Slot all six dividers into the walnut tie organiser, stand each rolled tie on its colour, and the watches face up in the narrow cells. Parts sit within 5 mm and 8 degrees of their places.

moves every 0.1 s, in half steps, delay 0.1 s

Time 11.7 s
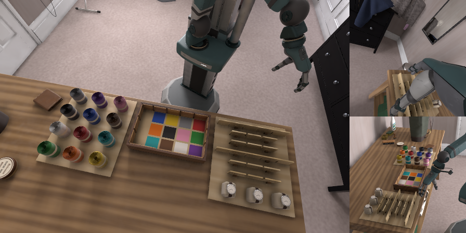C563 R615629359501600500557500418096t515488623i521606624m504606625e545559451

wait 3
R500502500e502488498
Re503480497
Re503474495
Re503474495
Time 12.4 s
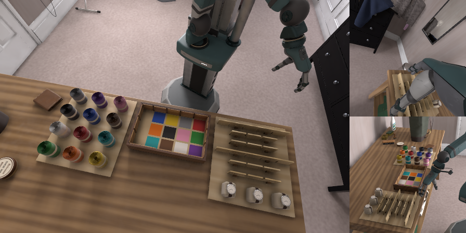C563 R615629359501600500557500418096t515488623i521606624m504606625e545556450

Re506470493
Re506466491
Re506462491
Re508460490
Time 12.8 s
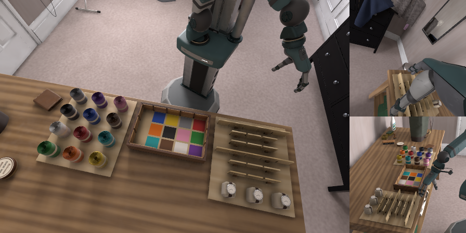C563 R615629358501600500557500418096t515488623i521606624m504606625e546549448

Re509460488
Re509460488
Re509460486
Re511460486
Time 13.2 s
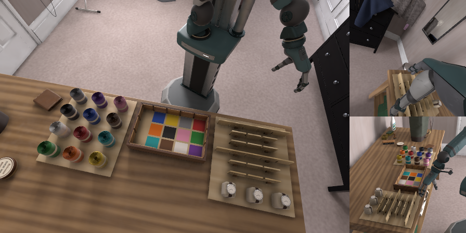C563 R615629358501600500557500418096t515488623i521606624m504606625e548541446

Re512460484
Re512460484
Re512460482
Re512462482
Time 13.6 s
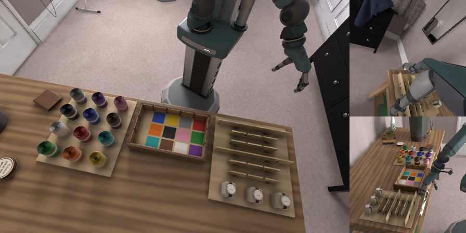C563 R615629359501600500557500418096t515488623i521606624m504606625e550535443

Re512468484
Re509472486
R500498500e508478490
Re506482491
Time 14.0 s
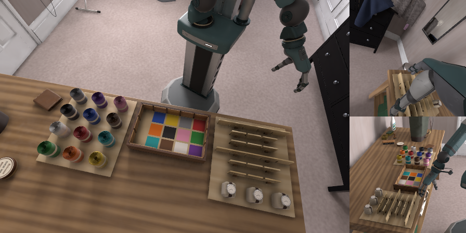C563 R615629358501600500557500418096t515488623i521606624m504606625e553527439

hold
Re503492497
hold
hold
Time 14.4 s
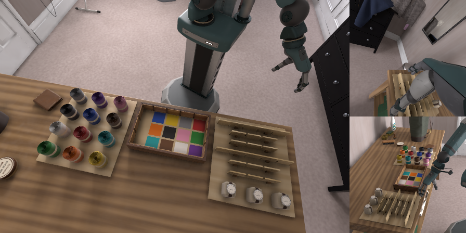C563 R615629358501600500557500418096t515488623i521606624m504606625e554525438

hold
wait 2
B501500495
B503500487
B505500476
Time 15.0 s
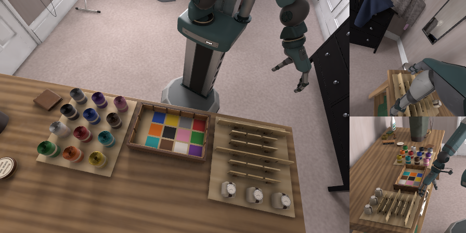C563 R615629358501600500557500418096t515488623i521606624m504606625e554525438

R496498499 B508500467
B510500457
B512499449
B513499441
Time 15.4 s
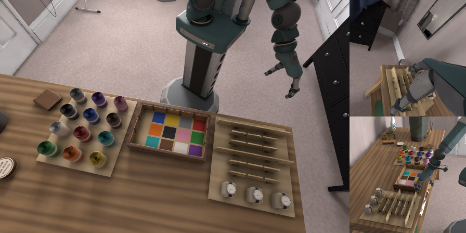C563 R603629350501600500549500413096t515488623i521606624m504606625e549525435

R498500500 B515499435
B516499429
B517499424
B518499420
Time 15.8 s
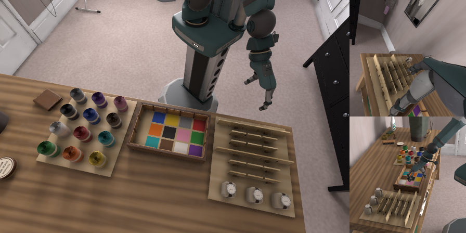C563 R571629336501600500530500405096t515488623i521606624m504606625e535525430

B519498417
B520498415
B520498416
B519498416
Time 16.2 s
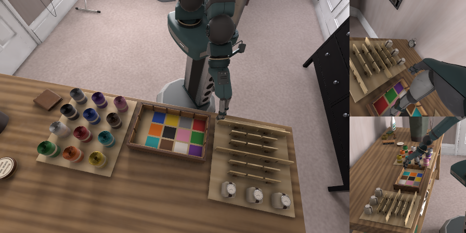C563 R533629328501600500506500400096t515488623i521606624m504606625e520525428

B518498418
B518498420
B518498425
B516499431
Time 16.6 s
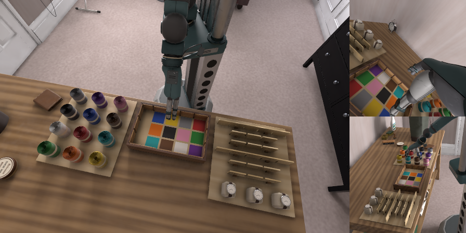C563 R499629329501600500485500401096t515488623i521606624m504606625e509525429

B514499437
B513499443
B512499449
B509499459
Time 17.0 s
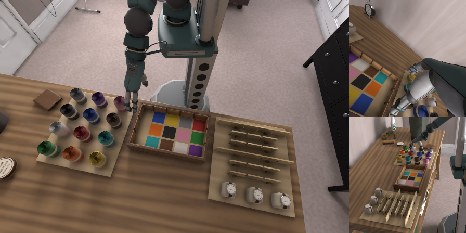C563 R466629337501600500465500406096t515488623i521606624m504606625e496525433

B507499468
B505499478
R502500500 B503499487
R500500498 B501499498
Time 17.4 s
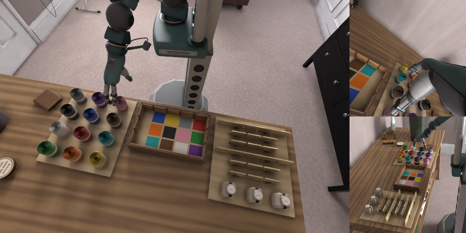C563 R453629342501600500457500410096t515488623i521606624m504606625e492525435

B503499510
B507500524
R500500500 B512500539
B515500553
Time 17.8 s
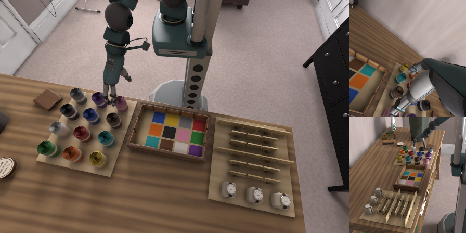C563 R456629340501600500461500408096t515488623i521606624m504606625e490525434

B518501564
R502500500 B520501573
B523501579
B524501582
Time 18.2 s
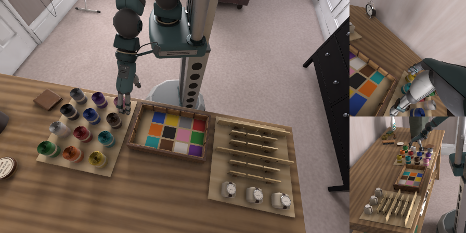C563 R471629331501600500478500403096t515488623i521606624m504606625e487525429

B524502584
B523502583
B521502577
B519501569
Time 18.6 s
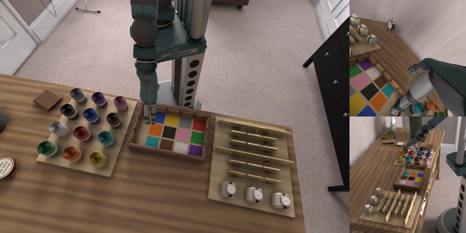C563 R488629324501600500498500400096t515488623i521606624m504606625e485525424

B517501559
B514501546
R500500500 B510501533
B505500517
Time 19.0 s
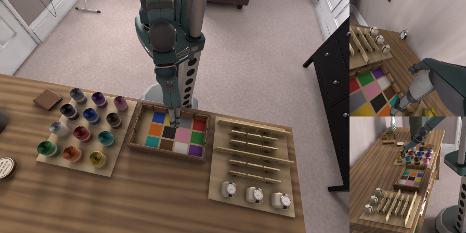C563 R505629321501600500516500401096t515488623i521606624m504606625e484525419

R500500500
R498500502
hold
hold
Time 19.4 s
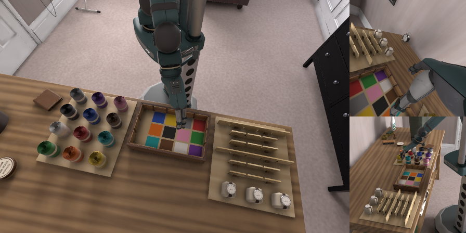C563 R507629321501600500518500402096t515488623i521606624m504606625e484525419

R500498500
hold
hold
R500500500
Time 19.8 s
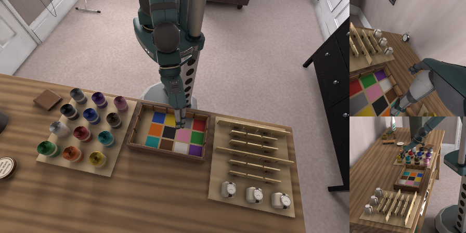C563 R506629321501600500517500402096t515488623i521606624m504606625e484525419

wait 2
R526512485499502494500t500511501i500489501m500488500
R552526470497506487500
R571536458498508483500t500513501i500487500m500488500
R578538454496510481500t500512500i500489500m500488500
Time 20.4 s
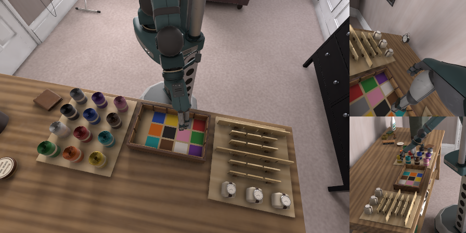C563 R513633316506600499515498401082t515498624i521595625m504596625e487528411

R582540452496510479500t500512500i500488500m500488500
R586542453496510479500t500511500i500488500m500488500
R586542451497512477500t500511500i500488500m500488500
R584540453497512477500t500510500i500488500m500488500
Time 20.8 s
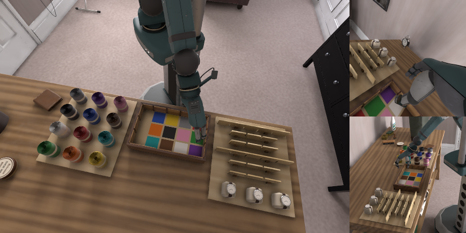C563 R530641306520598497507495400053t515512625i521580625m504581625e494535399

R584540453497512477500t500509500i500488500m500488500
R584542453499512477500t500509500i500487500m500488500
R584542451499512475500t500510500i500494500m500492500
R584542453499512475500t500511500i500494500m500494500
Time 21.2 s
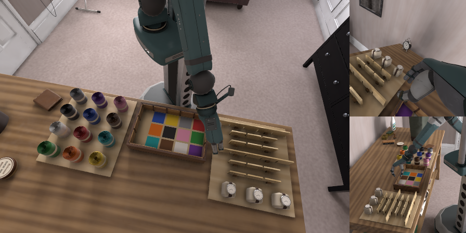C563 R548649296535593494498494400026t515524625i521564626m504566626e503546388

R582540452499512475500t500503499i500496499m500498499
R582542452501512476500t501513496i499488497m500493498
R582544450501512476500t500505499i500497499m500498499
R582544452501512476500t501514496i500493497m500496498
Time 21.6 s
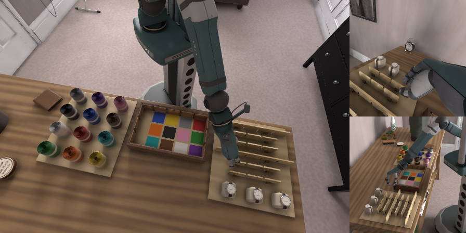C563 R566658286550586491488496401007t516535623i520555624m504559624e511561379

R575544457501512476500t499496502i501506502m500502501
R563544463500510480500t500502499i500499500m500499500
R538530476501506488500t499493503i500506502m500502502
R513514488
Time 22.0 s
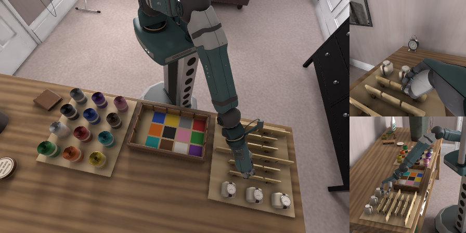C563 R581667277561578488481500402004t515538623i521556624m504559624e518576374

hold
Rt500498500m500501500
hold
hold
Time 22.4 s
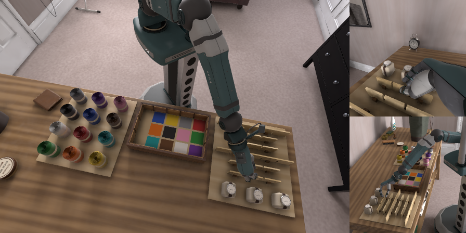C563 R581668276562578488481500402012t515533625i521560625m504561625e518576374

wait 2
R505504489
R509510477498502498500
R508526481
R504538493
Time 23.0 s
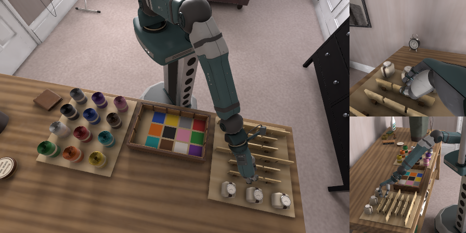C563 R582669274562577487480500402013t515533624i521560625m504561625e518581372

R500542500
R498538500
R498522500
hold
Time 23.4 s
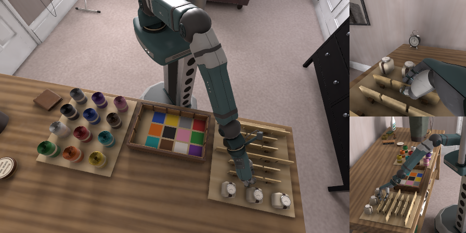C563 R583678273562577487480500402013t515533624i521560625m504561625e519587371

R500498500
hold
Rt500505500i500495500m500495500
hold
Rt500505500i500495500m500495500
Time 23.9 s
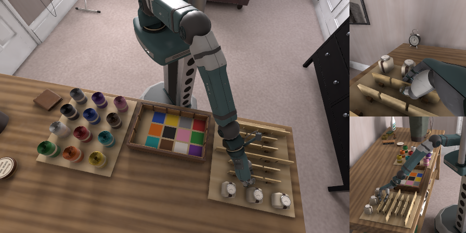C563 R583678273562577487480500402011t515534624i521560626m504560625e519587371

Rt500505500i500494500m500495500
Ri500494500m500495500
Rt500502499i500498499m500499499
Rt501505498i500498498
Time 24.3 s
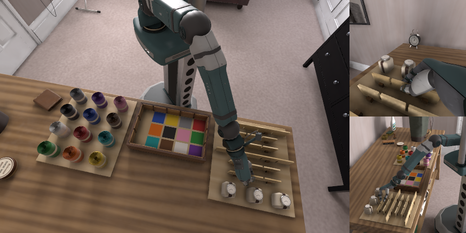C563 R583678273563577487480500402002t515537625i521554627m504554626e519587371

hold
Rt501507498i500496499m500497499
hold
hold
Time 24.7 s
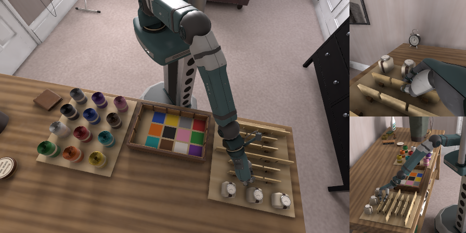C563 R583678273562577487480500402001t515538624i522555626m504555625e519587371

R500460500
R500420500
R500396502
R500406502
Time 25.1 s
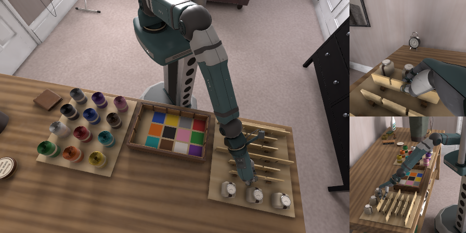C563 R583670273563577487480500402001t515538624i522554626m504554626e518581372

R500438500
hold
hold
hold
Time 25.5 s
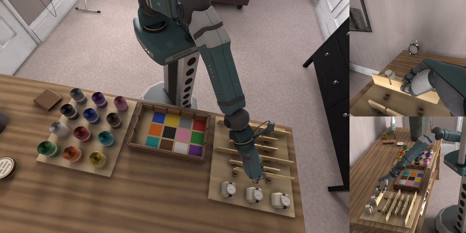C563 R582657273562577487480500402001t515538624i522554626m504554626e517573375

hold
hold
B496500496
B488500489
B479500479
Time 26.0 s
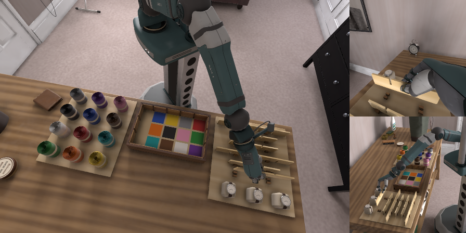C563 R582657273563577487480500402001t515538624i522554626m504554626e517573375

R502498502 B470501469
R498498500 B462501460
B455502454
B448503449
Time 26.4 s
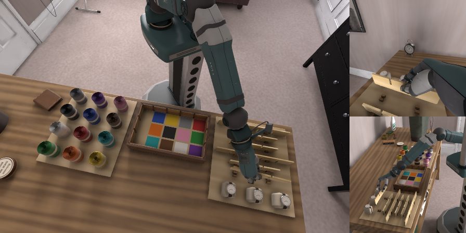C563 R577657272561577481471500404001t515538624i522554626m504554626e523573380

R500500500i499495498 B442503443
B437504440
B433504435
R498500500 B429505432
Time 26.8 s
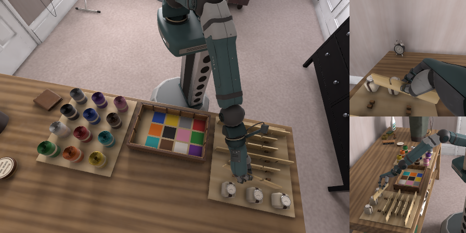C563 R568657271557577471455500411001t515538624i521554626m504554625e533573387

B427505431
B426505430
B427505431
B428505431
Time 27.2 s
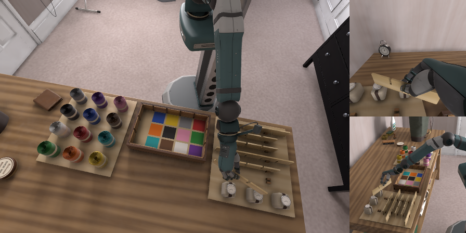C563 R557657272550577460438500422001t515538624i521554626m504554625e546573393

B430505433
B433504437
B437504441
B442504445
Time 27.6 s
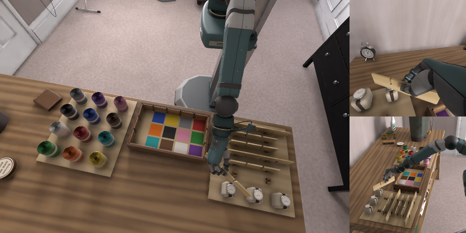C563 R548657275541577451424500435001t515538624i521554626m504554625e560573396

B449503451
R500500500 B456502460
B463502467
B471502473
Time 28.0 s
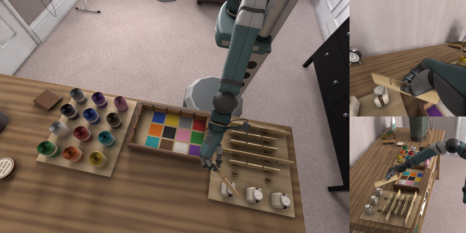C563 R542657278535577447416500445001t515538624i521554626m504554625e567573397

B480501482
R502500500 B489501491
B495501494
B494501488
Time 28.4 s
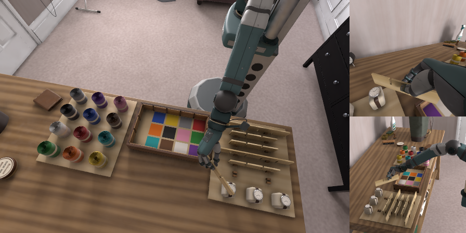C563 R540657280532577445413500450001t515538624i521554626m504554625e573573396

R498498502 B488501476
R500498502 B480502465
B473502457
R498500502 B466502450
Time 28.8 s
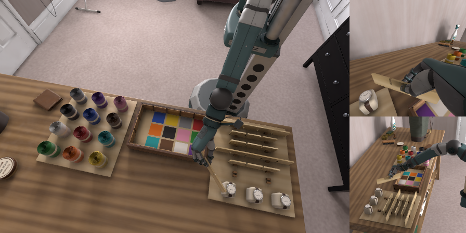C563 R530657285527577442409500458001t515538624i521554626m504554625e573573398

B461503442
B456503433
B454503428
B452504424
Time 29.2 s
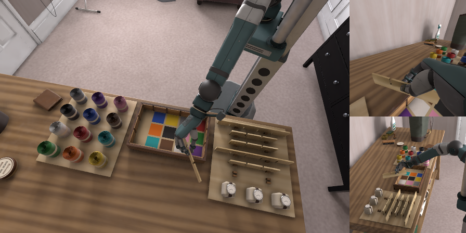C563 R516657295517577439404500472001t515538624i521554626m504554625e576573400

R500500502 B451504421
B450504422
R500498500 B452504425
B454503428
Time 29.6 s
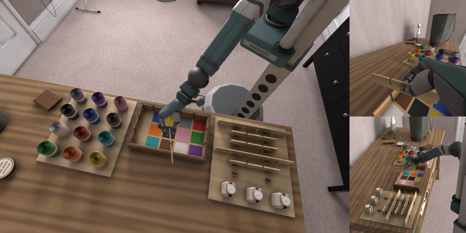C563 R496657316501577436400500498001t515538624i521554626m504554625e581573402

B458503434
R500500500 B462502441
R500500500 B468502449
R500500500 B474501460
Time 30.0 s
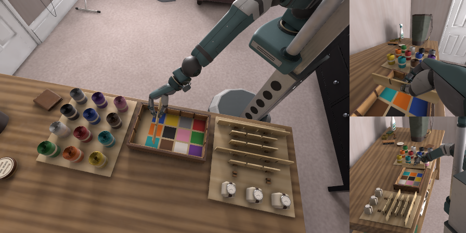C563 R485657335488577437402500518001t515538624i521554626m504554625e585573403

R500500500 B481501471
B488501482
R500500498
R500500498
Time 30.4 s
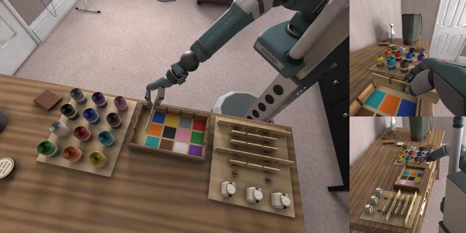C563 R482657342484577438403500525001t515538624i521554626m504554625e587573402

hold
hold
Rt500506498
hold
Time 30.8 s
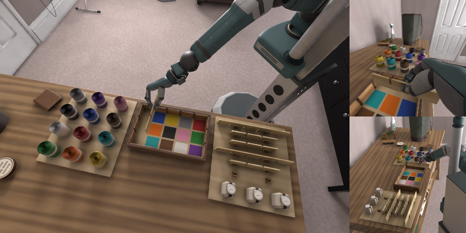C563 R482657341484577438403500525001t515538624i521554626m504554625e587573402

hold
hold
hold
R486500479497498503500
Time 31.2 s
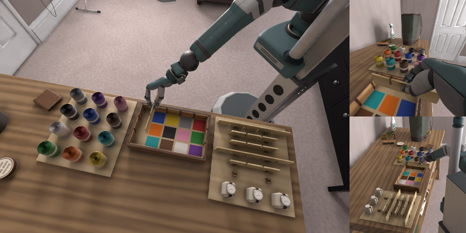C563 R482657342484577438403500525001t515538624i521554626m504554625e587573402

R473502457496496507500
R468512448494496507500
R474518458494498507500
R485526476
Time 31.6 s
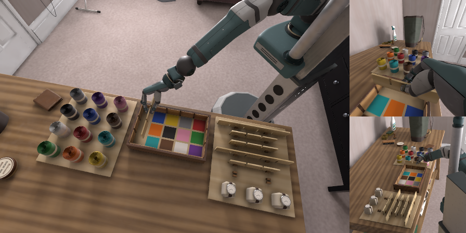C563 R476659334482575436403497523001t515538624i521554626m504554625e584584399

R494530490
R500522498
R502512500
hold
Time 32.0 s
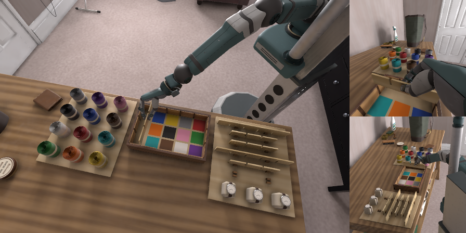C563 R475663332481574435403496523001t515538624i521554626m504554625e583588398

hold
hold
R500498500
hold
R500502500
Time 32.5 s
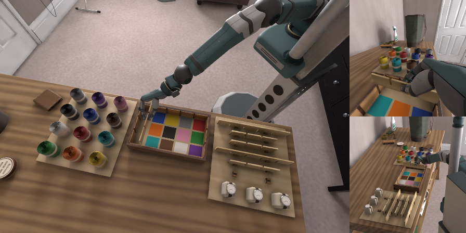C563 R475664332481574435403496523001t515538624i521554626m504554625e583589398

R500506500
R500512500
R500516502
R501512504
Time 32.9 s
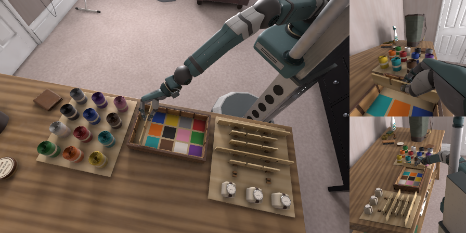C563 R475666332481574435403496523001t515538624i521554626m504554625e583590398

R503506507
R499506504503500495500
R496508499506500489500
R497510497506500491500
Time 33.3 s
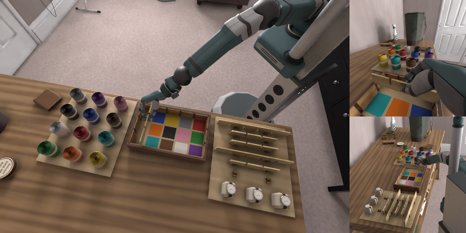C563 R475668332484576437403499523001t515538624i521554626m504554625e583592398

R498504498
R500502498
R500500500500500500500
R500500500
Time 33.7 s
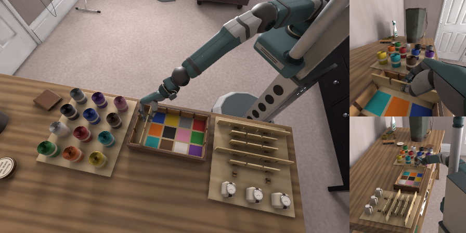C563 R475669332485577437403500523001t515538624i521554626m504554625e582594398

hold
R500502500t500508498i499495498
R502516500t501511497i499493497m500496499
R504532501
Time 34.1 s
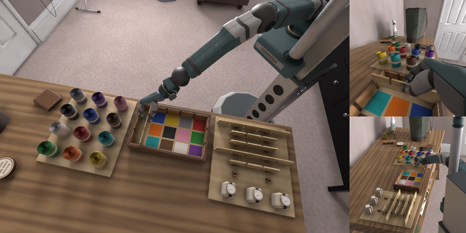C563 R474669332485577437403500523001t515538624i521554626m504554625e582594397

R502540500500500502500
R500538500m501496498
R500524500
R502512500
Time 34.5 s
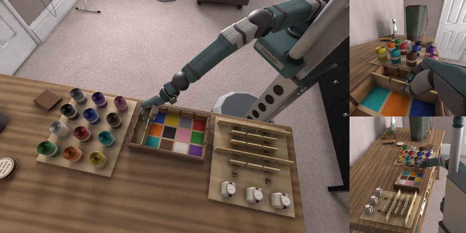C563 R475677332485576437403499523000t515538625i520553625m504554626e582600397

hold
hold
hold
Rt500505498i500497499m500498499
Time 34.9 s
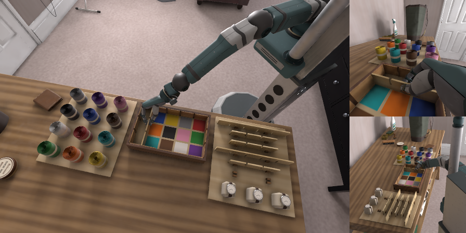C563 R475677332485576437403499523000t515538625i521553625m504554626e582600397

Rt499500500i500499500m500500501
Rt500498500i500502500m500502500
Rt500496500i500504500m500504500
Rt500495500i500507500m500507499
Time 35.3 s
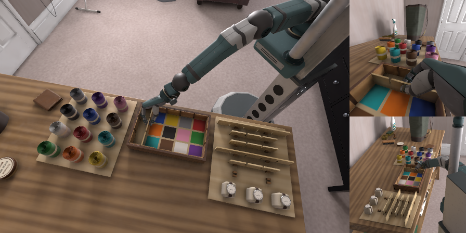C563 R475678332485576437403499523005t515536625i521555625m504556626e582600397

hold
Rt500499500i500503500m500503500
hold
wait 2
R500454500
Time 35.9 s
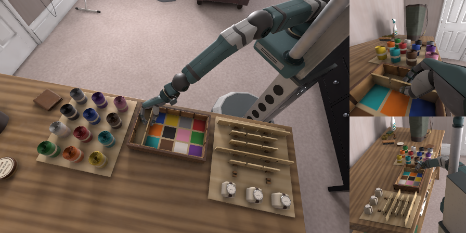C563 R475678332485576437403499523013t515533625i521561625m504561626e582600397

R499416506
R501416531500504500500
R506454559500508498500
R505478579500510498500
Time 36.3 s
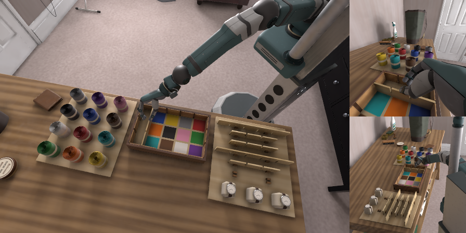C563 R475665334484576437403499524013t515533625i521561625m504561626e583589399

R505490587502510498500
R506496593502510498500
R506498593502510498500
R504498587502510500500
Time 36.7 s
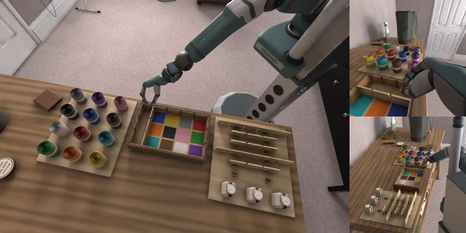C563 R476663354480577440405500532013t515533625i521561625m504561626e584575408

R504500575500510500500
R503500544
R500500516500502498500
R500500502
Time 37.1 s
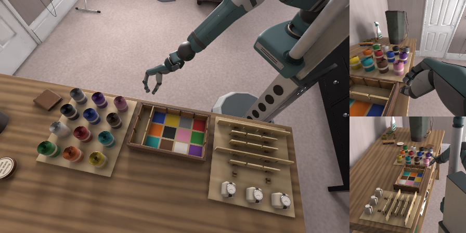C563 R477662366476577441407500537013t515533625i521561625m504561626e584571412

hold
B501500500
B503500503
B507500508
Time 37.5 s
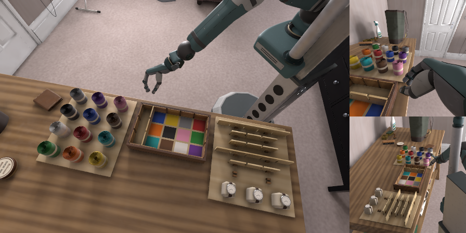C563 R477663366477577441407500537013t515533625i521561625m504561626e584571412

B512500514
B517500518
B522500522
B526500528
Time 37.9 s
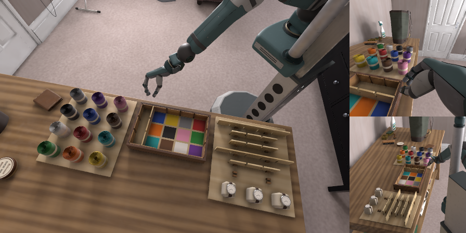C563 R478662360480577440405500531013t515533625i521561625m504561626e581571412

R500500498 B531500533
B535501538
B540501545
B544501550
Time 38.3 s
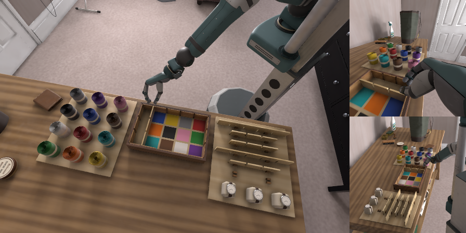C563 R480663349488577438402500519013t515533625i521561625m504561626e576571413

R502500500 B548501555
R502500500 B551502562
B554502569
R500500498 B556503573
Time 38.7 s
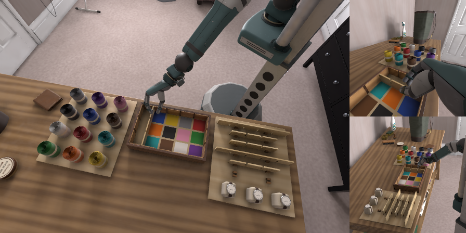C563 R485662334499577437400500502013t515533625i521561625m504561626e568571415

B559503576
B562504580
B564504583
R500500500 B565504586
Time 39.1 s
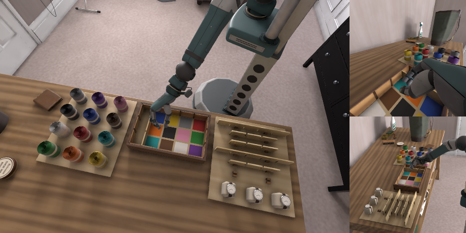C563 R495662317513577438402500479013t515533625i521561625m504561626e557571414

R502500498 B566505587
B567505590
B568505590
B568506589
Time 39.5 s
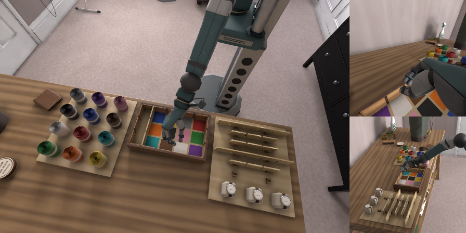C563 R509662303527577443409500458013t515533625i521561625m504561626e550571411

B568506590
B568506587
B567505585
B565505585
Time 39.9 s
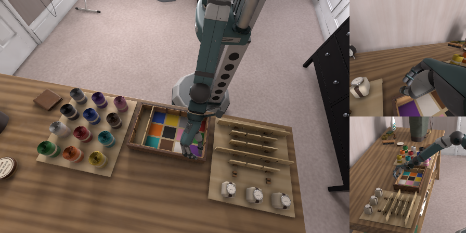C563 R531663289542577453425500434013t515533625i521561625m504561626e538571404

B563505582
B561505580
B559505576
B556505572
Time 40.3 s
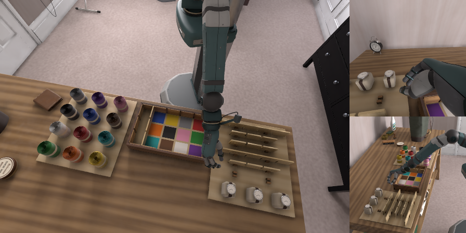C563 R550663283551577463441500419013t515533625i521561625m504561626e533571398

B553504568
B550504562
R498498500 B546503557
B542503552
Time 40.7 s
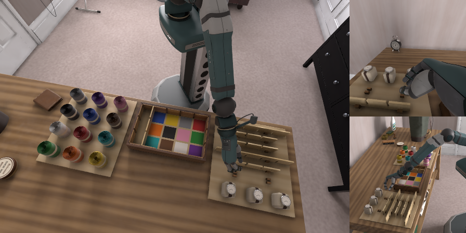C563 R570663282558577475461500408013t515533625i521561625m504561626e528571389

B537503546
B533502540
R500500500 B529502532
B525501526
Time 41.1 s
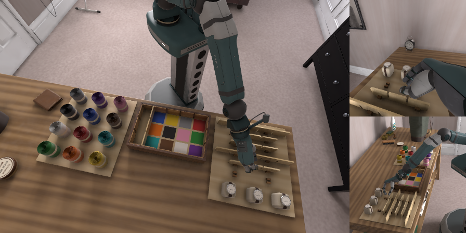C563 R583662283561577484474500403013t515533625i521561625m504561626e526571384

B520501520
B515501515
R498500500 B509501511
B504501505
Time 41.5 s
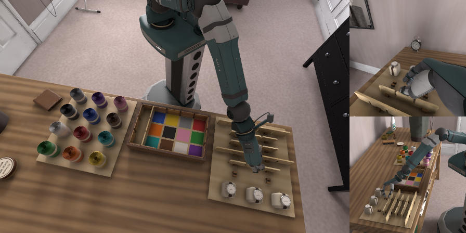C563 R588663284562577487480500402013t515533625i521561625m504561626e525571381

hold
R500498502
hold
hold
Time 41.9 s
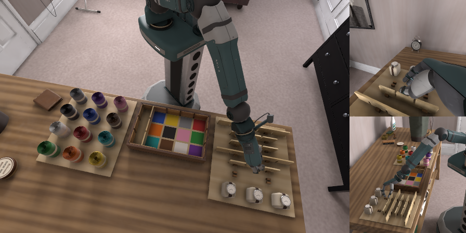C563 R587662283562577488480500402013t515533625i521561625m504561626e524571381

hold
hold
hold
hold
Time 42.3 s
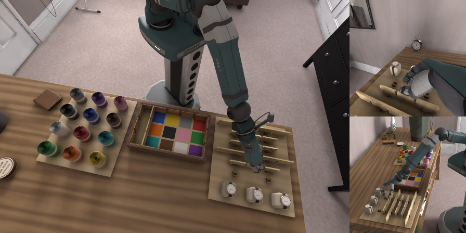C563 R588662284562577488480500402013t515533625i521561625m504561626e524571381

R487524501500500502500
R477548501
R481556502
R492550500
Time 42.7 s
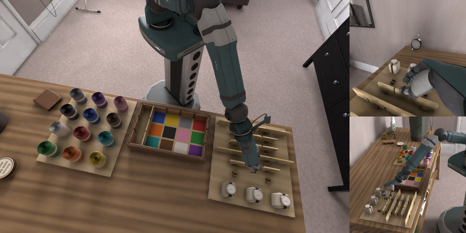C563 R585669284561578488480500402013t515533625i521561625m504561626e524574379

R498544500500500500500
R498538500
R498522500
hold
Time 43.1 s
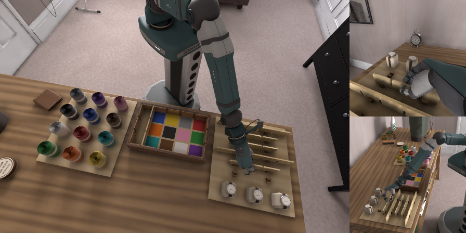C563 R585677284561578488480500402013t515533625i521561625m504561626e525579377

R500500502
hold
Rt500506500i500495500m500494500
hold
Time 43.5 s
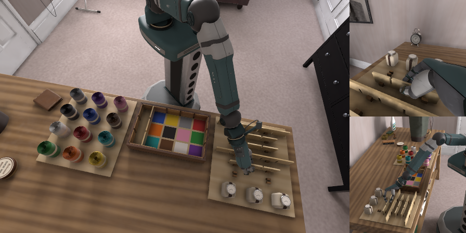C563 R585678284561578487480500402011t515534625i521560626m504560626e525580377

Rt500506500i500494500m500494500
Rt500506500i500494500m500494500
Rt500502499i500496499m500498499
Rt501506497m500498498
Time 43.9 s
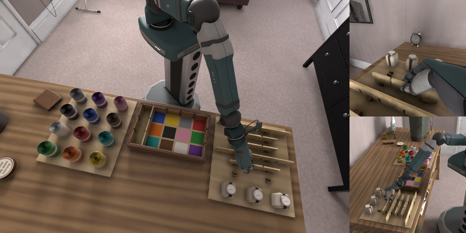C563 R585678284561578487480500402002t515538626i521555626m504555627e525580377

hold
R500500500
Rt501505499
hold
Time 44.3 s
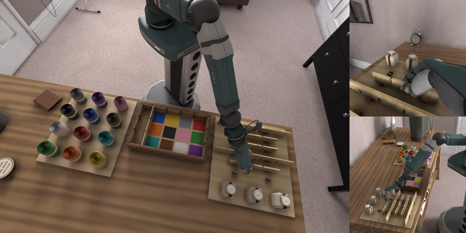C563 R585678284561578487480500402001t515538624i521555626m504555625e525580377

hold
R500460500
R500418500
R500394500
R498406502
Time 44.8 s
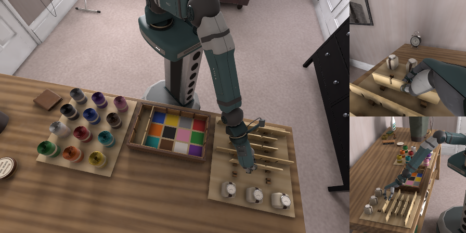C563 R585667284561578487480500402001t515538625i521555626m504555625e523571380

R500440500
hold
hold
hold
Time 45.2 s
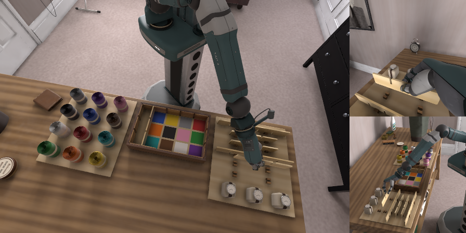C563 R585657284561578487480500402001t515538625i521555626m504555625e522566382

B499500500
B497500497
B492500491
B486500485
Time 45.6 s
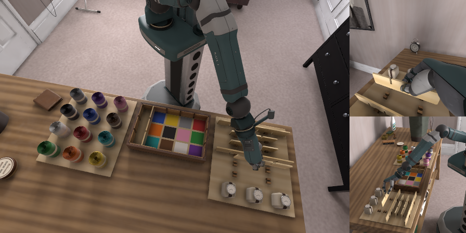C563 R584657284561578487480500402001t515538625i521555626m504555625e522566382

B480500482
B475500479
R498498500 B470500474
B465500468
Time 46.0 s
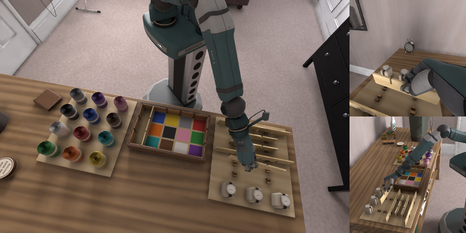C563 R576657282560578482471500404001t515538625i521555626m504555625e523566387

B460501461
B455501454
R498500500 B450501449
B446501444
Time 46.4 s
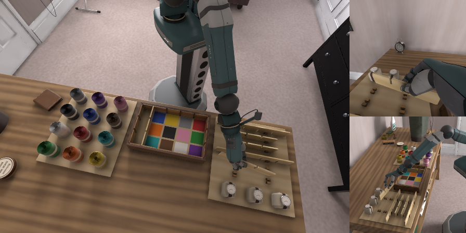C563 R566657283557578474459500409001t515538625i521555626m504555625e528566394

B442502436
B439503429
R498500502 B436503425
B433504422
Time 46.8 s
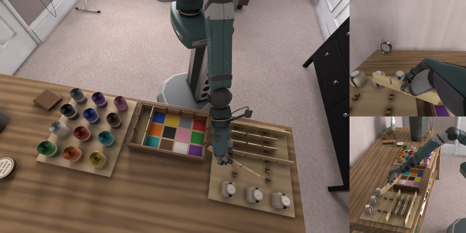C563 R554657286552578465444500417001t515538625i521555626m504555625e534566401

R500500500500500500500 B430504418
R498500500 B428505414
B427505413
B426506412
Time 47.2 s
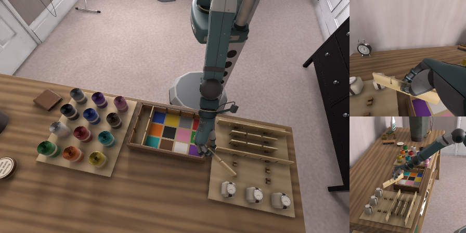C563 R535657294540578453424500435001t515538625i521555626m504555625e547566411

Rt500505499m500499500 B424506411
B424506411
B424506412
B425506412
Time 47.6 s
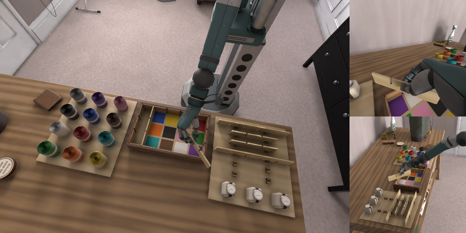C563 R521657305529578445411500453001t515538625i521555626m504555626e557566416

B425506413
B427506415
B428506417
B431506420
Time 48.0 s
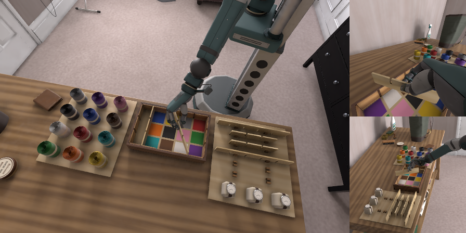C563 R507657323512578439402500480001t515539625i521555626m504556626e575566419

B434506424
B437505427
B440505432
B444504437
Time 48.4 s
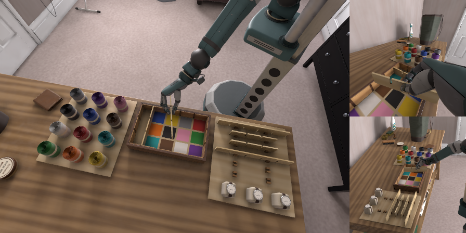C563 R500657338500578438400500500001t515539625i521555626m504556626e584566418

B448504442
R500500500 B452503448
B457503453
B462502460
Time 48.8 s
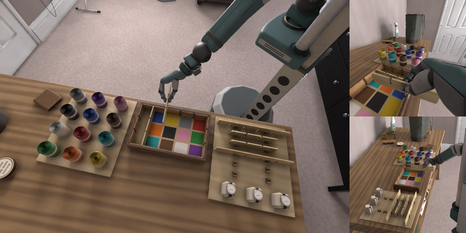C563 R497657353487578439402500520001t515539625i521555626m504556626e596566415

B467502466
R500500500 B472502473
B478501479
B483501486
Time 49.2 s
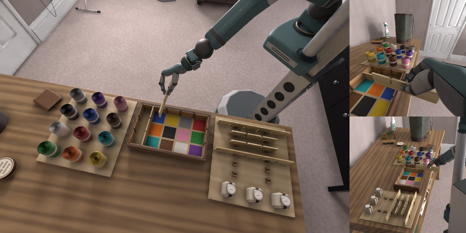C563 R496657362480578441405500531001t515539625i521555626m504556626e601566412

R500500498 B489501491
B495501496
hold
hold
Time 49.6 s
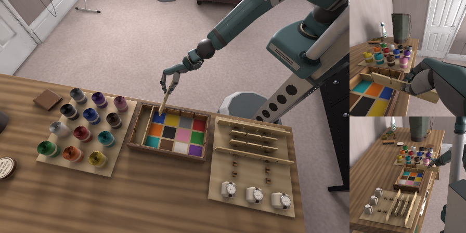C563 R497657361480578441405500533001t515539625i521555626m504556626e603566410

hold
R500498500
hold
hold
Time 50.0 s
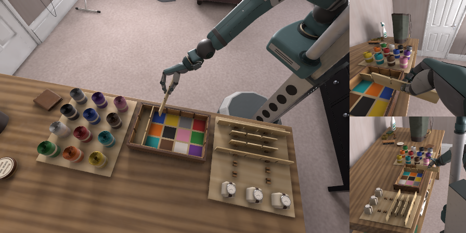C563 R497657362479578441406500533001t515539625i521555626m504556626e603566411

hold
hold
R496500471498496500500
R491500439498494502500
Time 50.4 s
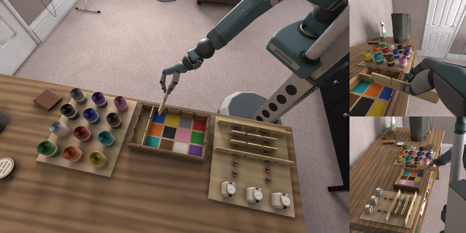C563 R497657362479578441406500533001t515539625i521555626m504556626e602567410

R487502417498492502500
R486502413496492501500
R486500413496492501500
R489502412496492501500
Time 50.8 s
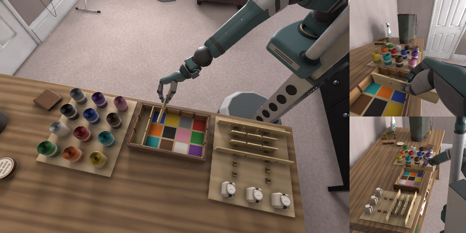C563 R494657345482577438404500527001t515539625i521555626m504556626e601577403

R489508418496492501500
R491516430495494503500
R495526458498496502500
R499530485
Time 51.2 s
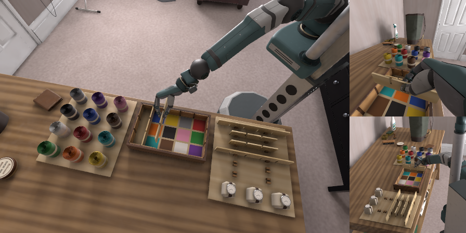C563 R492660329485575436403500523001t515539625i521555626m504556626e600589397

R500522498
R500512500
hold
hold
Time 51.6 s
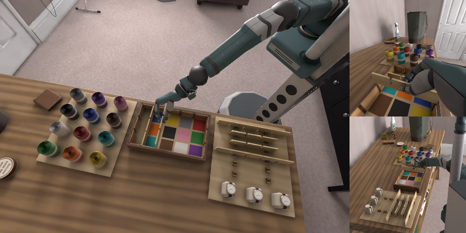C563 R491664328485575436403500522001t515539625i521555626m504556626e599592397

hold
R502502500
R500506500
R500512500
R500516502
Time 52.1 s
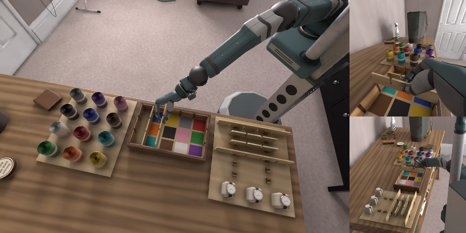C563 R491665328485575436403500522001t515539625i521555626m504556626e599593397

R503514505
R503506507
R499504504503500497500
R496508499506500491500
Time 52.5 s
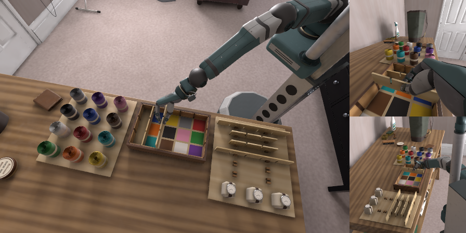C563 R492667329485575436403500522001t515539625i521555626m504556626e599594397

R497510497506500491500
R498506498
hold
hold
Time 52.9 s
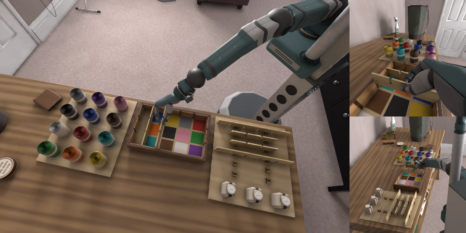C563 R491669329489578438403504522001t515539625i521555626m504556626e598598397

hold
R502516500t500509497i500494497m500496498
R504534501
R504542499498500500500t500511496i499493497m500495498
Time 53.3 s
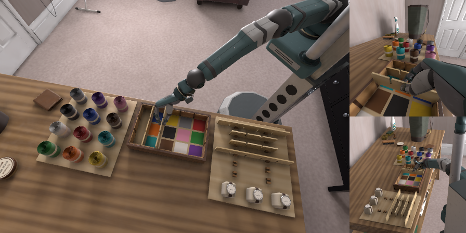C563 R491671329489578438403504522001t515539625i521555625m504555626e598599397

R502538500
R502524500
R500510500500500500500
hold
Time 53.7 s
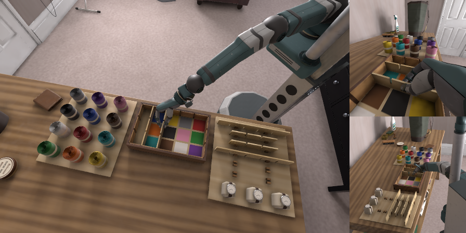C563 R492677328489577438403504522001t514539624i520554625m504555626e598605396

hold
Rt501508498i500495499m500496499
Rt500503499i500498499m500499499
Rt500499500i500501500m500501500
Rt500497500i500503500m500503500
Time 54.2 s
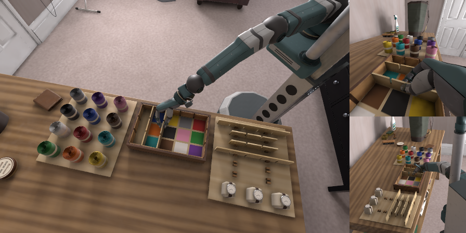C563 R492677328489577438403504522001t515538625i521555625m504556626e598605396

Rt500495500i500505500m500505500
Rt500495500i500506500m500505500
Ri500503500
Rm500501499
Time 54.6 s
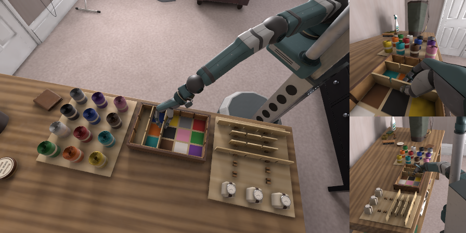C563 R492678328489577438403504522012t514533625i521560625m504561626e598605396

Rt501500499
Rt501500500
hold
Ri501500500
hold
R500492500
R500454500
R503418505
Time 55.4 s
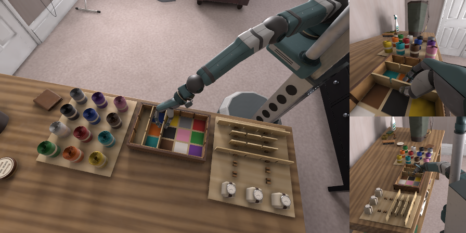C563 R491676328489577438403504522013t515533625i521560625m504561625e598602396

R519422527
R538454551502502500500
R550480570502504500500
R557490578504504501500
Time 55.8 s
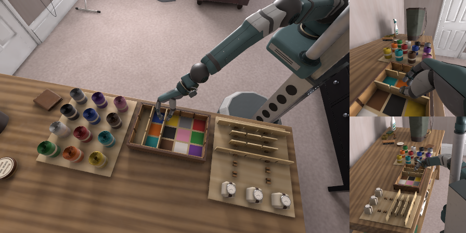C563 R496663335488578438403503523013t515533625i521560625m504561625e601579400

R560496581504504501500
R560498581504504501500
R558500582504504501500
R558500580504506501500
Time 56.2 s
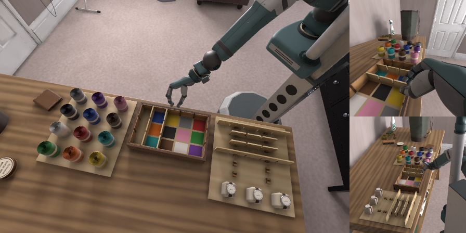C563 R509662352485578440404501527013t515533625i521560625m504561625e606563407

R558502580502506500500
R557502578502506500500
R552502571504506499500
R544500561504504499500
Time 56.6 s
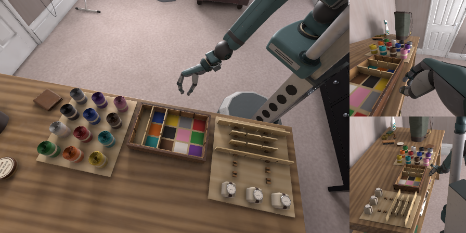C563 R519662366481579442405500530013t515533625i521560625m504561625e610555412

R527500537
hold
hold
hold
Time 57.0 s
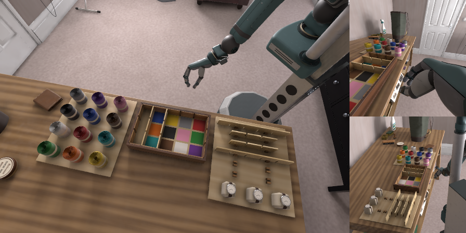C563 R525662375481580443405500532013t515533625i521560625m504561625e612551415

R500500500 B501500500
B503500503
B507500509
B512500515
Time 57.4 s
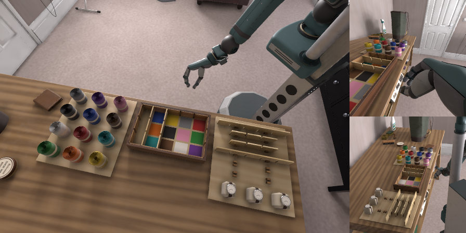C563 R525662374481580443405500532013t515533625i521560625m504561625e612551415

B517500518
B522500522
R500500500 B527500527
B531500533
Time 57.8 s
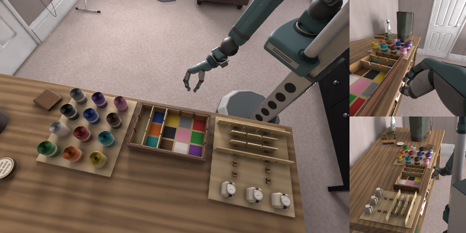C563 R526662367486580442403500523013t515533625i521560625m504561625e608551416

B535500538
B539501545
B543501552
R500500498 B547501557
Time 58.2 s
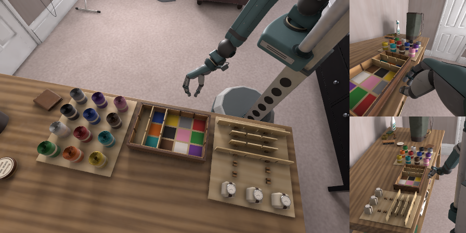C563 R526662359494580441400500510013t515533625i521560625m504561625e601551419

B551502562
B554502569
B556503574
R502500500 B558503577
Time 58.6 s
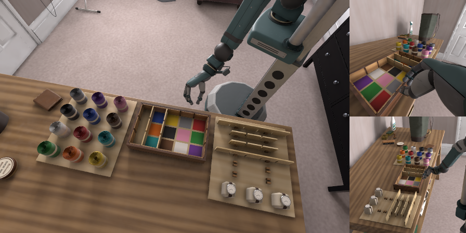C563 R528662350504580440400500493013t515533625i521560625m504561625e593551421

B561503581
B563504584
R498500500 B564505588
B565505588
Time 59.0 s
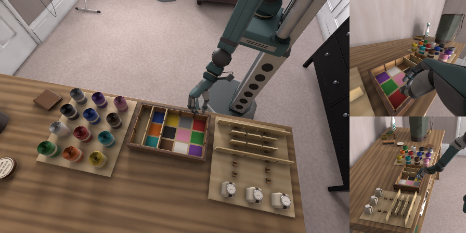C563 R535662335520580443405500467013t515533625i521560625m504561625e578551420

B566505588
B566505588
B567505590
B567505589
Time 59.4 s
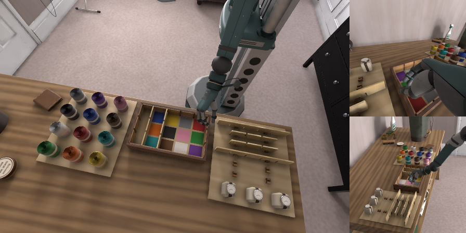C563 R544662324532580449415500447013t515533625i521560625m504561625e568551417

B566506588
B564505586
B562505582
B561505580
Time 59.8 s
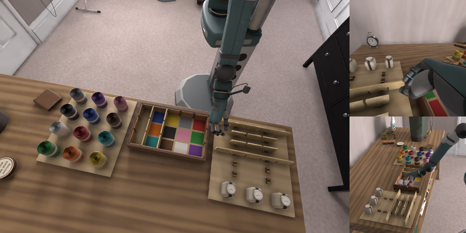C563 R559662314545580460433500425013t515533625i521560625m504561625e554551409

B559505578
B556505573
B552504568
B549504564
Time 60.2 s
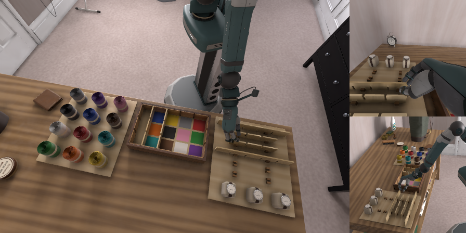C563 R571662309552580470450500414013t515533625i521560625m504561625e548551403

R500500500 B546503559
B543503554
B538503548
R500500500 B533502542
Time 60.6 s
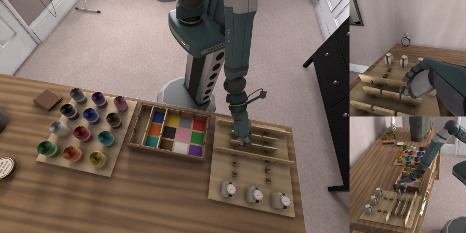C563 R583662307557580481468500405013t515533625i521560625m504561625e542551393

B529502534
B525502528
R498498500 B521501523
B515501515
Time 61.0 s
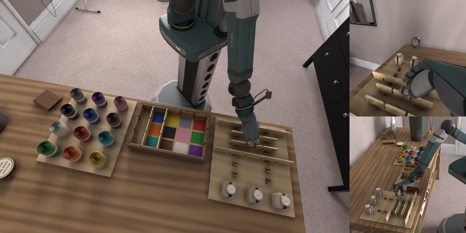C563 R590663307558580487478500402013t515533625i521560625m504561625e540551389

R498500502 B510501510
B505501506
hold
R500498500
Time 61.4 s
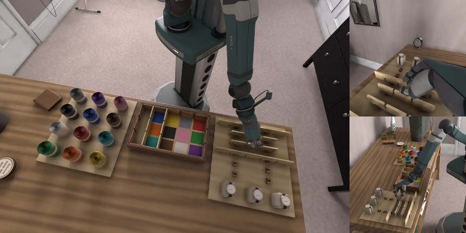C563 R590663306559580489481500402013t515533625i521560625m504561625e538551387

hold
hold
R500500500
hold
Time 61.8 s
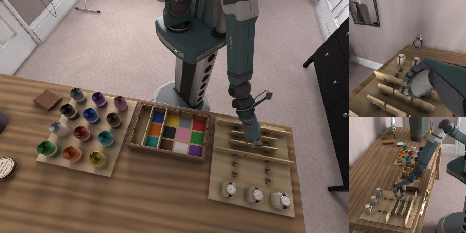C563 R591662306559580489481500402013t515533625i521560625m504561625e539551387

hold
hold
R498504500
R494522501500502500500
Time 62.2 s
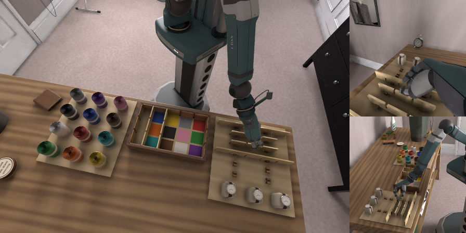C563 R591662306559580489481500402013t515533625i521560625m504561625e539551387

R488542499
R490552500500502498500
R496550499
R500544500
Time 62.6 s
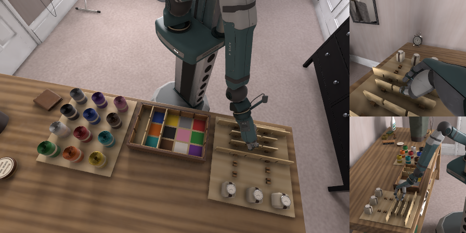C563 R590671306559580488480500402013t515533625i521560625m504561625e540557383

R498538500
R498522500
hold
R500500502
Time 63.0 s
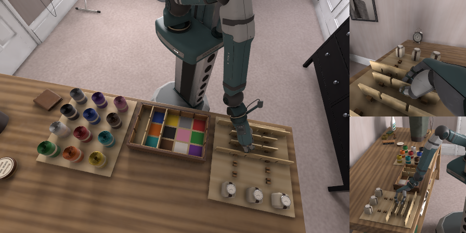C563 R590677306559580488480500402013t515533625i521560625m504561625e541561380

R500500502500500500500
Rt500506499i500496500m500496500
hold
Rt500505500i500495500m500496500
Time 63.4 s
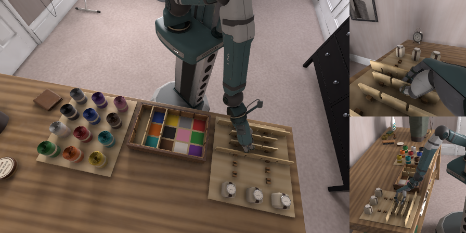C563 R590677306559580488480500402006t515537624i522558625m504558625e542561380

Rt500503500i500495500m500496500
Rt500503500i500495500m500496500
Rt500499500i499500500m500495500
Rt500504499i499498499m500500499
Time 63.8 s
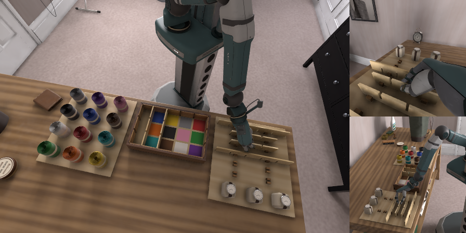C563 R590677306559580488480500402002t515537625i522554626m504555625e541561380

Rt500506498i499497498
Rt500507498i500496499m501500499
Rm501498500
hold
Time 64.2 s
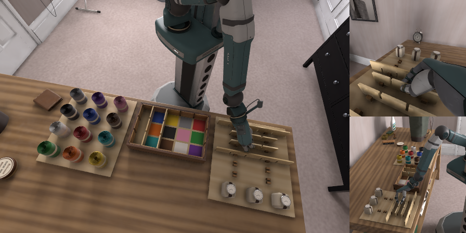C563 R589677306559580488480500402001t515538624i521554626m504556625e541561380

hold
hold
R500460500
R500420500
R500396500
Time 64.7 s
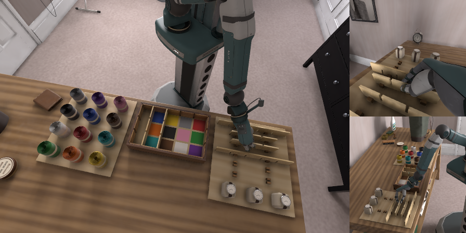C563 R589669306559580488480500402001t515538624i521554626m505555626e540555384

R500404502
R500438500
hold
hold
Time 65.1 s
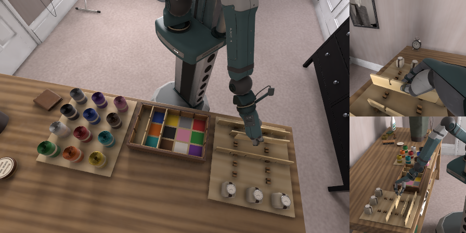C563 R589656306559580488480500402001t515538624i521554626m505555626e536547390

hold
R502498500 B499500499
Rt501505499m500498499 B497500495
B492500487
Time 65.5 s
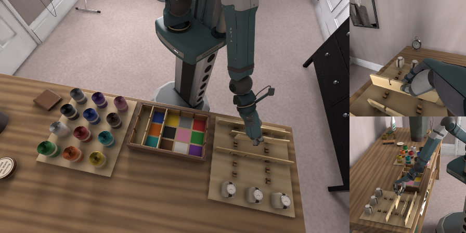C563 R589656306559580488479500402001t515538624i521554626m505555626e536547390

B486500478
R498500502 B480500470
B475501464
R498500500 B470501456
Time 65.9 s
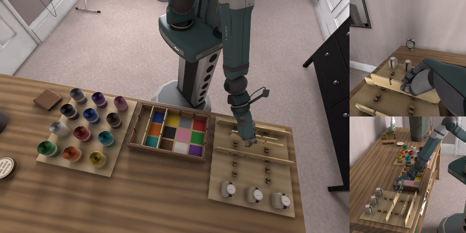C563 R581656304558580483471500404001t515538625i521554626m504555626e536547392

B466501450
B463501443
B460501435
R498500500 B457502428
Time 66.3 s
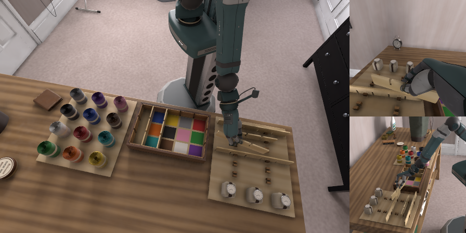C563 R564656304553580472453500412001t515538625i521554626m504555626e537547399

B454502423
R498500502 B453502420
B452503418
R498498500 B453503417
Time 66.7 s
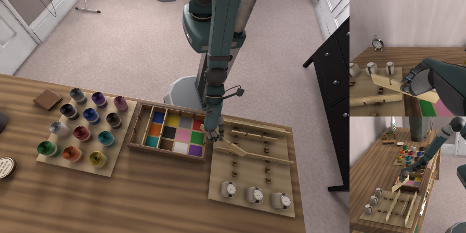C563 R545656309545580460433500425001t515538625i521554626m504555626e541547407

B454503418
B456503422
B457502424
B460502430
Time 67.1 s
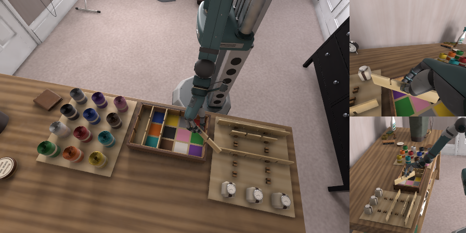C563 R528656316536580452419500441001t515538625i521554626m504555626e544547412

B464502435
B468502441
R500500500 B472501450
B477501460
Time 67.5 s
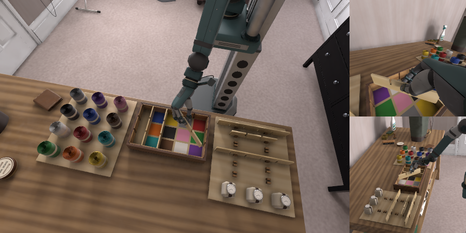C563 R515656325526580446410500457001t515538625i521554626m504555626e549547417

Rt502505499 B482501469
B488500478
R500500500 B494500488
R502500498 B497500494
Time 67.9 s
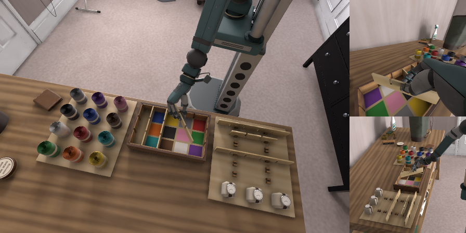C563 R511656329522580444407500463001t516538625i521554626m504555626e552547419

B492500494
B483500492
B474500490
B465500490
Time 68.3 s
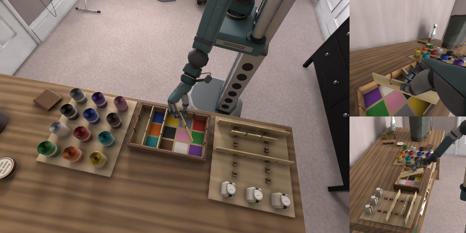C563 R514656329521580444406500466001t516538625i521554626m504555626e557547418

B457501487
B450501484
B445501483
B439501482
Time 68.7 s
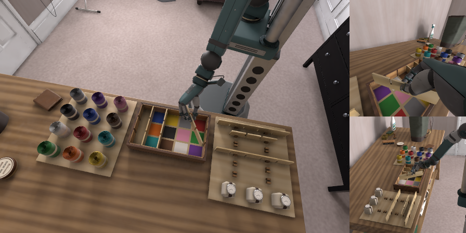C563 R526656326518580443405500470001t516538625i521554626m504555626e574547413

B434501478
R500500502 B430501476
B427502475
B426502474
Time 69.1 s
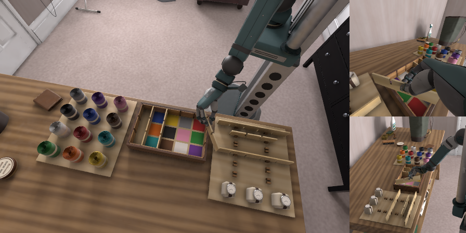C563 R543656321514580442403500476001t516538625i521554626m504555626e597547405

B426502475
B427502477
B429502476
B432501477
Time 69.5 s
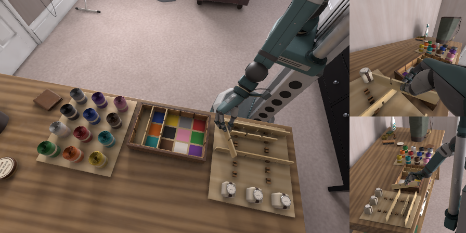C563 R561656315510580441401500484001t516538625i521554626m504555626e620547394

B436501479
B440501480
B447501481
R500500500 B453501484
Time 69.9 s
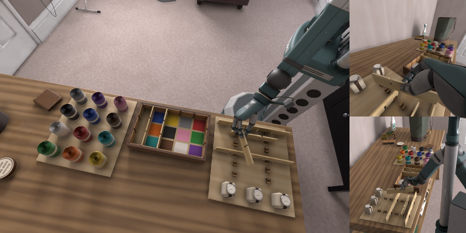C563 R575656309507580440401500489001t516538625i521554626m504555626e635547386

B461501487
B469500490
B477500494
B486500495
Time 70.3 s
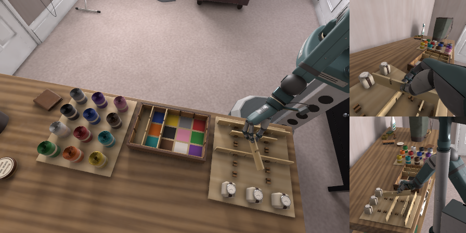C563 R584656304505580440400500492001t516538625i521554626m504555626e650547378

hold
hold
R493500503 B500500500
R465500509500504502500t500505498i500497499
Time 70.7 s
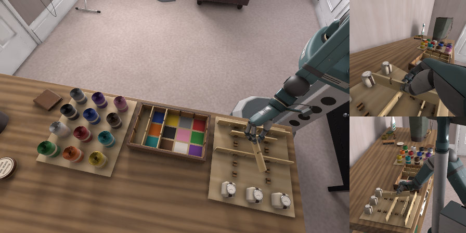C563 R584657304504580440400500493001t516538625i521554626m504555626e651547377

R432500520500510502500
R404500528500514502500
R391498531499514504500
R389498531501514504500
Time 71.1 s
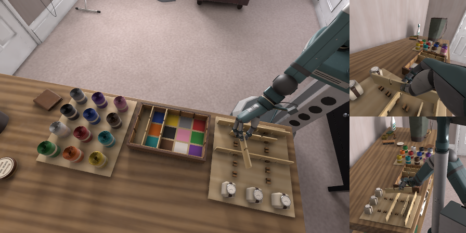C563 R567657308498580440400499501001t516538624i522555626m504555626e644552378

R388500533501512504500
R388500535501512504500
R388500537501512504500
R388498535499512504500
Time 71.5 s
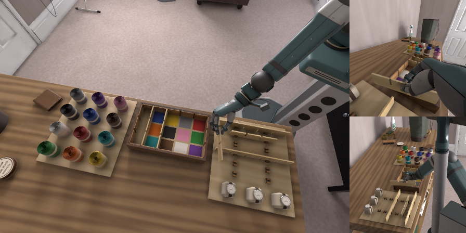C563 R544657315491580441401496510001t516538624i522555626m504555625e635560381

R388500535499512504500
R388500535501510504500
R388502535501510504500
R395508532501510504500
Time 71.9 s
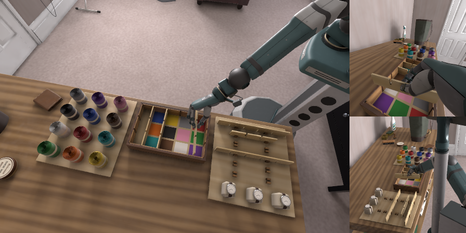C563 R521657321485581443402494517001t516538624i522555626m504555625e626574383

R408516529501508504500
R442524520
R477530509
R497522503
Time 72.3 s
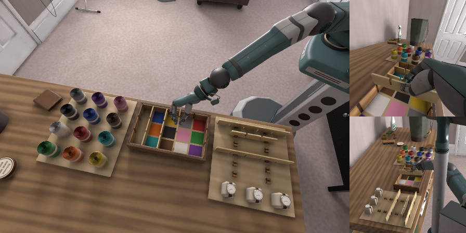C563 R508662325482581444402493520001t516538624i522555626m504555625e620588385

R500512502
hold
hold
hold
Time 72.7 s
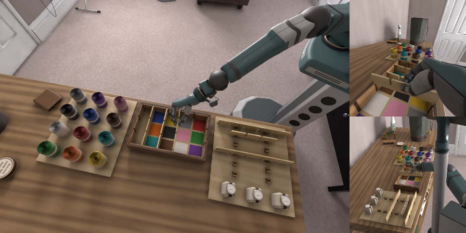C563 R508663325482581444402492520001t516538624i522555626m504555625e620589385

R498500500497504493500
R496502501497508487500
R496502501498506489500
R498504500
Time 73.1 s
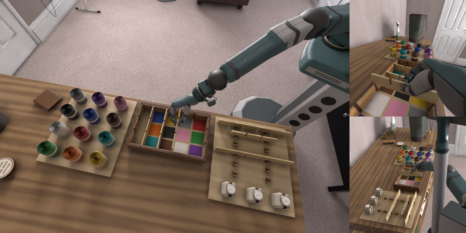C563 R508663325484581443403498524001t516538624i522555626m504555625e619590385

R500510500
R500516500500500500500
R498512498
R499506494498500500500
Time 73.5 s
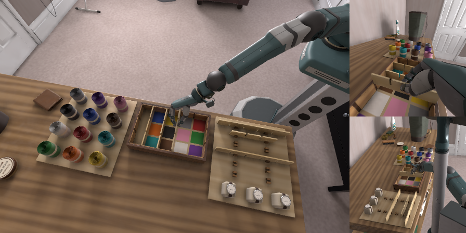C563 R507666325485581443403499524001t516538624i522555626m504555625e619594384

R503506497497500505500
R506510501493500513500
R505510503495500511500
R505508503
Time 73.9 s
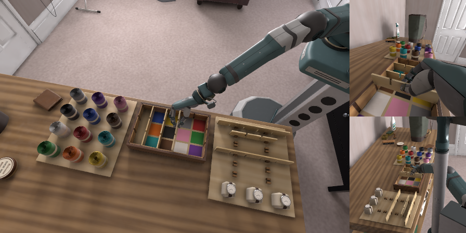C563 R508668325480578441403494524001t516538624i522555626m504555625e619592384

R502502502
hold
R500500502
hold
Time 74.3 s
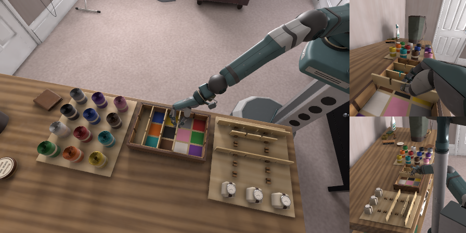C563 R508668325480578441403494524001t516538624i522555626m504555625e619592384

R500502500t502507498i499495498
R500518500t502509497i499494497m500497498
R500534502
R500542502t502510497
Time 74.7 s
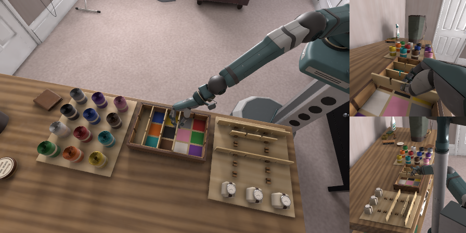C563 R508672325480578441403494524001t516539624i521554625m504555625e619595384

R500536502
R500524500t501509497i500493498
hold
R500502500
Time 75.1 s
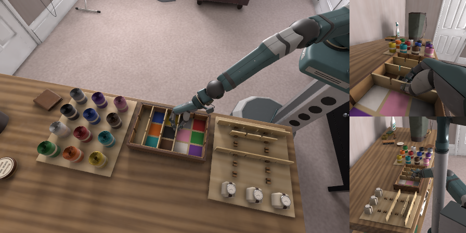C563 R508677325480578441403494524001t516539624i522554626m504555625e618599384

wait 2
Rt501507498i499495498
Rt500502500i500498500m500499500
Rt500499500i500501500m500501500
Rt500497500i500503500m500503500
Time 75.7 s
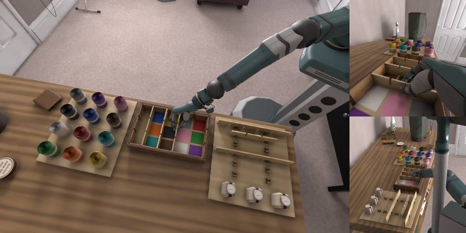C563 R508677325480578441403494524002t516538625i522555626m504556625e618599384

Rt500496500i500505500m500505500
Ri500504500
Ri500504500m500502500
Rt499499500i499502500
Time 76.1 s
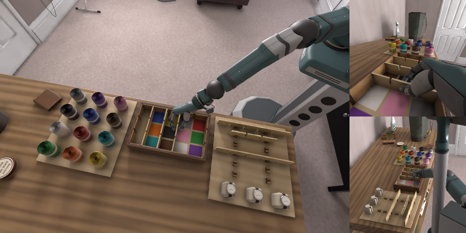C563 R508677325480578441403494524010t516534625i522560626m504560625e618600384

Rt499499500
hold
hold
Rm500501500
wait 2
R500454502
R506416501
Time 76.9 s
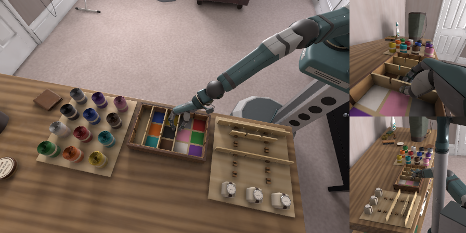C563 R508675325480578441403494524012t515533625i521561626m504561625e619597384

R540418507
R575456512498498498500
R599482516
R609492516499496496500
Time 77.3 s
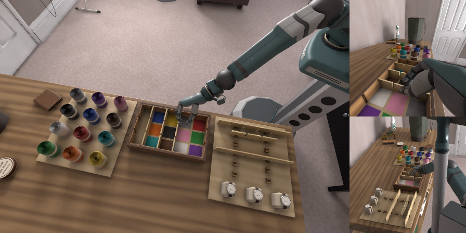C563 R520663327481577440403494523012t515533625i521561626m504561625e624575385

R613498517
R614500515501496496500
R614502515501494496500
R614502515
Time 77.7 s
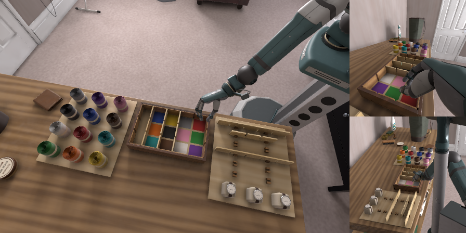C563 R540662331483577439402496521012t515533625i521561626m504561625e631562386

R615502515499494496500
R615502515499494496500
R614502515499494496500
R612504512499492496500
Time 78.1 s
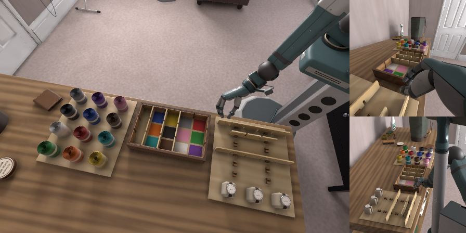C563 R567662335487577438402498517012t515533625i521561626m504561625e641549388

R602502510501492496500
R586502509
R552502505500496498500
hold
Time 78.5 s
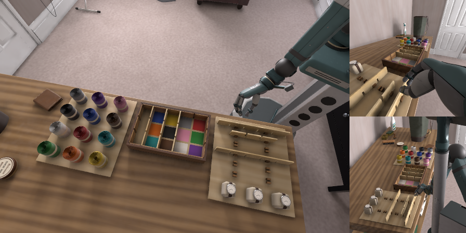C563 R584662337491577437401499513012t515533625i521561626m504561625e647544388

hold
hold
hold
hold
B503500500
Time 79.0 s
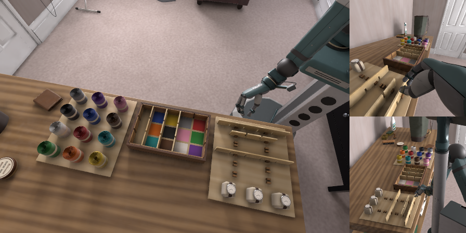C563 R584663337491578437401500513012t515533625i521561626m504561625e647544388

B510500499
B522500497
B534500496
B545500494
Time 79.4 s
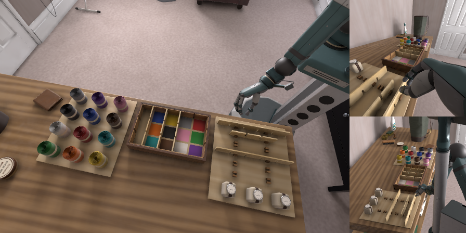C563 R579662340491578438401499513012t515533625i521561626m504561625e641544393

B554500493
B561499492
B566499492
B569499493
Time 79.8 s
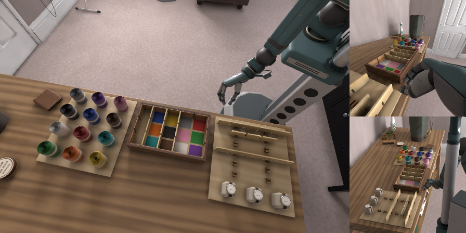C563 R559663357490578438401500515012t515533625i521561626m504561625e621544409

B570500494
B567500493
B563500493
B557499492
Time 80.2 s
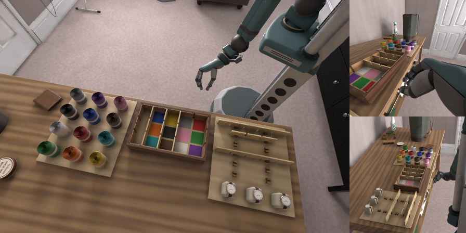C563 R535663376489578438401500517012t515533625i521561626m504561625e598544427

B549500494
B540500496
B529500498
B517500497
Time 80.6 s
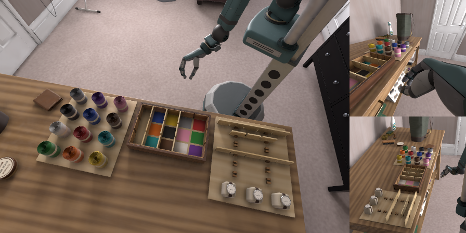C563 R519663391488577438402500519012t515533625i521561626m504561625e584544439

B507500500
B503500505
B506500512
B511500520
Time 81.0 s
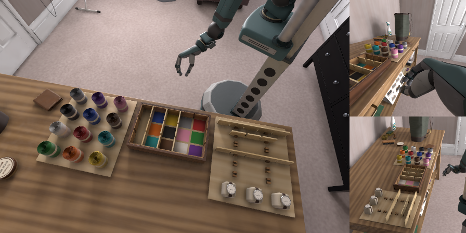C563 R517663392488578438402500518012t515533625i521561626m504561625e583544440

R500500500 B516500527
B520500534
B523501541
B527501548
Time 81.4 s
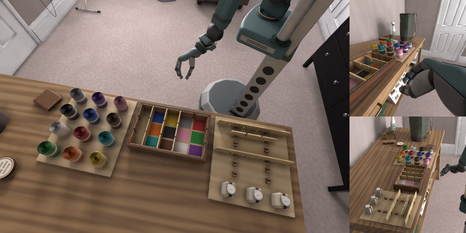C563 R517662386493577437401500510012t515533625i521561626m504561625e578544438

B530501553
B534502557
R500500500 B537502564
R500500498500500500500 B541502568
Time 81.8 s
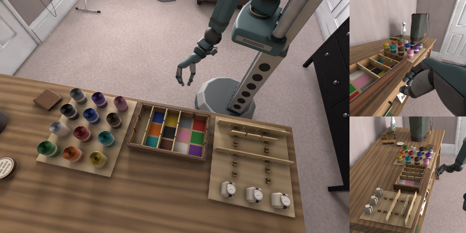C563 R519662376502577437400500497012t515533625i521561626m504561625e573544436

B543503572
B545503578
R502500498 B546504580
B548504582
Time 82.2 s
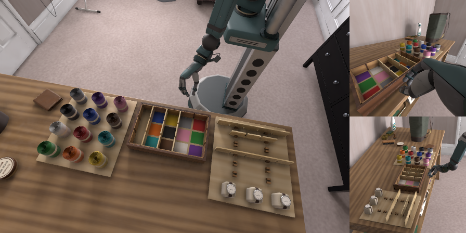C563 R525663359517577439404500473012t515533625i521561626m504561625e563544430

B550504585
B551504585
B552504587
B552505588
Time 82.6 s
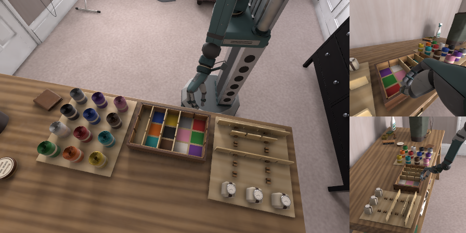C563 R536662343531577445413500450012t515533625i521561626m504561625e554544421

B552505588
B551505587
B550504583
B549504583
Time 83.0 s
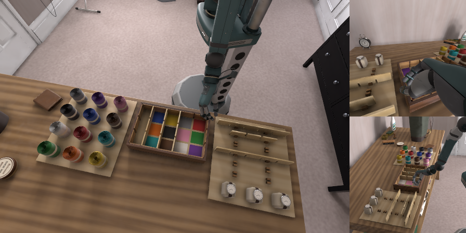C563 R551663331545577455429500430012t515533625i521561626m504561625e549544411

B548504581
B547504580
R500500500 B544504574
B542504570
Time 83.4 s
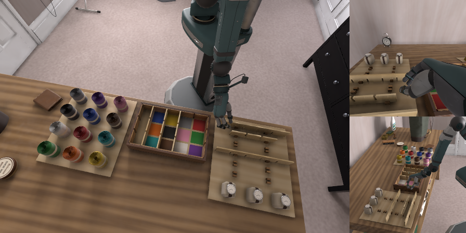C563 R566663323554577467447500415012t515533625i521561626m504561625e546544400

B539503565
R500500500 B536503559
B533503555
B530502550
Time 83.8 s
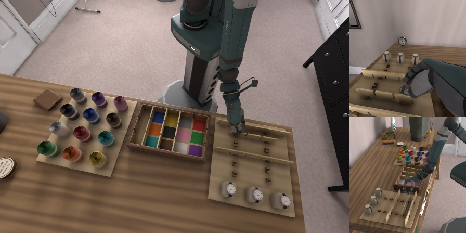C563 R580663319559577477465500406012t515533625i521561626m504561625e545544392

R500500500 B526502542
B522502536
B519502530
R500500500 B514501522
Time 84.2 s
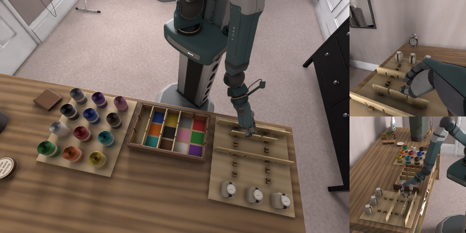C563 R589663318561577484476500403012t515533625i521561626m504561625e546544387

B510501516
R498498500 B506501510
hold
hold
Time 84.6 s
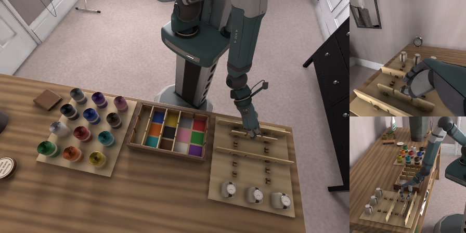C563 R592663318562577487480500402012t515533625i521561626m504561625e545544384

R500500502
hold
hold
hold
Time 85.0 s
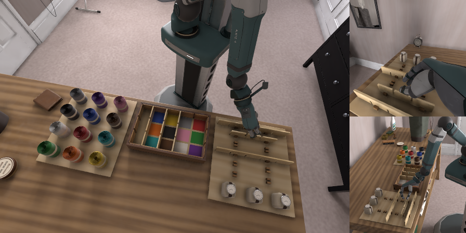C563 R592663318562577487480500402012t515533625i521561626m504561625e545544384

hold
hold
R498524498 B500500500
R495546497
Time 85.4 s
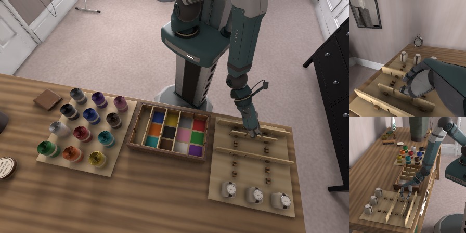C563 R592663318562577487481500402012t515533625i521561626m504561625e546545383

R497556497
R498550498500500500500
R498544500
R498538500
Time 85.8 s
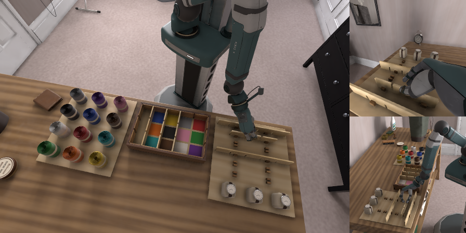C563 R592672317562578487480500402012t515533625i521561626m504561625e549551378

R498524500
hold
hold
hold
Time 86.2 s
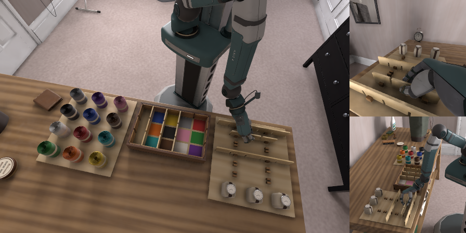C563 R592678317562578487480500402012t515533625i521561626m504561625e550555375

hold
Rt500506499i500493499m500496500
hold
Rt500505500i500494500m500495500
Rt500501500i500497500m500495500
Rt500498500i500501500m500495500
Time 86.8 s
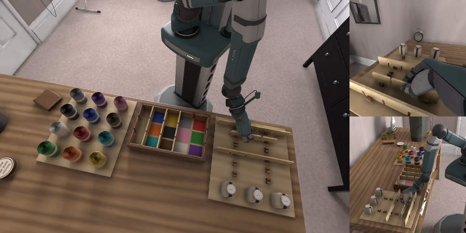C563 R592678317562578487480499402003t515538625i521556626m504556625e550555375

Rt500501500i500498500m499500500
Rt500507498i500495498m500500499
hold
hold
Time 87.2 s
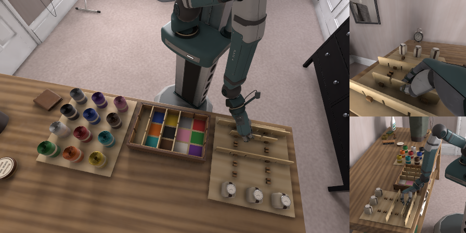C563 R592678317562578487480500402002t515538624i521554626m504555625e550555375

Ri499496499m500499500
hold
hold
R500458500
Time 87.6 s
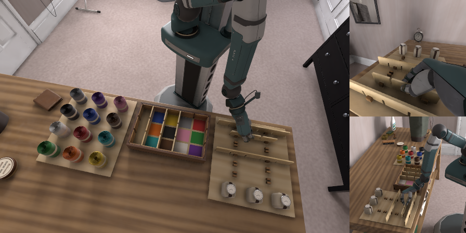C563 R592678317562578487480500402001t515538624i521554626m504555625e550555375

R500418500
R500398502
R500406502502500500500
R502440500
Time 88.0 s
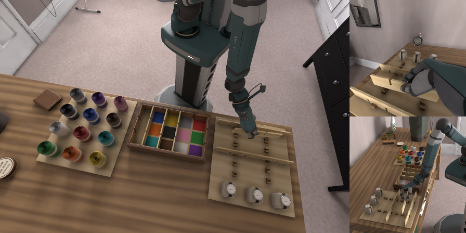C563 R591662317562578487480499402001t515538624i521554626m504556626e544542386

R502478500
hold
hold
hold
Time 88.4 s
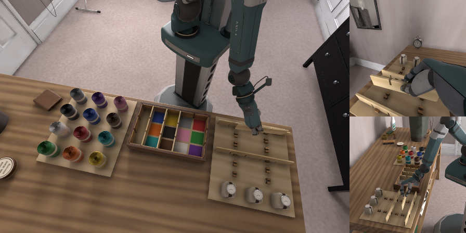C563 R592657317561578488480500402001t515538624i521554626m504556626e543540388

B498500495
Rt501505499m500498499 B493500488
B488500478
R498498502 B483500470
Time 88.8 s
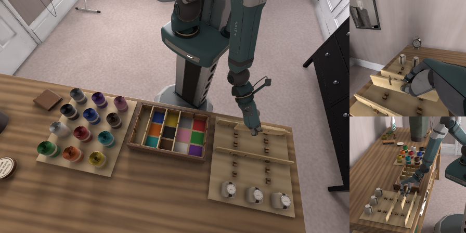C563 R589657317561578486478500403001t515538624i521554626m504556625e543540389

B479501462
B475501454
B470501447
B467502441
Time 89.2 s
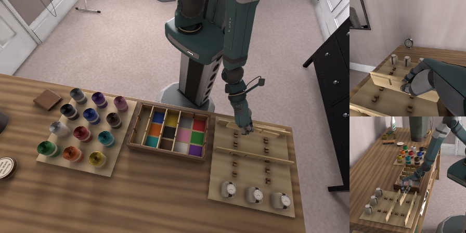C563 R579657317559578479466500406001t515538625i521554626m504555625e542540395

R500500500 B463502433
R498500500 B461502427
R498500500 B459503423
B457503417
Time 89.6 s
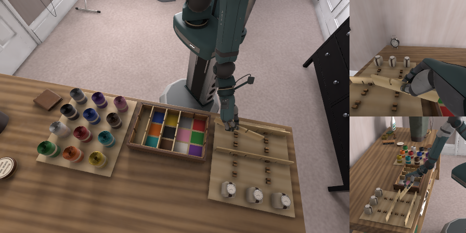C563 R564657320554578467448500415001t515538625i521554626m504555625e542540405

B455503416
B454504415
B455504413
B455504415
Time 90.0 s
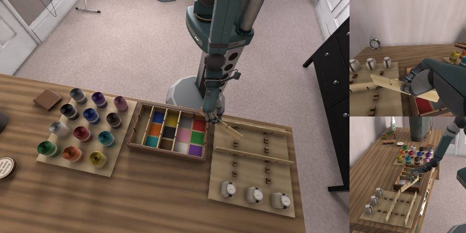C563 R545657328544578455428500430001t515538625i521554626m504555625e545540415

B456504418
B457504420
B460503425
B463503430
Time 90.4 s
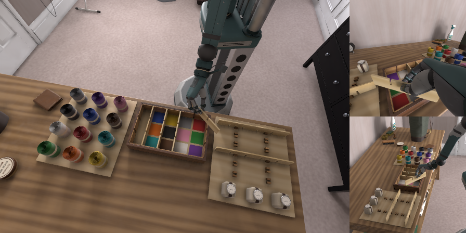C563 R531657339533578447415500447001t515538625i521554626m504555625e549540422

R500500500500500500500 B465503434
B468503441
B472502450
B477502459
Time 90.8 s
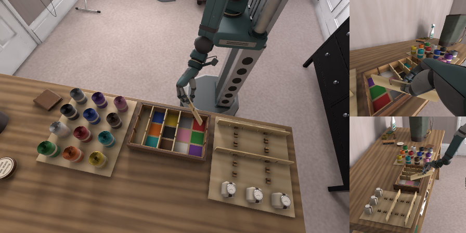C563 R519657352521578441406500467001t515538625i521554626m504555625e555540430

B481501466
B486501474
B491501483
R500500498 B496501490
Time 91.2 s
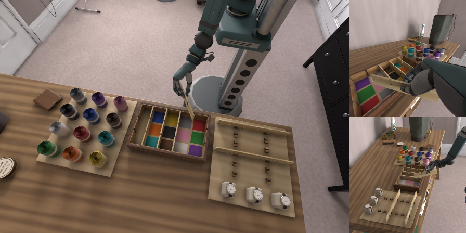C563 R516657358516578439403500475001t515538625i521554626m504555625e558540432

B496501494
B492501493
B483501489
B474501487
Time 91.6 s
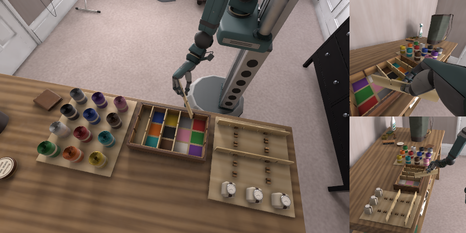C563 R515657359514578439403500478001t515538625i521554626m504555625e561540433

B466501486
B459501484
B452501480
B446501476
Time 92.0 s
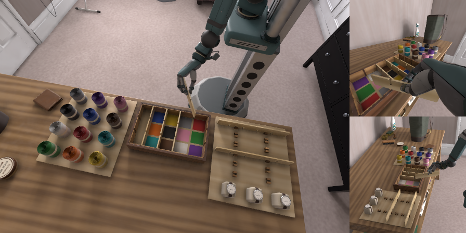C563 R521657361511578438401500483001t515538625i521554626m504555625e570540432

R502498500 B441501472
B436502468
R500500502 B431502465
B428502464
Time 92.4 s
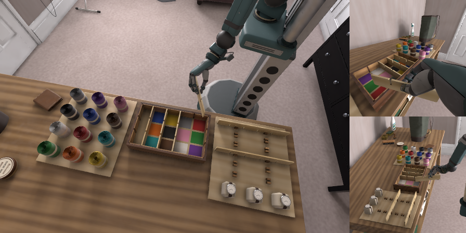C563 R534657362505578437400500492001t515538625i521554626m504555625e589540428

B427502463
B426502461
B426502460
B426502460
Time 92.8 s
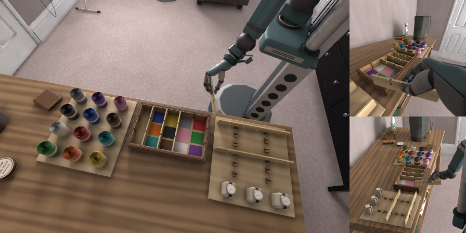C563 R551657362498578437400500504001t515538625i521554626m504555625e613540421

B429502460
B431502461
B435501463
B440501466
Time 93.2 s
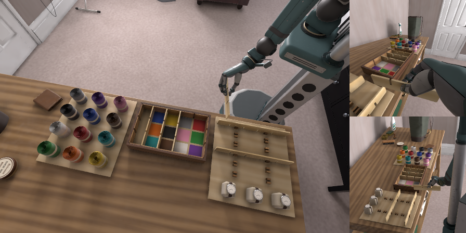C563 R567657360490578438401500516001t515538625i521554626m504555625e635540411

B445501467
B451501470
B457501475
B465500480
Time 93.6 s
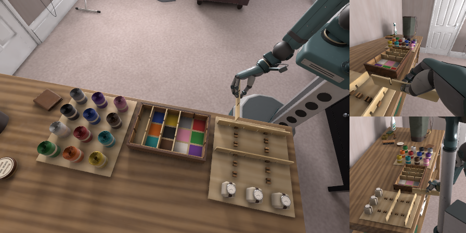C563 R580657356484578439403500526001t515538625i521554626m504555625e655540400

B473500484
R498500500 B481500488
B489500492
R500500500
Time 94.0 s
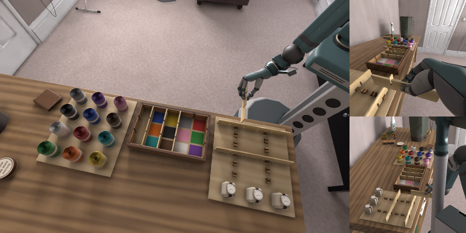C563 R585657354481578440404500530001t515538625i521554626m504555625e661540395

hold
hold
hold
hold
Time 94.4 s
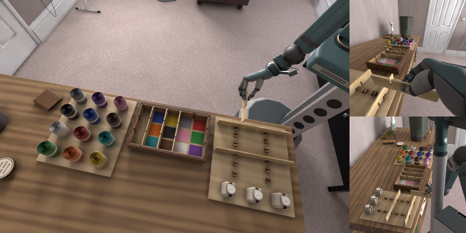C563 R585657354482578440405500530001t515538625i521554626m504555625e661540395

R465500482 B500500500
R430500462500498500500
R407502449
R399500445502498500500
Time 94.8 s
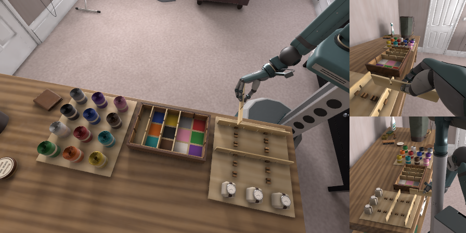C563 R579657351482578440404500529001t515538625i521554626m504555625e658543394

R395498444502498502500
R395498444500498502500
R395500446500498502500
R395500446
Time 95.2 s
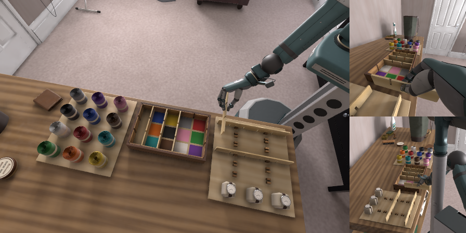C563 R555657337483578440404500527001t515538625i521554626m504555625e647556388

R395500446
R395502446502498500500
R400508452
R413514456
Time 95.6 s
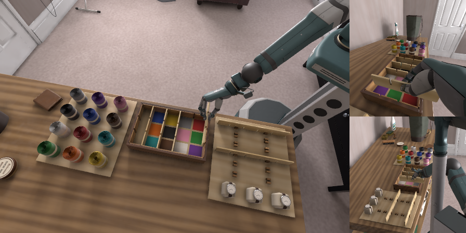C563 R534658326484579441403500526001t515538625i521554626m504555625e638575383

R446524474
R479528491499500504500
R498522502
R501512504
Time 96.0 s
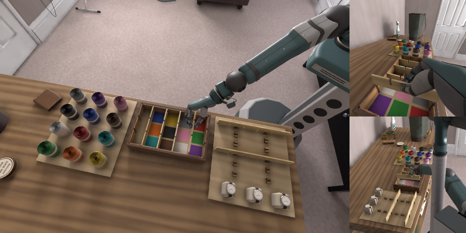C563 R524662321484579441403499525001t515538625i521554626m504555625e635587381

hold
hold
R500500500
hold
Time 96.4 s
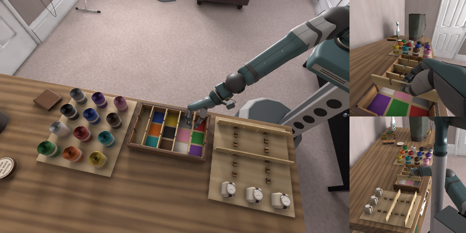C563 R524663322483579440403499525001t515538625i521554626m504555625e634588382

hold
R502502500
R502506500
R502512500
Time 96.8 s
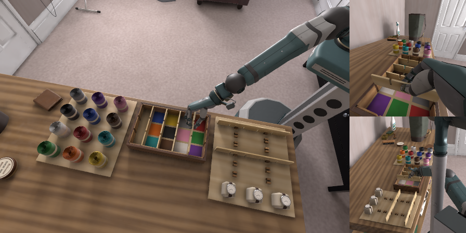C563 R524664322483579440403499525001t515538625i521554626m504555625e634588381

R500516498
R499512496
R499506494
R502506498496500507500
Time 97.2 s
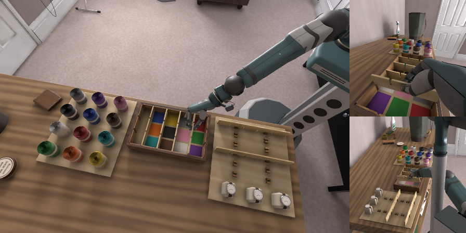C563 R524667321484579440403499525001t515538625i521554626m504555625e634590381

R506512501495500513500
R505512503t502505499i500497499m500497499
R503508503499500504500
R502502502500500502500
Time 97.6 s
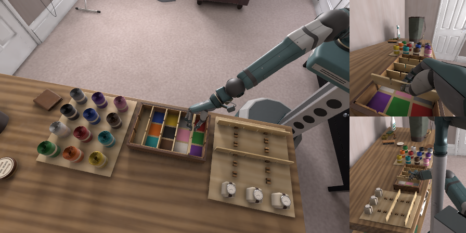C563 R525669321479576438403494525001t515538625i521554626m504555625e634589381

hold
hold
hold
R498516502t502509497i500494498m501496498
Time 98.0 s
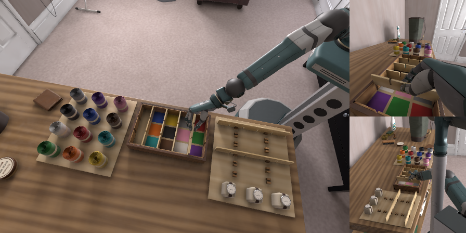C563 R525669322479576438403493525001t515538625i521554626m504555626e634589381

R498532502t502510497
R498542502t502511497i499493498m500495498
R500538502t501510497
R500524502
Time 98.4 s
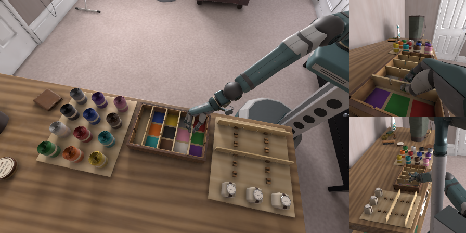C563 R524676322479576439403493525001t516539625i521554626m504555625e633596381

R500510502
hold
hold
Rt501507497i500494498m501497498
Rt500503499i500498499m500499499
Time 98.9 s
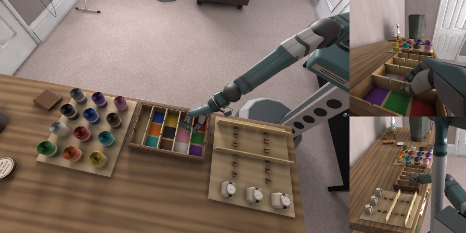C563 R524677322478576438403493525000t516539625i521554626m504554625e633597381

Rt500499500i500501500m500501500
Rt500497500i500504500m499503500
Rt500495500i499505500m500505500
Rt500494500i500507499m500506500
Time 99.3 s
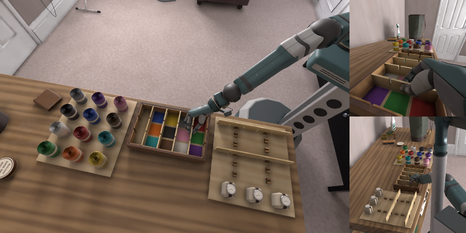C563 R524678322479576439403493525005t516536625i521557626m504557625e633597381

Rt500497500i500504499m500503500
Rm500501500
hold
Ri501499500
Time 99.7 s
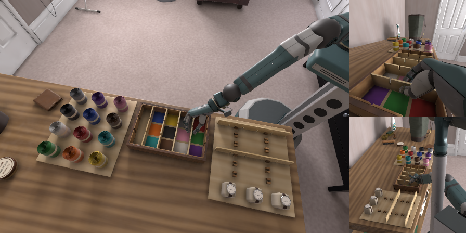C563 R524677322479576439403493525013t516532625i521561625m504561625e633597381

hold
hold
R500454500
R503416503502498500500
R515418514512492503500
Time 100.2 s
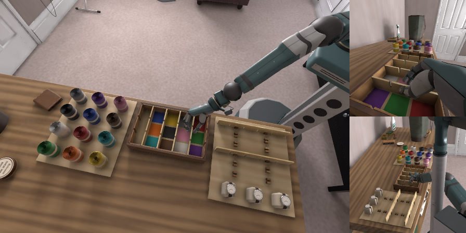C563 R524669322478576439403492525013t516532625i522560625m504561625e634590381

R529456525524486503500
R536480530530480504500
R540488533532478505500
R541492536534476505500
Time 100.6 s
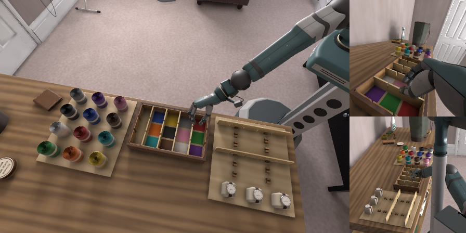C563 R531663328482586452402486511013t516532625i522560625m504561625e637576384

R541494536534476505500
R541496536532476505500
R542498534532476505500
R542498534532476505500
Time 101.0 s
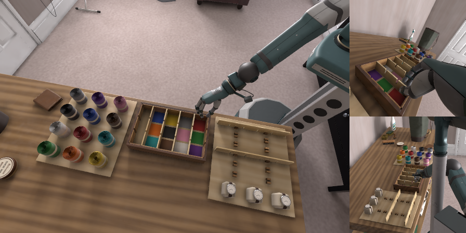C563 R540662336485594470402482490013t516532625i522560625m504561625e641567386

R542498534532474505500
R542498534530474504500
R542500534530474503500
R541500536530474503500
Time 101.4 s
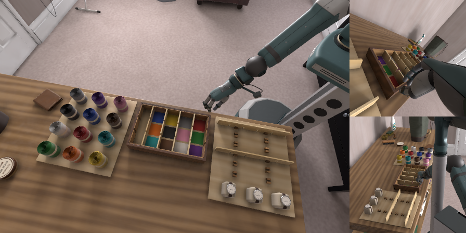C563 R549662344486598489407483468013t516532625i522560625m504561625e645559389

R541500536530474503500
R541498536528474502500
R541498536528472502500
R541500536528472504500
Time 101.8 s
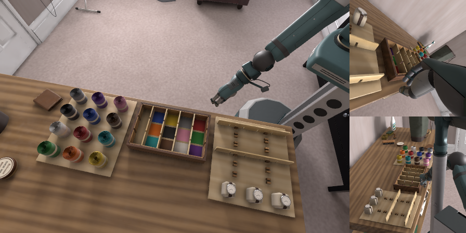C563 R557662352484598507415490448013t516532625i522560625m504561625e649553391

R541502536528472504500
R538500533524474501500
R531500525520480500500
R517500514512488501500
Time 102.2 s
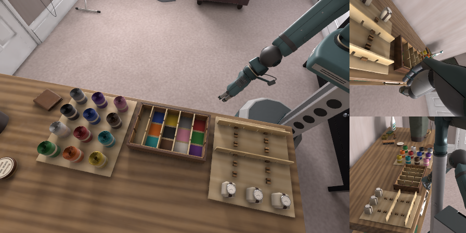C563 R565662359479596521426499433013t516532625i522560625m504561625e652548393

R507500506
R500500502
hold
B500500501
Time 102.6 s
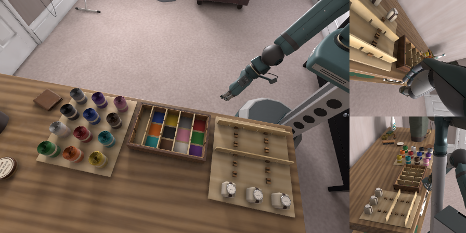C563 R566662360479595522428500431013t516532625i522560625m504561625e653548393

B502500507
B507500519
R500500498 B513500534
B517501547
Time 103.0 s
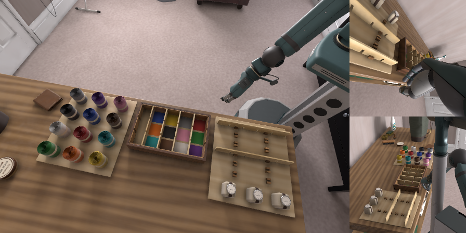C563 R566662354478595521431500428013t516532625i522560625m504561625e651548392

R500500498 B521501559
B524501567
B527502573
R500500500 B528502579
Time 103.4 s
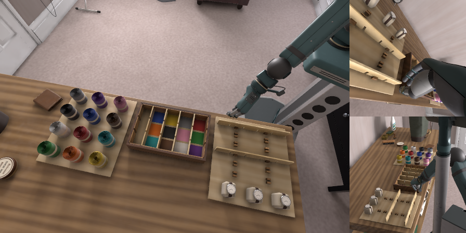C563 R570662336475595517443500418013t516532625i522560625m504561625e649548387

B528502579
B528502576
B527502573
B524502567
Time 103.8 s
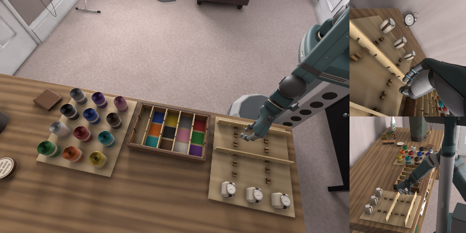C563 R582662308471595510466500406013t516532625i522560625m504561625e645548377

B520501556
R502498500 B516501545
B512501532
R500500502 B507501519
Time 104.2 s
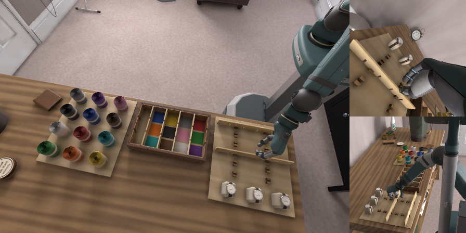C563 R592662295470595506479500402013t516532625i522560625m504561625e644548371

hold
R500500502
hold
hold
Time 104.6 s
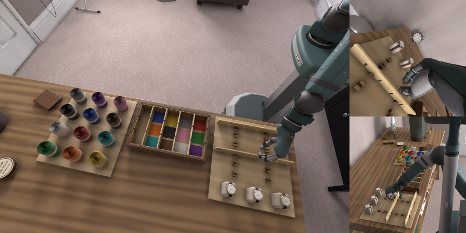C563 R592662294470595506480500402013t516532625i522560625m504561625e644548371

hold
R498524500 B500500500
R498548500
R498558500
R500552502
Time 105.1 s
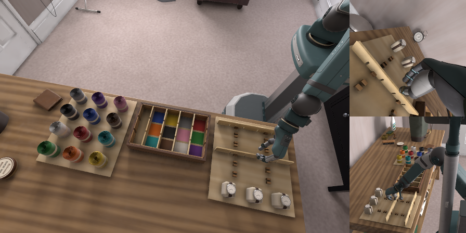C563 R592667294470595506480500402013t516532625i522560625m504561625e643551369

R502544502
R500536500
R500522500
R500508500
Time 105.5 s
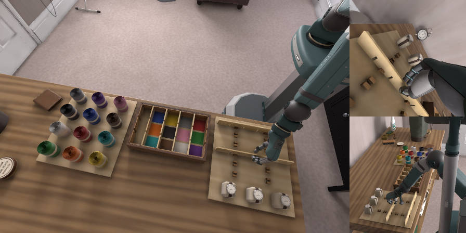C563 R592677294470595506480500402013t516532625i522560625m504561625e640557365

hold
hold
Rt499506500i500496500m500495500
hold
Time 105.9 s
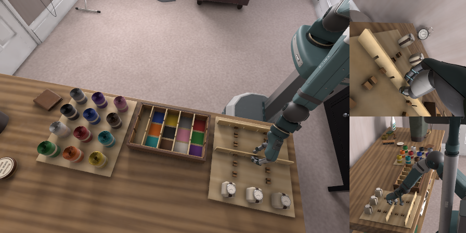C563 R592678294470595506480500402011t515534625i522560625m504560625e640557365

Rt500506500i500496500m500495500
Rt500506500i500495500m500495500
Rt500501500m500499500
Rt500503499i499499500m501499499
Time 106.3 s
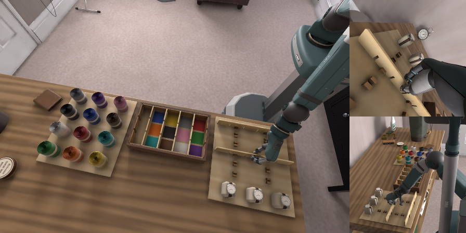C563 R592678294470595506480500402002t515538625i522555626m504555626e640557365

Rt501508498i499498499m501498499
Rt501509497
Ri500497499m500497499
R500494500
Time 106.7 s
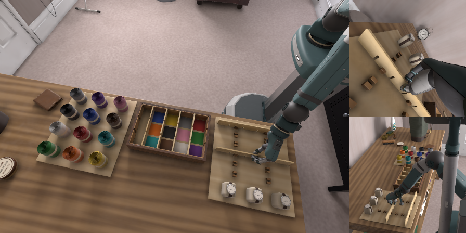C563 R592678294470595506480500402001t515539625i521556626m504556626e640557365

R500460500i500496498m500496498
R500422500
R502398502
R502404502
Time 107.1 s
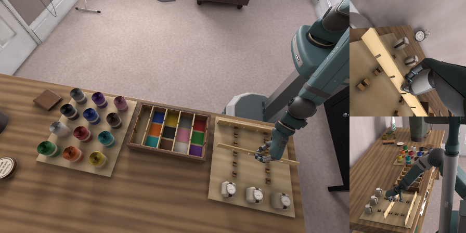C563 R592664294470595506480500402001t515539625i521556625m504555625e644549370

R500440500
R498478500
hold
hold
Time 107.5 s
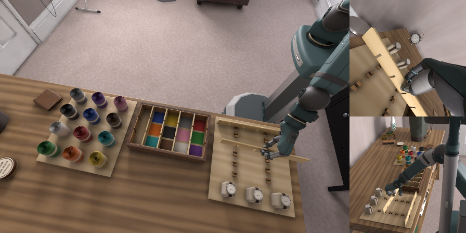C563 R592657294470595506480500402001t515539625i521556625m504555625e646545373

R503460505500522480500
R504426509503546458500
R505424515506566446500
R506452518508576442500
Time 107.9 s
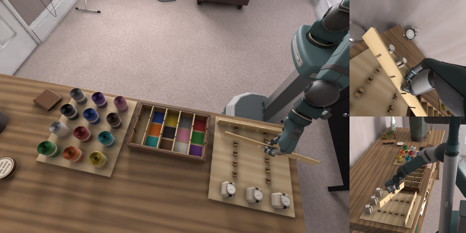C563 R594646296496599512455509411001t515539625i521556625m504555625e647542377

R506476518510582445500
R508490520513584450500
R509502523519586453500
R510510521522588458500
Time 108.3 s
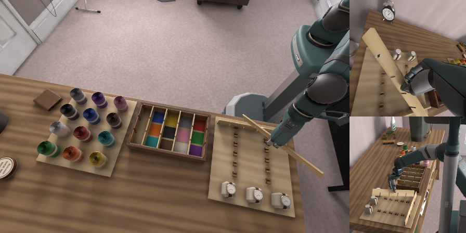C563 R598643300540591509421539452001t515539625i521556625m504555625e644544376

R512520521524590464500
R513528523527592469500
R515536526532590474500
R515540524537590479500
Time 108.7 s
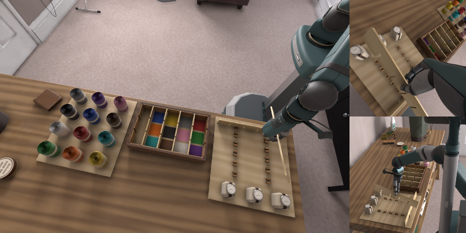C563 R601648304561579492422561515001t515539625i521556625m504555625e640550371

R520534523542590485500
R522526521545588489500
R524514520550586497500
R525504518555584502500
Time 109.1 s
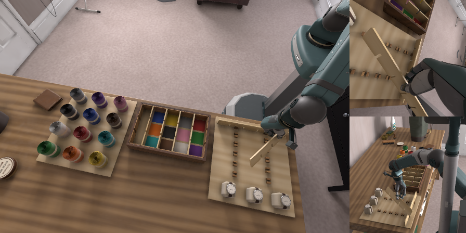C563 R605653307559578479451555568001t515539625i521556625m504555625e638556367

R525500516559580509500
R525504516563574514500
R521512515560566517500
R518520512553552520500
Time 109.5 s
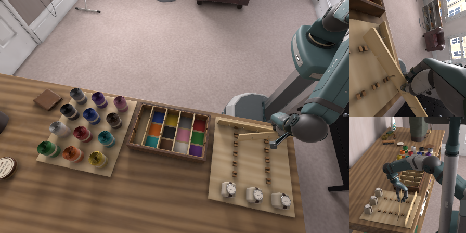C563 R609655311540591488502512599001t515539625i521556625m504555625e637569358

R510516508534530514500
hold
hold
hold
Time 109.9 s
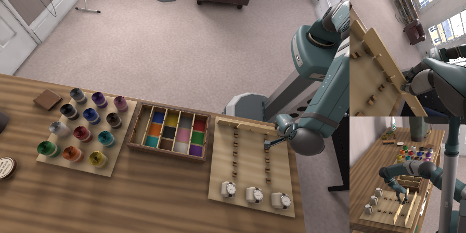C563 R611657313534594497515497599001t515539625i521556625m504555625e636575355

R500500500500500500500
B505500500
B513500500
B522500500
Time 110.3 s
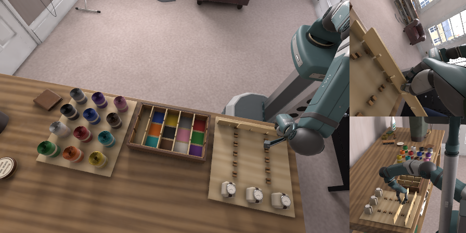C563 R609657313533594497515497599001t515539625i521556625m504555625e634575356

B531500500
B540500500
B548500501
B555500501
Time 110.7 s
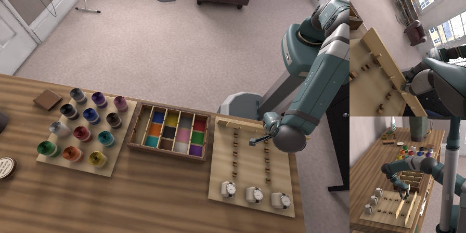C563 R596657315533594497515497599001t515539625i521556625m504555625e624575358

B561500501
B566500501
B569500502
B572500502
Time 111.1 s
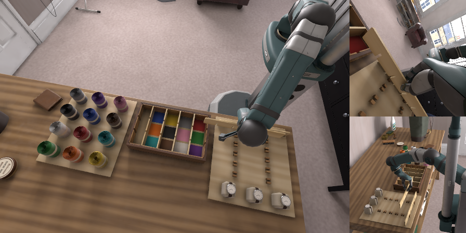C563 R568657320534594498515497599001t515539625i521556625m504555625e593575363

B572500502
B573500502
B572500502
B569500502
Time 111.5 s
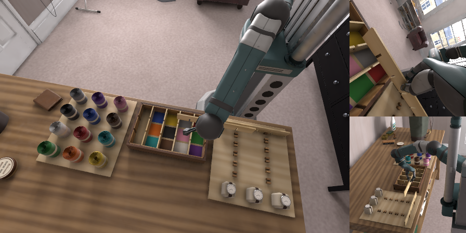C563 R542657324534594498514497599001t515539625i521556625m504555625e571575367

B565500502
B561500502
Rt500506498m500497499 B555500502
B548500502
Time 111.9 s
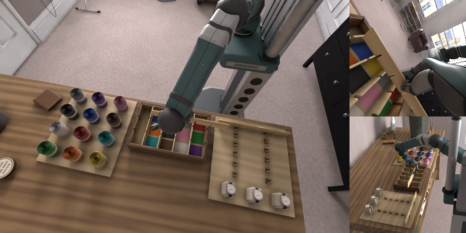C563 R513657329534594498514497599001t515539625i521556625m504555625e539575372

B540500501
B531500501
B522500500
B513500500
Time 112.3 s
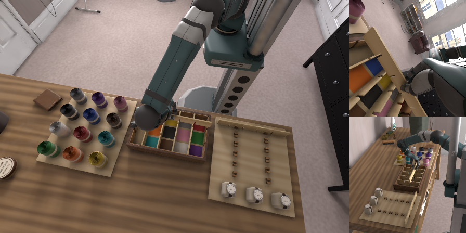C563 R501657331534594498513497599001t515539625i521556625m504555626e527575374

hold
hold
hold
hold
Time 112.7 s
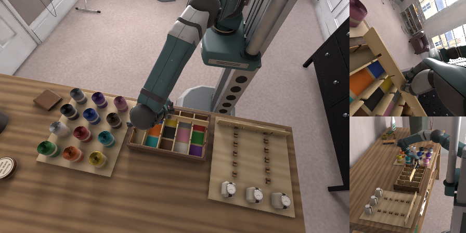C563 R499657331534594498513497599001t515539625i521556625m504555626e524575374

hold
R505506507491500504500
R510514512484498509500
R508522510
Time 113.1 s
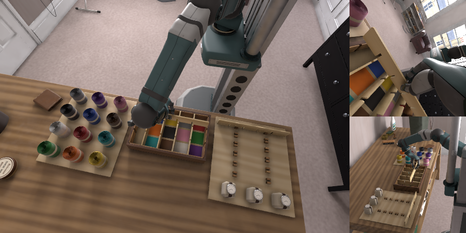C563 R500659332531595493513503599001t515539625i521556625m504555626e525570376

R505528503495500503500
R500526500
R500512500
R500502502
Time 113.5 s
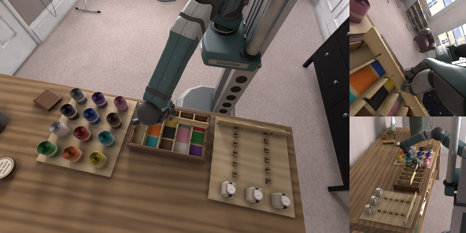C563 R500664332530595491513505599001t515539625i521556625m504555626e525570376

hold
hold
R500504498504500499500
R501508496507500497500
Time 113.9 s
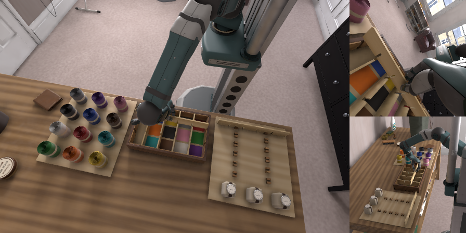C563 R500664332530595492513504599001t515539625i521556625m504555626e525571376

R501516496
R500518500
R504512501502500500500
R505504497506500499500
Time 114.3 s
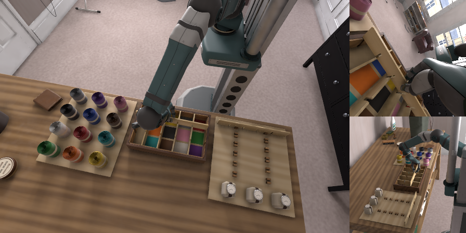C563 R501667332531595494513502599001t515539625i521556625m504555626e525574374

R504506493511500496500
R499512494514500493500
R496512499
R496508501500500498500
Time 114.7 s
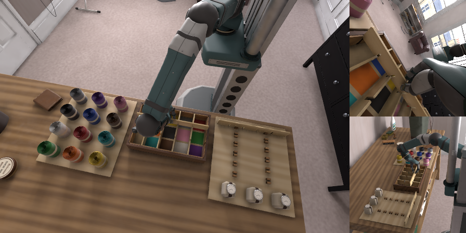C563 R501668331534594501513494599001t516539625i521556625m504555626e524581372

hold
hold
hold
R499510504495500503500t499509497i499494498m500496498
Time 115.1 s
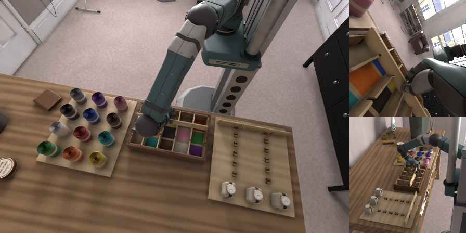C563 R501669331534594500513495599001t515539625i521556625m504555626e524582372

R501518506491498504500t499510497
R499522504491498502500t500510497
R500524502
R500528500
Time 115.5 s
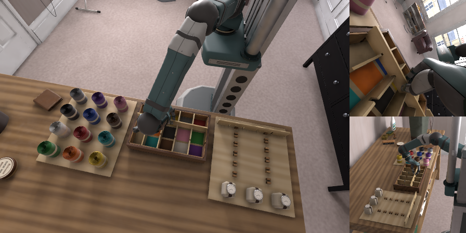C563 R501673332533594496512500599001t514539625i521555625m504555625e524581372

R500530500t502510497
R500520500
hold
R500502500
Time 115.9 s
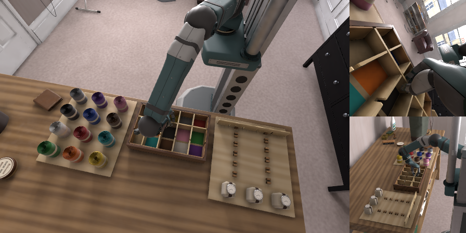C563 R501677332533594496512500599001t514539625i521555625m504554625e523583371

hold
hold
R500500500
hold
hold
hold
R500500500
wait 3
Ri500494498
Rt501505499i500497499m500498499
Rt500499500i500501500m500501500
R502502500t500498500i500503500m500503500
Rt500496500i500504500m500504500
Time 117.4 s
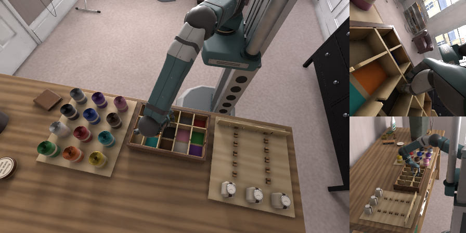C563 R501678331533594496512500599003t514538625i521557625m504556625e523583371

Rt500494500i500506500m500505500
Rt501495500i500503500
Rt501498499i500501500
Ri500499500
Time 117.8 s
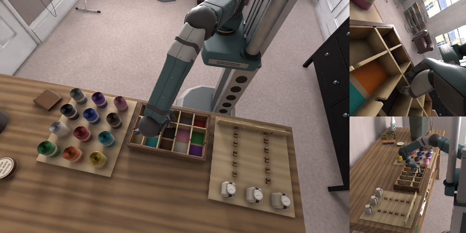C563 R501678331533594496512500599013t515533625i521561625m504561625e523583371

hold
hold
hold
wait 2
R500454502
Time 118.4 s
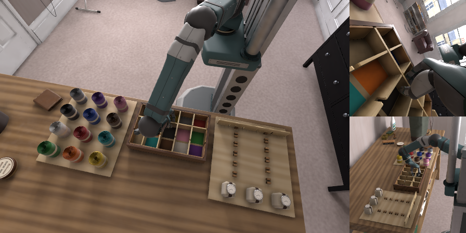C563 R501678331533594496512500599012t515533624i521560625m504561625e523583371

R500414502496498499500
R501410504481482494500
R502438509465464484500
R502462511455450482500
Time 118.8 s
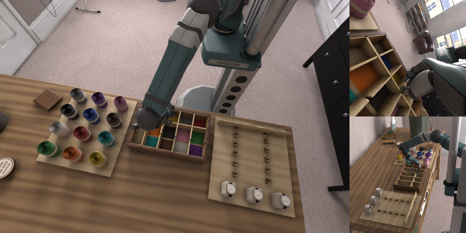C563 R501663332536593490504509600012t515533624i521560625m504561625e526568377

R503478513450442483500
R504488511452436487500
R504492509453434492500
R505494507456432496500
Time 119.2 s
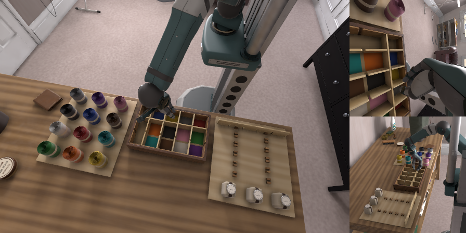C563 R502659333551584479472539588012t515533624i521560625m504561625e528556384

R507494508459430499500
R507496508460428504500
R507496506463426508500
R507496506467426511500
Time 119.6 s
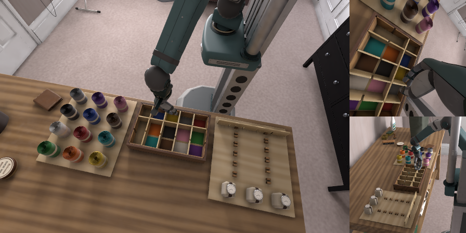C563 R503658335561577483437560549012t515533624i521560625m504561625e531546392

R507498506470426514500
R507498506471426518500
R509498504474426523500
R511498505476426525500
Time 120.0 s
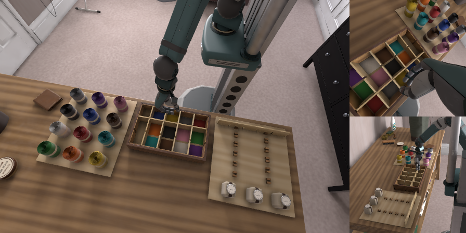C563 R505658337556583500418556489012t515533624i521560625m504561625e536539399

R511498506479426528500
R511500506483426531500
R513500507484428535500
R515502507486430538500
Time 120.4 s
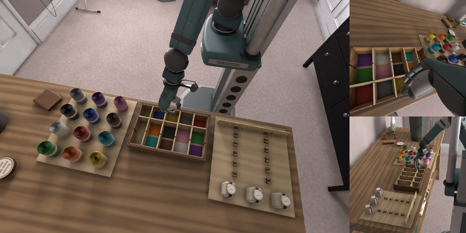C563 R506658338537592512425537445012t515533624i521560625m504561625e539535402

R517502508487430540500
R517506508488432545500
R516510510490434547500
R514518509492440545500
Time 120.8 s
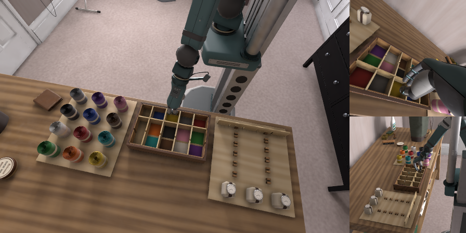C563 R508659340497599512459510409012t515533624i521560625m504561625e544532406

R512524509495448542500
R509518506496468528500
hold
hold
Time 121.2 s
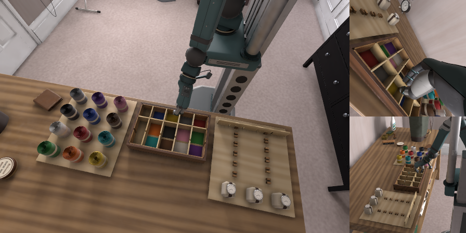C563 R509662341470595504488500401012t515533624i521560625m504561625e544533404

hold
hold
B495500499
B486500498
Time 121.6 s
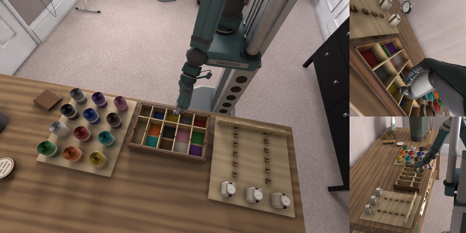C563 R509662341470595503487500401012t515533624i521560625m504561625e545533404

B475500497
B465500496
B456500495
B448500494
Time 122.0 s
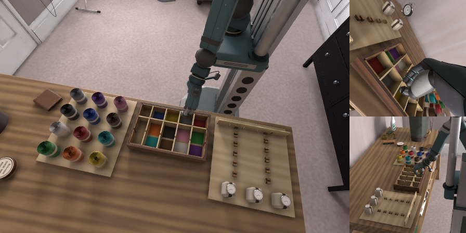C563 R521662340470595504486500401012t515533624i521560625m504561625e557533402

B441500493
B435501492
R500500500 B431501491
B429501493
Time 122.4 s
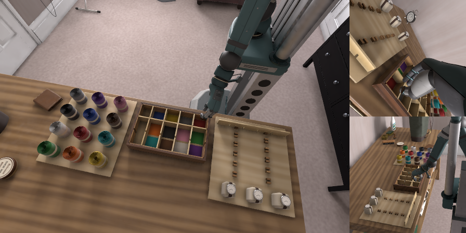C563 R541662337470595504484500401012t515533624i521560625m504561625e575533399

B429500494
B429500493
B431501492
B435501491
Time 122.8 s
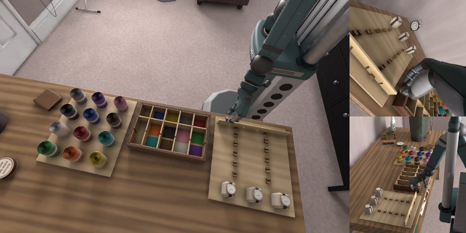C563 R569662333470595505482500402012t515533624i521560625m504561625e604533394

B441500494
B447500496
B455500495
B464500495
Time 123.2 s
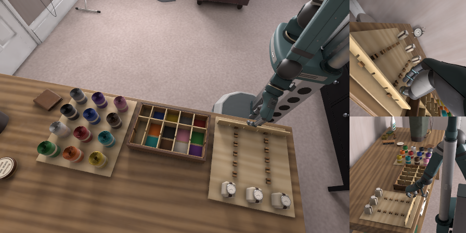C563 R592662328470595506480500402012t515533624i521560625m504561625e632533389

B474500497
B485500498
hold
hold
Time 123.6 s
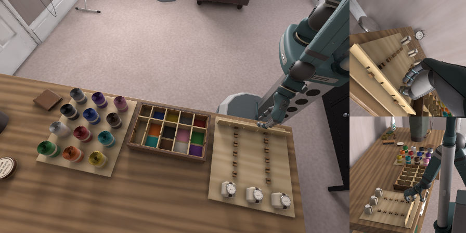C563 R599662327470595506480500402012t515533624i521560625m504561625e639533387

hold
hold
R498524500
R494546501500500502500
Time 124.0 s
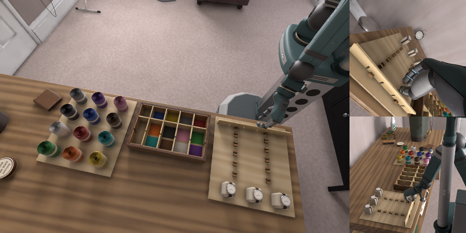C563 R598663327470595506480500402012t515533624i521560625m504561625e639533387

R494556501
R498550502
R500544502
R500538500
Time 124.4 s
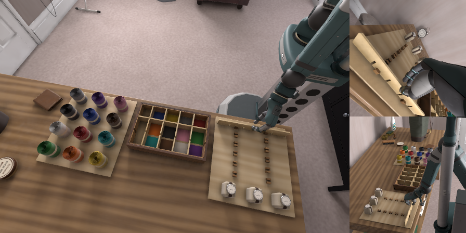C563 R597675327470595506480499402012t515533624i521560625m504561625e632541378

R500522500
hold
R502500500
hold
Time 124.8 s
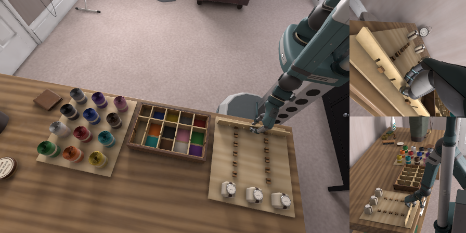C563 R597677327470595506480499402012t515533624i521560625m504561625e631543376

R500500500t500503500i500496500m500495500
hold
Rt500503501i500495500m500495500
Rt500503501i500495500m501494500
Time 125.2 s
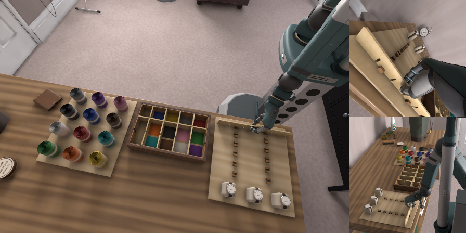C563 R598677327470595506480499402006t515535624i521557625m504557625e631543376

Rt500504500i500495500m500495500
Ri500495500m500499500
Rt500505498i500498499m500499499
Rt500507497i500498498
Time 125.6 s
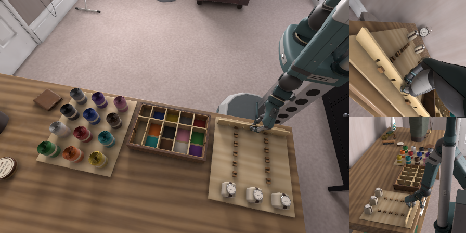C563 R598677327470595506480499402002t515537625i521553626m504554626e631543376

Rt500506498m500498498
hold
hold
R500460500
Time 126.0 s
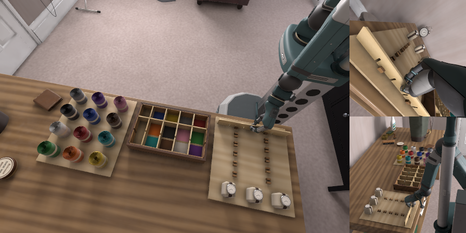C563 R598677327470595506480499402001t515537624i521554625m504554625e631543376

R500420500502500500500
R500396500
R500404502
R500440500500500500500
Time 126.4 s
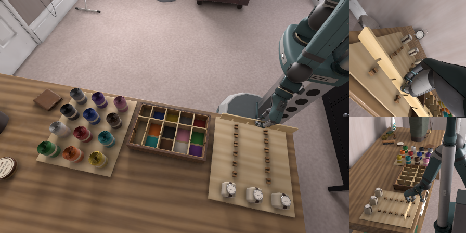C563 R598659327470595506480500402001t515538624i521554625m504554625e640532389

R500478500
hold
R498500500
hold
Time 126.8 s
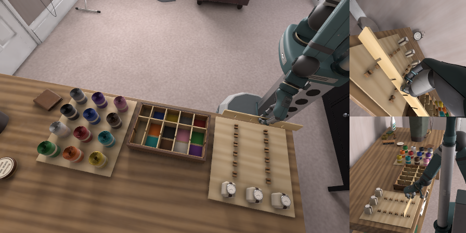C563 R598657327470595506480500402001t515538624i521554625m504554625e641530391

hold
B503500500
B510500501
B521500502
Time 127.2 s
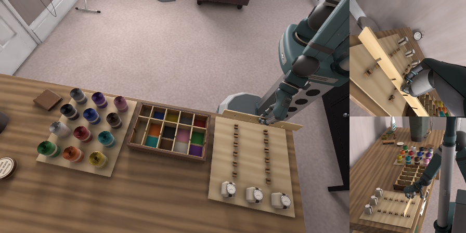C563 R596657328469595506480500402001t515538624i521554625m504554625e640530392

B533500504
B544500505
B553500506
B559500507
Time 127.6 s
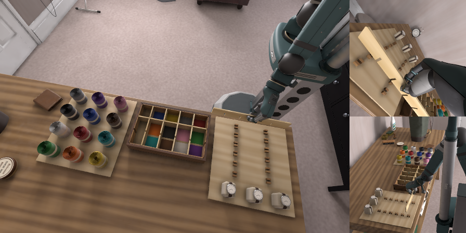C563 R583657330469595506481500402001t515538624i521554625m504554625e629530394

B565501508
B569501509
B570501507
B569500506
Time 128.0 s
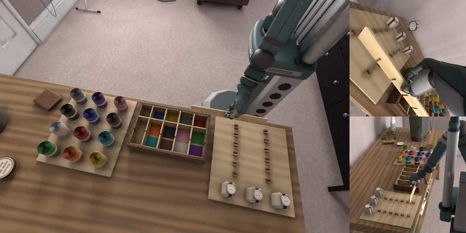C563 R556657335469595505484500401001t515538624i521554625m504554625e597530400

B566500506
B561501507
B554501507
B546500505
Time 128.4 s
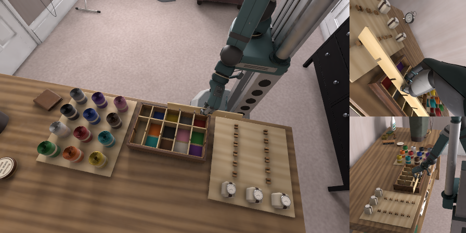C563 R535657338469595504485500401001t515538624i521554625m504554625e578530404

B537500502
B526500503
B514500502
hold
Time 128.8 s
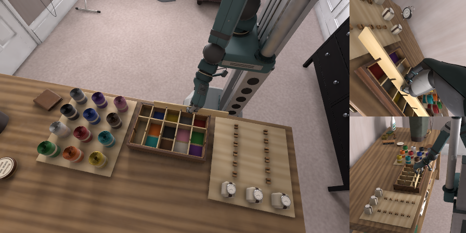C563 R522657340469595504486500401001t515538624i521554625m504554625e562530406

Rt501505499i499496499m501498500
hold
hold
hold
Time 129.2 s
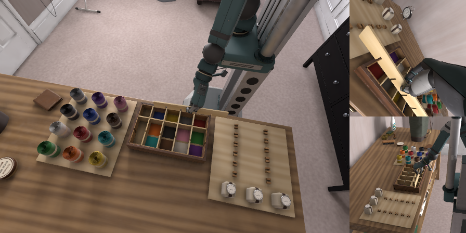C563 R522657340469595504486500401001t516538625i521554625m504554626e561530406

hold
R480500477500500502500
R461500455498502502500
R446500439498502502500
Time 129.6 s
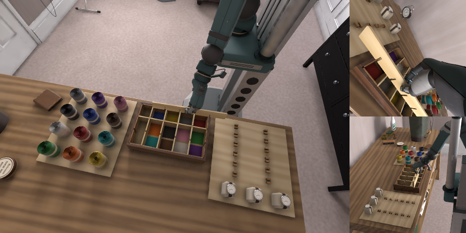C563 R518657335469595504486499401001t516538625i521554625m505554626e559532404

R442500436497502503500
R442500436495502503500
R443504434495502503500
R448508439497502503500
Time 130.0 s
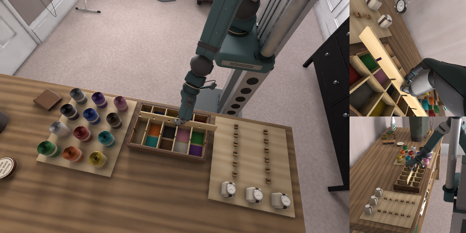C563 R506657322467594502484497401001t516538625i521554625m505554626e553538396

R454514449497500503500
R472522469497500503500
R490530488
R500524500
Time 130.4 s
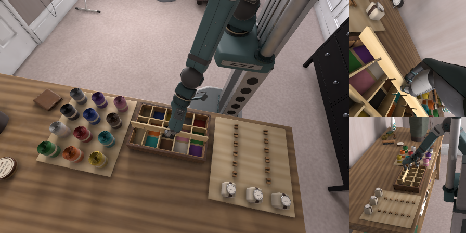C563 R499661315465594502484496401001t516538625i521554625m505554626e550543391

R502512500
hold
hold
hold
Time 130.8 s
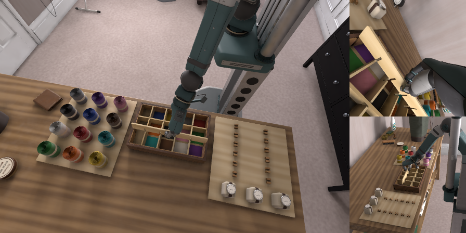C563 R499663315465594501484495401001t516538625i521554625m505554626e549545390

R500504502
R499508504500500502500
R500514502
R500516500
R504512501
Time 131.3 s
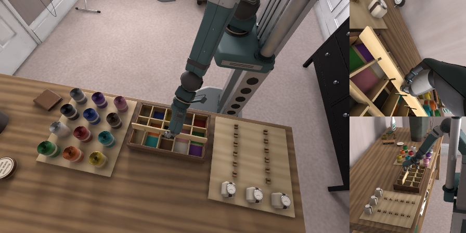C563 R499665315465593501484495401001t516538625i521554625m505554626e548547389

R506506501500500500500
R503506497505500497500
R499510494510500494500
R497508495510500494500
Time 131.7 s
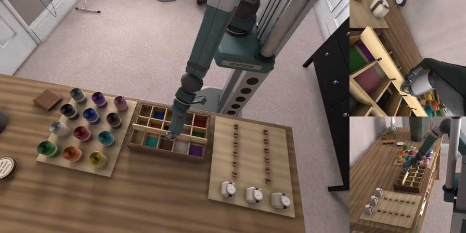C563 R500667315466594503484497401001t515537625i521554625m505554626e547548387

R496506499
R498502502502500498500
hold
hold
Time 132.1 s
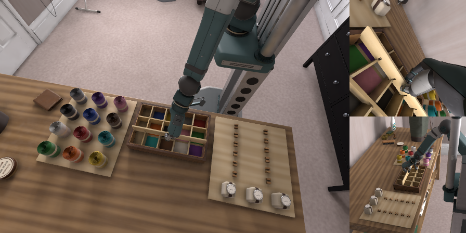C563 R499669314468595506484501401001t515537625i521554625m505554626e547549387

R500510500498500502500t501506498i500496498m500497498
R500520500t501508497i500494498
R500526500t501509497m500497498
R500526502m500496499
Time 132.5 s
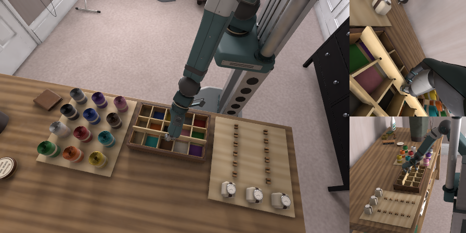C563 R499671314468594505484500401001t516538624i521554625m504554625e546551385

R500528502
R500528500
R500520500
R500510500
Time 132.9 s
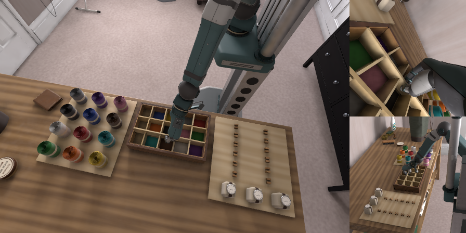C563 R499676314468594505484500401001t516538624i521554625m504553626e545553384

hold
hold
hold
Rt500505499i500497499m500498499
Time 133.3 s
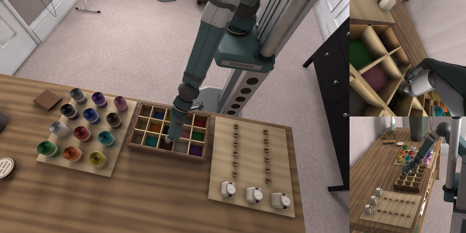C563 R499677314468594505484500401001t516538624i521553625m504553626e544554383

Rt501500500i500501500m500499500
Rt500498500i500502500m500502500
Rt500496500i500504500m500505500
Rt500495500i500506500m500508500
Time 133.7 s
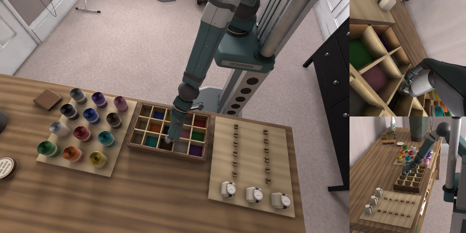C563 R499677314468594505484500401004t516536625i521555625m504555626e544554383

Rt500497500m500506500
R500498500t500499500
Rm500500499
hold
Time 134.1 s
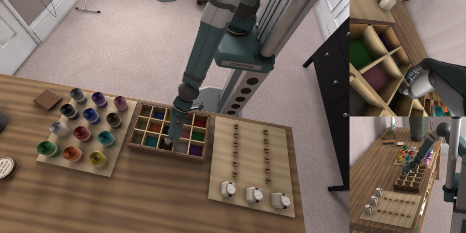C563 R499677314468594505484500401013t516532625i521561625m504561625e544554383

hold
R500456500t500495500i500506500m500506500
R497416505500502500500t500483500i500518500m500516500
R486416536497512495500t500474500i500526500m500522501
R472452570496524491500m500519501
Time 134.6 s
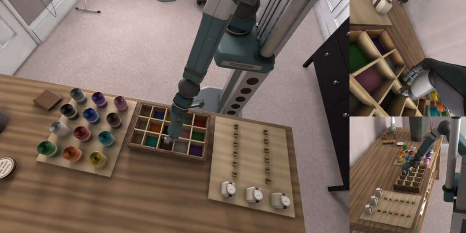C563 R499667315468595505483500401034t515522625i521573626m504571625e547546390

R460478590496532489500m500513500
R456490597497536487500
R455496601495538487500
R455498601494538489500
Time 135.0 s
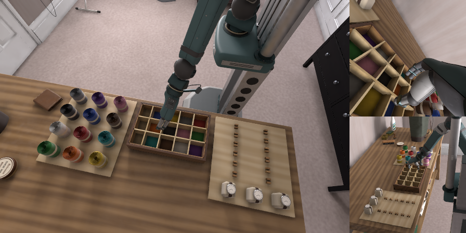C563 R492662334478597508461499408067t515506625i521588625m504588626e545540399

R456500599494536489500
R456500597494536489500
R457500595494538489500
R457500593494536490500
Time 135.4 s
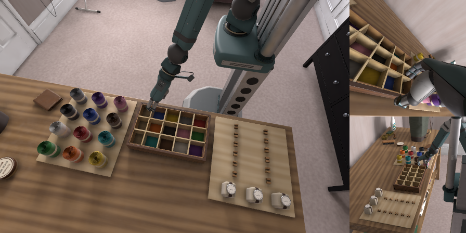C563 R484662353488599508438499422067t515505625i521588625m504588626e543537408

R461500586493534492500
R468498573495528493500
R480498545499516496500
R491500521500506498500
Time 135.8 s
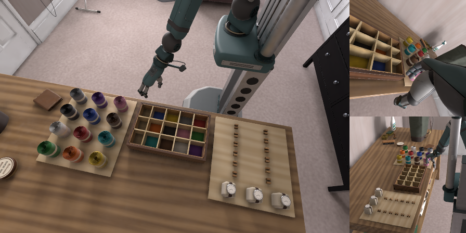C563 R478662369496600505422500438067t515505625i521588625m504588626e541536414

hold
hold
hold
hold
B503500498
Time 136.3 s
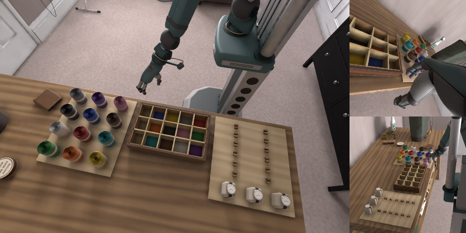C563 R477662370496600506421500438067t515505625i521588625m504588626e541536414

B510500493
B522500485
B534499476
R496502501 B545499468
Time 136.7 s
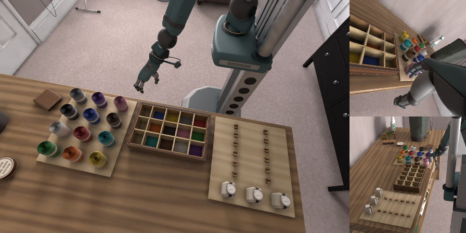C563 R470662374496600506420500441067t515505625i521588625m504588626e532536418

B554498462
B561498458
B566497454
R500500502 B569497453
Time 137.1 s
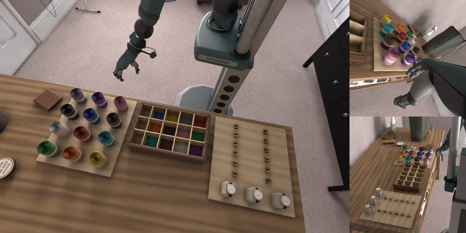C563 R445662391496600506414500449067t515505625i521588625m504588626e513536427

B569497452
B568497454
B564497455
B558498460
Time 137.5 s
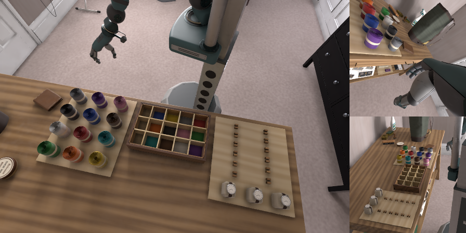C563 R413662420498600507408500461067t515505625i521588625m504588626e485536445

B550498466
R504498499500500502500 B541499472
B530499479
R502498498 B518499488
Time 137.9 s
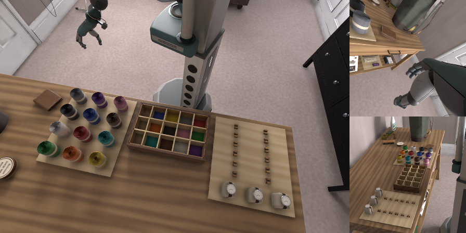C563 R389662446498600507404500472067t515505625i521588625m504588626e463536464

B507500496
B503500506
B506500515
B511500524
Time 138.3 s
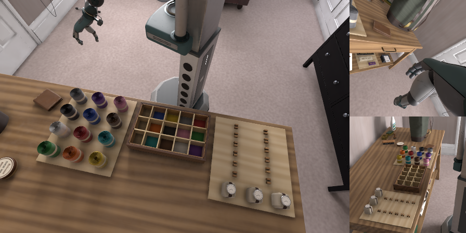C563 R387662447498600507404500472067t515505625i521588625m504588626e461536465

R498502500 B515500534
B519500543
B523501553
R498500500 B526501560
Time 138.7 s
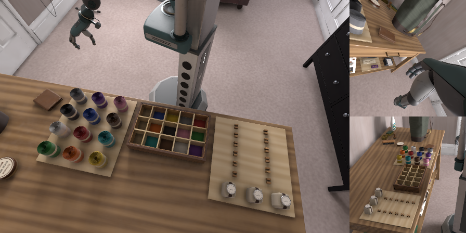C563 R384662439497600506407499464067t515505625i521588625m504588626e457536463

B529501567
B532502572
B534502579
B536503583
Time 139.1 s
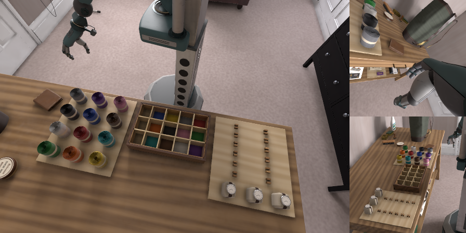C563 R380662417496600506416500445067t515505625i521588625m504588626e446536454

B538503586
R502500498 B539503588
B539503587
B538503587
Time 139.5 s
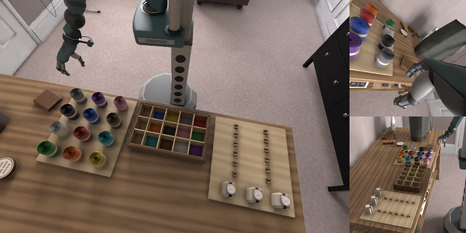C563 R382662391495600504432500427067t515505625i521588625m504588626e437536443

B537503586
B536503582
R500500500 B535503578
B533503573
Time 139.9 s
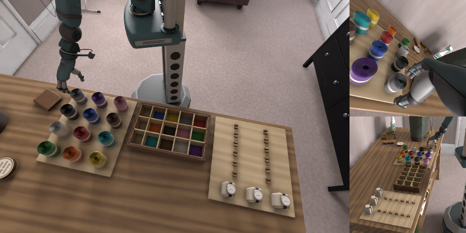C563 R391662367494600503451500413067t515505625i521588625m504588626e431536430

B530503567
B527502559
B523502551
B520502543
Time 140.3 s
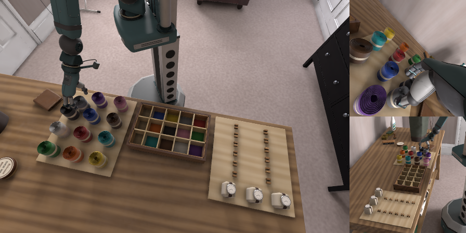C563 R401662349493600502469500405067t515505625i521588625m504588626e429536420

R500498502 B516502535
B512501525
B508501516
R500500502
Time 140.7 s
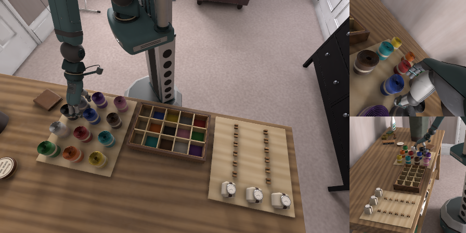C563 R407662341493600501478500402067t515505625i521588625m504588626e428536415

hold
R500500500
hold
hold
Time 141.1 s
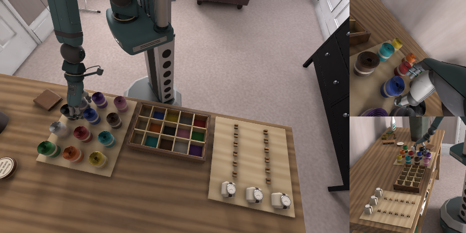C563 R407662341493600501478500402067t515505625i521588625m504588626e428536415

hold
hold
R507510495500498500500
R512520492
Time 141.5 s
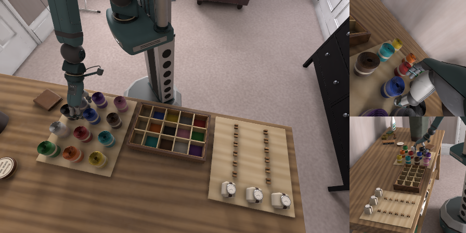C563 R407662341493600501479500402067t515505625i521588625m504588626e428536415

R510528492500498500500
R503530497
R500532500
R500530502
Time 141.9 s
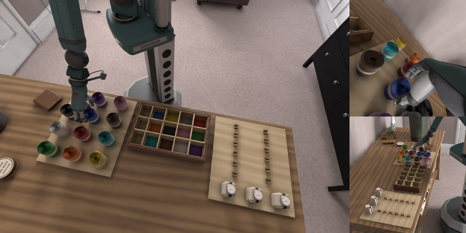C563 R409668339493600501480500402067t515505625i521588625m504588626e427539411

R500518500
hold
hold
hold
Rt500505500i500495500m500495500
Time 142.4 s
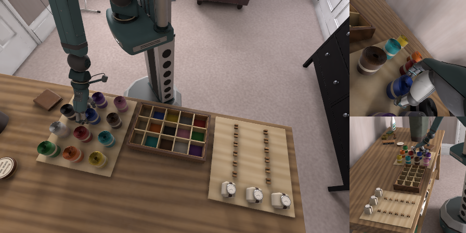C563 R409671339493600501480500402067t515505625i521588625m504588626e426541408

hold
Rt500505500i500495500m500495500
Rt500504500i500495500m500495500
Rt500504500i500495500m500495500
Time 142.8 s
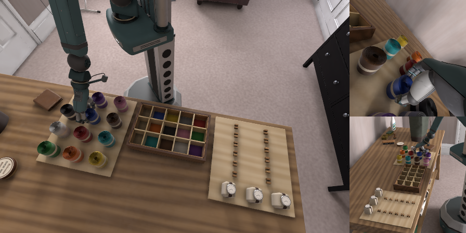C563 R409671339493600501480500402056t516511625i521582625m504582626e426541408

Rt500504500i500495500m500495500
Rt499504500i500495500m500495500
Rt500499500i500500499m500498500
Rt500505499i500498499m500499499
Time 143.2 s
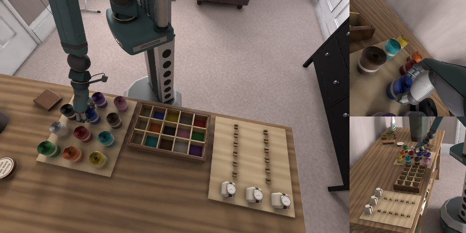C563 R409671339493600501480500402050t515512625i521578625m504578626e426541408

Rt501511499i500495500m500498499
Rt501515499i500492500m500496499
Rt501513499
Rt501514499i499490499m500493499
Rt501513498
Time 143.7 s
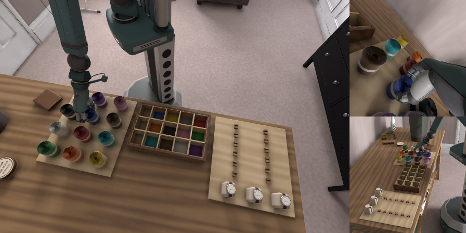C563 R409671339493600501480500402048t516514625i522578626m504578625e426541408

Rm500494499
Rt500514498
hold
R500480500
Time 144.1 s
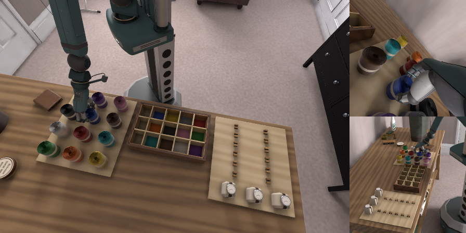C563 R409671339493600501480500402048t515514624i521577626m504577625e426541408

R500442500
R500412502
R502400502
R520416502502496500500
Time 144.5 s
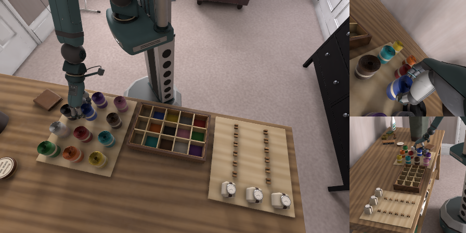C563 R409659339493600501480499402048t515514624i521577626m504577625e429536415

R554442504502488500500
R587466505500480500500
R607484505500476500500
R615494507500474500500
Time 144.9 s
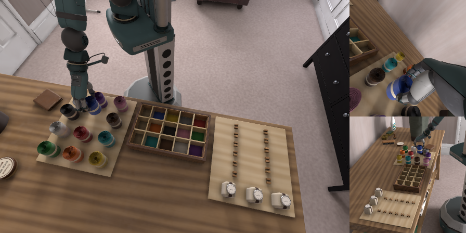C563 R424647340493600500492500400048t515514624i521577626m504577625e436528426

R617498507500474500500
R619500508500472500500
R620500506500472498500
R622500506500472498500
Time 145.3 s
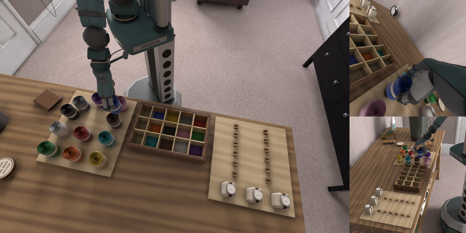C563 R444647341492600499509500400048t515514624i521577626m504577625e441528428

R622500506500472498500
R622502506500472498500
R622504506500474498500
R617510509500474498500
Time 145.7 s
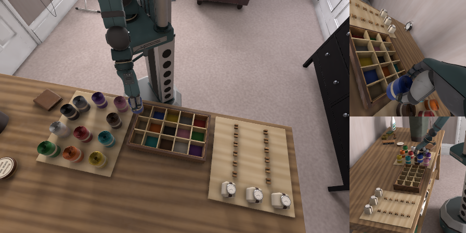C563 R470647342493600498530500405048t515514624i521577626m504577625e450528427

R607520509500476500500
R580522507500482500500
R542512503
R516502501
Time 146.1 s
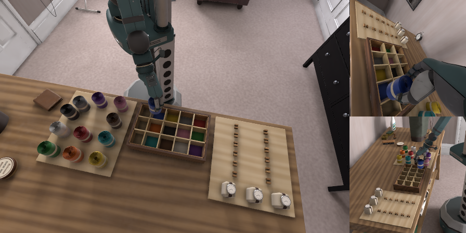C563 R486651343493600497542501409048t515514624i521577626m504577625e455531423

hold
hold
hold
R500526500499504496500
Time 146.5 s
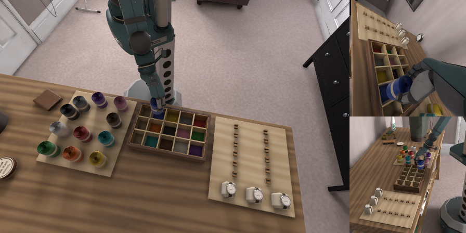C563 R487651343493600497542500409048t515514624i521577626m504577625e455531423

R500550500497506493500
R500566500
R500568498
R500562500500500500500
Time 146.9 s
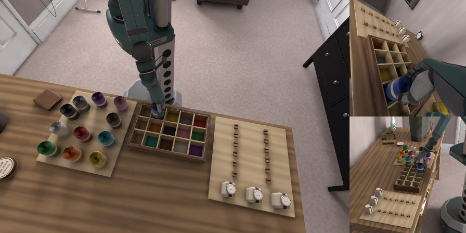C563 R487661343496600496539498408048t515514624i521577626m504577625e458534417

R500552500
R500536502
R500520502
hold
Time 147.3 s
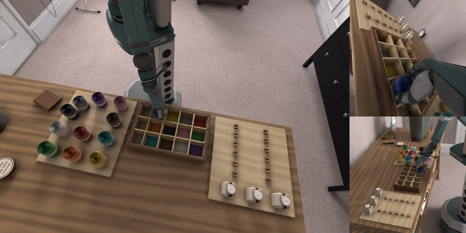C563 R487671343496600496539498408048t515514624i521577626m504577625e460541409

hold
Rt501511499i500493499m500496499
Rt500504500i500498500m500499500
R498500500t500499500i500501500m500501500
Rt500497500i500503500m500503500
Rt500496500i500504500m500504500
hold
R500494502t500495500i500507500m500506500
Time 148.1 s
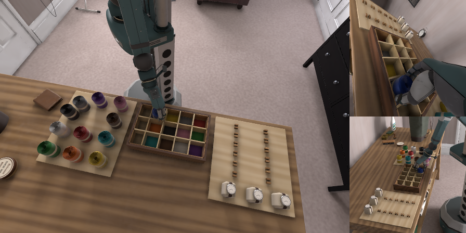C563 R487671343496600496539498408054t515511625i521580626m504580626e460541409

R500466502i500507500m500507500
R495440497500502500500
R470446471500510500500
R441474444502518498500
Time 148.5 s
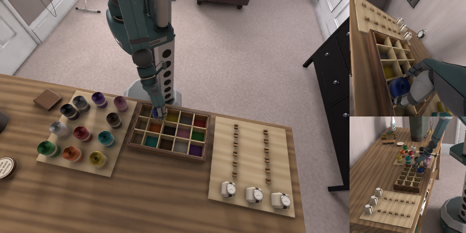C563 R486665343496600496539498408066t515506625i521587626m504587626e459537413

R422494426502524498500
R415498422500524498500
R410498423500524498500
R407498420500524498500
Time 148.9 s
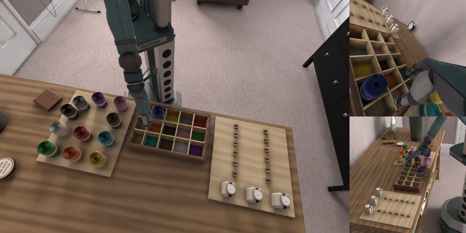C563 R473661330497600498525499403067t515506625i521588626m504588626e453539410

R409500419500522498500
R411500421500522498500
R411500421500520498500
R409500421498520498500
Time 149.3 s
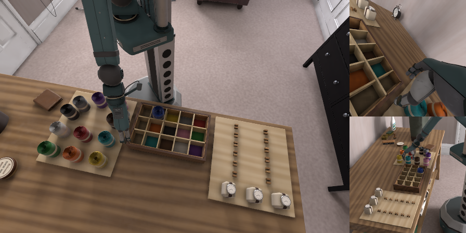C563 R452661312498600500506500400067t515506625i521588626m504588626e444546400

R409502421498518500500
R410504423498518500500
R417510429500516498500
R427518439500514498500
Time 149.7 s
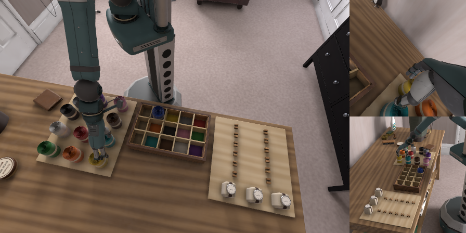C563 R434662295500600500493500400067t515506625i521588626m504588626e437556392

R453516463
R480508487
R498500500
hold
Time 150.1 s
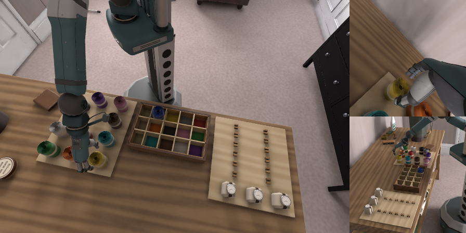C563 R426664289500600501488501401067t515506625i521588626m504588626e434560389

hold
hold
hold
hold
R500514500t500505500i500497500m500495500
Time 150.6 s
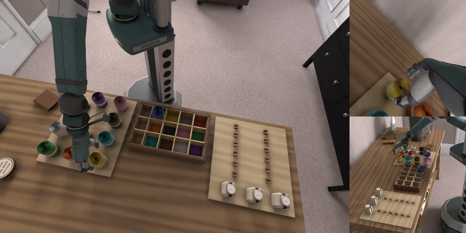C563 R426664289500600500489500401067t515506625i521588626m504588626e434560389

R500526500
R500534500i500497500m500495500
R498530500t500504500i500496500m500495500
R500520502t500504500m500495500
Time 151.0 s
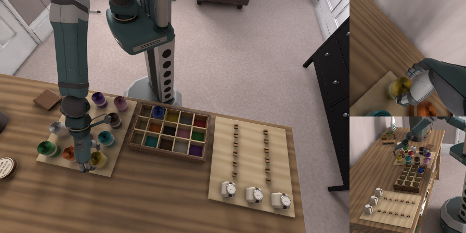C563 R426670289500600500489500401058t515511625i521585626m504583626e434564387

R500506502498500500500i500496500m500494500
Rt500504500i500496500m500494500
R500498500t500499500i500495500m500500499
Ri500495500
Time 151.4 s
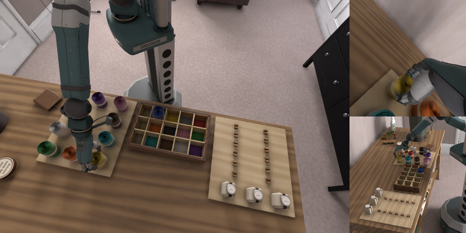C563 R426671289500600500488500401051t515513625i521580626m504578626e434564387

Rt500501500i500499500m500498500
Rt500508499i500498499m500496500
R500500500t501513499i500495499m501495500
Rt501515498i500492499m501495499
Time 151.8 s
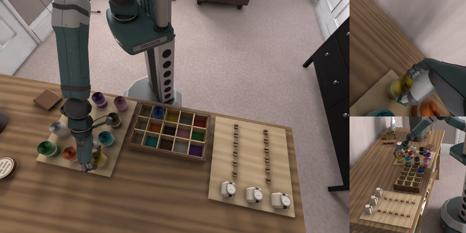C563 R426671289500600500489500401050t515512625i521578626m504577626e434564387

hold
Ri499491499m500493498
hold
R498500502
hold
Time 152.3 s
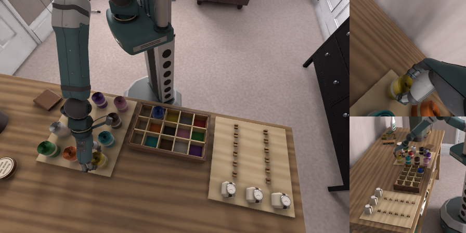C563 R426671289500600500489500401048t516514624i521578625m504577625e434564387

hold
hold
R500460500
R500420500
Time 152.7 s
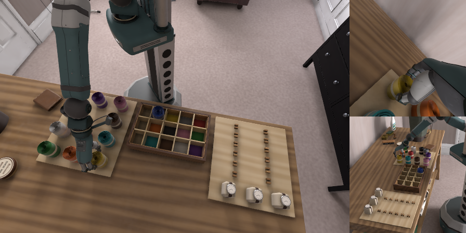C563 R426671289500600500488500401048t516514624i521578625m504577625e434564387

R500398502500500500500
R505406505
R532428521502496500500
R562454542502490500500
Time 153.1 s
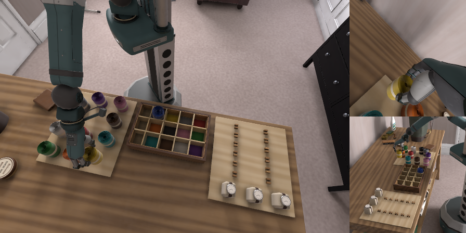C563 R426654289500600499488499401048t516514624i521578625m504577625e435555393

R584476557500486500500
R593488561500484500500
R597496564500482500500
R598498566502482500500
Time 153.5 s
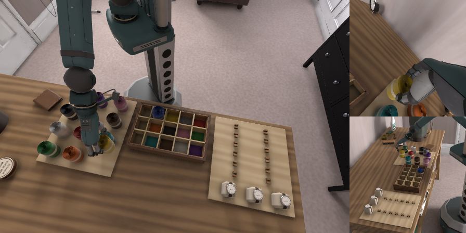C563 R444647301500600499499499400048t516514624i521578625m504577625e443543403

R598500566502482500500
R598500566500482498500
R600500567500480498500
R602500567502480500500
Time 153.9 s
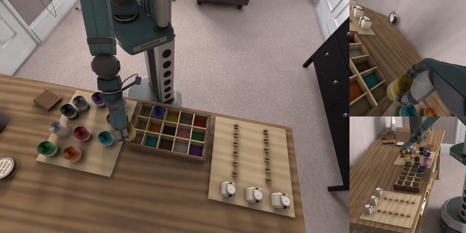C563 R461647313500600499511499401048t516514624i521578625m504577625e448539409

R600500565502478500500
R602500565500478500500
R602502567500478500500
R600504567500478498500
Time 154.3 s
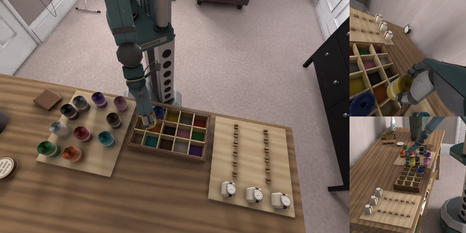C563 R482647326500600499526500403048t516514624i521578625m504577625e454535416

R593514561502478500500
R583520553502480500500t499514498i500492499m500494499
R552516534
hold
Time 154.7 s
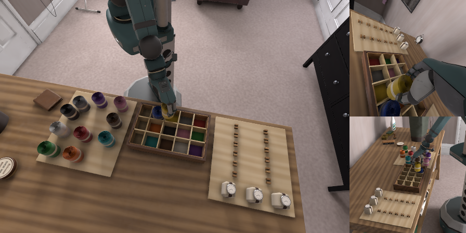C563 R500650338499600500541500409048t516514624i521578625m504577625e460534419

hold
hold
R502500500500500500500
R502500500
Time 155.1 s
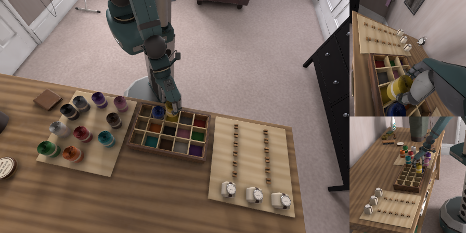C563 R503651340500600500542500409048t515514624i521578625m504577625e461534419

R504500501
hold
hold
hold
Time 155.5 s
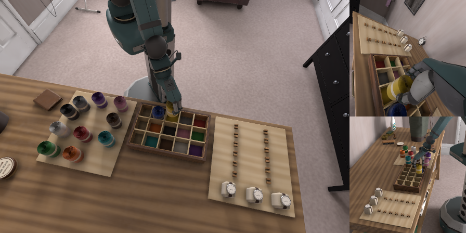C563 R503651340500600500542500409048t514514624i521578625m504577625e462534419

R498524500498498500500t501514499
R498550500496498499500
R498568500
R498568500
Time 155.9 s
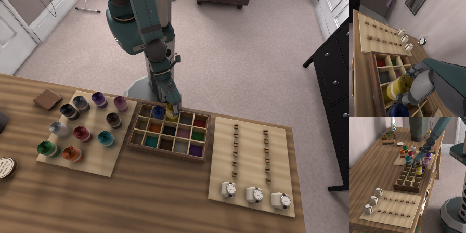C563 R503657340500600499543499410048t515514625i521578625m504577625e464538414

R500562502
R498552502
R498536500
R498520500
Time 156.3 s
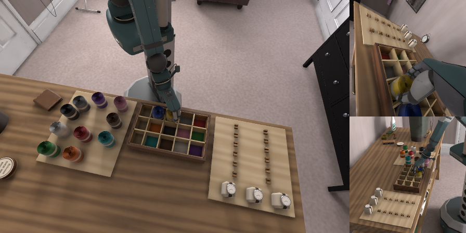C563 R503670340500600499543499410048t515514625i521578625m504577625e467544408

hold
hold
R500500502500500500500t501511499i500494499m500495499
Rt500504500i500498500m500498500
Rt500499500i500501500m500501500
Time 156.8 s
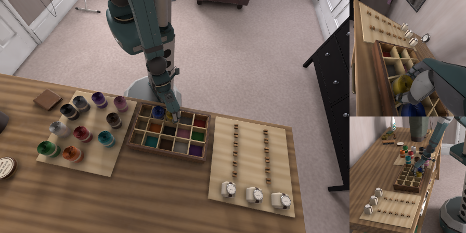C563 R503671340500600499543499410048t515514625i521578625m503577625e467544408

Rt500497500i500503500m500503500
Rt500496500i500504500m500504500
R500500500
Rm500503500
R500484500t500495500i500506500m500507500
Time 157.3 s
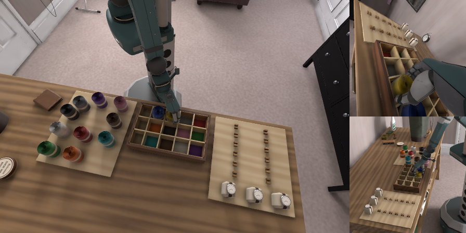C563 R503671340500600499543499410057t515510625i521582626m503581626e467544408

R500452500m501506500
R483438504500502500500t500497500
R445456508500510500500
R412484511500518500500
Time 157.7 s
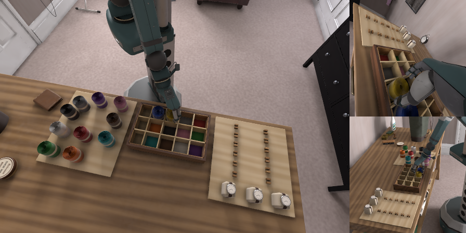C563 R500662340500600498542498409067t515506625i521588626m504587625e463538414

R395496514500522500500
R390498515500522500500
R388498514500524500500
R386500514502524500500
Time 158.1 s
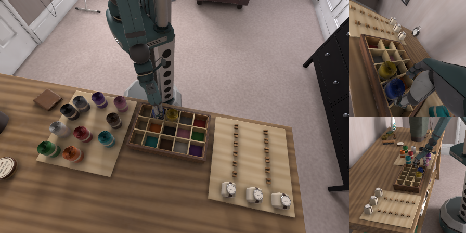C563 R479661344500600498527498404067t515505625i521588626m504587625e454534417

R384502514502524502500
R384500516502526502500
R384500516500528500500
R384500514500528500500
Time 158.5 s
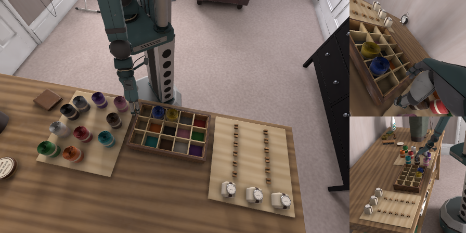C563 R457661347500600499509499400067t515505625i521588626m504587625e445532419

R384500514502528502500
R382500515502528502500
R380500517500530500500
R382500515500530500500
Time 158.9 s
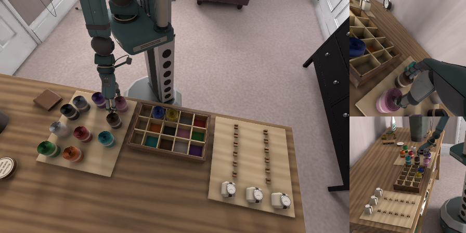C563 R437661350500600499492499400067t515505625i521588626m504587625e439531421

R382500515500528500500
R382500515502528502500
R380502517502528502500
R386506516500528500500
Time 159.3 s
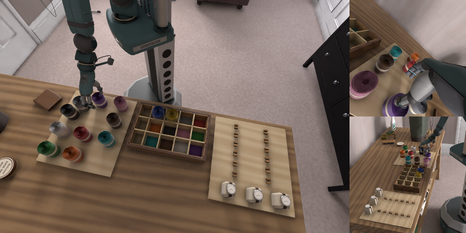C563 R412661353500600500469500405067t515505625i521588626m504587625e429531422

R394516516500526500500
R417518513500518502500
R454512506
R483506502500502502500
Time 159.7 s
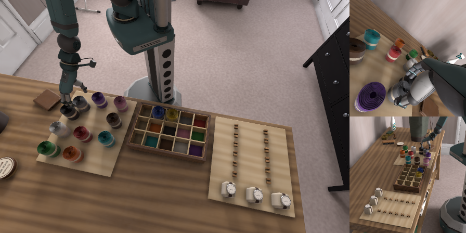C563 R394664356500600500454500411067t515505625i521588626m504587625e422534421

hold
hold
hold
hold
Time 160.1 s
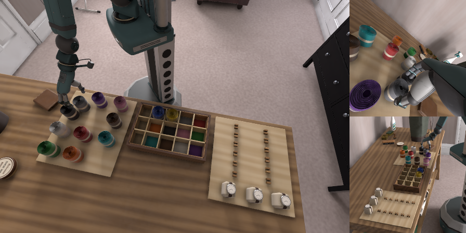C563 R393665356500600499454499411067t515505625i521588626m504587625e422534420

hold
hold
R498500502
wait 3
R500490500
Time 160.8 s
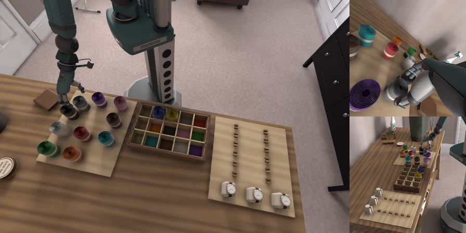C563 R392665356500600500454499411067t515505625i521588626m504587625e421534420

R498482498
R494482490503490507500
R487488483505478515500
R484494478505472522500
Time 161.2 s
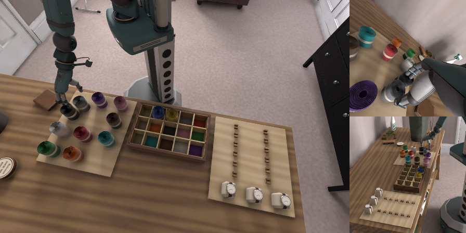C563 R391661355494600501460499408067t515505625i521588626m504587625e422533422

R482498478505470524500
R480500477505470524500
R480502477505472524500
R482502478505472524500
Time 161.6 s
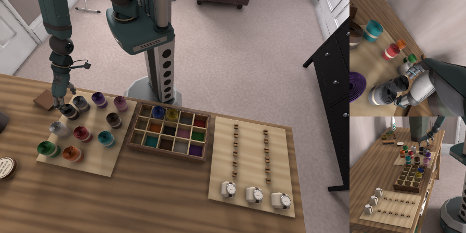C563 R386661350477597502481498402067t515505625i521588626m504587625e421535419

R484504478505472526500
R484512478505472524500
R486520481504476521500
R490516488501486513500
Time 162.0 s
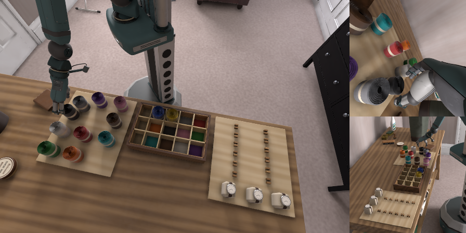C563 R382663345461592500500500400067t515505625i521588626m504587625e419538415

R497508497
hold
R502500500500500500500
hold
R500500500
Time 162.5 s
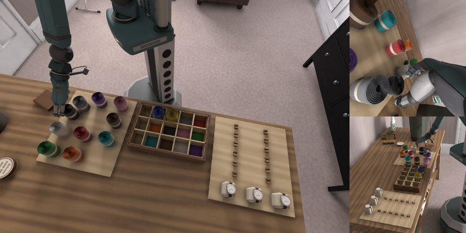C563 R382664345459591499503500400067t515505625i521588626m504587625e419539414

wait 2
R500500502
hold
R498500502
hold
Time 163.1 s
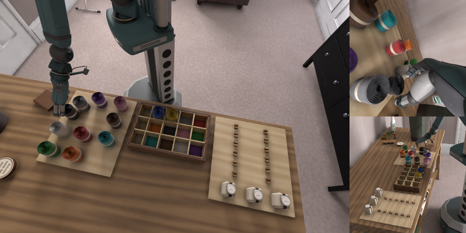C563 R382664345459591499502500400067t515505625i521588626m504587625e419539414

hold
hold
R500516500t500503500i500496500m500495500
R500532500
R500538500i500495500m500495500
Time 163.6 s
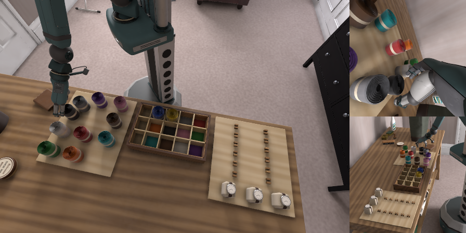C563 R382667345459591499502500400063t515507625i521586626m504585626e418541412

R500532500t500503500i500495500m500495500
R502518500i500495500m500495500
Rt500503500i500495500m500495500
R500500500t500503500i500501500m500495500
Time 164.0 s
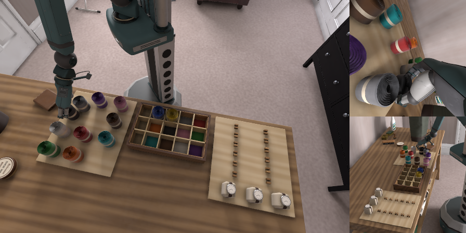C563 R382672345459591499502500400055t515509625i521581626m504580626e416543409

R500500500t500503500i500501500m500494500
Rt500504500m500499500
Rt500503500i500497500m500499500
Rt501508499i500494499m500498499
Rt501512498i500491499m500495498
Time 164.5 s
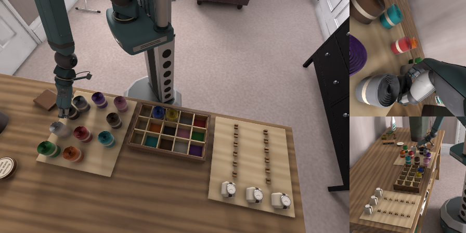C563 R382672345459591499502500400050t515512625i521579626m504576626e416543409

Rm500494498
Rt500514498i500491499m500493498
R500492500m500493499
R500460500
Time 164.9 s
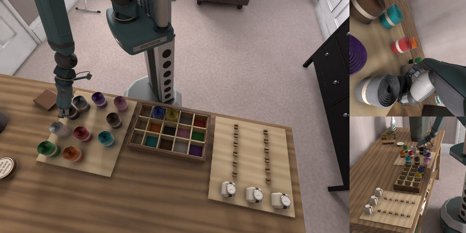C563 R382672345459591499502500400048t515513624i521577625m504575625e416543409

R500424502
R500404502
R506406499
R534428493500492500500
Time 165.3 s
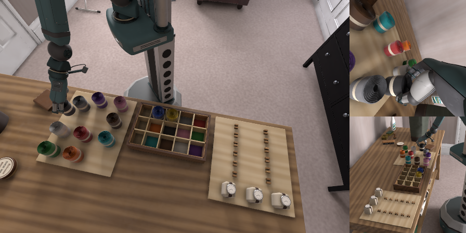C563 R382657345459591499502500400048t515513624i521577625m504575626e422534421

R568454490500484500500
R591476485500480500500
R602490483500478500500
R608498483500476500500
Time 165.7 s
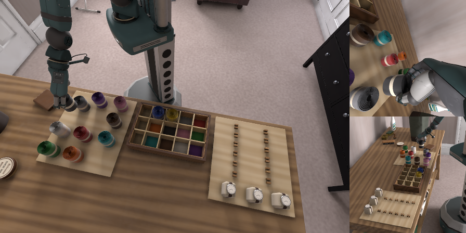C563 R396648343459591494514500401048t515513624i521577625m504575626e430530425

R610498483500474500500
R613500482500474498500
R613500482500474498500
R613500482500474498500
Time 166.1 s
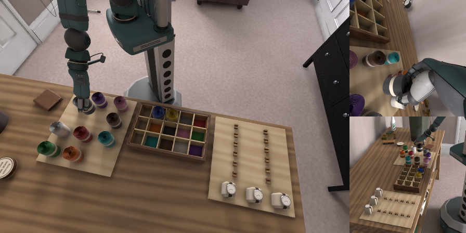C563 R415648339460591488529500404048t515513624i521577625m504575626e435529425

R613500482500474498500
R614500482500476498500
R614500482500476498500
R614500482500476500500
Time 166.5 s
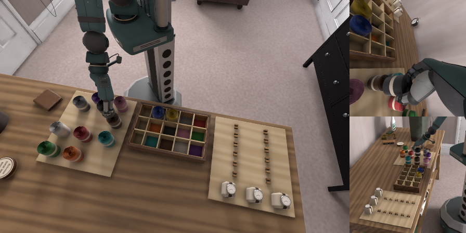C563 R440648334464591481547500412048t515513624i521577625m504575626e443530423

R614500482498476500500
R614500482498476500500
R612500484500478500500
R614500484500478498500
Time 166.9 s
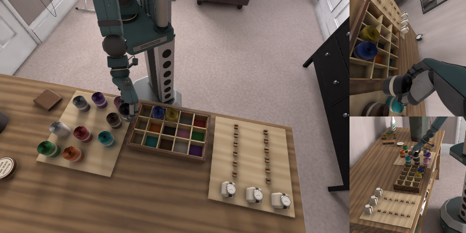C563 R462648330468591475562500421048t515513624i521577625m504575626e450532420

R612500484500478498500
R612502484500480500500
R610506485500480500500
R603514488498482500500
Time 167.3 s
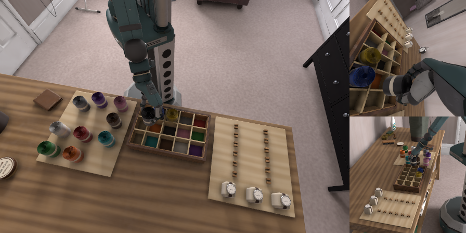C563 R485648326472591471573501432048t515513624i521577625m504575626e458535416

R587520488498486498500
R555516494500492498500
hold
hold
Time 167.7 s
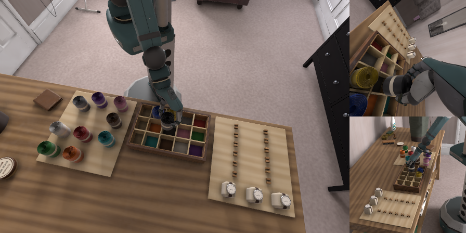C563 R499651323475591468578500438048t515513624i521577625m504575626e463539412

hold
hold
hold
R500498500
R502498498
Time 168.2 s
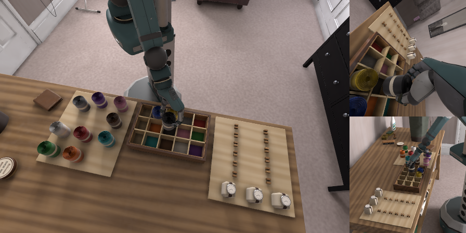C563 R499651324475591468578500438048t515513624i521577625m504575626e463539413

hold
hold
hold
R498524500498500500500
R498552498497500497500
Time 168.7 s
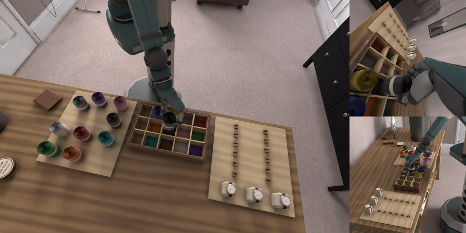C563 R500651323475591468578500438048t515513624i521577625m504575626e464540412

R498568498
R498570498
R498562500500500500500
R500552502
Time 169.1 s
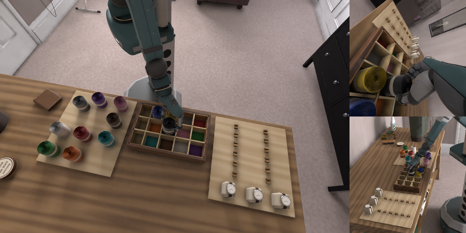C563 R499665323475591467578499438048t515513624i521577625m504575626e467547404

R500534502
R500518500
R500506500
hold
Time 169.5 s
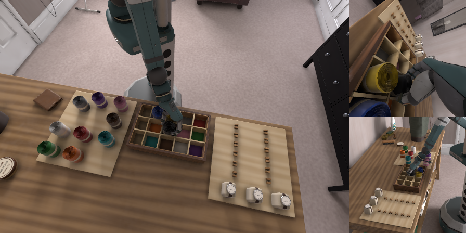C563 R499672323475591467578499438048t515513624i521577625m504575626e468550402

hold
Rt501510499i499494499m500495498
R500498500t500503500i500498500m500498500
Rt500499500i500501500m500501500
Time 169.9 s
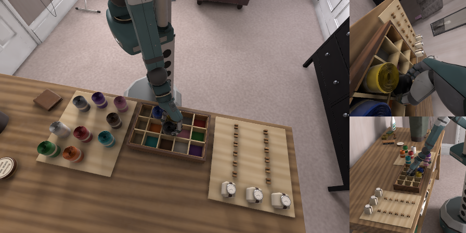C563 R499672323475591467578499438048t515513624i521577625m504575625e468550402

Rt500497500i500503500m500504500
Rt500496500i500505500m500505500
Rt500497500
R500494500t500496500i500506500m500507500
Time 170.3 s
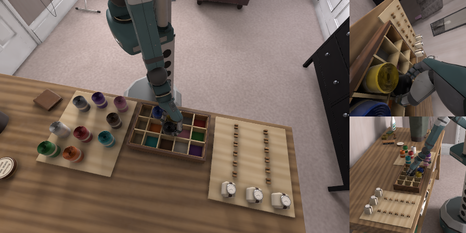C563 R499671323475591467578499438057t515508624i521582625m504580626e468550402

R502464500i500506500m500509500
R495436503500502500500m500507500
R463442512503510497500
R423470522506522493500
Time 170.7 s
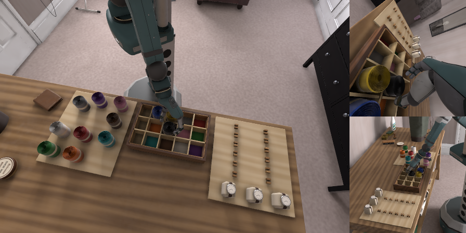C563 R497662324475592468576498436066t515506624i521587625m504588626e465544407

R400492525506530489500
R394498526506532489500
R393500530508532492500
R391498529508534492500
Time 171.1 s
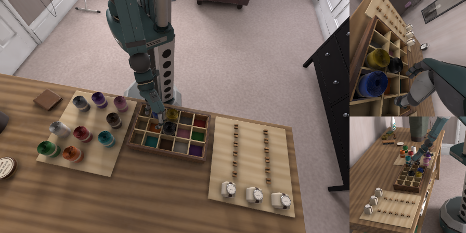C563 R477661330477595478560496420067t515506624i521587625m504588626e456538411

R392500527506536489500
R392500527505536489500
R394500528504536491500
R394500528506536491500
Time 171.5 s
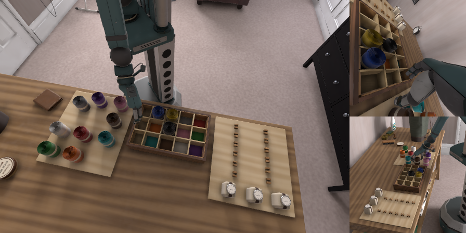C563 R456661337480597487538495408067t515506624i521587625m504588626e447535414

R396498526506536491500
R398500527504536491500
R398500527502536490500
R400500527502536490500
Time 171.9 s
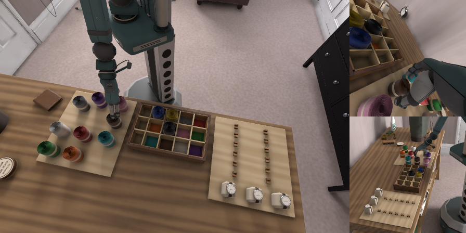C563 R436661343485599494512496401067t515506624i521587625m504588626e439533417

R400500527502536490500
R402500528502536490500
R402500528502536492500
R402500528502536492500
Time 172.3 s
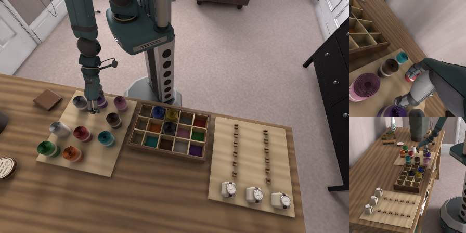C563 R417661349492600499486498401067t515506624i521587625m504588626e432532420

R404502526500536492500
R406504527500536492500
R410510527500534492500
R419516525499530494500
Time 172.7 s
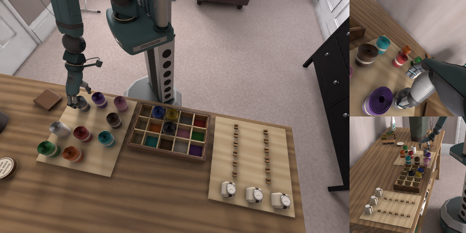C563 R399662354498600500461499408067t515506624i521587625m504588626e425533421

R448516515501518496500
hold
R496502501
hold
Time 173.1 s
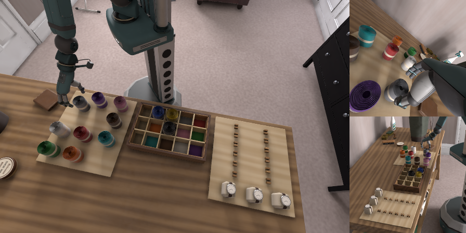C563 R393664356500600500454500411067t515506624i521587625m504588626e422534420

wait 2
R500500502
hold
R500500502
R500500502
hold
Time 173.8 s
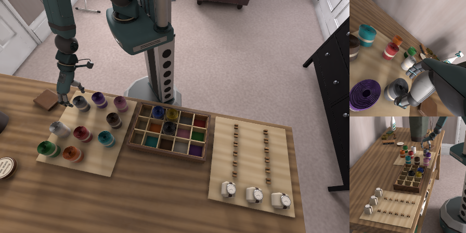C563 R392665356500600500454500411067t515506624i521587625m504588626e421534420

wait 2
R500512500t500506500i500495500m500495500
R500524500
R498532500t500506500i500495500m500495500
R498530500t500505500i500495500m500495500
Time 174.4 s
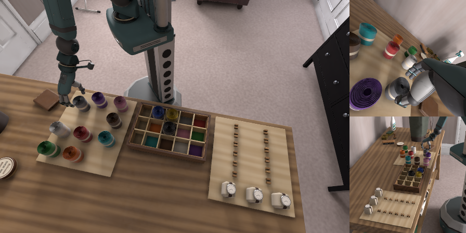C563 R392668356500600500454500411058t515511624i521583625m504584626e420536417

R500520500498500500500t500504500i500495500m500495500
Rt500504500i500495500m500494499
R502502500t500499500i499500500m500494499
R502500500500500500500t501500500i500499500m500499500
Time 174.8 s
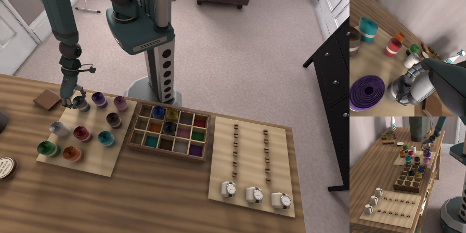C563 R392671356500600500454500411050t515513624i521579625m504578625e419538415

Rt501506500i500497500m500499500
Rt501512499i500493499m500498499
Rt501515498i500491499m500496499
Rt501513498
Rt501514498i500491499m500495499
hold
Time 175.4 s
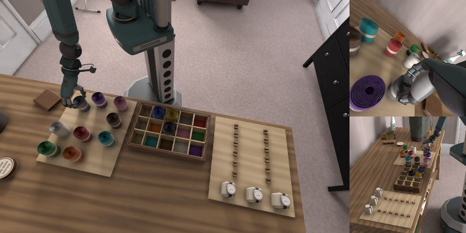C563 R393671356500600500454500411048t515515624i521578625m504578625e419538415

R498494500
R498462500
R500426502
R499404504
R506404499500498500500
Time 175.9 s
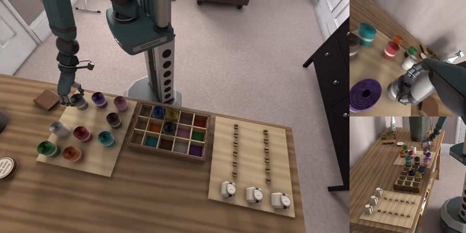C563 R392664356500600500454500411048t515515624i521578625m504578625e422534421

R539428492500490500500
R574454490500482500500
R599476487500476500500
R612490484500472500500
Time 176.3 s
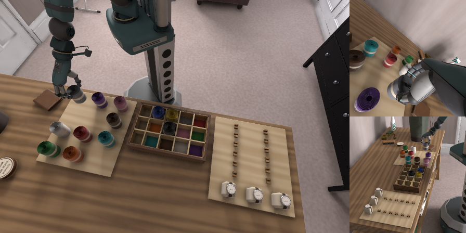C563 R402648355500600500461499408048t515515624i521578625m504578625e432526434

R619498481500470498500
R623500480500470498500
R623500482500470498500
R623500482500470500500
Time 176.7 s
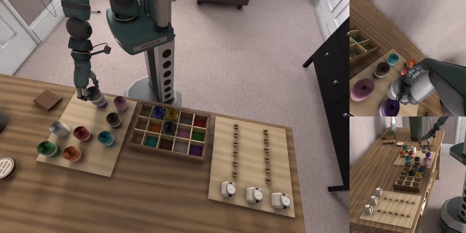C563 R425647351500600500482500402048t515515624i521578625m504578625e438525434

R623500482500470500500
R625500480500470498500
R627500483498470498500
R627500483498470498500
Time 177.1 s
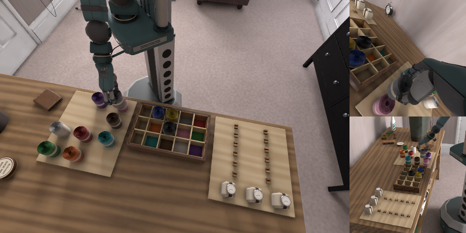C563 R449647347499600500503500400048t515515624i521578625m504578625e444526431

R626502485500472498500
R625500482500472498500
R624500484500474498500
R624500484498474498500
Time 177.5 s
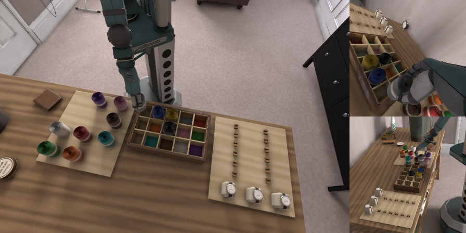C563 R473647344499600500523500403048t515515624i521578625m504578625e451528427

R624502484498476498500
R624502484500476498500
R624502484500478500500
R620506485498480500500
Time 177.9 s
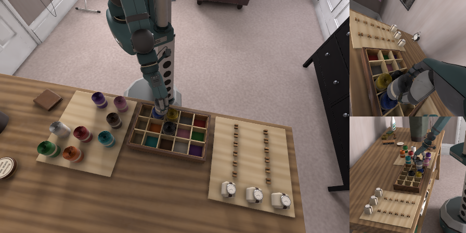C563 R497647340499600500539500408048t515515624i521578625m504578625e460532422

R612516486498482498500t500513499i499490499m501495500
R597522488500486498500
R561518495500490500500
R525508499
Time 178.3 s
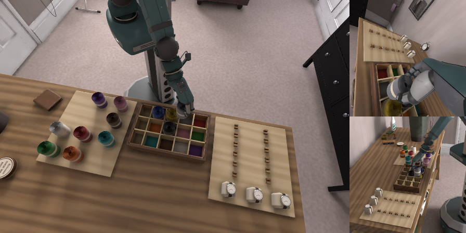C563 R518650337500600500550500413048t515514625i521578625m504577626e468538416

R506500501498500498500
hold
hold
hold
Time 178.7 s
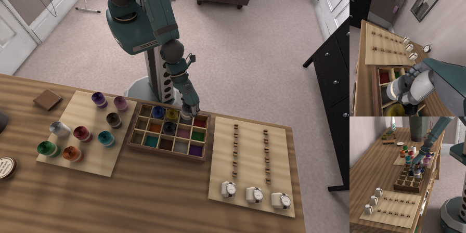C563 R519651337500600500551500414048t515514625i521578625m504577626e469539416

hold
R498524500500498502500
R498550500501496504500
R498566500
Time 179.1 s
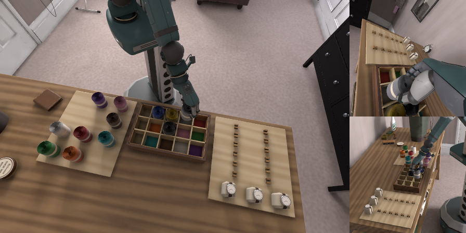C563 R519656337499600500552501414048t515514625i521578625m504577626e470541413

R500566500
R500562502
R500552500
R500534500
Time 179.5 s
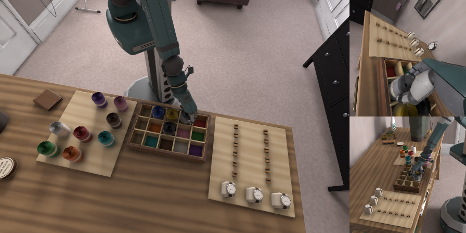C563 R519668337498600500552501415048t515514625i521578625m504577626e473547407

R500518500
R498508502
R498502500
hold
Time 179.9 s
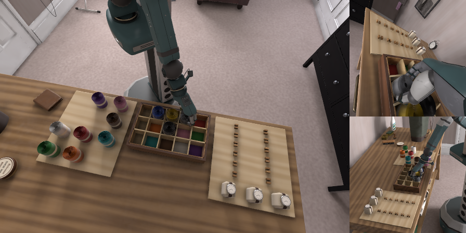C563 R519671336498600500552501415048t515514625i521578625m504577626e474549406

hold
Rt501511499i499494499m500497499
R500500500t500504500i500498500m500499500
Rt500499500i500501500m500501500
Rt500497500i500503500m500503500
Rt500496500i500504500m500505500
hold
Rt500499500i500502500m500503500
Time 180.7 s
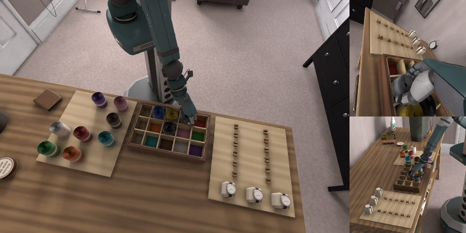C563 R519671336498600500552501415056t514510625i521581625m504581626e474549406

hold
hold
R500498500t501501500
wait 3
R500466500t500495500i500505500m500505500
R494438499
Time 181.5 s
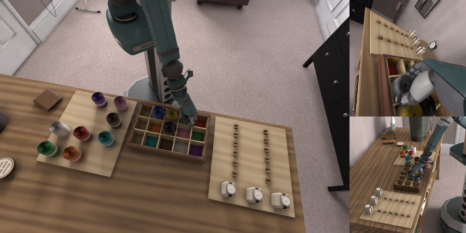C563 R519669336498600500552501415059t515510625i521584626m504584626e473547407

R459446493500508500500
R419476486500516500500
R394494481500522498500
R388496480500524500500
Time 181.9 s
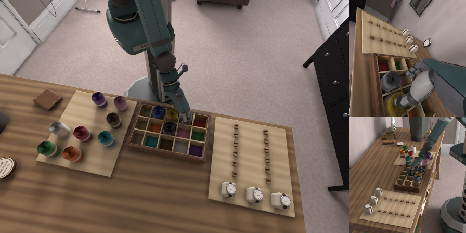C563 R508661334499600500546501411067t515506625i521587625m504588626e468542410

R384498479500524500500
R382500478500524500500
R382502478500524500500
R382500478500524500500
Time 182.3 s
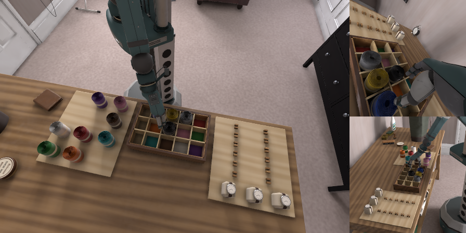C563 R482661330499600500527500404067t515506625i521587625m504588626e456539410

R382500478500524500500
R380500478500524500500
R380500478500524500500
R378500479500526500500
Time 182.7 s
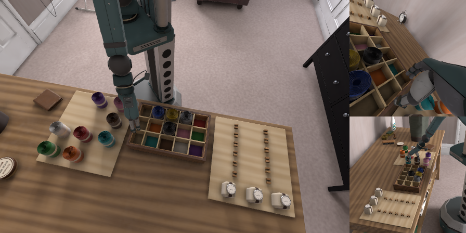C563 R462661327500600500512500401067t515506625i521587625m504588626e450539409

R380500480500526500500
R380498480500524500500
R381498480500522502500
R380500480498522502500
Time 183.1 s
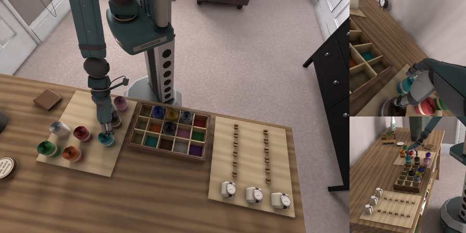C563 R438661322500600501494501400067t515506625i521587625m504588626e440540407

R380502480498524500500
R381504480500522500500
R389510482500520500500
R403518485500518500500
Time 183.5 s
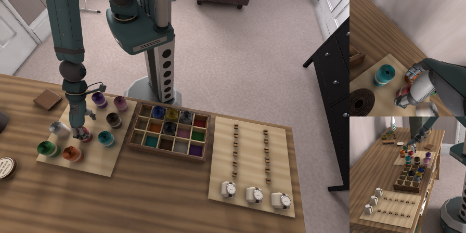C563 R412662318500600500476500403067t515506625i521587625m504588626e429544404

R441516491
hold
R496502501
hold
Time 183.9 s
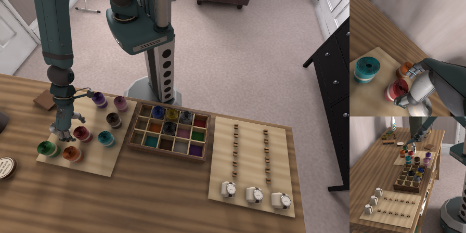C563 R404664317500600500472500404067t515506625i521587625m504588626e425546402

hold
hold
R500512502t500504500i500495500m500495500
R498526502
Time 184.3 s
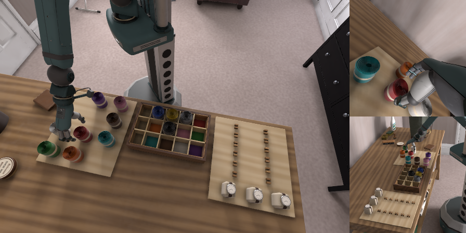C563 R404665317500600500472500404065t515506625i521586625m504587626e425547402

R498534502m500495500
R500532502t500504500i500495500m500494500
R500520502i500495500
Rt500504500i500495500m500494500
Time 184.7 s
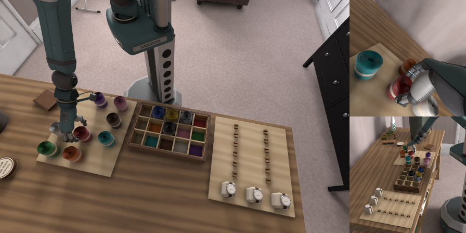C563 R404671317500600500472500404053t515511625i521580626m504580626e424550399

R500500500t500504500i500495500m500494500
Rt500499500i500501500m500499500
Rt500505500i500498500m500499499
R502500500t500511499i500495499m500498499
Rt501514498i500491498m500496498
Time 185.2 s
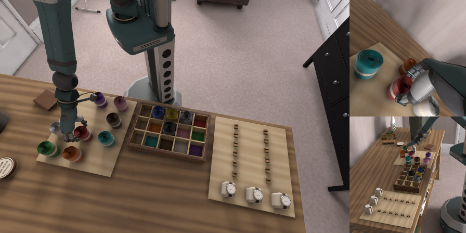C563 R404671317500600500472500404049t515513625i521578625m504578626e424550399

Ri500492499m500495499
Rt501514498i500490499m500493499
hold
R500492500
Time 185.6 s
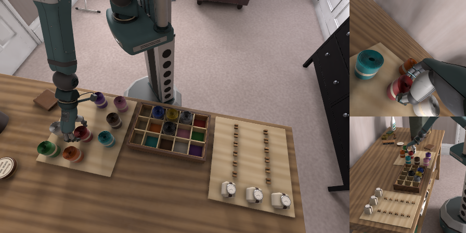C563 R404671317500600500472500404048t515513624i522577625m504577626e424550399

R500460500
R500424500
R500404502
R506406501
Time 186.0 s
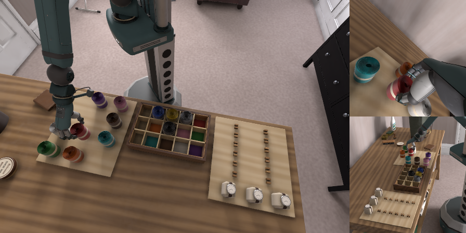C563 R404661317500600500472500404048t515513624i522576625m504576626e425546403

R534428503500494500500
R568454509500486500500
R595476513500482500500
R607488515500480500500
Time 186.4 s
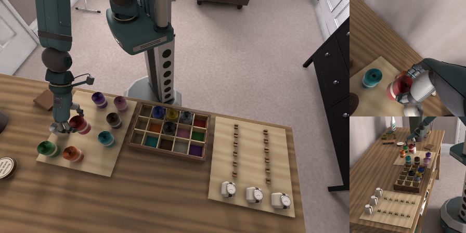C563 R413648318500600500478500403048t515513624i522576625m504576626e430538411

R611496516500478500500
R612498514500478500500
R612500512500478500500
R614500515500478498500
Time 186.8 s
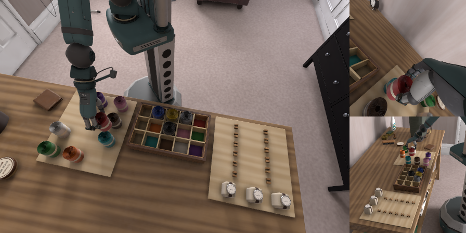C563 R435647321499600499493499400048t515513624i522576625m504576626e438535414

R615500515500478498500
R615500515500478498500
R614500515500478500500
R614500515500476500500
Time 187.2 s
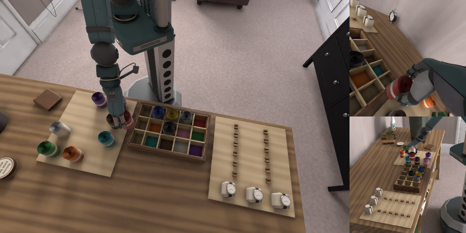C563 R461647324500600500511500401048t515513624i522576625m504576626e447534416

R615498515500476500500
R617498517500478498500
R615500517500478498500
R613500517500478500500
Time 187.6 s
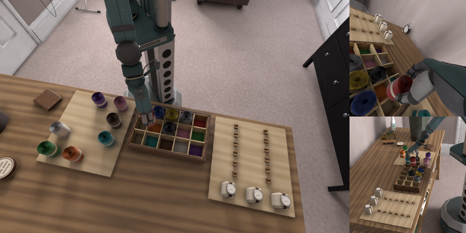C563 R484647327500600500527500404048t515513624i522576625m504576626e455535416

R615500517500478500500
R615500517500478500500
R615500517500480500500
R613500517500480498500
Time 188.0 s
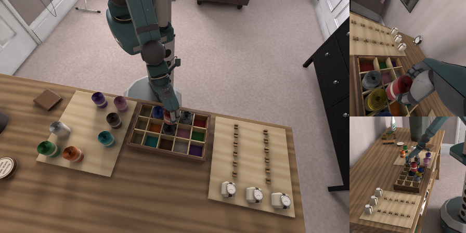C563 R504647329499600500541500409048t515513624i522576625m504576626e461536415

R613502517500480498500
R611504518500480500500
R603514516500482500500
R589520513498486498500
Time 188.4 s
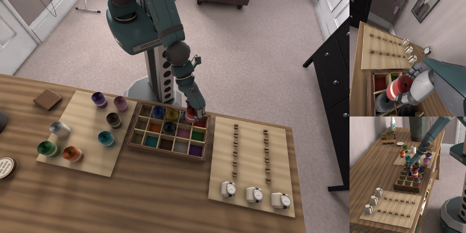C563 R529649332499600500554501416048t515513624i522576625m504576626e473542413

R554516508498492498500
R520504504
hold
R502498502
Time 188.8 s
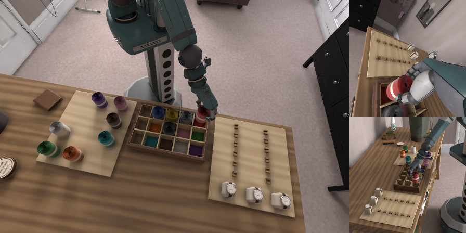C563 R535651333500600500557500418048t515513624i522576625m504576626e476544412

hold
hold
R500524500
R500548500498498500500
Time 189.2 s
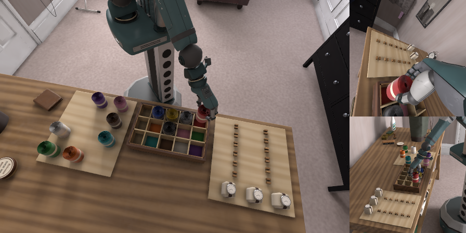C563 R536652333500600500557500418048t515513624i522576625m504576626e476545412

R500566500
R498568500
R498564500
R500552500
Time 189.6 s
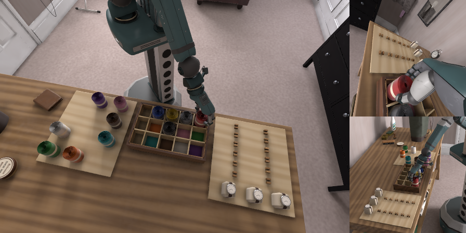C563 R536665333500600499558499419048t515513624i522576625m504576626e479550408

R500534500
R500518502
hold
R498502500
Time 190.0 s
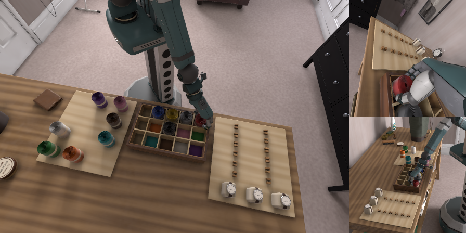C563 R536671333500600499558499419048t515513624i522576625m504576626e481555405

hold
Ri498491499m501494499
Rt501511499i499493499m501496499
Rt500504500i500498500m500498500
R500500500t500499500i501501500m500501500
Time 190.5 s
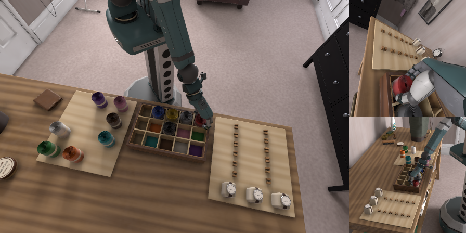C563 R536671333500600499558499419049t515512624i521577626m504577626e481555405

Rt500497500i501503500m500503500
Rt500496500i500504500m500504500
hold
Rt500499500i500503500m500504500
R498492502t500497500i500506500m500507500
R498464502t500497500i500506500
R492440498500502500500
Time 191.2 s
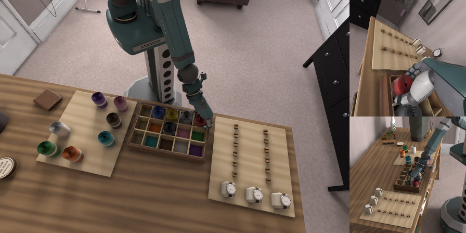C563 R535671333500600499558499418060t515508624i522583626m504584626e481554405

R461448489500506500500i499502500
R423474479500512502500
R396492469500516502500
R389498465500518502500
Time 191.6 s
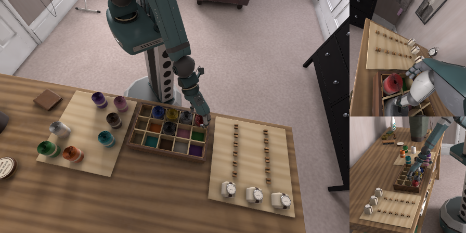C563 R528661331500600498554499416066t515506624i521587626m504587626e475548408

R386500467500518502500
R386500467500518502500
R386500467500518502500
R384500467499518504500
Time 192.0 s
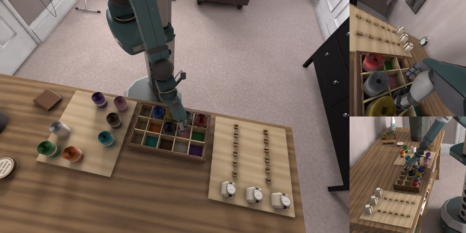C563 R502661324498600498541499409066t515506624i521588626m504587626e464545405

R383500466499518504500
R385500465500520502500
R384500467500520502500
R384500467499520504500
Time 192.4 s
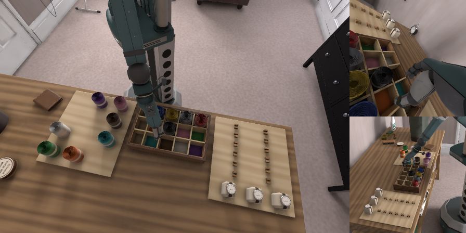C563 R479661317496600498528499404066t515506624i521588626m504587626e455544403

R383498466499518504500
R383498466499518504500
R383500466500518502500
R384500467500518502500
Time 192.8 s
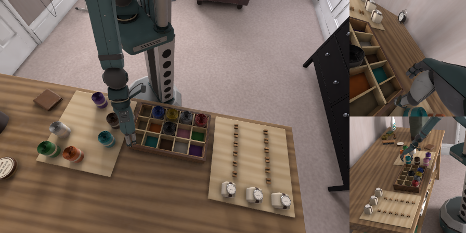C563 R456661310494600499515500401066t515506624i521588626m504587626e445546400

R384500468500518502500
R384500468499518504500
R384500468499516504500
R384500468499516504500
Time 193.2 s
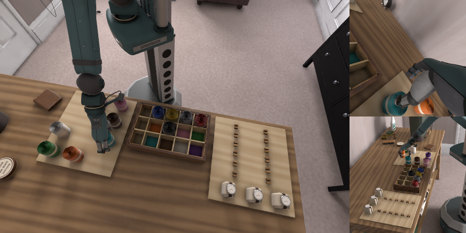C563 R436661305493600499504500400066t515506624i521588626m504587626e439548398

R384500467500516502500
R386504469502516502500
R392512470500514502500
R406516473499510504500
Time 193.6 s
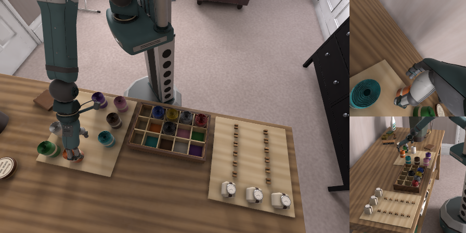C563 R409662297491600501491500400066t515506624i521588626m504587626e427556393

R442514485500506502500
R479508495
hold
hold
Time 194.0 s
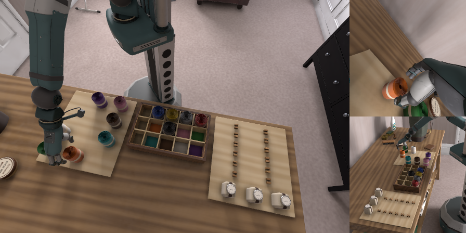C563 R400664295490599502487500401066t515506624i521588626m504587626e424560392

hold
hold
R496498501
hold
R498500500
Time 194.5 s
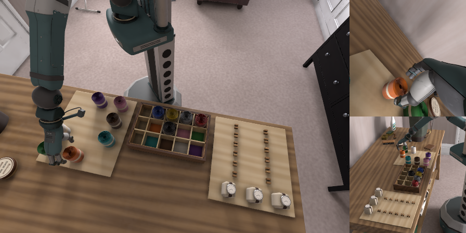C563 R399664295490599502487500401066t515506624i521588626m504587626e423560392

hold
hold
R500512500t500505500i500496500m500495500
R502526500
R502534500t500505500i500496500m500495499
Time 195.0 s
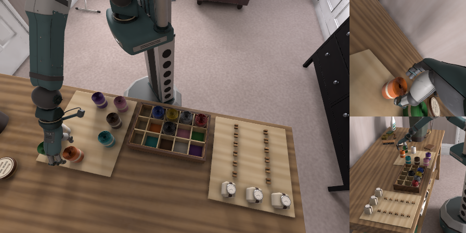C563 R399666295490599502487500401062t515508624i521585626m504585626e423561391

R500532500t500504500i500496500m500494499
R500520500t500504500i500496500m500495500
Rt500504500i500495500m500495500
Rt500504500i500495500m499500500
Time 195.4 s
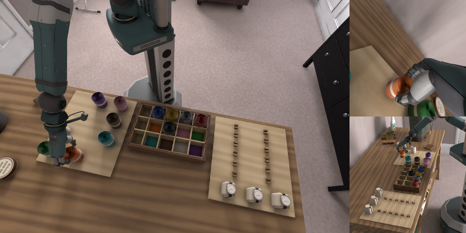C563 R399671294490599502487500401052t516513624i521581626m504579625e423564389

Rt500499500i500495500m500501500
Rt500504500i500498500m500498500
Rt500510499i500495499m500496499
Rt501515498i500492499m500495499
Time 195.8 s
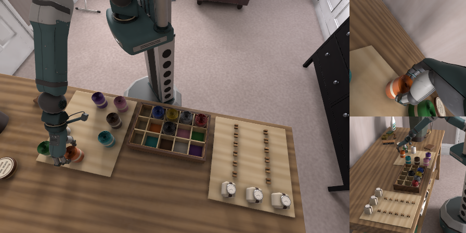C563 R399671294490599501487500401050t515513625i521579626m504578625e423564389

hold
Rt501514498i500491499m500494499
hold
R500492500
R500460500
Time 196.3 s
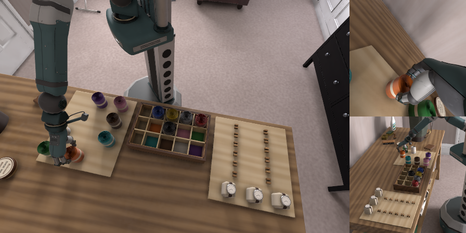C563 R399671295490599502487500401048t516515624i521578626m504577625e423563389

R500424500
R500404502
R505406503500498500500
R534428514500494500500
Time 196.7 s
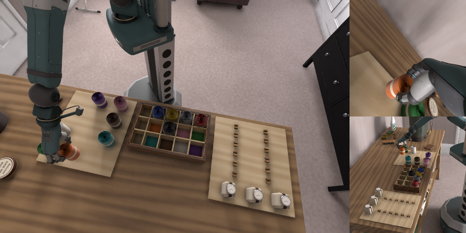C563 R400656295490599501487500401048t516515624i521578626m504577625e425554395

R568454527500490500500
R592476537500486500500
R604488541500484500500
R608496542500482500500
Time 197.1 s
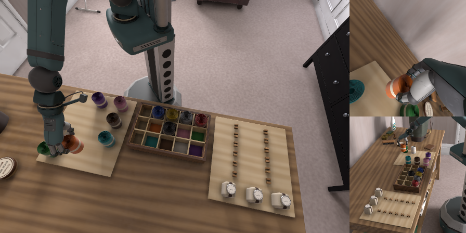C563 R414648300489599500495499400048t516515624i521578626m504577625e432545402

R605498543502482500500
R607500544502482500500
R609500542500482498500
R611500543500480500500
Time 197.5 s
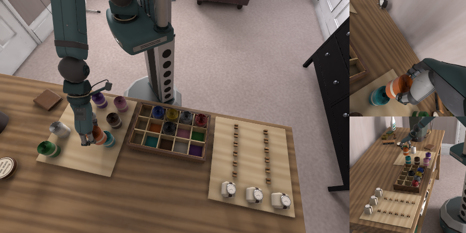C563 R435647309489599499508500400048t516515624i521578626m504577625e440539408

R609500542502478500500
R609500542502478500500
R609500542500480498500
R611502543500478498500
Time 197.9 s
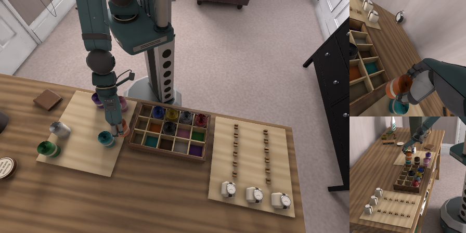C563 R457647317489599497523500403048t516515624i521578626m504577625e448536412

R609504542500478500500
R602514539500478500500
R588522536500482498500
R556516523500490498500
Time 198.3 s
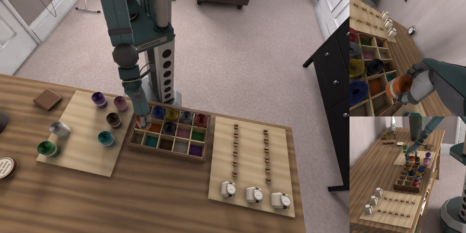C563 R476649324490599496536500407048t516515624i521578626m504577625e453535414

R523506509
hold
hold
hold
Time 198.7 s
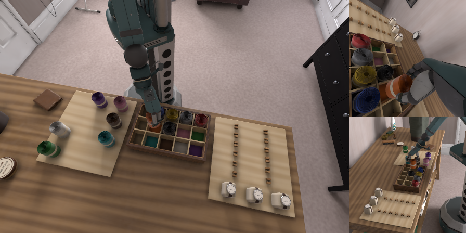C563 R483651327491599495540499409048t516515624i521578626m504577625e456536414

hold
R502500500
hold
R502498500
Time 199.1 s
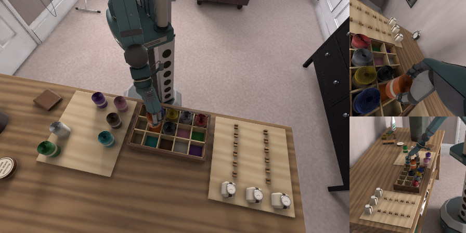C563 R483651327491599495540500409048t516515624i521578626m504577625e456536414

R502498500
hold
R500500500
R498514500
R496536499
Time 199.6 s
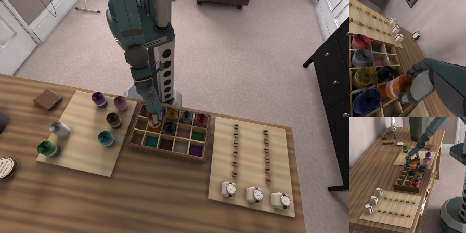C563 R484651327491599495541499409048t516515624i521578626m504577625e456536414

R496558499
R496568499
R498566500
R498558500
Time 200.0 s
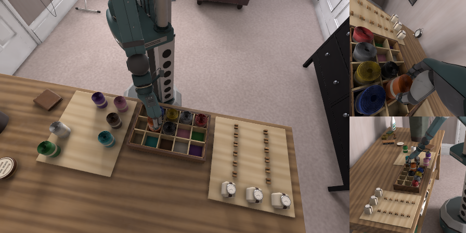C563 R483663327491599496540500409048t516515624i521578626m504577625e458543406

R500544502
R500526502500500500500
R500512500
hold
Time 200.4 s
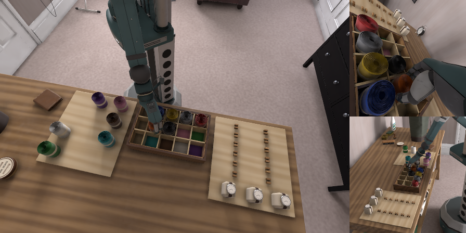C563 R483671327491599496540500409048t516515624i521578626m504577625e459546402

hold
Rt500510499i499493499m501496499
R500500502t500504500i500498500m500499500
Rt500499500i500501500m500501500
Rt500497500i500503500m500503500
Rt500496500i500504500m500504500
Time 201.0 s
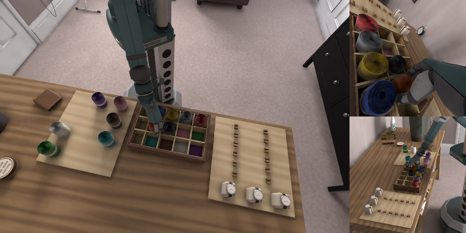C563 R483671327490599496540500409052t515512624i521580626m504579625e459546403

hold
R500494500t500496500i500505500m500506500
R500466500t500495500i500506500m500507500
R493438503t500496500
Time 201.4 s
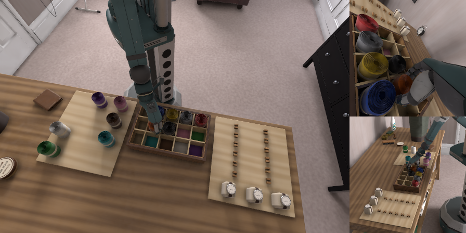C563 R483669327490599496540500409062t515508624i521586626m504585625e459545404

R467446521500508498500t500498500i500502500
R440472542503516497500
R421492554503522495500
R411496558501524494500
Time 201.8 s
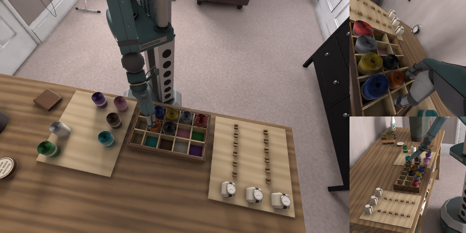C563 R473661334493600497531500405067t515506624i521588626m504588625e453537412

R409500560501526494500
R409500560503528495500
R407502560503528495500
R408504558501530494500
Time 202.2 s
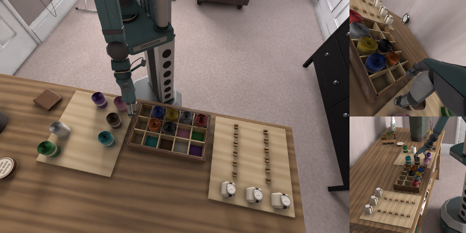C563 R455661347497600499512500401067t515506624i521588626m504588625e446532419

R412512555501528496500
R424518547501526496500
R453514529500516498500
R479508512
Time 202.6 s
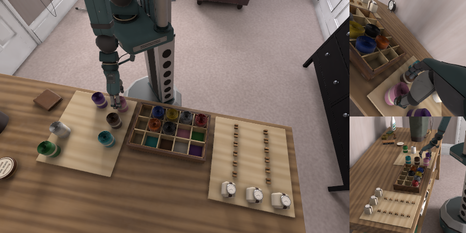C563 R441664356500600499495499400067t515506624i521588626m504588625e441531421

hold
hold
hold
R498500500
hold
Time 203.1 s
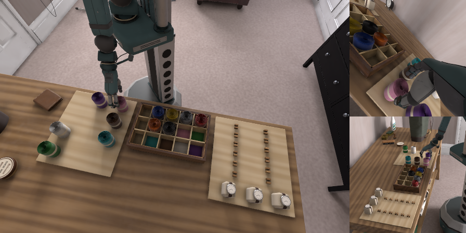C563 R440664357500600500495500400067t515506624i521588626m504588625e440531421

hold
R498512500t500506500i500496500m500495500
R498526500
R500534500i500496500m500495500
R500532500t500504500i500496500m500495500
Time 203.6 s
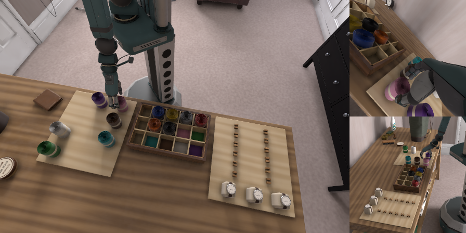C563 R440668356500600500495500400058t515511624i521584626m504584625e440532418

R500520502t500504500i500496500m500495500
Rt500504500i500495500m500495500
Rt500504500i500495500m500495500
Rt499500500i500500499m500499500
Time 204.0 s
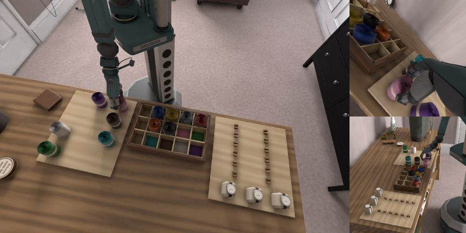C563 R440671357500600500495500400050t515513624i521580626m504578626e440535414

Rt500505499i500498499m500499499
Rt500511499i500495499m500498499
Rt501514499i500492500m500496499
hold
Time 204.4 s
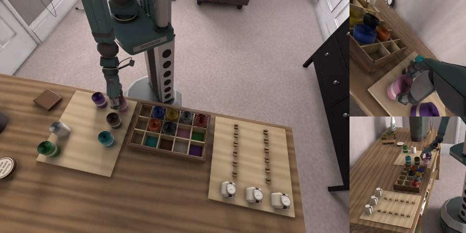C563 R440671357500600500495500400049t515515624i521580625m504579625e440535414

Rt501513498i500490499m501494499
hold
R500494500
R500460500i499491499m500494499
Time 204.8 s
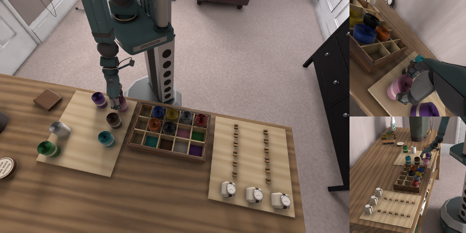C563 R440671357500600500495500400048t515515624i522579625m504578625e440535414

R500424500
R502404500
R507406497
R530428484502492500500
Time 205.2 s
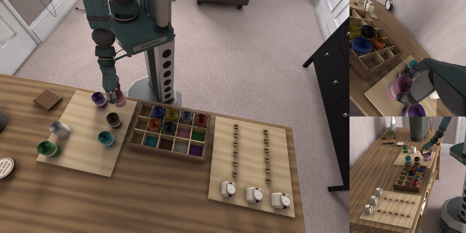C563 R441654356500600499495499400048t515515624i521579625m504578625e441526431

R559454472502484500500
R584478461502478500500
R594490455500478500500
R600496454500478500500
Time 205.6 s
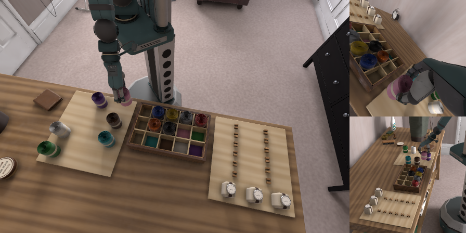C563 R453647350499600501507501400048t515515624i521579625m504578625e443525434

R602498455498478498500
R602500455498480500500
R602502455500480500500
R604502455500480500500
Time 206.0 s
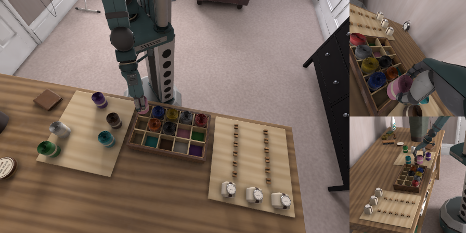C563 R472647340500600500522501402048t515515624i521579625m504578625e449528426

R604500455500482498500
R602500457498484498500
R602500457498484498500
R602504457498484500500
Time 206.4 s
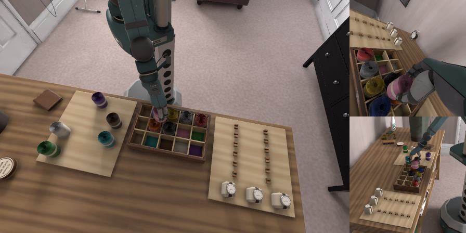C563 R495647330500600501535501406048t515515624i521579625m504578625e459535416

R600506456500486500500
R591514460500488498500
R577520466498492498500
R545516479
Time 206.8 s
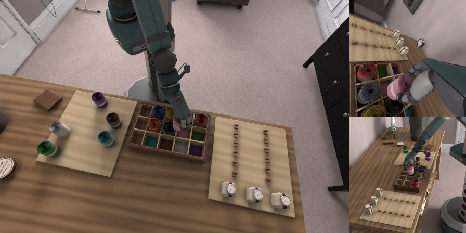C563 R514650321499600501543501410048t515515624i521579625m504578625e468544408

R518506494498498500500
hold
hold
R498524500
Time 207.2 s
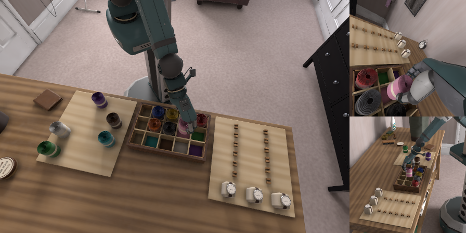C563 R516651320500600500544500410048t515515624i521579625m504578625e469545407

R498550502498498500500
R498568502
R500568502
R500562500500500500500
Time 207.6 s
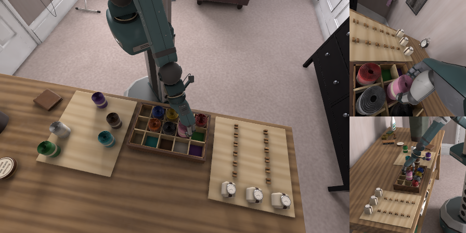C563 R516663320499600500545500411048t515515624i521579625m504578625e471551403

R500552500
R500536502
R500518502
R500506500
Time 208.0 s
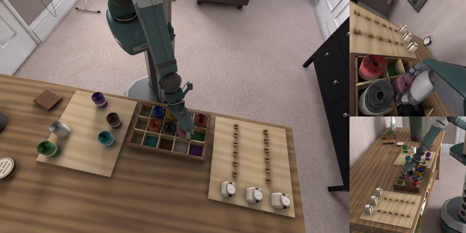C563 R516671320499600500545500411048t515515624i521579625m504578625e473555399

R500502500
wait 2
Rt501507500i500496500m500498500
R500500500t500499500i500499500m500499500
Rt500498500i500502500m500502500
Rt500496500i500504500m500504500
hold
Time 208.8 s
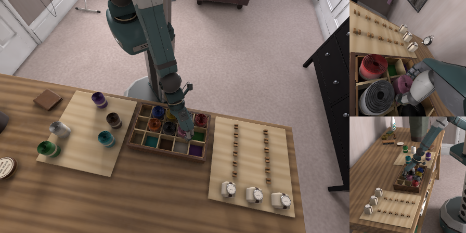C563 R516671320499600500545500411053t515512624i521581625m504580625e473555399

Rt500498500m500503500
R498498500
hold
R498498500t500501500
R498498500
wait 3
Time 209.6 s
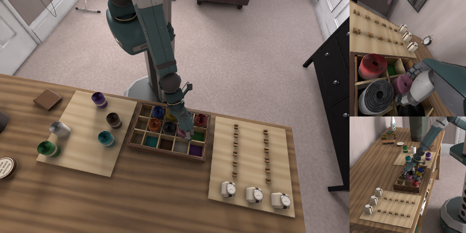C563 R515671320499600499545500411056t515511624i521583625m504582625e472555399

R500466502t500495500i500505500m500505500
R494438501
R460444495500506500500
R423474489500514500500
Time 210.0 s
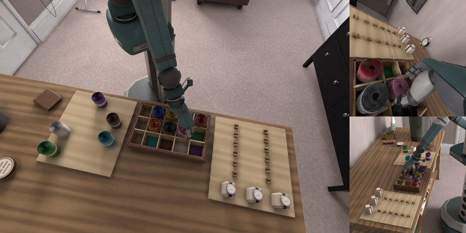C563 R512662320499600499543499410065t515507624i521587625m504587625e469550403

R401494484502518500500
R393498483502520500500
R389500484500520500500
R387498481500520500500
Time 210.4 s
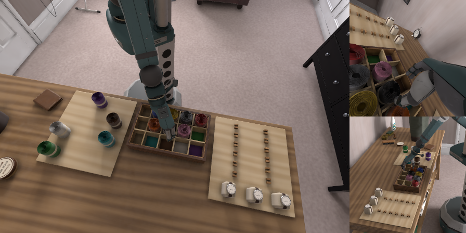C563 R492661317500600500531500405066t515506624i521587625m504587625e461546403

R389500482500520500500
R389500484500522500500
R387500483500522500500
R385498481500520500500
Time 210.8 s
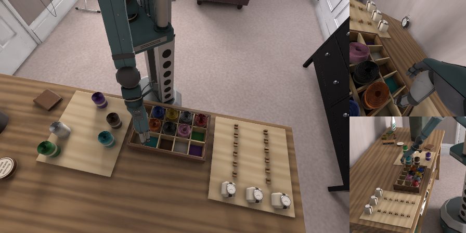C563 R469661313500600500516500401066t515506624i521587625m504587625e452545402

R385500483500520502500
R387500483500520500500
R385500483500522500500
R385500483500522500500
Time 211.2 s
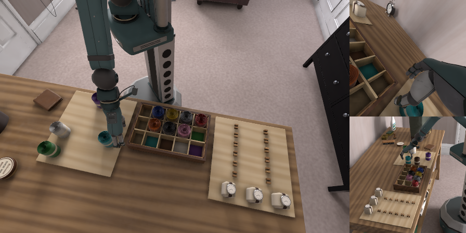C563 R450661311500600500503500400066t515506624i521587625m504587625e445545401

R385500483500520500500
R386500485500520500500
R387498483500520500500
R387498483500520500500
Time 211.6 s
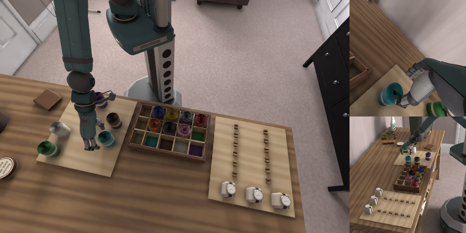C563 R424661307500600500486500401066t515506624i521587625m504587625e434548399

R386500485500518502500
R386500485500518502500
R386500485500518500500
R389500484498518500500
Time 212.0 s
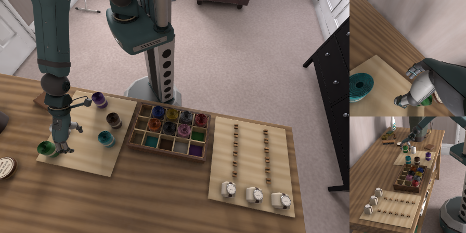C563 R404661304500600501474501403066t515506624i521587625m504587625e427551398

R388502486498518500500
R388504486500516500500
R397510486500514502500
R410516489500512502500
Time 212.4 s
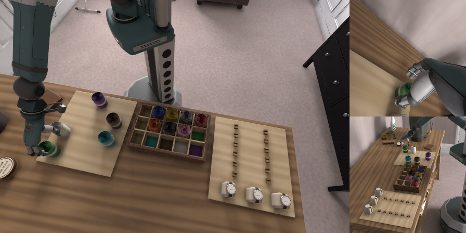C563 R379662300500600500461501408066t515506624i521587625m504587625e415559395

R444514494
R478508499
hold
hold
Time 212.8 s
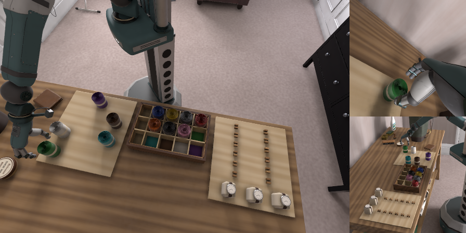C563 R372664300500600500459500409066t515506624i521587625m504587625e412563394

R500500500
hold
R500500500
hold
hold
R500502502
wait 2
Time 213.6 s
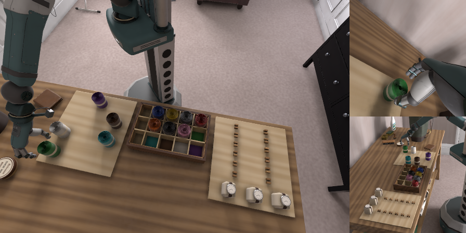C563 R372664300500600500459500409066t515506624i521587625m504587625e412563394

hold
R502512500500502500500
R502526500
R502534500
R500530498500500500500
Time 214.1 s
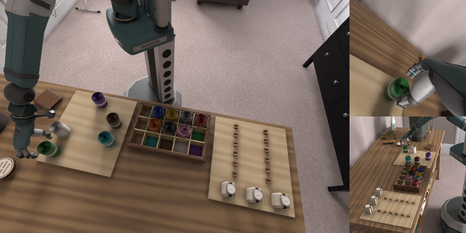C563 R372668300500600500458500409066t515506624i521587625m504587625e411565393

R500518500
R502508500
hold
hold
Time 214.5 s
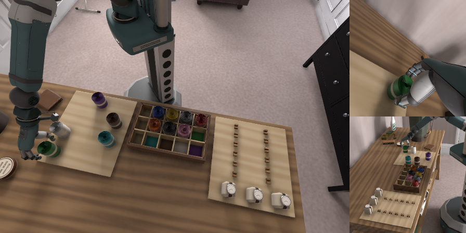C563 R373671300500600500458500409066t515506624i521587625m504587625e411567392

Rt500506500i500495500m500495500
hold
Ri500495500m500495500
Rt500504500i500495500m500495500
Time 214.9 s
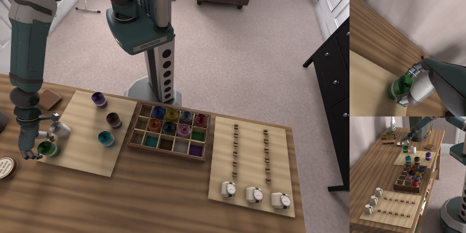C563 R373671300500600500458500409056t515512624i521583625m504583625e411567392

Rt500504500i500495500m500495500
Rt500504500i500495500m500495500
R498498500t500499500i500499500m500498500
Rt500504500i500498500
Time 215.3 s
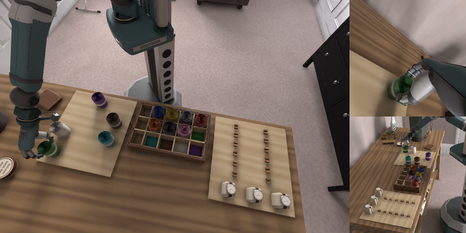C563 R373671300500600500458500409051t515513625i521579626m504578626e411567392

Rt500510499i500495499m500498499
Rt501515498i500492499m500497499
Rm500496499
Rt501514498i499491499m501494499
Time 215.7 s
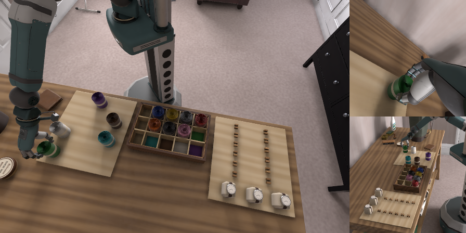C563 R372671300500600500458500409048t515515624i522578625m504578625e411567392

Ri499490499
hold
Rm500494499
R500494502
R500462502
R500424500
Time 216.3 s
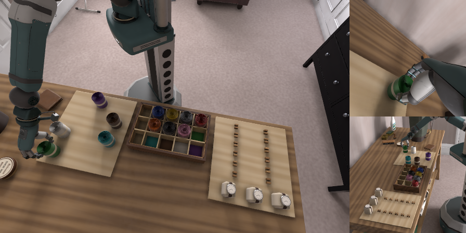C563 R372670300500600500458500409048t516515624i521578625m504578625e411565393

R500402500
R508406502
R538428504500494500500
R574454508500490500500
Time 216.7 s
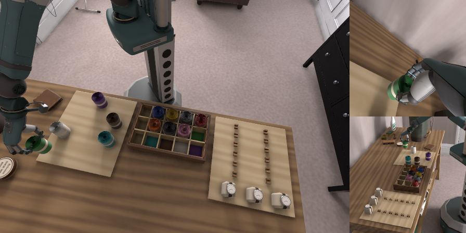C563 R373652300500600500458500409048t516515624i521578625m504578625e415555398

R598474511500486500500
R608488511500484500500
R614496513500482500500
R614498513500482500500
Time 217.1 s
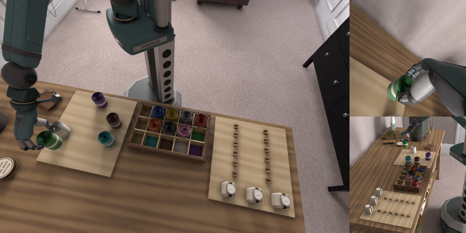C563 R393647302500600499468499405048t516515624i521578625m504578625e424547402

R616500513502482498500
R616500513502480498500
R618500512500480500500
R618500514500480500500
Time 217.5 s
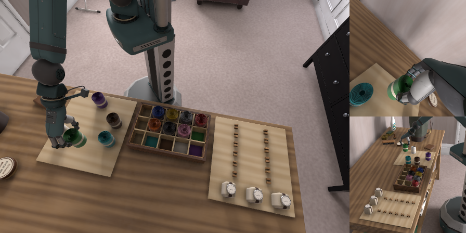C563 R417647304500600500482500402048t516515624i521578625m504578625e433543404

R616498513500480498500
R616500511500480498500
R618500512500478500500
R620500514500478500500
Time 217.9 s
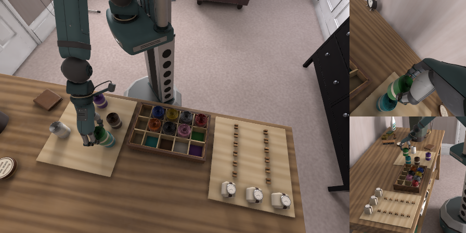C563 R437647306500600500494500400048t516515624i521578625m504578625e439541406

R618498514500478500500
R618500514500480498500
R618500514500480498500
R620500514500478500500
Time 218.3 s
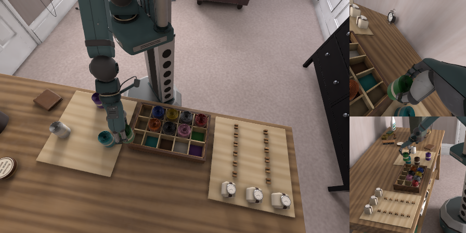C563 R464647309500600500512500401048t516515624i521578625m504578625e450541407

R618498514500478500500
R618498514500480500500
R617498515500480498500
R617500515500480500500
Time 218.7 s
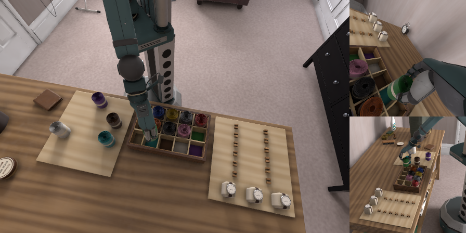C563 R487647311500600500527500404048t516515624i521578625m504578625e458542407

R617500515500480500500
R618500514500480500500
R617500515500480500500
R614504515500482500500
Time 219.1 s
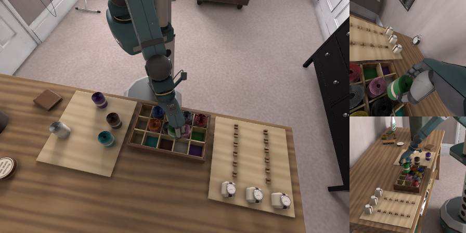C563 R511647314499600500541501409048t516515624i521578625m504578625e468546406

R605514515498484498500
R592520512498486498500
R558516508
hold
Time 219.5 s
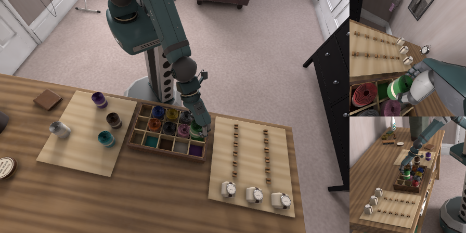C563 R529650316500600500550500413048t516515624i521578625m504578625e475551404

hold
Rt499514498
hold
hold
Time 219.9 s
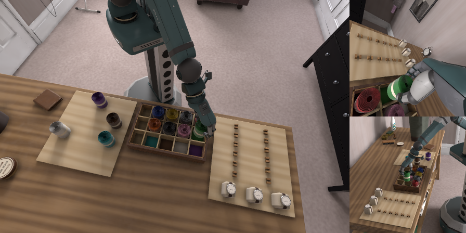C563 R532651316500600500551500414048t515515624i521578625m504578625e476552404

R502524502500498502500
R502550502500496502500
R502568502
R500568502
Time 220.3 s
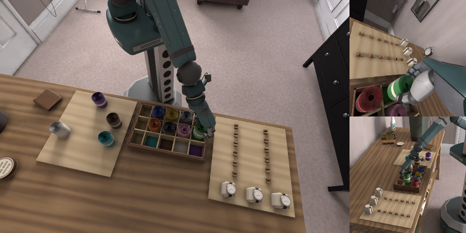C563 R533657316499600500552500415048t514515624i521578625m504578625e478556401

R498562502
R500552500t502514499
R500536500
R500520502
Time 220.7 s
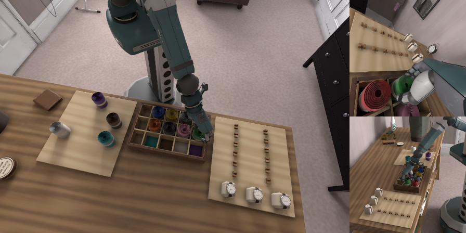C563 R533669317499600500552500415048t514515624i521578625m504578625e479561399

hold
R498502500
hold
hold
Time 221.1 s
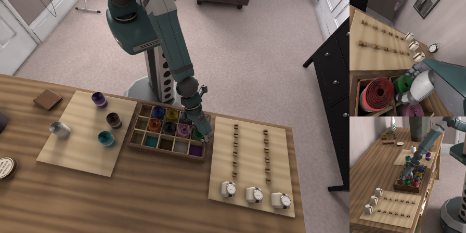C563 R533671316499600500552500415048t515514625i521578625m504578625e480562398

Rt500511498i500493499m500496499
R498500500t500504500i500498500m500499500
Rt500499500i500501500m500501500
Rt500497500i500503500m500503500
R500500502t500496500i500504500m500504500
hold
Rt500498500m500502500
R500484500t500495500i500506500m500506500
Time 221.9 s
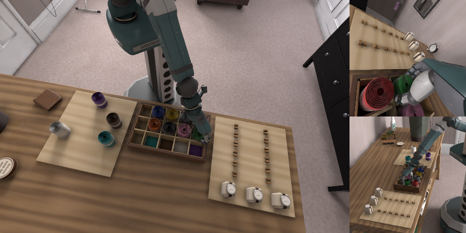C563 R532671317499600500552500415057t515510625i522582626m504582625e480562398

R500452500
R482438498498502500500
R445456498498506502500t500499500
R409482494499510504500
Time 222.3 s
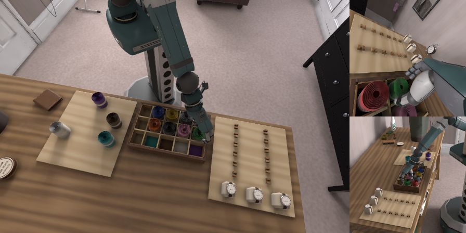C563 R530662316499600499551499414066t515506625i522588626m504587625e476555401

R393496493499512504500
R387498494497512503500
R387498494497512503500
R387500494499512504500
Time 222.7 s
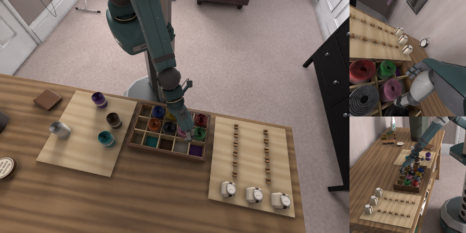C563 R508661316497600497544499410067t515506625i522588626m504587625e467549402

R385502491499514504500
R385500491499514504500
R385500491499514504500
R385498493499514504500
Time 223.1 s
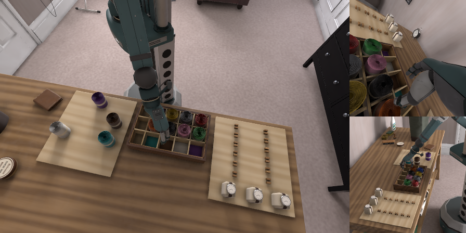C563 R485661314494600497535499406067t515506625i522588626m504587625e457546402

R385500493499516504500
R385500493499516504500
R383500493499516506500
R383500491501516506500
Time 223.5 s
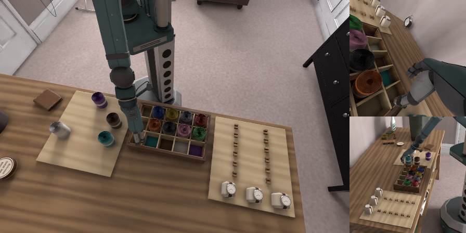C563 R462661313491600497524499403067t515506625i522588626m504587625e448545402

R383502491501516506500
R387506494499516504500
R395514495499514504500
R419516497499510504500
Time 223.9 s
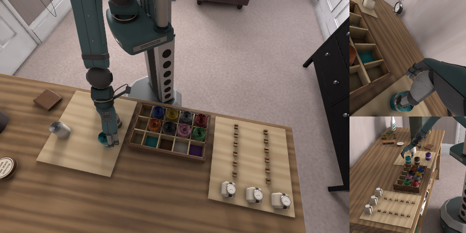C563 R439662312488599498513500401067t515506625i522588626m504587625e439545401

R456512496
R486506499
hold
hold
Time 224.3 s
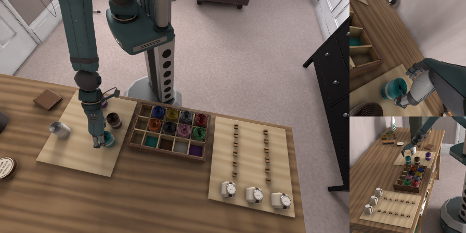C563 R431664311486599498510500400067t515506625i522588626m504587625e437547400

hold
R500514502t500504500i500496500m501495500
R500526502
R498534500t500504500i500496500m500495500
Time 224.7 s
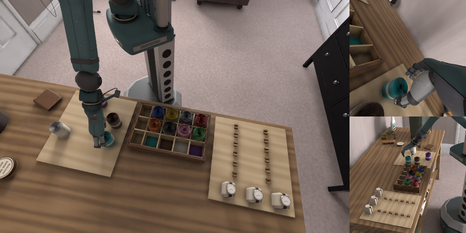C563 R431667312486599498510500400061t515508625i522585626m504584625e437548399

R498532500t500504500i500495500m500495500
R500520500t500504500m500495500
Ri500495500m500495500
R500500500500500500500t500504500i500495500m500495500
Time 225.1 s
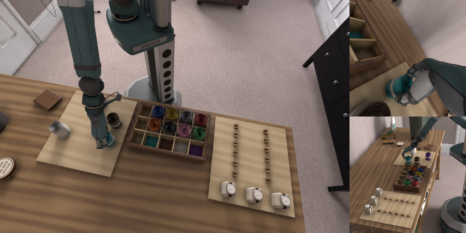C563 R431671311486599498510500400052t516512625i522580626m504578626e437551396

Rt500499500i500495500m500499500
Ri500499500m500499500
Rt500505499i499497499m500498499
Rt500512499i499495499m500496499
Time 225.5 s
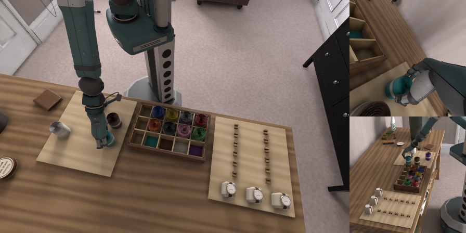C563 R431671311486599498510500400051t516511625i521577625m504577626e437551396

R502500500t500515499i499492499m500495499
hold
Rt501514499i500491499m500494499
R500492500t501514498
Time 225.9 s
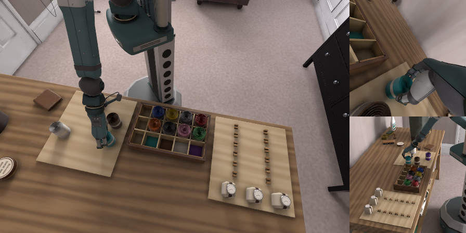C563 R431671311486599498510500400048t515513625i521577625m504577625e437551396

R500460500
R500424500
R500404502
R506406501
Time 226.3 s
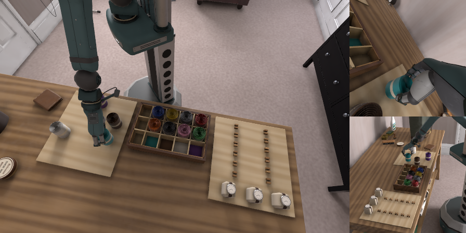C563 R431659311486599498510499400048t515513624i521576625m504577625e437544403

R533428501502494500500
R564454500502488500500
R588476499500484500500
R599488497500482500500
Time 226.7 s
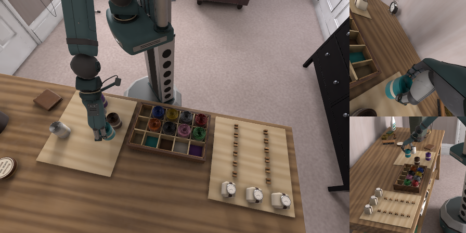C563 R440648311486599498515500401048t515513624i521576625m504577625e440539408

R604498500500480500500
R604500500500480500500
R607502499500480500500
R605504498500482500500
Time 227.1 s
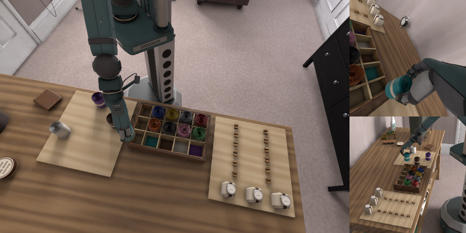C563 R463647311486599496531500405048t515513624i521576625m504577625e449540408

R596514501500484500500
R584520502500486500500
R553516501
hold
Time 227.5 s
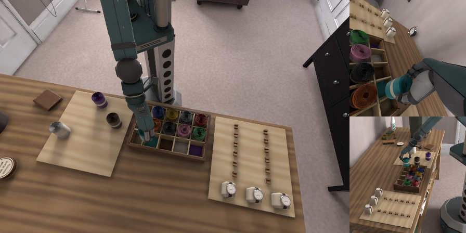C563 R479651310487599495540501408048t515513624i521576625m504577625e455543405

R504500501498500500500
hold
R502500502500500500500
R500504502
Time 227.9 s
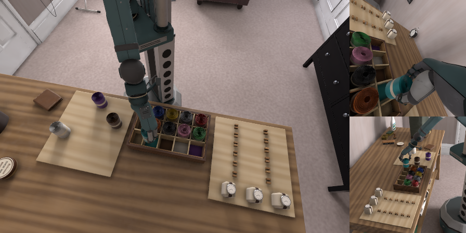C563 R480651310487599494540500409048t515513624i521576625m504577625e456543405

R502524500
R502548500498500500500
R502564500
R500568502
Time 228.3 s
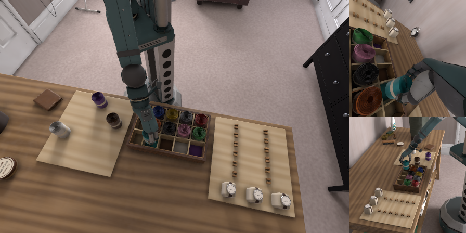C563 R480659310487599494541499409048t515513624i521576625m504577625e457547401

R500564502
R500552500
R500534500
R500518500
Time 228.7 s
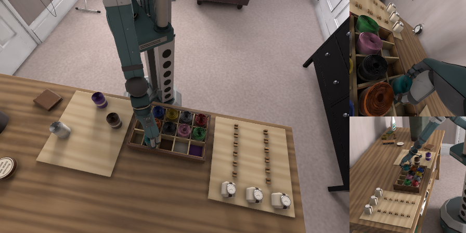C563 R480670310487599494541499409048t515513624i521576625m504577625e458553396

R500508502
R498502500
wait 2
R500500502t500510499i500493499m501495499
Rt500503500i500498500m500498500
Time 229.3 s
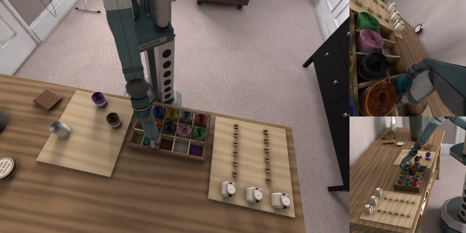C563 R480671310487599494540499409048t515513624i521576625m504576625e458553396

Rt500499500i500501500m500501500
Rt500497500i500503500m500503500
Rt500496500i500504500m500505500
hold
R500492500t500496500i500507500m500507500
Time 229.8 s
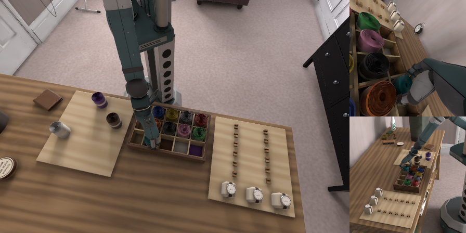C563 R480671310487599494540499409056t515509624i522580626m504581626e458553396

R500464500t500496500i500507500m500507500
R495438503
R468448517500506500500t500499500
R437474533500512498500
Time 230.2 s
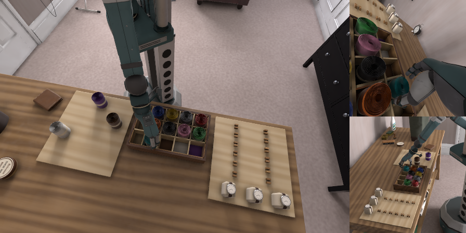C563 R480665311487599493540499409066t515506624i522587626m504587626e457549399

R417492543502516498500
R408496545502518498500
R406500547502520498500
R406500547500520498500
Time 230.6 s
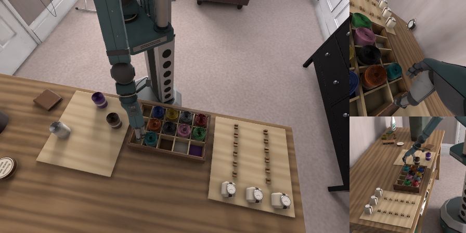C563 R463661320488599496529499404067t515506624i522587626m504588626e449541406

R404502547500522498500
R404504547502522498500
R411512544502520498500
R424516537502518498500
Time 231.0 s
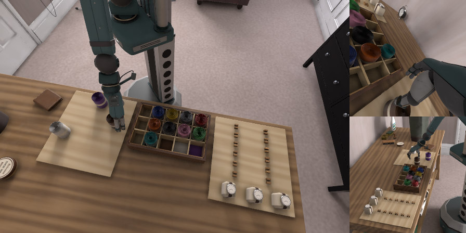C563 R446662329489599498516499401067t515506624i522587626m504588626e443538410

R452516522502512500500
R477510509
hold
R498500500500500500500
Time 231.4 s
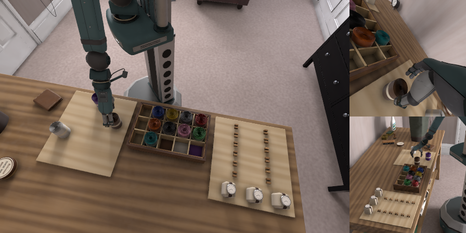C563 R436664334490599499507500400067t515506624i522587626m504588626e439537410

hold
R498500500
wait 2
R498512500t500505500i499495500m500495500
R498526502
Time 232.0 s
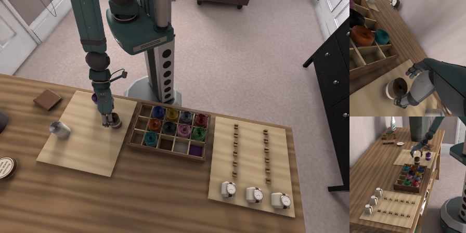C563 R436665334490599499507500400065t515507624i521586626m504587626e439538410

R500534500t500505500m500495500
R500532500t500504500i500495500m500495500
R500518500t500504500m500495500
Rt500504500i500495500m500494500
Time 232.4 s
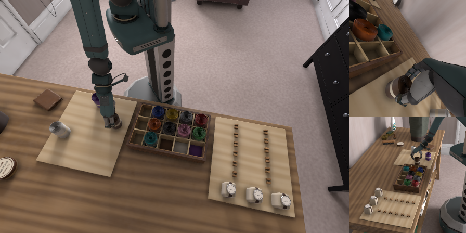C563 R436671334489599499507500400052t515512624i521580626m504580626e438541405

R500500502t500504500i500495500m500494500
Rt500501500i500499500m500499500
R500500500t500506499i500497499m500499499
Rt500512499i500494499m500497499
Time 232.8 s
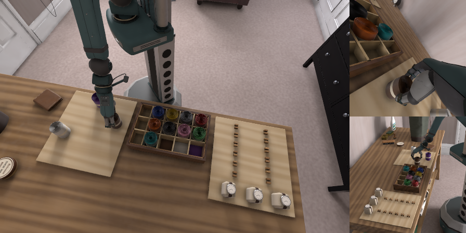C563 R436671334489599499507500400050t515513624i521578625m504578626e438541405

Rt500514499i500492499m500496499
hold
Rt501514498i500490499m501493499
hold
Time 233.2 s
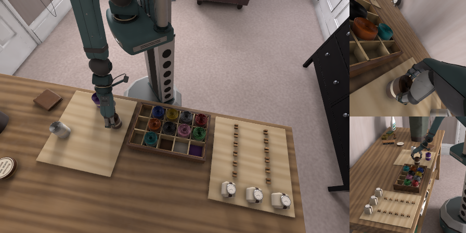C563 R436671334489599499507500400048t515514625i521578625m504578626e438541405

R500494500
R500462500
R500424500
R500402502
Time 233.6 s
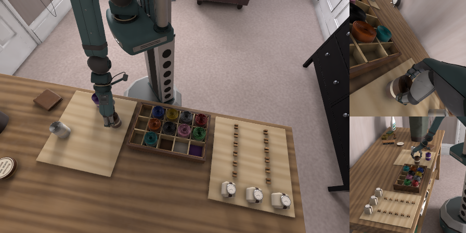C563 R436664334489599499507500400048t515514624i522577625m504577626e439537411

R506404499
R534430485500492500500
R566456471500484500500
R591478460500480500500
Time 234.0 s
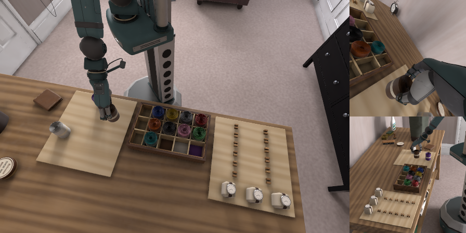C563 R442649331489599499512500401048t515514624i522577625m504577626e442531420

R602488457500480500500
R608496456500478500500
R608498454500480500500
R608500454500480500500
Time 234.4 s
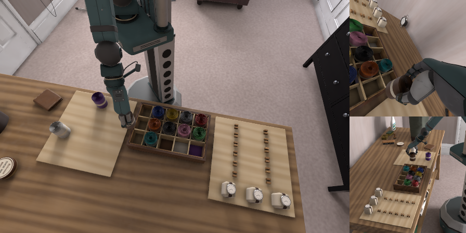C563 R463647322489599498527500404048t515514624i522577625m504577626e448535414

R610500456498482500500
R610502456498482500500
R609506458498484500500t502514498m500495498
R601514461500486500500
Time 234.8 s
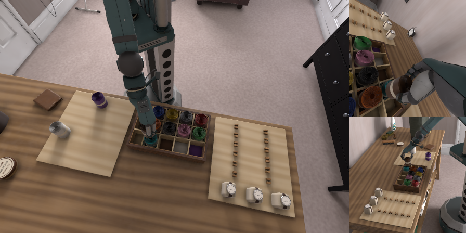C563 R482647313490599496538500408048t515514624i522577625m504577626e455540409

R587520466500488500500
R553516481498492500500
R520506494
hold
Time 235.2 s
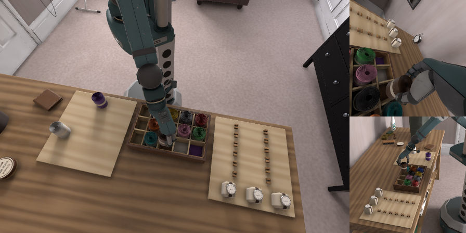C563 R496651307490599495545500411048t516514624i522577625m504577625e462547402

hold
R500524498500504498500
R498550498503506497500
R498568500
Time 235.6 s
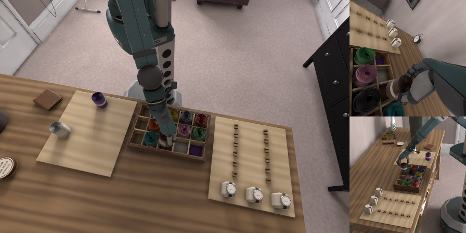C563 R496654307491600496544500410048t516514624i522577625m504577625e462548402

R500568500
R500562502
R500552502
R500534500
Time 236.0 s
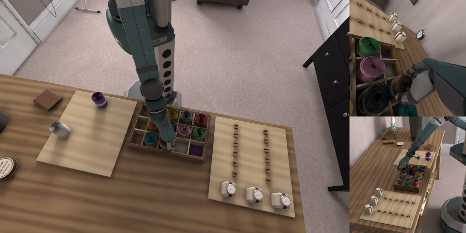C563 R496669307492600497543500409048t516514624i522577625m504577625e464556395

R502518500
hold
R500502502
hold
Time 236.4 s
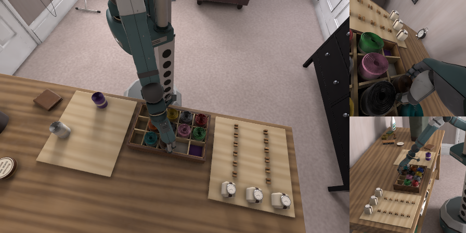C563 R496671307492600496543500410048t516514624i522577625m504577625e465558394

hold
R500500500t501511499i499494499m500496500
Rt500504500i500498500m500499500
Rt500499500i500501500m500501500
Rt500497500i500503500m500503500
Rt500496500i500504500m500504500
hold
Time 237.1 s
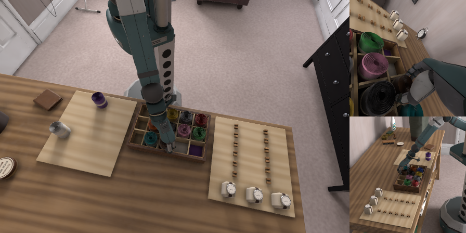C563 R496671307492600497543500410054t516511624i521580625m504580625e465558394

R500492502t500495500i500506500m500506500
R498464502i500506500m500507500
R492438500t499497500
R460448504500508500500
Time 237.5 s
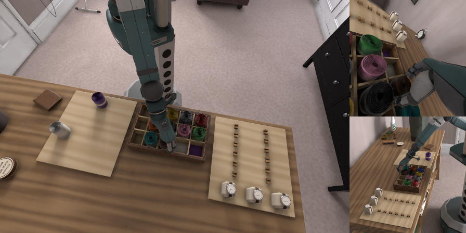C563 R496666307492600496543500410064t516507624i522586626m504586625e464556395

R425474508500514498500
R401492511500518498500
R393498513500520498500
R391500513500522498500
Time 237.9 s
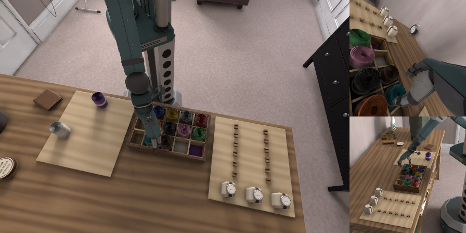C563 R478661309493600497531500405066t515506624i522587626m504588625e456548400

R389500513500522500500
R389500511500520500500
R389500513502522500500
R389500513502522498500
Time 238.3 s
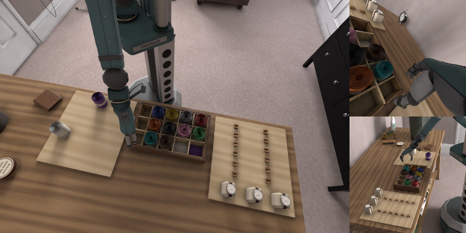C563 R459661312493600498518499402066t515506624i522587626m504588625e449545401

R389500513500522498500
R387500512500524500500
R386500514500524500500
R387498512500524500500
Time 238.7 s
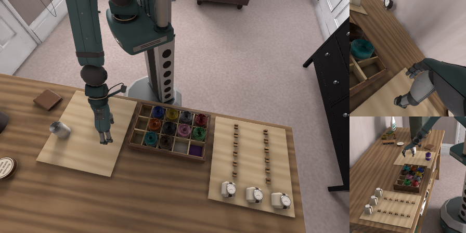C563 R434661315494600500500500400066t515506624i522587626m504588625e438543403

R386498514500524500500
R386500514500524500500
R388500514500522500500
R388500514500522500500
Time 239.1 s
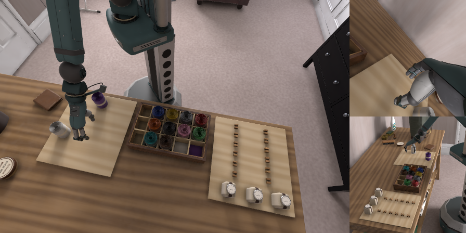C563 R412661318495600501483500401066t515506624i522587626m504588625e429543404

R386500514500524500500
R386502514500524498500
R388506514500522500500
R397510512500520500500
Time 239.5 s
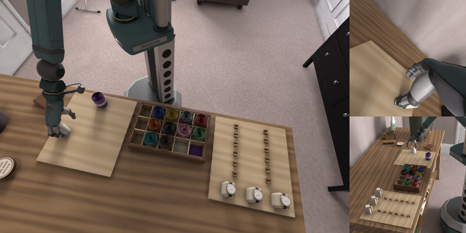C563 R392662320497600502468500405066t515506624i522587626m504588625e422545405

R412516511500516500500
R443516508500510500500
hold
R497502503
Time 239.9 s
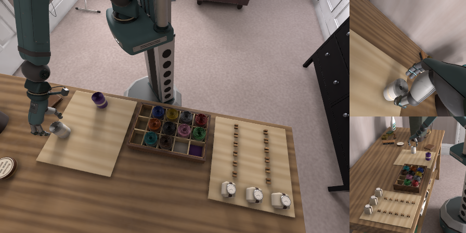C563 R377664322497600502459501409066t515506624i522587626m504588625e415548404

hold
hold
hold
R498512500t500505500i500495500m500495500
R498526500
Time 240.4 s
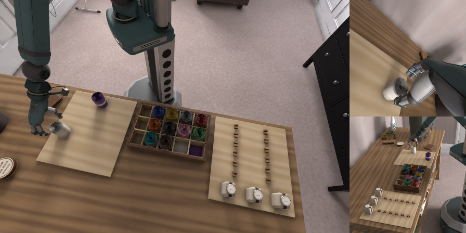C563 R377664322497600502459500409066t515506624i522587626m504588625e414548404

R500534500t500505500i500495500m500495500
R500532500t500504500i500495500m500495500
R500520500t500504500i500495500m500495500
Rt500504500i500495500m500495500
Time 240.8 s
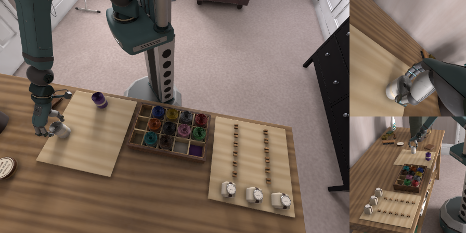C563 R377671322497600502459500409053t515512624i522580626m504581625e413552401

Rt500499500i499500500m500495500
Rm500495500
Rt500503500i500498500m500499500
Rt500510499i500494499m500499499
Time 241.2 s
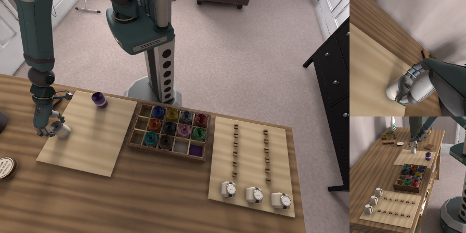C563 R377671322497600502459500409051t515511625i521579626m504576626e413552401

R502500500t501515499i500491499m500498499
Rm500496499
Rt501514498i500490499m501494499
hold
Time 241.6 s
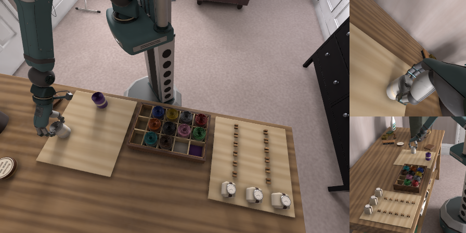C563 R377671322497600502460500409048t515514625i521578625m504577625e413552401

R500494500
R500462500m500495499
R500424502
R500402502
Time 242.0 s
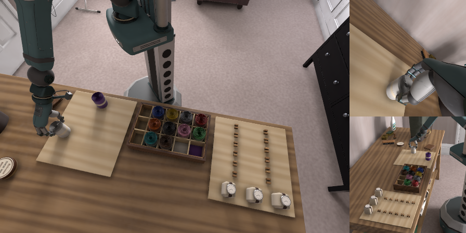C563 R377666322497600502460500409048t515514624i522577626m504577625e415548405

R506406501
R536428496500494500500
R572454491500486500500
R599476487500482500500
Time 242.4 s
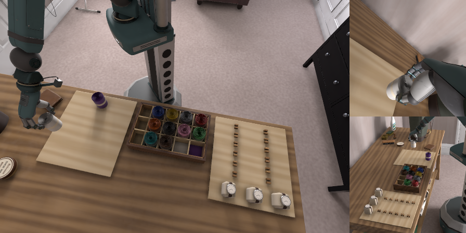C563 R380651322497600501461500408048t515514624i522577626m504577625e419541411

R610490485500480500500
R612496486500478500500
R616498486500478500500
R616498484500478500500
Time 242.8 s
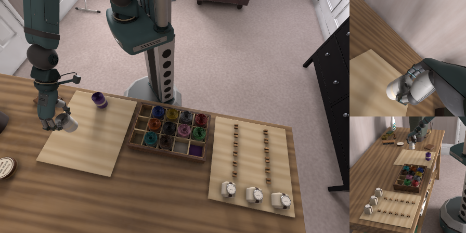C563 R401647319496600501474500403048t515514624i522577626m504577625e427538412

R618500485500478498500
R618500485500478498500
R618500485500478500500
R618500485500478500500
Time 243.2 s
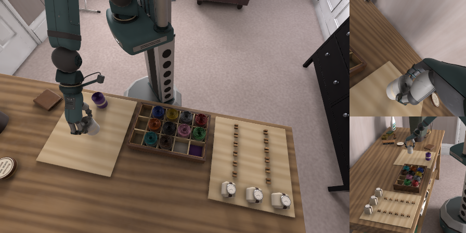C563 R427647316496600500492500400048t515514624i522577626m504577625e437537411

R618500485500478500500
R618500485500478500500
R618498485500478500500
R618498485498480498500
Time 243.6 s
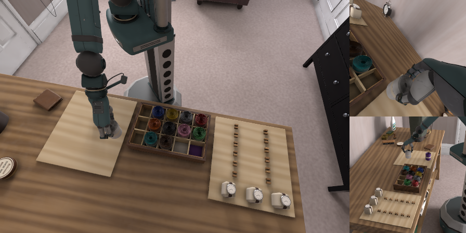C563 R450647312496600500509500400048t515514624i522577626m504577625e445539408

R618500487498480498500
R618500487500480500500
R618498487500480500500
R618500487500480500500
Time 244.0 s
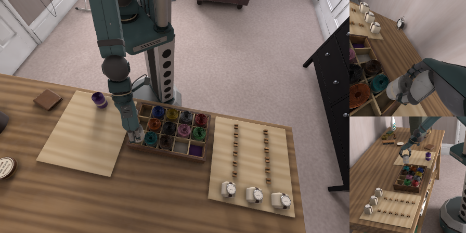C563 R471647309496600499521500402048t515514624i522577626m504577625e451541406

R618500487498480500500
R615500488498482500500
R613504488500484498500t502514498
R605514488500484498500
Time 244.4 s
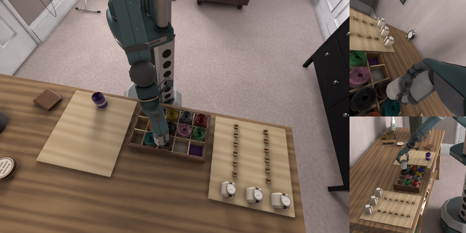C563 R497647306496600498536500407048t515514624i522577626m504577625e463548402

R590522491500486500500
R556516496
R523504499
R504498501
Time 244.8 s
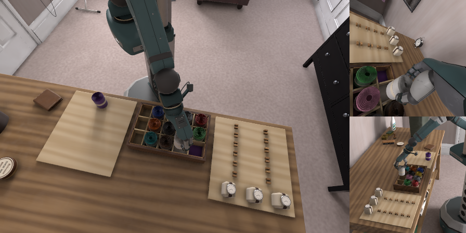C563 R512651303496600499543501410048t516514624i522577626m504577625e468554399

R500500502498500500500
hold
hold
R498522500
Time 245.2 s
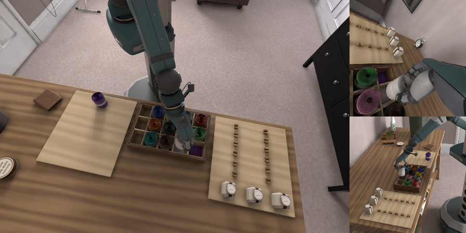C563 R513651304497600498543500410048t516514624i522577626m504577625e468553399

R500548500
R500566500
R500566502
R498562502498500500500
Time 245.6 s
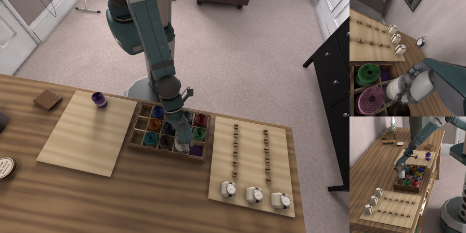C563 R513661303497600498543500410048t516514624i522577626m504576625e470559395

R500554502
R500536500
R500518500
hold
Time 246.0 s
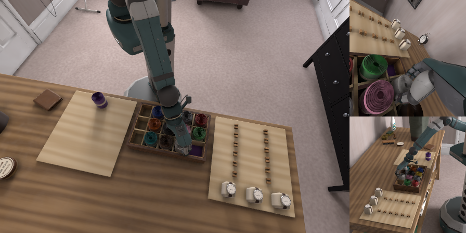C563 R512671304497600497544499410048t516514624i522577626m504576625e471563393

R498500500
hold
hold
Rt500510499i499493499m500497499
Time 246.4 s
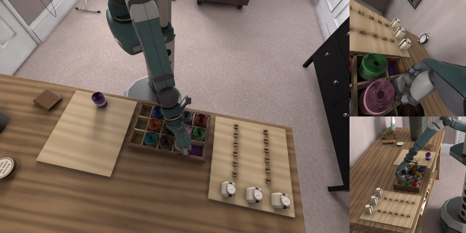C563 R512671303497600497543499410049t516513624i522578626m504577625e471563393

Rt500504500i500498500m500499500
Rt500499500i500501500m500501500
Rt500497500i500503500m500503500
Rt500496500i500504500m500504500
hold
R500492502t500496500i500506500m500507500
R500464502t499496500i500506500m500507500
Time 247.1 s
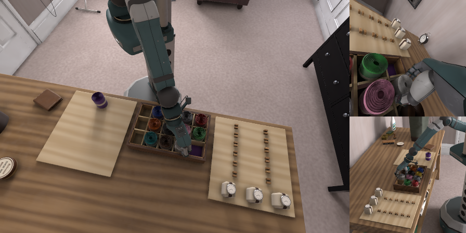C563 R512671303497600497543499410057t516509624i522582626m504581625e471563393

R495440503
R465448519500504500500
R432474540502510500500
R408492554502514498500
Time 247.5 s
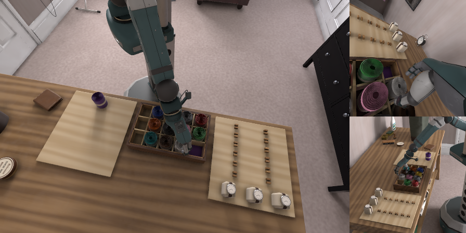C563 R508662306497600497542499409066t516506624i522588626m504587625e467554398

R402496556500514500500
R399498558500514500500
R399500558502516500500
R400500556502518498500
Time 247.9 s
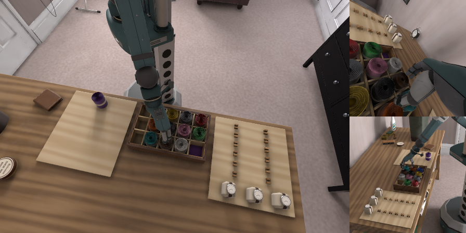C563 R488661318498600498532498405066t516506624i522588626m504587625e458544405

R398500555502518500500
R398500555502518500500
R398500555502520500500
R398500555502522498500
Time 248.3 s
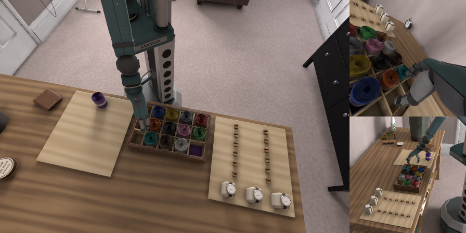C563 R468661330498600499519499402066t516506624i522588626m504587625e450537411

R395500557502524500500
R395500557500524500500
R393500557500524500500
R393500557502526500500
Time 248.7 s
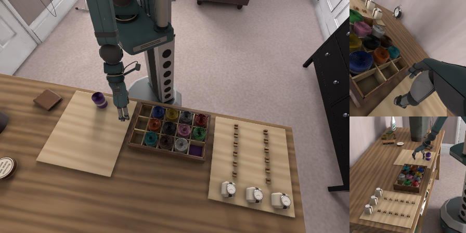C563 R448661342499600499503499400066t516506624i522588626m504587625e442533418

R393500557502528500500
R395500557500530500500
R395504557500530500500
R403512552500528500500
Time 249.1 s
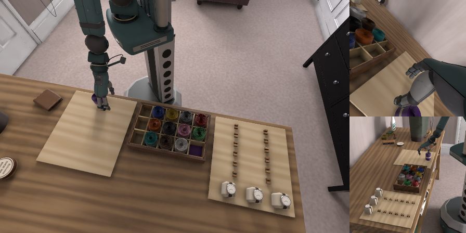C563 R427661354500600499482499402066t516506624i522588626m504587625e435530423

R414518547502526500500
R445516529502516500500
R473508510
hold
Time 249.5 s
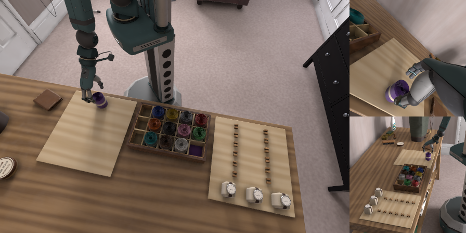C563 R414664362500600500468500405066t516506624i522588626m504587625e430530424

hold
hold
R500500500
R500502500t499506500i499496500m500495500
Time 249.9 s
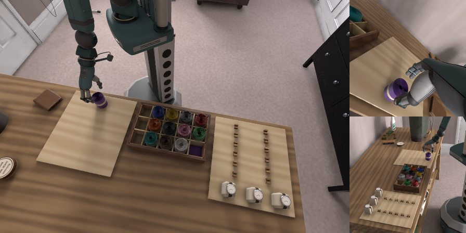C563 R413664362500600500468500405066t516506624i522588626m504587625e430531424

R500514500
R498526500i500496500m500495500
R498534500t500504500i500496500m500495500
R500532500t500504500i500496500m500495500
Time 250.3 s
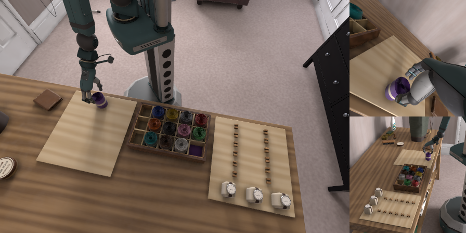C563 R413668362500600500468500405056t515512624i521584626m504582625e429532421

R500520502t500504500i500495500m500495500
Rt500499500i500495500m500499500
Rt500499500i500499500
Rt500505499i500497499m500498499
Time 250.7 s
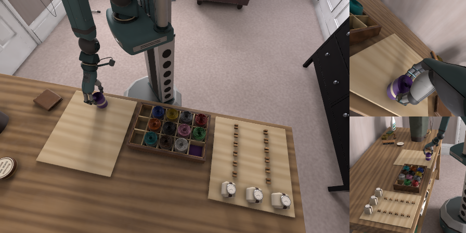C563 R413671362500600500468500405051t515513624i521579626m504579626e428535417

R502502500t501511499i500494499m500496499
Rt501514499i500491499m500495499
R500500500
Rt501513498i499491499m501494499
Rt501513498
hold
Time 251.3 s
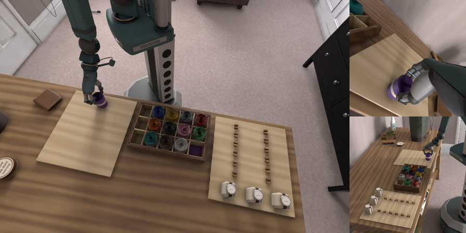C563 R413671362500600500468500405048t515515624i521578625m504578625e428535417

R500494500m500494499
R500460500
R500424500
R502404500
R507406497500498500500
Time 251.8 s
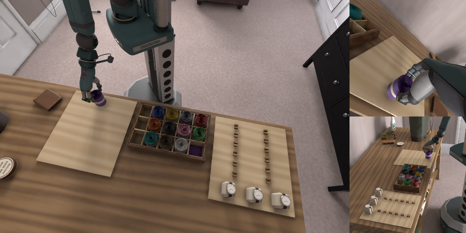C563 R413661362500600500468500405048t515515624i521578625m504578625e432528429

R530428484500490500500
R560454468500482500500
R584478455500476500500
R595490451500474500500
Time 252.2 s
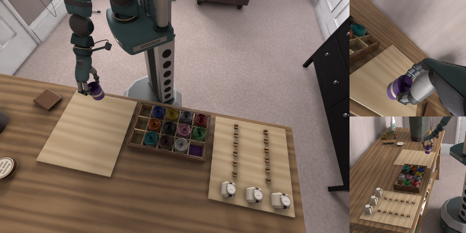C563 R421648358500600500477499403048t515515624i521578625m504578625e437524437

R599496448500472500500
R601498448500474498500
R603502449500476498500
R605502449500476498500
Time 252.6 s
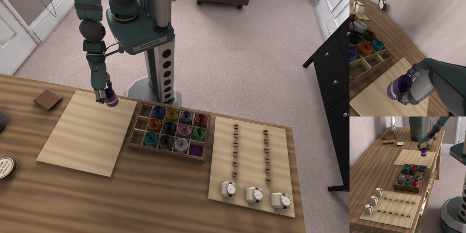C563 R440647347500600500495500400048t515515624i521578625m504578625e442526431

R605502449500476500500
R605500449498476500500
R605500449498478500500
R605500449498480498500
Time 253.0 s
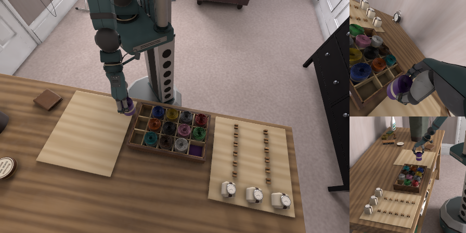C563 R460647336499600500512500401048t515515624i521578625m504578625e447530423

R603502449500482498500
R603502451500482498500
R601500450498484500500
R601500450498484500500
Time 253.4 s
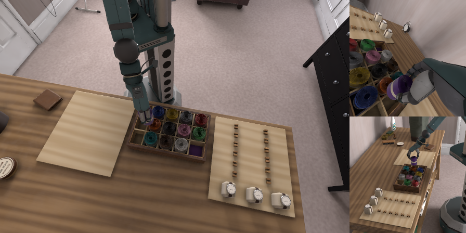C563 R478647327499600501524501403048t515515624i521578625m504578625e453534416

R601500450498486500500
R601500450498486498500
R599500450498488500500
R599500450498488500500
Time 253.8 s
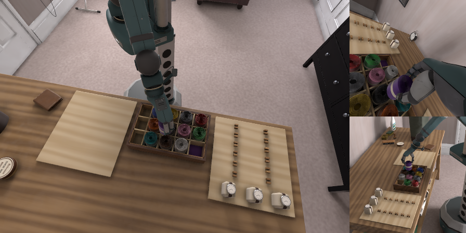C563 R501647315500600500535500406048t515515624i521578625m504578625e463544406

R599502452498488500500
R597506452500488500500t499513498i500491499
R589514456500490500500
R576522461498492498500
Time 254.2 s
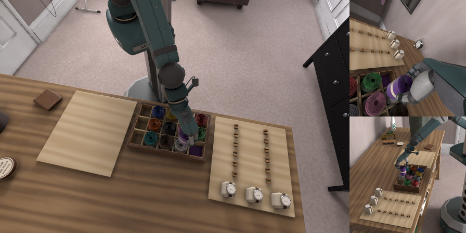C563 R521648304499600501543501410048t514515624i521578625m504578625e473557398

R548516478
hold
hold
Rt502514498
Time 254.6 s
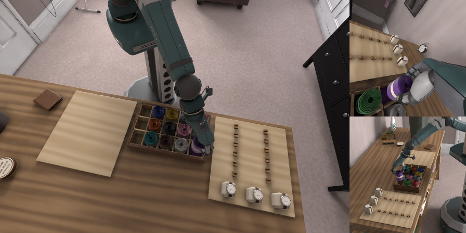C563 R529651300500600500546500411048t514515624i521578625m504578625e476562396

R500504500
R500524500
R500548502
R500566502500498500500
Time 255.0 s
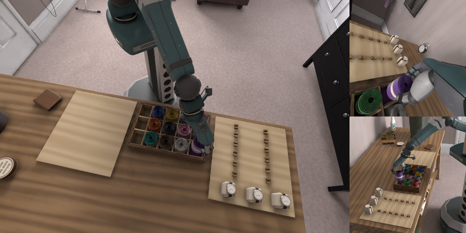C563 R529652300500600500546500411048t515515624i521578625m504577625e476563395

R500570500
R500562500
R500552502500500500500
R500534502
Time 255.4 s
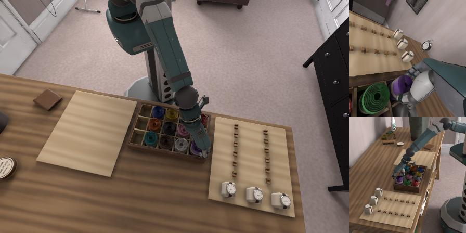C563 R529667300500600500546500411048t515515624i521578625m504577625e478571392

R500520502
hold
R498502500
hold
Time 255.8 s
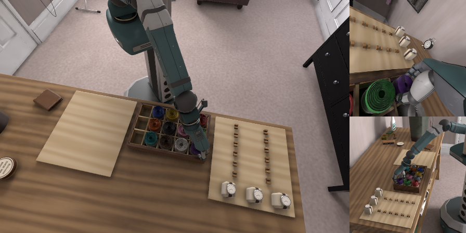C563 R529671300500600500546500411048t515515624i521578625m504577625e478572391

R500502500
R498502500t501510499i499494499m500496499
Rt500503500i500498500m500499500
R498500500t500499500i500501500m500501500
Rt500497500i500503500m500503500
Rt500496500i500504500m500504500
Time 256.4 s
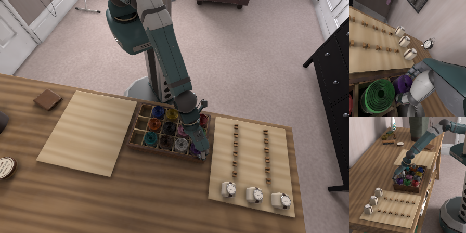C563 R529671300500600500546500411051t515513624i522579625m504578625e478572391

Rt500497500
Rt500499500m500502500
R500494500t500496500i500505500m500506500
R500466500t500495500i500506500m500507500
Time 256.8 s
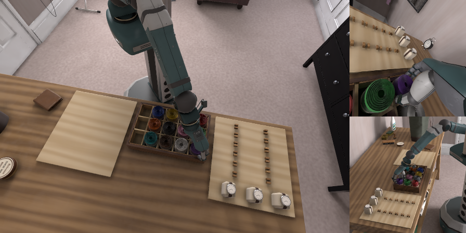C563 R529671300500600500546500411057t515510624i522583625m504582625e478572391

R496440499
R478450489500504500500
R458480476500510498500
R466500478
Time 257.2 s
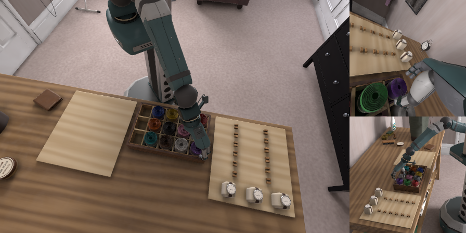C563 R526662299500600500544500410068t515505624i522588625m504588625e475567392

R484500490
hold
hold
R500500500
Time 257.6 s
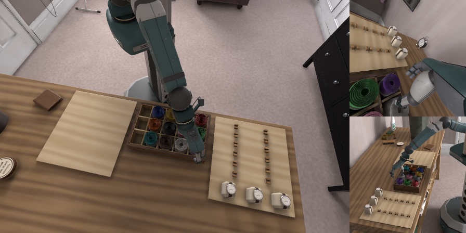C563 R523662297500600500542500409068t515505624i522588625m504589625e474567392

hold
B499500498
B496500492
B491500484
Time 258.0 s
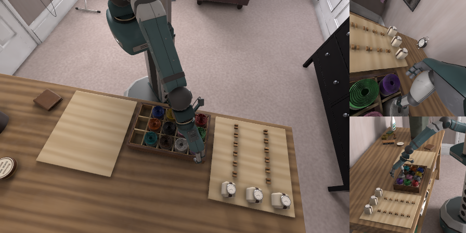C563 R523662297500600500542500409068t515505624i522588625m504589625e474567392

B485500476
R498500502 B479500471
B474501465
B470501459
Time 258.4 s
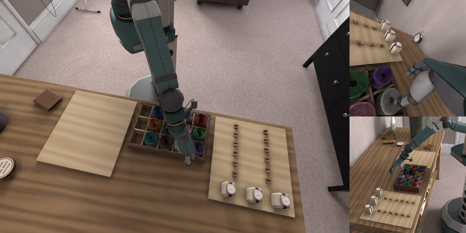C563 R513662294500600500534500406068t515505624i522588625m504589625e473567393

B466501452
R500500500500500500500 B462501447
B459501439
R498500500 B456502433
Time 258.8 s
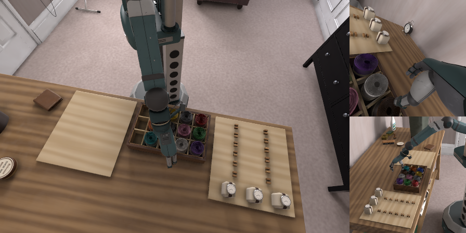C563 R496662293500600500517500401068t515505624i522588625m504589625e474567398

B453502426
B452502423
R500500500 B450502420
B449503416
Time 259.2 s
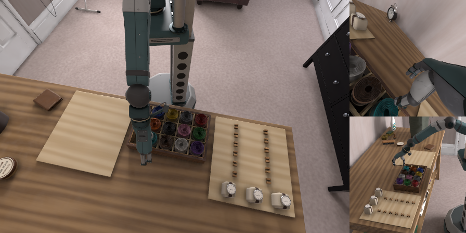C563 R474662296500600500494500400068t515505624i522588625m504589625e477567403

B449503414
B449503414
B450503417
B451503417
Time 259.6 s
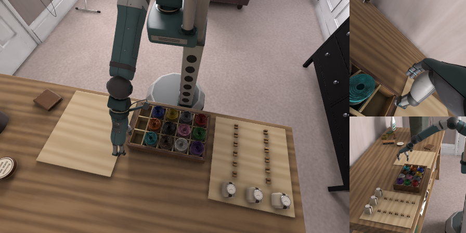C563 R452662305500600500470500404068t515505624i522588625m504589625e480567408

B454503420
B456503424
B459503430
B462502437
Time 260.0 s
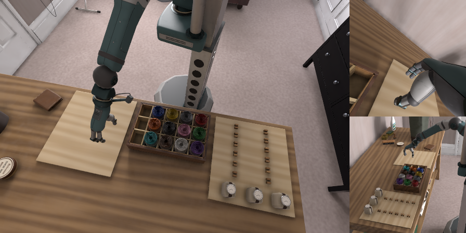C563 R433662318500600500449500414068t515505624i522588625m504589625e484567412

B466502444
B470502449
R500498500 B474502456
B480501467
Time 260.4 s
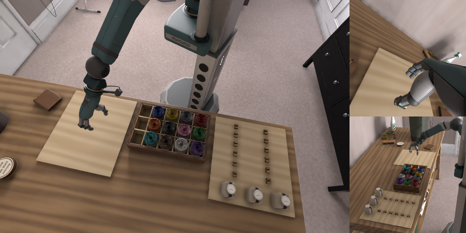C563 R421662330500600500436500423068t515505624i522588625m504589625e487567414

B485501476
R500500500 B490501483
R500500500
R502500498 B495501502
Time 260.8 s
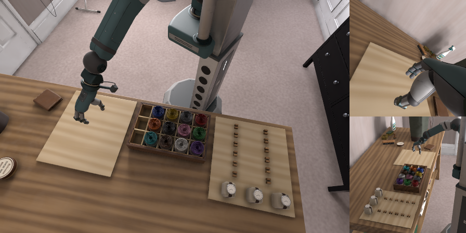C563 R418662334500600500432500427068t515505624i522588625m504589625e488567414

B487500515
B475500531
R507500495 B465499550
R505500497 B456498563
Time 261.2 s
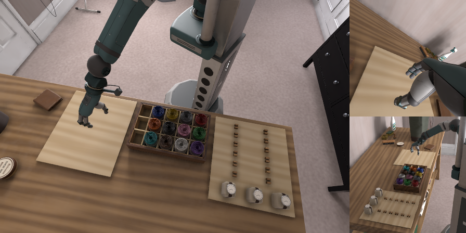C563 R430662323500600500435500424068t515505624i522588625m504589625e499567405

B449497574
R502498498 B444496580
B441495584
B441495582
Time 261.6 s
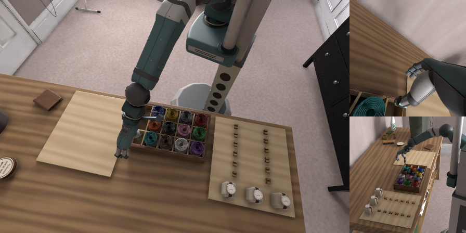C563 R478662289500600500452500412068t515505624i522588625m504589625e530568382

B444495577
R500498502500500500500 B449496570
B456496560
R497500503 B465497547
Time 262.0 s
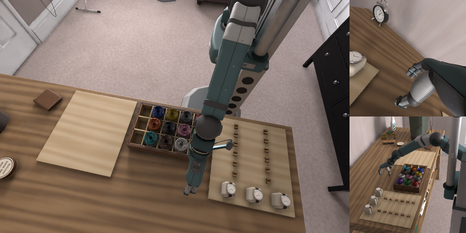C563 R534662265500600500471500404068t515505624i522588625m504589625e564568367

B475498532
R495498503 B487498515
R493498503
R496500501
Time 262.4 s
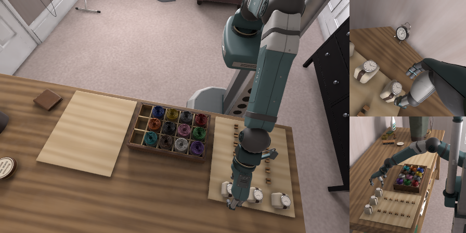C563 R557662259500600500479500402068t515505624i522588625m504589625e575567364

hold
hold
hold
hold
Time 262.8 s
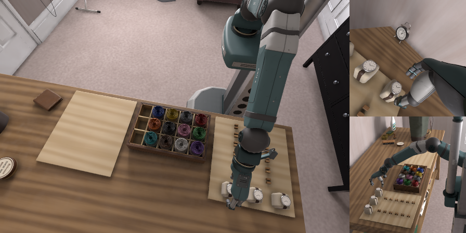C563 R556662259500600500479500402068t515505624i522588625m504589625e575567364

R508514502t500506500i500495500m501495500 B500500500
R515526505500498500500
R513534505t500506500i500495500m500495500
R506530501t500505500i500495500m500495500
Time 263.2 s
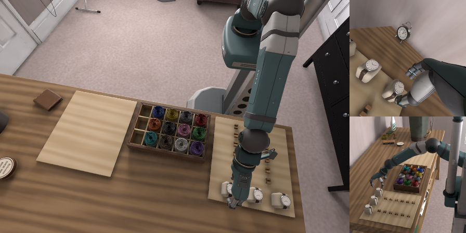C563 R558666260500600500480500402059t515510624i521584625m504584625e575569364

R502530500t500504500i500495500m500495500
R502528500t500504500i500495500m500495500
R500518500t500504500i500495500m500495500
Rt500501500i500499500m500499500
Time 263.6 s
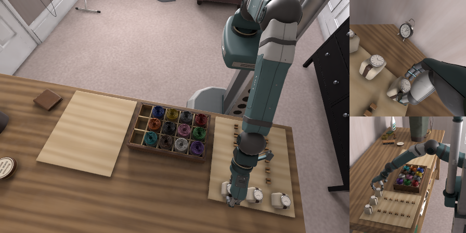C563 R558672260500600500480500402050t515514624i521579625m504579625e575572362

Rt501506500i500497500
Rt501512499i499494499m500498499
Rt501514498i499492499m500496499
hold
Rt501514498i500491499m500495499
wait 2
R500464500
R500426500
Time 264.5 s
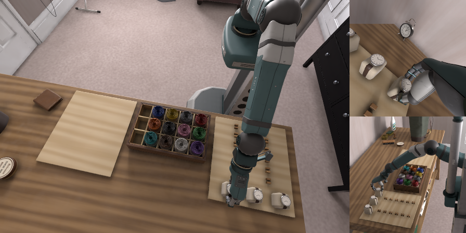C563 R558672260500600500480500402048t515515624i521578625m504578625e575571363

R500400500
R502406509
R509432535
R516462569
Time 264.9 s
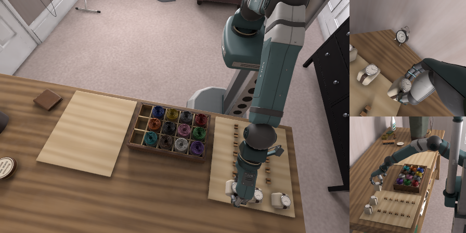C563 R559653261500600499480499402048t515515624i521578625m504578625e577559369

R523482593
R525492602502498500500
R524498604
R524500604
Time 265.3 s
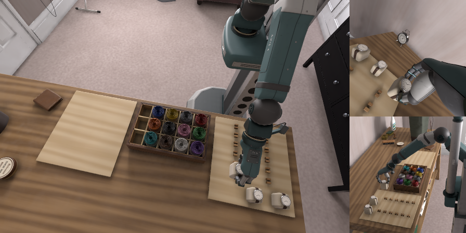C563 R563650277500600499480499402048t515515624i521578625m504578625e579548378

R524500604
R524500604
R524500604502498500500
R525502602
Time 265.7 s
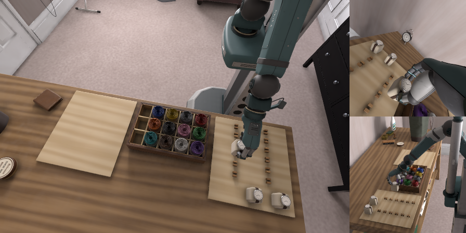C563 R568650301500600499481500402048t515515624i521578625m504578625e582534394

R522506595
R518510584
R511508552
R506504520
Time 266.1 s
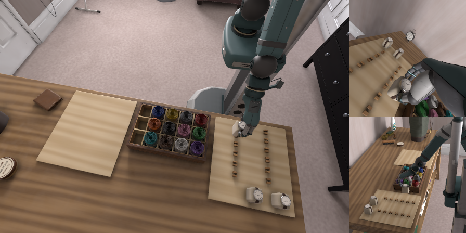C563 R573651320500600500482500402048t515515624i521578625m504578625e584529403

hold
hold
R500498500500500500500
B505500500
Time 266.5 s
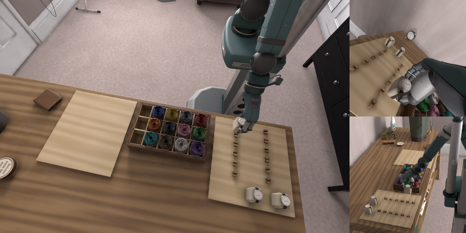C563 R573652321500600500482500402048t515515624i521578625m504578625e584529403

B514500499
B524500499
B534500499
B542500499
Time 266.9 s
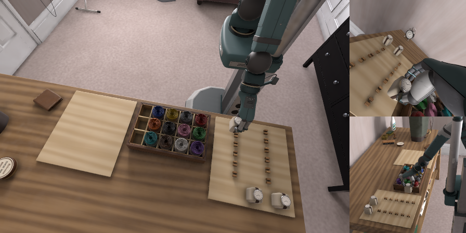C563 R568651321500600500481500402048t515515624i521578625m504578625e579529404

B550500498
B558500498
B564500497
B568500496
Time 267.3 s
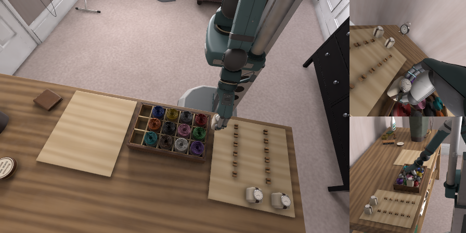C563 R544651325500600500481500402048t515515624i521578625m504578625e552529408

B570500495
B572500495
Rt500514498 B572500494
B571500494
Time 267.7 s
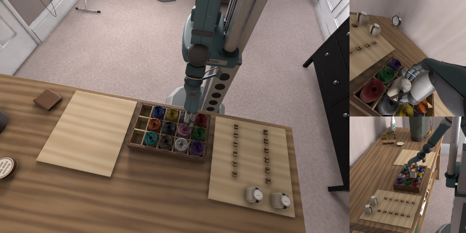C563 R513651330500600500479500402048t515515624i521578625m504578625e523529412

B568500495
B563500495
B557500495
B551500496
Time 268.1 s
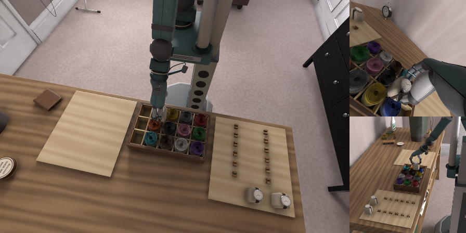C563 R484651335500600500478500402048t515515624i521578625m504578625e496529417

B542500497
B533500497
B524500498
B514500499
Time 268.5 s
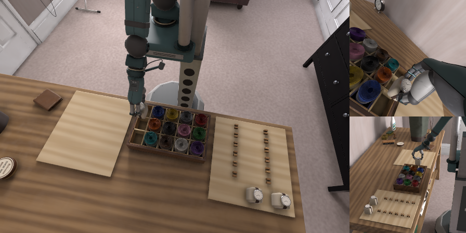C563 R467651338500600500477500403048t515515624i521578625m504578625e481529420

hold
hold
hold
hold
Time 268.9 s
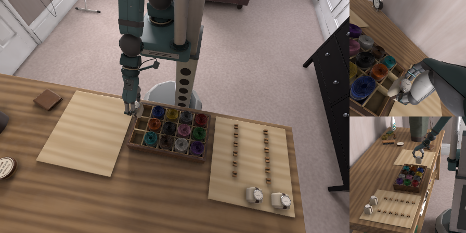C563 R465651338500600500477500403048t515515624i521578625m504578625e480529420

hold
hold
R515494516500498500500
R528492533
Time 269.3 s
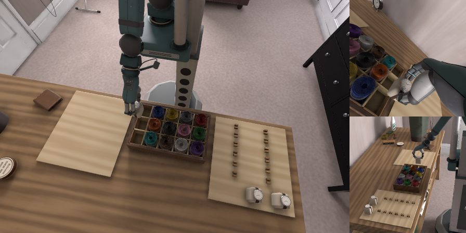C563 R465651339500600500477500403048t515515624i521578625m504578625e480529421

R534496540498496498500
R531504535
R520506521
hold
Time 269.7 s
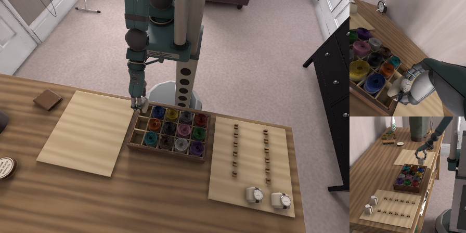C563 R471651346501600499479499402048t515515624i521578625m504578625e482527425

R504498501500498500500
hold
hold
hold
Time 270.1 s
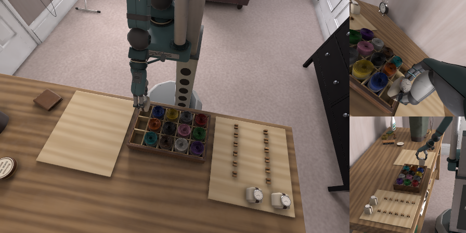C563 R472651346501600499480500402048t515515624i521578625m504578625e482527425

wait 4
R500522500
R500546500
R500566500
R500568500
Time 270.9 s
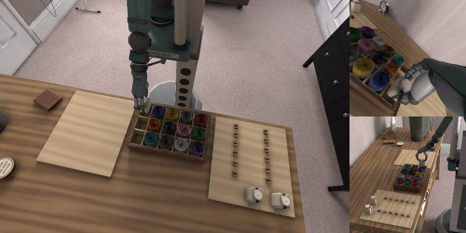C563 R472657346501600499480500402048t515515624i521578625m504578625e481530418

R500562502
R500552502
R500534500
R500518500
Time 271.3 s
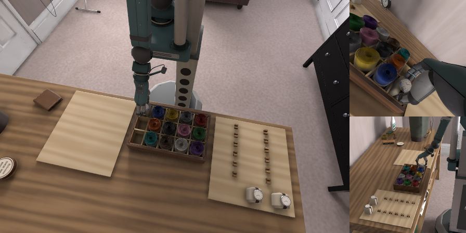C563 R472670346501600500480500402048t515515624i521578625m504578625e479536408

R500506500
R500502502
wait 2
R500500500t501507500i500496500m500498500
Rt500499500i500499500m500499500
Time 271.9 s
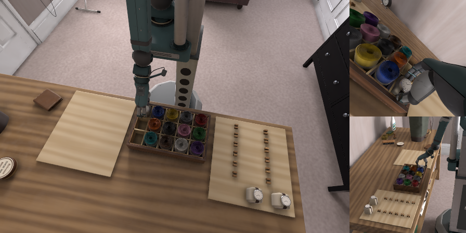C563 R472671346501600499480500402048t515515624i521578625m504579625e479537407

Rt500498500i500502500m500502500
R500500500t500498500i500502500m500502500
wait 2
R500464500i500501500
R500434500
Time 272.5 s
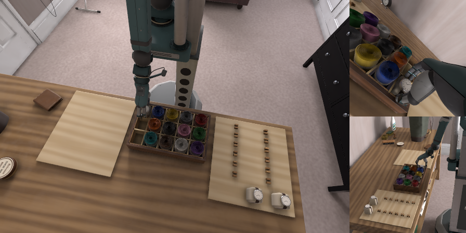C563 R472669346501600499480500402053t515512624i521580626m504581625e479535409

R500446502
R500480502
hold
R500500498
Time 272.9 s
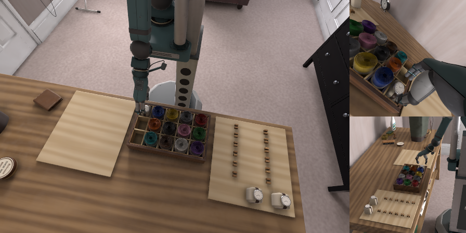C563 R472662346501600499480500402054t515512624i521581626m504581625e481531415

hold
B496500500
B488500500
B479500499
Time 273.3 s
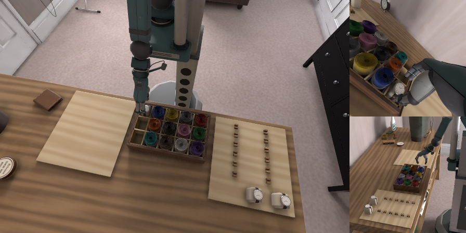C563 R473662346501600499480500402054t515512624i521581626m504581625e483532415

B471500499
B463500498
B456500498
B449500497
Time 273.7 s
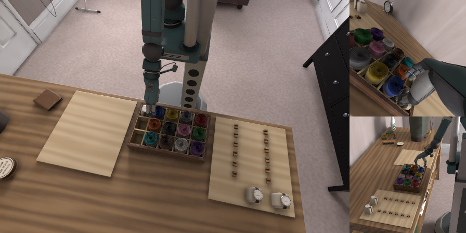C563 R487662343501600499480500402054t515512624i521581626m504581625e497532412

B442500497
B437500497
B433500497
B430500496
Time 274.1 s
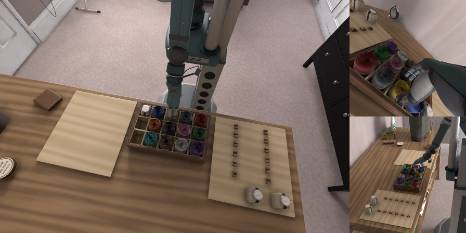C563 R512662338501600499479500402054t515512624i521581626m504581625e521532408

B427500496
B426501496
B426501496
B427500498
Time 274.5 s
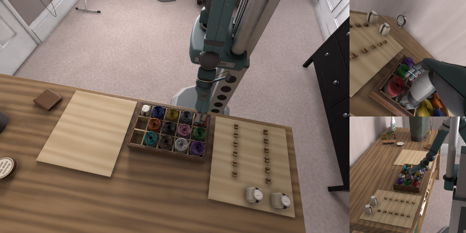C563 R540662333501600499478500403054t515512624i521581626m504581625e551532402

B429500499
B431500497
B435500496
B440500498
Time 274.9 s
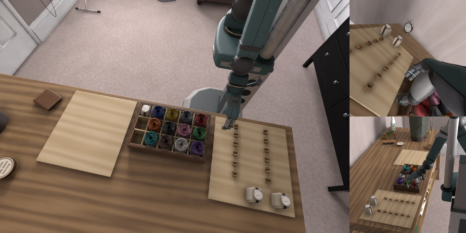C563 R568662327501600499477500403054t515512624i521581626m504581625e579532396

B445500498
B452500498
B459500498
B467500498
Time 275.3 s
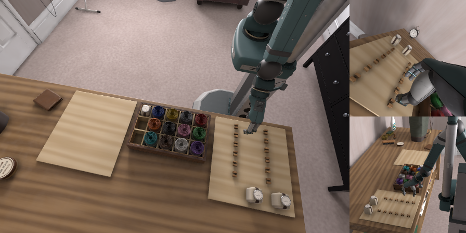C563 R587662323501600499477500403054t515512624i521581626m504581625e599532392

B475500498
B484500499
B493500500
hold
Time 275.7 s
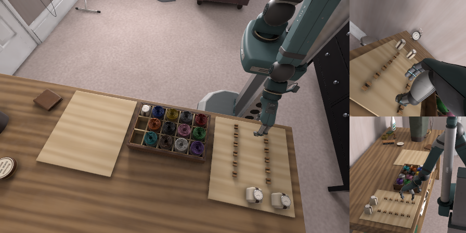C563 R594662321501600499476500403054t515512624i521581626m504581625e606532390

hold
hold
hold
R494496460t501493500i500507500m500508500
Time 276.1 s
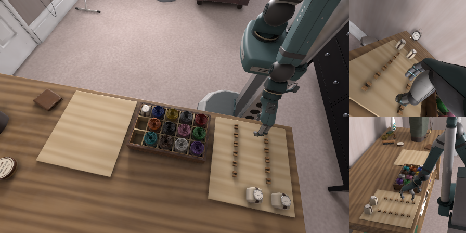C563 R594662321501600499476500403054t515512624i521581626m504581625e606532390

R487494419500498500500
R484496394t500495500
R483498390500498500500t500498500
R483498390500498502500
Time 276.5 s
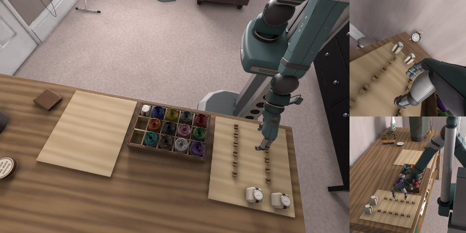C563 R591661302501600500478500403067t515506624i522588626m504588625e604537382

R481498389
R482500387500498502500
R484500388
R484500388
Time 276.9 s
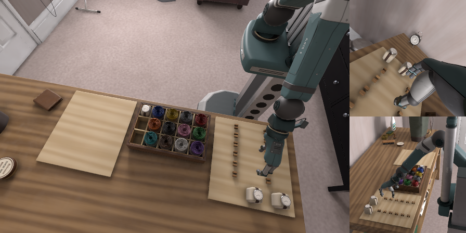C563 R588661282501600501479501402068t515505624i522588626m504588625e603545373

R483502390498498502500
R484508396
R487512409
R492510445
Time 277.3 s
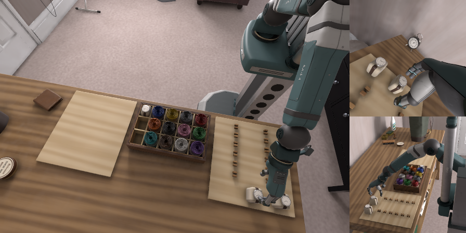C563 R584663257500600501480501402068t515505624i522588626m504588625e600562359

R496506479
hold
R500500502
R500500502500500500500
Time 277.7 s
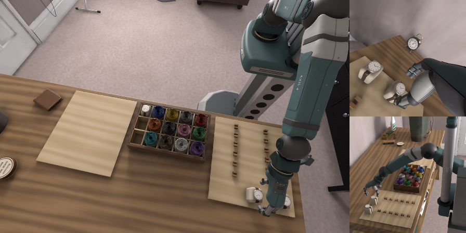C563 R583664255500600500480500402068t515505624i522588626m504588625e600565357

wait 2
R500500500
hold
R500504500t500505500i500495500m500495500
R500512502
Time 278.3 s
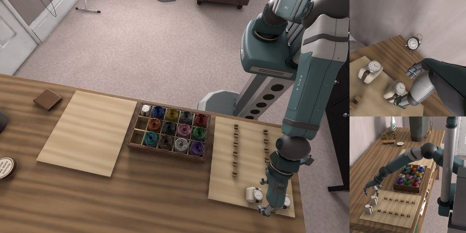C563 R583664255500600500480500402067t515505624i522588626m504588625e600565357

R500520502t500505500m500495500
R500528500t500504500i500495500m500495500
R500530500t500504500i500495500m500495500
R500530500t500504500i500495500m500495500
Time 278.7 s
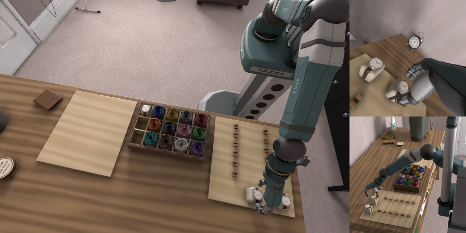C563 R583669255500600500480500402053t515512624i521580626m504581625e600568356

R500524500t500504500i500495500m500495500
Rt500504500i500498500m500495500
Rt500503500i500498500m500499500
R500504502t500509499i499495499m500499499
Rt501514498i499492499m500497499
hold
Rt501514498i500491498m500495499
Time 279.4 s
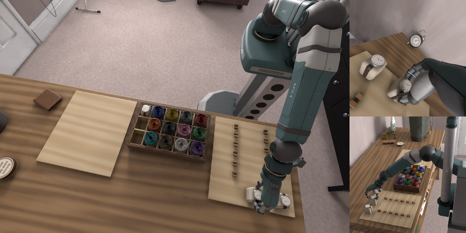C563 R583672255500600500480500402048t515514624i521577625m504578625e599569355

Ri500490499
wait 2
R500464502
R500426502
R500400500
R505406507
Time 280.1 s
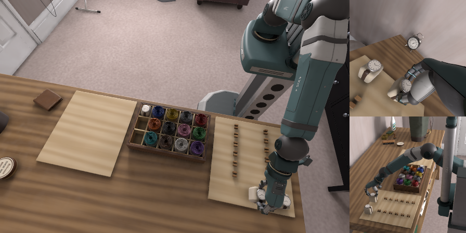C563 R583660255500600500480500402048t515514624i521577626m504578625e600563359

R529432529500496500500
R555462555500492500500
R574482574500490500500
R579492581500488500500
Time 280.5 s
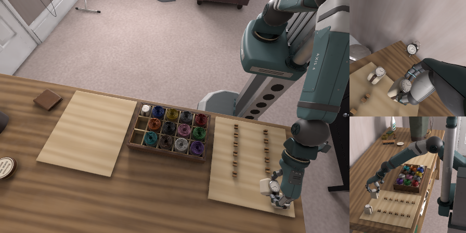C563 R593650264500600499484499401048t515514624i521577626m504578625e605550367

R582500583502486500500
R582502582502486500500
R579506577502488498500
R571510569502488498500
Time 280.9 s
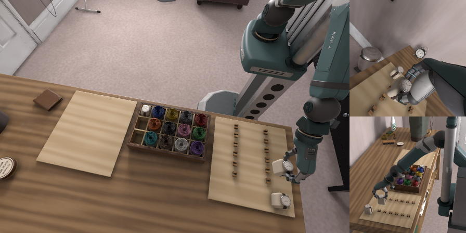C563 R609650281500600499494499400048t515514624i521577626m504578625e611540377

R544508542
R519502516
hold
hold
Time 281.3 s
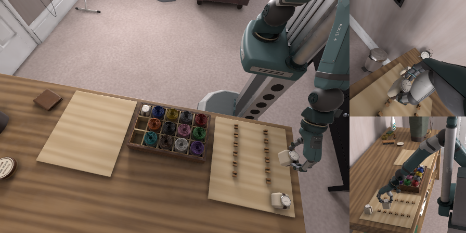C563 R614652286500600500497500400048t515514624i521577626m504578625e613538379

hold
B504500500
B512500500
B521500501
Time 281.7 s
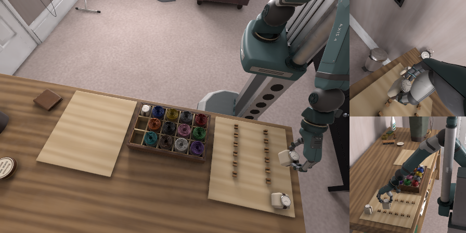C563 R613652287500600500497500400048t515514624i521577626m504578625e611538380

B529500502
B537500502
B545500503
B552500503
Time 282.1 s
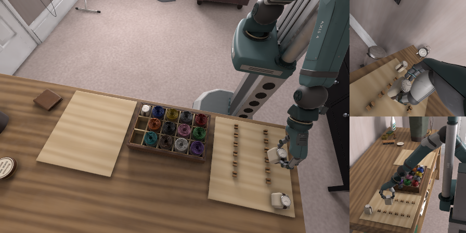C563 R599651290500600500498500400048t515514624i521577626m504578625e597538383

B558500503
B562500503
B567500504
B570500505
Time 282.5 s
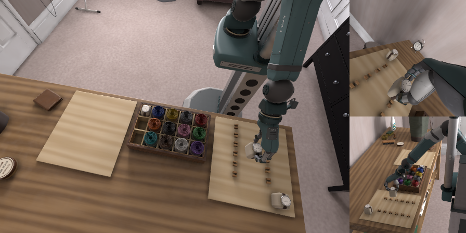C563 R576651295500600500498500400048t515514624i521577626m504578625e573538388

B573500505
B574501504
B575500504
B573500503
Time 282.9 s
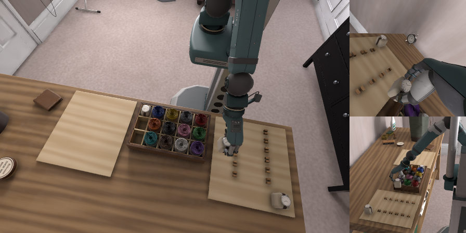C563 R551651300500600500500500400048t515514624i521577626m504578625e551538392

B572500503
B569501505
Rt500514499m500496500 B565500504
B560500502
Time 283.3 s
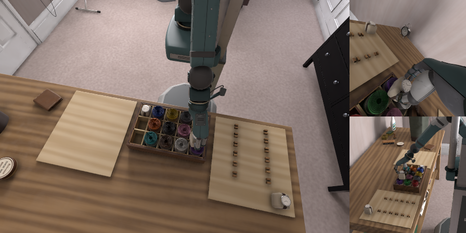C563 R521651306500600500501500400048t515514624i521577626m504578625e516538399

B555500502
B548500503
B541500502
B533500502
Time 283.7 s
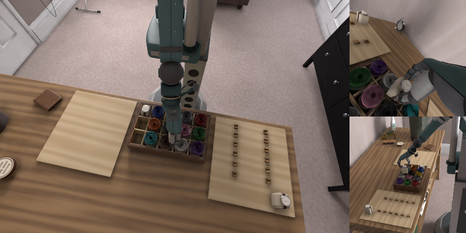C563 R501651310500600500501500400048t515514625i521577626m504578626e496538403

B525500502
B516500501
B508500500
hold
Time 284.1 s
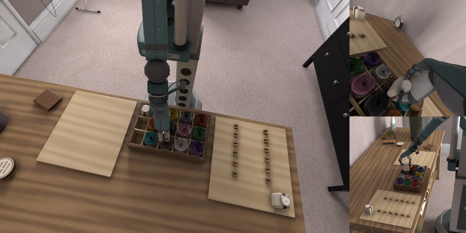C563 R494651311500600500502500400048t515514625i521577626m504578626e489538404

hold
hold
hold
R467496521500506500500
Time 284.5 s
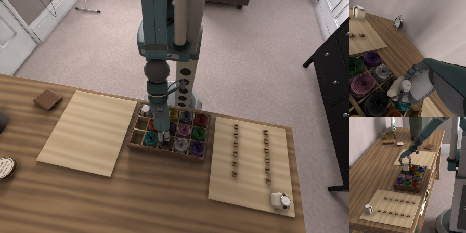C563 R494651311500600500502500400048t515514625i521577626m504578626e489538404

R435492545502512500500
R413492559502516500500
R409496560502518500500
R412504556502518500500
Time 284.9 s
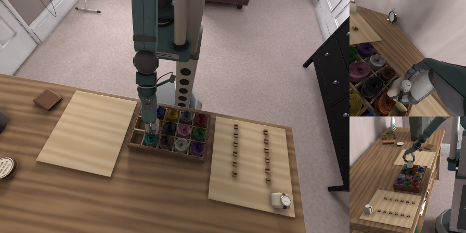C563 R481650320500600501493501400048t515514625i521577626m504578626e485535409

R421506552502516500500
R450504532500510500500
R479502514500504500500
hold
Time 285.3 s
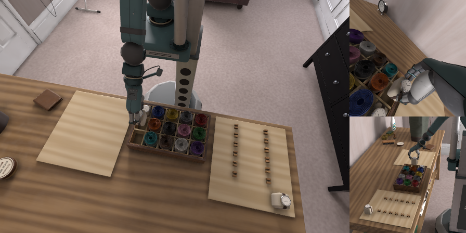C563 R469651329500600501483501401048t515514625i521577626m504578626e480532414

R498500500
hold
hold
R500520500
R500544502500498502500
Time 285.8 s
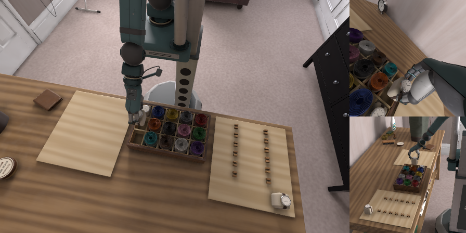C563 R469652329500600502483502401048t515514625i521577626m504578626e480532414

R500562502
R500566500500500500500
R500562500
R500552500
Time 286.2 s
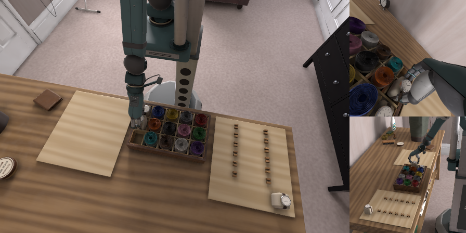C563 R468666329499600502484502401048t515514625i521577626m504578626e478539404

R500536502
R500518502
R500506502t502514498m500495499
hold
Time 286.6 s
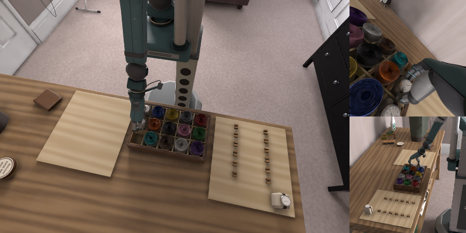C563 R468671329499600502484501401048t515514625i521577626m504578626e478542401

hold
R500500498t500507499i500495499m500498499
Rt499500500i500500501m500501500
Rt499498500i500502500m500503500
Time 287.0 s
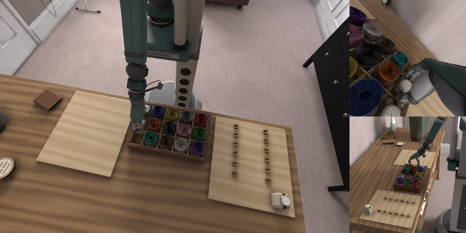C563 R468671329499600502484501401049t515513625i521577626m504578625e478542400

Rt500497500i500503500m500504500
Rt500498500
Ri500502500
R500500500
hold
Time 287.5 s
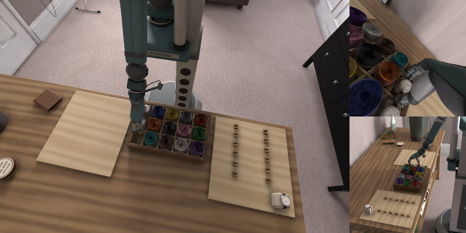C563 R468671329499600502484502401055t515510625i521580626m504582625e478542400

R500478500i500501500
R500446500t500501500
R500442502t500502500
R500468502m500499500
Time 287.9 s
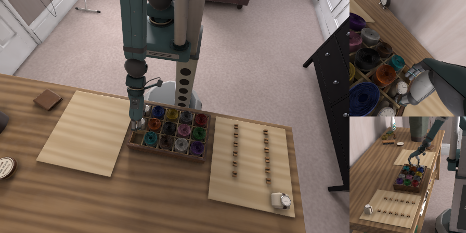C563 R468663329499600501484501401055t515511625i521581626m504582625e479537406

hold
hold
hold
B498500500
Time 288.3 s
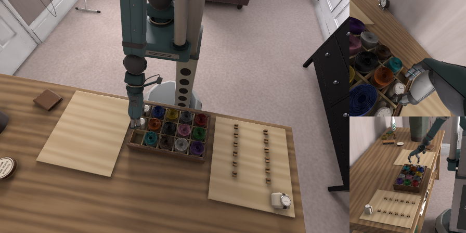C563 R468662329499600502484501401054t515512625i521581626m504581625e479537407

B493500500
B485500500
B478500499
B470500498
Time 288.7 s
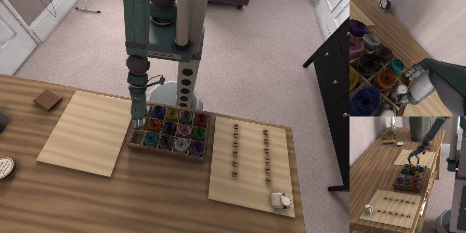C563 R474662328499600502484501401054t515512625i521581626m504581625e484537406

B463500498
B456500497
B451500497
B445500497
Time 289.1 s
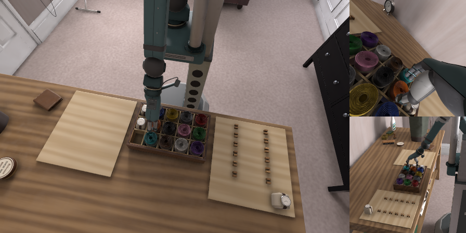C563 R487662325499600502483501401054t515512625i521581626m504581625e496537404

B440500497
B436500496
B432500496
B429500496
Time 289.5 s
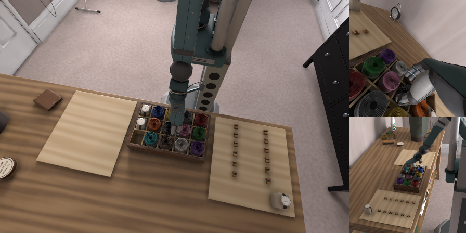C563 R514662321499600502482501402054t515512625i521581626m504581625e526537398

B426500496
B425501496
B424501496
B425500497
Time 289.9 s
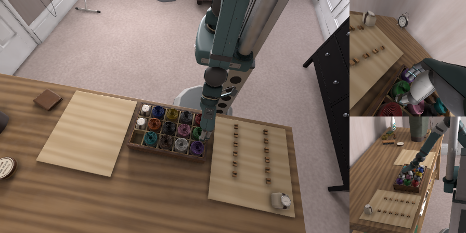C563 R543662315499600502481501402054t515512625i521581626m504581625e556537392

B426500498
B427500496
B429501495
B432500496
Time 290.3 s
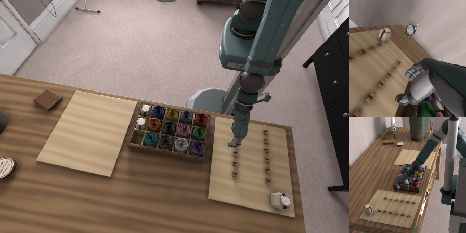C563 R568662310499600502480501402054t515512625i521581626m504581625e578537388

B436500498
B440500498
B445500497
B451500497
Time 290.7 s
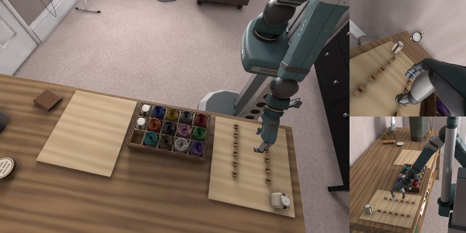C563 R596662304499600502479501402054t515512625i521581626m504581625e609537381

B457500498
B464500498
B471500498
B479500498
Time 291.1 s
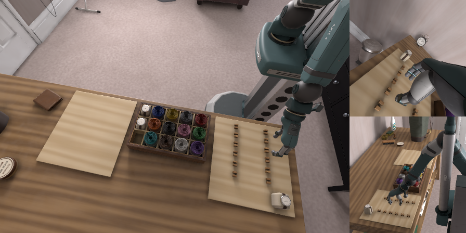C563 R610662301499600502478501402054t515512625i521581626m504581625e624537378

B486500499
B493500500
hold
hold
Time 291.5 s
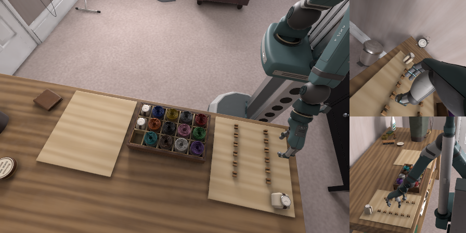C563 R614662300499600502478501402054t515512625i521581626m504581625e628537377

R496496464t500497500i500504500m500504500
R492494426t500493500i500507500m500507500
R488496403500498500500m500507500
R489496399498498500500
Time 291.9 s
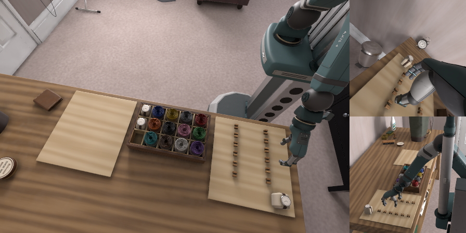C563 R612662288500600502479502402065t515507625i521587626m504587625e627541371

R489496399
R489500399
R488502397
R487504399
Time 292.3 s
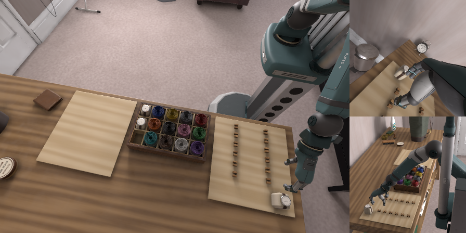C563 R609661267500600502479502402068t515505625i521588626m504588625e626552361

R490506406496498501500
R489512418
R492510451
R498508483
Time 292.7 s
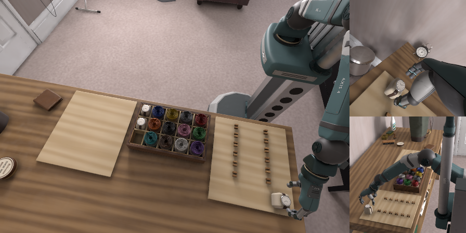C563 R607664250500600501480501402068t515505625i521588626m504588625e624564353

hold
hold
hold
R500506500t500504500i500497500m500495500
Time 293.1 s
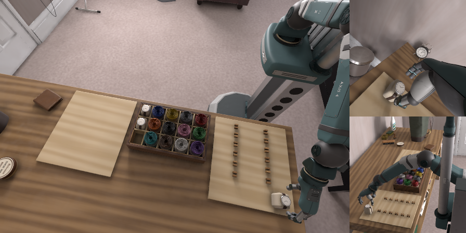C563 R607664250500600500480500402068t515505625i521588626m504588625e624564352

R500514500
R500524500i500497500m500495500
R500530500t500504500i500497500m500495500
R500532500i500497500m500495500
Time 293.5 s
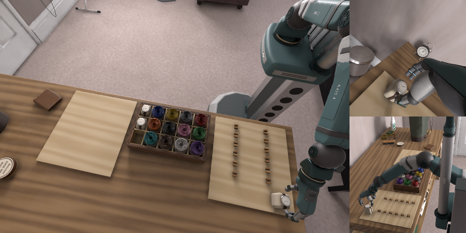C563 R607667250500600500480500402060t515509625i521585626m504583625e624566352

R500528500t500503500i500496500m500495500
R500518502t500503500i500496500m500495500
Rt500504500i500496500m500495500
Rt500499500i500495500m500501500
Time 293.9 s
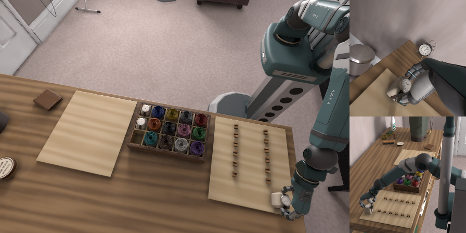C563 R607672250500600500480500402051t515512625i521580626m504577626e624569350

Ri500494500m500501500
Rt500500499i500499500m500499500
R502500500t500507499i500497499m500497499
Rt501512499i499495499m500495499
R500500500t501515499i499492499m500495499
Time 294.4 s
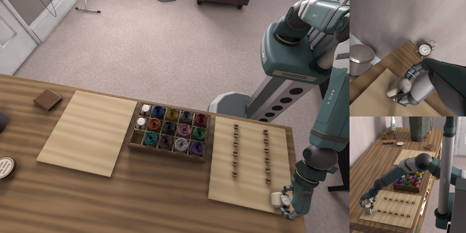C563 R607672250500600500480500402049t515513624i521577625m504577625e624569350

hold
Ri500491499m500494499
R500494500
R500462500
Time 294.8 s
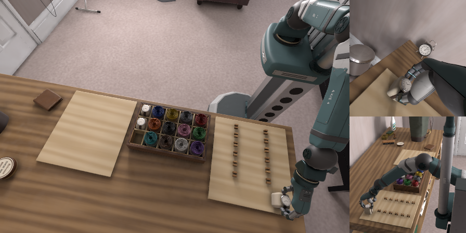C563 R607672250500600500480500402048t515514624i521577626m504577625e624569350

R500424500
R500402502
R503406507
R517432526
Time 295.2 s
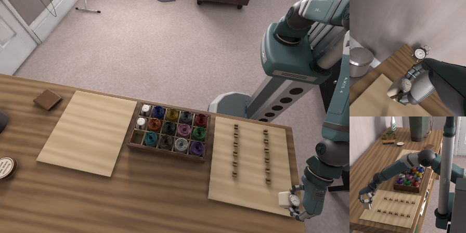C563 R607655250500600500480500402048t515513624i521577626m504577625e625560355

R532460552500498498500
R543482573502496500500
R546494580502494500500
R545506577502494500500
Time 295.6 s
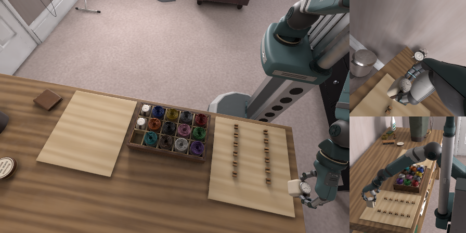C563 R614650261500600500482500402048t515513624i521577626m504577625e628550362

R541510566500496500500
R526508540
hold
R502500500502500500500
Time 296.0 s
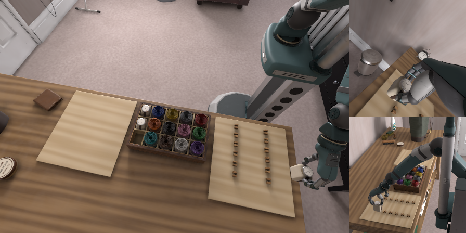C563 R621651272500600499485499401048t516513625i521577626m504577625e631543369

Rt500514498
hold
B503500500
B509500500
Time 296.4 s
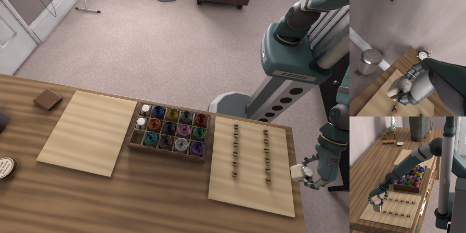C563 R621651272500600500485500401048t515513624i521577626m504577625e631543369

R500498500500500500500 B518500500
B526500501
B533500502
B539500503
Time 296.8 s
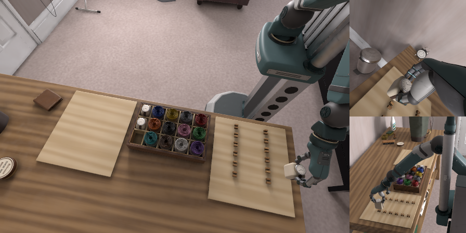C563 R613651274500600500485500401048t515513624i521577626m504577625e625543370

B545500503
R498500502 B551500503
B557500503
B562500504
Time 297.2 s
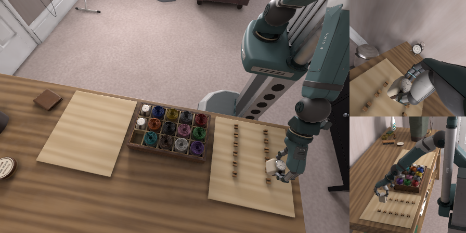C563 R592651279500600500486500401048t515513624i521577626m504577625e602543376

B566500504
B569500504
B572500504
B574501504
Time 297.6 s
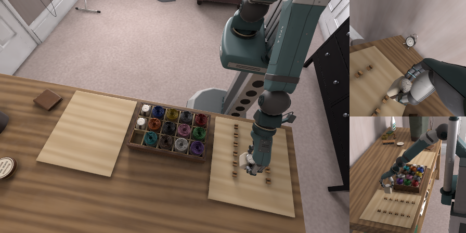C563 R566651285500600500487500401048t515513624i521577626m504577625e575543381

B576501504
B576500503
B576500502
B575500504
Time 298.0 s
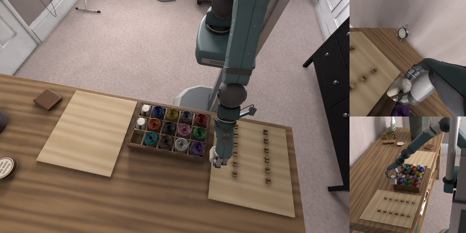C563 R541651290500600500488500401048t515513624i521577626m504577625e552543386

B573501505
B571501504
B567500503
B563500501
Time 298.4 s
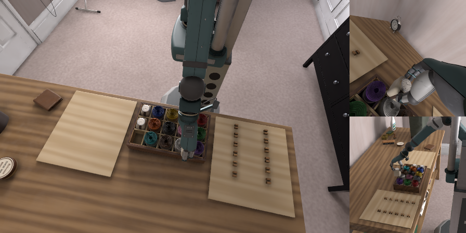C563 R510651296500600500490500401048t515513624i521577626m504577625e516543393

B559500502
B554500503
B548500503
B542500503
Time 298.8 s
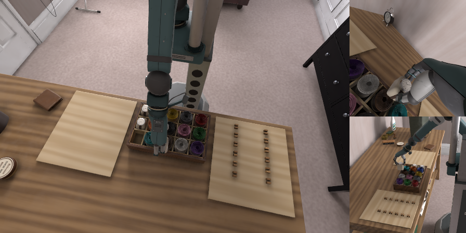C563 R488651300500600500490500400048t515513624i521577626m504577625e494543397

B535500502
B528500502
B521500501
B513500501
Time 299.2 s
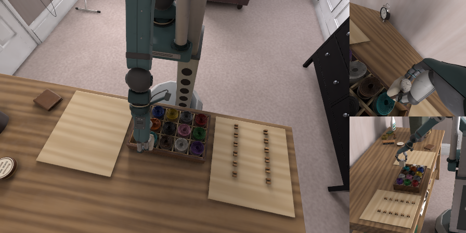C563 R478651302500600500491500400048t515513624i521577626m504577625e484543398

B506500500
hold
hold
hold
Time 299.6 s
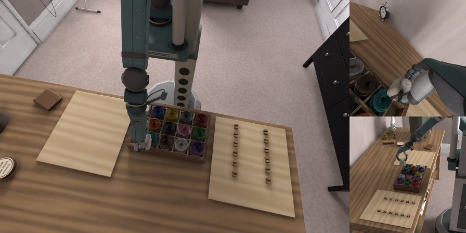C563 R476651302500600500491500400048t515513624i521577626m504577625e481543399

hold
hold
R477498522500504500500
R456498544500510500500
R445500554498512500500
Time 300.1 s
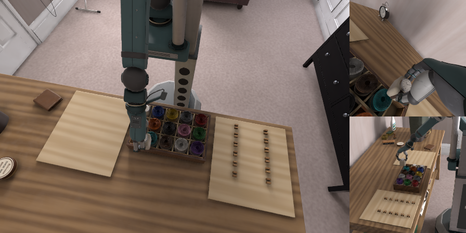C563 R474651303500600500490500401048t515513624i521577626m504577625e480542400

R451502547498510500500
R469504528500506500500
hold
hold
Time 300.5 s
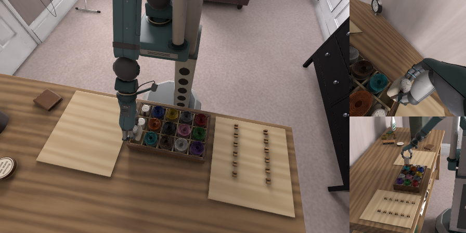C563 R465652312500600499483499402048t515513624i521577626m504577625e477538405

R498498500
hold
R500498500500500500500
R500512500
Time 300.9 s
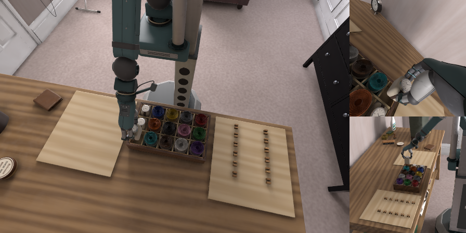C563 R465652313500600499483499402048t515513624i521577626m504577625e477538405

R500534500
R500556500
R500566500
R500566502
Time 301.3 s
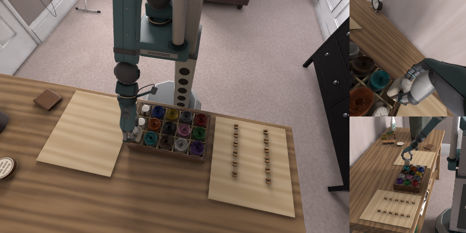C563 R465660312500600499483500402048t515513624i521577626m504577625e476543399

R500558502
R500544502
R500526500
R500512500
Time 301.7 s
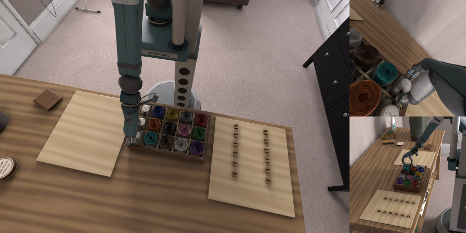C563 R465671312500600499483499402048t515513624i521577626m504577625e475548394

hold
Rt499514499m501494499
hold
hold
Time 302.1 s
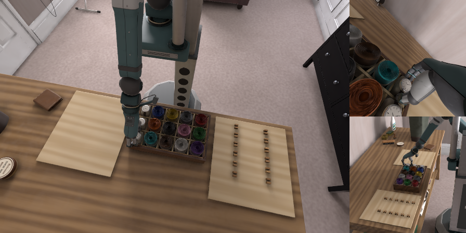C563 R465672312500600499483499402048t515513625i521577626m504577626e475549394

Rt500507499i500496499m500497499
R500500500t501500500i499500500m499500500
Rt500498500i500502500m500502500
Rt500497500i500503500m500503500
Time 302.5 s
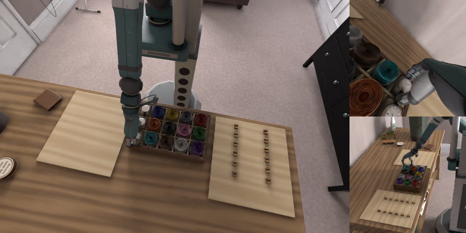C563 R465672312500600499483499402051t515512625i521578626m504578626e475549394

hold
hold
hold
R500494500
R500460500
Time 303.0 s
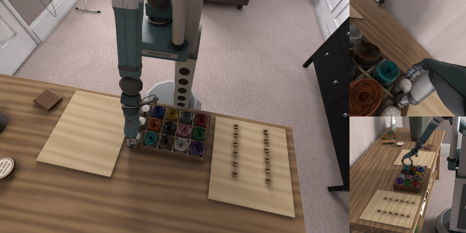C563 R465672312500600499483499402055t515510625i521580625m504580626e475549394

R498426502t500502500i500501500m500501500
R490414510500502500500
R475422519500506500500
R454440531500510500500
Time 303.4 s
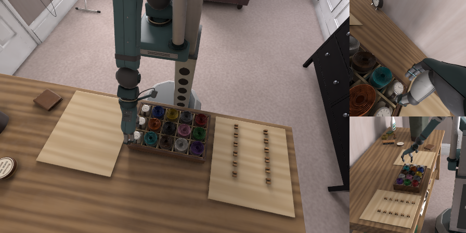C563 R464660313500600499482499402054t515511625i521581625m504581626e476542401

R435456545502514500500t500501500
R425468553502518500500
R423472555502518500500
R428476550502516500500
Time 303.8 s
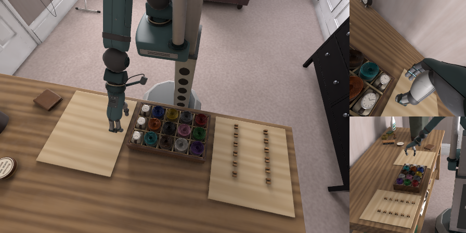C563 R452649321500600499473499404054t515512625i521581625m504581626e473535411

R438480542502514500500
R460488526500510500500
hold
hold
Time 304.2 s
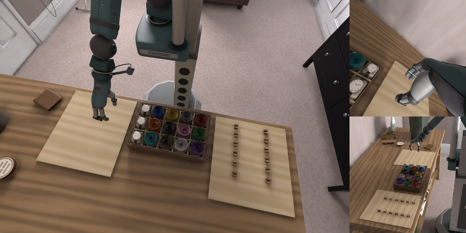C563 R440645330500600500463500407054t515512625i521581625m504581626e471532417

hold
hold
hold
hold
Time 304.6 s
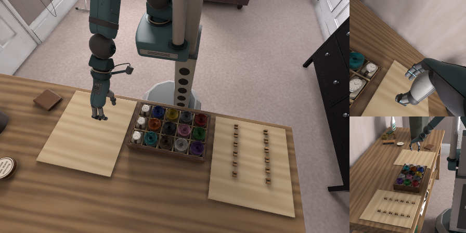C563 R440645330500600500463500407054t515512625i521581625m504581626e471532417

hold
hold
R500500502
hold
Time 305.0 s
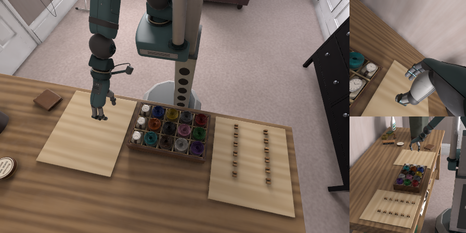C563 R440645330500600500463500407054t515512625i521581625m504581626e471532417

done
